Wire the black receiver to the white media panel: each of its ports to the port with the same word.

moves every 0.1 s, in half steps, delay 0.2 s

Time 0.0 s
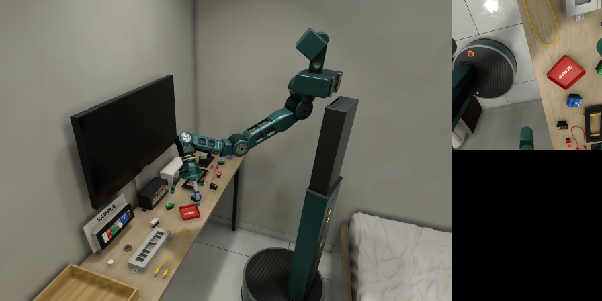C528 R467697509499600500455500589148t500416653i573542653m427542653e520654546

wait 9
R500500500499500502500
R502500501496500509500t500506500i495497500m505497500
R503500502491500518500t500512500i490494500m510494500
R508500503488500526500t500511500i490494500m510494500
R509500504485500529500t500509500i491495500m509495500
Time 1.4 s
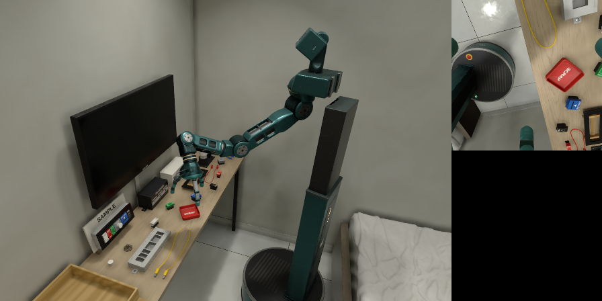C528 R467697509493600497455500589139t500422653i567539653m433539653e523659548

R512502507487500530500t500506500i491495500m509495500
R518502509487500530500t500505500i491495500m509495500
R530500513487500528500t500505500i491495500m509495500
R541500519487500523500t500507500i491495500m509495500
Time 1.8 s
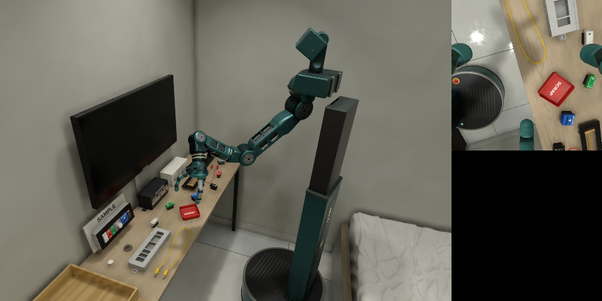C528 R469697510472595487455499589114t500432653i556532653m444532653e533673552

R546500522490500520500t500508500i491495500m509495500
R544500521492500517500t500508500i490494500m510494500
R537500518495500514500t500508499i490494499m510494499
R526500512497500508500t500508500i490494495m510494495
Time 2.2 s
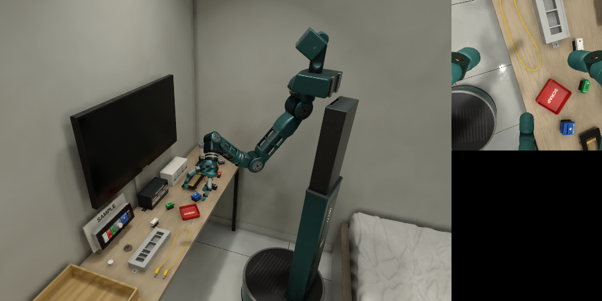C528 R477697514458588479455500590092t500441653i545526653m455526653e545684558

Rt500508499i490494489m510494489
R502500501500500500500t500509500i489494485m511494485
R500502500t500512494i490494489m510494489
Rt500512490i490494494m510494494
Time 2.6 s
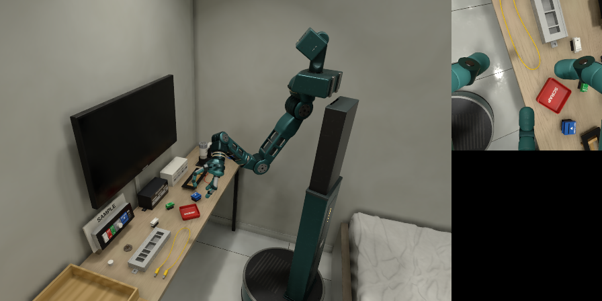C528 R480697516455586478455500590063t500451652i531518643m469518643e549687559

Rt500511487i491495498m509495498
Rt500512489i495497499m505497499
R500496500t500509494i495497500m505497500
R500482500t500507498e500484500
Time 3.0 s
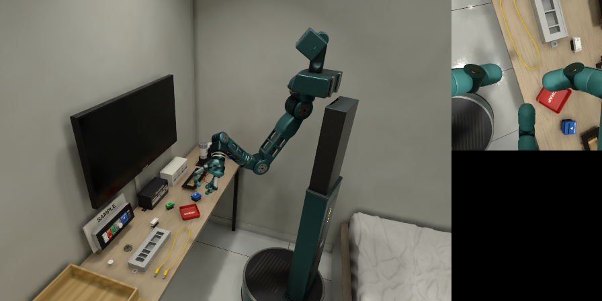C528 R481697516455586478455500590037t500467639i521512636m479512636e549687559

R500466500t500505499e502466501
R500458500t500505500e502456501
R500462500t500506500e502460501
R500474500t500504498i496497497m504497497e502472501
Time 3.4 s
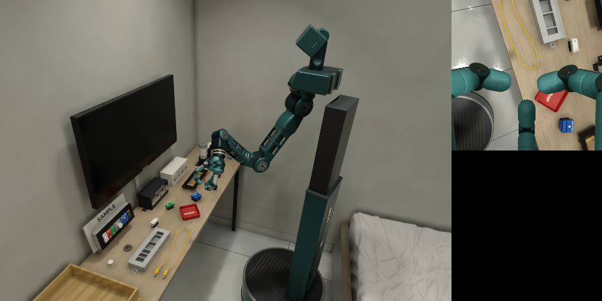C528 R480691516455586478455500590027t500476636i518510637m482510637e549682559

R500488500t500502500i500500499m500500499
Ri501500500m499500500
hold
hold
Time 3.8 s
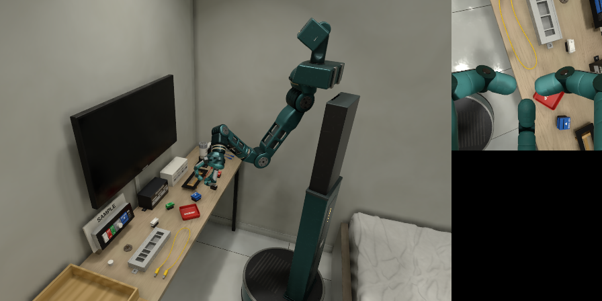C528 R481688516455586478455500590022t500479636i517510635m483510635e549678559

hold
B502500499
B511500493
R499500502 B526500485
B541499476
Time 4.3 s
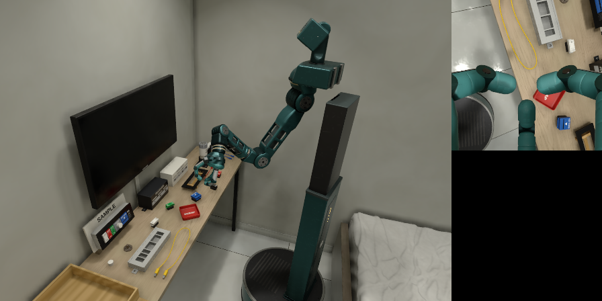C528 R480688516455586478456500590024t500479637i517510636m483510636e548678560

R489504512 B553499469
B559498465
B561498464
R502498501 B558498466
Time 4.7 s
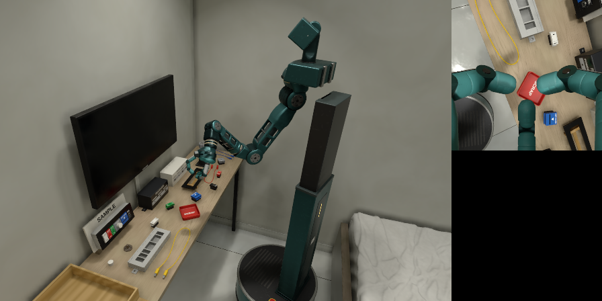C528 R464688536453586481462499593024t500479637i517510636m483510636e533678578

B551498471
B540499477
B526499486
R505498494
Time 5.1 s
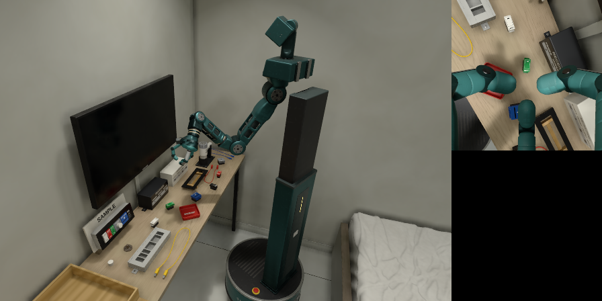C528 R444688566452586485471500596024t500479637i517510636m483510636e518678598

hold
hold
hold
hold
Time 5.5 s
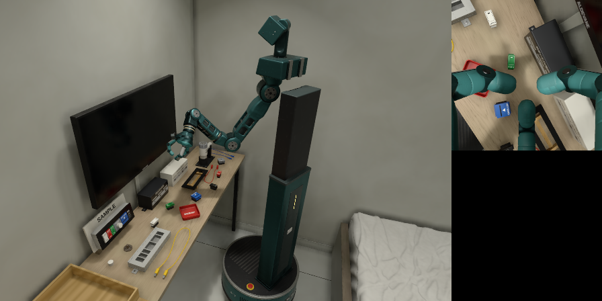C528 R441688570452586486472500596024t500479637i517510636m483510636e516678600

hold
R510508530500498510500 B500500500
R527512551500494523500
R538512559504488531500
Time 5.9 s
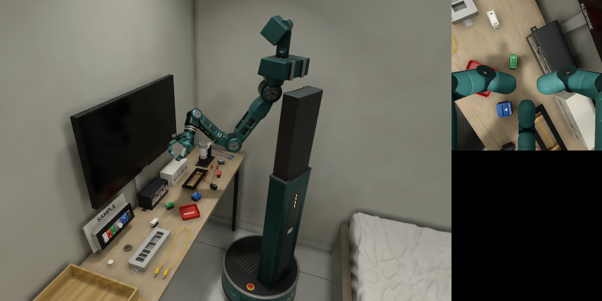C528 R441688571451586486472500596024t500479637i517510636m483510636e518679601

R535510557512480537500
R530512553518478539500
R524512551523478540500
R522510550528478539500
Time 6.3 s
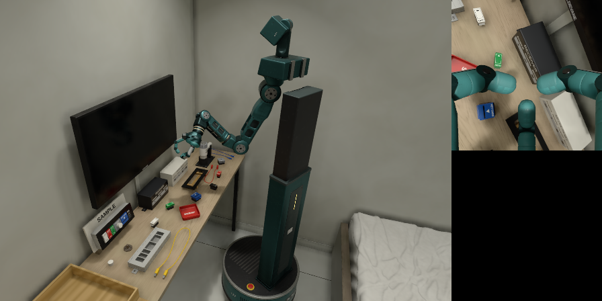C528 R447690582434573484464488592024t500479637i517510636m483510636e533686606

R525508549532480537500
R528506549536482535500
R528504552539484532500
R527504553542486527500
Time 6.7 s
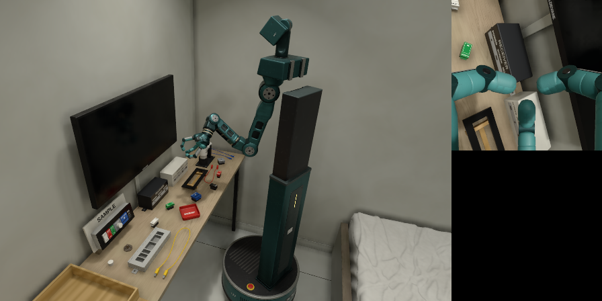C528 R451691593418556485458460581024t500479637i517510636m483510636e547689607

R526502555546488522500
R526500555549490518500
R527498553551492516500
R528498552552492514500
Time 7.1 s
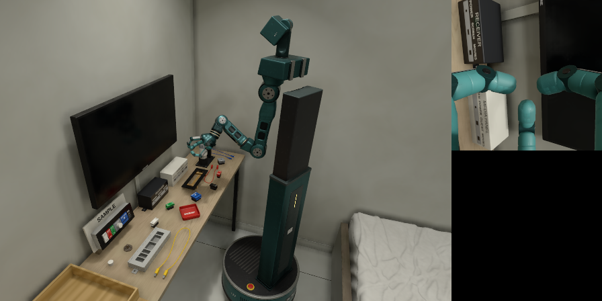C528 R457692605410543491461430560024t500479637i517510636m483510636e556690605

R528498552552494512500
R527498553552496507500
R524500554552496502500
R523502553552498497500
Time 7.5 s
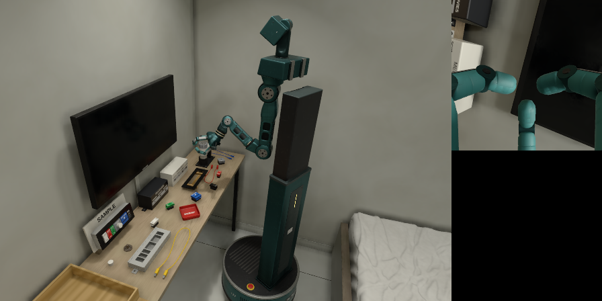C528 R462691616406535500467410528024t500479637i517510636m483510636e564690603

R524504551552498494500
R525506549552498492500
R527508551551498489500
R524510551549496482500
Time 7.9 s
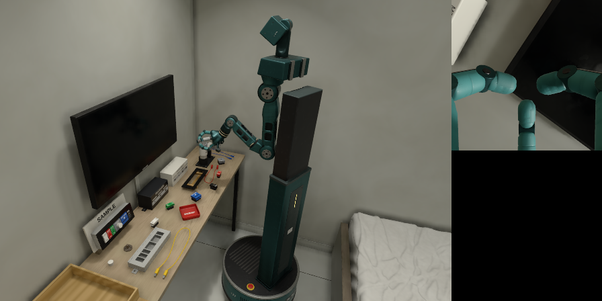C528 R467692627407534510465407492024t500479637i517510636m483510636e569690601

R524510551547496475500
R521512549541494469500
R520512546535492464500
R519512545529490459500
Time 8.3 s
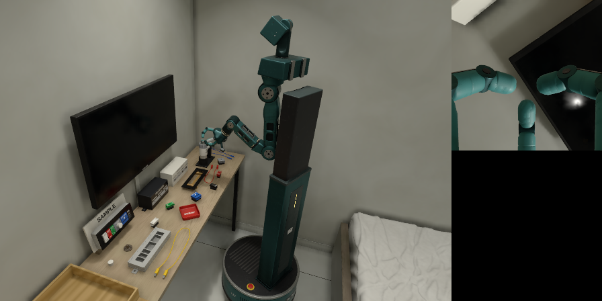C528 R472694638411541520454420460024t500479637i517510636m483510636e569690602

R517514543524488455500
R517516543522484454500
R517518543523480457500
R519524542520476457500
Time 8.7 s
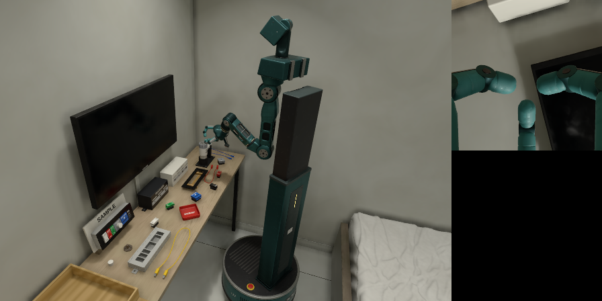C528 R476697648424561523439446441024t500479637i517510636m483510636e559690605

R518528539520474457500
R517532538519472459500
R515538537519468462500
R515546537521466469500
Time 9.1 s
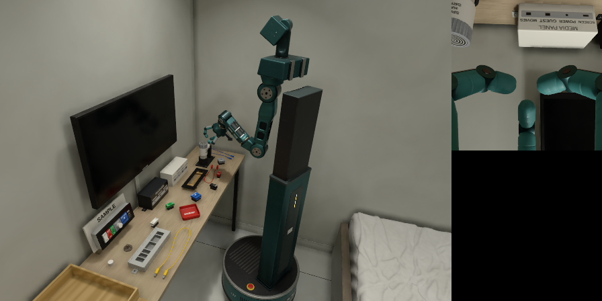C528 R480703656441578522439476424024t500479637i517510636m483510636e553690608

R516556535525464474500
R517562531529462479500
R517562528530460480500
R515564527530460480500
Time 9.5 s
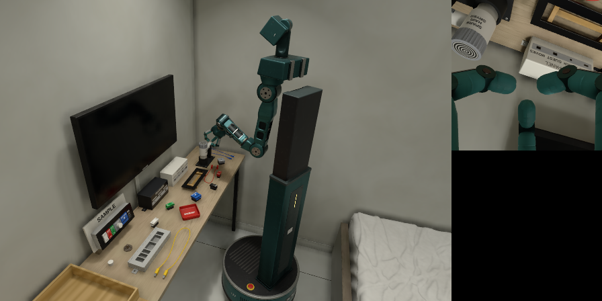C528 R484713664454586522458501409024t500479637i517510636m483510636e557690606

R512566527527462481500
R511564528521462476500
R511560528513460470500
R511556528504462468500
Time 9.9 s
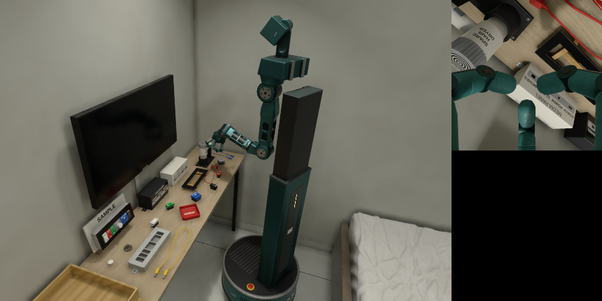C528 R487727670460587527486524404024t500479637i517510636m483510636e563690603

R511554526498464466500
R509548524494466468500
R507544523491468468500
R509542522489472472500
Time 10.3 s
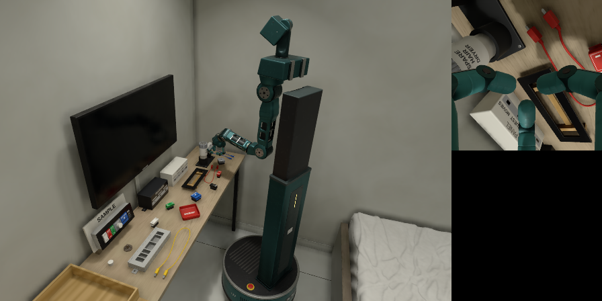C528 R489739675475595520519526405024t500479637i517510636m483510636e558690606

R507540520488476476500
R507540520485484481500
R507536520485492483500
R505532516487498488500
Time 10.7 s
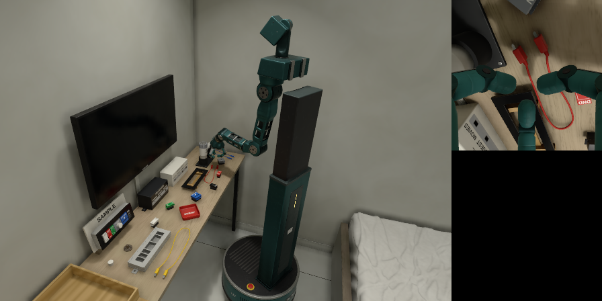C528 R491747680491599509540512409024t500479637i517510636m483510636e551689614

R504524511490500490500
R504514505
R502504501
R500500500500500500500
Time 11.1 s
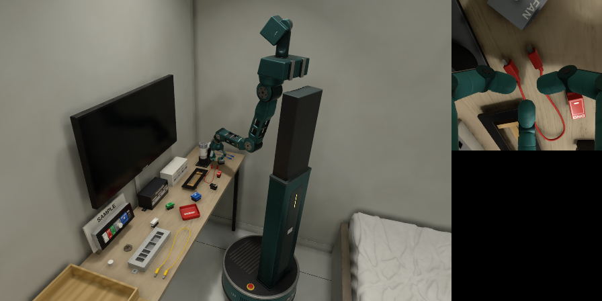C528 R492754682499600500543501410024t500479637i517510636m483510636e546688619

hold
R500502500
R503522500
R507544498500502500500
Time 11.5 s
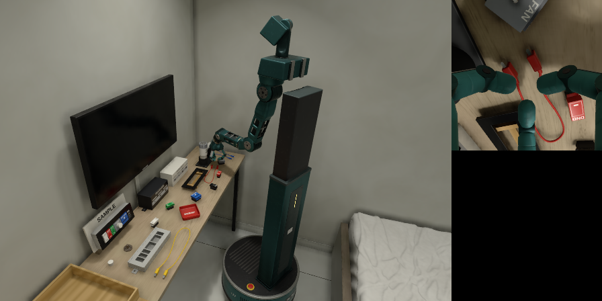C528 R492754682500600500543500410024t500479637i517510636m483510636e546688619

R508554496
R506550495500502500500
R505544496500502500500
R504538498500502500500
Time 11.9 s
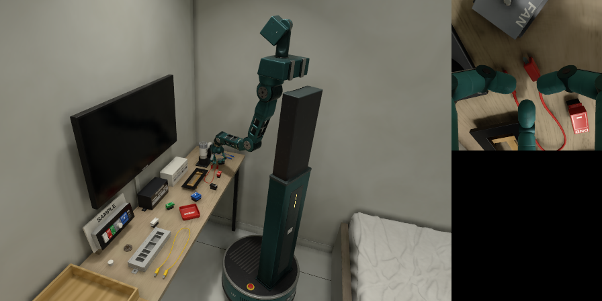C528 R494763682500600500542500409024t500479637i517510636m483510636e545688620

R501528498
R500520500
hold
hold
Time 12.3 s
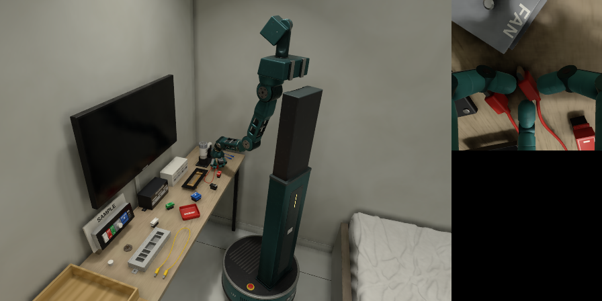C528 R494770682500600500541500409024t500479637i517510636m483510636e544687621

hold
hold
hold
R500504500
R500506500
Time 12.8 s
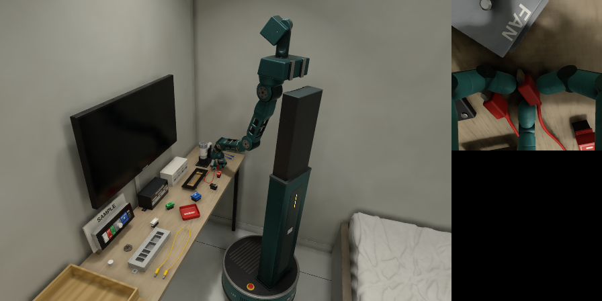C528 R494770682500600500541500409024t500479637i517510636m483510636e544687622

R500506500
R500506500
R500506500
R500506500
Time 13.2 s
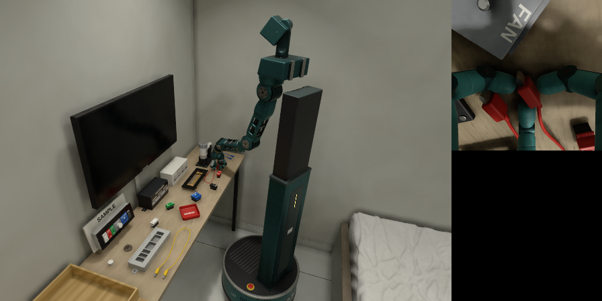C528 R494772682500600500541500409024t500479637i517510636m483510636e543687622

R500506500
R501508498
R500500500
Ri500500501
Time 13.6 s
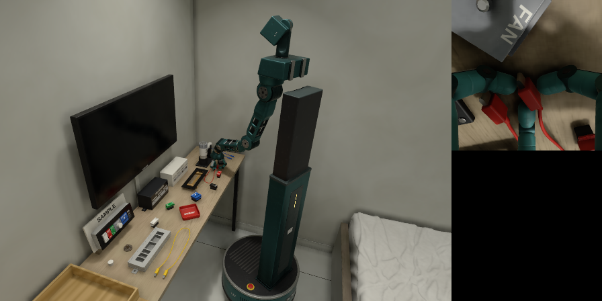C528 R494772682500600500541501409023t500480636i517510636m483510636e543687622

hold
hold
hold
hold
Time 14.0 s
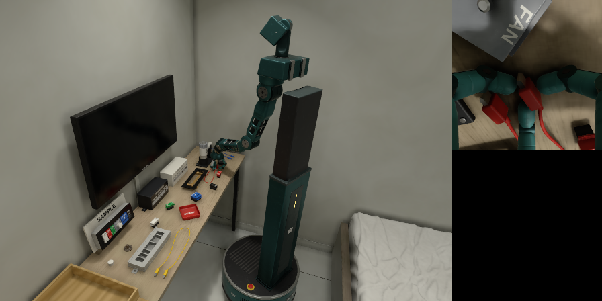C528 R494772682500600500541500409024t500480636i517510636m482510636e543687622

R503494500
R503488500498502499500
hold
R500494500
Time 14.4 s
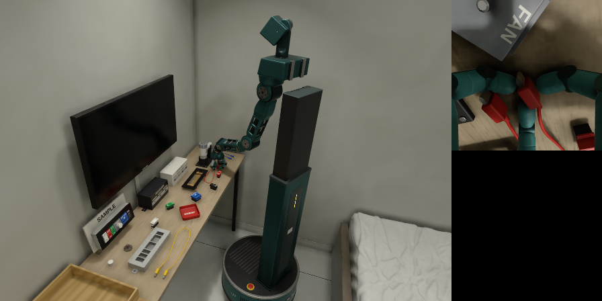C528 R495771682500600500540500409024t500479637i517510637m482510636e544687622

hold
R500500500t500505500i495497500m504498500
hold
Rt500505500m504498500
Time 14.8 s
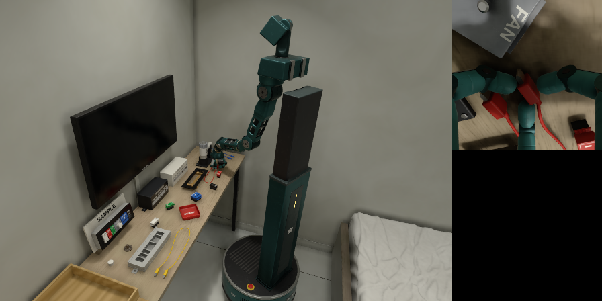C528 R495770681500600499540499408022t500480637i517510637m483510636e544687622

Rt500500499i499499499m501500500
Rt500501498i496498496m503498497
Rt500503496i493496494m506496495
Rt500505497i491495494m507496495
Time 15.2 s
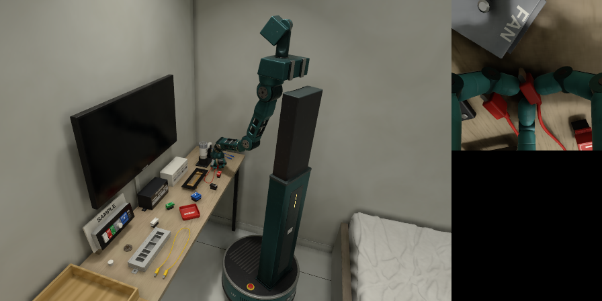C528 R495770682500600499540499408017t500483636i515508637m485509637e544687622

hold
hold
Rt500502499i492495495
hold
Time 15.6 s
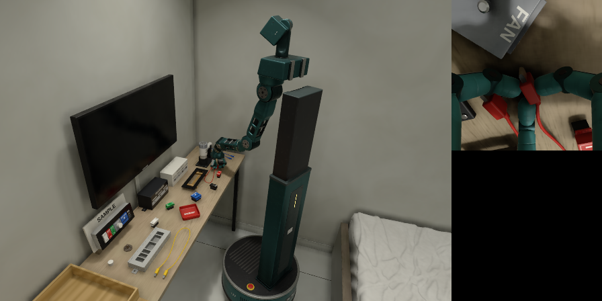C528 R495770682500600499540499408015t500485635i515508636m486508635e544687622

hold
Ri491495494m506497496
Rm506497496
R500496500m506497496
R500490500m506497496
R500482500m506497496
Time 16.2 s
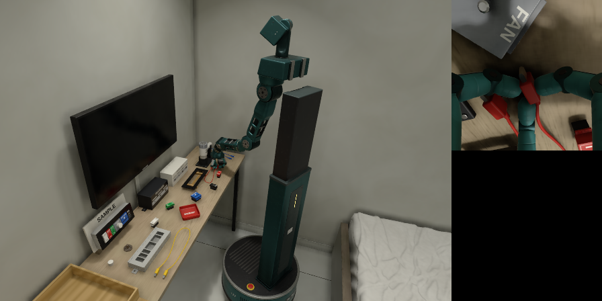C528 R495770682500600499540499408015t500485635i515508636m486508635e544687622

R500474500
R500468500
R500466500
R500472500
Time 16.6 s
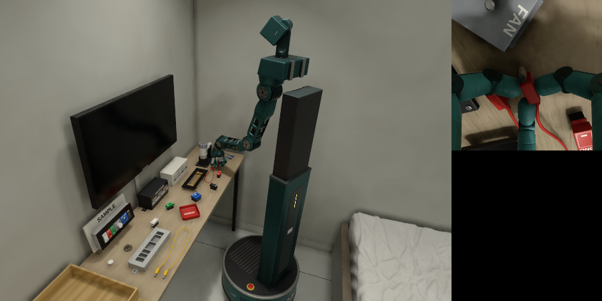C528 R495765682500600499540499408015t500485635i515508636m486508635e545688620

Rm507498496
R500496500m507498496
Rm507498496
Rm507498496
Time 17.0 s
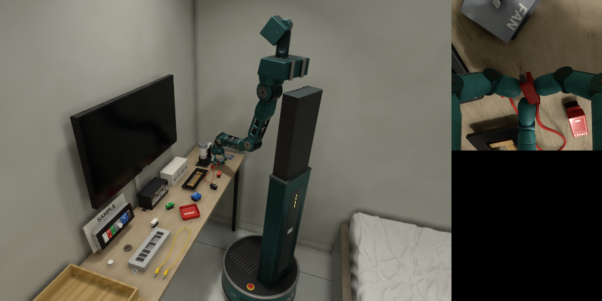C528 R495762682500600499540499408015t500485635i515508636m486508635e546688619

R498498499502500501500m507498496
R500494497503500502500m507498496
R500490493506502505500t500501500m507498496
R501488488507506508500m507498496
R502484484507510510500m507498496
R501478483509514514500t500502499i491495493m506499497
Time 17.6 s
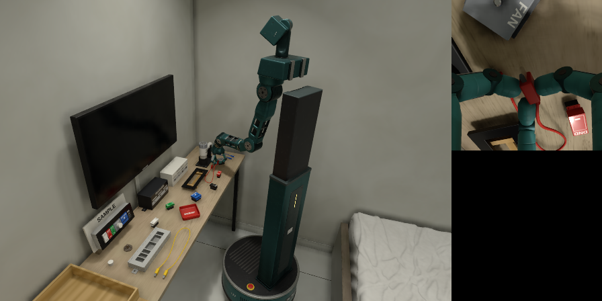C528 R494760681498600502539503408014t500485635i514508636m487508635e549689616

R502474481509518517500m506499497
R503472477507522520500m506499497
R502468474506526522500m506499497
R503464472505532524500m506499497
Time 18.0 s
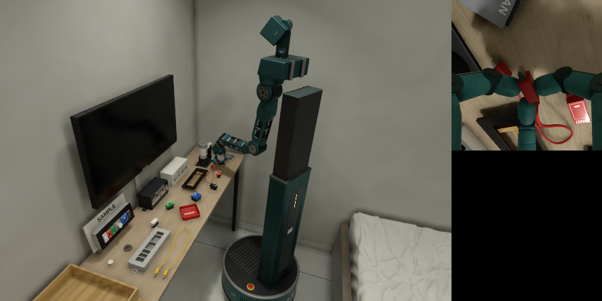C528 R495755677487599509528512405014t500485636i514508636m487507635e555690609

R503458472502538527500m506499497
R506454469500542530500m506499497
R506452469497546530500m506499497
R506450469493550530500m506499497
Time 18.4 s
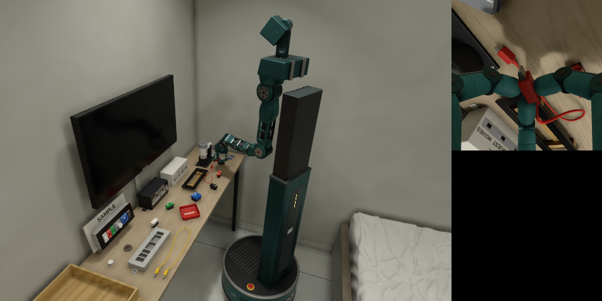C528 R495747672473595516501517402014t500485636i514508636m487507635e563690602

R506448472489554532500m506500497
R508448473483554532500m506500497
R508448476480554533500m506500497
R509448479476552532500m506500497
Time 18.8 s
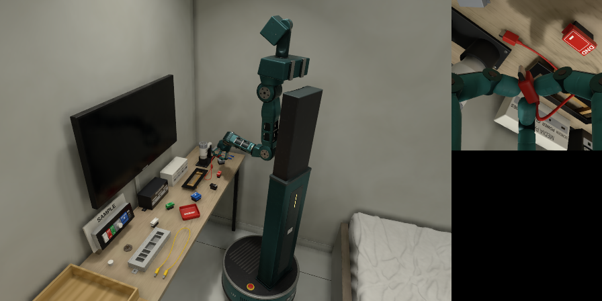C528 R496736666460588524463508407014t500485636i514508636m487507635e569690599

R509448482475550533500m506500497
R508446486472550534500m506500497
R508446489471548535500m506500497
R508444493472546537500m505500497
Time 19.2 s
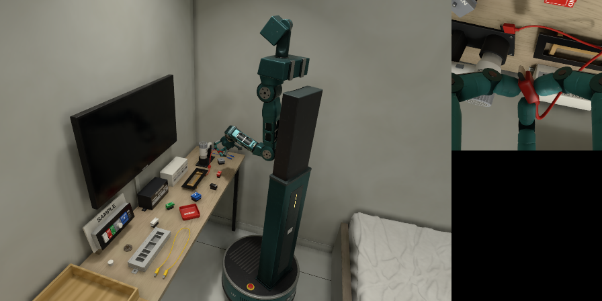C528 R498725662449582526433481428014t500485636i514508636m487507635e569690598

R508448496474544538500m505500497
R504448501474542541500m505500498
R504448505473540545500m505500498
R503448510475538546500m505500498
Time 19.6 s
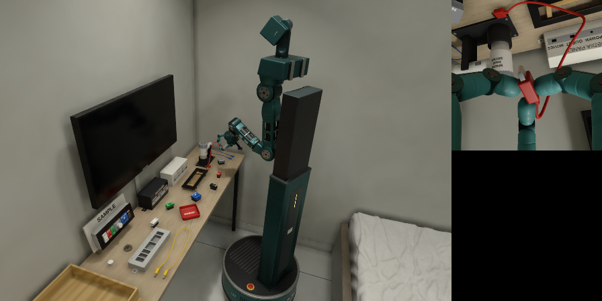C528 R499714660437572530423450460014t500485636i514508636m487507635e569690597

R503450512474538548500m505500498
R502450517474534548500i491494493m505500498
R500452520472532549500m505500498
R497452523471530551500m505500498
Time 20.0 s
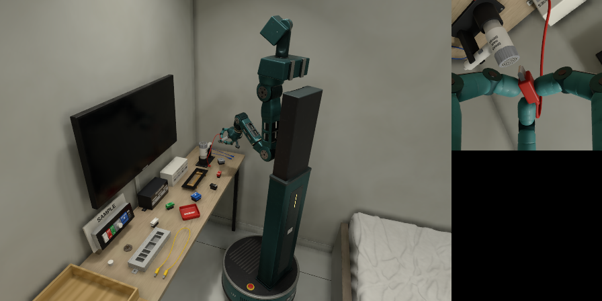C528 R500703663425555537438422493014t500485636i514508636m487508635e567690595

R496450525471528551500m505500498
R497448528468524551500m505500498
R497450528467522550500m505500498
R495450529462520549500m505500498
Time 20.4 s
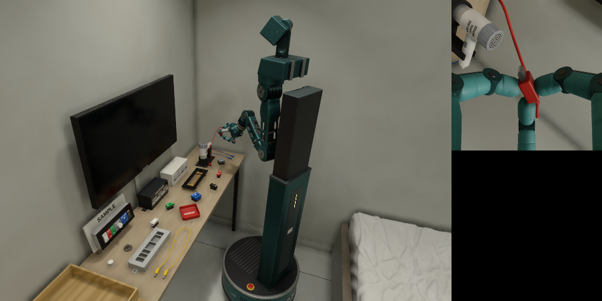C528 R499692668418536544471407521014t500485636i514508636m487508635e564690596

R494448528459518547500m505501498
R495448529458516546500m505501498
R498450529455514543500m505501498
R500450530453512539500m505501498
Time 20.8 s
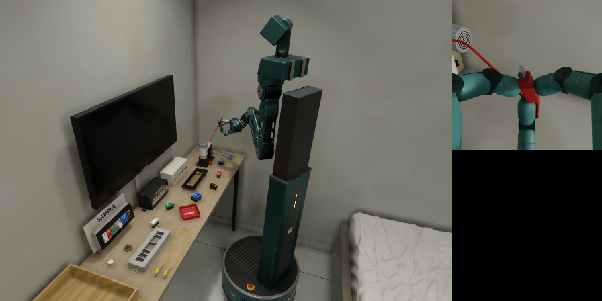C528 R498681674415521549507413549014t500485636i514508636m487508635e561690602

R500450530448510536500m505501498
R501452528446508532500m505501498
R503454530444506528500t500505497i491495495m506496496
R505456529442506524500
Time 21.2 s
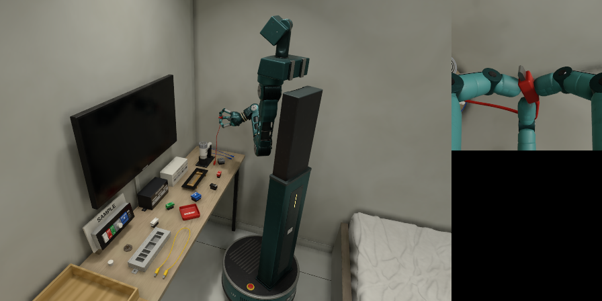C528 R498670680415516550532441574014t500485636i514508636m487508635e559690613

R507458530440506520500
R511462531437506517500
R514466531436506514500
R516468532438508513500
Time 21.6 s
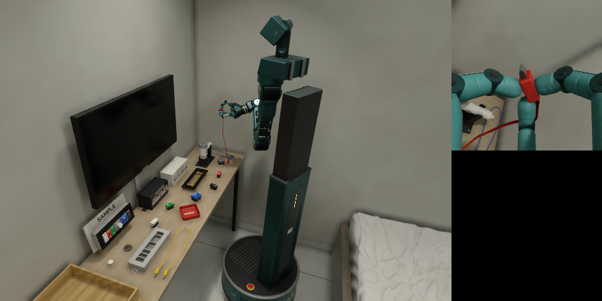C528 R499661686414524545542482589013t500486635i515509637m488507635e559687627

R517470533440508512500
R522472534443508512500
R523474535446508512500
R525476537450508510500
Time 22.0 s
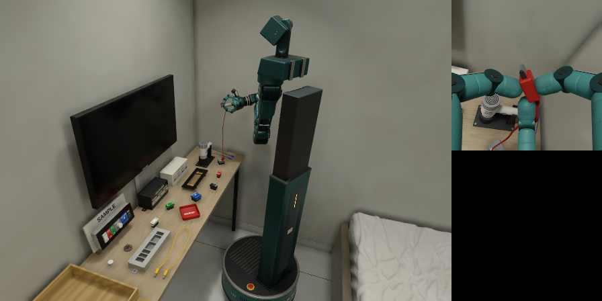C528 R502655693414535536546525585013t500486635i515509637m488507635e561683639

R526478535453506509500
R525480534458506509500
R523482530467508507500
R521484529472508507500
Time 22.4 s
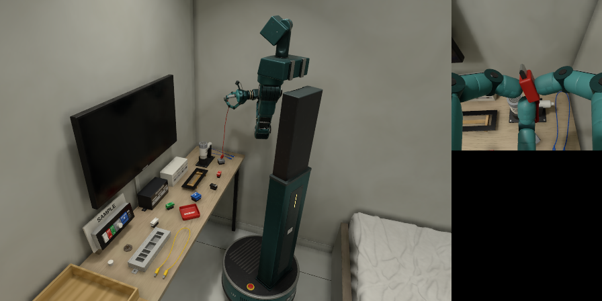C528 R507651700413541527547556568013t500487635i515509637m488507635e563679647

R519486525477508507500
R517488523482508507500
R514488518486506505500
R511490516490504503500
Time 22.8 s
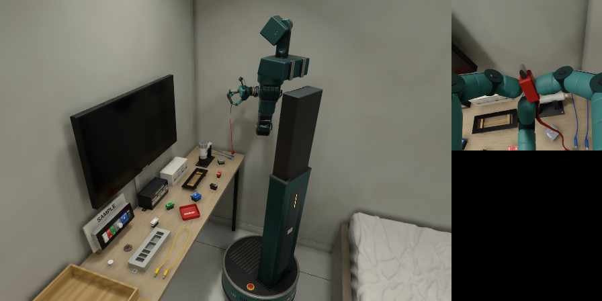C528 R511647706412542523547571553013t500487635i515509637m488507635e565677651

R510492513493502502500
R507496510
R505498506
hold
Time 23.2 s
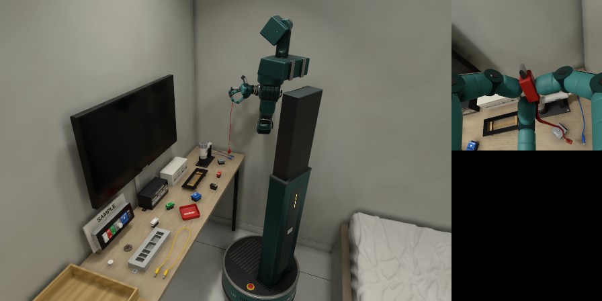C528 R514645709412542522547575547013t500487635i515509637m488507635e567675653

hold
hold
hold
hold
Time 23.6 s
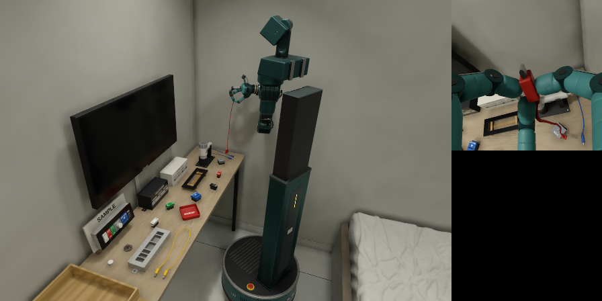C528 R514645710412542522547575547013t500487635i515509637m488507635e567675653

hold
hold
hold
hold
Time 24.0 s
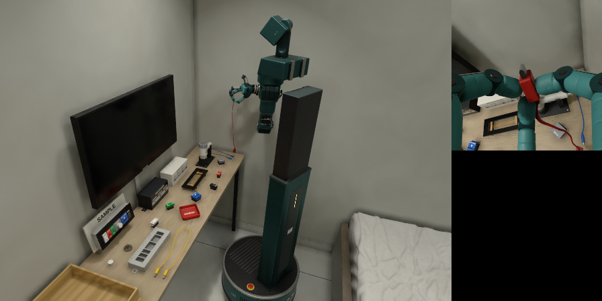C528 R514645710412542522547575547013t500487635i515509637m488507635e567675653

hold
hold
hold
Ri489494493m506497496
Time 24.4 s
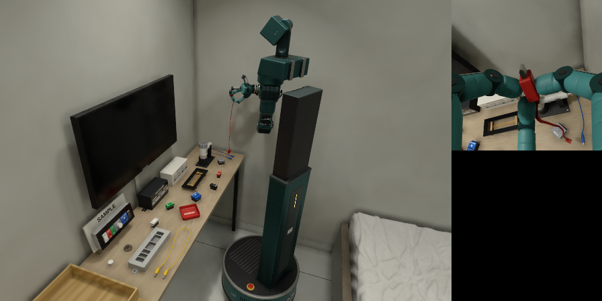C528 R514645710412542522547575547013t500487635i515509637m488507635e567675653

hold
hold
hold
hold
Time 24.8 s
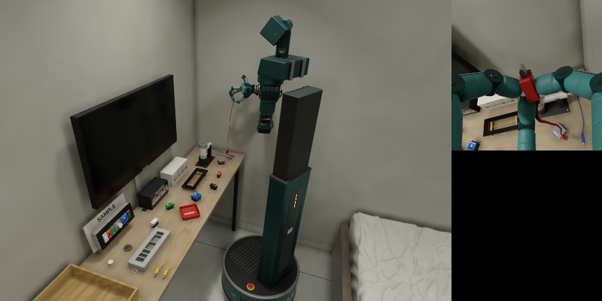C528 R514645710412542522547575547013t500487635i515509637m488507635e567675653

hold
hold
hold
hold
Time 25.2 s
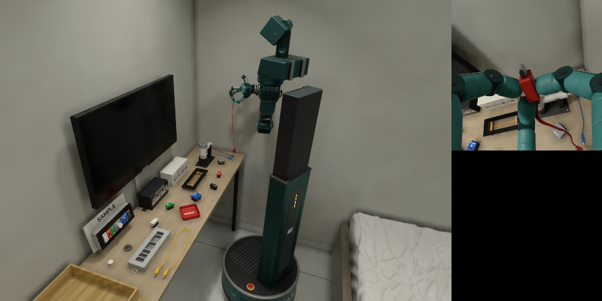C528 R514645710412542522547575547013t500487635i515509637m488507635e567675653

hold
hold
hold
hold
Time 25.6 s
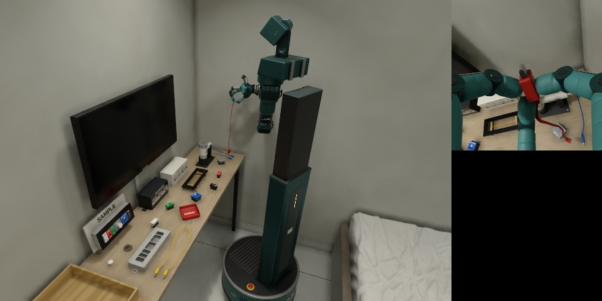C528 R514645710412542522547575547013t500487635i515509637m488507635e567675653

hold
hold
hold
hold
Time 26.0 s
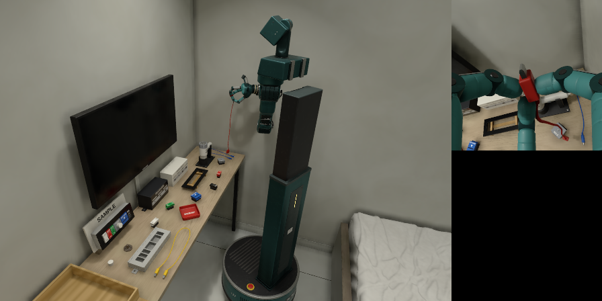C528 R514645710412542522547575547013t500487635i515509637m488507635e567675653

hold
hold
hold
hold
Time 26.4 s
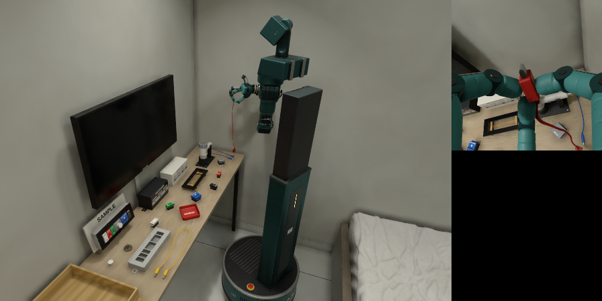C528 R514645710412542522547575547013t500487635i515509637m488507635e567675653

hold
hold
hold
hold
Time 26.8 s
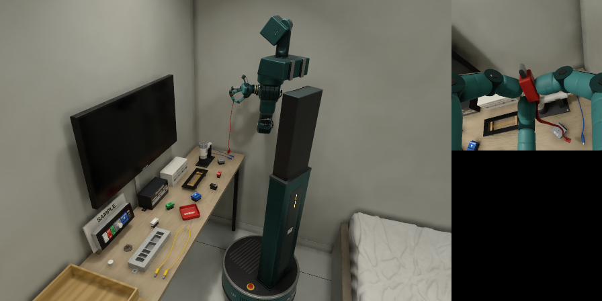C528 R514645710412542522547575547013t500487635i515509637m488507635e567675653

hold
hold
hold
hold
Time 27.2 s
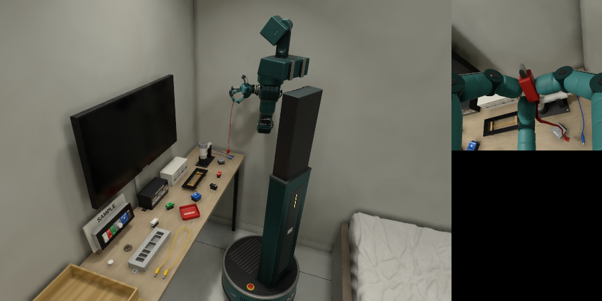C528 R514645710412542522547575547013t500487635i515509637m488507635e567675653

hold
hold
hold
hold
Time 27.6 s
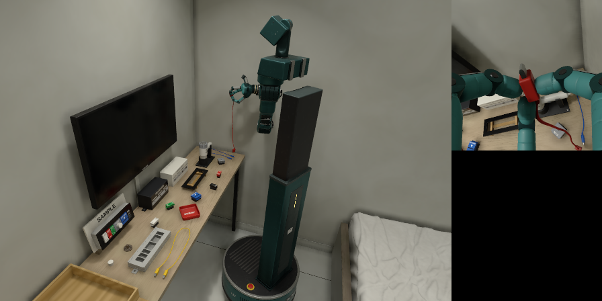C528 R514645710412542522547575547013t500487635i515509637m488507635e567675653

hold
hold
hold
hold
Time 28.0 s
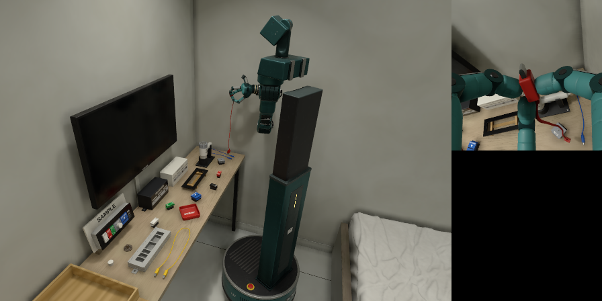C528 R514645710412542522547575547013t500487635i515509637m488507635e567675653

hold
hold
hold
hold
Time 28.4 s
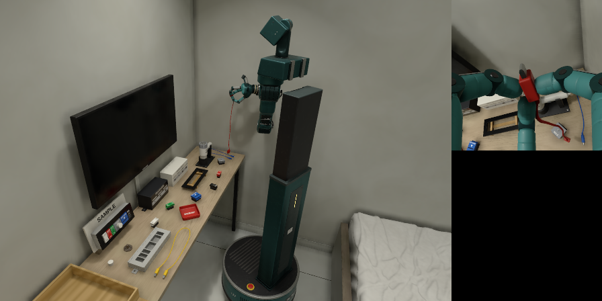C528 R514645710412542522547575547013t500487635i515509637m488507635e567675653

hold
hold
hold
hold
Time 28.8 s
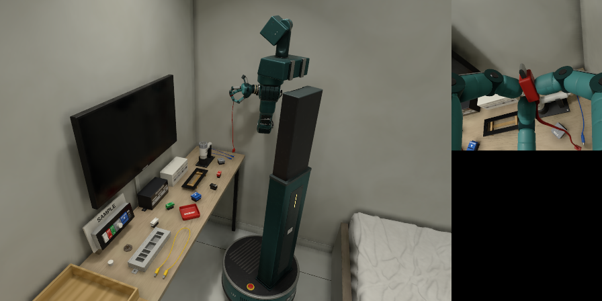C528 R514645710412542522547575547013t500487635i515509637m488507635e567675653

hold
R499502502489512492500
R499504504481524483500
R498506506477530477500
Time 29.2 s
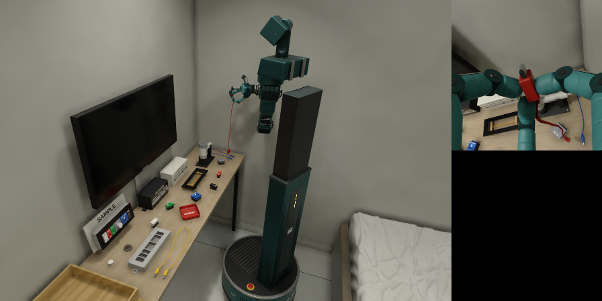C528 R514645710412542522548575546013t500487635i515509637m488507635e567675653

R498508509475532476500
R498506509474532475500
R498506509474532475500
R497506510474534475500
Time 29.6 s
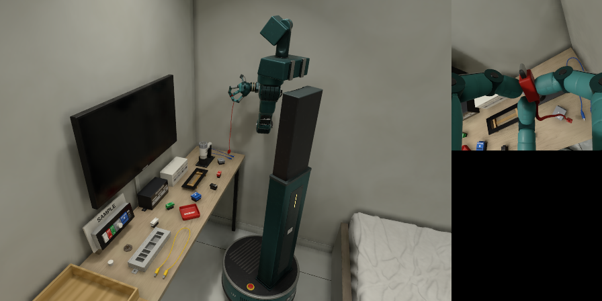C528 R514647711427560531567571521013t500487635i515509637m488507635e564674654

R497508510474534475500
R498508509475532473500
R498508509475532473500
R497508510477532475500
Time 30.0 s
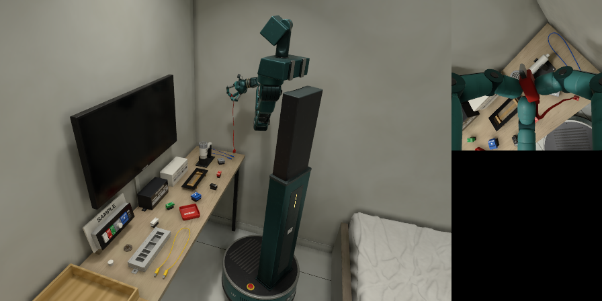C528 R514649714447578533581558491013t500487635i515509637m488507635e559670659

R496508512475534476500
R497510510474534475500
R497516508475532476500
R495536496483522482500
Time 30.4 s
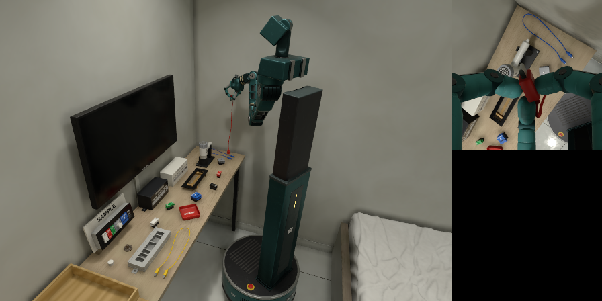C528 R514652716470591528584539463013t500487635i515509637m488507635e550664665

R495558484491512488500
R494566468
R492558454
R489544442
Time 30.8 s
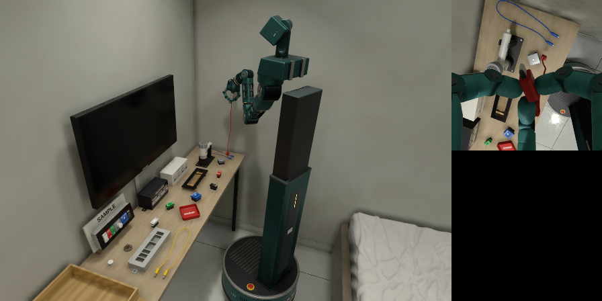C528 R514661714484597521582524448013t500487635i515509637m488507635e546668660

R484534435
R482530431
R482532431
R485536434
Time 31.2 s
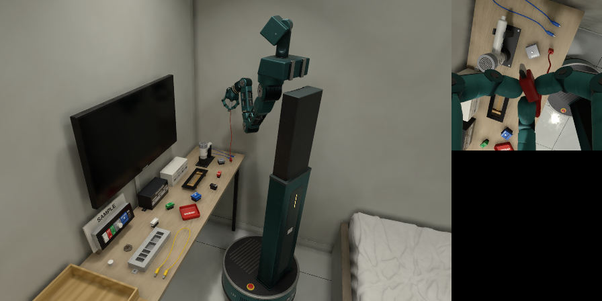C528 R512670702484596521582525448013t500487635i515509637m488507635e545677648

R486540436
R488544440
R488544443
R488540450
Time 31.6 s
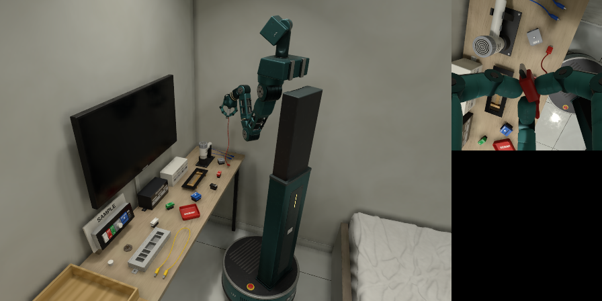C528 R509677688484596521582525448013t500487635i515509637m488507635e546684634

R490532460
R495518476i489493492m505498497
R499506492
hold
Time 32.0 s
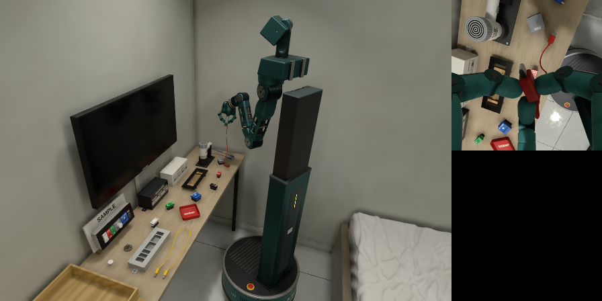C528 R507685678484596521582525448013t500487635i515509637m488507635e549688623

hold
hold
R500500500
hold
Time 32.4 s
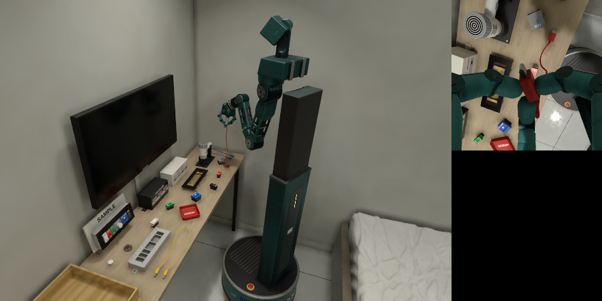C528 R507685678484596521582525448013t500487635i515509637m488507635e549688623

hold
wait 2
R481520478501490496500
R462540454502478491500
R449556431505466486500
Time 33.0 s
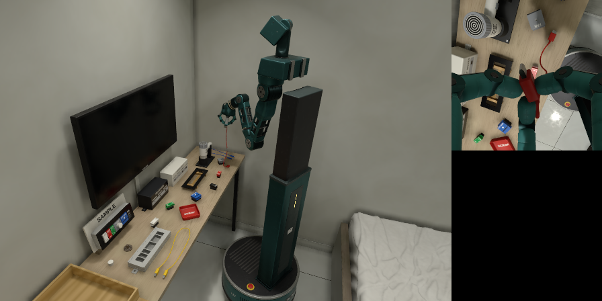C528 R506685678484596521582525448013t500487635i515509637m488507635e550688622

R446564419508460483500
R452572408509454482500
R460574404511452483500
R474572405511452483500
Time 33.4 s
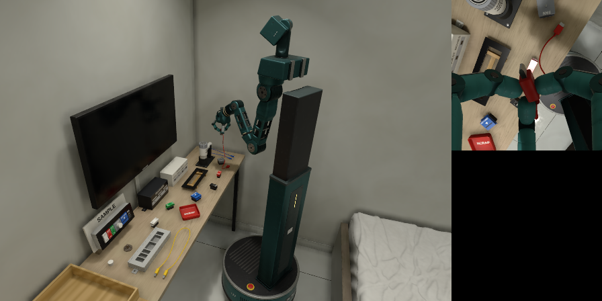C528 R497698663490597522594517471013t500487635i515509637m488507635e555690610

R483568407512452484500
R487564412515452484500
R486562416517452485500
R478560423516452489500
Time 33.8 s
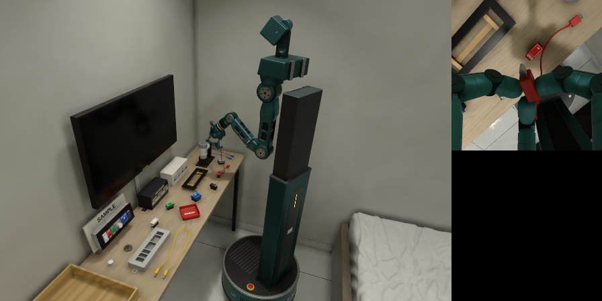C528 R492712644493596528600505506013t500487635i515509637m488507635e566690602

R473558427517452491500i489494493m506496496
R475556431518452493500
R479554429519452495500
R484552428518452496500
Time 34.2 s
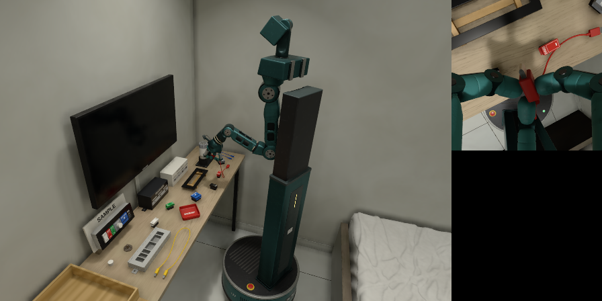C528 R487725628490592539592493539013t500487635i515509637m488507635e572690603

R492550428520452497500
R496550429520452497500
R495552431518452499500
R489560432519452502500
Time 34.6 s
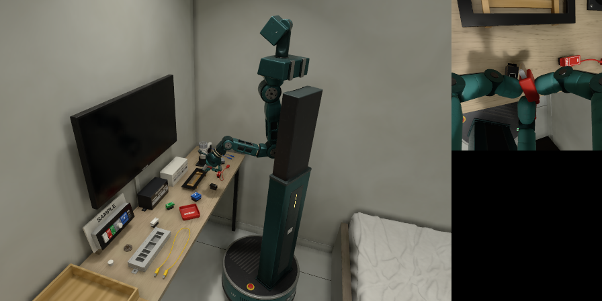C528 R485735613478586547573483566013t500487635i515509637m488507635e576689607

R485570431519450505500
R485572431518452506500
R491570433515454507500
R497566438511456506500
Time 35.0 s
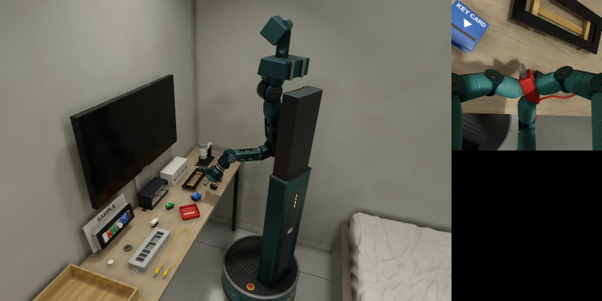C528 R482748599460578548546472584013t500487635i515509637m488507635e574689610

R501564446506460502500
R501556466497474490500
R498548483487486480500
R495534494483494479500
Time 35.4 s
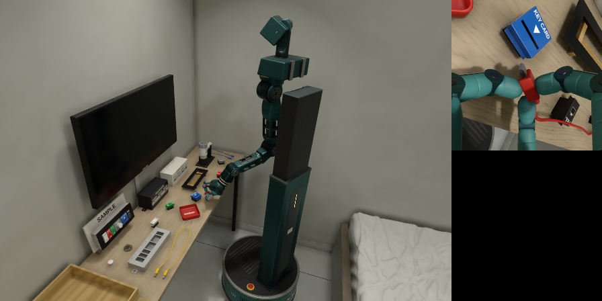C528 R481762587445573540521466592013t500487635i515509637m488507635e570690610

R497526498486498482500
R497516500490500487500
R502512501493500490500
R503506500495500494500t500502499i492495495m503498498
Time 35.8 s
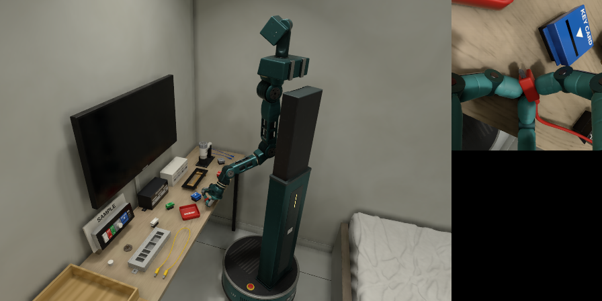C528 R481769585454583531513472595013t500487635i515509637m488507635e566690607

R504502498496500495500t500498501i497498498m499500500
R505502496496500492500t500493501i503502499m494504501
R509502494493500490500t500495501i501500499m496502501
R510502493490500487500t500491501i506503499m492505501
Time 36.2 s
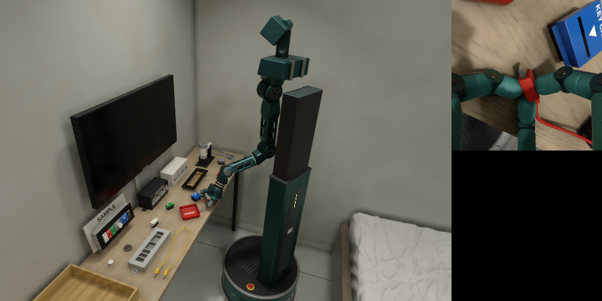C528 R482770585458587528512475596014t500486635i515509637m488507635e565690606

R513500492489500484500t500497501i502501500m495503501
R513500492489500484500t500494501i504502500m492504501
R512498491489500484500t500495501
R512498491489498482500m497502500
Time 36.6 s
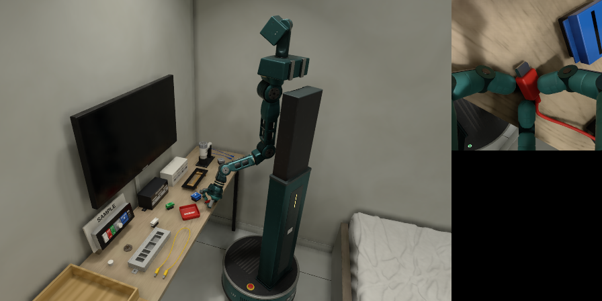C528 R484770583467592522509480598027t500478636i519511636m481511636e564690605

R510496493487494480500t500499500i501501500m500500501
R505498496489498484500t500502500m502499500
R502496497493504490500
R501490498
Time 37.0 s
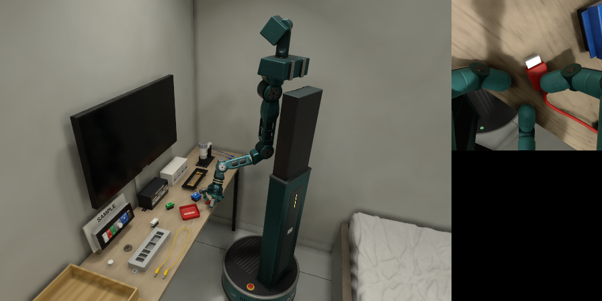C528 R487770581479597513505487599034t500474637i521512636m477513637e561690604

R500480500
R500470500
R500462500500502500500
R500454500
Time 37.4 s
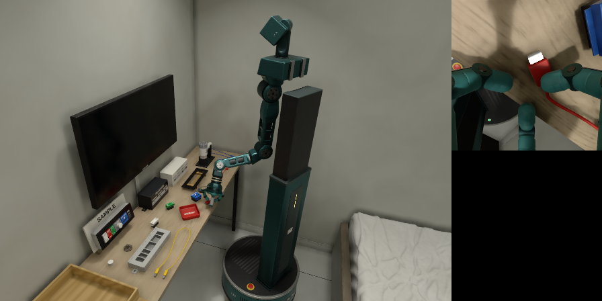C528 R487767581482598512507489599032t500476637i521512636m479512637e561690604

R500452500
R502468501
R502488501
hold
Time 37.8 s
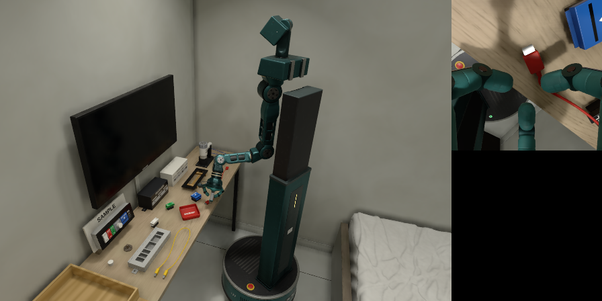C528 R487758581482598512508489599032t500476637i521512636m479512637e563690605

hold
R500500503497494508500t500505500i496498501m505497500
R502500507495486516500
R506500509493478522500i496498500
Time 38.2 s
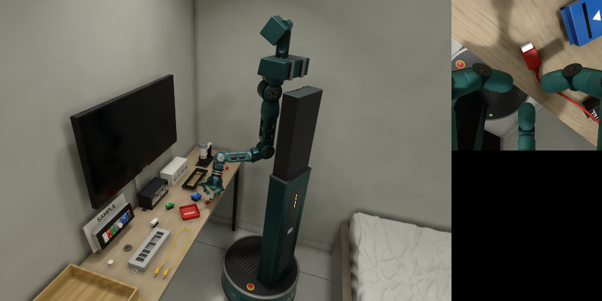C528 R487757581482598512507489599032t500476637i521512636m479512637e564690605

R506500509491472526500t500501498i497499498m502499498
R506500509491466528500t500503498i495497497m505497497
R504500511495462529500t500499500i499499500m501499500
R504502511499460524500t500501500i497498499m503498499
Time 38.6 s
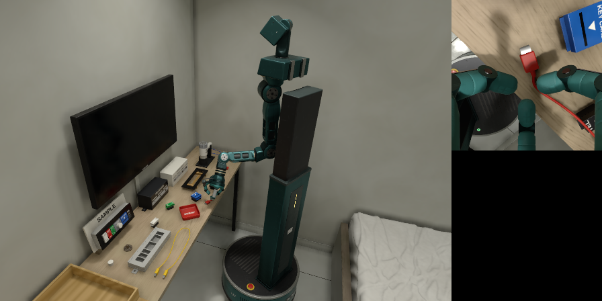C528 R488757583465594501492496600021t500481636i517510636m484509636e572690605

R504500511501456521500t500500501i501501501m498501501
R503500512505454514500
R502500514507452508500m498501501
R502500514509452504500
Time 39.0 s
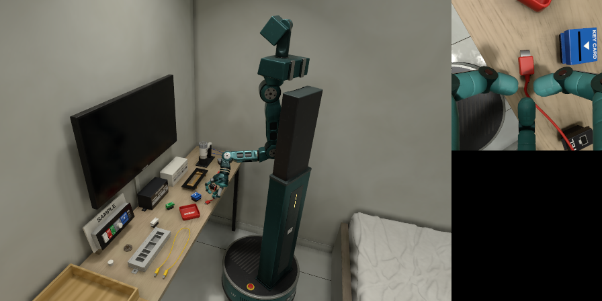C528 R489757584452587487464493593018t500482636i515508635m486508635e573689603

R502500514510452507500
R503500512508454509500
R503500512507456508500
R504500511507458508500
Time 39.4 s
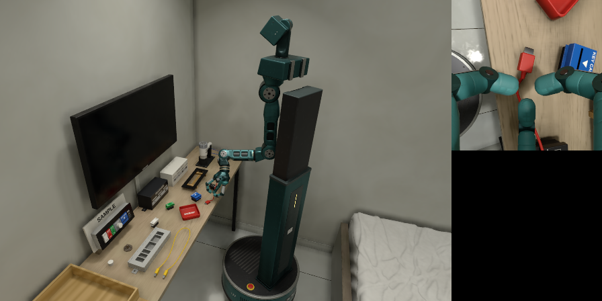C528 R489757587453585476435486575019t500482636i516509636m484509636e567690603

R502500511506462509500
R503500510504468511500
R501500508504472511500
R501500508504476508500
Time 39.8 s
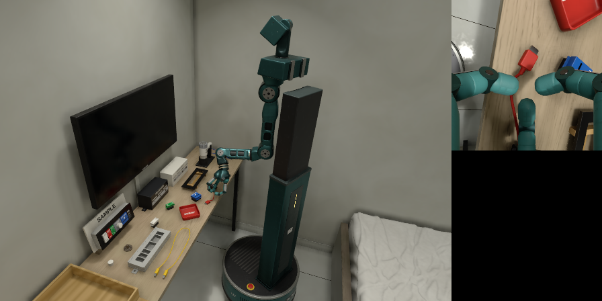C528 R490757589456583466418478553019t500482636i516509636m484509636e563690604

R502500507502480507500
R502500507502484507500
R501500506502488504500
hold
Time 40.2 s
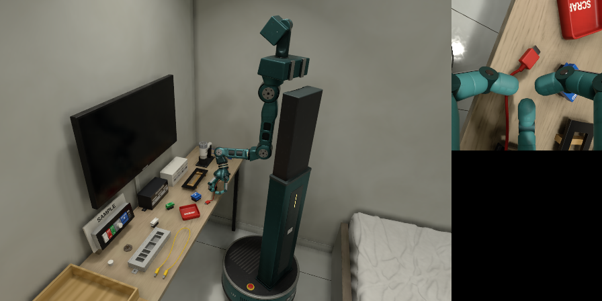C528 R490757590457581460412472538019t500482636i516509636m484509636e562690604

hold
R500500500
hold
R498502499
R485520486
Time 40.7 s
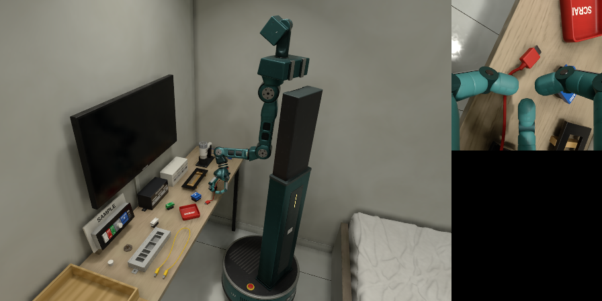C528 R490757591458581459411471534019t500482636i516509636m484509636e561690604

R472538474
R469546471
R475542476
R485534486
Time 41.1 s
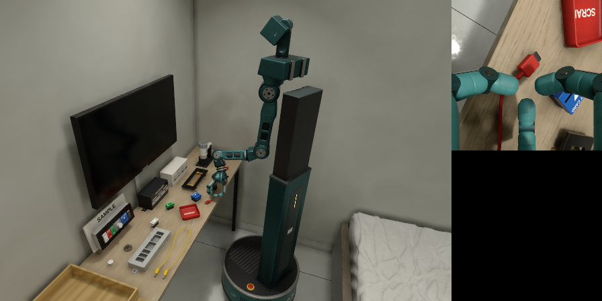C528 R486763587458581459411471534019t500482636i516509636m484509636e556690605

R495526494t500503500i498499500m502499500
R498516499t500505500i496498500m504498500
R500508500t500505500
R500504500t500504500i496498500m504498500
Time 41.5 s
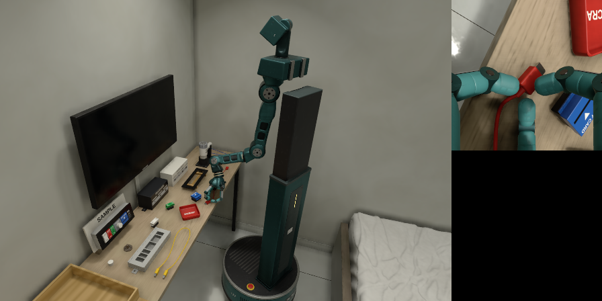C528 R484769585458581459411471534016t500484636i514508636m486508636e552690606

R500504500t500504500i496498500m504498500
R500504500t500499500i496498500m499500500
R500504500i496498500
Rt500502498i497498498m503498498
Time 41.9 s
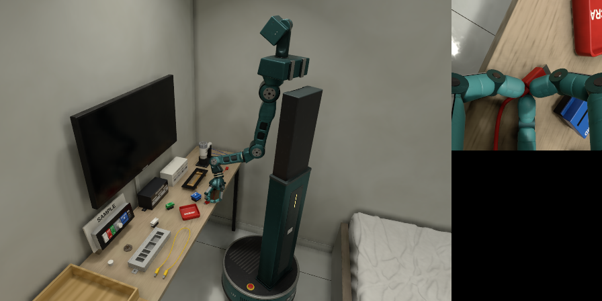C528 R484770585458581459411471534007t500489636i510506636m489506636e552690606

R500504500500500500500t500505498i497498497m505497498
Rm505497498
hold
Rt500504498i498499499m505497497
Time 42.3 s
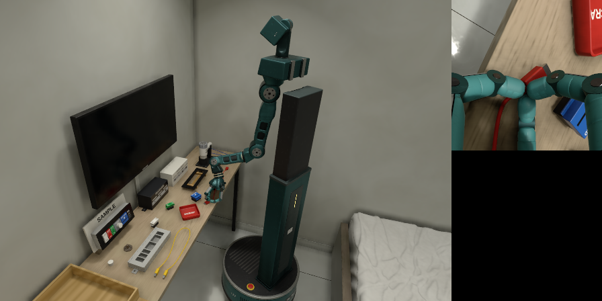C528 R484770585457581459411470534003t500490636i507504634m490506636e552690606

Ri497498499
Rt500505497i497498498m506496496
R501500498t500505497i496498498m507496495
R501494498t500506496i496498497m508495494
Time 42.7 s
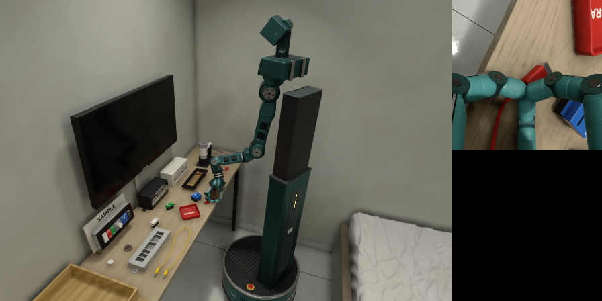C528 R484770585457581460411470534002t500490636i506503633m491505636e552690606

R501484498
R500472500t500507495i494497496m509495493
R502464501t500508495m510494493
R500454500i493496495m511494492
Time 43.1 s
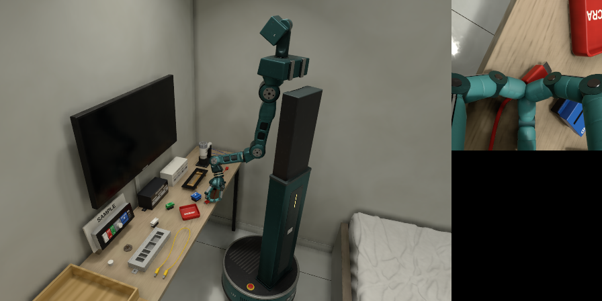C528 R484767585458581459411471534001t500490636i506503633m491505636e553690605

R500448500t500509494
R500464500t500510493i492495493m512493490
Ri491495493m513492490
hold
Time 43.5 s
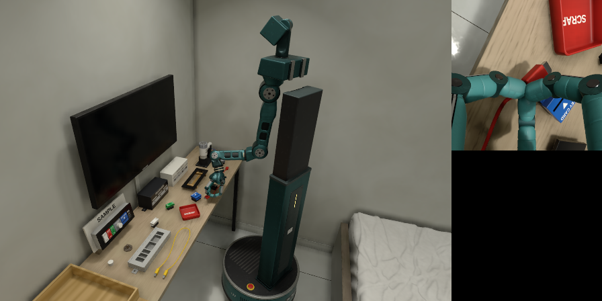C528 R484758585458581459411471534001t500490636i505503634m491505636e556690605

hold
hold
R501484521505510504500
R505466544508522506500
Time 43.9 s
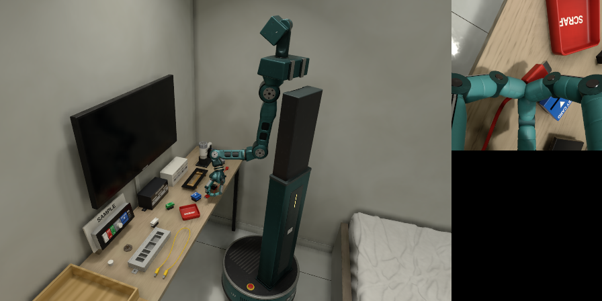C528 R484758585458581459411471534001t500490637i505503634m491505637e556690605

R510450563511532508500
R513442572513540510500t500512492i489494492m515492488
R508438572510546507500t500513491i488493490m516491486
R500440566504550505500t500514489i486492488m518490484
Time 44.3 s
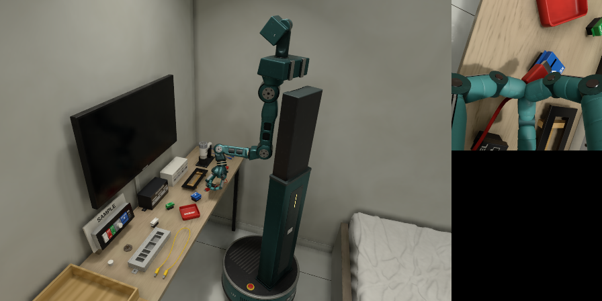C528 R485749597446581475421463549001t500490637i505503634m491505637e566690603

R490444560498550503500
R486450555494550501500
R487452550492550501500t500512492i490494492m514492488
R492452550489550502500t500511492
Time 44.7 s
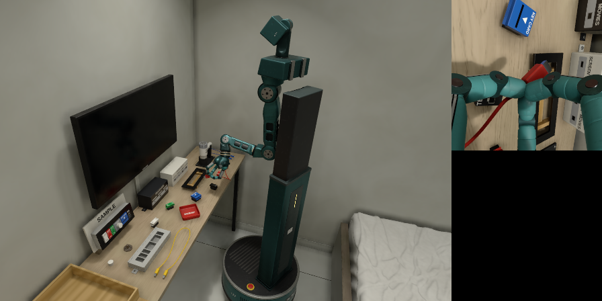C528 R483737610439579495444462574001t500490637i505503634m491505637e569690601

R498450549487550500500
R502450547487550500500
R506450542484548501500
R510450540483548502500
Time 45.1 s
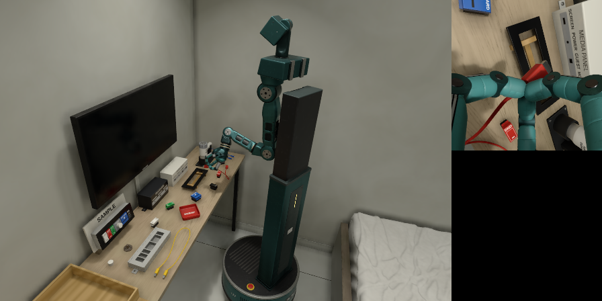C528 R482727621440580510475469592001t500490637i505503634m491505637e569690600

R514448538482548501500
R516448535482548501500
R520448530480546503500
R520448530481542505500
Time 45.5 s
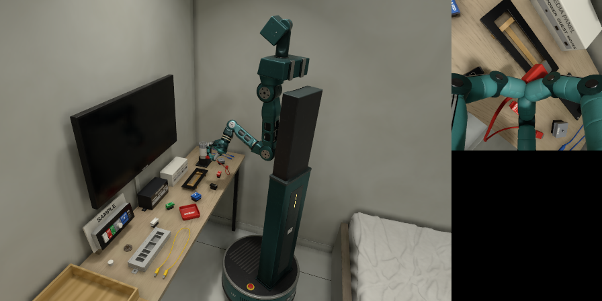C528 R485716629445581519508482598001t500490637i505503634m491505637e568690599

R513450540496524512500
R501452551516504522500t500512491
R493458552531488526500t500511492
R489464547537480523500
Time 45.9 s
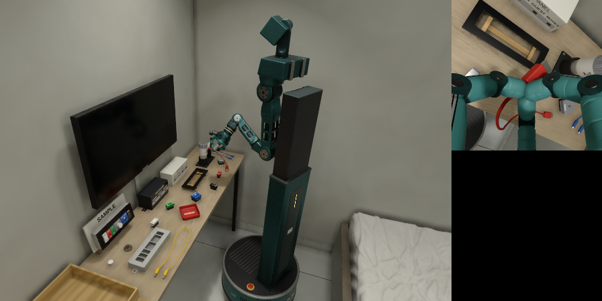C528 R487705637442577526526487596001t500490637i505503634m491505637e567690598

R490466543541478521500
R493466540541478521500
R491470536543478520500
R481480528542480517500
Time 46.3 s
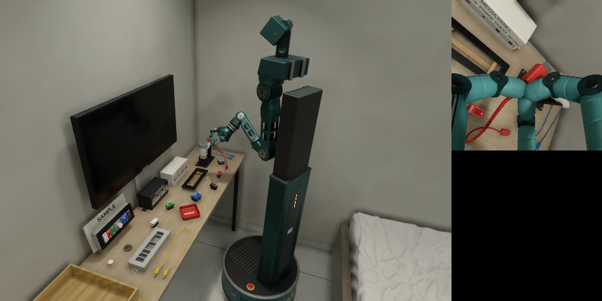C528 R485697647426557535516465592001t500490637i505503634m491505637e566690597

R444516510537488508500
R410554489527496501500
R403584469510500493500t500512491
R417598454493498490500t500513490i488493490m516491486
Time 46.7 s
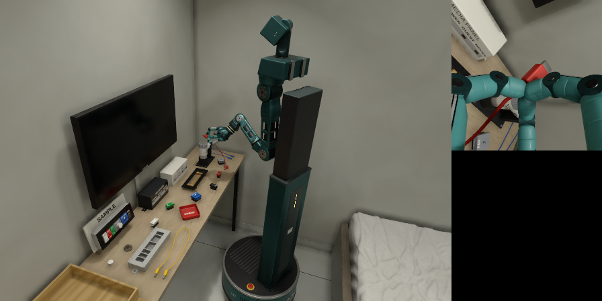C528 R474699650418542540511444582001t500490637i505503634m491505637e567690598

R432608444482498487500t500514489i487492488m518490484
R443612439477498485500t500515488i486492487m518489483
R450614440475498481500
R454612442474498478500
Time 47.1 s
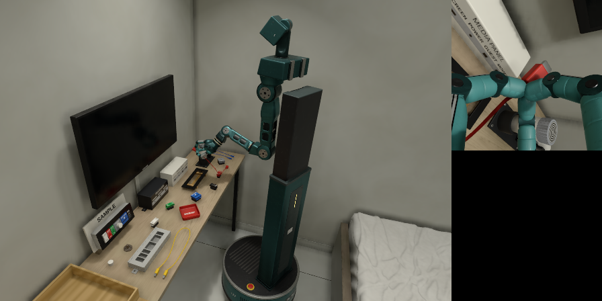C528 R459721639422552536506450586001t500491637i505503634m491505637e563690603

R454608448475498476500
R454600458478500476500
R458588466483500477500
R463578469487500478500
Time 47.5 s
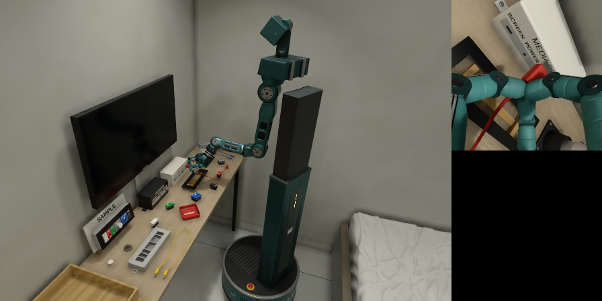C528 R450744628432569526498464593001t500491637i505503634m491505637e551690608

R467564480491500483500
R469552491493502490500
R473540502
R478528506
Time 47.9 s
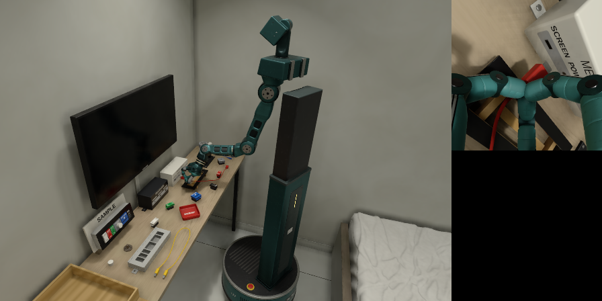C528 R443758623441578521495470595001t500491637i505503634m491505637e537687611

R488514506
Rt500512491i490494491m515492487
Rt500511492i490494492m514492488
hold
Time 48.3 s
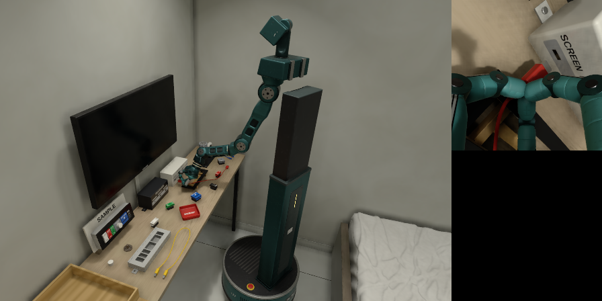C528 R440762624441578521495471596001t500491637i505503634m491505637e531685613

R498498499t500512491i489494491m515491487
R487494500497498500500t500513490i488493490m516491486
R479490501496496502500
R483494502
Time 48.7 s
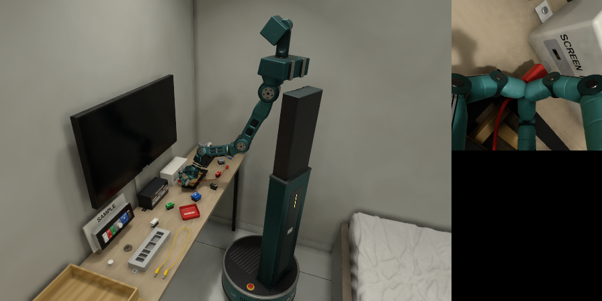C528 R439761624441578520495472596001t500490637i505503635m491505637e531685613

R492500501
R496502502
R496502505
R496504505
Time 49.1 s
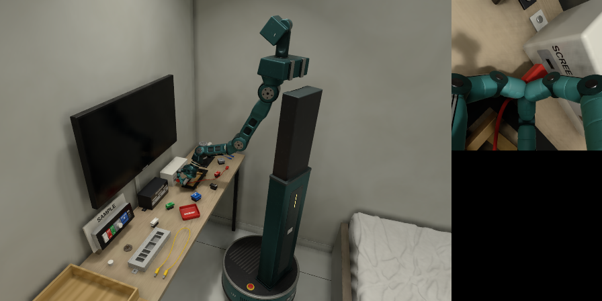C528 R437761624441578518494473596001t500490637i505503635m491505637e528683614

R498504503
R498504503
R498504503
R496502502
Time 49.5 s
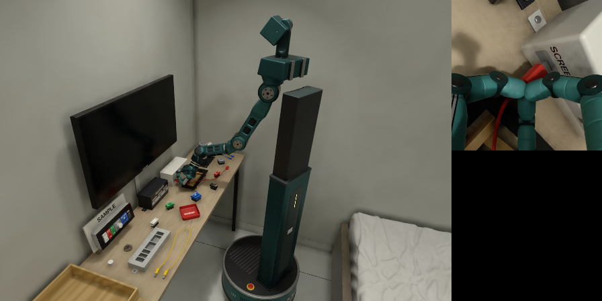C528 R436762625441578518494473596001t500490637i505503635m491505637e526683615

R493498502
Rt500514490i487493489m517490485
Rt500515488i486492487m519489483
Rt500517486i484491484m520488480
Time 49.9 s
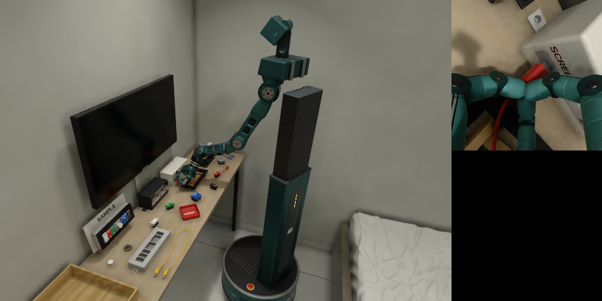C528 R436762625441578518494473596001t500490637i505503635m491505637e525682615

Ri483490484m521488479
hold
R489500504
R485500506
R481498508
R476496509
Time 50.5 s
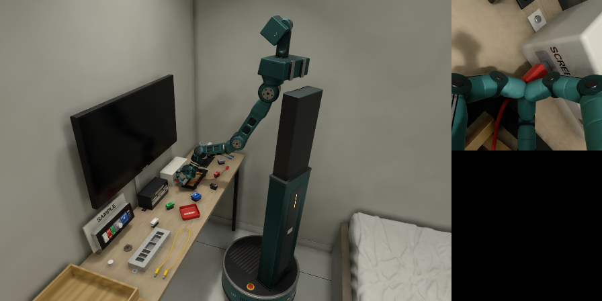C528 R436762625441579518493473596000t500491637i505503634m491505637e524682615

R472496511
R469496511
R468496513
R466494515
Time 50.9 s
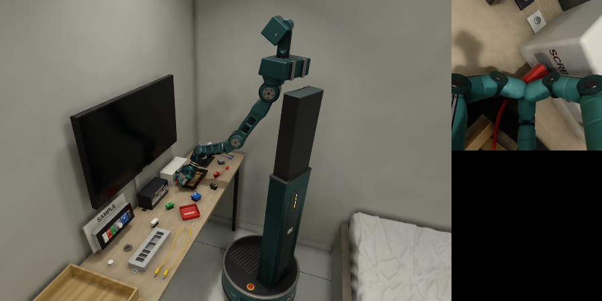C528 R435762626441579518493473596000t500490637i505503634m491505637e522680616

R463494515
hold
R468496513
R466496515
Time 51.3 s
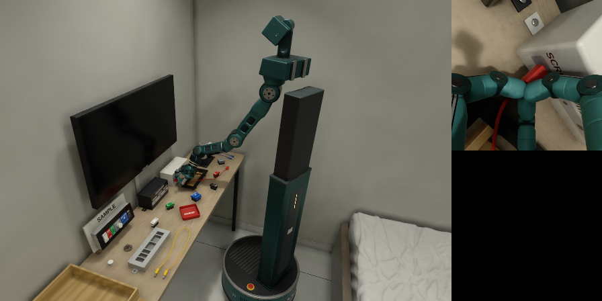C528 R434762626441579518493473596000t500490637i505503633m491505637e520679617

R463496515
hold
hold
R465496513t500517487i484491486m521488480
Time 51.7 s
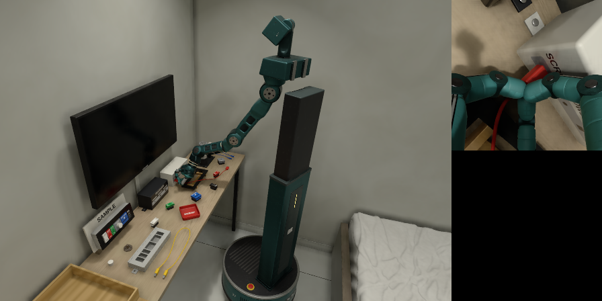C528 R434762626442579517493474596000t500490637i505503633m491505637e519679617

R468496513t500512491i490494491m515491486
Rt500501497i501501499m504498495
R470496513t500493500i509505503m495503499
Rt500492501i511506505m494504501
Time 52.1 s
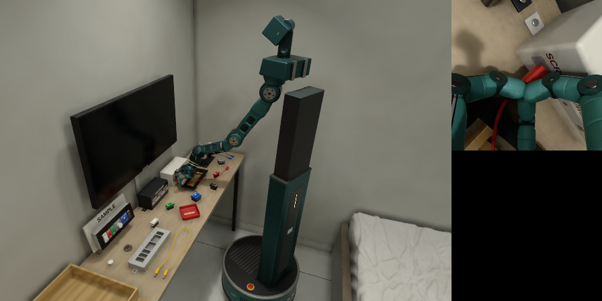C528 R434762626441579518493473596001t500490636i505503632m491505636e519679617

Rt500492503i513507507m493504502
R477494510t500495502i515509508
R480494510t500499500i518510509
R481494508t500501500i519511510m501500500
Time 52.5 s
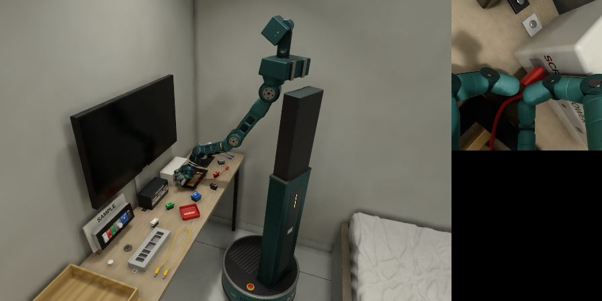C528 R433762626440578518494473596012t500482637i506503630m484509636e520679617

R484494508i520511510
Ri520512510
R484492508i520511510
R485486506498500499500i518511509
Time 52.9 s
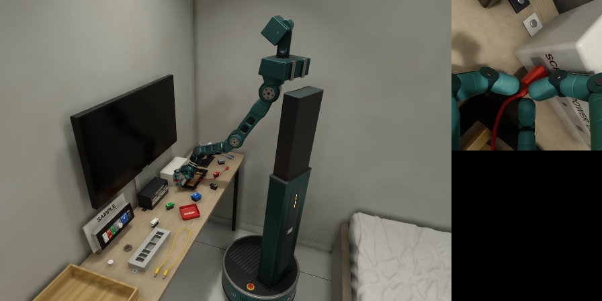C528 R434763626440578518494472596016t500482637i512507634m485509636e522680616

R492476504i518510508
R503462500
R515454497
R520458493
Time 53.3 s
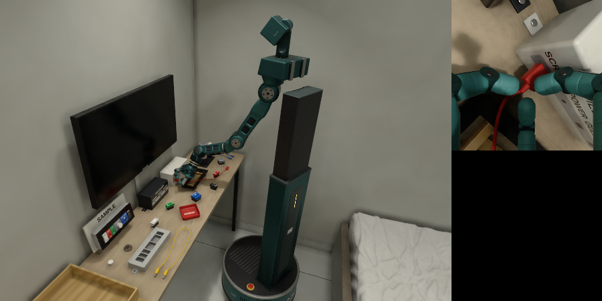C528 R435759626440578518494473596020t500482637i518511638m485509636e526683615

R520472493i502501501
R514486495i489494496
Ri486492494
hold
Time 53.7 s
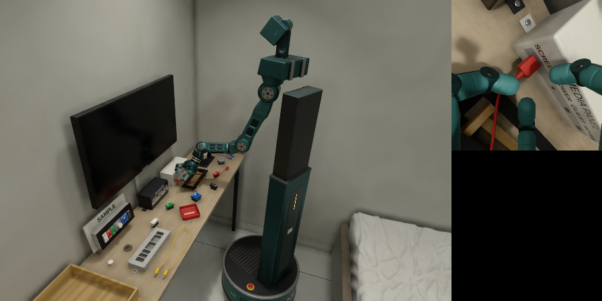C528 R439753625440578518494473596027t500482637i526515642m485509636e533685613

R500500500
R500494500t500499500i499499499m499501500
R500470500
R501442498
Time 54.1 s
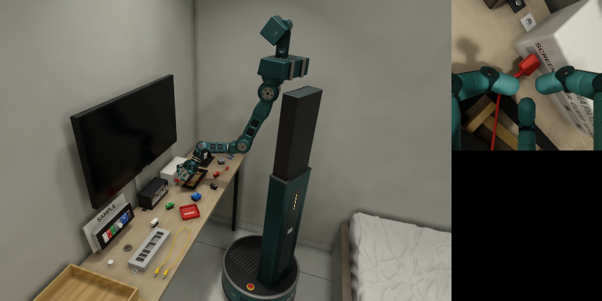C528 R439752625440578518494473596019t500482637i516509637m485509636e533686613

R501426498
R501424498
R499432502
R497440500
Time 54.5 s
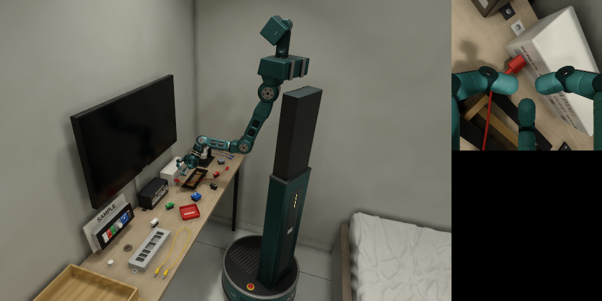C528 R439739624440578518494473596020t500482637i516509637m484509636e536686612

R497454500
R500466500
R500480500
hold
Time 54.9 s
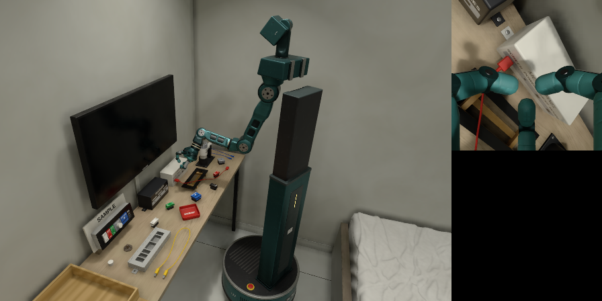C528 R439729624440578518494473596020t500482637i516509637m484509636e535686612

hold
hold
R500506500
R500518500e500518500
R500534500e500536500
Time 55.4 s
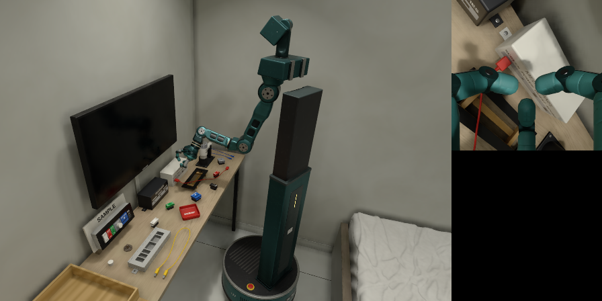C528 R439728624440578518494473596020t500482637i516509637m484509636e535686612

R500548500e500546500
R500554500e501544498
R500552500e503544500
R500546500e500544500
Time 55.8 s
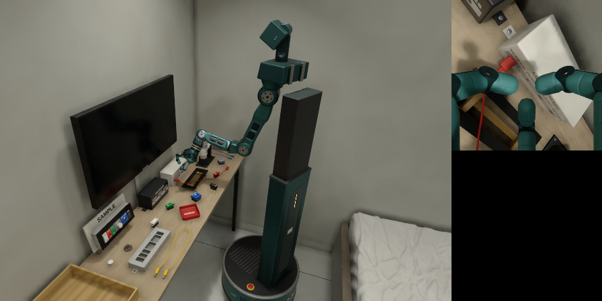C528 R439735624440578518494473596020t500482637i516509637m484509636e535694612

R500534500e500544500
R500518500e500532500
hold
hold
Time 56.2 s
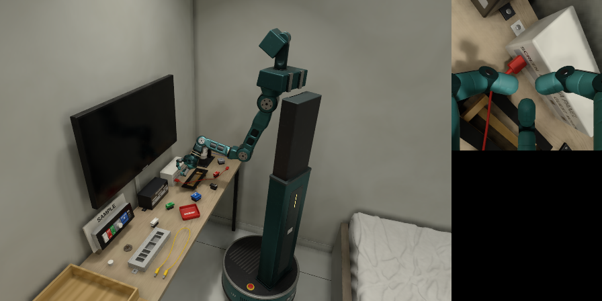C528 R439744624440578518494473596020t500482637i516509637m484509636e535703612

hold
hold
R525506517497508498500
R549508532494516495500
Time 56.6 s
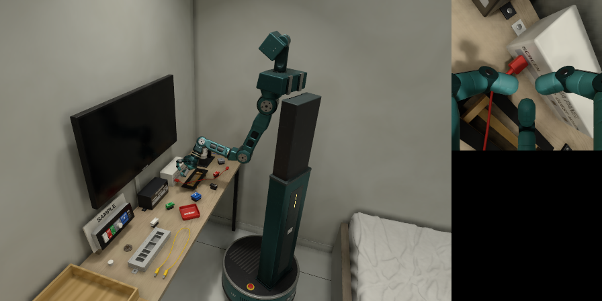C528 R439744624440578518494473596020t500482637i516509637m484509636e535703612

R561508542490528490500
R561506542487536488500
R565506544487544490500
R569506545489548494500
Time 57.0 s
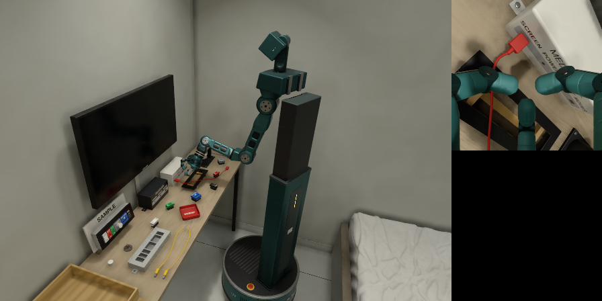C528 R448746631447582522506478597020t500482637i516509637m484509636e542705612

R572506547493552500500
R572504547496552505500
R572502547501552506500
R570502546501552506500
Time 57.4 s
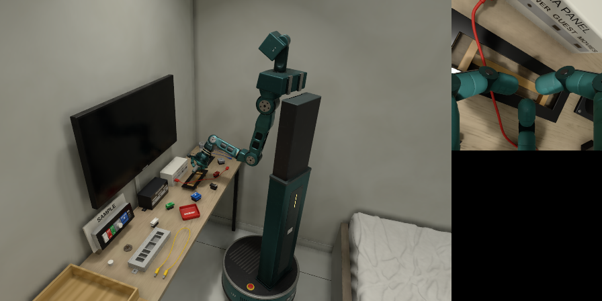C528 R462747641459585532539485591020t500482637i516509637m484509636e553707608

R570502546504552505500
R570504546506552505500
R569506545508552503500
R566510545507550500500
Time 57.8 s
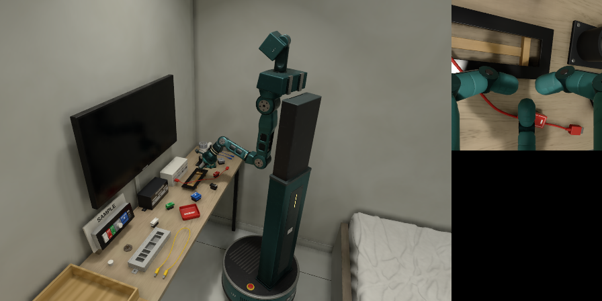C528 R477747652470583546570487570020t500482637i516509637m484509636e564707602

R565512544507550498500
R561516542505550494500
R555518540503548492500
R549518538504544491500
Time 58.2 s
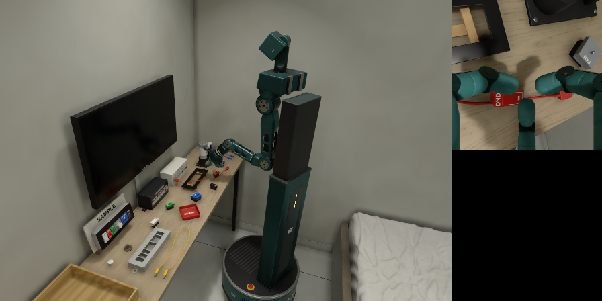C528 R492749662489581557590484540020t500482637i516509637m484509636e569706599

R543518530503538490500
R536518525500534490500
R532518524497528490500
R530516523497522490500
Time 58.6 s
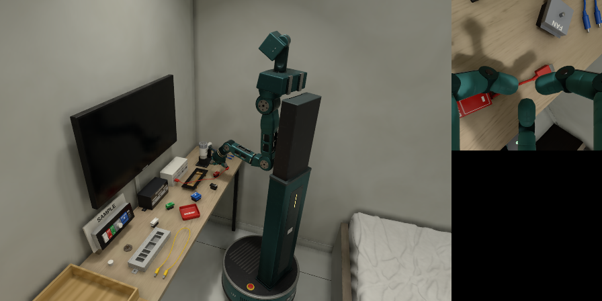C528 R502753669512580559597478511020t500482637i516509637m484509636e567707600

R527516521494514491500
R524514518495508494500
R516508509495504496500
hold
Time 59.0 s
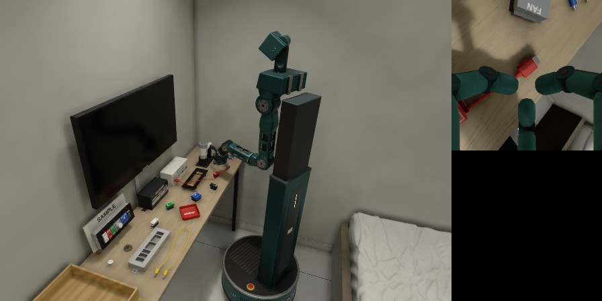C528 R508756674525581554596472498020t500482637i516509637m484509636e563707602

R500500500
hold
R500504503
R505520506507504498500
R509538512512508494500
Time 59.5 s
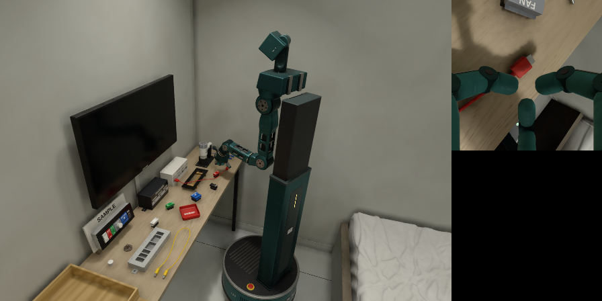C528 R510757674526581553596471498020t500481637i516509637m484509636e563707602

R509546512512508494500
R507540510508506496500
R505532506
R504524505t500503500i497499500m502499500
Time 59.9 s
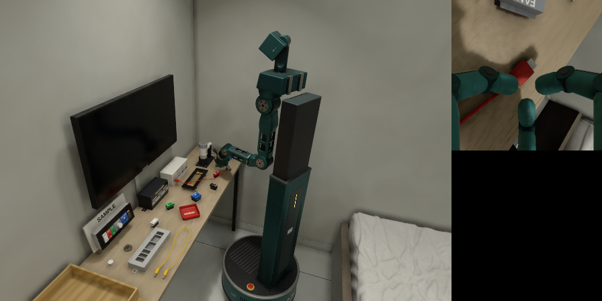C528 R511764677531576556594468491020t500481637i516509637m484509636e562707603

R503514502t500505500i496497500m504498500
R502508501t500505500
R500504500t500500499i495497500m501500500
R500504500t500498500i495497500m499501500
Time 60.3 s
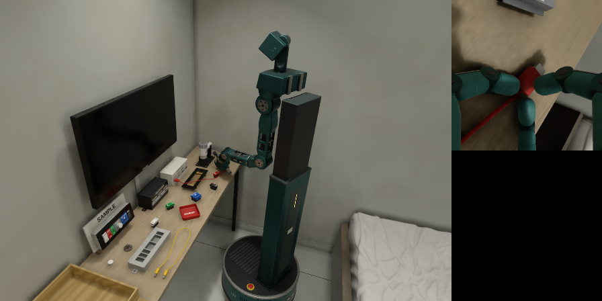C528 R512769678532576557594468490014t500485637i513508637m486508637e562707603

R500504500i495497500
R500504500t500499500i495497499
Ri495497500
Rt500505497i494497495m505497497
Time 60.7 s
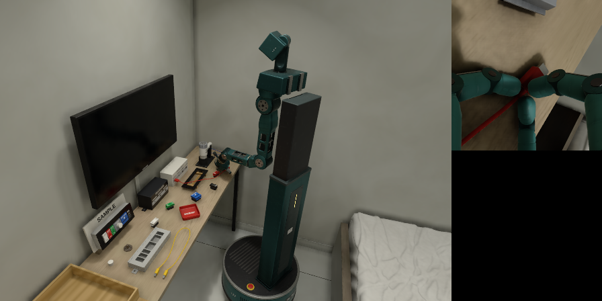C528 R512769678532576557594468490010t500484637i508505637m487508636e562707603

Rt500504498i497498497m504498498
hold
R500504500t500502499i499499499m503498499
Rt500503499i498499499m503498499
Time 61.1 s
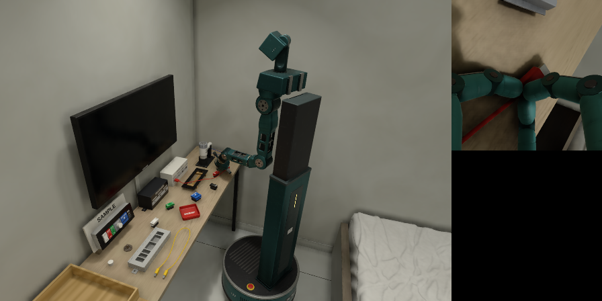C528 R512769678532576557594468490003t500487635i504502634m490506634e562707603

Ri497498498m504498498
R500500500t500503499i496498498m504497498
R500494500t500504499i495497497m505497497
R502484497t500504498i494497496m506496496
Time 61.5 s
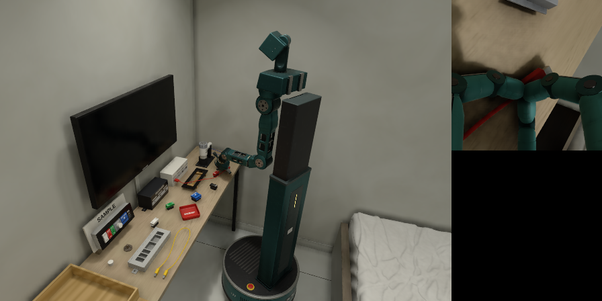C528 R512769677532576557594468490001t500489634i504502634m490506634e562707603

R502484494t500505498i493496495m507496496
Rt500499502i501501502m499501502
Rt500503502i500500502m502499502
Rt500499501i505503501m499500501
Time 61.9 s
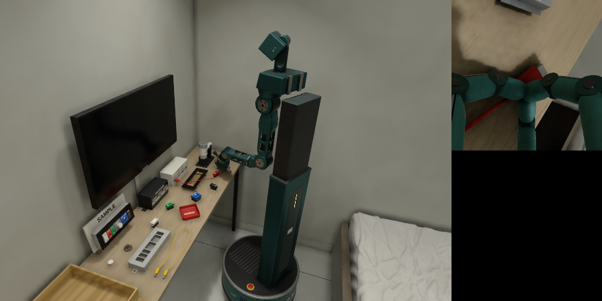C528 R512767677532576557594468490000t500490635i503502635m491505635e563707603

R498498499t500494500i510506500m495503500
R497496498t500492499i511506499m494504499
R498492493i508505500
R496486489
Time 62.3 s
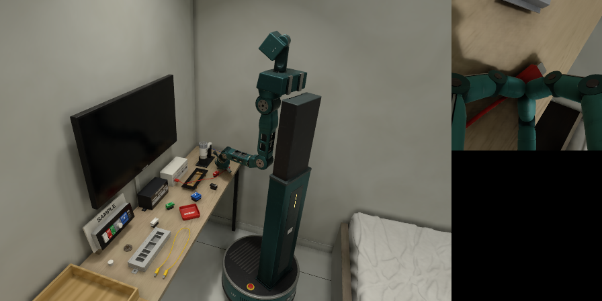C528 R512767677532576557594468490009t500486637i510506636m488507636e563707603

R492482487
R489478484
R489476482
R491476483
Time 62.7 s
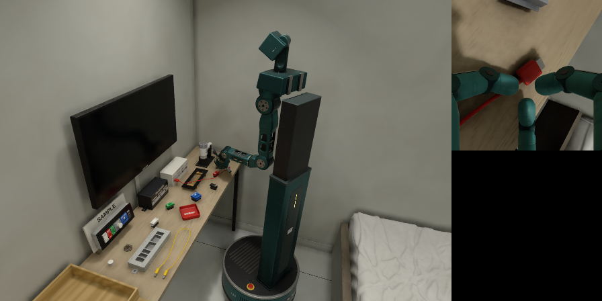C528 R511764674532576557594468490019t500482636i516509636m484509636e564707602

R492482487
R496490492
R498494496
R498498499
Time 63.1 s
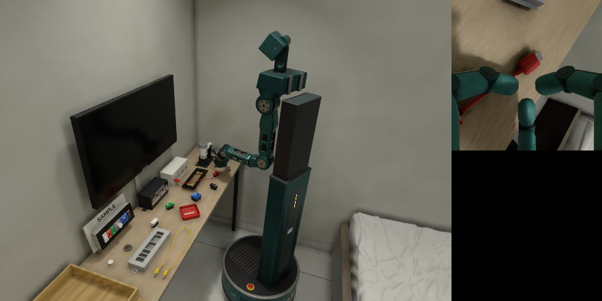C528 R509760671532576557594468490020t500482636i516509636m484509636e564707602

hold
hold
R509512514495508504500
R517526531491516506500
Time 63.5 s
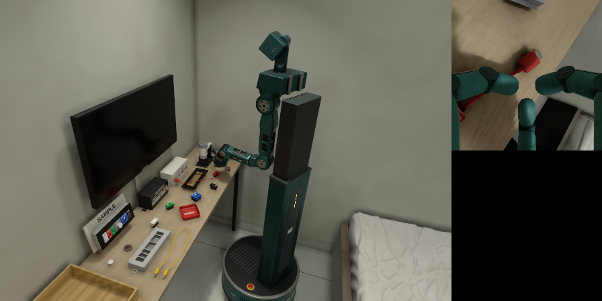C528 R509759671532576557594468490020t500482636i516509636m484509636e564707602

R519534535491518506500
R515536529492514504500
R509532517495508504500
R506526509t500503500i498499500m502499500
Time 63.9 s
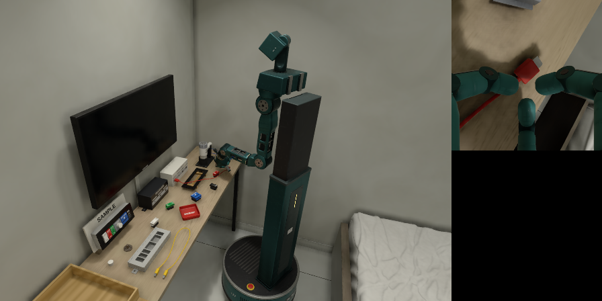C528 R513766676535580548594470482020t500482636i516509636m484509636e560707604

R503516502t500505500i496498500m504498500
R501508498t500505500
Rt500499500i496498500m504498500
R500504500i496498500m500500501
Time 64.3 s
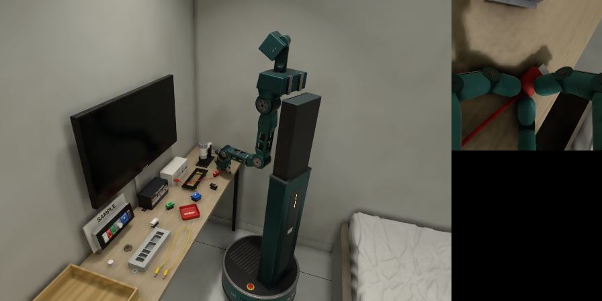C528 R513769678535581547594471481013t500486636i513508636m487508636e560707605

Ri496498500m499501500
R500504500i496498500
Ri496498500
Rt500503499i497498498m503498499
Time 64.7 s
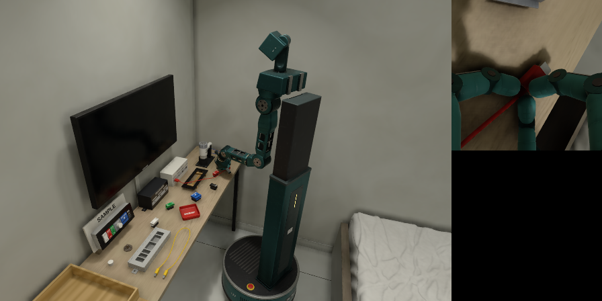C528 R513770678535581547594471481011t500483636i510506636m488507636e559707605

Rt500504498i496498497m504497498
hold
hold
hold
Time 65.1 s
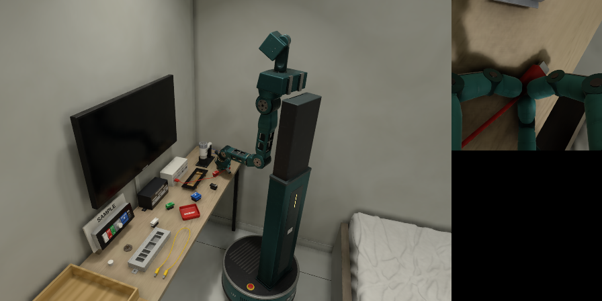C528 R513770678535581547594471481006t500486635i508504635m489506635e560707605

hold
R500500500t500502500i498499499m504498498
R500492500i497498499
R502484497t500503499m505497497
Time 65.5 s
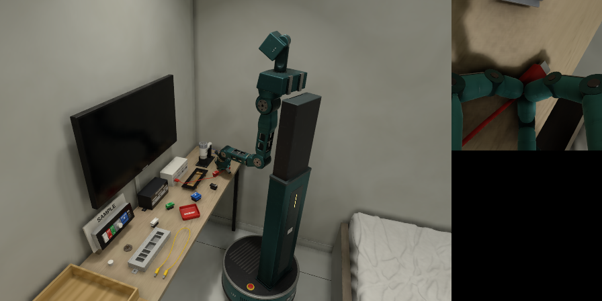C528 R513770677535581547594471481004t500487635i506503634m490506635e560707605

R505474486t500504498i496498498m506496496
R508468476t500505497i495497497m507496495
R510458467t500506497m508495495
R512456464t500506496i494497496m509495494
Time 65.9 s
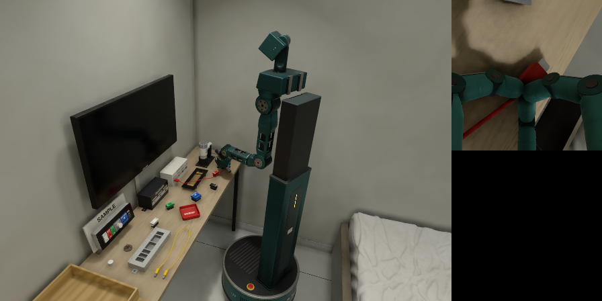C528 R514765675535581547594471481002t500487636i504502634m491505635e562707603

R508470476t500507496i494496495m510494494
Rt500508495i493496494m511494493
Ri492495494m511493492
Rt500509494i491495493m512493491
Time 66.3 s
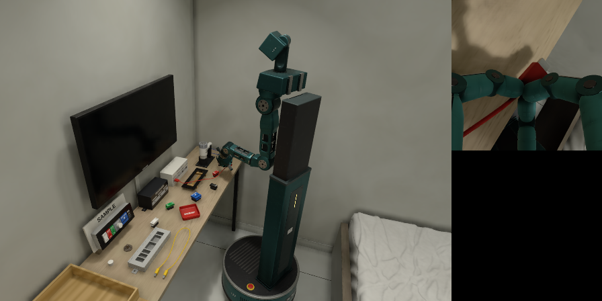C528 R516759670535581547594471481002t500487636i504502634m491505636e566707600

R500500500t500510493i491495491m513492490
hold
R495484494500496500500i491495491
R486456482499490502500
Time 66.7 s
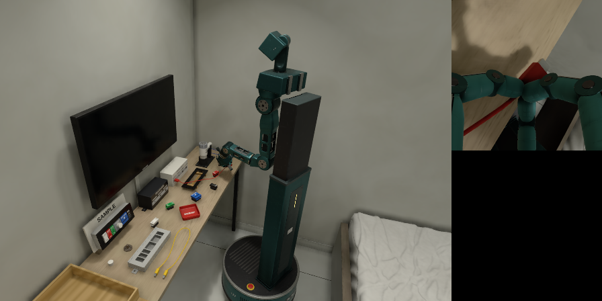C528 R516759670535581547594471481001t500488636i503502635m490506636e566707600

R477426467498484503500
R473406457498476503500
R468404453503470500500t500511492i489494490m515491488
R465418461515462494500t500513491i488493488m517490487
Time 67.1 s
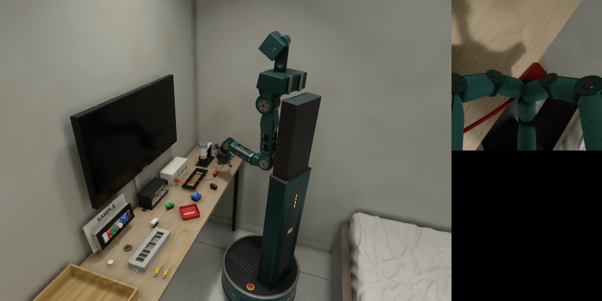C528 R512746664528582550596472492001t500488636i503502635m490506636e568707600

R459434469524460491500t500514490i486492486m518489485
R458442473527460491500
R459444471529460492500t500511492i490494490m515491489
R459444469530460493500t500511493i491495491m514492490
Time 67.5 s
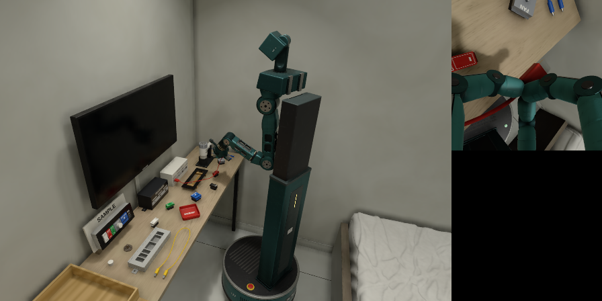C528 R503730657515572567594467514001t500488637i502501635m490506636e570706601

R458440463532460494500
R459438459531460496500
R451446455526458502500
R438460450516456509500
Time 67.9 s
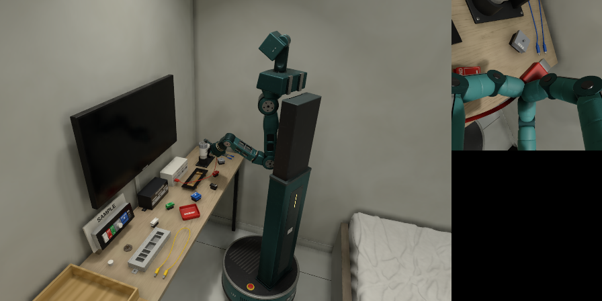C528 R494717650496555583585459532001t500488637i503501635m490506636e572706604

R427470444504456518500t500511492i490494490m515491489
R420478439495456524500
R422480438489458527500
R425476433487458530500t500513491i488493488m517490487
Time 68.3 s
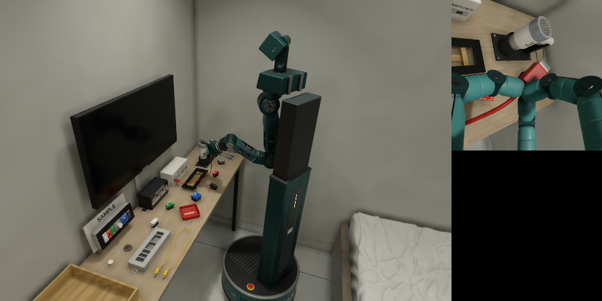C528 R479710638464548580576465555001t500488637i503501635m490506636e572706605

R424484427485460526500t500514489i487492486m519489485
R422508421483460515500t500515489i486492486m519489484
R417536417483462502500
R419560415484462491500i486492485
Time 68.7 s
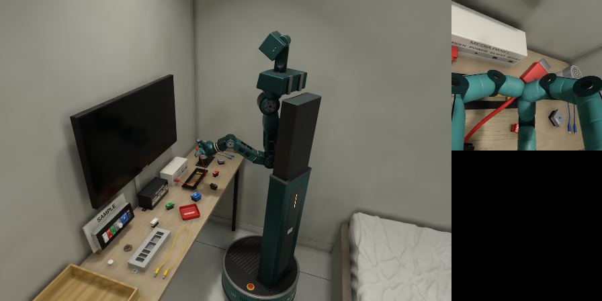C528 R463708622436547561561483577000t500488637i502501635m490506637e570706605

R421570412486464482500
R426572406486462479500
R431578410487464478500
R434590422489468474500
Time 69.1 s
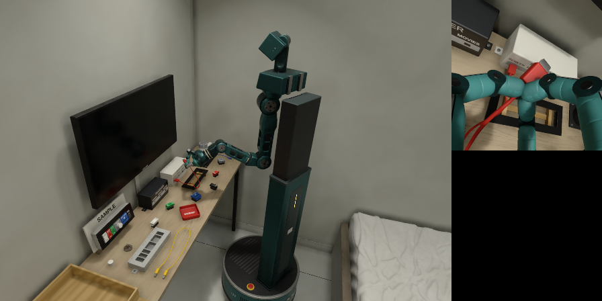C528 R447721603429559538538486591000t500488637i502501635m490506637e557707604

R441596435495472474500
R449598448499474472500
R459594459501478473500
R465586466500482477500
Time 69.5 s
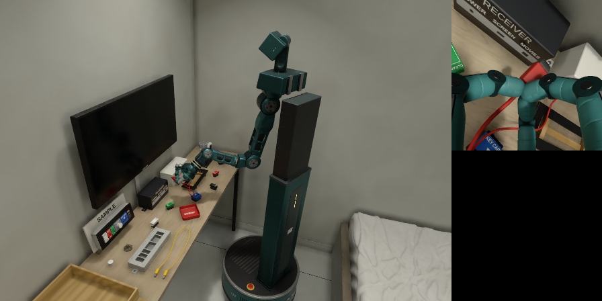C528 R435740588434572522516484597000t500488637i502501635m490506637e541705602

R469574474501484483500
R471560485500488487500
R472546497499494492500
R474534505
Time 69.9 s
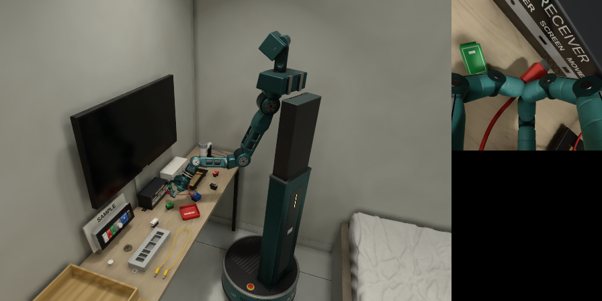C528 R429756582442580516503482598000t500488637i502501635m490506637e527700600

R482522507
R492510504t500512491i490494489m516491488
Rt500511492i490494490m515491489
hold
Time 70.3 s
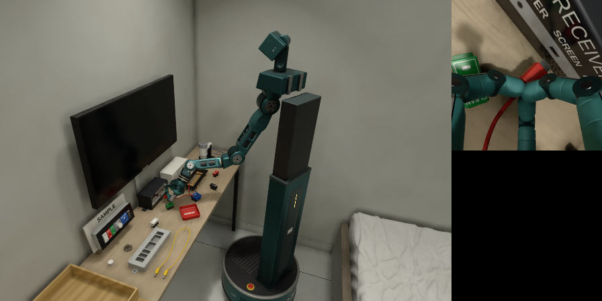C528 R425762583444581516502482598000t500488637i502501635m490506637e522698599

hold
R496496502498496503500t500512490i489493488m517490487
R490492503492494507500t500513490i488493488
R489492502492494507500
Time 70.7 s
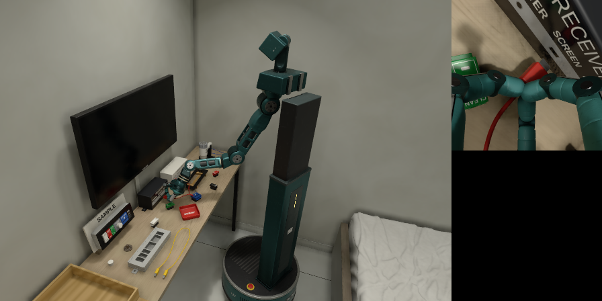C528 R424761583443581515501483599000t500488637i502501635m490506637e522698600

R492494501494496505500
R493496502
R495500504
R496504502
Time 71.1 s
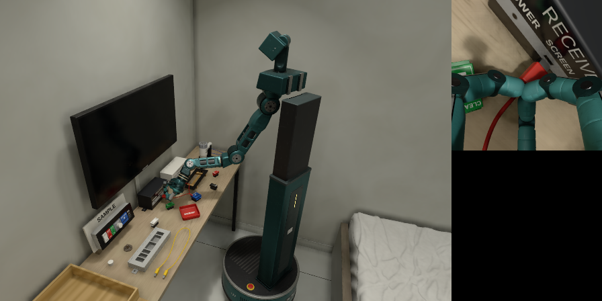C528 R422760583440579509498487599000t500488637i502501635m490506637e521697601

R496506502
R498504503
R498502503
R498504503
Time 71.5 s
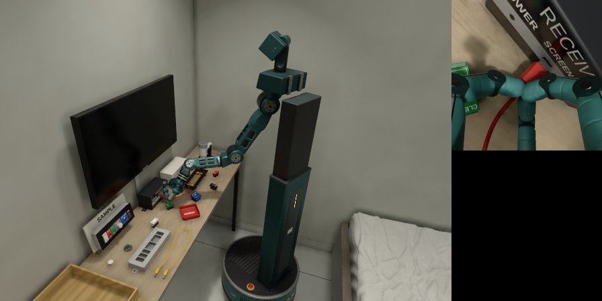C528 R421761583440579509499487599000t500488637i502501635m490506637e520697601

R498504503
R495502504
R493500502499500502500
hold
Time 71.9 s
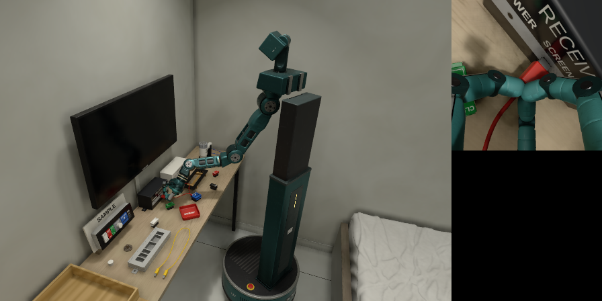C528 R421762584440579509498487599000t500488638i502501635m490506637e519696601

Rt500515489i486492486m519489485
R496498502500500500500t500516487i485491483m521488482
Rt500517486i483490481m522487480
hold
hold
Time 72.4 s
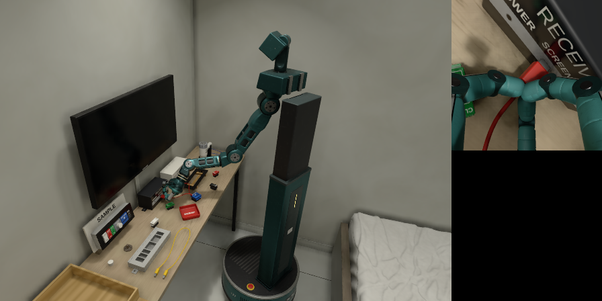C528 R421762584439579508498488599000t500488638i502501635m490506637e519696601

R492500504
R486500505
R481498508
R478498509
R474498511
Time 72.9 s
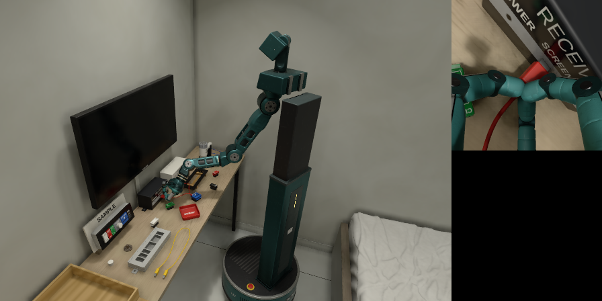C528 R420762584440579508498488599000t500488638i502501635m490506637e517695601

R472496511
R472498511
R469498511
R468498513
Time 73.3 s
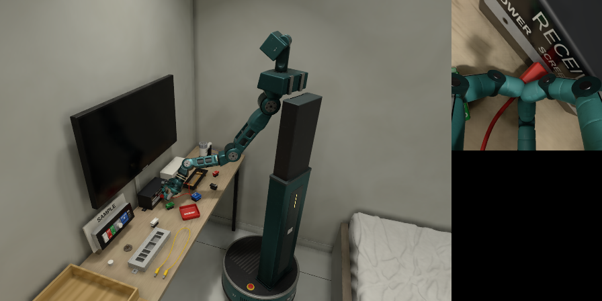C528 R419762584440580508498488599000t500488637i502501635m490506636e515694602

R465498513
R463498515i484491482
R463498515
Ri484491483m522487482
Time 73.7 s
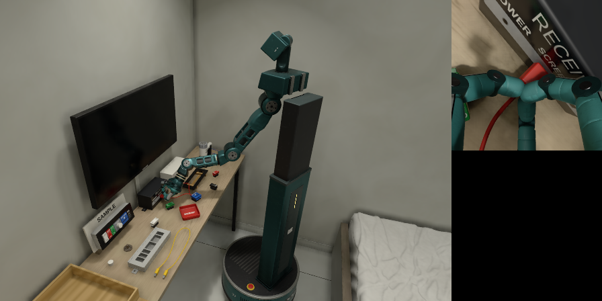C528 R419762584441580508497489599000t500488637i501501634m490506636e514693602

R463498515
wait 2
R465498516
R466498515t500513490i491495489m516491488
R469498514t500503496i503502498m505497497
Rt500496499i513507502m496502501
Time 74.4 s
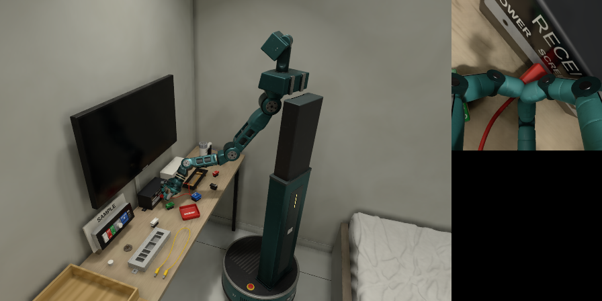C528 R419762584441580507497489599000t500488637i501501634m490506635e514693602

R472498514t500495500i514508503m495503502
Rt500494502i514508505
R478496513t500495503i517510508
R479494511i519511509
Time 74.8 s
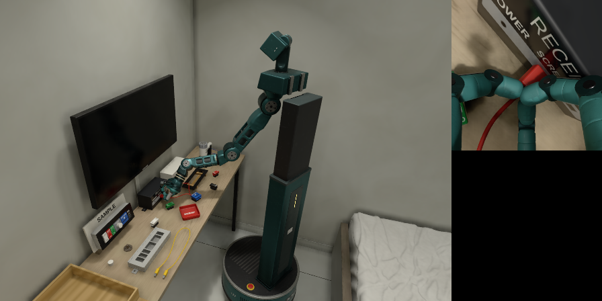C528 R418762584439579509498488599006t500484635i502501630m487508635e515694601

R482494511t500500501i521512510
R482492511t500502499i523513511
R484492511t500502499i525514512
R483492509i523513510
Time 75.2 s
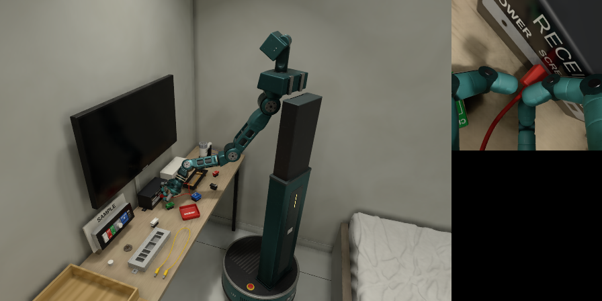C528 R419763584439578509498487599012t500481637i506504630m485508636e516695601

R486486509i522512509
R491476506i520511508
R502462501i519511507
R512454497i517510507
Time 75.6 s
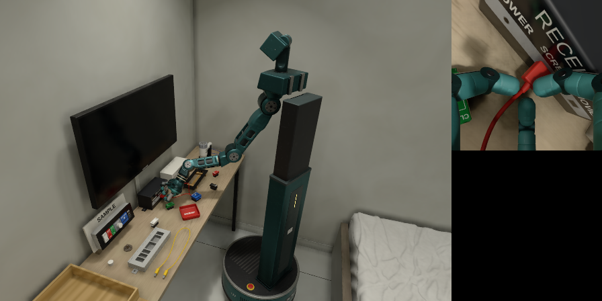C528 R420762584439578509498487599018t500483636i515509636m485508636e518696601

R518458496i514508506
R518470493i504503503
R512486494i488493496
R506496495i485491494
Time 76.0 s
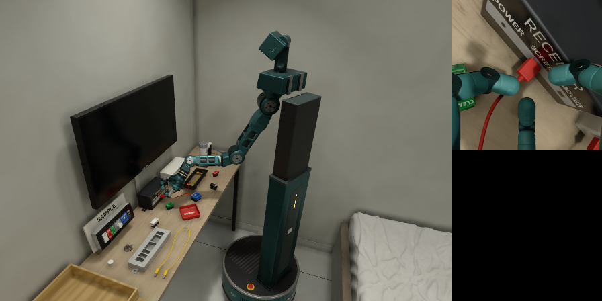C528 R423754584439579509499488599030t500483636i531518643m485508636e524699601

Ri487493494
Ri493496497
R504500505t500497500i500500498m497502500
R519498527498502499500i501501499
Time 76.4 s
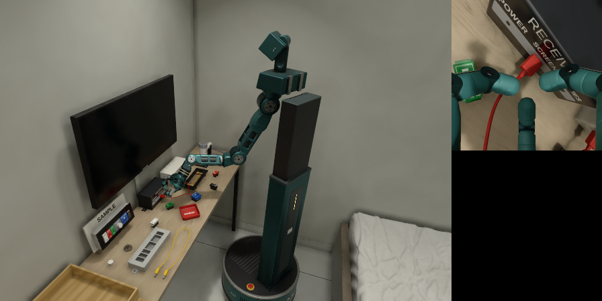C528 R424753583439579509498488599019t500483636i517510637m485508636e524699601

R539494555495506496500i502501500
R558492579490514493500
R569490595484524491500
R577490604480532490500
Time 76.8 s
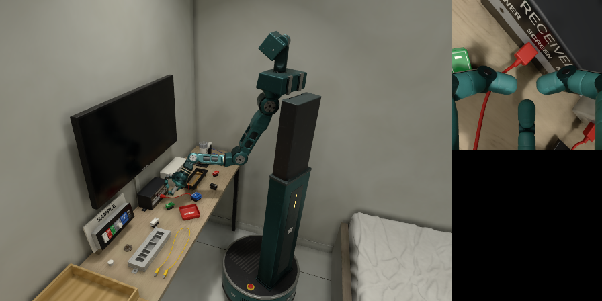C528 R429752590441580509501490600023t500480636i517510636m483510636e531702605

R580490609478538489500
R582494610480540493500
R582496613482542497500
R582498613486542502500
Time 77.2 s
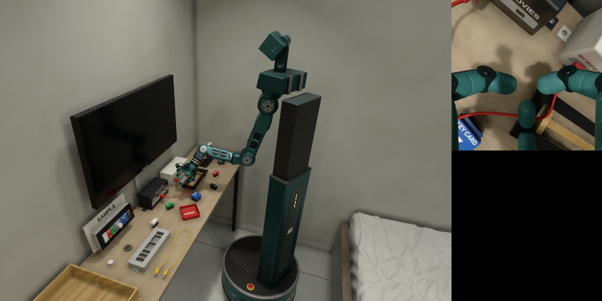C528 R445750612449586509524503597024t500480636i518510636m482510636e544705609

R582496613489542502500
R584498611492542501500
R581500612493544502500
R581502612496546502500
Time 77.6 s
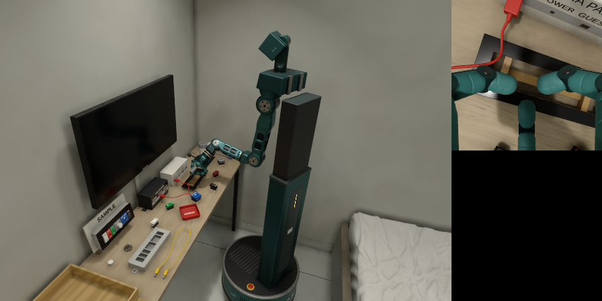C528 R462749636452587515551513585024t500480636i518510636m482510636e555707608

R582502613500546500500
R582504613501546498500
R582506613504546498500
R580506613505546496500
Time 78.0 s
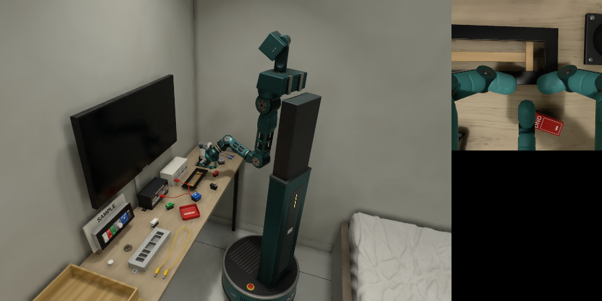C528 R478749659458587526574517565024t500480636i518510636m482510636e559707606

R580508613503548492500
R576512611498546486500
R571514602489544482500
R559512590483538479500
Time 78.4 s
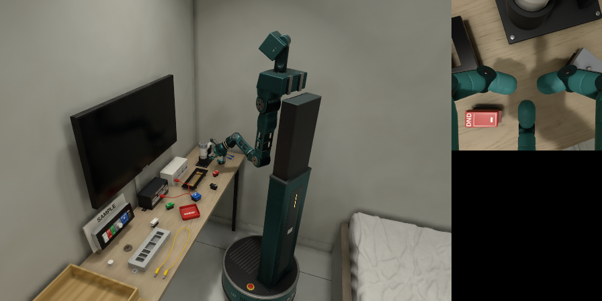C528 R495751683471588539592514538024t500480636i518510636m482510636e558707610

R550512576479532479500
R543512565479526479500
R539512557479522481500
R533510553481518485500
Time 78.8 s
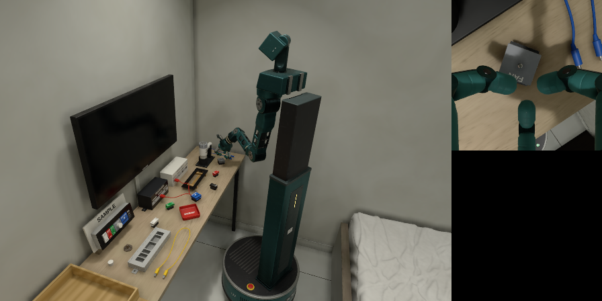C528 R507754700493595532599503512024t500480636i518510636m482510636e552704625

R532508547484512488500
R527506541487506490500
R523506530489502494500
R512502517492500497500
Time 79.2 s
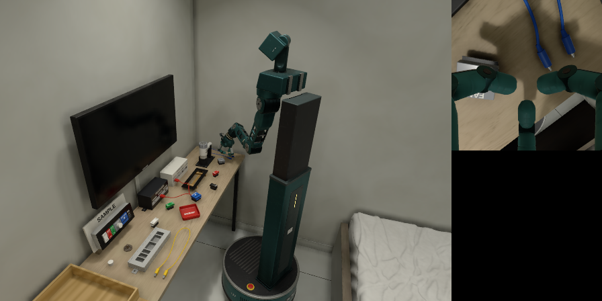C528 R515756711506598519600493501024t500480636i518510636m482510636e549699639

R504500505
R500500500500500500500
hold
R500504500503500500500
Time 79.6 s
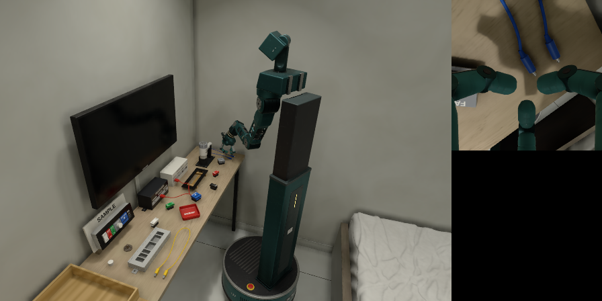C528 R517756714509599515600491501024t500480636i518510636m482510636e549697642

R502524504509500494500
R507548508516502489500
R507558508517502491500
R504552508513500492500
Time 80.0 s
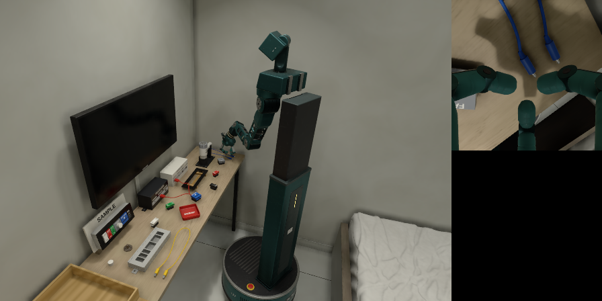C528 R517760715511598519599489501024t500480636i518510636m482510636e549698640

R504542505508500496500
R502530504
R502516501
hold
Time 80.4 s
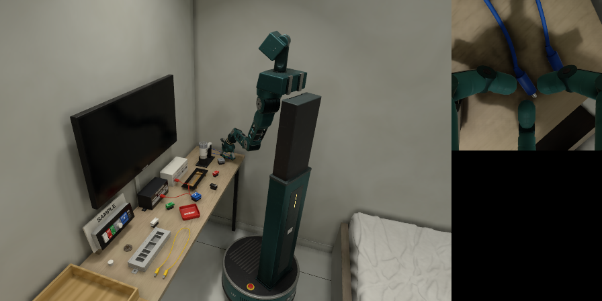C528 R518770716515595526599484499024t500480636i518510636m482510636e548698640

Rm500500501
Rt500503501i498499500m502499501
Rt500505500i496498500m504498500
hold
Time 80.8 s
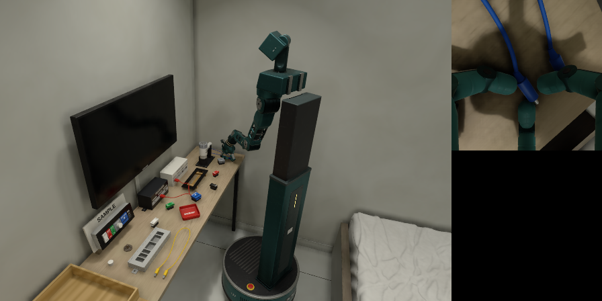C528 R519771716515595527599485499024t500480636i518510636m482510636e548698640

Rt500504500i496497500m504498500
Rt500504500i496497500m504498500
Rt500499500i500500499m501499500
Rt500500498i497498497m502499498
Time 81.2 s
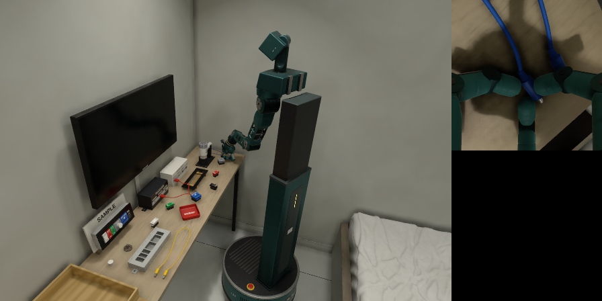C528 R519771716515595527599485499015t500485637i514508637m486508636e548698640

Rt500502497i493496495m505497496
Ri494496496
hold
Rt500502499m504498497
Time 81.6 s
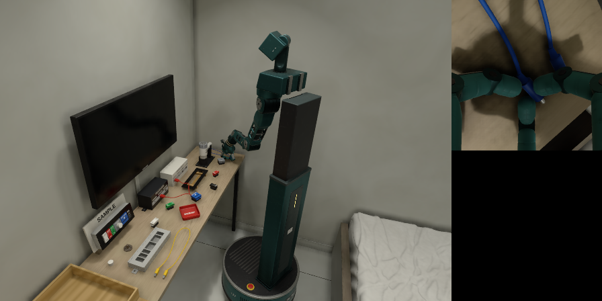C528 R519771716515595527599485499013t500486635i514508637m487507636e548698640

Ri493496495
hold
Rm503499498
hold
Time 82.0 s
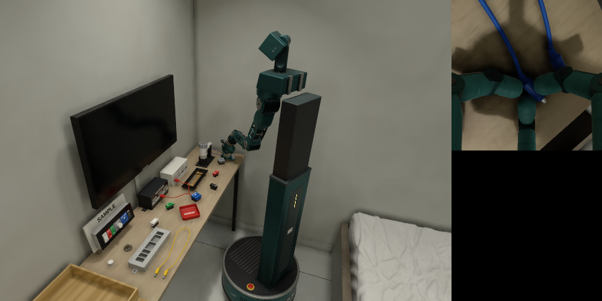C528 R519771716515595527599485499013t500486635i515509637m488507635e548698640

R500494500i492496494
R500486500
R500476500m503499498
R500472500m503499498
R500468500m503499498
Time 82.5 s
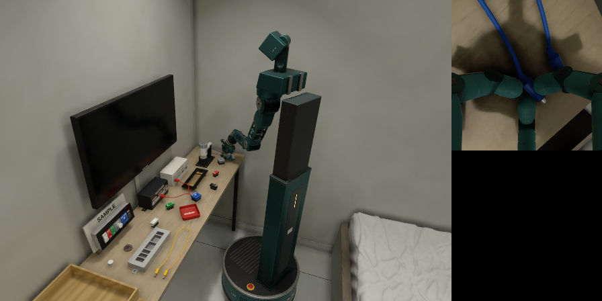C528 R519769716515595527599485499013t500486635i515509637m488507635e548699639

R500468500t500501500m503499499
R500478500
R500490500m503499499
Rm503500498
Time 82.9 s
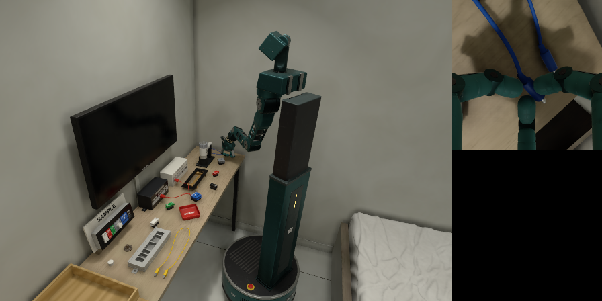C528 R519763716515595527599485499013t500486635i515509637m488507635e549699638

Rm503500498
Rm503500498
R502496491505506506500m503500498
R503490482510514513500i492495493m503500499
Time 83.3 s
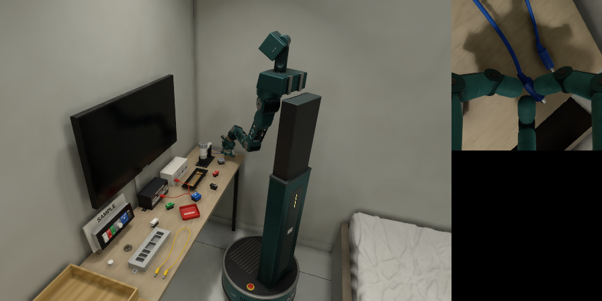C528 R519762716515595527599485499013t500486636i515509637m488507635e549699638

R505490476509522517500m503500499
R505488476507528518500t500502499i493496496m503498498
R505492476503532520500t500502498
R505498476500532520500
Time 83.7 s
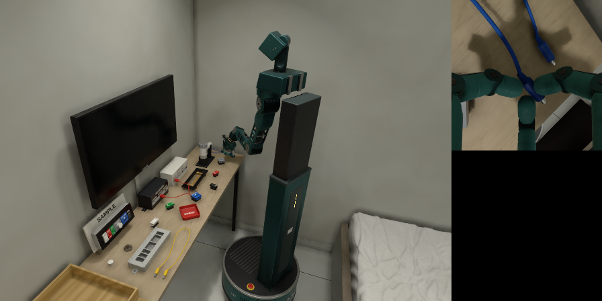C528 R519761713510595530599494487013t500486636i515509637m488507635e552703629

R505502476500532520500
R504502478498532519500
R504502478497532518500t500502499
R504502478492532517500i493496495
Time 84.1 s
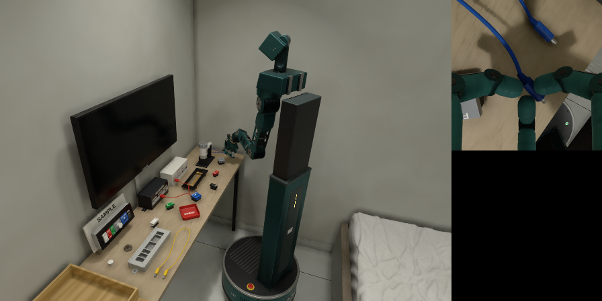C528 R520760708503596529593508464013t500486635i515509637m488507635e555705621

R504504478488532513500
R505504484483532509500
R504508485478530506500
R502510487478526503500
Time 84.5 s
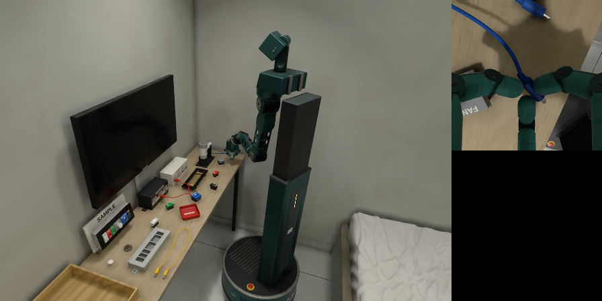C528 R521760704498598522581514443013t500486635i515509637m488507635e556706618

R501514486479522501500
R502518487480518500500
R501530488484514498500
R500538493488508499500
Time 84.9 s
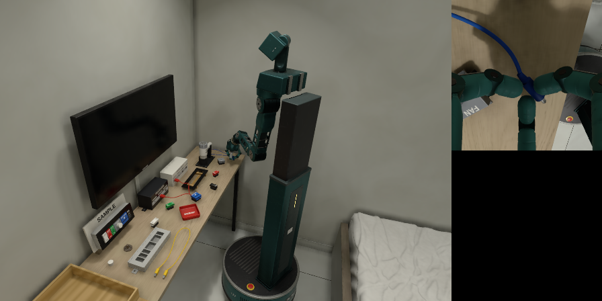C528 R522763700499600507569506428013t500486635i515509637m488507635e555705621

R501536496
R501526498t500501499i495497496
R501514498t500501500i498499499m501499500
R500504500t500499500i501500500m499500500
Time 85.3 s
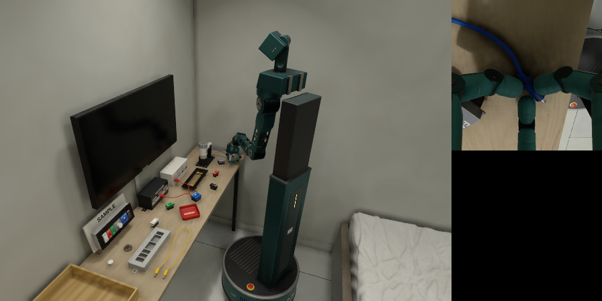C528 R522770699500600500565500424013t500486635i515509637m488507635e554705623

Rt500498500i501501500m498501500
Rt500497500i502501500
Rt500497500i503502500m497502500
Rt500495500i504503500m495503500
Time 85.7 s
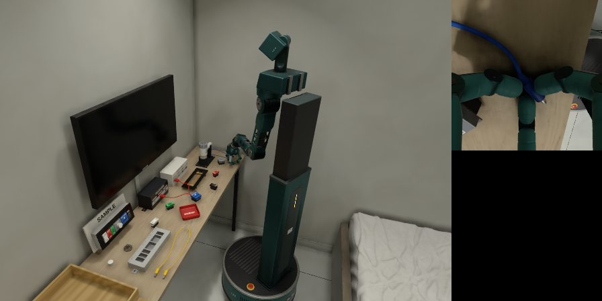C528 R522771699500600500565500424015t500485635i516509637m487507635e554705623

Rt500495501i503502500m495503501
Ri501501500
R500500500t500498501
hold
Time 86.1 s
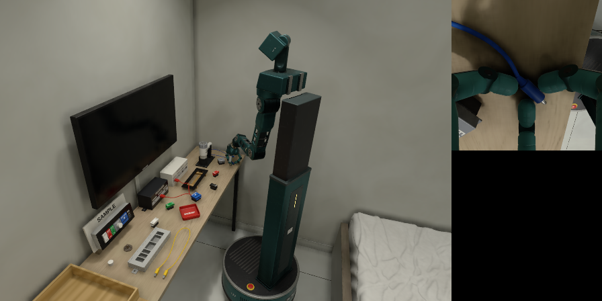C528 R522771699500600500565500424025t500480636i519511637m483510636e554705623

hold
hold
hold
hold
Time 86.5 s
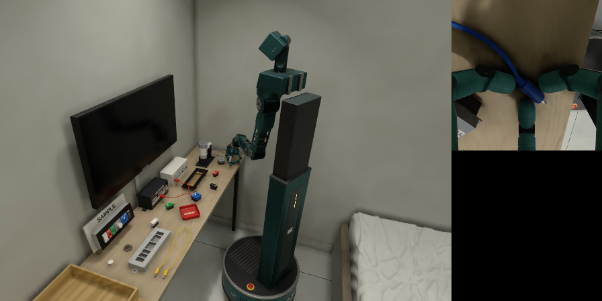C528 R522771699500600500565500424026t500478636i519511637m482511636e554705623

Ri500500499
hold
R500492500
R500484500
R500472500
R500462500
R500452500
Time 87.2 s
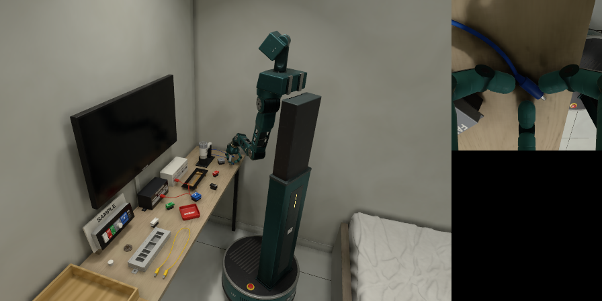C528 R522768699500600500566500424026t500478637i519511636m482511636e554705623

R500448500
R500464500
hold
hold
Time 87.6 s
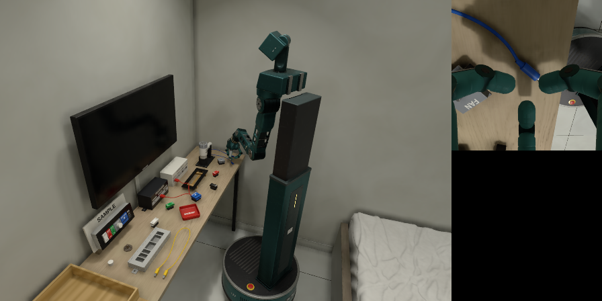C528 R522759699500600500565500424026t500478637i519511636m482511636e554705623

hold
R498496496500490500500t500501500i499499500
R498492493500478500500t500502499i497498499m503499499
R498492493500468500500t500502500i499499500m501499500
R498496496500462500500t500501500
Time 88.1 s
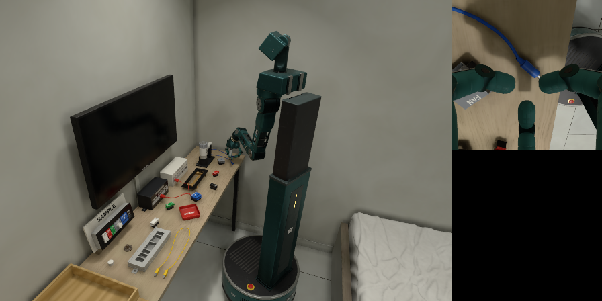C528 R522758698500600500569500427026t500479636i519511636m482511636e555705623

R498498496500460500500t500503498i497498498m503498498
R498496496500460500500t500499500i499500500m501500500
R498496496500462500500t500502499i497498499m503498499
R498496496500462500500t500500501i500500501m500500501
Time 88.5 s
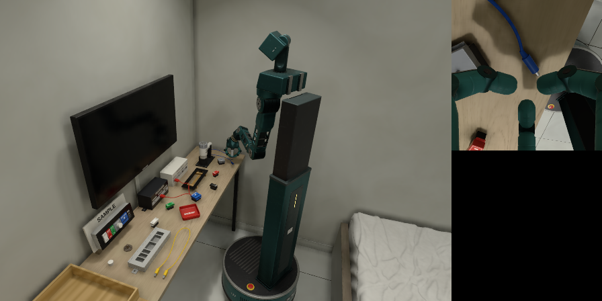C528 R521757697500600500586500448020t500481635i516509635m484509635e555704625

R498496496500460500500t500501500i499499500m501499500
R500496497500460500500t500500501i501500501m499501501
R500496497498460499500
R500498497498460499500
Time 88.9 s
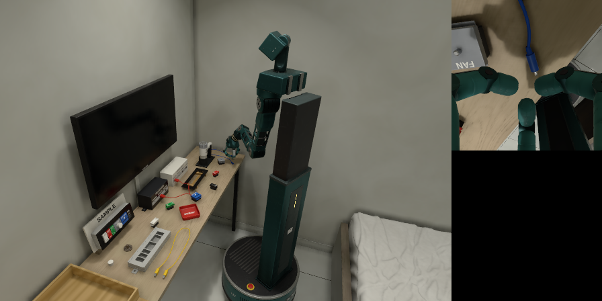C528 R521756696500600501597500475019t500482636i515509635m485509635e554703628

R498496496500460500500
R498496496500462500500
R498496496501462498500
R498496496503460500500
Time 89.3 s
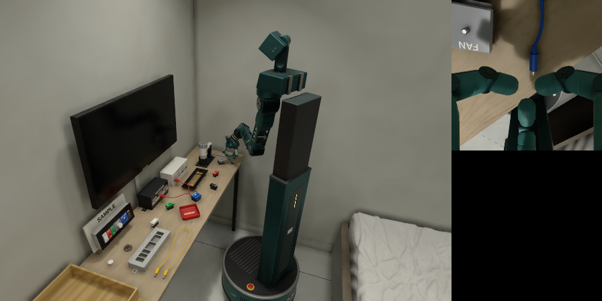C528 R521756695500600501600500503020t500482636i516509636m484509636e554702632

R498498496504460501500
R498498496504462501500
R499496494509464502500
R499496494513464502500
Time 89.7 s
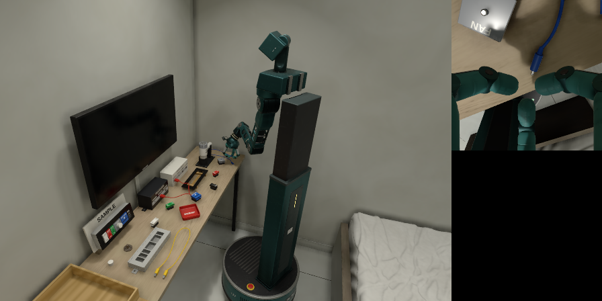C528 R520755695500600503595499531020t500482636i516509636m484509636e553701634

R499496494518464503500
R501496496520466503500
R500498493523468503500
R499498494523470503500
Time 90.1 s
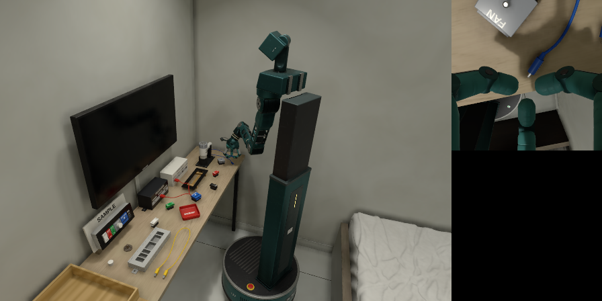C528 R520754694496599513584497554020t500482636i516509636m484509636e554702631

R499498494524470501500
R501498496526470502500
R499498494526470499500
R501498496525470497500
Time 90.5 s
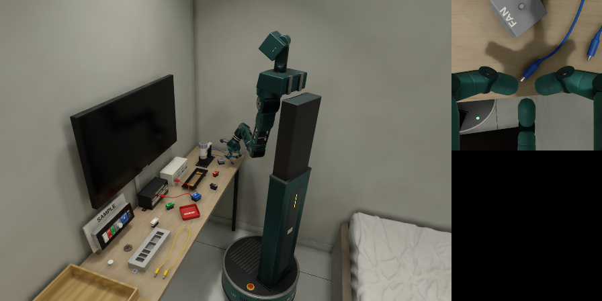C528 R520754693489595528570487570020t500482636i516509636m484509636e555704625

R499498494525470497500
R499498494524470495500
R499498494523470493500
R500498497524470491500
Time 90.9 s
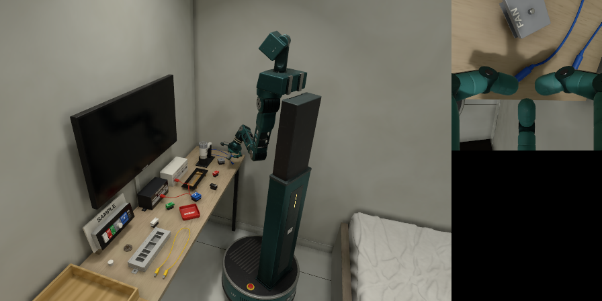C528 R520753693482589542553473580020t500482636i516509636m484509636e557706618

R499498494523470490500
R499496494521470486500
R499498494519468485500
R498498496518468483500
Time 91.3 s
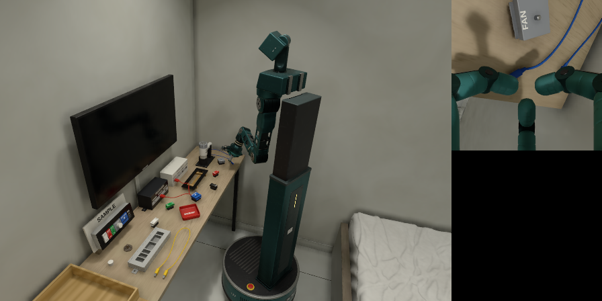C528 R520752692477582552533456584020t500482636i516509636m484509636e558706614

R498498496516470482500
R500496497516470479500
R500496497514470478500
R499498494511470478500
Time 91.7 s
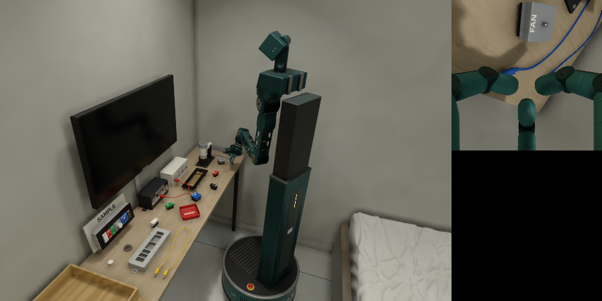C528 R519752691475578557508443582020t500482636i516509636m484509636e558707611

R498498496511470478500
R500496497510472480500
R500496497505482486500
hold
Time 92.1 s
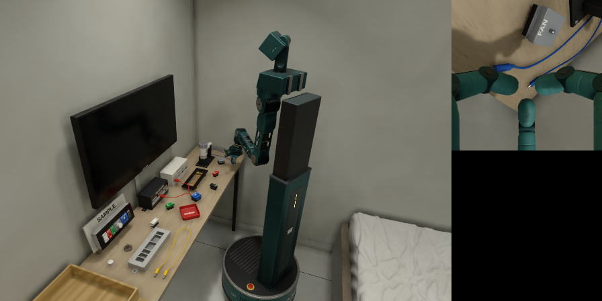C528 R519751691474577559481436575020t500482636i516509636m484509636e558707610

hold
R499500502500500500500
R500500500501498498500
R500500500504488491500
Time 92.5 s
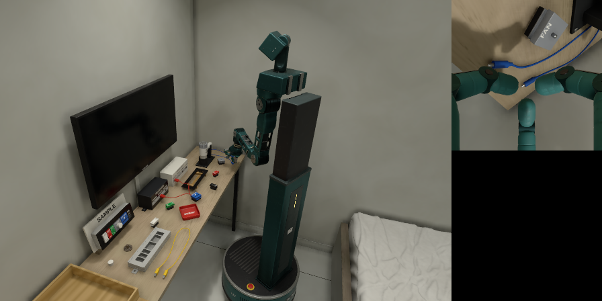C528 R519751690474577558475436573020t500482636i516509636m484509636e557707611

R500498497509476482500
R498496496510470477500
R498496496510470477500
R498496496510470477500
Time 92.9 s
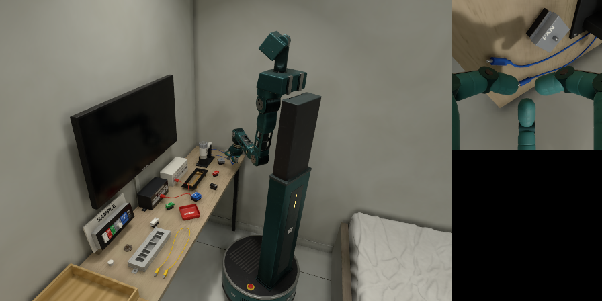C528 R519750690473577559458436564020t500482636i516509636m484509636e557707610

R498498496510470477500
R498496496510470477500
R501496496511470476500
R498496496511468476500
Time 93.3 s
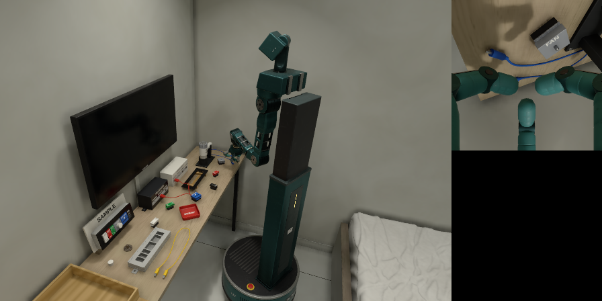C528 R518750689473577558436441548020t500482636i516509636m484509636e557707609

R498496496508470476500
R498496496505470476500
R498496496504470475500
R498496499501470476500
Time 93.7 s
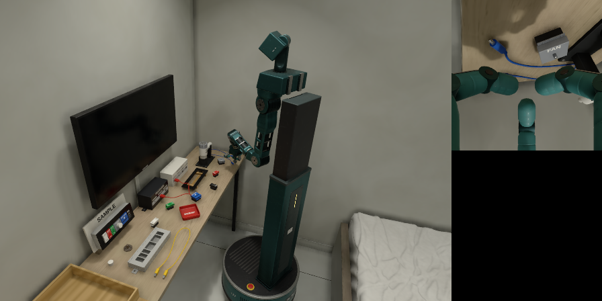C528 R518749688473578557418451528020t500482636i516509636m484509636e558707608

R498496499499470474500
R498496499497470475500
R497496498494470475500
R497496498493470477500
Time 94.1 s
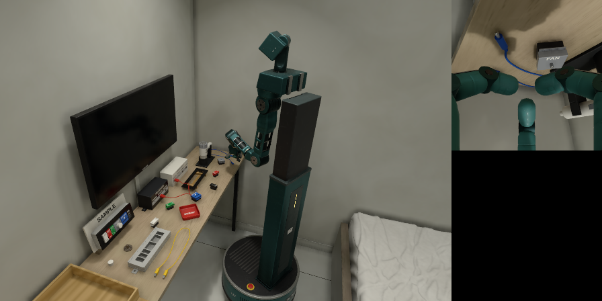C528 R518748688476582552406467509020t500482636i516509636m484509636e557707609

R500496497491470476500
R498496499490470477500
R498496499487470478500
R498496499486470479500
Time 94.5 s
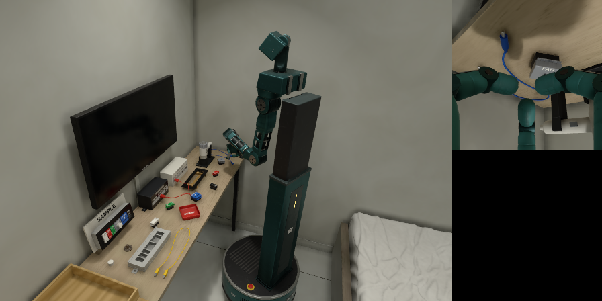C528 R518748687480589541402484489020t500482636i516509636m484509636e554706612

R498496499484472478500
R497498500483472479500
R497496500482470481500
R497496500481470483500
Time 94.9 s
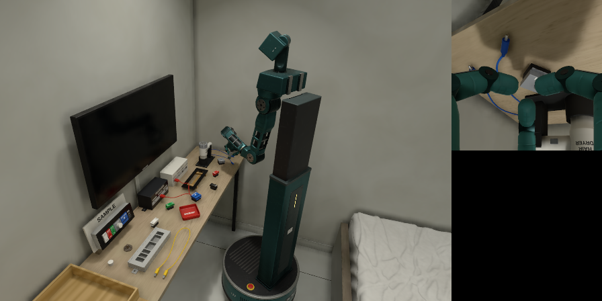C528 R518747686488595528405496470020t500482636i516509636m484509636e550706616

R498496499481470483500
R498498499479470484500
R498498499481470485500
R497496500481468488500
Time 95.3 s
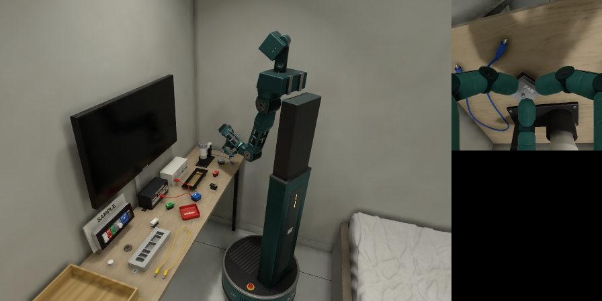C528 R517746685496599512414502450020t500482636i516509636m484509636e547704621

R497496498481466488500
R497496498480466490500
R498498499480466493500
R497498500482468494500
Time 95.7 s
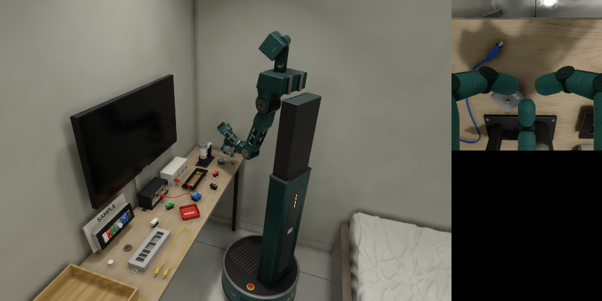C528 R517746685503600498428501431020t500482636i516509636m484509636e544703624

R498498499480468493500
R498496499479472494500
R498496499478478493500
R497496498478488493500
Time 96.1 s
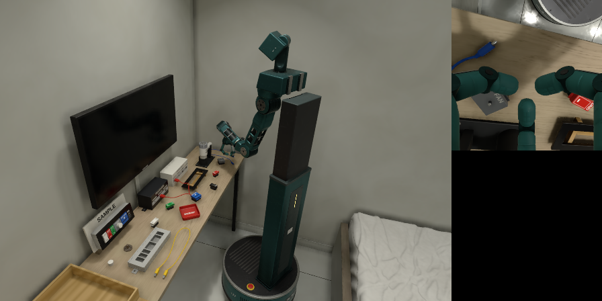C528 R517745684510598485445493417020t500482636i516509636m484509636e542702628

R497496498480494493500
R498498499483498492500
R498498499488500493500
hold
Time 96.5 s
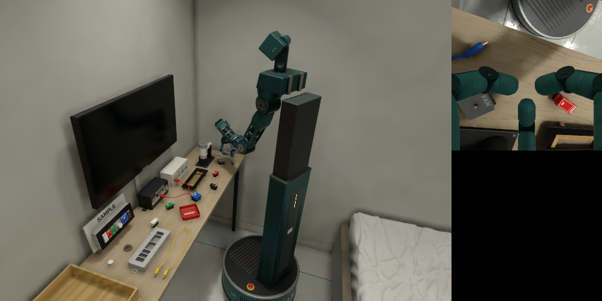C528 R517745683517595472450484415020t500482636i516509636m484509636e538699633

hold
R500500500500500500500
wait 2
B501500499
B510500489
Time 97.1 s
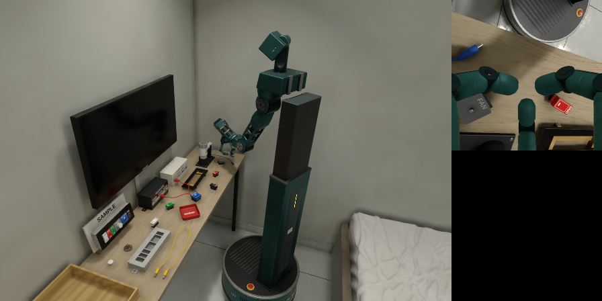C528 R517744683519593469449482416020t500482636i516509636m484509636e537698635

B525499472
R499502504 B540498454
B547498447
B544498452
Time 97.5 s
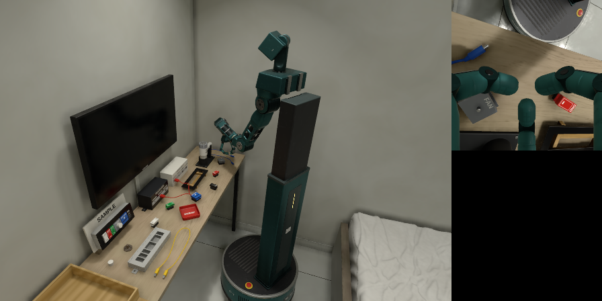C528 R518744690517594469445483418020t500482636i516509636m484509636e535698644

B531499465
hold
R507492485
R504492485
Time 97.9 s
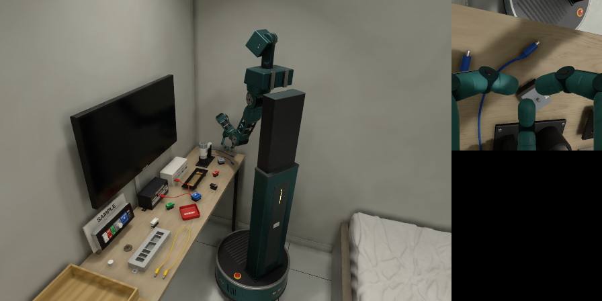C528 R519745711513593466435482426020t500482636i516509636m484509636e532698658

hold
hold
hold
hold
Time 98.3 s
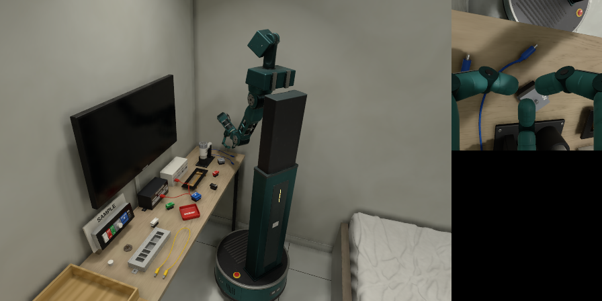C528 R520744708513594467436483425020t500482636i516509636m484509636e532698657

hold
hold
hold
R498506503
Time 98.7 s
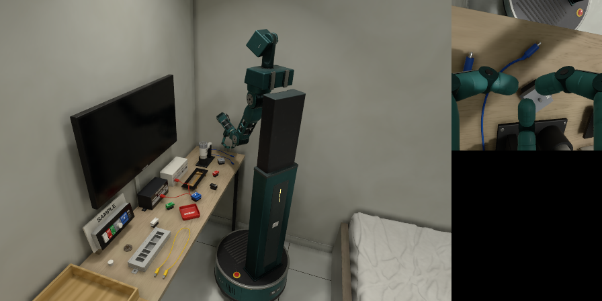C528 R520744709513593467436482425020t500482636i516509636m484509636e532698657

R498528506496500499500
R497550508492500497500
R498550506485500493500
R496536505478500493500
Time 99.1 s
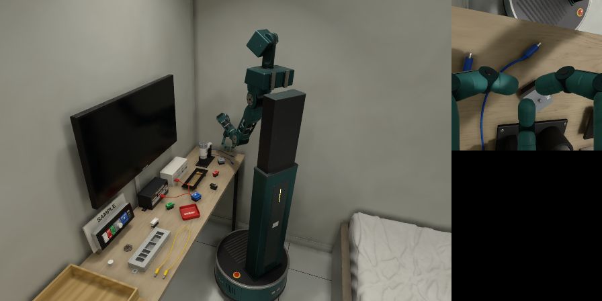C528 R520748709514593465436481426020t500482636i516509636m484509636e531697659

R496524505476502492500
R496520505478502493500
R499516504482500494500
R500512503488500496500
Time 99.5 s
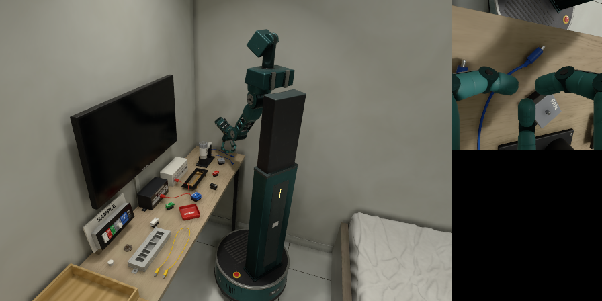C528 R519755710519585451434474430020t500482636i516509636m484509636e526690669

R500506500494500498500
hold
hold
R505520476500506500500
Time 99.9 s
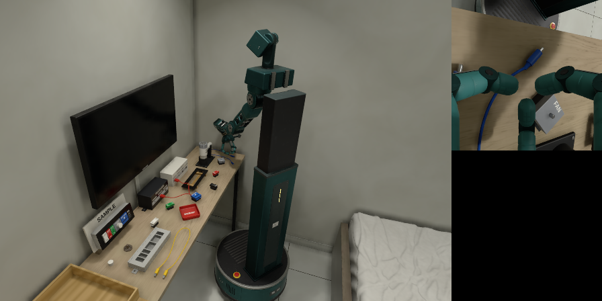C528 R519757710521581445433470432020t500482636i516509636m484509636e524686674

R510538454500512500500
R510548450500514500500
R509542462500510500500
R505536476500506500500
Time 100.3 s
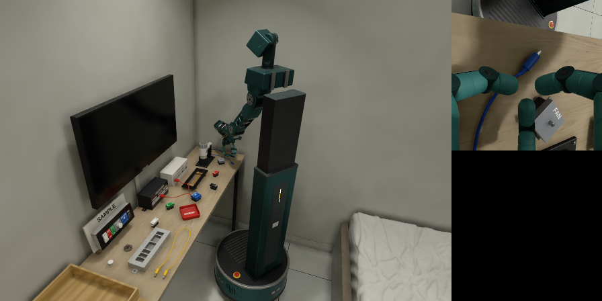C528 R520762704518581444430470435020t500482636i516509636m484509636e527690669

R502528487t500503500i498499500m502499500
R500518497t500505500i496498500m504498500
R500510500t500505500
Rt500504500i496498500m504498500
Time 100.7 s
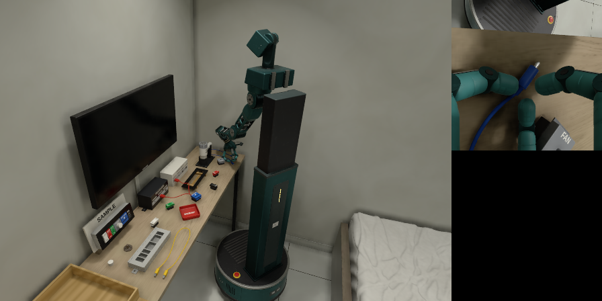C528 R521769700516581443427471438018t500483636i515509636m485509636e527691668

R500502500t500504500i496498500m504498500
R500504500t500504500i496498500
R500504500t500502500i496498500m504498500
Rt500500499i499500500m501500500
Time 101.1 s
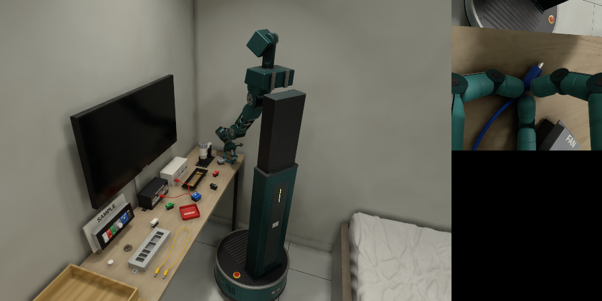C528 R521770700516581443427470438007t500488637i510506636m489506636e527691668

Rt500505495i494497495m507496494
Rt500511492i487493490m513492489
Rt500515489i484491486m517490484
Rt500513491i487493490
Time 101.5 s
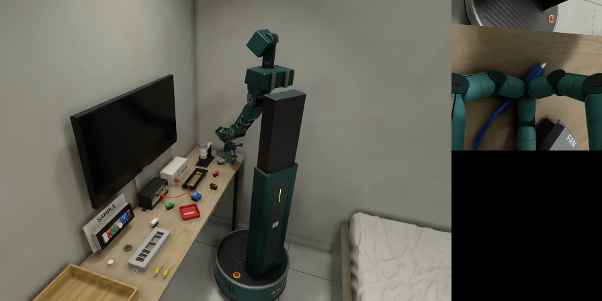C528 R521770700515581443427470438003t500489636i507504634m491505636e527691668

hold
hold
Rt500514490m517490485
R503494500
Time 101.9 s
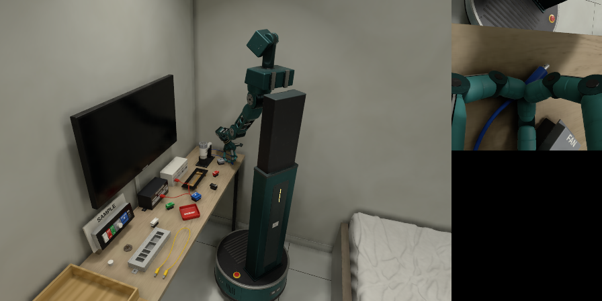C528 R521770700515581443428470438001t500490636i505503633m491505636e527691668

R503484500
R501472498t500513491i489494491m516491486
R500464497t500510493i492495493m513493489
R500454497
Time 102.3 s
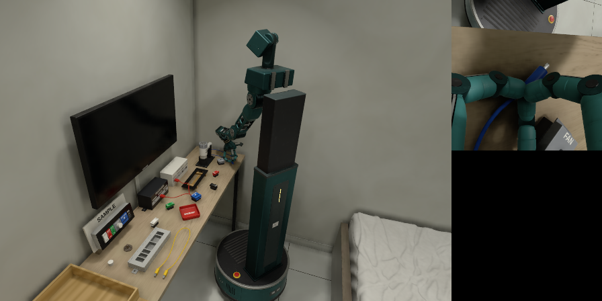C528 R521767700516581443427471438001t500490636i505503633m491505637e528692667

R500448500
R500466500
R500486500
hold
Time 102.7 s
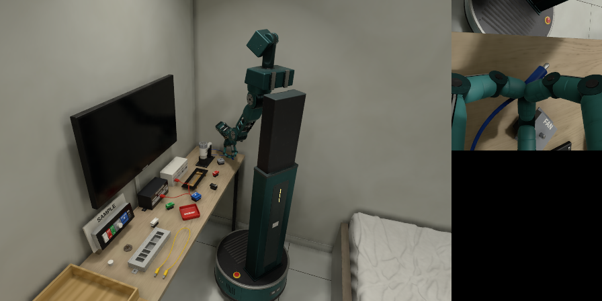C528 R521758700516581444427471438001t500490637i505503634m491505637e529694664

R500500500
R500502500502502501500
R499502502505508506500
R499502502509516514500
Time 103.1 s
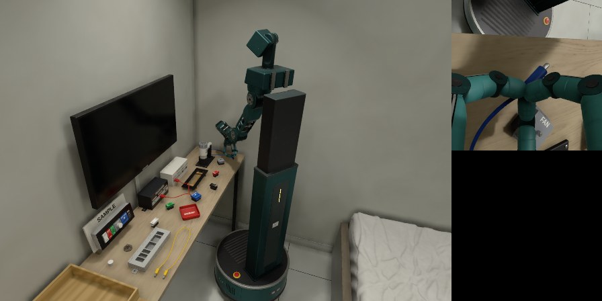C528 R521758700515581443427471438001t500490637i505503634m491505637e529694664

R499502502515524524500
R499500502519530527500
R500492500520532530500
R500484500521534531500
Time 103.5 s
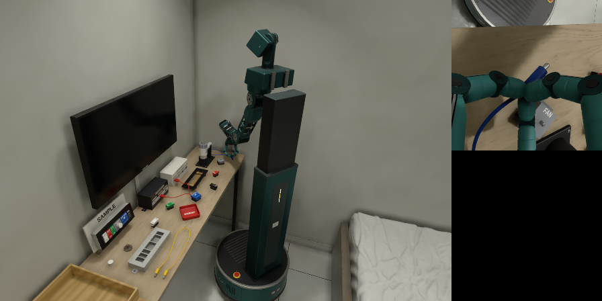C528 R520758701495587451423465447001t500490637i505503634m491505637e535698659

R500474500523534533500
R500466497523534533500t500512492i490494492m515492488
R499458494523534533500t500513491i488493490m516491486
R499458494523534533500t500514489i487492488m518490484
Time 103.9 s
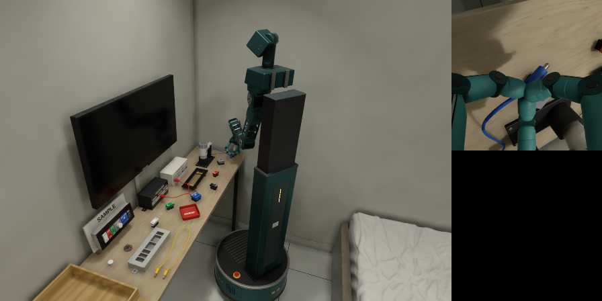C528 R519754701464588470421454460001t500490637i505503634m491505637e543703648

R496470499521538529500t500515489
R492484504519542525500
R491492508519544522500t500512492i490494492m514492488
R493494510516544522500t500511493i491495493
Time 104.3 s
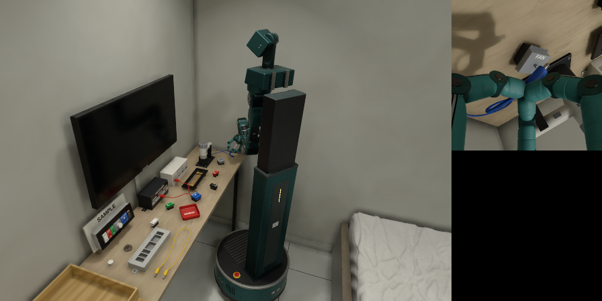C528 R518747702442581496422443473001t500490637i505503634m491505637e548706636

R496490509515544524500t500511492
R498486506515544524500m514492488
R501482506512546524500
R502478507511546526500
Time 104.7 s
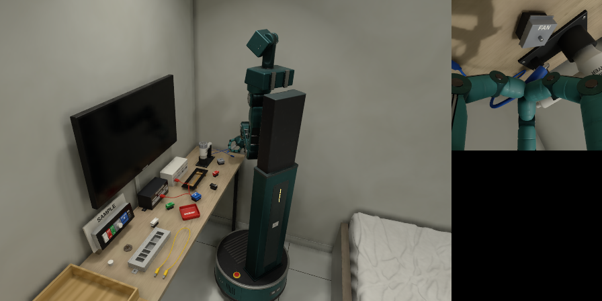C528 R516745704432569525427432491001t500490637i505503634m491505637e550707624

R504470508509544527500
R504466511507544528500
R501462516499544527500
R495458519494544528500t500512491i490494491
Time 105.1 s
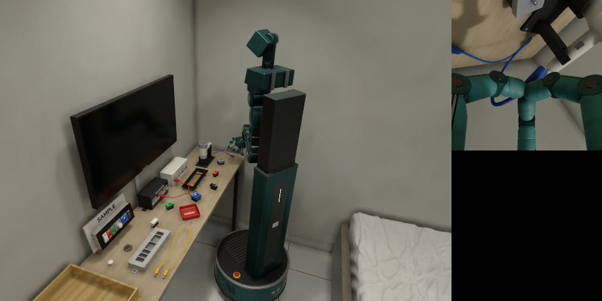C528 R517738707433554551441420508001t500490637i505503634m491505637e550706614

R495458519491542528500t500513490i488493490m516491486
R498460519489542527500t500514489i487492488m518490484
R501462516487542528500t500515488i486492487m518489483
R502462511487542528500
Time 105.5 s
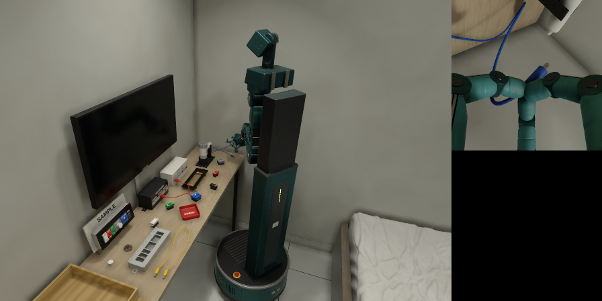C528 R516730711442546567463411528001t500490637i505503634m491505637e551706614

R504464508485542529500
R502460507487538533500
R499444512495526539500
R495428514506514545500
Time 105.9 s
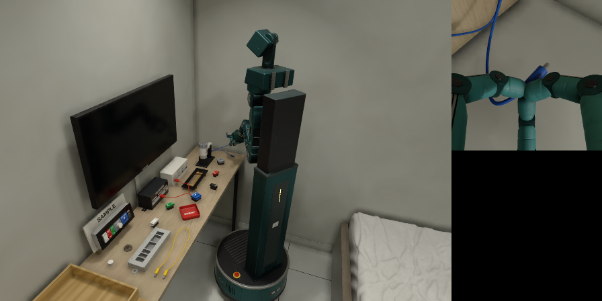C528 R517722713454542578493411544001t500490637i505503634m491505637e551707615

R498414513514508548500
R500406510518504549500
R506400509521504549500
R510394507521502549500
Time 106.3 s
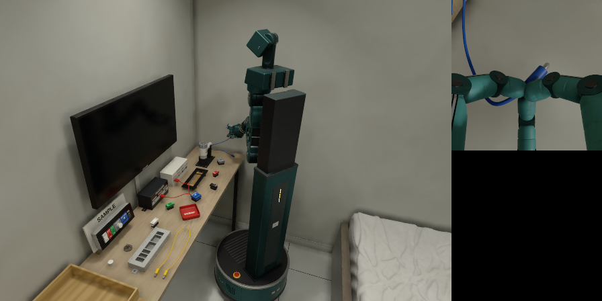C528 R516704716450521584526411538001t500490637i505503634m491505637e550707615

R509384512517496551500
R506372515511486548500
R503364512506474542500
R502362504503466535500
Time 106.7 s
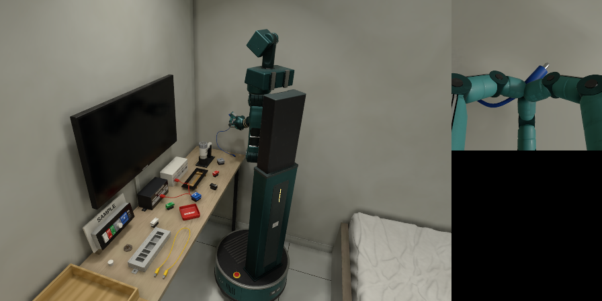C528 R518679718445494583555422531001t500490637i505503634m491505637e549707622

R505368494502464527500
R508374486502466517500
R508386489506474509500
R508398496506482505500
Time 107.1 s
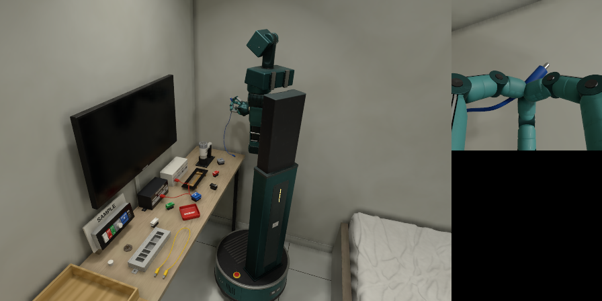C528 R519652717430481569560434544001t500490637i505503634m491505637e557703647

R507412500505488504500
R506424499504490501500
R504442495504494501500t500514490i488493489m517490485
R502456494503496500500t500511492i491495492m514492488
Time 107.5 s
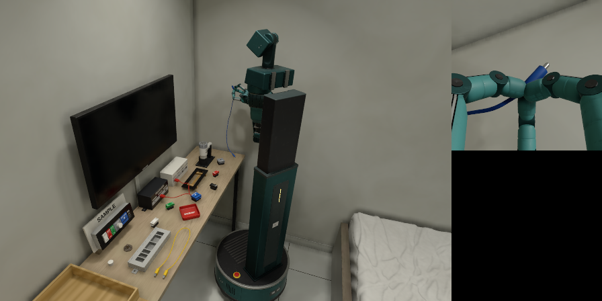C528 R520633716423478560557433548001t500490637i505503634m491505637e565694666

R501474496
R500490497502498501500
hold
hold
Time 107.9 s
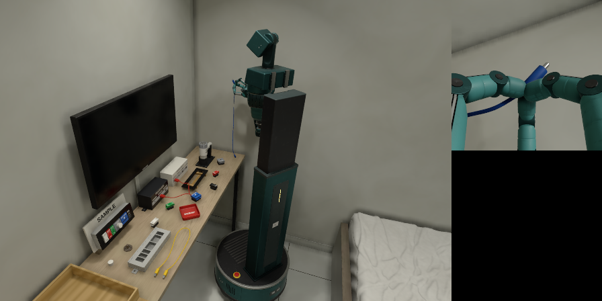C528 R520626715422477559556433548001t500490637i505503634m491505638e568690671

hold
hold
R495514481496490505500
R489528459490482510500
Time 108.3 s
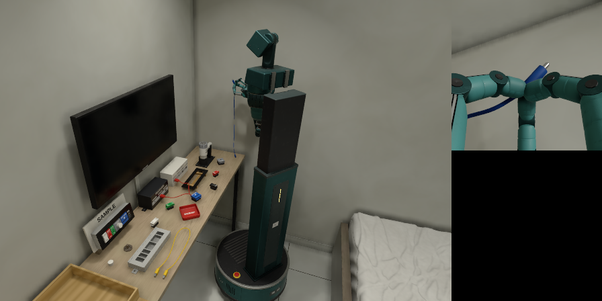C528 R520627715422477558556433548001t500490637i505503634m491505638e568691671

R485536444489476514500
R484538438489474517500
R484536438490474520500
R484536438491478521500
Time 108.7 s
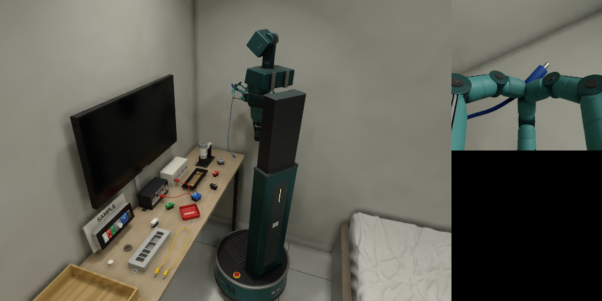C528 R518633705416473548554442561001t500490637i505503634m491505638e564697660

R485540441496484522500
R485546444499490522500
R485548444503496522500
R485550444504500521500
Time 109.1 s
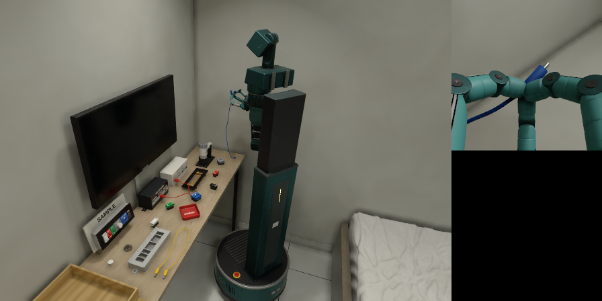C528 R515641692416462539554453570001t500490637i505503634m491505638e557705642

R486546446503504520500
R482544451502504514500
R461550468497498498500
R437560487490492480500
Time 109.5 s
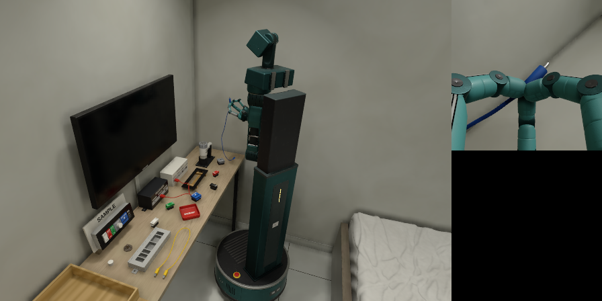C528 R512651681423450540561460568001t500490637i505503634m491505638e547707617

R416572494485486466500t500512491i490494491m515492487
R407582490483484459500t500513490i488493489m516491485
R409584484479482459500t500515489i487492488m518490484
R417582480474484458500t500515488i486492487m518489483
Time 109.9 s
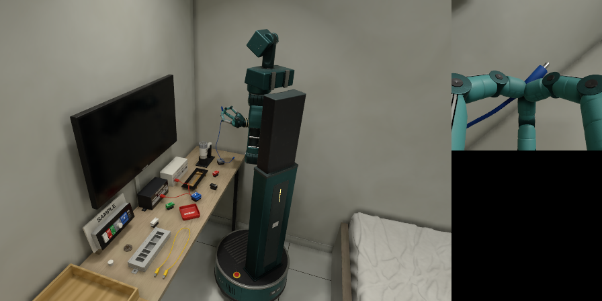C528 R496666678412469536547455576001t500490637i505503634m491505638e548706612

R425578476473486457500
R434576475470488457500
R439574471471492455500
R443574466471494455500
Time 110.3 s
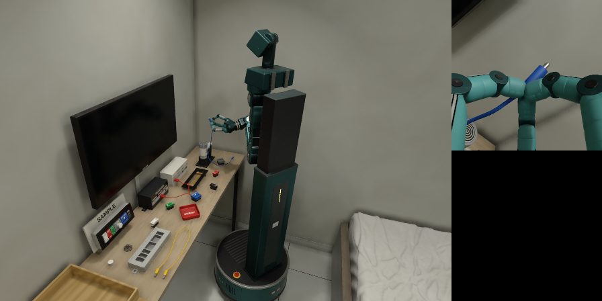C528 R480683672404502529526459588000t500490637i505503634m491505638e552706614

R443578459470492457500
R443586456467492460500
R440596454464488468500
R438600453458486476500
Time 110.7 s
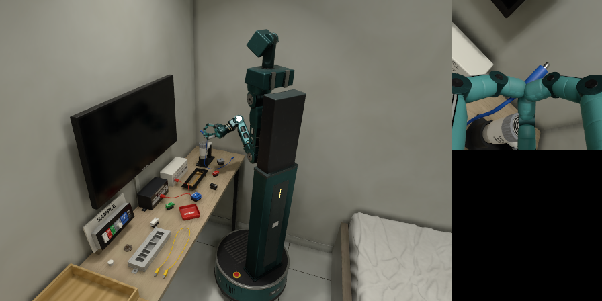C528 R469701664409536521511473596000t500490637i505503634m491505638e553707619

R443606446454486478500
R449606438457488477500
R459608431466490472500
R466608432478492466500
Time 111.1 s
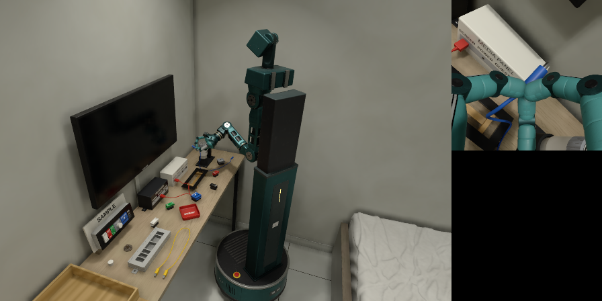C528 R457723651417555499500501600000t500490637i505503634m491505638e550707623

R478600443501496463500
R485586456521500463500
R491570468531502469500
R495556476534502475500
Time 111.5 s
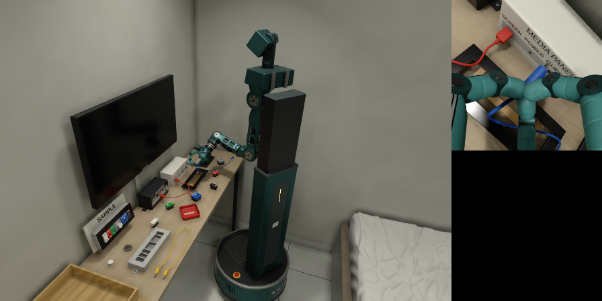C528 R453744639433575497498503600000t500490637i505503634m491505638e547707625

R496542482533502483500
R491534486531502489500
R482534494526500492500t500512491i490494491m515492487
R472538501518500496500t500512492i490494492m514492488
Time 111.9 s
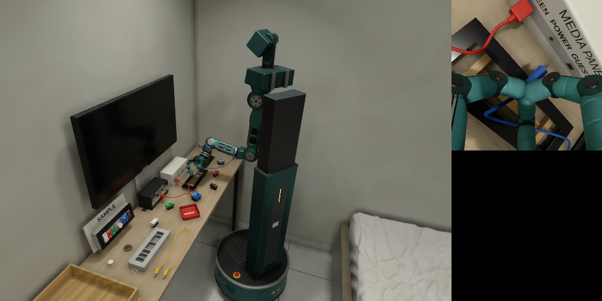C528 R452754635444581517498479598000t500490637i505503634m491505638e547707624

R472534507510500497500
R477526507t500513490i489494490m515491486
R486514505t500512491i490494491m515492487
Ri490494492m514492488
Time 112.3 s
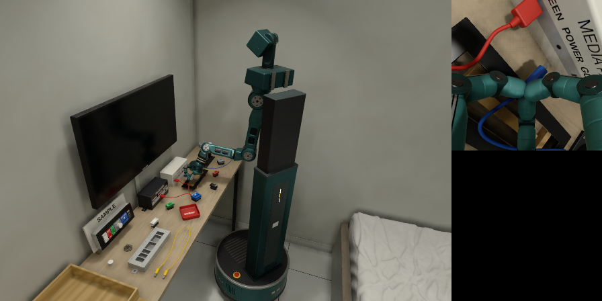C528 R446761636446581524498470595001t500490637i505503635m491505638e542707625

hold
R502500501
hold
R499500502t500513491i489494491m515491487
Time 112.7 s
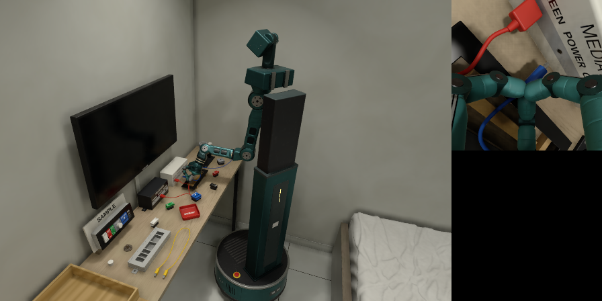C528 R446762636446580524498470595001t500490638i505503635m491505638e541707625

R492496501t500513490i488493490m516491486
R484492501499500502500
R482490501i488493489m516491485
R484492501t500514490
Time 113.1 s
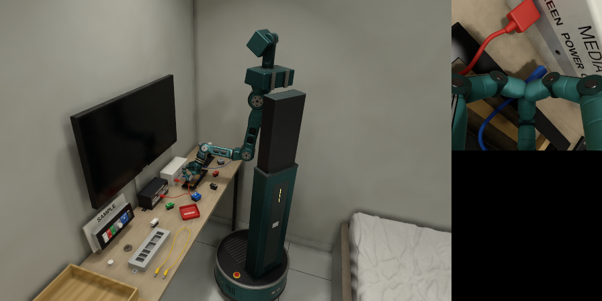C528 R444761637446580524498470595001t500490638i505503635m491505638e540706626

R489498502
R493502502
R496502505
R496504505
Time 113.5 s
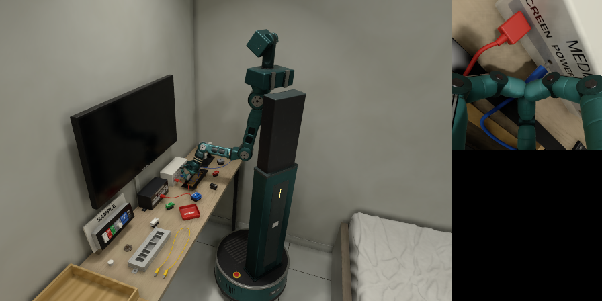C528 R441760637445580523498471596000t500490638i505503635m491505638e537706626

R496504505
R498504503
R499504504
R499504504
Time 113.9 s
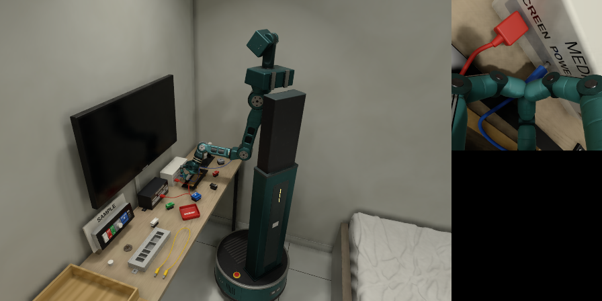C528 R441761638445580523498471596000t500490638i505503635m491505638e536706627

R498502503
R494500501
R494498501
hold
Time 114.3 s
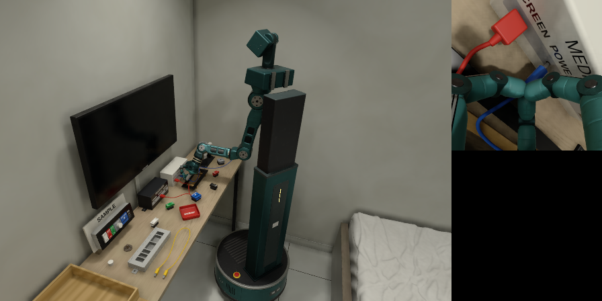C528 R440762638445580523498471596000t500490638i505503635m491505638e536706627

Rt500515488i486492487m518489483
Rt500516487i484491485m520488481
Rt500518485i483490483m522488478
R493500502
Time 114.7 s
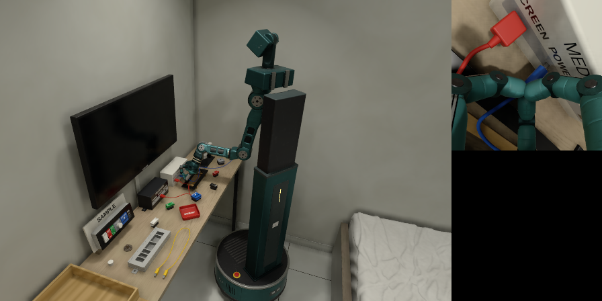C528 R440762638445580523498471596000t500490638i505503635m491505638e536706627

R488500506
R482500507
R480498507502500501500
R476498509
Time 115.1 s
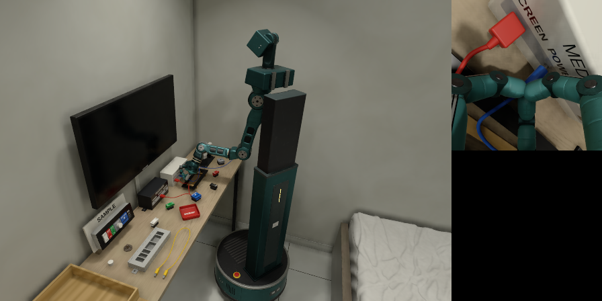C528 R440762639446581523498471596000t500490638i505503635m491505638e534706627

R474498511
R477498510
R473498512
R470498513t500518486
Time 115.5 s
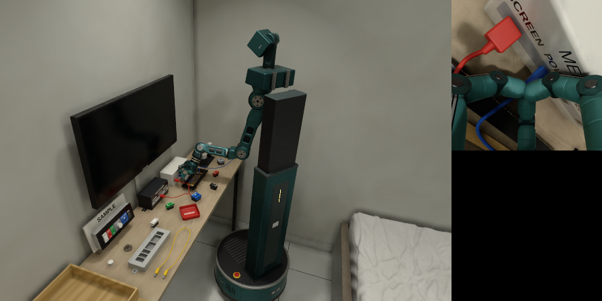C528 R438762639446581523497471596000t500490637i505503634m491505638e533705627

R470498513
R468498513
R466498515
hold
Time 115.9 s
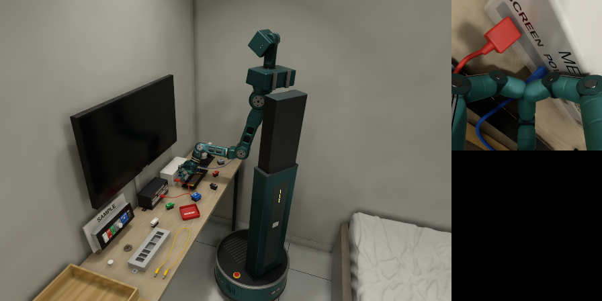C528 R438762639446581523497471596000t500490637i504503634m491505638e532705628

R466498515
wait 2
R468498513t500516488i486492487m520489481
R470498513t500507494i495497495m510494490
Rt500497498i506504501m499501497
R473500512t500493500i511506503m494503499
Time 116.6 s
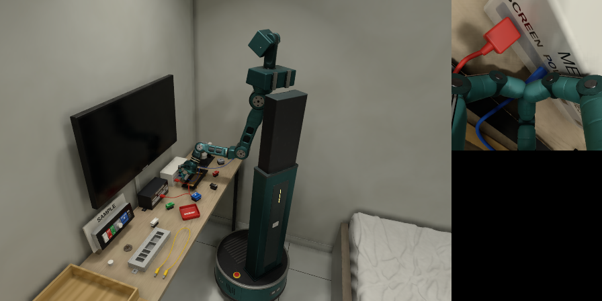C528 R438762639446581523497471596001t500490637i504502633m491505637e532705628

Rt500493501i513508504
R478498509t500495501i516509506
Ri518511507
R480496510i519511508
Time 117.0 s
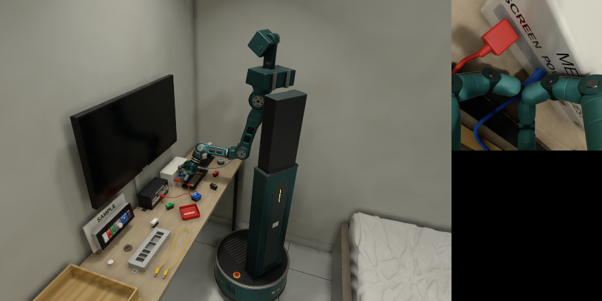C528 R438762639444579524498469595009t500483637i505503631m486508636e533705627

R481494508t500501500i520512508
Ri521512508
R481494508i520512508
R481492508i520511508
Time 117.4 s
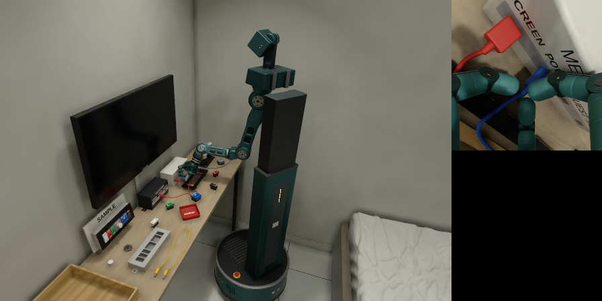C528 R438762639444579524498469595014t500483637i511506633m485509636e534705627

R485486506i519511508
R491476506i518510507
R503464500
R516456495i516509507
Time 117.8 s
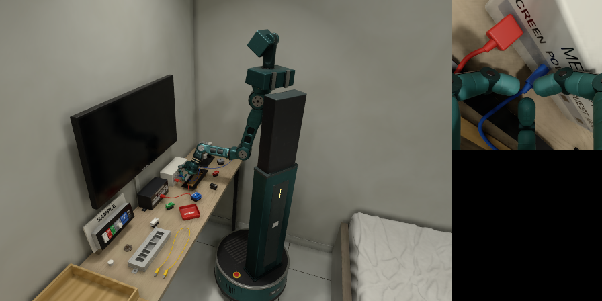C528 R439761639444579524498470595018t500483637i516509636m485509636e535706627

R520460493
R522474491i499499500
R515486494i488493496
Ri486492495
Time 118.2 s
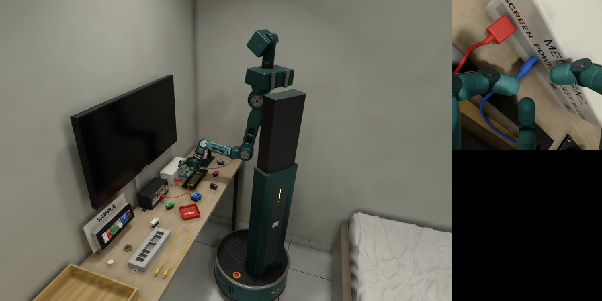C528 R443753638445580524498470595029t500483637i530517642m485509636e539706626

Ri490494496
hold
R502500504t500499500i499499499m499501500
R518496519501510498500
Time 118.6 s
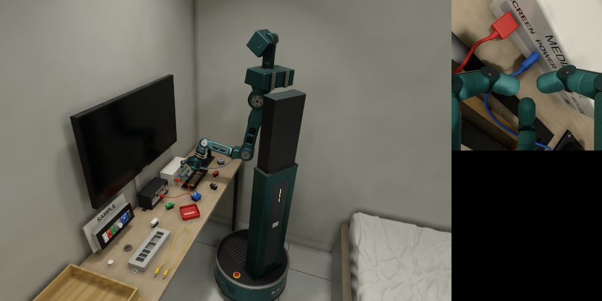C528 R444753637445580524498470595018t500483637i516509637m485509636e539706626

R538494539502522497500
R556490552502532497500t500499500
R564488558502536497500
R566484558504538495500
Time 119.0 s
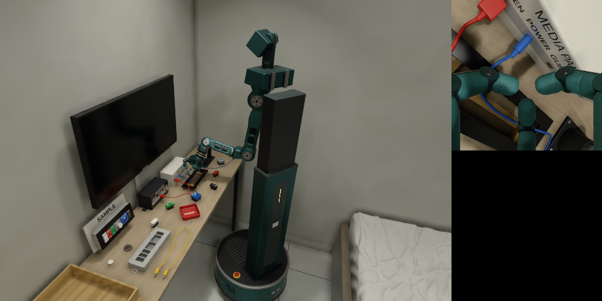C528 R450751644450581532510469595020t500482637i516509637m484509636e544707625

R566484558504538495500
R564486558502538497500
R559488558502538497500
R555488557502538497500
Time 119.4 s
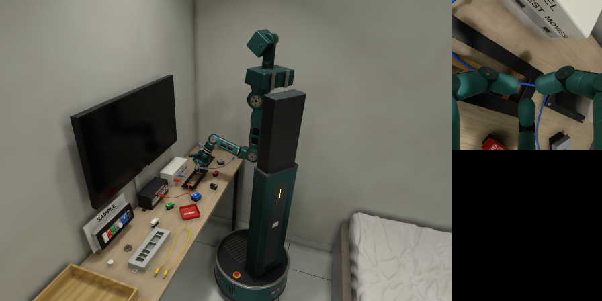C528 R464748657462581545534467588020t500481637i516509637m484509636e552707622

R555488557501540496500
R556488552501540496500
R557488551502538497500
R558488546501538498500
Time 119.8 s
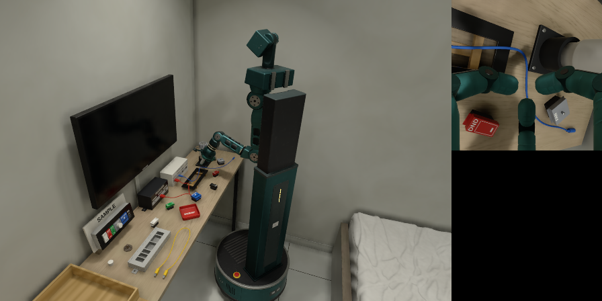C528 R476746669478582553556466575020t500481637i516509637m484509636e555707621

R557488544501538498500
R556488545501538498500
R551488549501538498500
R547490551501538498500
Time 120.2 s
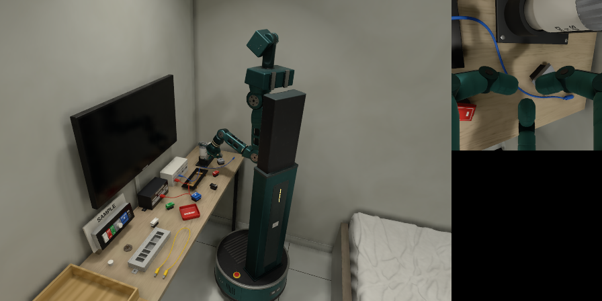C528 R488743679494582558574465557020t500481637i516509637m484509636e556707619

R546490552503538500500
R547490551502538501500
R549488548502538501500
R552488544502538501500
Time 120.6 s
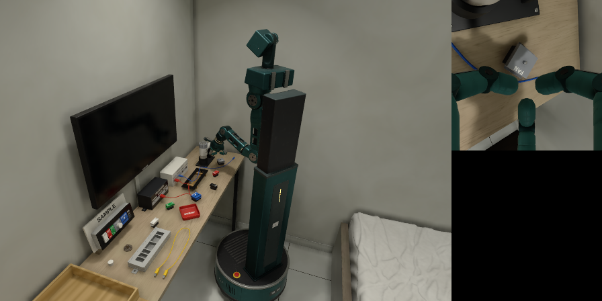C528 R498741690510581557587465535020t500481637i516509637m484509636e554707619

R553490543503540502500
R553490543503540502500
R553488543503538502500
R550488546502538501500
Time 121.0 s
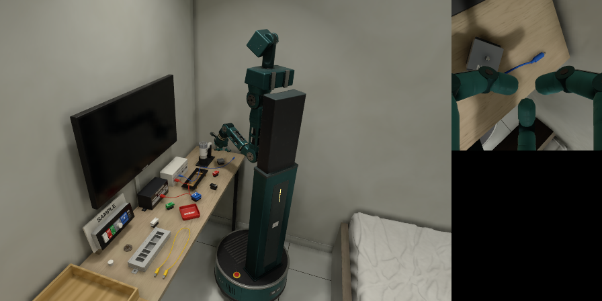C528 R509739699524581553594466509020t500481637i516509637m484509636e552707621

R549490548502538501500
R548490549502538501500
R548490546503536502500
R546490542503534502500
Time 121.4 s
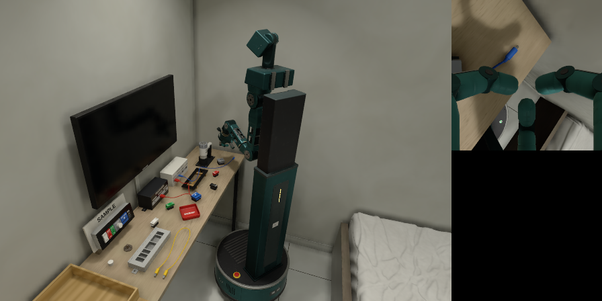C528 R520737709536581546593468483020t500481637i516509637m484509636e548707627

R544490538503530502500
R539492532502526501500
R532492527502522501500
R524494521503518500500
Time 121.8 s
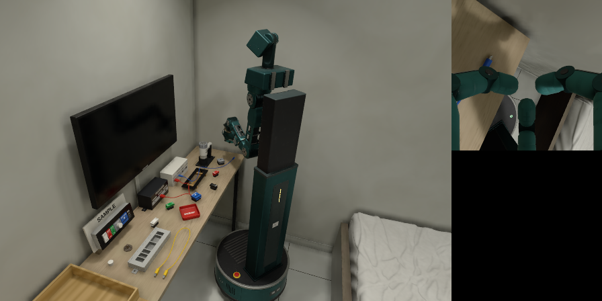C528 R529735717544581538588470462020t500481637i516509637m484509636e545706633

R518496513503512500500
R510496507502506501500
R503498502
hold
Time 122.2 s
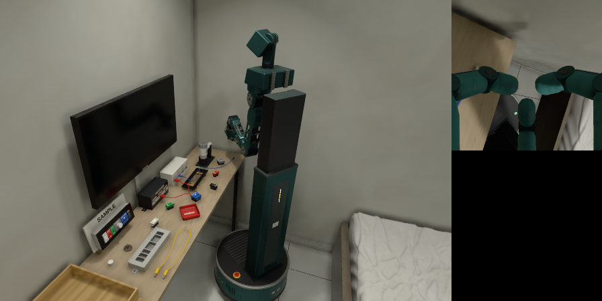C528 R533734720547581535584471454020t500481637i516509637m484509636e545706635

hold
B498500504
B493500516
B485500534
B477499550
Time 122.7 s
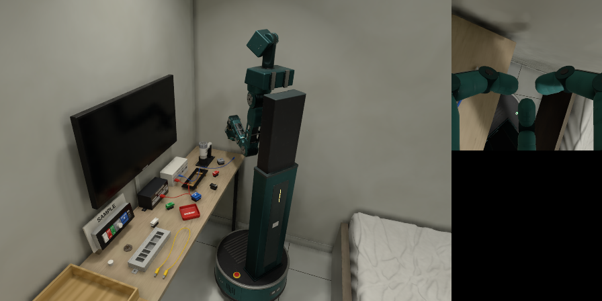C528 R532734720547581535584471454020t500481637i516509637m484509636e545706634

R499496494 B471499561
B469498565
B469498565
B472499561
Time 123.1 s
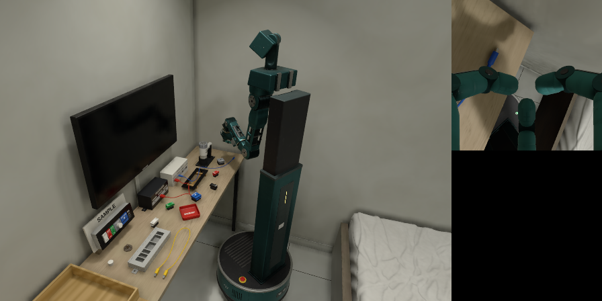C528 R521734706541581542590471468020t500481637i516509637m484509636e547706623

B476499550
B483499537
B492500520
R500502503
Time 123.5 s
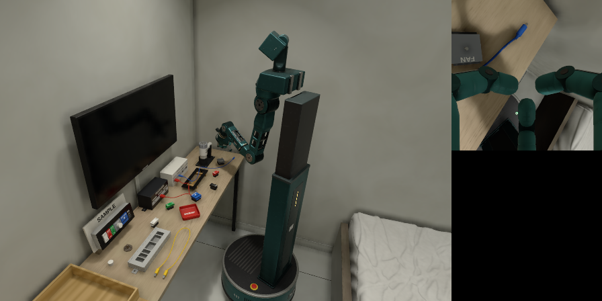C528 R512734689533581548594471483020t500481637i516509637m484509636e551706612

hold
hold
hold
hold
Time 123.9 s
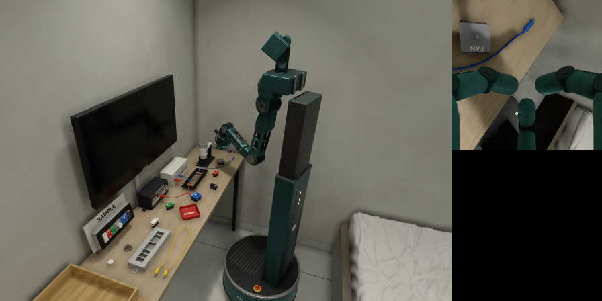C528 R512734688533581548595471485020t500481637i516509637m484509636e551706612

hold
hold
hold
hold
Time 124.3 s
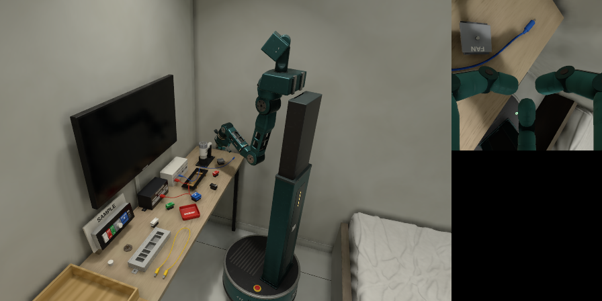C528 R512734688532581549595471485020t500481637i516509637m484509636e551706612

hold
R501502498
R500512500e500512500
R500530500e500530500
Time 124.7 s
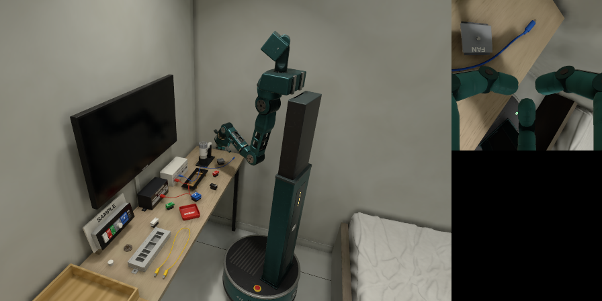C528 R511734688532581549595471485020t500481637i516509637m484509636e551706612

R500544500e500544500
R500552500e501546498
R500552500e501544498
R500544500e500542500
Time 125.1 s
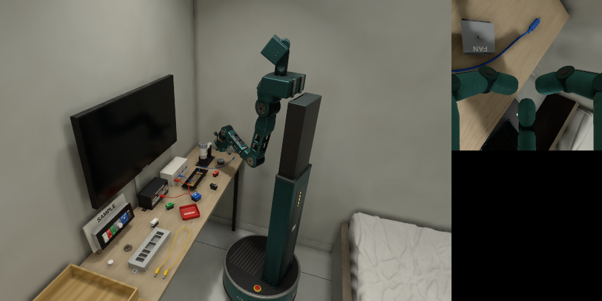C528 R511741688532581549595471485020t500481637i516509637m484509636e551714612

R500530500e498542503
hold
hold
hold
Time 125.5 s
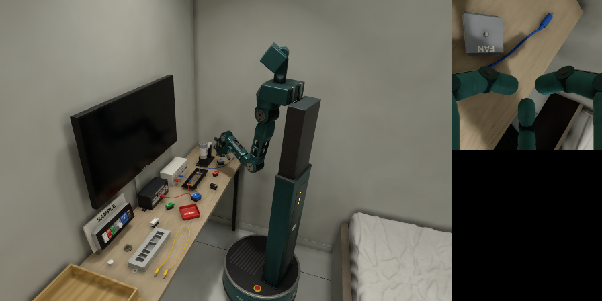C528 R511749688532581549595471485020t500481637i516509637m484509636e551721612

hold
hold
R512510524509502504500
R522522550517504508500
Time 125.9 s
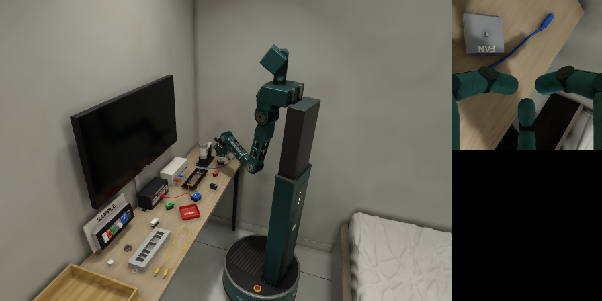C528 R511749688532581549595471485020t500481637i516509637m484509636e551721612

R530528563514506505500
R529526565504510501500
R522522557497512498500
R516518548491512496500
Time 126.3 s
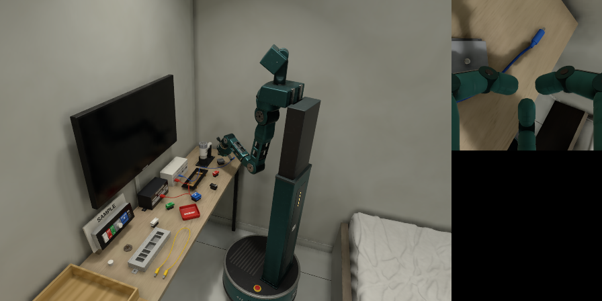C528 R517754700532578553595476478020t500481637i516509637m484509636e552721613

R512514537488508496500
R511510528490506497500
R506504515
R502502504498502499500
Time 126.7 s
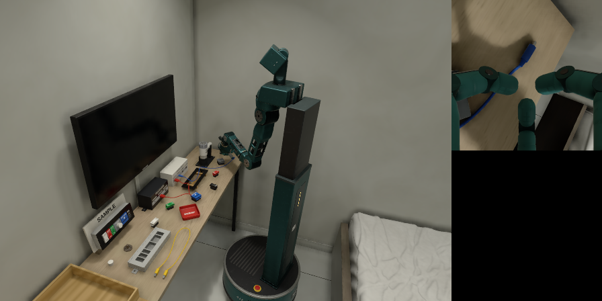C528 R519757708538581545592471474020t500481637i516509637m484509636e548719622

hold
hold
R513520512
R525540527500498500500
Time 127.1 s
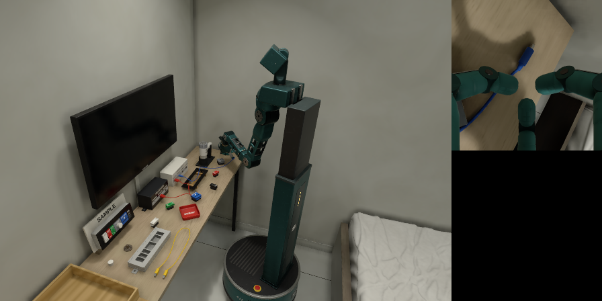C528 R520757708539581544592471473020t500481637i516509637m484509636e547718623

R527548528
R520542523
R512534514500498500500
R505526506t500503500i497498500m502499500
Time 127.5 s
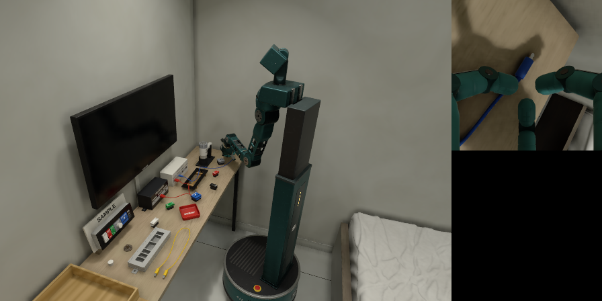C528 R524766714539581544592470474020t500481637i516509637m484509636e548718625

R502516501t500505500i495497500m504498500
R500508500t500505500m504498500
R500504500t500504500i495497500m504497500
Rt500504500i495497500m504497500
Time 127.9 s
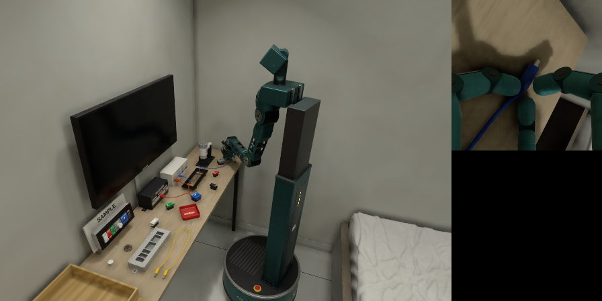C528 R525769714538581545592470475012t500486637i512507637m487508637e549718625

R500504500t500504500i495497500m504498500
Rt500500499i499499499m501500499
Rt500502497i496498496m505497495
hold
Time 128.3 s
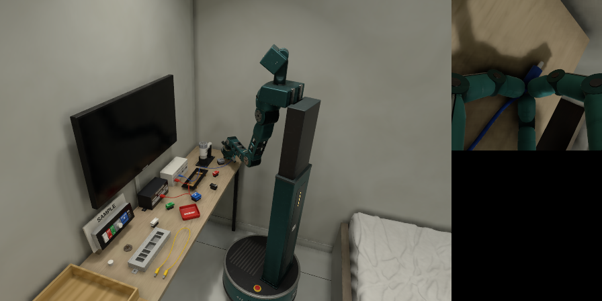C528 R525769714538581545592470475006t500489637i509505637m489506638e549718625

Ri497498498
Rt500503498i498499500m505497496
Rt500504498m505497497
Rm506496496
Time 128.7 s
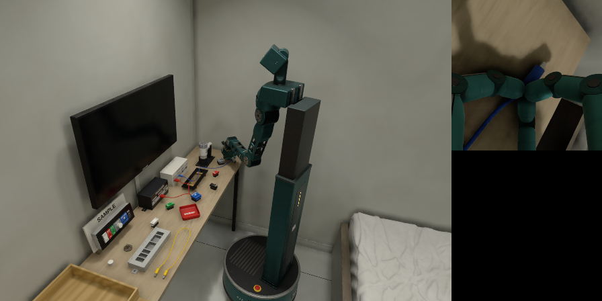C528 R525770714538581545592470475003t500488635i506503633m490506635e549718625

Rt500505497i498499500m506496495
Rt500506497i495497497m507496495
R500494500t500506496m508495494
R501484498t500507496i494497496m509495494
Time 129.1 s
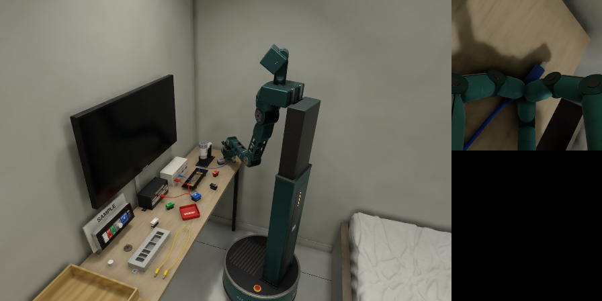C528 R525770714538581545592470475002t500489636i505503633m491505636e549718625

R503474492t500507495i493496496m510494493
R504466485t500508495i493496495m511494492
R506458479t500509494i492495494
R504456478i491495493m512493490
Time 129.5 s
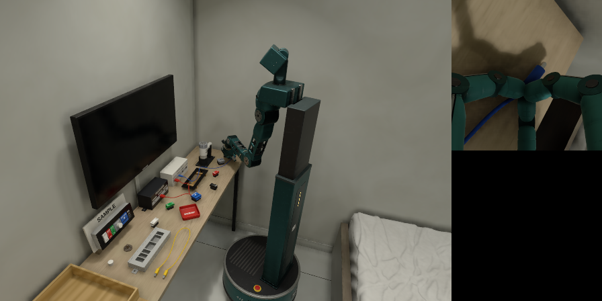C528 R525765713538581545592471475001t500489636i505503634m491505636e549719624

R502470487t500510493i490494493m513493490
hold
hold
hold
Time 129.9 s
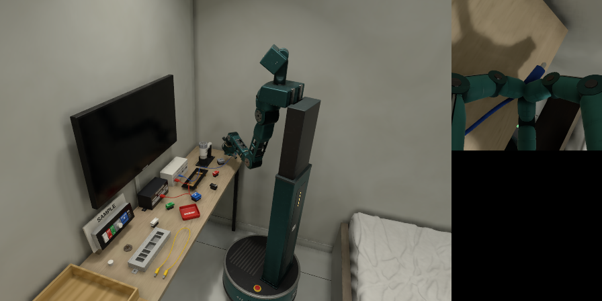C528 R526759710538581545592470475001t500490637i505503634m491505637e550719622

R500500500
hold
hold
hold
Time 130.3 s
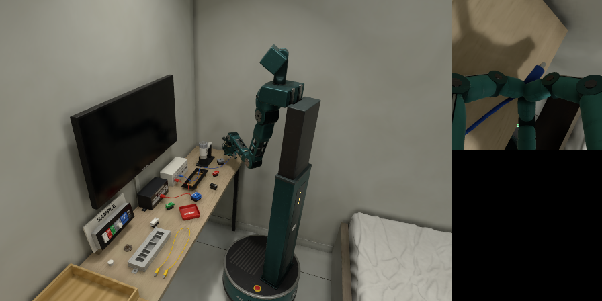C528 R526759710538581545592470475001t500490637i504503634m491505637e550719622

hold
hold
hold
hold
hold
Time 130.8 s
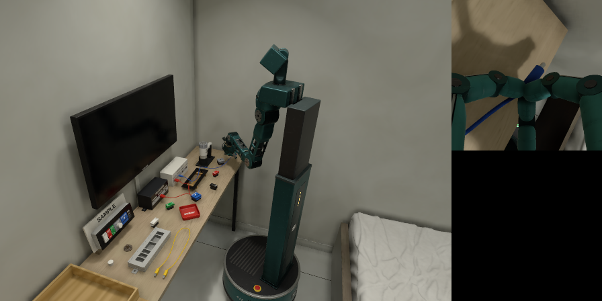C528 R526759710538581545592470475001t500490637i504503634m491505637e550719622

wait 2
R498472483509496504500
R494440465520492507500
R484412452525486504500
R472398448525482497500t500512491i488493490m515491487
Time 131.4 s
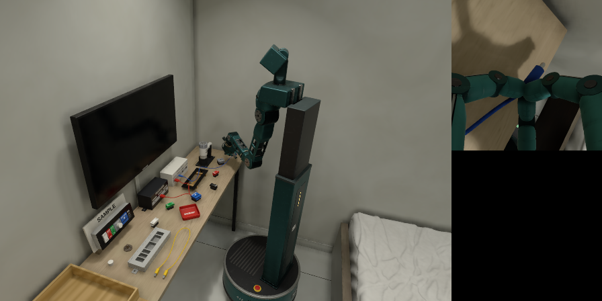C528 R526756708536580548593473475001t500490637i504503634m491505637e552720617

R456388449524480491500t500513490i487492488m517490485
R448386450524480485500t500514489i486492487m518489484
R446386446522482484500
R448386440520484487500
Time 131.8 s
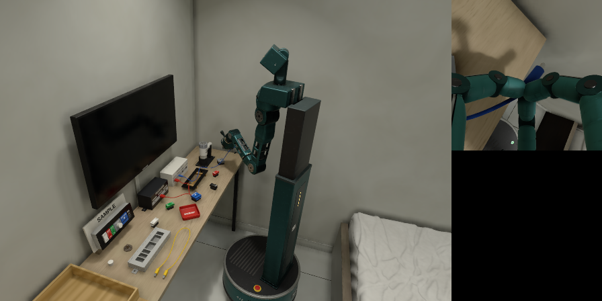C528 R519734698530569566595475483001t500490637i504502634m491505637e553721610

R438388443520488490500
R426392452520490493500
R415398453520494497500
R415402450518496503500
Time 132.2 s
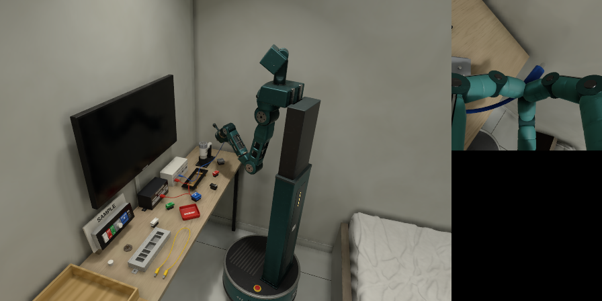C528 R507710686527555579595469489001t500490637i504502634m491505637e544720613

R419404438515496507500t500511492i489494491m514492488
R424408425512494507500i490494492m514492489
R425420413510488507500
R423432406508480509500
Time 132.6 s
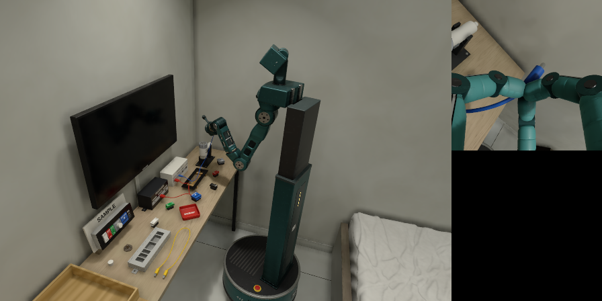C528 R490689675522546586596473490001t500490637i504502635m491505637e525714612

R421444402506472509500i489494491m515492488
R423450396506466509500t500513491i487493489m516491486
R430454391507464508500t500514489i486492487m518490484
R435456390507462508500t500515488i485491486m519489483
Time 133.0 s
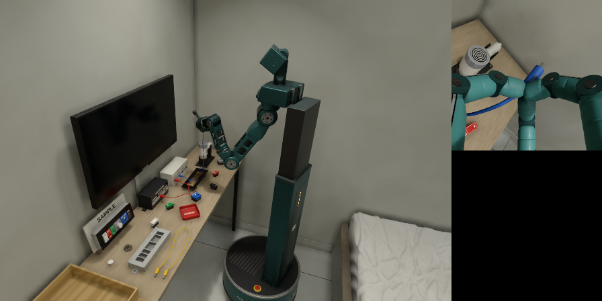C528 R474676654505542590598480504001t500490637i504502635m491505637e513708601

R440472404512460507500
R441492422518456506500
R445514440524456505500
R449526448525454507500t500514490i486492488m517490485
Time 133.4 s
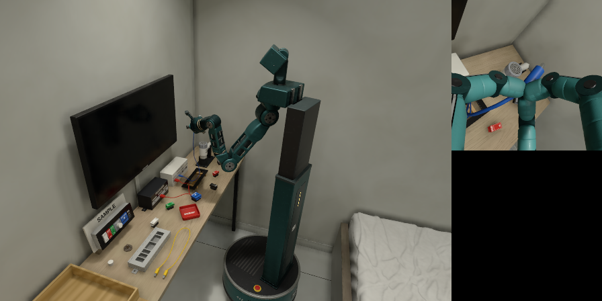C528 R460668633478535591594483529001t500490637i504502635m491505637e514708591

R457536445522452507500t500515488i485491486m519489483
R464542435520452507500
R476546426516450509500
R485550421512450511500
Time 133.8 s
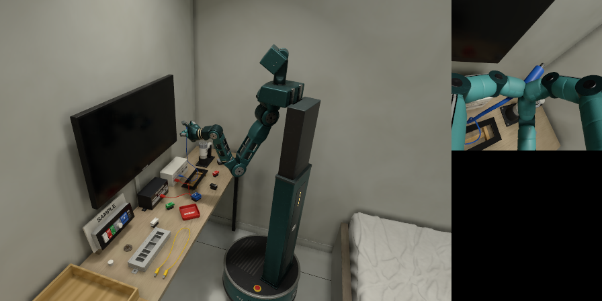C528 R449673620447519583581481556001t500490637i504502635m491505638e530716593

R499554416506450512500
R507562412502450511500
R500578417497458498500
R484596422495468481500
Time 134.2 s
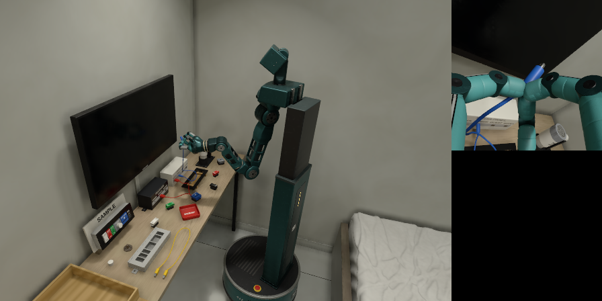C528 R447684603421508560558481579001t500490637i504502635m491505638e551721599

R463608429495478464500
R454612435498486453500
R459608439500488450500
R468606440502488448500
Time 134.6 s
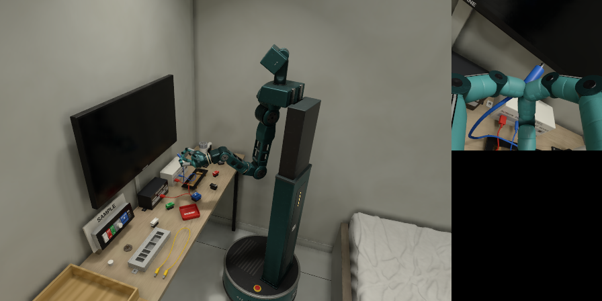C528 R443704586413524543537477590001t500490637i504502635m491505638e550721598

R472604444504488448500
R471602445508490450500
R464600452512492454500
R459600461516492459500
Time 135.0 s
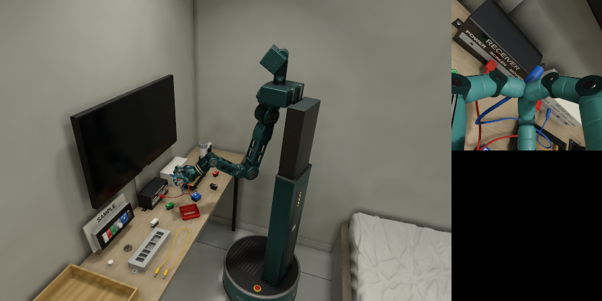C528 R436727574423552538520463591001t500490637i504502635m491505638e537718592

R461592473515494467500
R465584481512494474500
R468570493509496482500
R472558504504496488500
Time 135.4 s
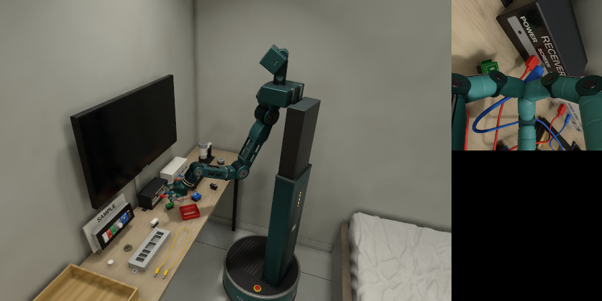C528 R429748566438566542504449586001t500490637i504502635m491505638e523711585

R477544507
R480532507
R489516504t500514489i486492487m517490484
Rt500512492i489494491m515492488
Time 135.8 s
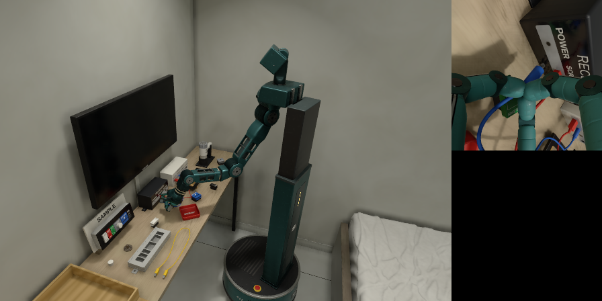C528 R423759566442569543499446584001t500490637i504502635m491505638e516708583

R500500500
hold
R500500500t500512491
hold
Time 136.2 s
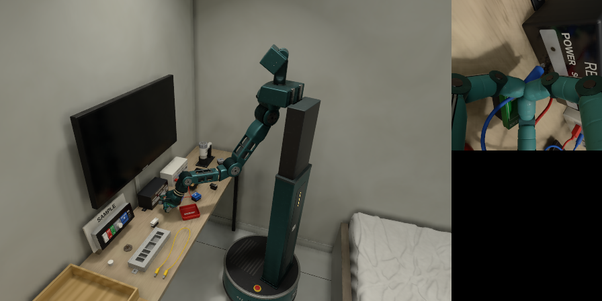C528 R422760567442569543498446584001t500490638i504502636m491505638e516707583

hold
hold
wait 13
R488498503t500513490i488493489m516491486
R478498506500498500500i487492488m517490485
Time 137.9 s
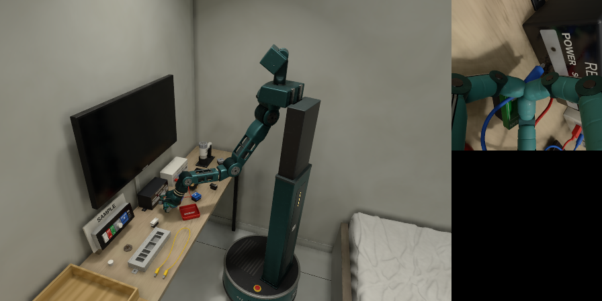C528 R422760567442569543498447584001t500490638i504502636m491505638e516707583

R475498506500496500500
R481500505
R488500503
R495502504
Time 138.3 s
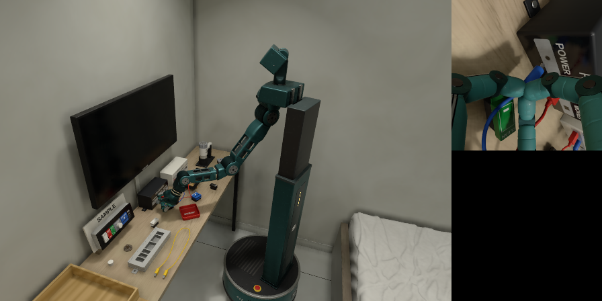C528 R417760568441569542497446584001t500490638i504502636m491505638e512705583

R496502505
R496502505
R496502505
R498502503
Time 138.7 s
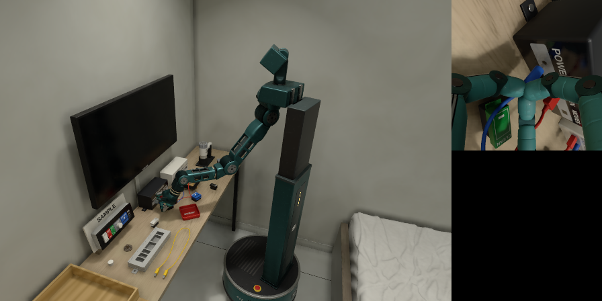C528 R416761568441569542497446584001t500490638i504502636m491505638e511704583

R498502503
R498502503
R496502505
R495500504t500514489i486492487m518490484
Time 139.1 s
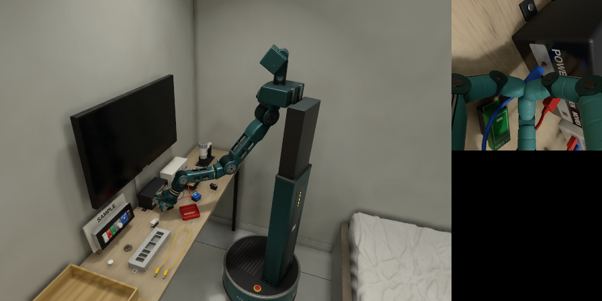C528 R416761569441569542497446584001t500490638i504502636m491505638e511704584

Rt500516488i484491485m520489482
Rt500517486i482490482m521488479
Rt500518485i482489481m522487478
R495500504
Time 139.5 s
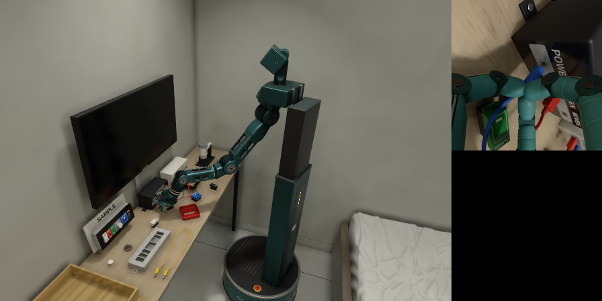C528 R416761569441569542497447584000t500490638i504502636m491505638e511704584

hold
R489500504
R484500508
R480500510
R478500509
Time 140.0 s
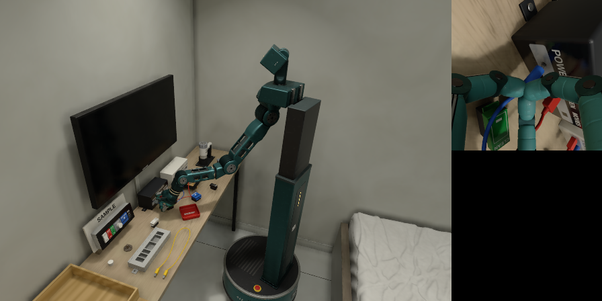C528 R416761569441569541497447584000t500490638i504502635m491505638e510703583

R476498509
R477496510
R477496510
R476496512i482490483
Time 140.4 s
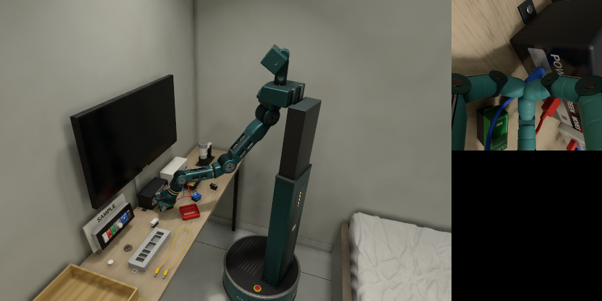C528 R414762570441570541496447584000t500490638i504502635m490505638e508702583

R477498510
R473498512
R470498513
R469498514
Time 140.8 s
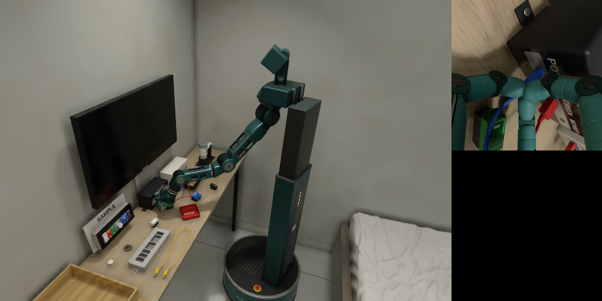C528 R413761570442570541496447585000t500490638i504502634m490506638e506700583

R466498515
hold
hold
R469498514t500518486i483490484m522487479
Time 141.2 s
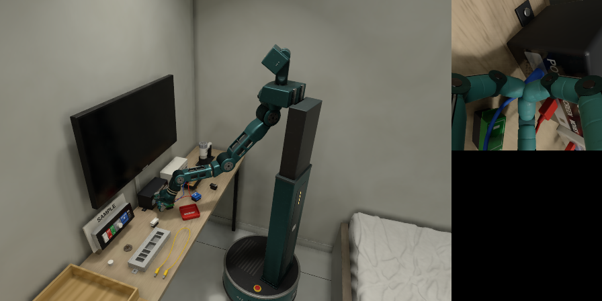C528 R413761570442570541496447585001t500489637i504502634m490506638e506700583

R470498513t500513490i489494490m517490485
R472498514t500502496i501501498m505497494
R473498512t500494499i510506502m496502498
R476498512t500493500i511506503m494503499
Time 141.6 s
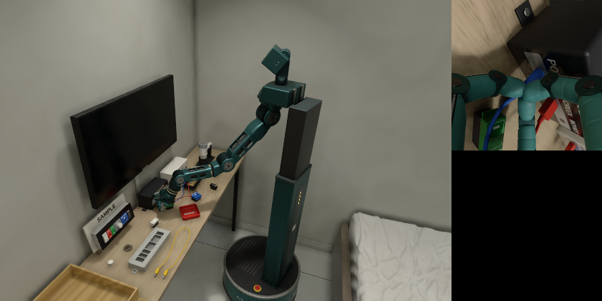C528 R413761570442570541496447585001t500489636i504502633m490506637e506700583

R483498509t500494502i512507505m495503501
Ri513508507
R490498507t500500501i514508507m499500500
R491496506t500501500i516509508
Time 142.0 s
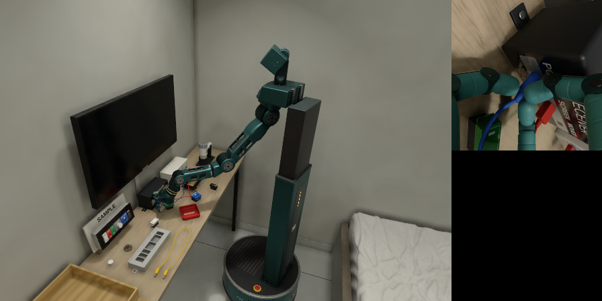C528 R412761571440568542497446584012t500482637i506504631m485509636e506701583

Ri517510509
R491494506i518510509
R492492504i518511509
R496486502i518511509
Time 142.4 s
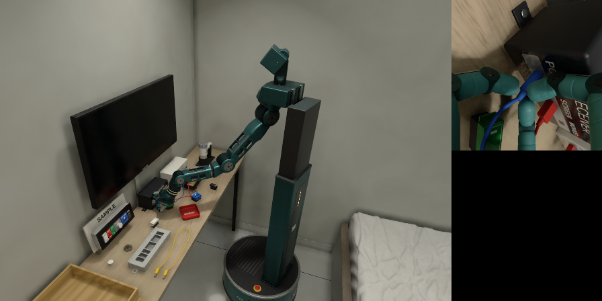C528 R412762570441569542497446584014t500483637i510506633m484509636e507701583

R500476500i518510508
R511464496
R522458491i514508506
R526462489i509505504
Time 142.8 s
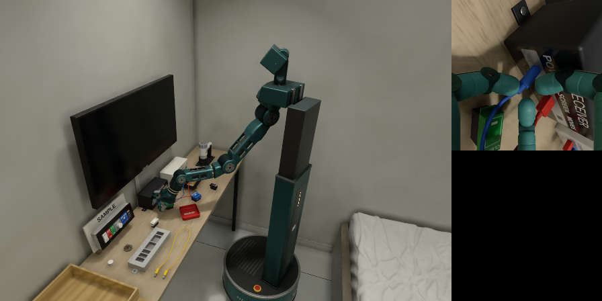C528 R414758570440569542497446584022t500483637i520511639m485509636e510703584

R527474491i494496498
R516484495i488493495
Ri488493495
hold
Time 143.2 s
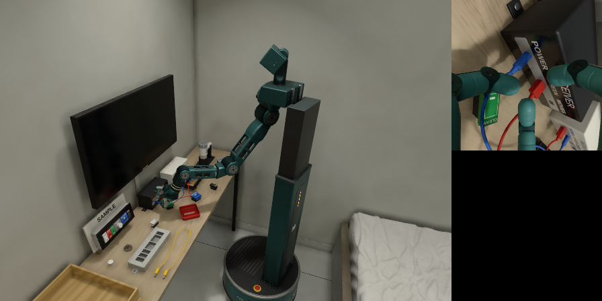C528 R419752568441569541497447585024t500483637i522513640m485509636e514706584

Ri497498498
R502500497t500497500i501501499m498501500
R520496477497498498500
R542494454495496494500
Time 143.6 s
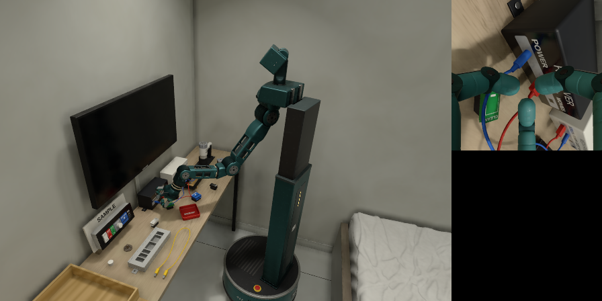C528 R419752568441569542497447584019t500482637i516509637m484509636e514706584

R560490435493494490500
R568490426489494484500
R571488423488492483500
R571490423486492482500
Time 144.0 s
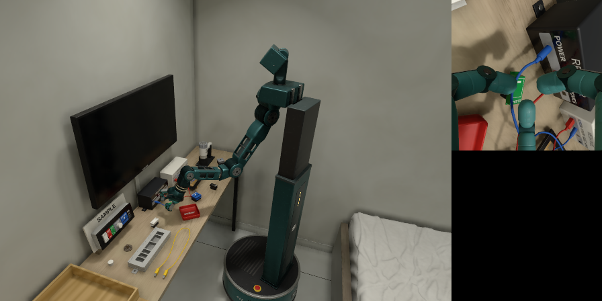C528 R430750556444575536490451587023t500480637i517510637m483510636e519708581

R571488423486492482500
R571488423486490482500
R571488423485490483500
R571490423485490483500
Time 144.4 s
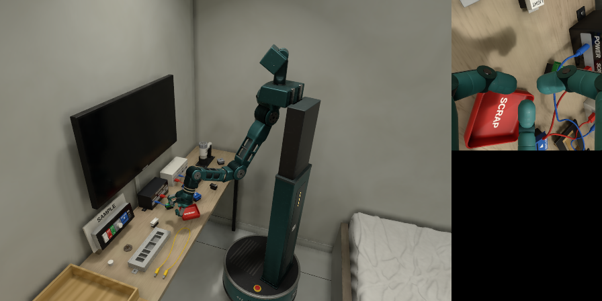C528 R446748540453584525479462590023t500480637i517510637m483510636e523709577

R571490423485490483500
R570490425485490483500
R562490432487492485500
R554490438488492486500
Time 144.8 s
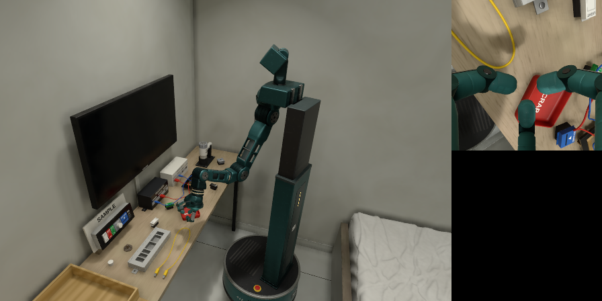C528 R461746524461591513469474591023t500480637i517510637m483510636e526710574

R547492448490492490500
R541494456492494494500
R532496464495498496500
R523496473497500498500
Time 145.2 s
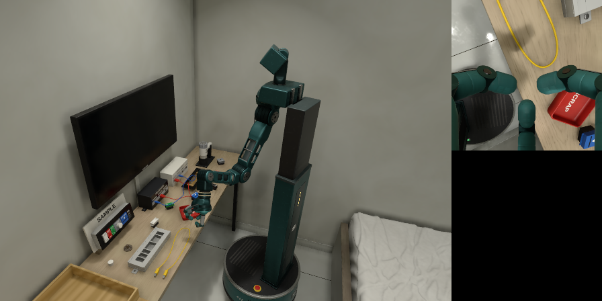C528 R472745513468595504462483591023t500480637i517510637m483510636e528709570

R514498485
hold
hold
hold
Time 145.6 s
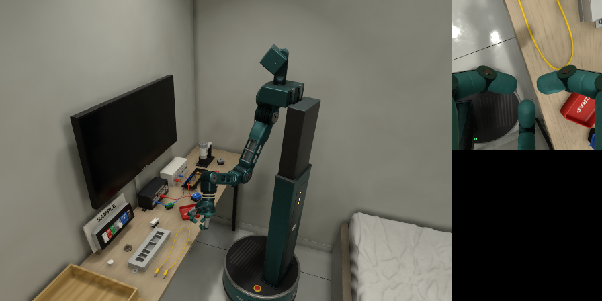C528 R476744509469595503462484591023t500480637i517510637m483510636e529709569

B500500498
B500500492
B500500484
B500500474
R499498502 B500500466
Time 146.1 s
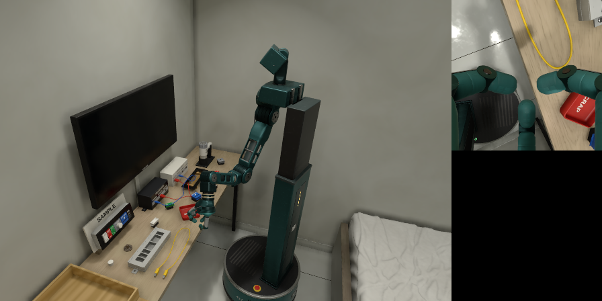C528 R474744511469595504464484592023t500480637i517510637m483510636e529709570

B500500457
R499498502 B500500450
R499500502 B500500443
B500500437
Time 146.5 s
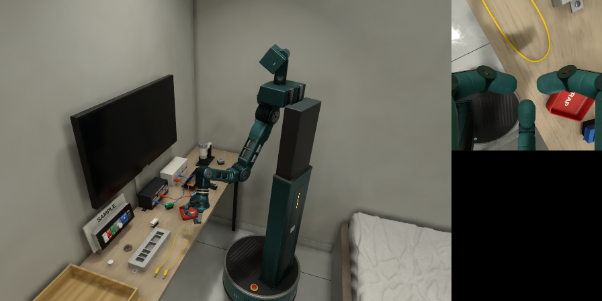C528 R465744524470595507475484596023t500480637i517510637m483510636e527709576

B500500431
B500500426
R500500503 B500500422
B500500418
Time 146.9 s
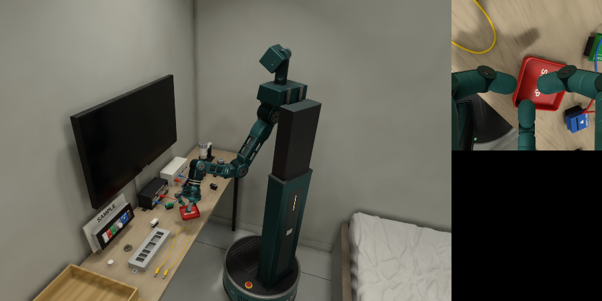C528 R454744546472595513494484599023t500480637i517510637m483510636e525709586

B500500416
B501500413
B501500413
B500500413
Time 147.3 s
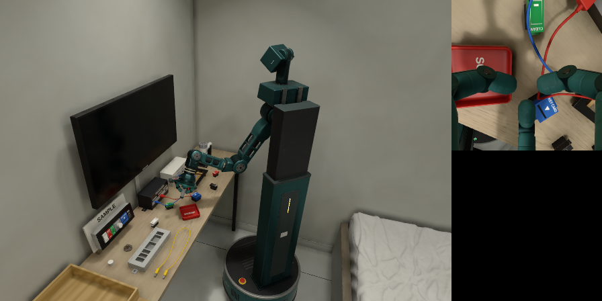C528 R447744577476595520518485597023t500480637i517510637m483510636e525709598

B500500414
B500500416
B500500420
B500500423
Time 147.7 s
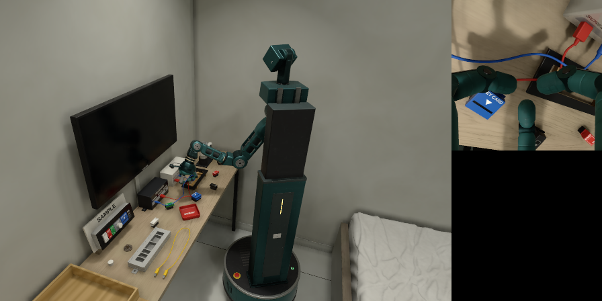C528 R448744609481595525541485590023t500480637i517510637m483510636e529709610

B500500428
B500500433
B500500439
B501500446
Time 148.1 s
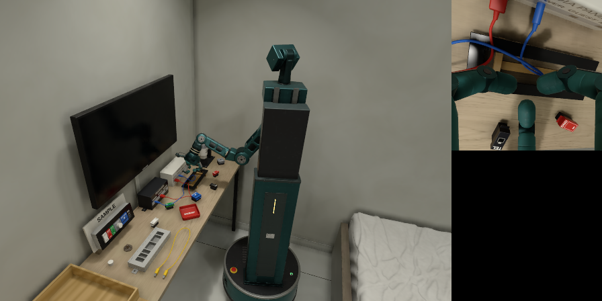C528 R455744636487595528559485579023t500480637i517510637m483510636e534709620

R498500499 B500500454
R498500499 B500500462
B500500470
B500500478
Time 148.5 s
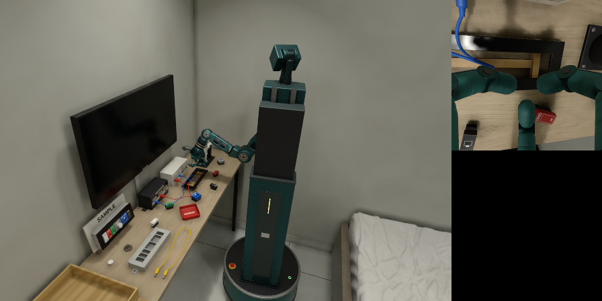C528 R462744652491595530569485570023t500480637i517510637m483510636e538709625

B500500486
R500500497 B499500495
B492500500
B480500501
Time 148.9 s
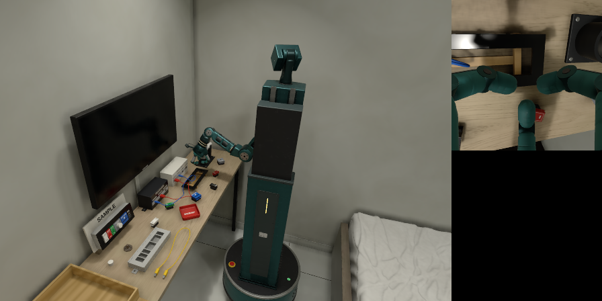C528 R465744657492595530573485567023t500480637i517510637m483510636e540709627

B467500501
B455500501
B445500501
R498498496 B438500501
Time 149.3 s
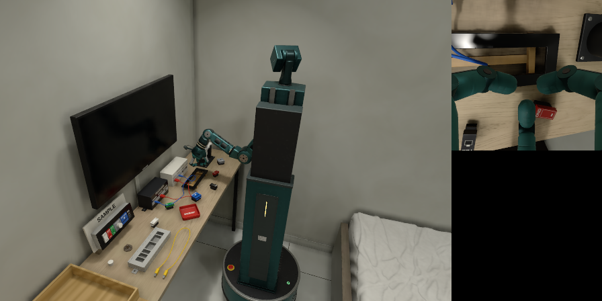C528 R462744646492595530573485567023t500480637i517510637m483510636e536709615

B434500501
B433500500
B433500500
B436500500
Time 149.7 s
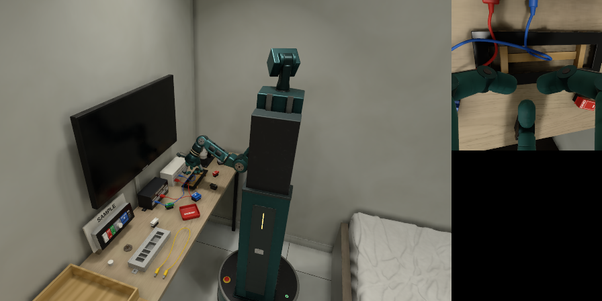C528 R454744619492595530572485567023t500480637i517510637m483510636e529709590

B443500500
B452500500
B462500500
B474500500
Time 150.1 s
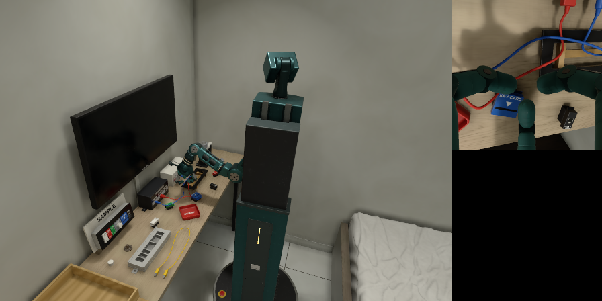C528 R447744596492595531572484567023t500480637i517510637m483510636e522709567

B487500500
B496500503
B501500509
B501500519
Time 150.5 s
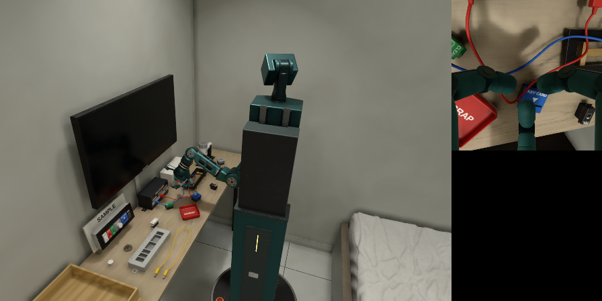C528 R444744589492595531572484567023t500480637i517510637m483510636e519709560

B500500530
R498500496 B499500540
B500500549
R500500497500498500500 B500500556
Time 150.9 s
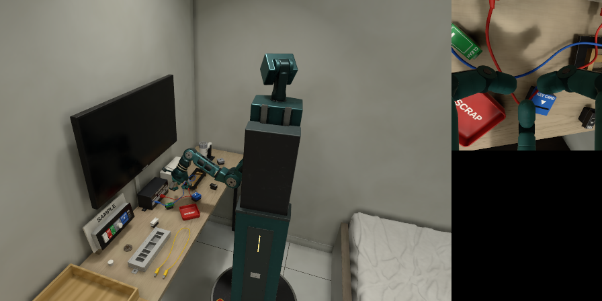C528 R440744580490595529567485573023t500480637i517510637m483510636e517709557

B500500563
R500500500 B500500569
B500500575
B500500580
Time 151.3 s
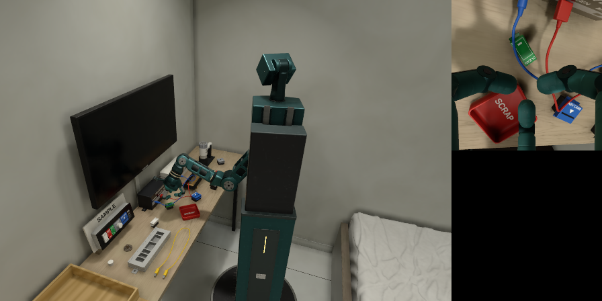C528 R432744559484595527552485584023t500480637i517510637m483510636e512709550

B500500583
B500500585
B500500585
B500500586
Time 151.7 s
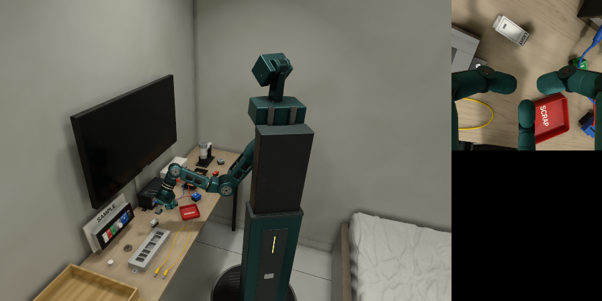C528 R427744529479595523531485594023t500480637i517510637m483510636e507709538

B500500584
B500500581
B500500577
B500500573
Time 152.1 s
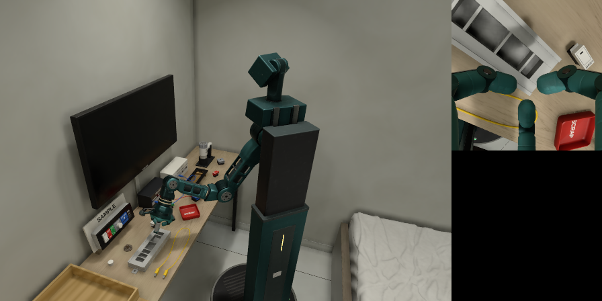C528 R429744497474595517508484598023t500480637i517510637m483510636e504709526

B500500567
B500500560
B500500552
B500500544
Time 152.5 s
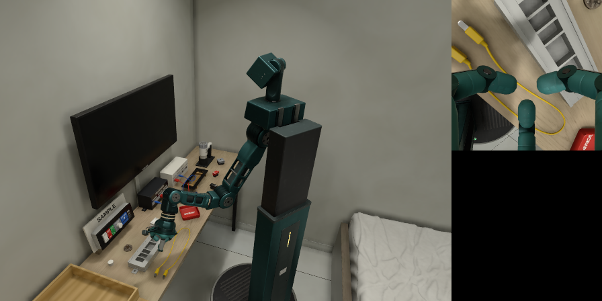C528 R437744473471595512488484598023t500480637i517510637m483510636e505709516

R500500503 B500500534
B500500525
B500500515
R499498502
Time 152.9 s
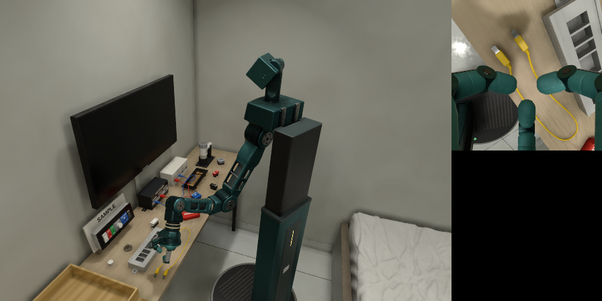C528 R443744461470595508478484596023t500480637i517510637m483510636e506709511

hold
hold
hold
hold
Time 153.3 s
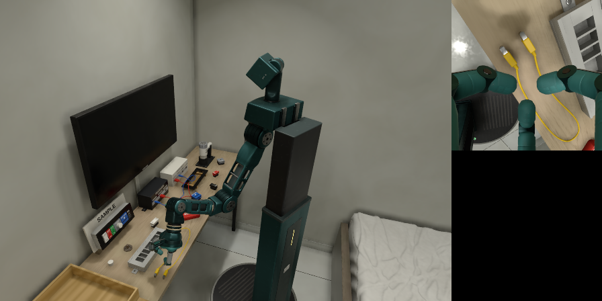C528 R443744460470595508477485596023t500480637i517510637m483510636e506709510

R511502496495498506500
R519506492490496513500
R527510488492494511500
R529510485
R524510485502498497500
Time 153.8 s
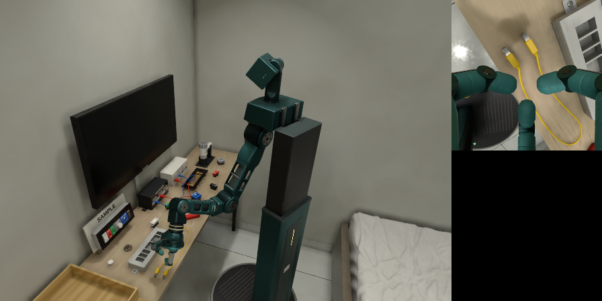C528 R445745459465594503476487596023t500480637i517510637m483510636e511712513

R517508488506498492500
R510504490507500490500
R509504494506500492500
R505502496504500495500
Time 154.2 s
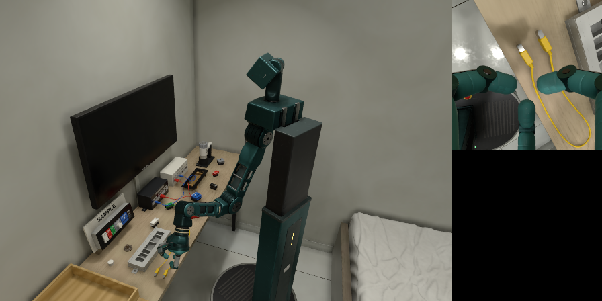C528 R450747456467594505474486595023t500480637i517510637m483510636e511712511

hold
hold
hold
R488530506
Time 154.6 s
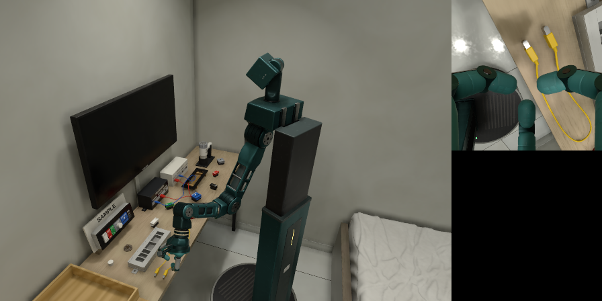C528 R451747455470595507473485595023t500480637i517510637m483510636e511711510

R474560511500498500500
R468576513
R469572511500498500500
R476566509500498500500
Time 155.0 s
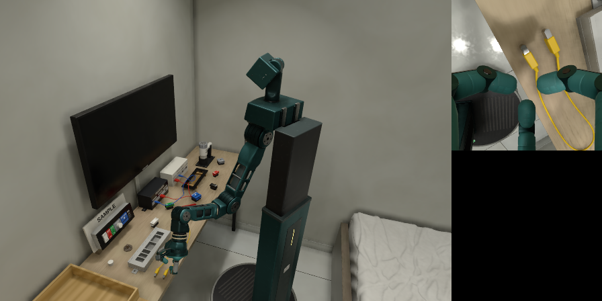C528 R447757457470595507473484595023t500480637i517510637m483510636e510711511

R482556507
R489540504499498502500
R496528502
R499516502
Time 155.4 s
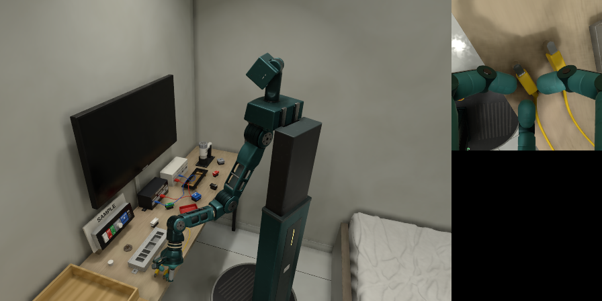C528 R443769458470595507471484595023t500480637i517510637m483510636e508710512

hold
hold
Rt500503500i497499500m502499500
Rt500505500i496497500m504498500
Rt500505500
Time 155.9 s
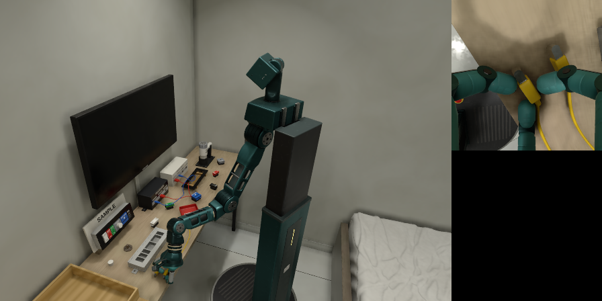C528 R443771459469595506471485594023t500480636i517510637m483510636e508710512

Rt500500499i499499499m501499499
Rt500502497i497498497m504498497
Rt500504496i494497495m507496495
R498500499t500505496i493496495m507496495
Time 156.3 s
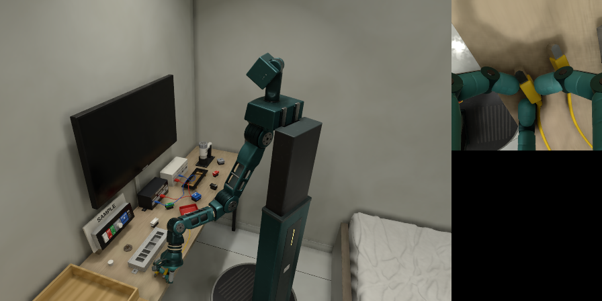C528 R443771459469595506471484594019t500482637i515509637m484509636e508710512

Rt500504498
Rt500501500i496498498m504498497
hold
hold
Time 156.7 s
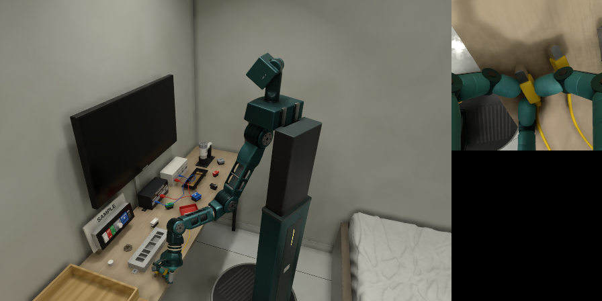C528 R443771459469595506471484594016t500485634i515508635m486508635e508710512

hold
R500498500
R500492500
R500486500
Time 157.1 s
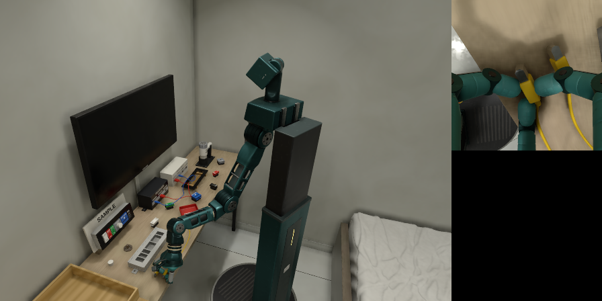C528 R443771458469595506471484594016t500485635i515508635m486508635e508710512

R500478500
R502472501
R500466500
R500468500
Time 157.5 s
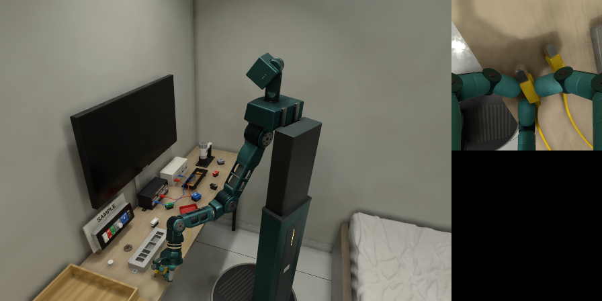C528 R443767458469595506471484594016t500485635i515508635m486508635e508710512

R500478500
hold
hold
R500500500
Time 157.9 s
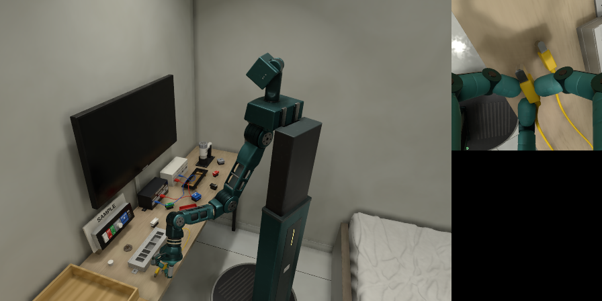C528 R443762459469595506471484594016t500485635i515508635m486508635e508710512

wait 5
R502498504500508507500
R504498508499516514500
R504500511501522518500m504498497
R503500512503526520500m504499497
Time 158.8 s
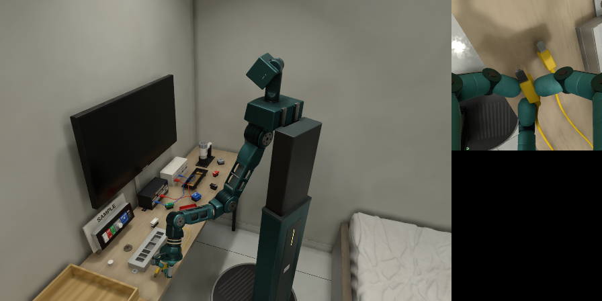C528 R443762459467594507475484596016t500485635i515508635m486508635e510712513

R503500512504530521500m504499497
R503500510504532521500m504499497
R503500510505532519500m504499497
R503502510508532516500m504499497
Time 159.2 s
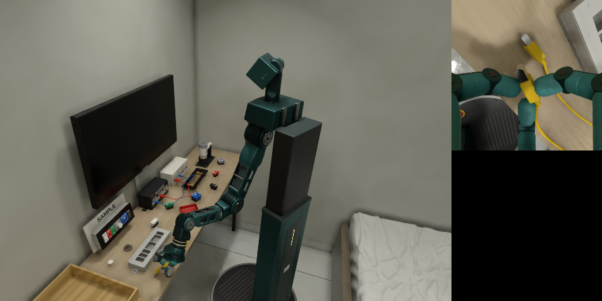C528 R443762462456588516497480598016t500485635i515508635m486508635e517715514

R502502511512534511500m504499497
R501502508514534508500m504499497
R501508508512530501500m505499497
R500518510504526495500m505499497
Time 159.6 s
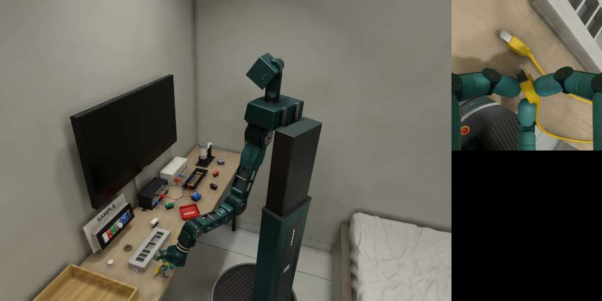C528 R443762464453582532522475594016t500485635i515508635m486508635e518714510

R498524509494516488500m505499497
R498528506487506485500m505499497
R499526504484500485500m505499497
R499522504485498486500i495498498m505499497
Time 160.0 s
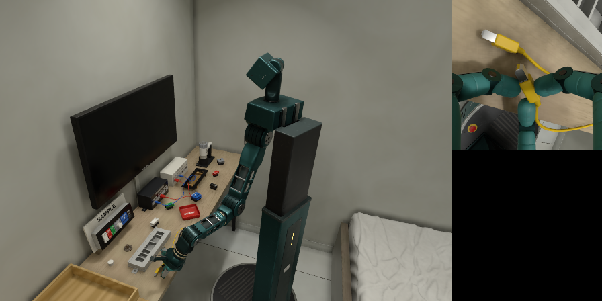C528 R443766466463584540535473590016t500485635i515508635m486508635e515712508

R500516500490498490500i495498498m505499497
R500512500492500494500t500500501i496499498m503499498
R501504498494500495500t500500501i499500499m501500499
R502500497495500496500t500500499i501500500m499500500
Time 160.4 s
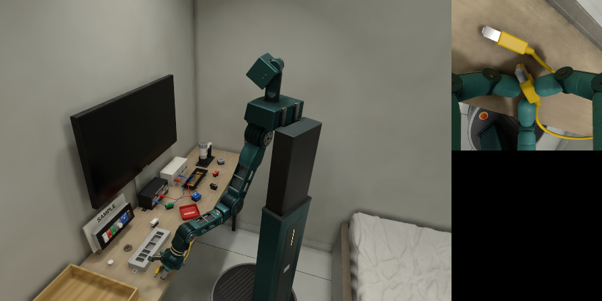C528 R443770466470590532532478592016t500485635i515508635m486508635e514712510

R505500494494500495500t500499499i501501500m499501500
R507500490490500493500t500500499i499500500m500500501
R510500490488500489500t500499500i500500499m499500500
R510498490488500489500t500497500i502501500m498501500
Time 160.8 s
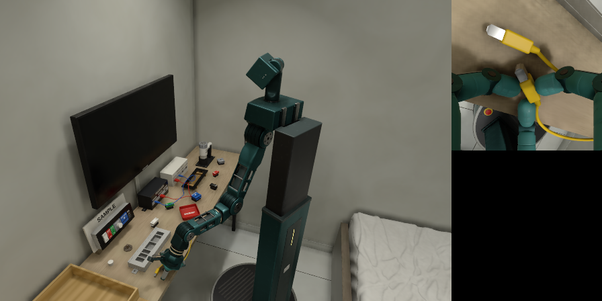C528 R444771465473592528532481593018t500484635i516509636m485509635e513712511

R510498490t500492501i505503500m495503500
R510498490500500500500m495503501
R511498488497496498500t500496501m497502501
R509494492490492490500i501500501
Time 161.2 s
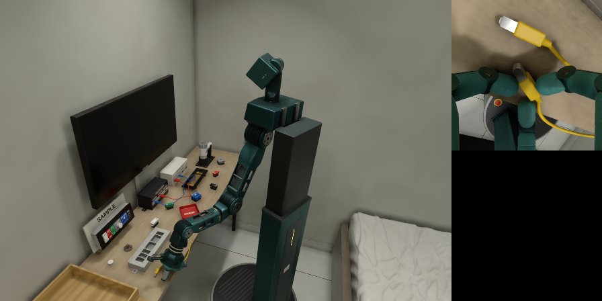C528 R446771463479595522531485594026t500479635i519511636m482510635e513712511

R505494496485488486500m500500501
R503496500487488488500
R503498502488486489500
R503496502491484488500t500501500i499499499
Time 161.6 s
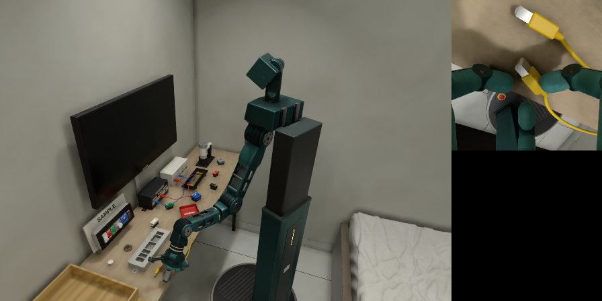C528 R448770461484598515524489597030t500476636i520512637m480512636e512712513

R502494504488478486500i499500500
R502496504488472483500t500500501
R502496507488468483500t500502499i497498498m503498498
R501496506491466486500t500499500i499500500m501500500
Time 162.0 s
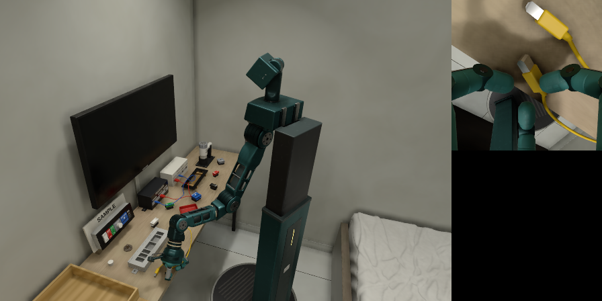C528 R449769462492600505510495599029t500477636i520511636m480512636e508712515

R501498506496470489500t500502499i497498499m503498499
R500498503498476493500t500500501i501500501m500500501
R502500504499480494500
R502498504498480496500i501500501
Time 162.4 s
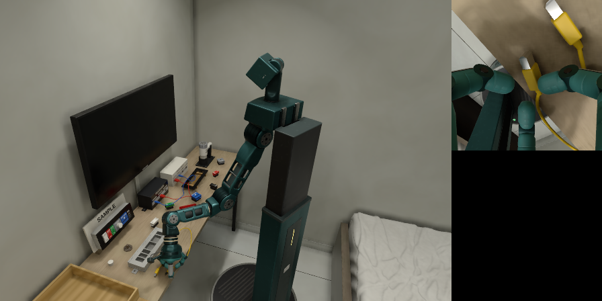C528 R450769462501600500487500599025t500478636i518510636m482510636e503709514

R501498506498474496500t500501500
R500500507499466494500m501500500
R498500506500462497500
R498500506501460498500
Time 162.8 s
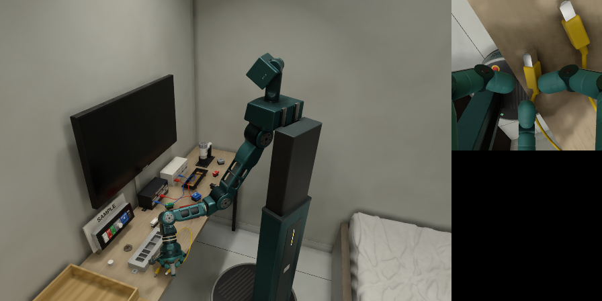C528 R450768463504600499470502595026t500478637i519511637m482511636e499706513

R500500507500460500500t500501500i499499500
R500498507500460500500t500500499
R500500507499462502500t500502499i497498498m503498498
R498500506500462503500t500501500i499499500m501500500
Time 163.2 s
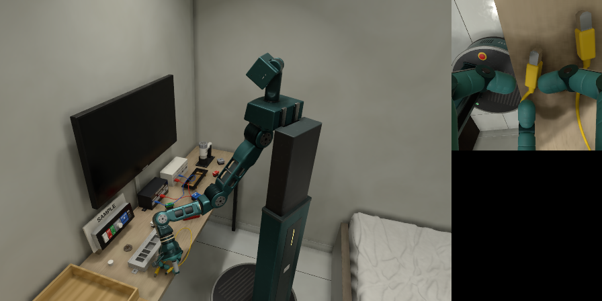C528 R450768465505600500444503583024t500479636i518510637m482510636e494702511

R496502505499462504500t500502500i498499499m502499499
R496500505499460504500t500501501i500500501m500500501
R496500505499460504500t500501499i498499499m502499499
R496500505499460504500t500501501i500500501m500500501
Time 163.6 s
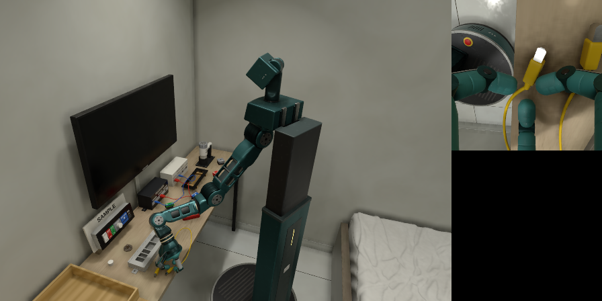C528 R449769466502600500424502565021t500481636i516509636m484509636e490698509

R496500505498462503500
R496500505498464503500t500500501
R498500503499476502500
hold
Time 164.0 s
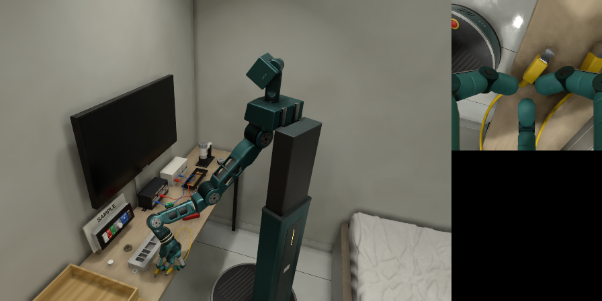C528 R448769467500600499409500541020t500482637i516509637m484509636e487694506

R500500500
hold
hold
hold
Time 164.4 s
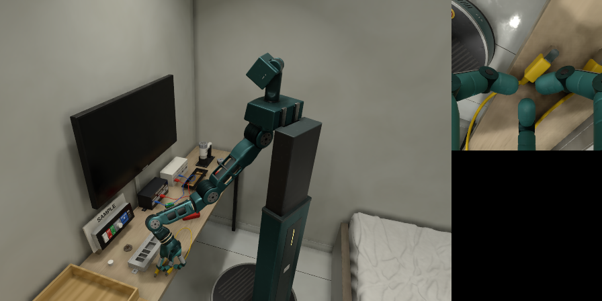C528 R448769467499600499406500534020t500482637i516509637m484509636e487693506

hold
hold
hold
R500478500495500506500t500498500i501501500m498501500
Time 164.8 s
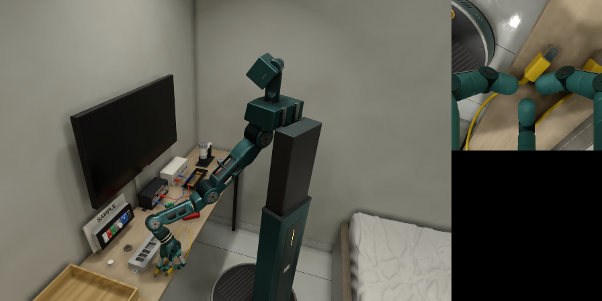C528 R448769467499600499406500534020t500482637i516509637m484509636e487693506

R500458500490500513500
R503464502486500522500
R506482502481502528500
R507496500478510529500
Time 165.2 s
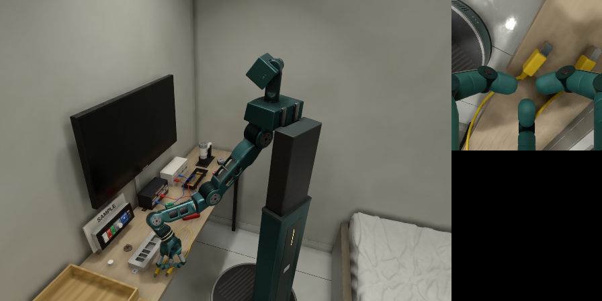C528 R447763467493600494406496534023t500480637i517510637m483510637e493701510

R504498498481518521500
R502496494492528504500
R499496492500536490500
R500496490496540492500
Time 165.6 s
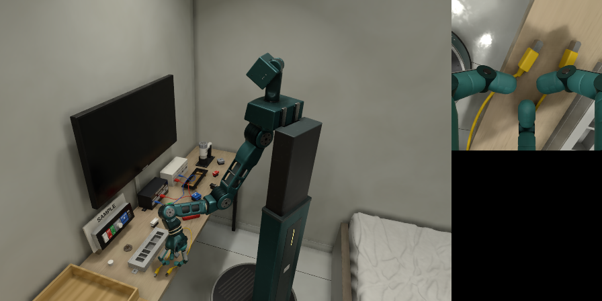C528 R448762466476595483411485543024t500480637i517510637m482510637e504710516

R503496492488542503500
R506496495480542513500
R505496494479542514500
R503496492484542508500
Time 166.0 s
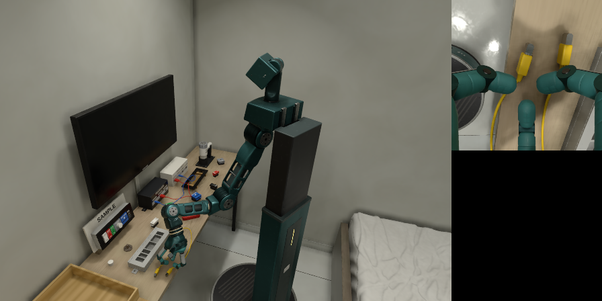C528 R448761465473595485427490568024t500480637i517510637m482510637e509713519

R500496490490544497500
R498496489497544488500
R500496490503542482500
R499494492505538484500
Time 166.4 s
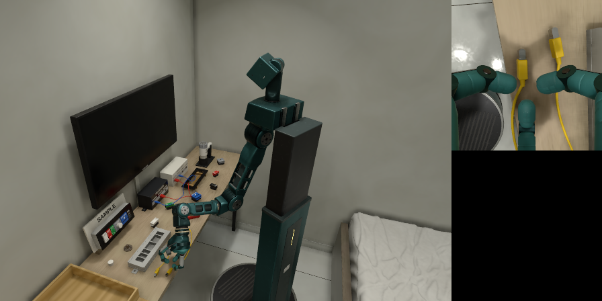C528 R448760463467593486452496588024t500480637i517510637m482510637e515716521

R500494493507536485500
R502496494505532486500
R500496493506530489500
R499498494506524492500
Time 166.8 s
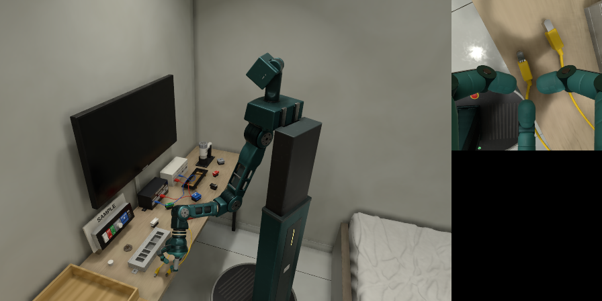C528 R449759462476597498477497597024t500480637i517510637m482510637e512714517

R499498494506520492500
R499498494506512492500
R500498497505508494500
hold
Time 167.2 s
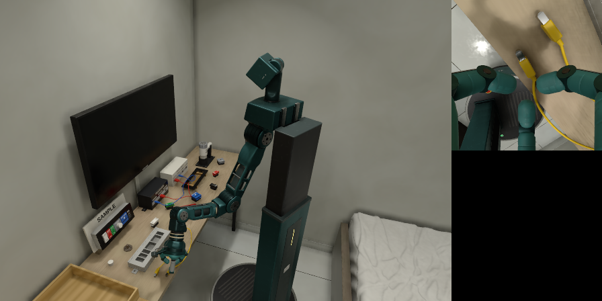C528 R449759460482598505493493600024t500480637i517510637m482510637e510712514

R500498500501500498500
hold
hold
R496524502
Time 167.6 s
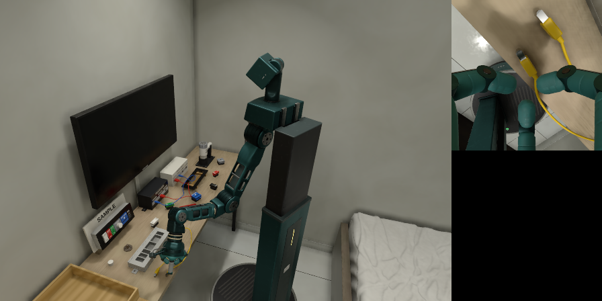C528 R449759460484598508495491600024t500480637i517510637m482510637e509711513

R492544504500498500500
R489550504
R490542503500498500500
R496534502
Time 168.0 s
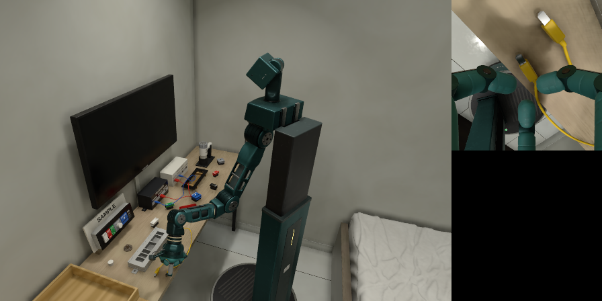C528 R448764461485598508494491599024t500480637i517510637m482510637e508711513

R499524502
R500512500
R500504500
hold
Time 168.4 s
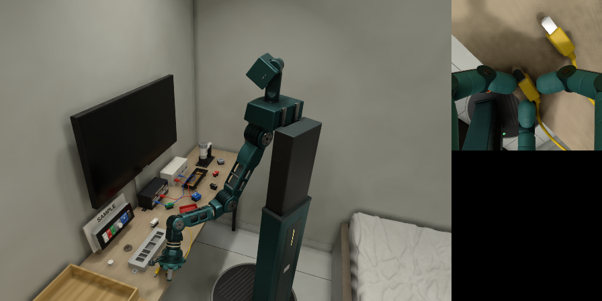C528 R447771461485599508494491599024t500480637i517510637m482510637e508711513

Rt500504500i497498500m503499500
Rt500506500i495497500m504497500
hold
Rt500500499i499499499m501499499
Rt500502497i496498497m504498497
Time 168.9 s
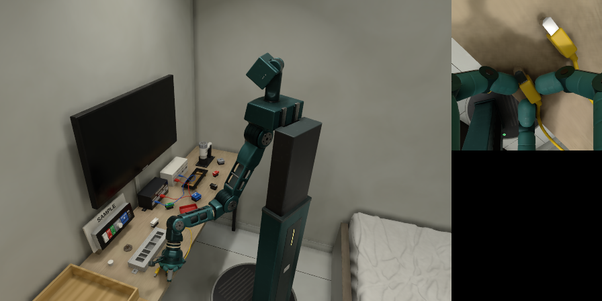C528 R447771461485598508494491599019t500483638i515509637m484509637e508711513

Rt500505496i494496495m507496495
Rt500506496i492495494m508495494
Ri493496495
Ri494496496
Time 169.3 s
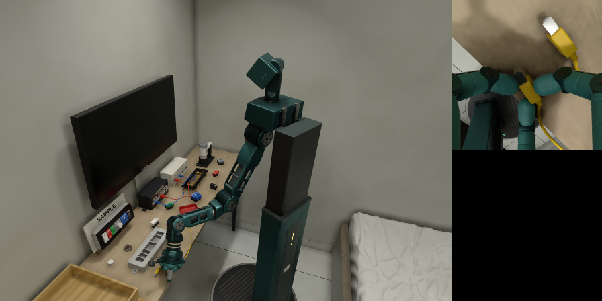C528 R447771461485598508494491599017t500483637i514508636m484509637e508711513

hold
Rm508495494
Rm508495494
R500498500
R500492500
R500486500
R500478500
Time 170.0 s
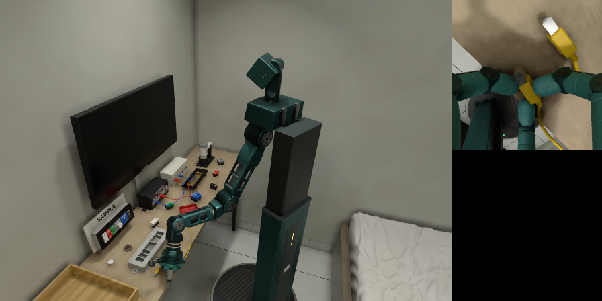C528 R447770461485598508493491599017t500483637i514508636m484509637e508711513

R500472500
R500466500
R500466500t500506496i494497497m508494494
R500478500
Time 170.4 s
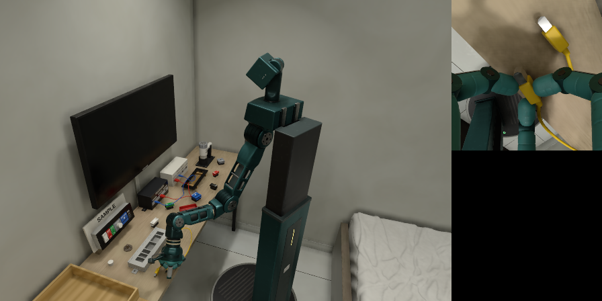C528 R447765461484598508493491599017t500483637i514508636m484509637e508711513

hold
hold
Rm508494493
R499494502499500502500m508494493
R497472508493498510500m508494494
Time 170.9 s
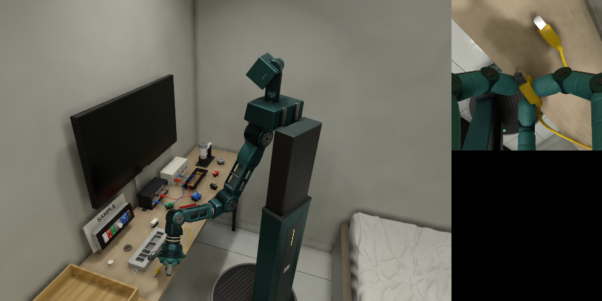C528 R447762461485598508494491599017t500483637i514508636m484509637e508711513

R492446514487496518500i495497498m508494494
R487430520479494524500m508494494
R487420523473492529500m508494494
R488408526471490531500m508493493
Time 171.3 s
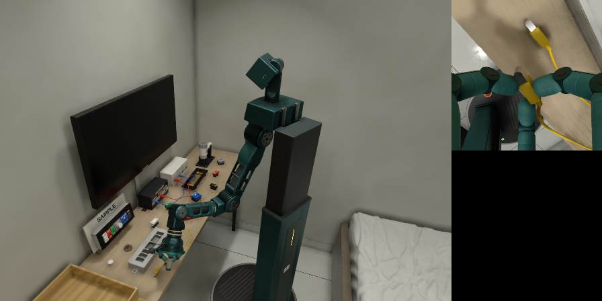C528 R445753463474597498492500600017t500483637i514508636m484509637e511714517

R487394528473488529500m508493493
R487382530478488519500m508493493
R490374533484488508500m508493493
R494370531490486500500m508493493
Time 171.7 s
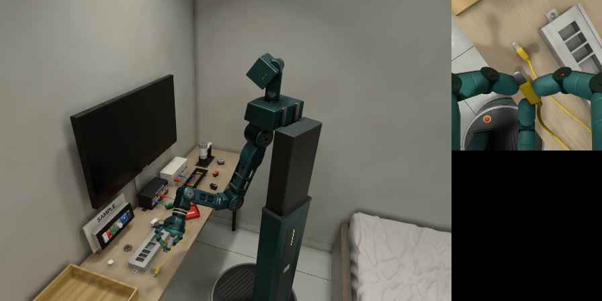C528 R442731468457587477482517597017t500483637i514508636m484509637e514716524

R497370530492486497500m508493493
R497368528491486498500m508493493
R496366522489486502500i493496496m507494494
R493366515485486506500m505495496
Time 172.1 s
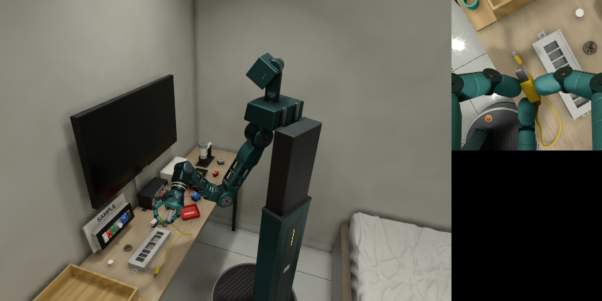C528 R441704474460585466473524593014t500486634i515509637m487507634e500709524

R491366508480488513500t500502499m505496496
R490368500477488517500i492495495m505496496
R489368492477488520500m505496496
R486370482476488522500t500501499m505496496
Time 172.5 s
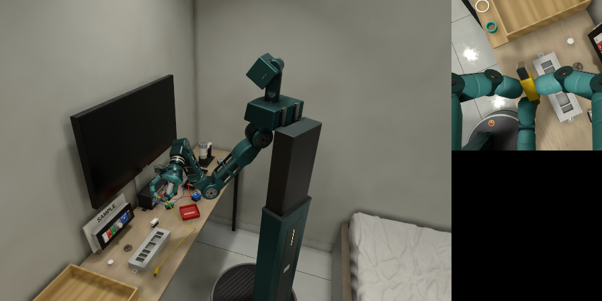C528 R439676475457576452462533586014t500487634i515509637m487507634e484698525

R483372472476490522500m505496496
R482376464477490523500i491495494m505496496
R484378455476490525500t500501500m505496497
R485380451476492525500m505496497
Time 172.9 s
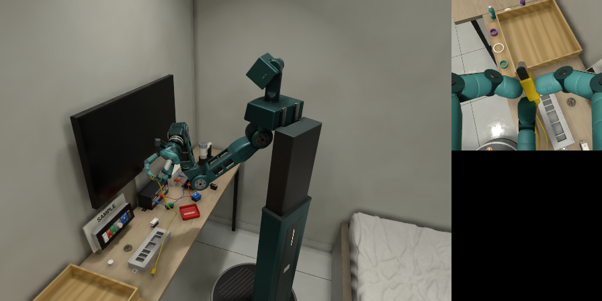C528 R436649470451560437450540577014t500487634i515509637m487507634e473685524

R488382450477494523500m505497497
R493388457479494524500
R499398464480494523500i491495493
R503410472484494518500
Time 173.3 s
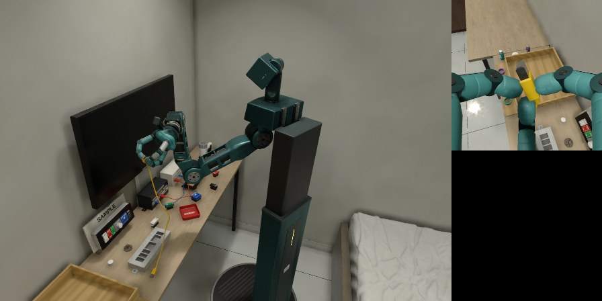C528 R433624459446540426439542567014t500486635i515509637m487507635e467673518

R505418476488496513500
R506430482490498510500
R508440486492500507500
R507454490
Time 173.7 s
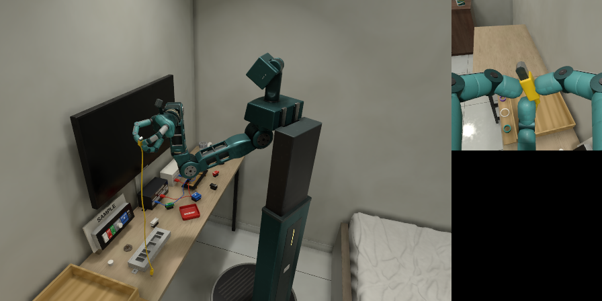C528 R434606454445527421433542561014t500486635i515509637m487507635e464663514

R506464492499500502500
R504480495
Rm505498496
Rm505498497
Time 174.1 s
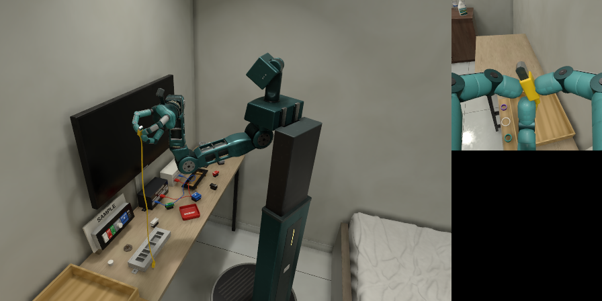C528 R435599452445525420432542560014t500486635i515509637m487507635e463657512

Rm505498497
Rm505498497
Ri490495493m505498497
Rt500500501m505499497
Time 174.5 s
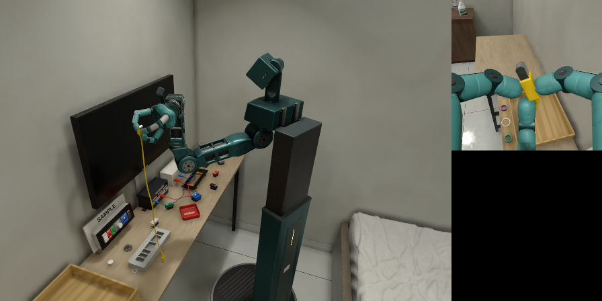C528 R435599452445525420432542560014t500486635i515509637m487507635e463657512

Rm505499497
Ri490494492m506499497
Rt500501499m505499497
Rm505499497
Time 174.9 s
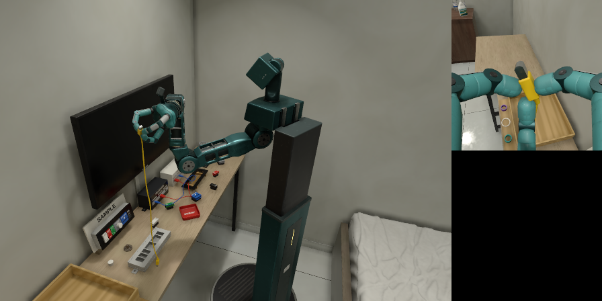C528 R435599452445525420432542560014t500485636i515508636m487507635e463657512

Ri491495493m505499497
Rm505499497
Rm505500498
R500500503m505500498
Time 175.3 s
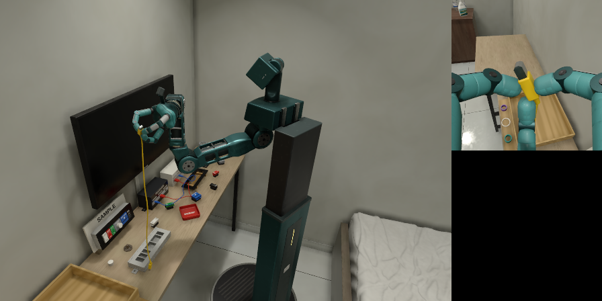C528 R435599452445525420432542560014t500485636i515508636m487507635e463657512

R501500508m505500498
R501500516m505500498
R503498522501500498500m505500498
R504498531500502497500m505500498
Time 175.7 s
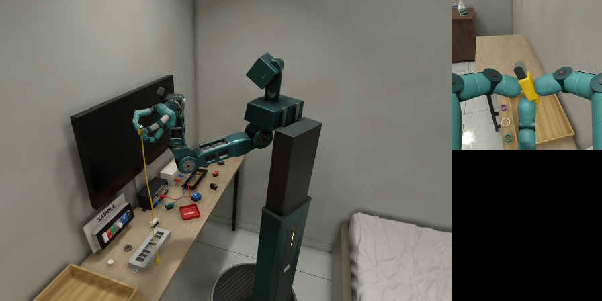C528 R435599454445525420432542560014t500485636i514508636m487507635e463657513

R506496542501504496500m505500498
R507498550502506494500m505500498
R507496560500508493500i491494492m505500498
R510496570500508493500m505500498
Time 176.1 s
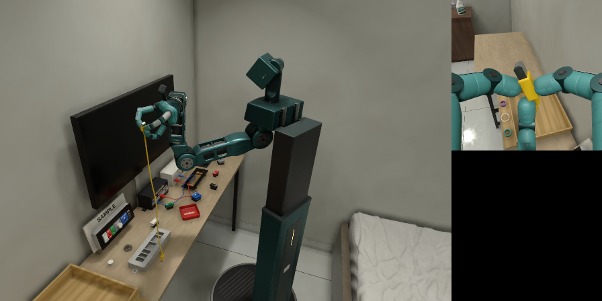C528 R436598462444527422435543562014t500485636i514508636m487507635e461656519

R512494580500510490500m505500498
R515494589501512488500i491494493m504500498
R516494598501514488500i491494493m504500498
R518494609500518487500i491494493m504500498
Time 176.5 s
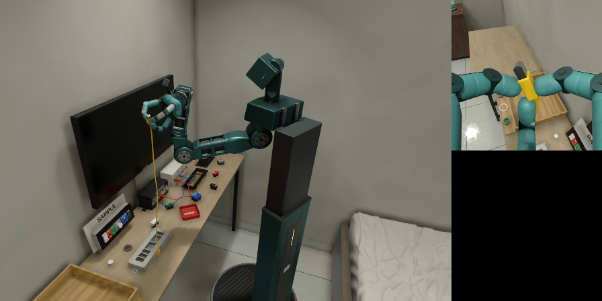C528 R438598478440531426443547567014t500485636i514508636m487507635e458654532

R519494617501520486500i491494493m504500498
R522492623499520484500i491494493m504501498
R526492628499522484500i491494493m504501498
R528494632499524484500i491494493m504501499
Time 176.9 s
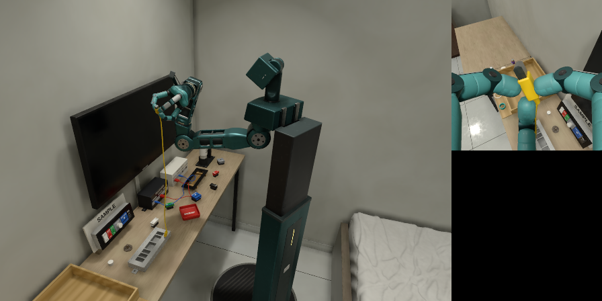C528 R441597502434538435457552574014t500485636i514508636m487507635e459649555

R530494633501526486500i491494493m504501499
R531494631500528487500i491494493m504501499
R535492629498528489500i492494493m503501499
R538494629497528490500t500501500i493495494m502502500
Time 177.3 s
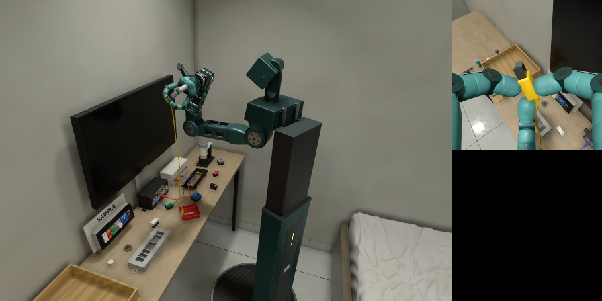C528 R446595530427544448477556580014t500485636i514508636m487507635e470643584

R539494627498530493500i493495495m502502500
R542496627498532496500i492494494m502502500
R544496627497532498500t500501499i492494494m502502499
R547498626498530499500i492494494m503502499
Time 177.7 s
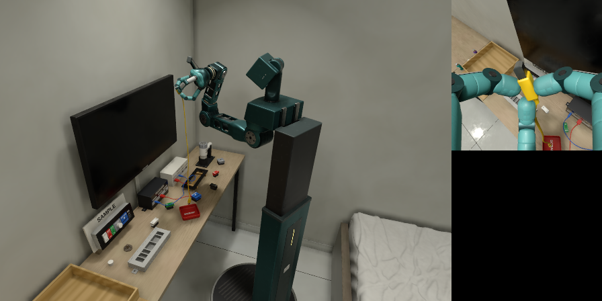C528 R454594557420548463497558581014t500485636i514508636m487508636e490641606

R548498625497532500500i492494494m503502499
R551498624499532502500i492494494m503502499
R552500623498532503500i493494494m503502499
R555502622498532506500i493494494m503502499
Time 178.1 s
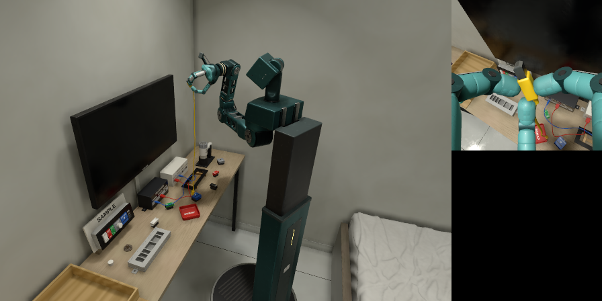C528 R463594584414547481515560579015t500485636i514508636m487508635e512643618

R556502621498532506500i492494494m503502499
R558502619498532506500i493494494m503502499
R558502615495530506500i493494494m503502499
R560504613495528506500i493494494m503502499
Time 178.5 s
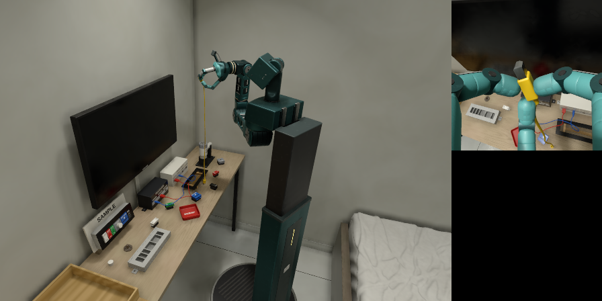C528 R474594610410543499529562572015t500485636i514508636m487508635e532647622

R558504609494526505500i493494494m503502499
R556506605494524505500i492494494m503501499
R554506601492522504500i493494494m503502499
R551504594490518503500i493494494m503502499
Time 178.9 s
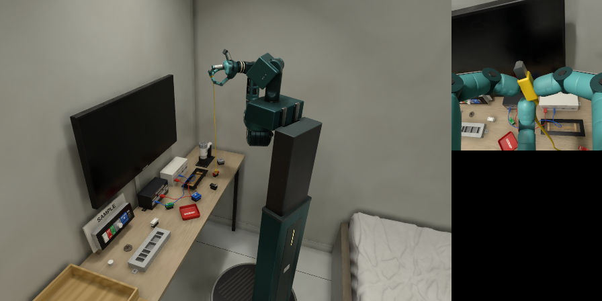C528 R486595634409539514539567563015t500485636i514508636m487508635e545649623

R547504586490516503500i493494494m503502499
R542504577492514501500i492494494m503501499
R538504569492510501500i493494494m503502499
R535504559493508502500i492494494m503501499
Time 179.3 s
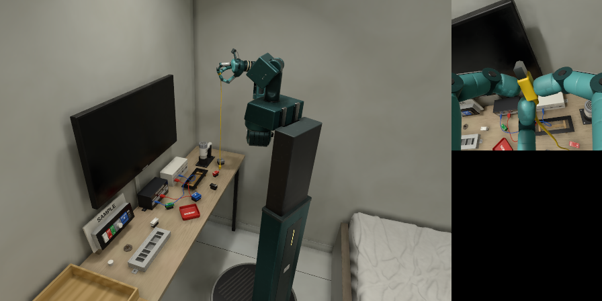C528 R496596653411539522544572553015t500485636i514508636m487508635e552646623

R528504552493508502500i493494494m503502499
R525502544493506500500i493494494m503502499
R521502536494502498500i493494494m503502499
R515502527494500498500i493494494m503502499
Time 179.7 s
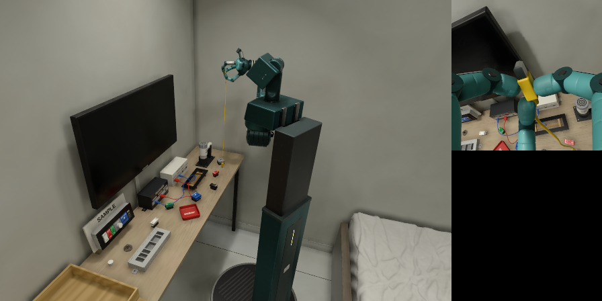C528 R502597665411540523546575547015t500485636i514508636m487508635e555642622

R511500521496500499500i493494494m503502499
R509500514496500499500i493494494m503502499
R507500510i493494494m503502499
R504500505498500499500i493494494m503502499
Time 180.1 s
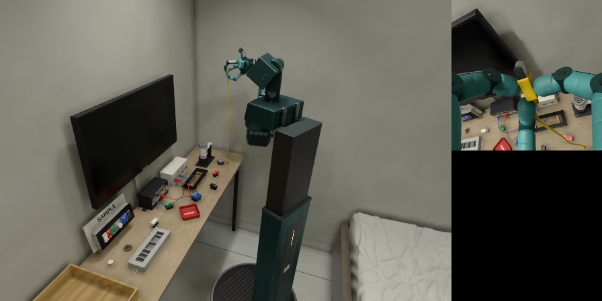C528 R505597669411541522546577545015t500485636i514508636m487508635e557637622

Ri493494494m502502499
Ri493494494m502502499
Ri493494494m503502499
Rt500503498i494497497m504498498
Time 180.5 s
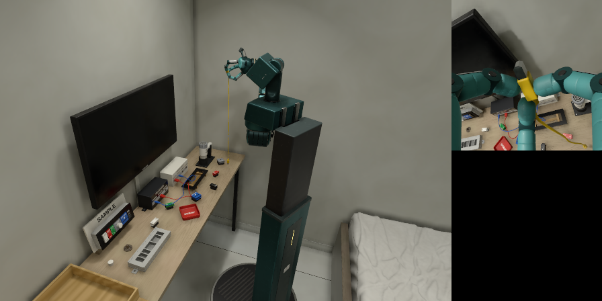C528 R505597670412542521547577544015t500485636i514508636m486508635e557636622

hold
hold
hold
hold
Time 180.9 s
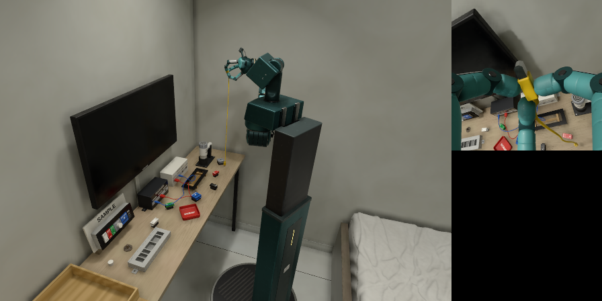C528 R505597670412542521547577544014t500485635i514508636m487508635e557636622

hold
hold
hold
hold
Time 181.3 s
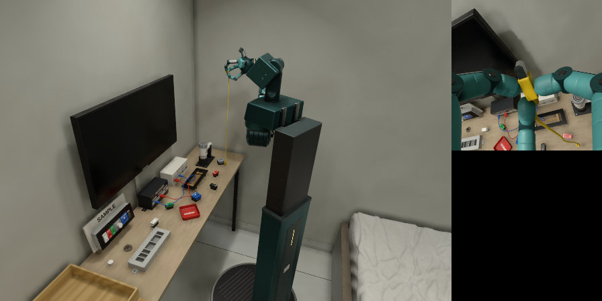C528 R505598670412542521547577544014t500485635i514508636m487508635e557636622

Rt500503498i493496496m504497497
hold
hold
hold
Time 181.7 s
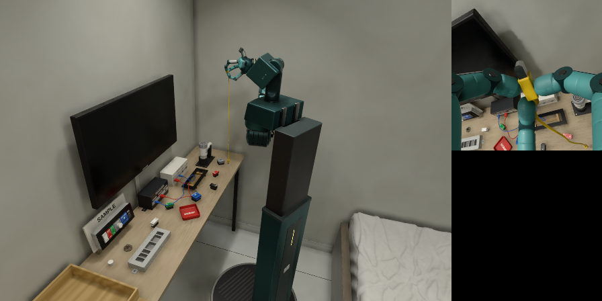C528 R505598670412542521547577544014t500485635i514508636m487507635e557636622

Ri492496495m505497497
Rt500504498
hold
Ri492495495
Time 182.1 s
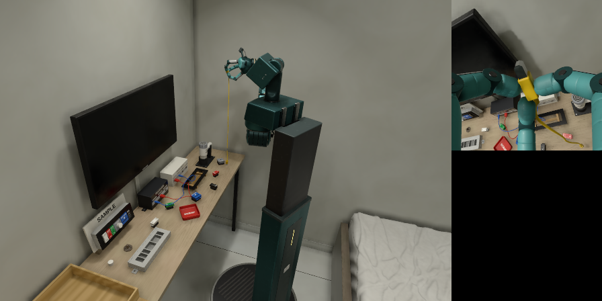C528 R505598670412542521547577544014t500485635i514508636m488507635e557636622

hold
hold
hold
hold
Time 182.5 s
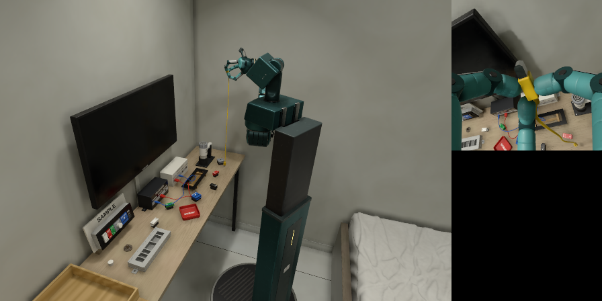C528 R505597670412542521547577544014t500485635i515508636m488507635e557636622

hold
hold
Ri491495494
hold
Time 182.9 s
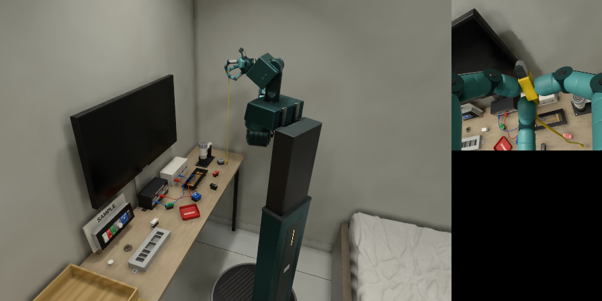C528 R505597670412542521547577544014t500485635i515508636m488507635e557636622

hold
hold
hold
hold
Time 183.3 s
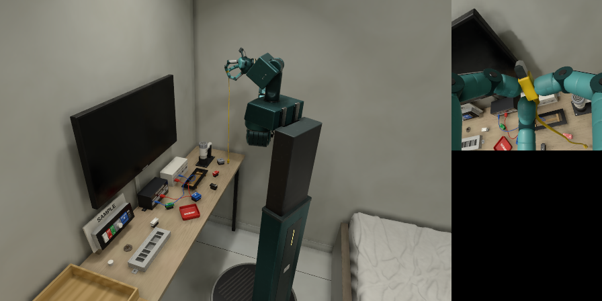C528 R505598670412542521547577544014t500486635i515508636m488507635e557636622

hold
hold
hold
hold
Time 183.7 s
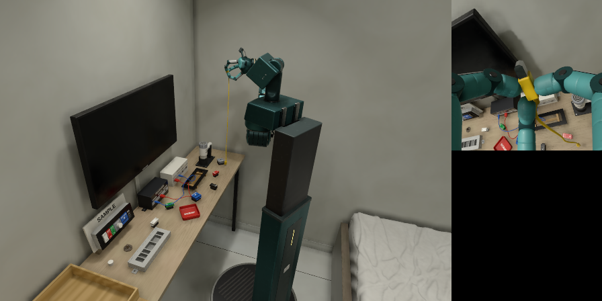C528 R505597670412542521547577544013t500486635i515508636m488507635e557636622

hold
hold
hold
hold
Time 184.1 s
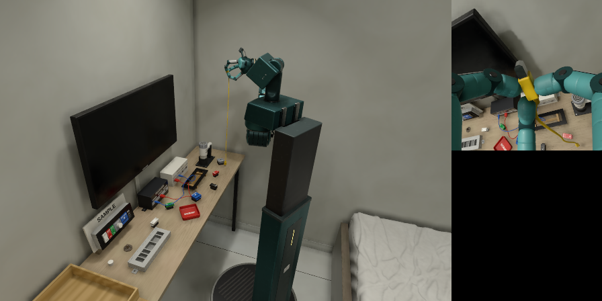C528 R505597670412542521547577544013t500486635i515508636m488507635e557636622

hold
hold
hold
hold
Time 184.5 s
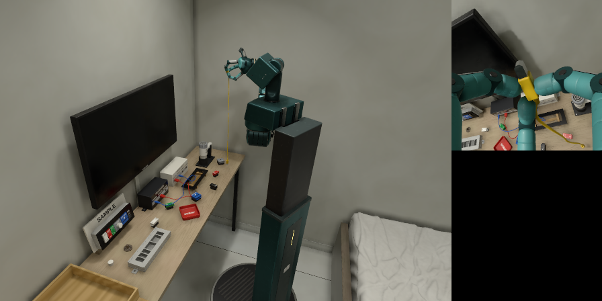C528 R505598670412542521547577544013t500486635i515508636m488507635e557636622

hold
hold
hold
hold
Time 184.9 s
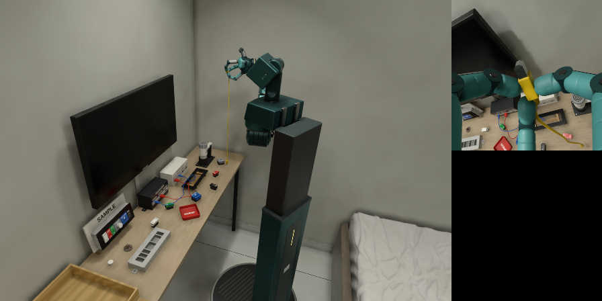C528 R505597670412542521547577544013t500486635i515508636m488507635e557636622

hold
hold
hold
hold
hold
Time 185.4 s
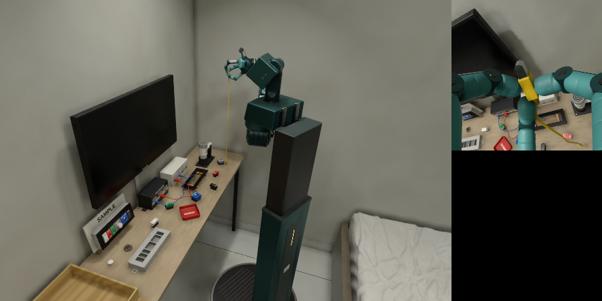C528 R505597670412542521547577544013t500486635i515508636m488507635e557636622

R498504496510506497500
R497510490522510494500
R495518486532514494500
R495526484534516495500m505498497
R494544478531518499500m505499497
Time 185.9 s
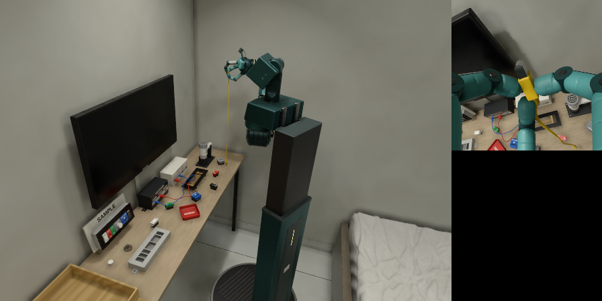C528 R505599669414541530551571549013t500486635i515508636m488507635e557643622

R493558470528516503500m505499497
R488556456522510507500m505499497
R484546442517502508500m505499497
R480538434514496505500m505499497
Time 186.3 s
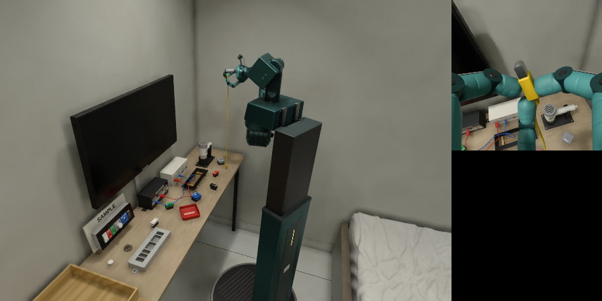C528 R504608665418532548557560557013t500486635i515508636m488507635e556663618

R479534431514494505500m505499497
R480536434511496506500i491494493m505499497
R480540437506496505500m505499497
R480542440505494504500m505499498
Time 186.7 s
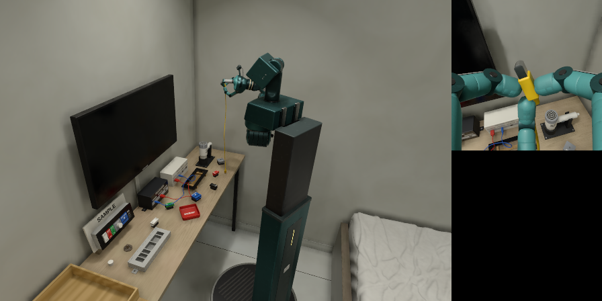C528 R500616651417523550553556563013t500486635i515508636m488507635e554677612

R482546441503492502500m505499498
R482546444502494501500m505499498
R481546445500494500500m505499497
R477552447492490501500m505499497
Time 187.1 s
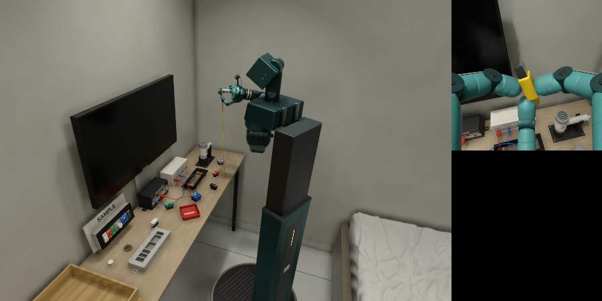C528 R497625639414519548550555567013t500486635i515508636m488507635e552689605

R473564449480484500500m505499497
R468578440468478499500m505499497
R464588425464474498500m505499497
R464590412460472497500i491494493m505499497
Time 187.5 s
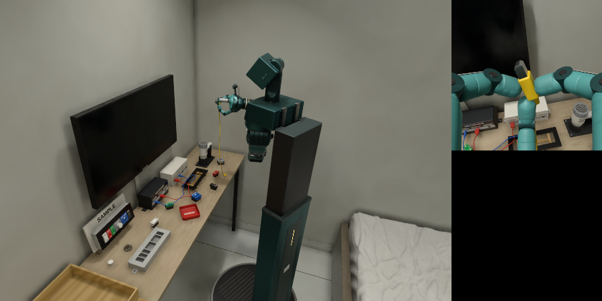C528 R492637627411523539544561566013t500486635i515508636m488507635e548699596

R463588407460470497500i491494493m505499497
R457588407458472496500i491494493m505499497
R451590410456474492500i491494493m505499497
R447592414455478486500i491494493m505499497
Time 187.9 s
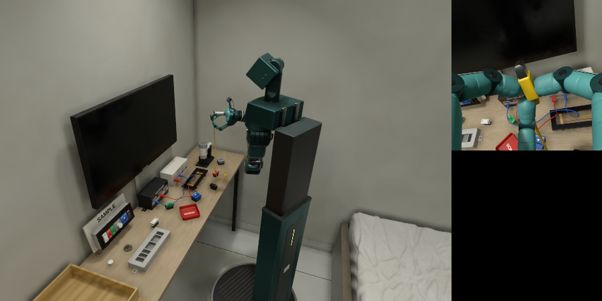C528 R484656608406532513534577554013t500486635i515508636m488507635e543712579

R447592414457478485500i491494493m505499497
R452590411459480481500i491494493m505499497
R457586407462480481500m505499498
R460586404468480476500m505499498
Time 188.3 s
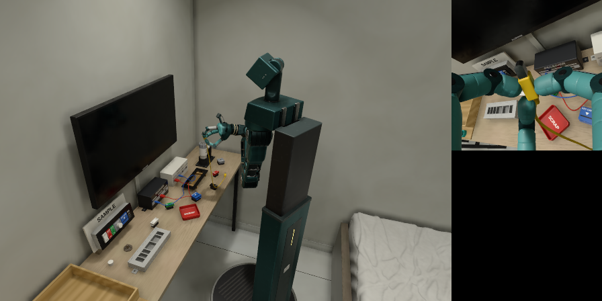C528 R474675589410541486535588533013t500486635i515508636m488507635e538719560

R459588409479480471500i491494493m505499497
R453590416500482467500i491494493m505499497
R448588426517482465500i491494493m505499497
R452584434528482466500i491494493m505500497
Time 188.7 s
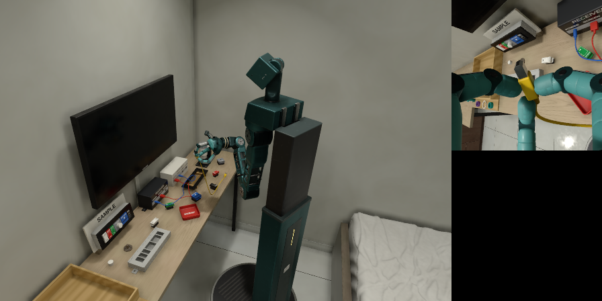C528 R466694569422553466548585522013t500486635i515508636m488507635e539722545

R459580439534482468500i491494493m505500497
R466574442539482472500m505500498
R474568442542480474500m505500498
R482562444543480477500m505500498
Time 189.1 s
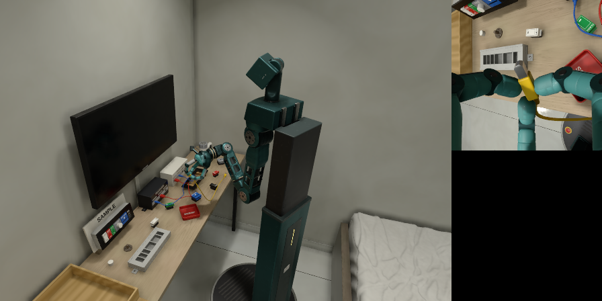C528 R457712555442576470561565545013t500486635i515508636m488507635e537722542

R488556446543480480500m505500498
R494548448543480483500m505500498
R499540452542478484500m505500498
R503532457542480487500m505500498
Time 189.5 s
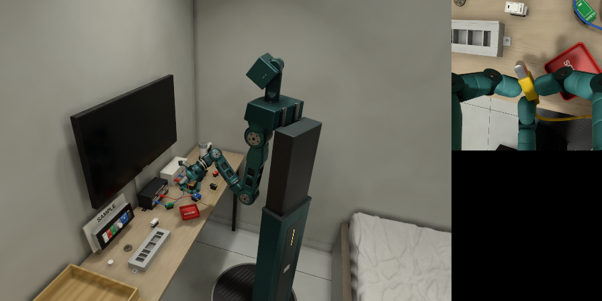C528 R455726543458590489561537570013t500486635i515508636m488507635e537722540

R506528459540480490500m505500498
R505524461536482492500i491494493m505500497
R502524464531484496500i491494493m505500497
R497524468527486498500m505500498
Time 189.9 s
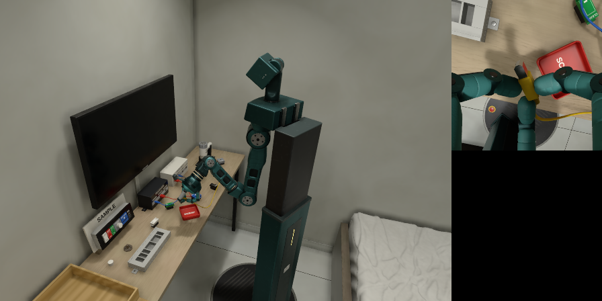C528 R456732535465593511552509585013t500486635i515508636m488507635e536722538

R496528469523486500500i491494493m505500498
R495526474518490499500i491494493m505500498
R496520479513492500500i491494493m505500498
R498510489507496500500i491494493m505500498
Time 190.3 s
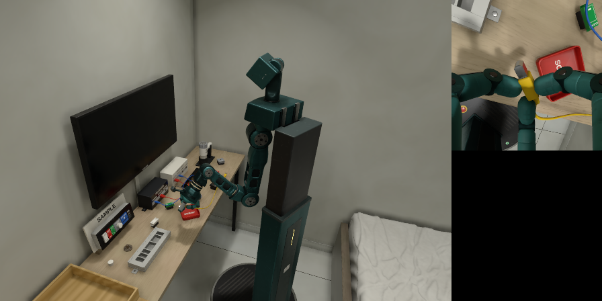C528 R455738528465590526543491590013t500486635i515508636m488507635e538722537

Ri491494493m505500498
R500500500i491494493m505500498
Ri491494493m505500498
R500504497500498500500i491494493m505500498
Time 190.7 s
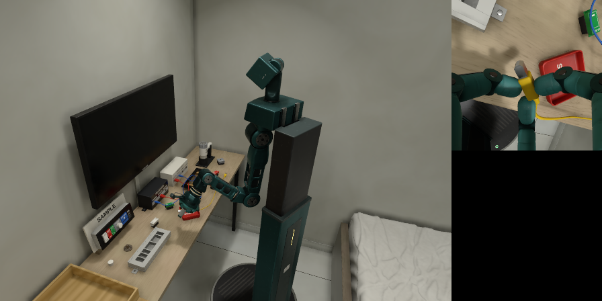C528 R455740526464589529541487590013t500486635i515508636m488507635e538722537

R498524486506492502500i491494493m505500498
R498550473515484504500i491494493m505500498
R498572463522476507500i491494493m505500498
R497584458524472508500i491494493m505500498
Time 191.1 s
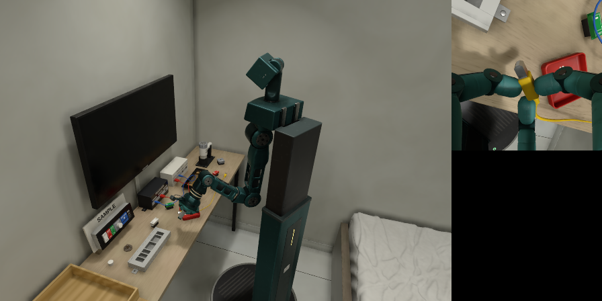C528 R455745524461587531536483592013t500486635i515508636m488507635e540722538

R496588462518474503500i491494493m505500498
R494582468510478497500i491494493m505500498
R496562482498486489500i491494493m505500498
R498540493488494483500i491494493m505500498
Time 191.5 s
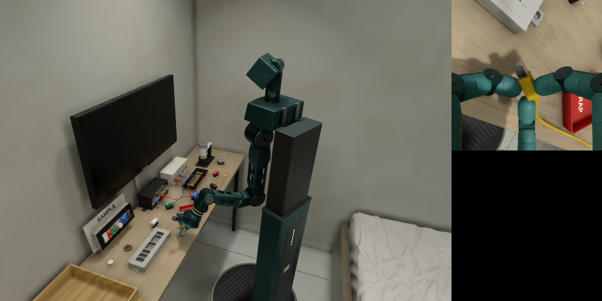C528 R454762516453581535520472594013t500486635i515508636m488507635e544722539

R497526500486500482500i491494493m505500498
R497522500488500486500i491494493m505500498
R499518502491500488500i491494493m505500498
R499510502493500492500t500503498i493495495m504500498
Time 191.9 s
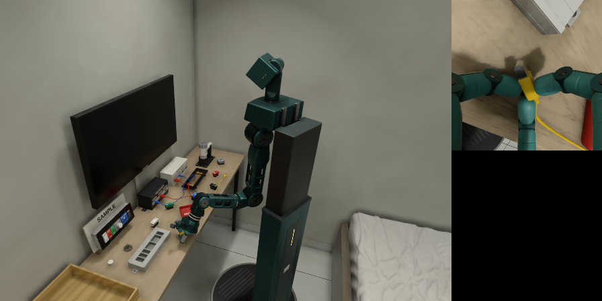C528 R453769515462588527515476596013t500486635i515508636m488507635e540722537

R501504498495500494500t500501499i497498498m501500499
R504502498496500495500t500499500i501500500m499500500
R508500496495500494500t500498500i501501500m499501500
R510498493493500490500t500499500
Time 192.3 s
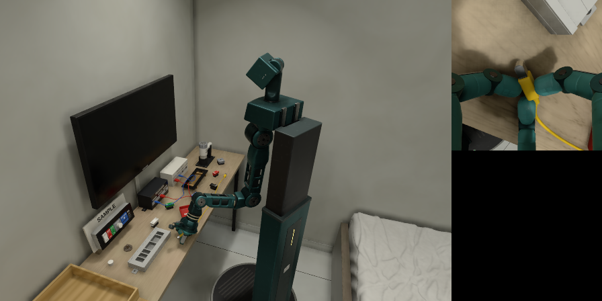C528 R454771515467591524514479597014t500485635i515509636m487507635e538722537

R512498491490500487500t500499500
R512500491490500487500t500498500i502501500m498501500
R512500491495500494500t500493500i506504499m494504500
R512498491500500500500t500493501i505503500m493504501
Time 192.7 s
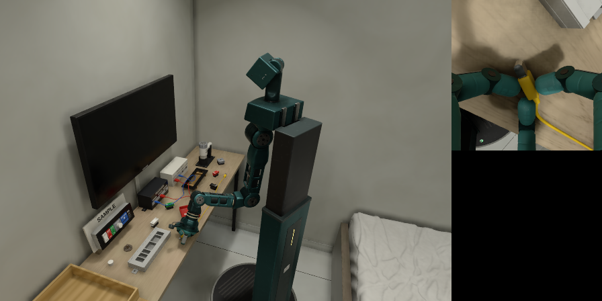C528 R456771513474595518512484598017t500483636i516509637m486508635e537722537

R512496491498496496500
R510494493491494488500i500500501
R505494496490498487500
R502496497493504490500
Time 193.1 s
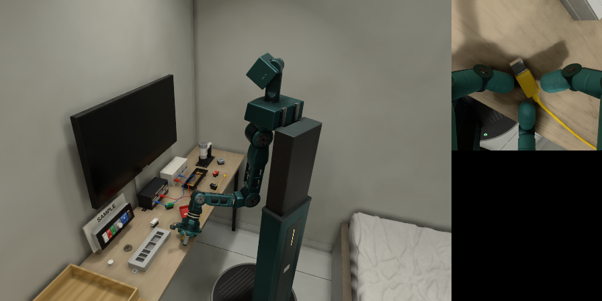C528 R459770511478596515509487599030t500477636i521512637m480512636e537722537

R501490498496506495500
R500480500
R500468500
R500462500
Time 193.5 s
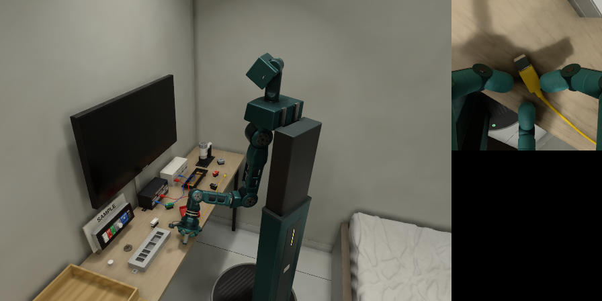C528 R459768511483598512511490599030t500476637i520512637m480512636e535722536

R500454500
R500452500
R500468500
R500488500
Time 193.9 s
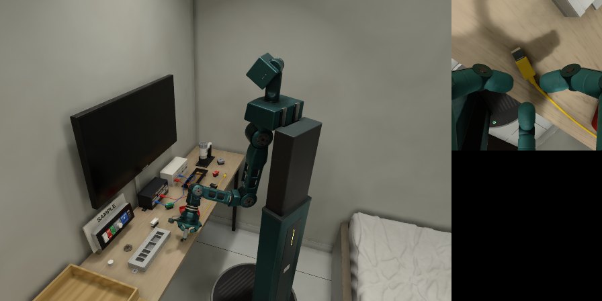C528 R459759511482598512511490599030t500476637i520512637m480512636e533721536

hold
hold
R500478500t500504500i497498499m502499500
R500458500t500505500i496497499m504498500
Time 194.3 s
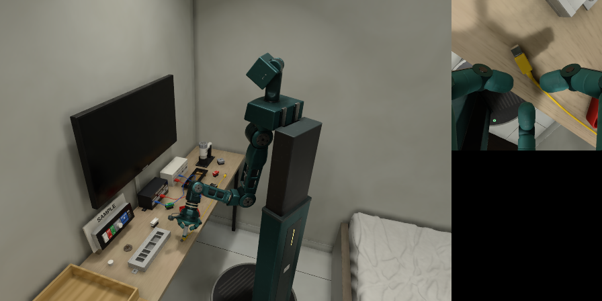C528 R459757511483598512511490599030t500476637i520512637m480512636e532721536

R500450500i496498500
R500456500t500501499i498499499m502499499
R500464500t500503498i496497497m504498497
R500474500t500499500i499499500m501499500
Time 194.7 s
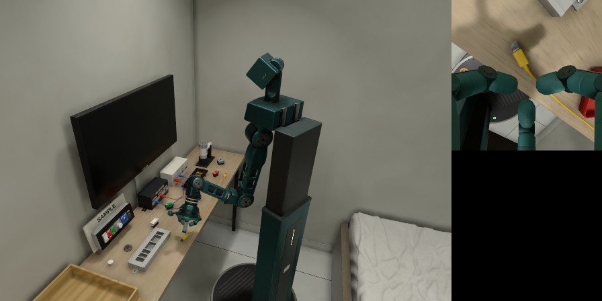C528 R459748511482598512511490599022t500481636i516509636m483510636e529721535

R500486500t500501499i497498499m503498499
Rt500499501i502501502m500500502
Rt500500501
Ri502501501m499501501
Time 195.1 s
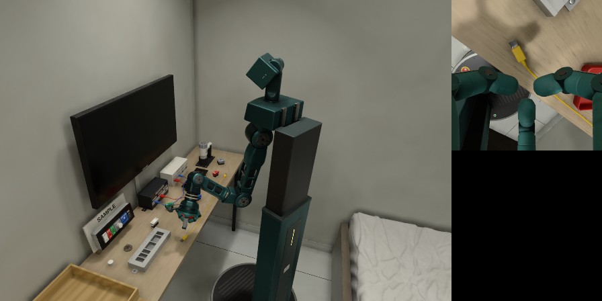C528 R459745511483598512511490599017t500482635i514508635m485508635e527721534

hold
B500500496
B500500488
B500500478
B500500469
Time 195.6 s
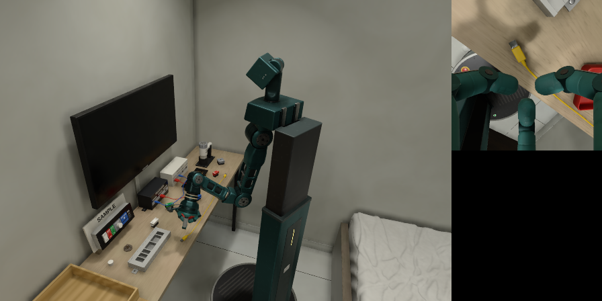C528 R459745511483598512512490599020t500481636i516509636m484509636e527721535

R500500503 B500500460
B500500452
B500500445
B500500439
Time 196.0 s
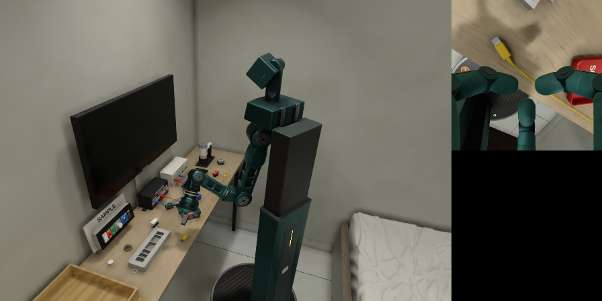C528 R459745521484598514521490597020t500481636i516509636m484509636e528721538

B500500432
B500500426
B500500422
B500500419
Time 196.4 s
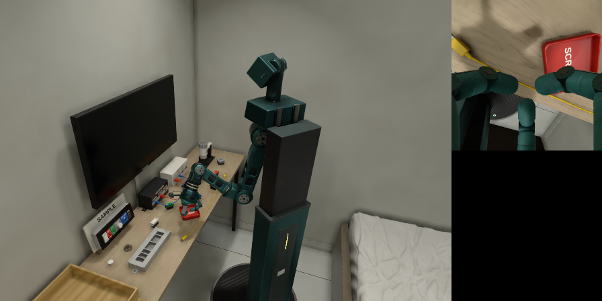C528 R460745539487598517539490592020t500481636i516509636m484509636e532721543

R502498501 B500500416
B500500414
B500500414
R500500500 B500500414
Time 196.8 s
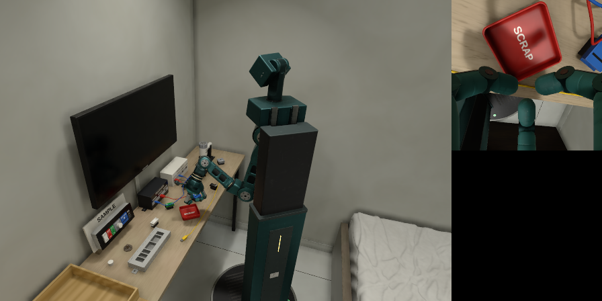C528 R466745561491598519559490580020t500481636i516509636m484509636e537721548

B500500415
B500500417
B500500420
B500500424
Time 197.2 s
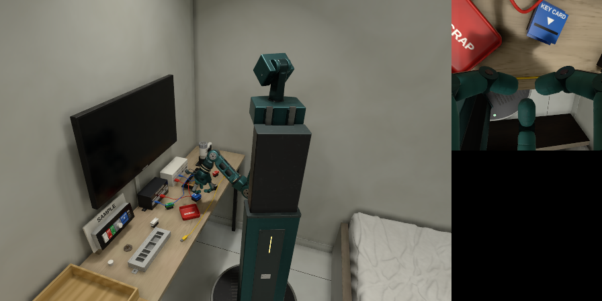C528 R478745582496598521577490563020t500481636i516509636m484509636e543721552

B500500430
B500500436
B500500442
B500500449
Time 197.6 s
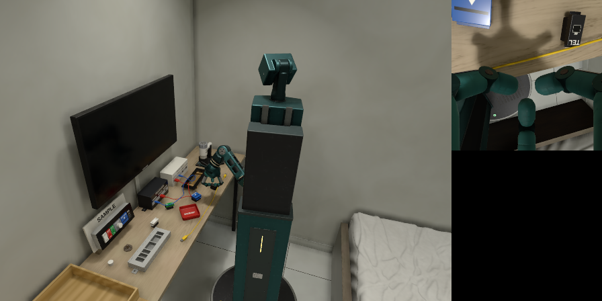C528 R492745597500598521588490546020t500481636i516509636m484509636e549721554

R498500499498500499500 B500500458
B500500467
R498500499500500500500 B500500475
B500500483
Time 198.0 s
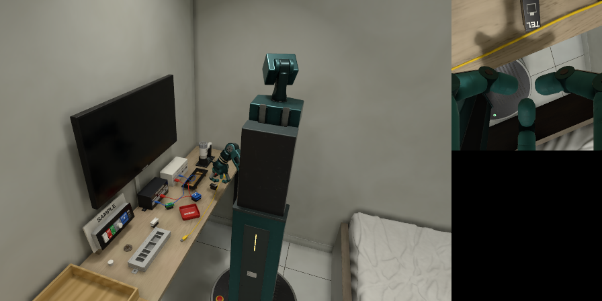C528 R503745605504598520594490533020t500481636i516509636m484509636e553720555

R498500499
B506500499
B518500501
B532500501
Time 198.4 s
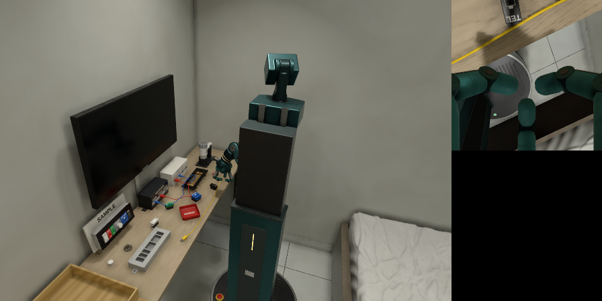C528 R506745607504598520595490529020t500481636i516509636m484509636e554720555

B544500501
B554500501
B561500500
B565500500
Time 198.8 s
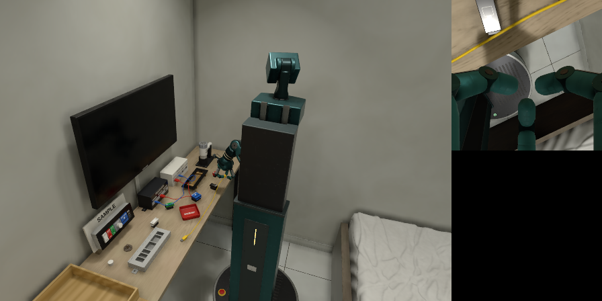C528 R511745619505598521595489529020t500481636i516509636m484509636e561720570

B566500500
B563500500
B557500500
B547500500
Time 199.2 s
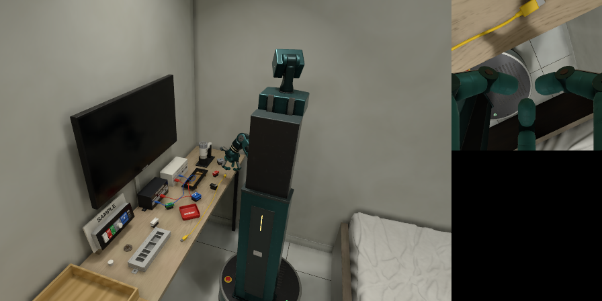C528 R522745644504598520595490529020t500481636i516509636m484509636e571720595

B536500500
B522500500
B509500501
B501500506
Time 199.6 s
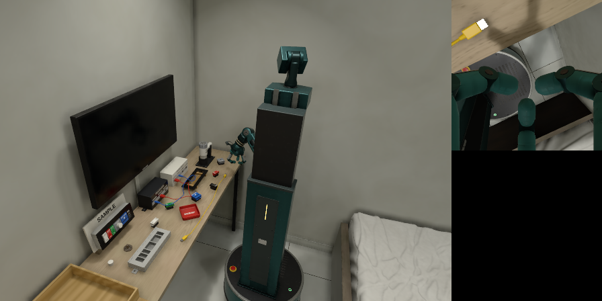C528 R529745662504598520595490529020t500481636i516509636m484509636e577720610

B499500514
B500500525
B500500534
B500500544
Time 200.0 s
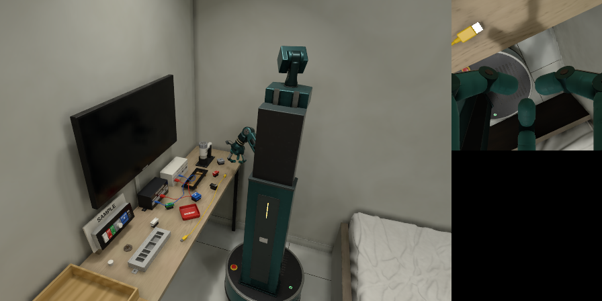C528 R527745660504598521594490531020t500481636i516509636m484509636e576720610

B500500552
R497500498 B500500560
B500500566
B500500572
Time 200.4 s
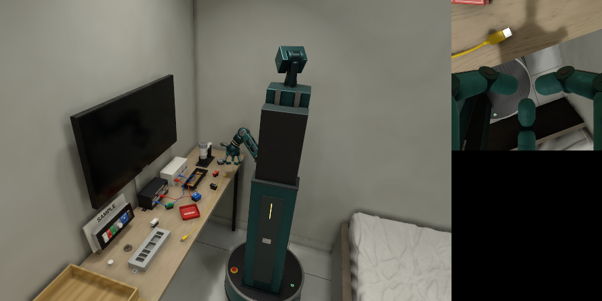C528 R517745654501598521589490544020t500481636i516509636m484509636e572720609

B500500577
R500500500500498500500 B500500581
B500500584
B500500586
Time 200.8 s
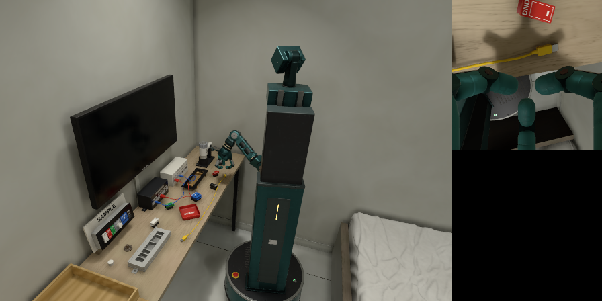C528 R503745639497598521578490561020t500481636i516509636m484509636e566720607

B500500586
B500500585
B500500583
B500500580
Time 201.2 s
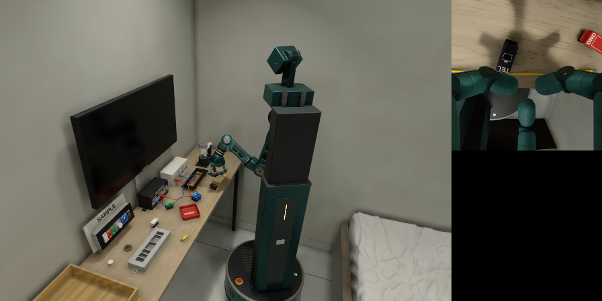C528 R490745618492598519560489579020t500481636i516509636m484509636e559720603

B500500576
B500500571
B500500565
R502500501 B500500557
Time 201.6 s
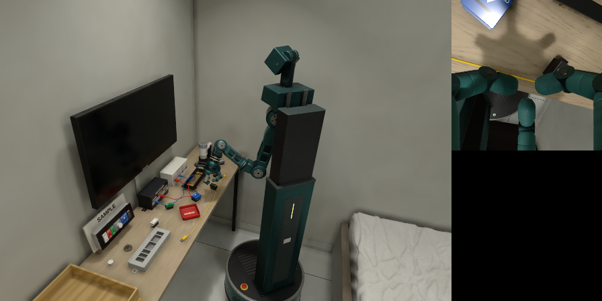C528 R484745597488598517541489591020t500481636i516509636m484509636e554720598

B500500549
B500500540
B500500531
B500500521
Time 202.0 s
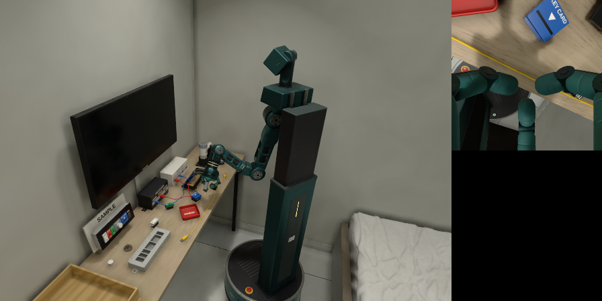C528 R482745581485598515526489596020t500481636i516509636m484509636e552720594

R500500503500502500500 B500500511
hold
hold
hold
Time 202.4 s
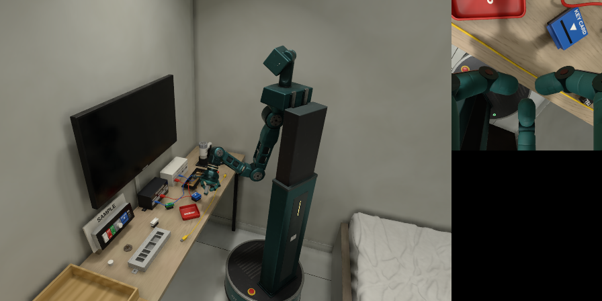C528 R482745576484598514521489597020t500481636i516509636m484509636e551720593

R495504481497492508500 B500500500
R488508463493482515500
R487508455493470520500
R487508455490462523500
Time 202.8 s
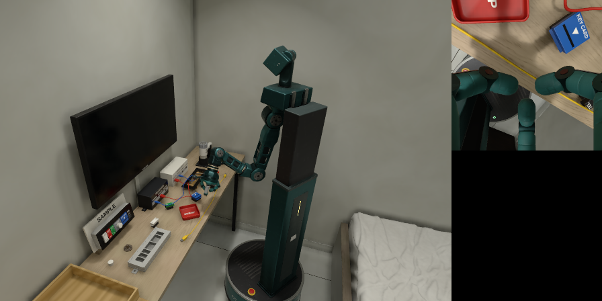C528 R481746573479597511516493598020t500481636i516509636m484509636e553721593

R485506454489458524500
R484504452491456526500
R483504449493454525500
R483506449495454524500
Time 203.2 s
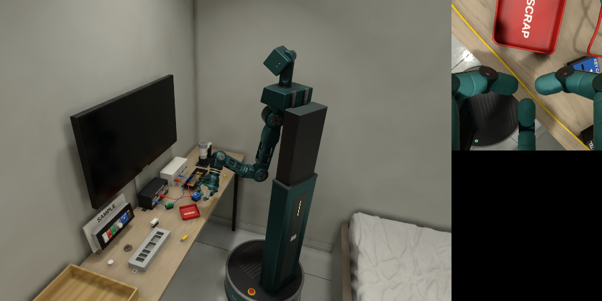C528 R478747563462592496488500599020t500481636i516509636m484509636e556721593

R480504444498452519500
R478504440503448512500
R476504439508448506500
R476506439511448506500
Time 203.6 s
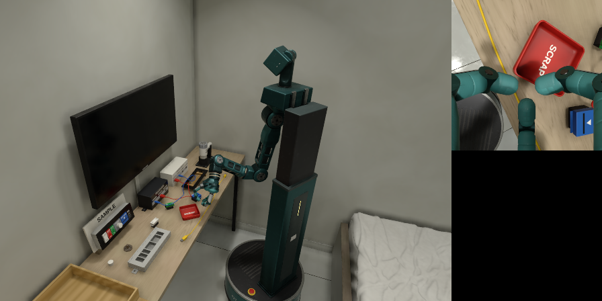C528 R474748551454587480455497589020t500481636i516509636m484509636e552721591

R476508439511448506500
R479512441510450507500
R481514445510452510500
R482516451509456512500
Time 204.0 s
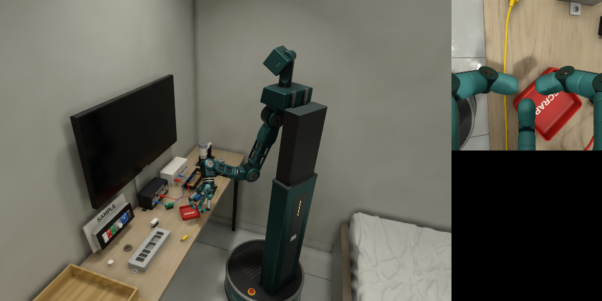C528 R469749538459586470426488567020t500481636i516509636m484509636e540717586

R483516457505462514500
R487516465503468515500
R490516470501474516500
R491516473502480514500
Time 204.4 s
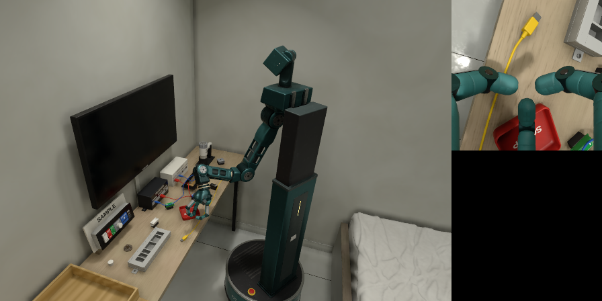C528 R466753528461584463412478543020t500481636i516509636m484509636e533714581

R491518476500486510500
R493516477501492506500
R494510485
hold
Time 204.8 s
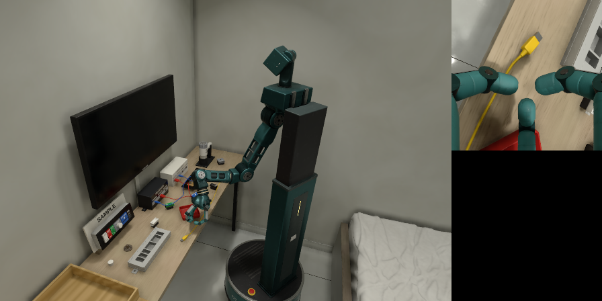C528 R464756523459581458410471533020t500481636i516509636m484509636e532713579

hold
hold
hold
R491514486500498500500
R480528470
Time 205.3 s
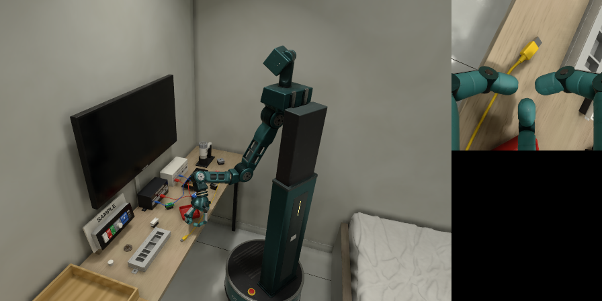C528 R464757522459581459410471533020t500481636i516509636m484509636e532713579

R477536465500496500500
R479534469
R483532477
R489528484
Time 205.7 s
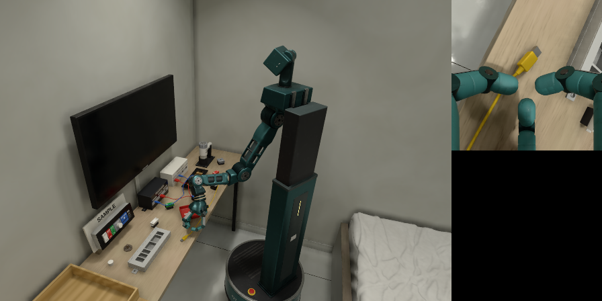C528 R460762516460581458409471531020t500481636i516509636m484509636e526709575

R493524492
R495518496t500503500i498499500m502499500
R498512499t500505500i496498500m504498500
Rt500505500
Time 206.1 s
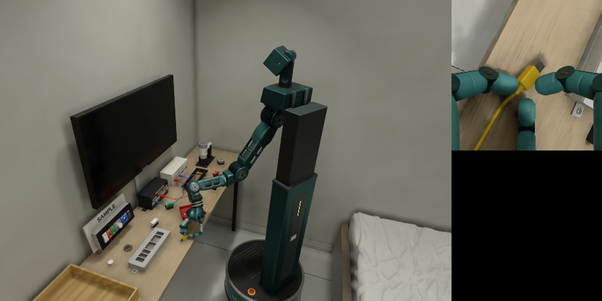C528 R458768513460581458409471531020t500481636i516509636m484509636e524707573

R500504500t500505500i496498500m504498500
Rt500504500i496498500m504498500
R500504500t500504500i496498500m504498500
Rt500500499i499500499m501500499
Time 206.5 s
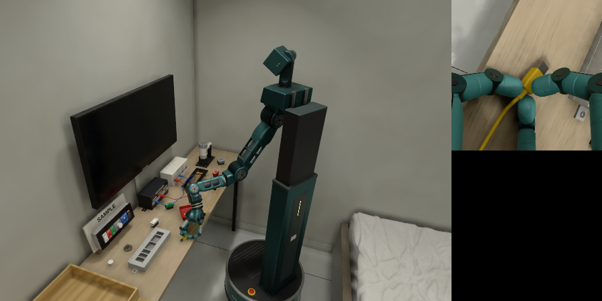C528 R458770513460581458409471531010t500488637i512507636m488507636e523706572

Rt500503497i496498496m504498496
R500504500501500498500
Rt500503498i496498498m505497497
Rt500504498
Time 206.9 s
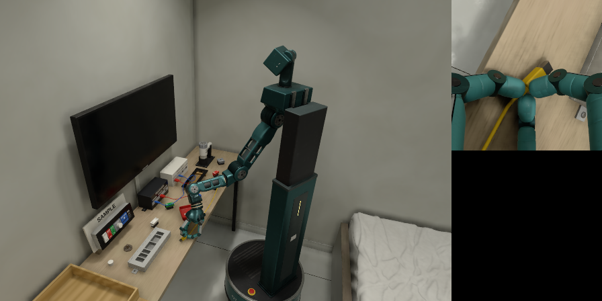C528 R458770513459581458409471531006t500489636i509505635m490506636e523706572

Ri497498500m506496497
Rt500505498m506496496
Rt500505497i498499500m507496495
R501500498t500506496i495497497m508496494
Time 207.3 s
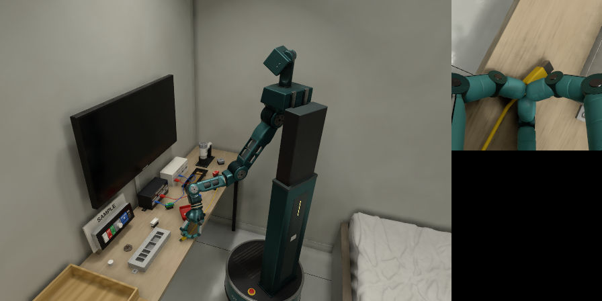C528 R458770513460581458409471530002t500490636i507504634m491505636e523706572

R501492498t500507496m509495494
R500482500t500507495i494497496m509495493
R500472500t500508495m510494493
R500464500i493496495m511494491
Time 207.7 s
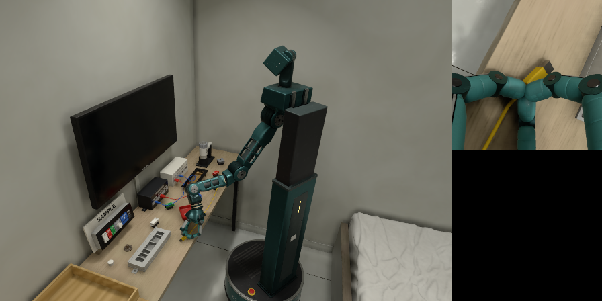C528 R458769513460582458409471530001t500490636i506503634m491505636e523707572

R502454501t500509494m512493491
R500448500i492495494m512493490
R500466500t500510493i491495493m513492489
R500486500
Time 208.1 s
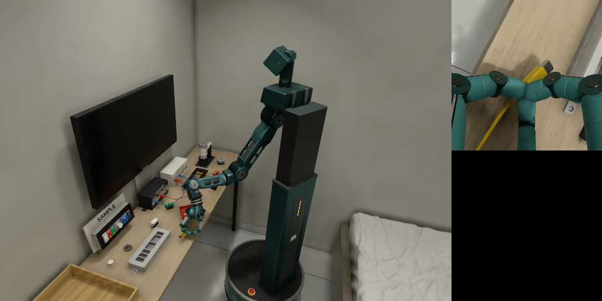C528 R458761513460581458409471530001t500490637i505503634m491505637e524707573

hold
hold
R512482524492502504500
R528464552483504509500
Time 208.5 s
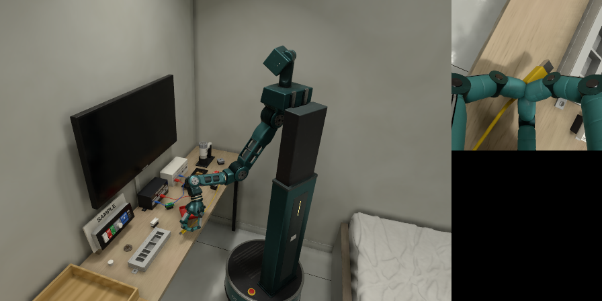C528 R458758513460581458409471530001t500490637i505503634m491505637e524707573

R542446577475508513500t500511492i490494492m514492488
R547432591472512517500t500512491i489493491m516491487
R546420598471520518500t500514490i487493489m517490485
R539412600471524521500t500514489i486492488m518490484
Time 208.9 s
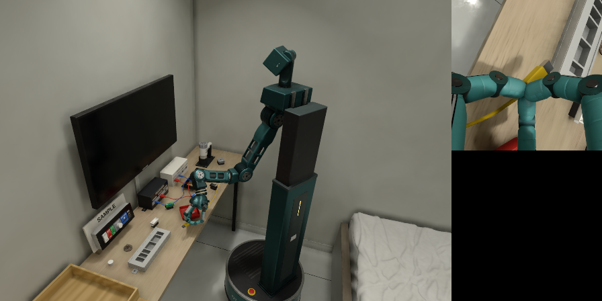C528 R464749524453573450413470538001t500490637i505503634m491505637e538716585

R532408600473526522500t500515489
R527406601475528523500
R519408605476528525500
R509412607479530524500
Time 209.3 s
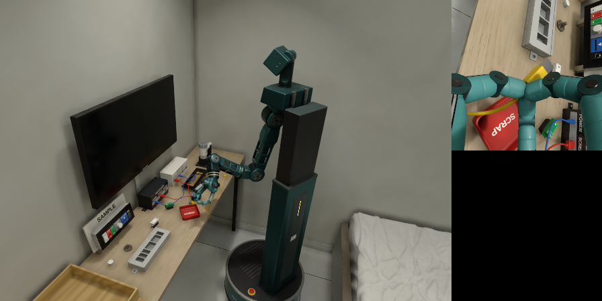C528 R470731545435554447425468558001t500490637i505503634m491505637e556721594

R500422613484532521500
R490436616489536514500
R473466618499542504500
R460496613507546490500
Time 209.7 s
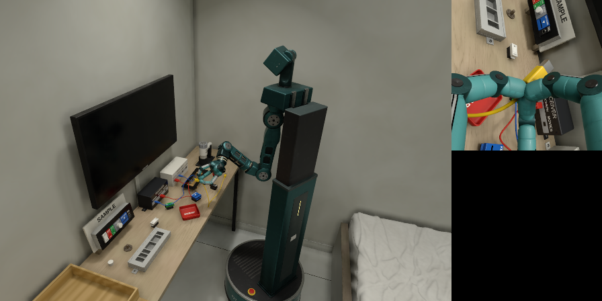C528 R471713568418537456445467576001t500490637i505503634m491505637e563722596

R455526586510544477500
R455548556510540467500
R455562533511536463500
R453568522510534460500
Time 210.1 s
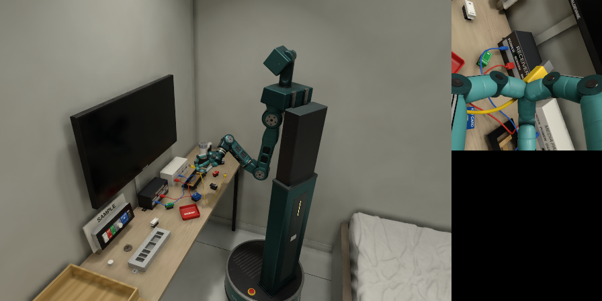C528 R462714588413546484466467588001t500490637i505503634m491505637e556721598

R451578515507532460500
R446588512505532464500
R444596505502528474500
R442598496499522484500
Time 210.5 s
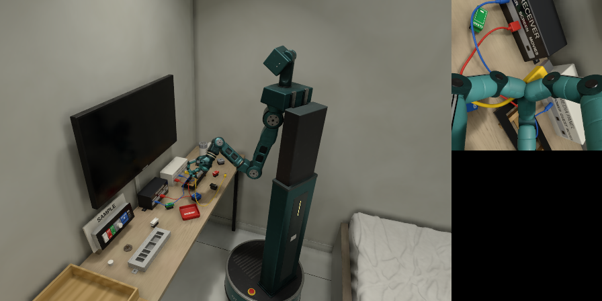C528 R453730593428569507479469593001t500490637i505503634m491505637e545719597

R448592493496518492500
R452580496496514495500
R456566502498510496500i486492487m519489483
R461554505498506499500
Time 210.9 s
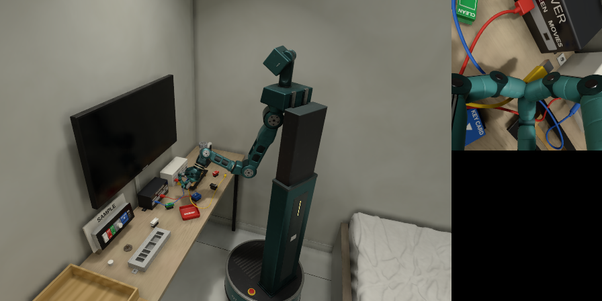C528 R442750593438577518491471595001t500490637i505503634m491505637e539717596

R470540507
R477528507
R485514506t500514490i487493489m517490485
Rt500511492i490494492m514492488
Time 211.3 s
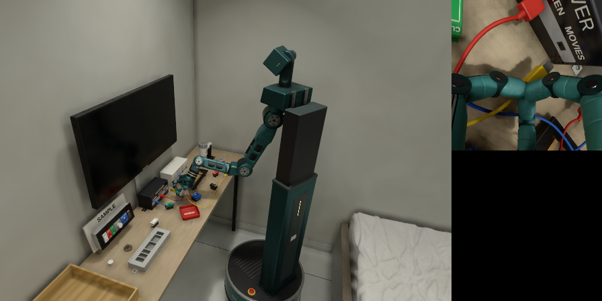C528 R434760594440578520494471596000t500490637i505503634m491505638e533715596

hold
hold
R492496504497500500500t500513490i488493490m516491486
R482494507496500502500
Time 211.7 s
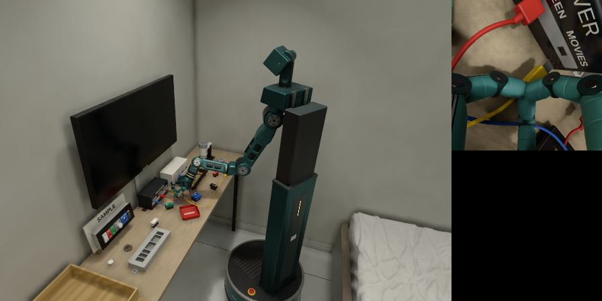C528 R433761594440577519494471596000t500490638i505503635m491505638e532715597

R478494509496500502500i488493489
R481496505497500500500
R488498503
R493500502
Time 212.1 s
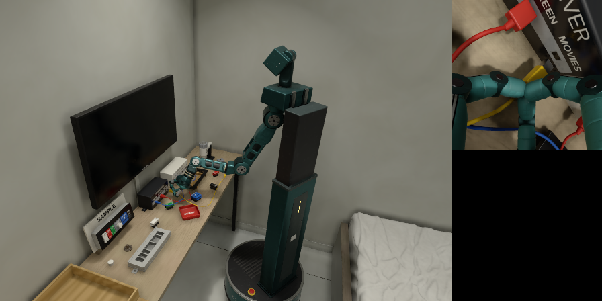C528 R429761596439577518495474596000t500490638i505503635m491505638e529713598

R498502503
R496502505
R496504505
R498504503
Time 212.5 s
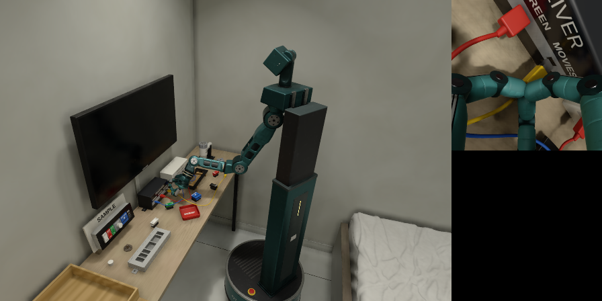C528 R428761596439578517495474596000t500490638i505503635m491505638e528712598

R498504503
R498502503
R498500503
R496500502
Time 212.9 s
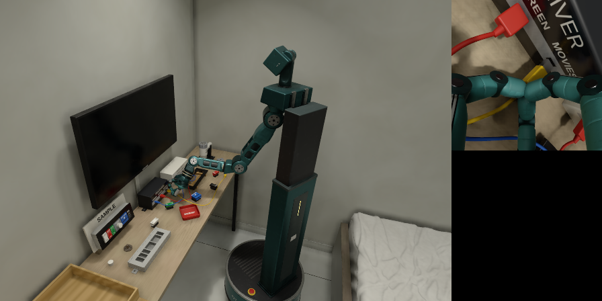C528 R427762597439578517495474596000t500490638i505503635m491505638e527712598

hold
hold
hold
R496500502
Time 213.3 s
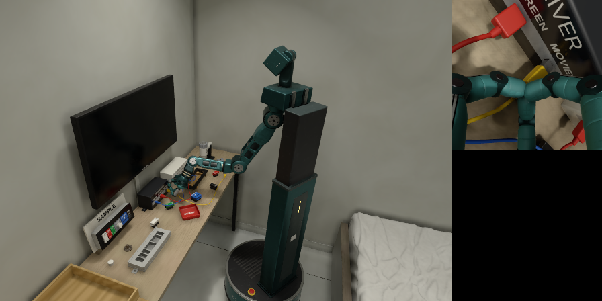C528 R427762597439578517495474596000t500490638i505503635m491505638e527712598

R492500504
R486498505
R485498506t500514489i487493488m517490484
R482500507t500516488i485491486m519489482
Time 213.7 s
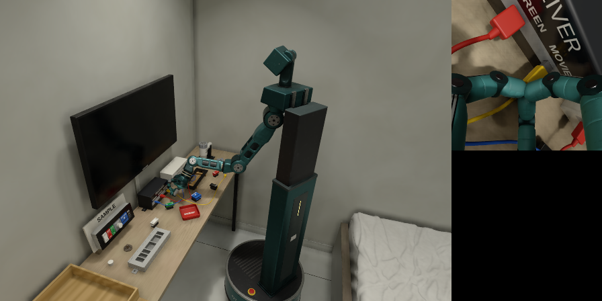C528 R426761597439578517494474596000t500490637i505503635m491505638e525711599

R480498510t500517487i484491485m521488480
R477498510t500518486i483490484m522488479
R478498509
R476498509500500503500
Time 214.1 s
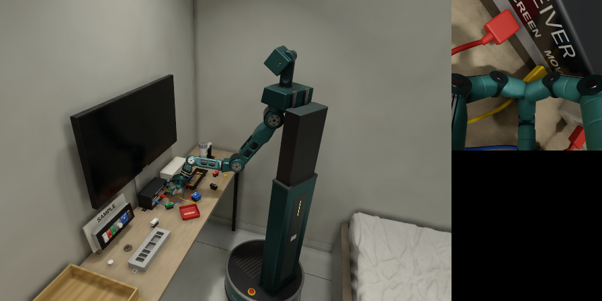C528 R424762598440578517494475597000t500490637i505503634m491505638e523709599

R473498509
R472498511
R469498511
R468498513
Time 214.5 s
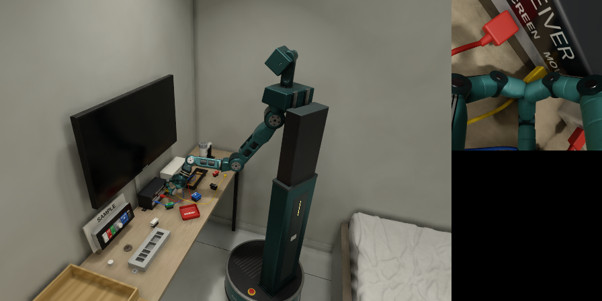C528 R424762598440578516494475597000t500490637i505503634m491505637e522709599

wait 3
Rt500516487i485492486m519489481
R470498513t500507493i495497494m510494490
R472498511t500496498i506503501m498501497
R474498511t500493500i510506503m494503500
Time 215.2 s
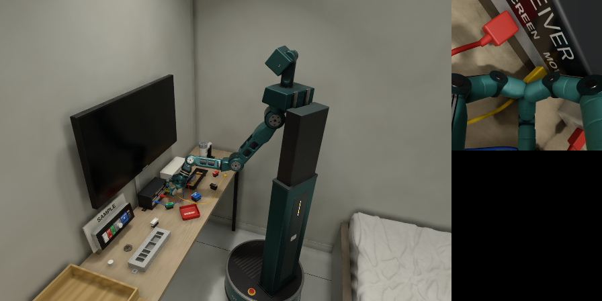C528 R424762598440579516493475597000t500490637i505503634m491505637e521709599

Rt500492502i511506505m493504501
R481496508t500493503i513507507
R484496508t500498501i515509508m498501501
R485496506i517510509
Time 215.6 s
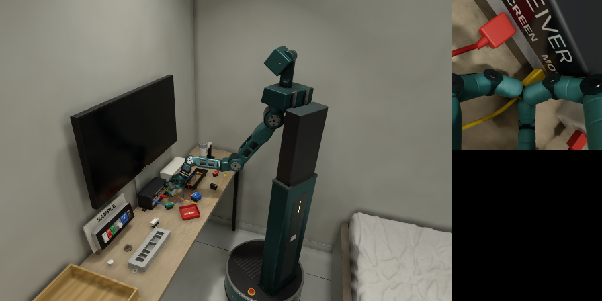C528 R423762598439577517494474596009t500483636i505503630m486508636e522709599

R488496506t500501500i518511509
Ri519511510
R488496506i519511509
R488494506i518510509
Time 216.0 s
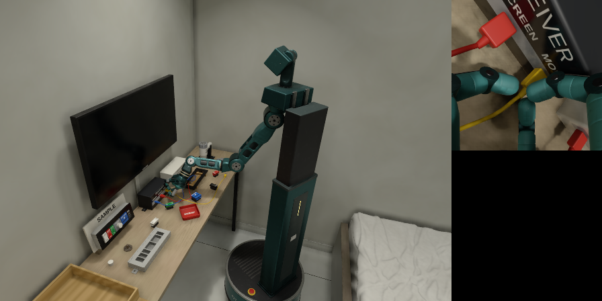C528 R423762598438577517494474596015t500482637i510506633m485509637e523710599

R492486504i518510508
R499476502i518510508
R510464497
R518458493
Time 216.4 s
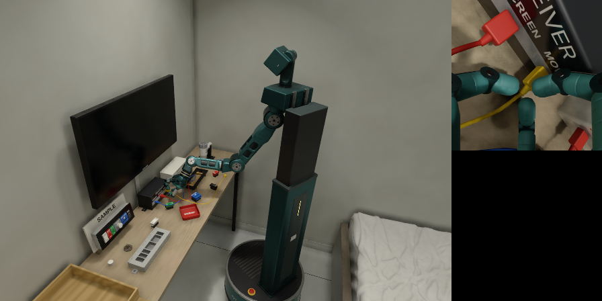C528 R424761598439577517494474596018t500483637i515508637m485509637e524710599

R522462491i510506503
R522474491i496498499
R515484494i488493495
Ri487493495
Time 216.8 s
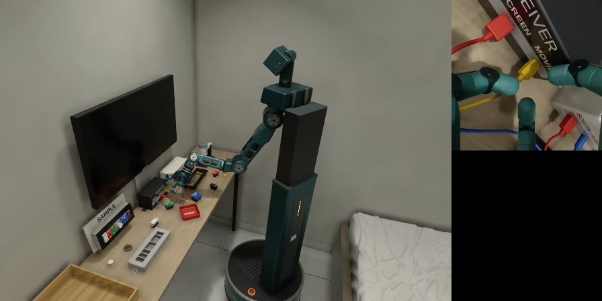C528 R428754597439577517495474596029t500483637i529517642m485509637e528713598

Ri491495496
hold
R503500502t500499500i499499499m499500500
R525496517497506498500
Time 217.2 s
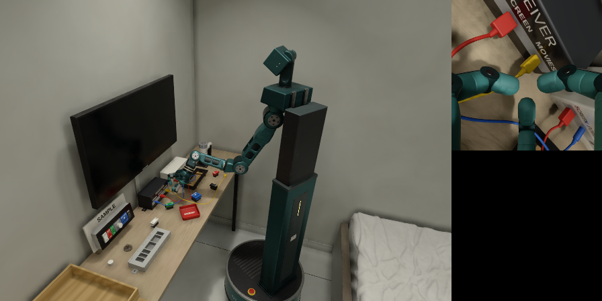C528 R429752596439577517494474596019t500483637i516509637m485509637e529713598

R550492530495514494500
R569490542492528491500
R576490545490538490500
R584490549489544492500
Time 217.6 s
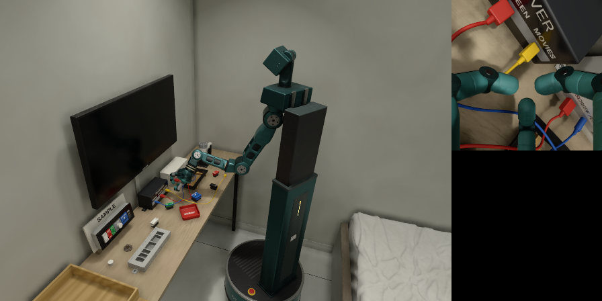C528 R436751600443580519500477597019t500482637i516509637m484509637e535716599

R587492551491548496500
R590494553493550502500
R592496555497552508500
R590498553500552510500
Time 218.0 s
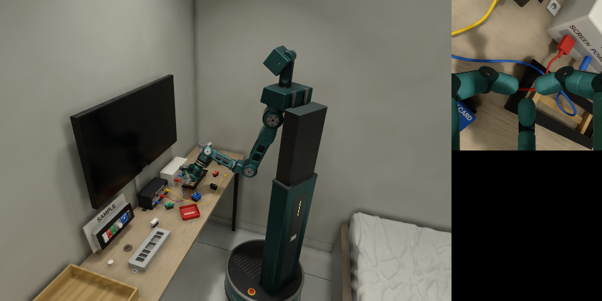C528 R453750612454584530530484594020t500482637i516509637m484509637e549720599

R588502552503550510500
R588504552504550508500
R587506551507550508500
R585510550508552503500
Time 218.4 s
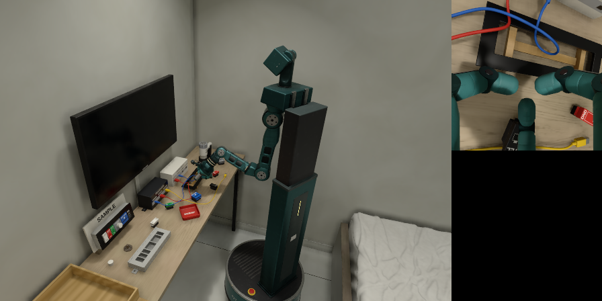C528 R472749623462581544563488577020t500482637i516509637m484509637e568722595

R579514548508550499500
R569514542504546491500
R558514536501540486500
R546514532499536484500
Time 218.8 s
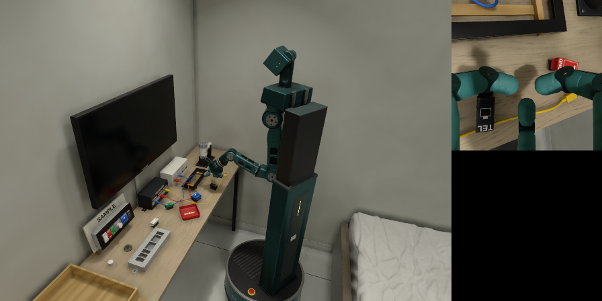C528 R490752634479578559586486549020t500482637i516509637m484509637e578721591

R541514529498532486500
R539514525498526489500
R536514522497520488500
R531512519497514488500
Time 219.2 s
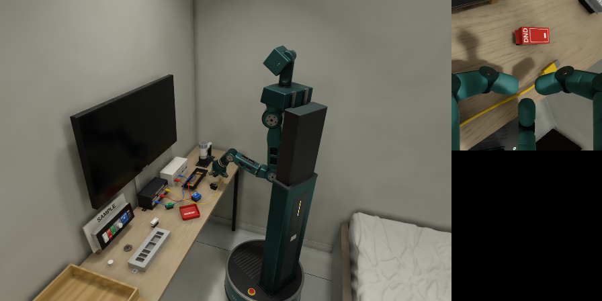C528 R500754641502580560594477527020t500482637i516509637m484509637e576721592

R525510517494508491500
R514506511
R505502504
hold
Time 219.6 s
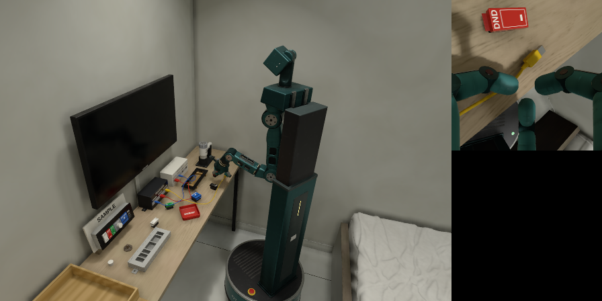C528 R506757645513581557594471519020t500482637i516509637m484509637e575722592

hold
R504520521501494498500
R508540539501488498500
R511546541500488500500
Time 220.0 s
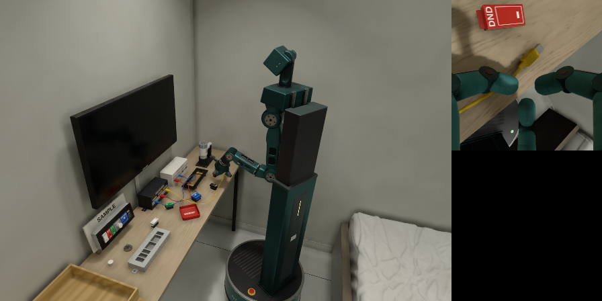C528 R507758646512581557593471521020t500482637i516509637m484509637e575722591

R509542532499490502500
R504536521
R502528511t500503500i497499500m503498500
R500516503t500505500i496497500m505497500
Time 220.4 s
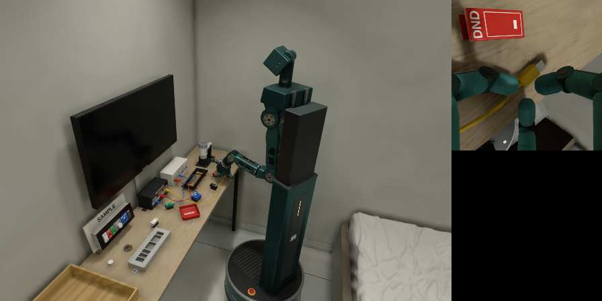C528 R508767654509581558592471527020t500482637i516509637m484509637e575721590

R500508500t500505500
Rt500505500i495497500m505497500
R500502500t500504500i495497500m505497500
R500504500t500505500i495497500m505497500
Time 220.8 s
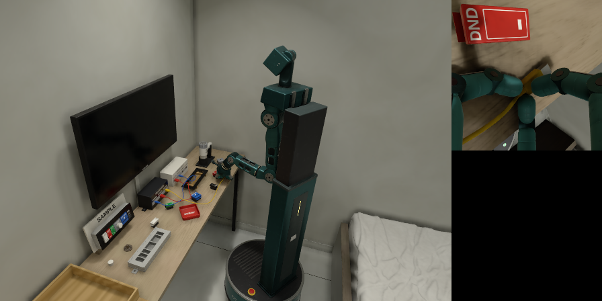C528 R508770654508581558592471527009t500487637i511507637m489506637e575721590

Rt500500499i499500499m501499499
Rt500503497i495497496m506497495
hold
R500504500i496498497
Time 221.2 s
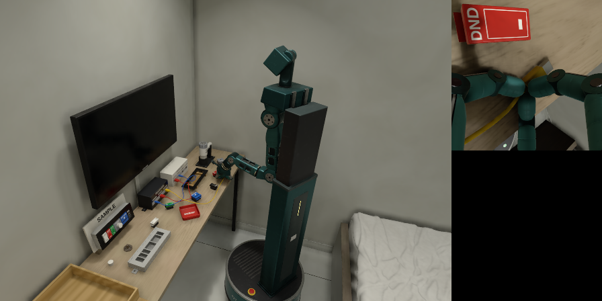C528 R508770654508581558592471527005t500488637i509505636m490506638e575721590

Rt500504497i496498498m506497495
Rt500505497i497498498m506496495
Ri496498498m507496495
Rt500506496i496498497m508495494
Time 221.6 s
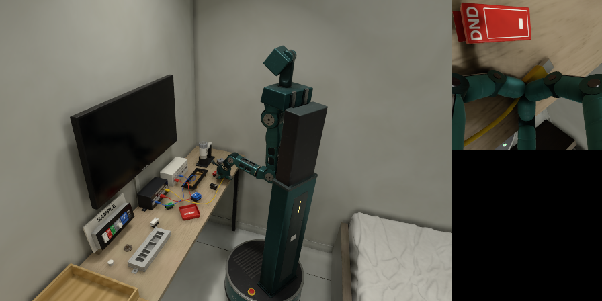C528 R508770654508581558592471527002t500489636i506503634m491505637e575721590

R500500500i495497497
R500494500t500507495i494497496m509495492
R500484500m510494492
R500472500t500508495i493496495m511494492
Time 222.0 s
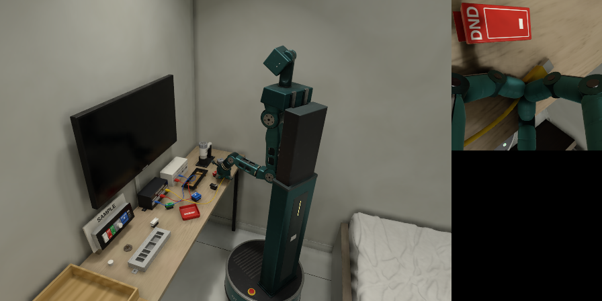C528 R508770654508581558592471527001t500489636i505503634m491505637e575721590

R500464500m512493491
R500454500t500509494i492495494m512493490
R499448502t500510493i491495493m513492489
R499464502
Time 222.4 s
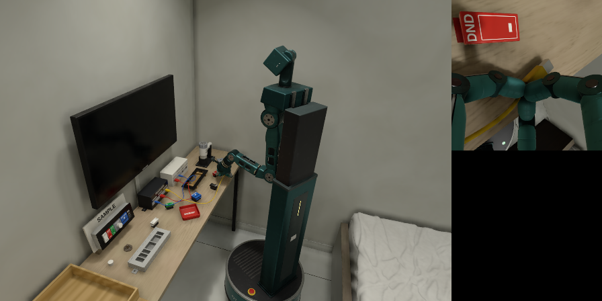C528 R508762654508581558592471527001t500490637i505503634m491505637e575722590

R500486500501500498500
hold
hold
hold
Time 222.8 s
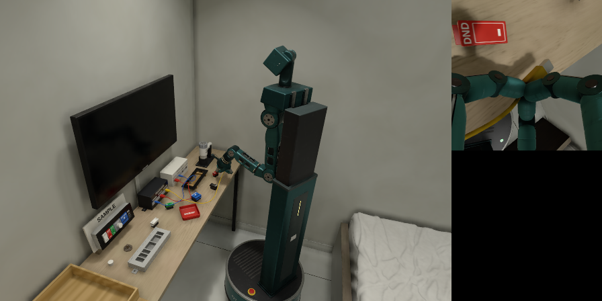C528 R508758654509581558592471527001t500490637i505503634m491505637e574722591

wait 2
R499474482504500498500
R496446462510500497500
R494420442516500495500
R492408431519500495500t500512492i489494491m516491487
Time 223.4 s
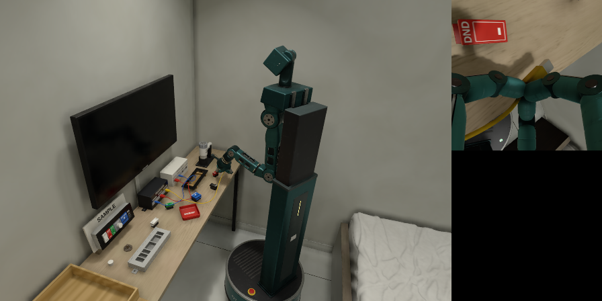C528 R508754652509580560591469527001t500490637i505503634m491505637e575722591

R483400424526504499500t500513490i488493489m517490485
R475398421531506506500t500514489i486492487m519489483
R467396417534508511500
R464396415535508514500
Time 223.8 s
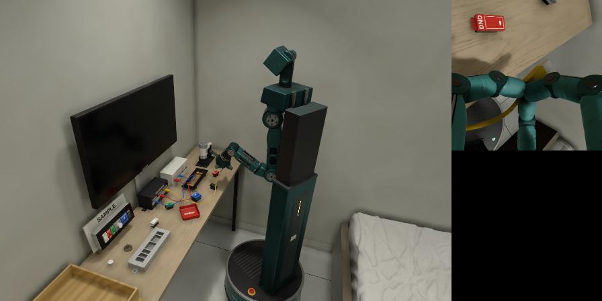C528 R506735637511569572591465520001t500490637i505503634m491505637e572722595

R457398415532506514500
R449400418528500516500
R440402424519490515500
R433404429513482512500
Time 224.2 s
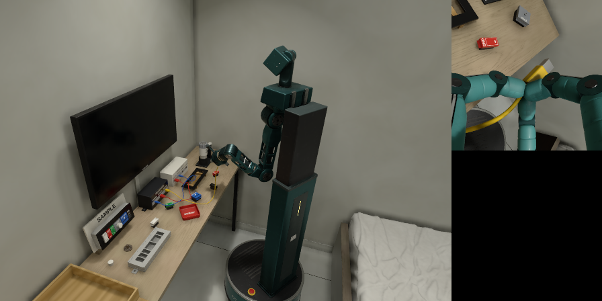C528 R498713620507552585595472509001t500490637i505503634m491505637e556721590

R430406434510476510500
R424406437510474510500
R417410447507466508500
R409420464505460504500
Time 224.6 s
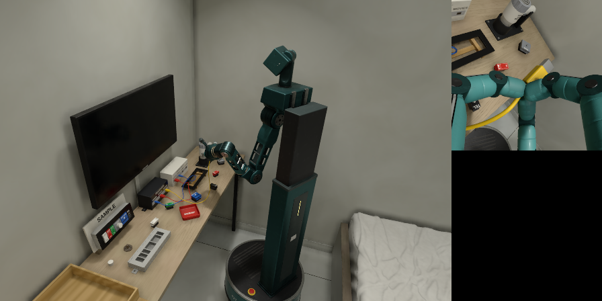C528 R484693605491544589596479520001t500490637i505503634m491505637e539715577

R421460505509458502500
R438508546514460501500
R463554582519466502500
R484580601519470502500
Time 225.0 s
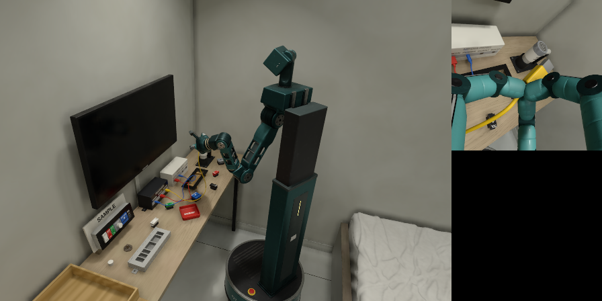C528 R467681601466538586587480544001t500490637i505503634m491505637e533713577

R498594602510470497500
R504594594500468490500
R507588583490466480500
R508580572482466474500
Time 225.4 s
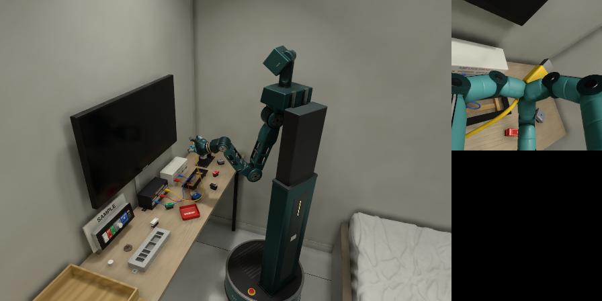C528 R462696620448531579576474560001t500490637i505503634m491505637e554721593

R506574565477466470500
R506572562476464469500
R504570564476464469500
R504572564477464470500
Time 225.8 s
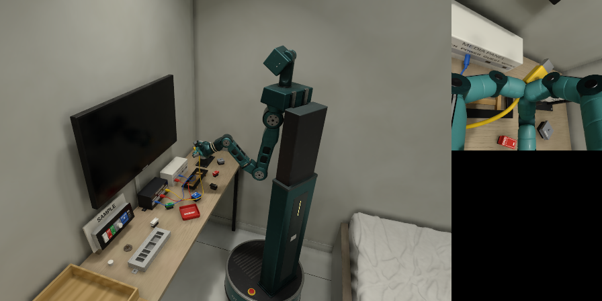C528 R462713634438550561554470579001t500490637i505503634m491505637e555721599

R500582566482464471500
R498592566485464473500
R492598560490466480500
R490600553497468485500
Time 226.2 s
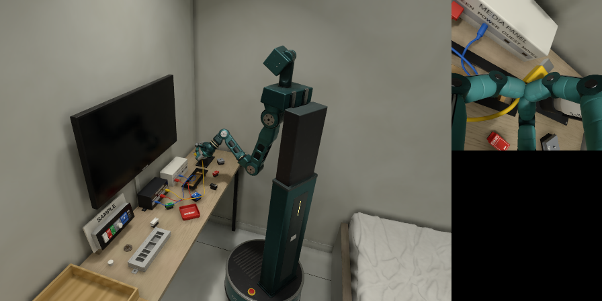C528 R463730647438570536525474593001t500490637i505503634m491505637e547718610

R487592543498472489500
R485582536499478492500
R478566529499484494500
R476554522501490496500
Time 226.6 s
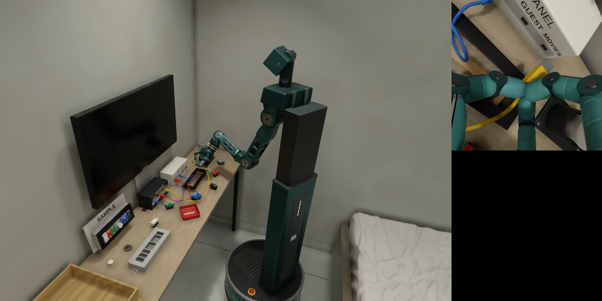C528 R460750657440577520501476597001t500490637i505503634m491505637e542714619

R475540516
R478528509
R486514505
Rt500513490i488493489m517490485
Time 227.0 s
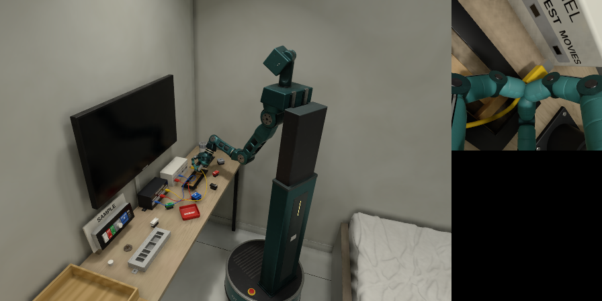C528 R455760661440578517494475597001t500490637i505503634m491505637e536711624

Rt500511492i490494492m514492488
R500498500
hold
hold
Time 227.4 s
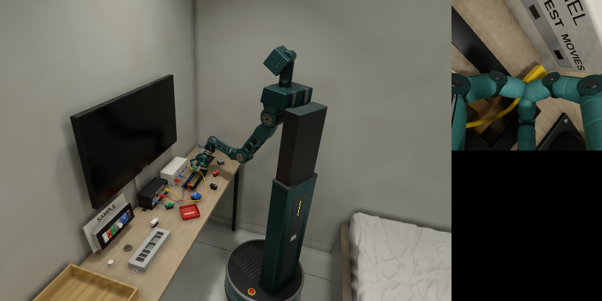C528 R454762662440578517495475597001t500490637i505503635m491505637e536710624

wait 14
Rm515492488
hold
hold
hold
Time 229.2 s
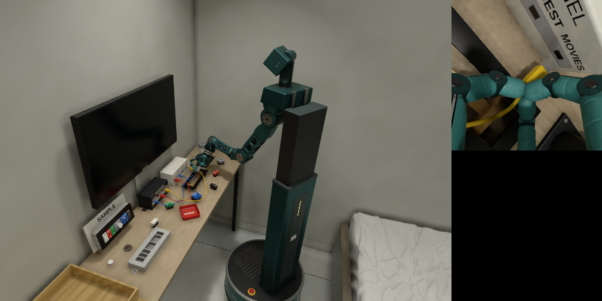C528 R454762662440578517495475597001t500490637i505503635m491505637e536710624

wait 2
R494496501497500500500i489494491m516491487
R492492501495500504500t500512491i488493490m517490486
R489492502495500504500
R492496501495500504500t500513490i488493489m517490485
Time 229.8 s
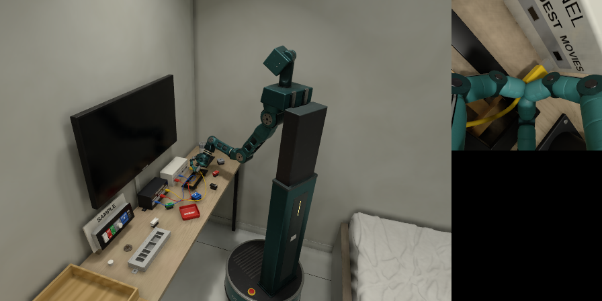C528 R453761662440578515495477597001t500490637i505503635m491505638e535710625

R493498502496500502500
R495500504
R495502504
R498504503
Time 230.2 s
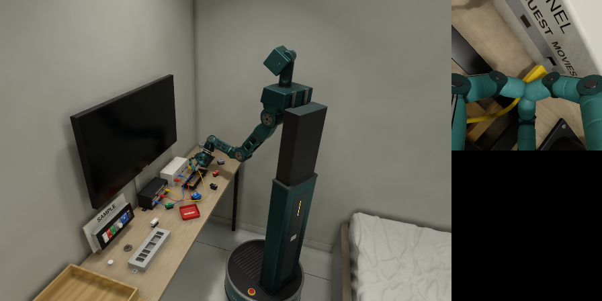C528 R452760662439578513495480598000t500490637i505503635m491505638e534709626

R498504503
R498504503
R498504503
R498504503
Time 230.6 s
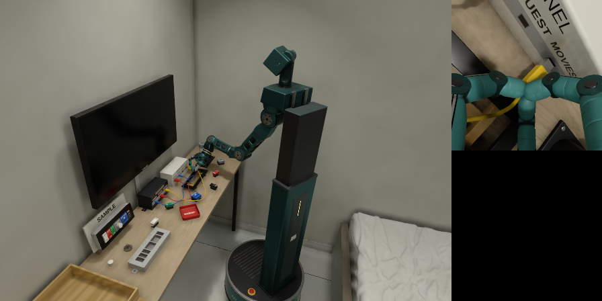C528 R451761663439578513495479598000t500490637i505503635m491505638e533708627

R496502502
R494498501
hold
hold
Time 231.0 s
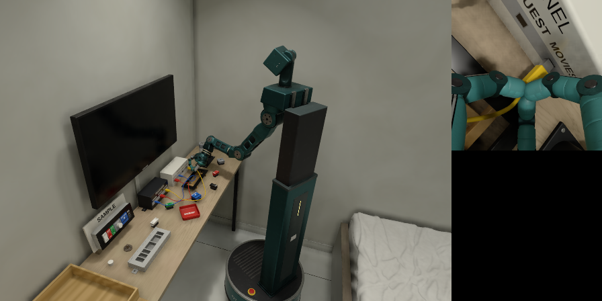C528 R450762663439578513495480598000t500490637i505503635m491505638e533707628

R499500502
hold
Rt500515488i485491486m520489482
R493500502t500516487i483490484m521488480
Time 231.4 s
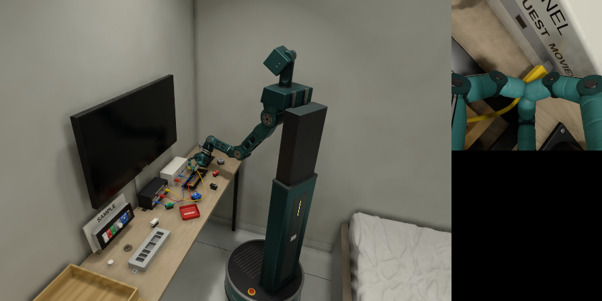C528 R450761663439578513495480598000t500490637i505503635m491505638e533707628

R486500505t500517486i483490483m522487478
R482500507
R481498508
R481498508
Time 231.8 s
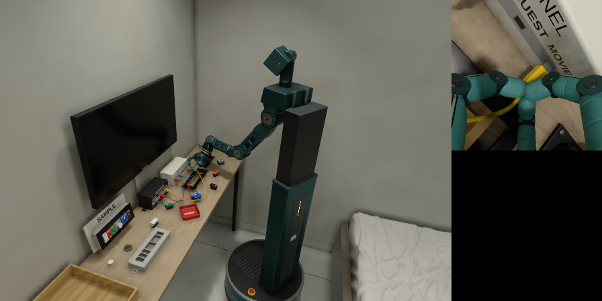C528 R449762664439578513495480598000t500490637i505503635m491505638e531706629

R476498509
R474498511
R474498511
R476500509
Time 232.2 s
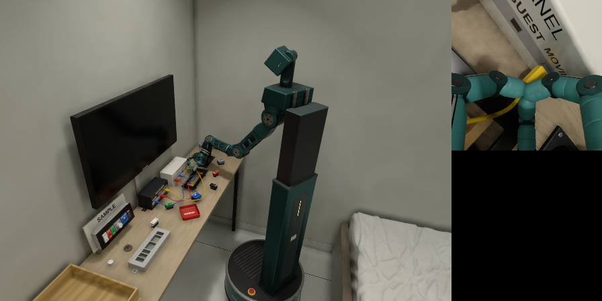C528 R448761664439578513495480598000t500490637i504503634m491505638e530705630

R477500510
R474500511
R472500511
R470500513
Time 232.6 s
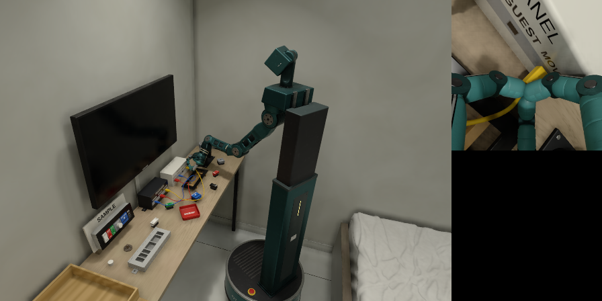C528 R447761664439578513495480598000t500490637i504503634m491505638e529704630

R469500511
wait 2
R470500513t500515488i485492486m520488481
R472500511t500507493i495497494m511494489
R474500511t500497498i506504501m499501497
Rt500493500i511506503m494503499
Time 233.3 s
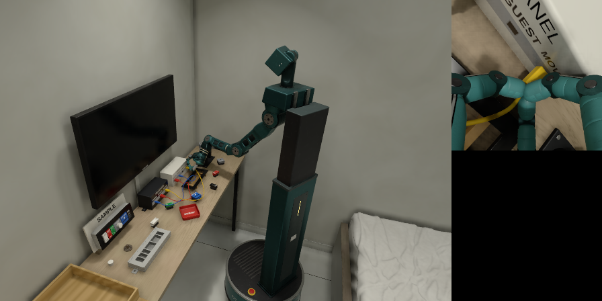C528 R447762664439579513495480598001t500490637i504503634m491505637e528704630

R478496509t500492502i512507505m493504501
Rt500493503i514508507
R485496506t500498501i516510508m498501501
Ri518511509
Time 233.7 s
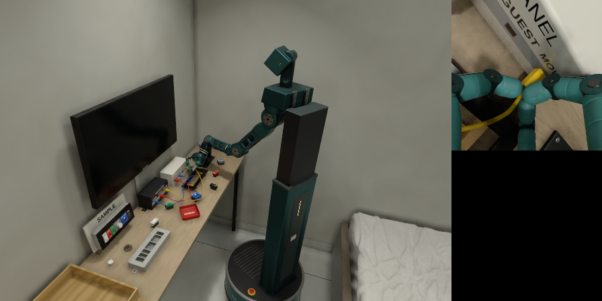C528 R446762665438577513495480598009t500483636i505503631m486508636e529704630

R488496506t500501500i519511509
R488496506i519511509
R488496506i519511509
R488494506i519511508
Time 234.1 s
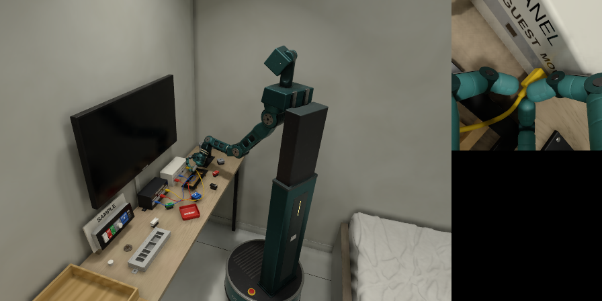C528 R447762664437577514496479598015t500482637i510506633m485509636e530705629

R492488504
R499478502i518511508
R511466498
R519458495
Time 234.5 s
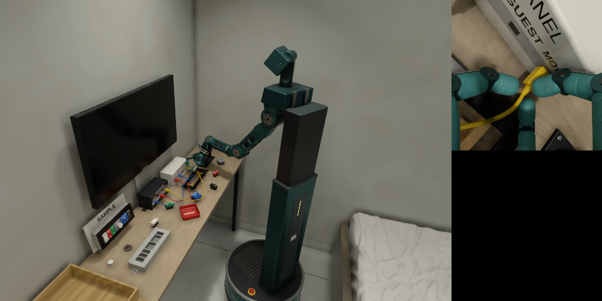C528 R448761664438577513496479598018t500482637i515508636m485509636e531706629

R523462493
R524474491i495497498
R515486494i487493495
Ri487492495
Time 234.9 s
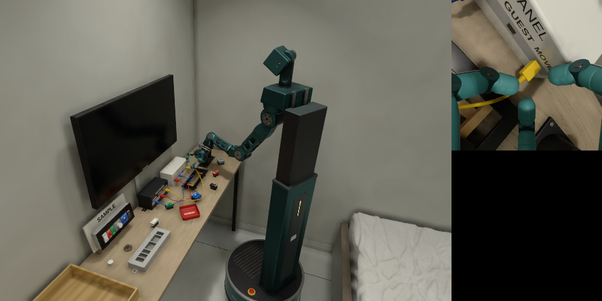C528 R452753663438577514495479598030t500482637i530517642m485509636e535709626

hold
R500502500i496498498
hold
hold
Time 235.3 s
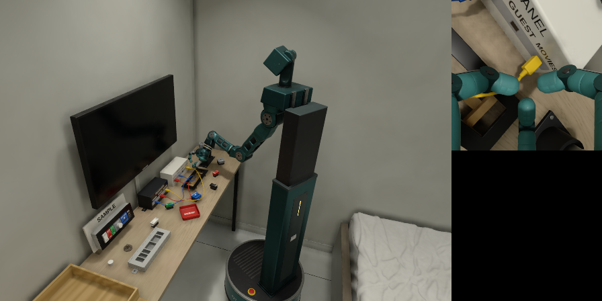C528 R453752662438578513495479598019t500482637i516509637m485509636e535709626

R519480492505502504500t500494500i505503500m495503500
R537458485513502510500t500492500i507504500m493504500
R553442477519504517500t500493500
R559434475524506521500
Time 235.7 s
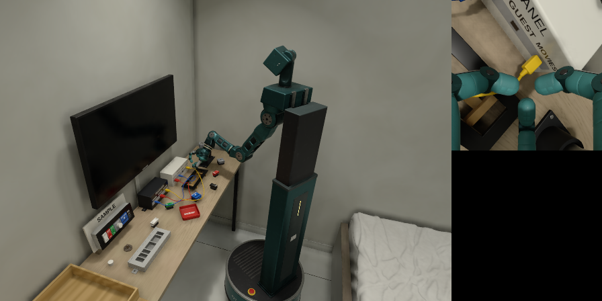C528 R455750661437576516496477597024t500480637i518510637m483510636e539712623

R562432474524508521500
R557434478524508521500
R550442480523506520500
R543448483521504519500
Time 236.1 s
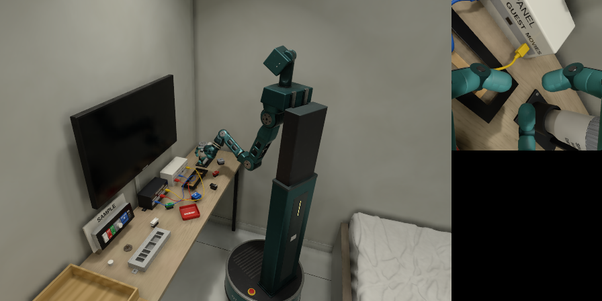C528 R467736657428563530505462592034t500474637i522513637m478513637e552719611

R538456483516504515500
R532462487513504512500
R526470489508502509500
R518478493505502506500
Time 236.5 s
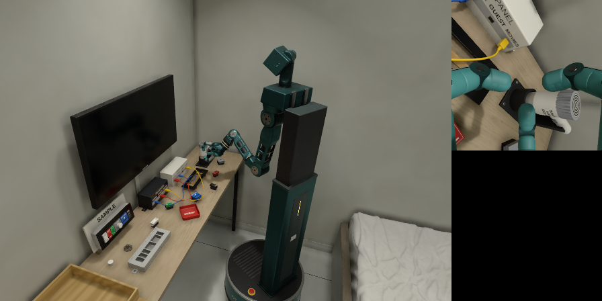C528 R476725654423549540513451586035t500474637i522513637m478513637e561721602

R510490497
hold
R500500500
hold
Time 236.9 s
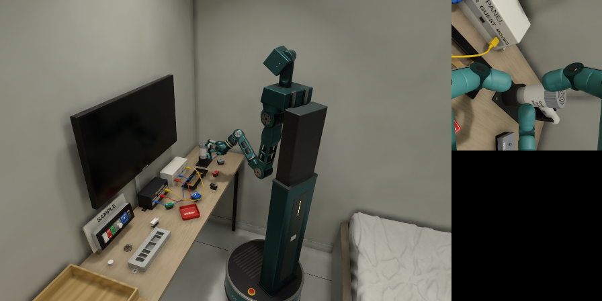C528 R479721653421545542516449584035t500474637i522513637m478513637e563722600

hold
hold
hold
hold
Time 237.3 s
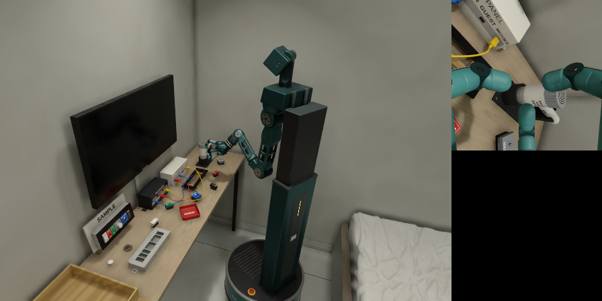C528 R479721653421545542516449584035t500474637i522513637m478513637e563722600

hold
hold
hold
hold
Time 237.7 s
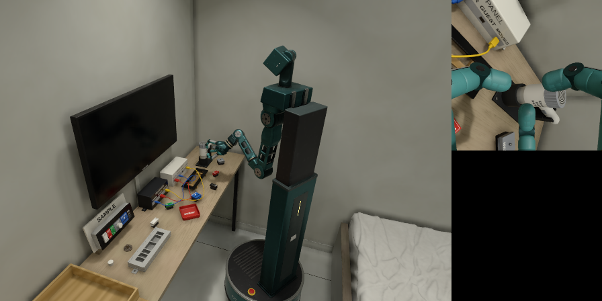C528 R479721653421545542516449584035t500474637i522513637m478513637e563722600

done
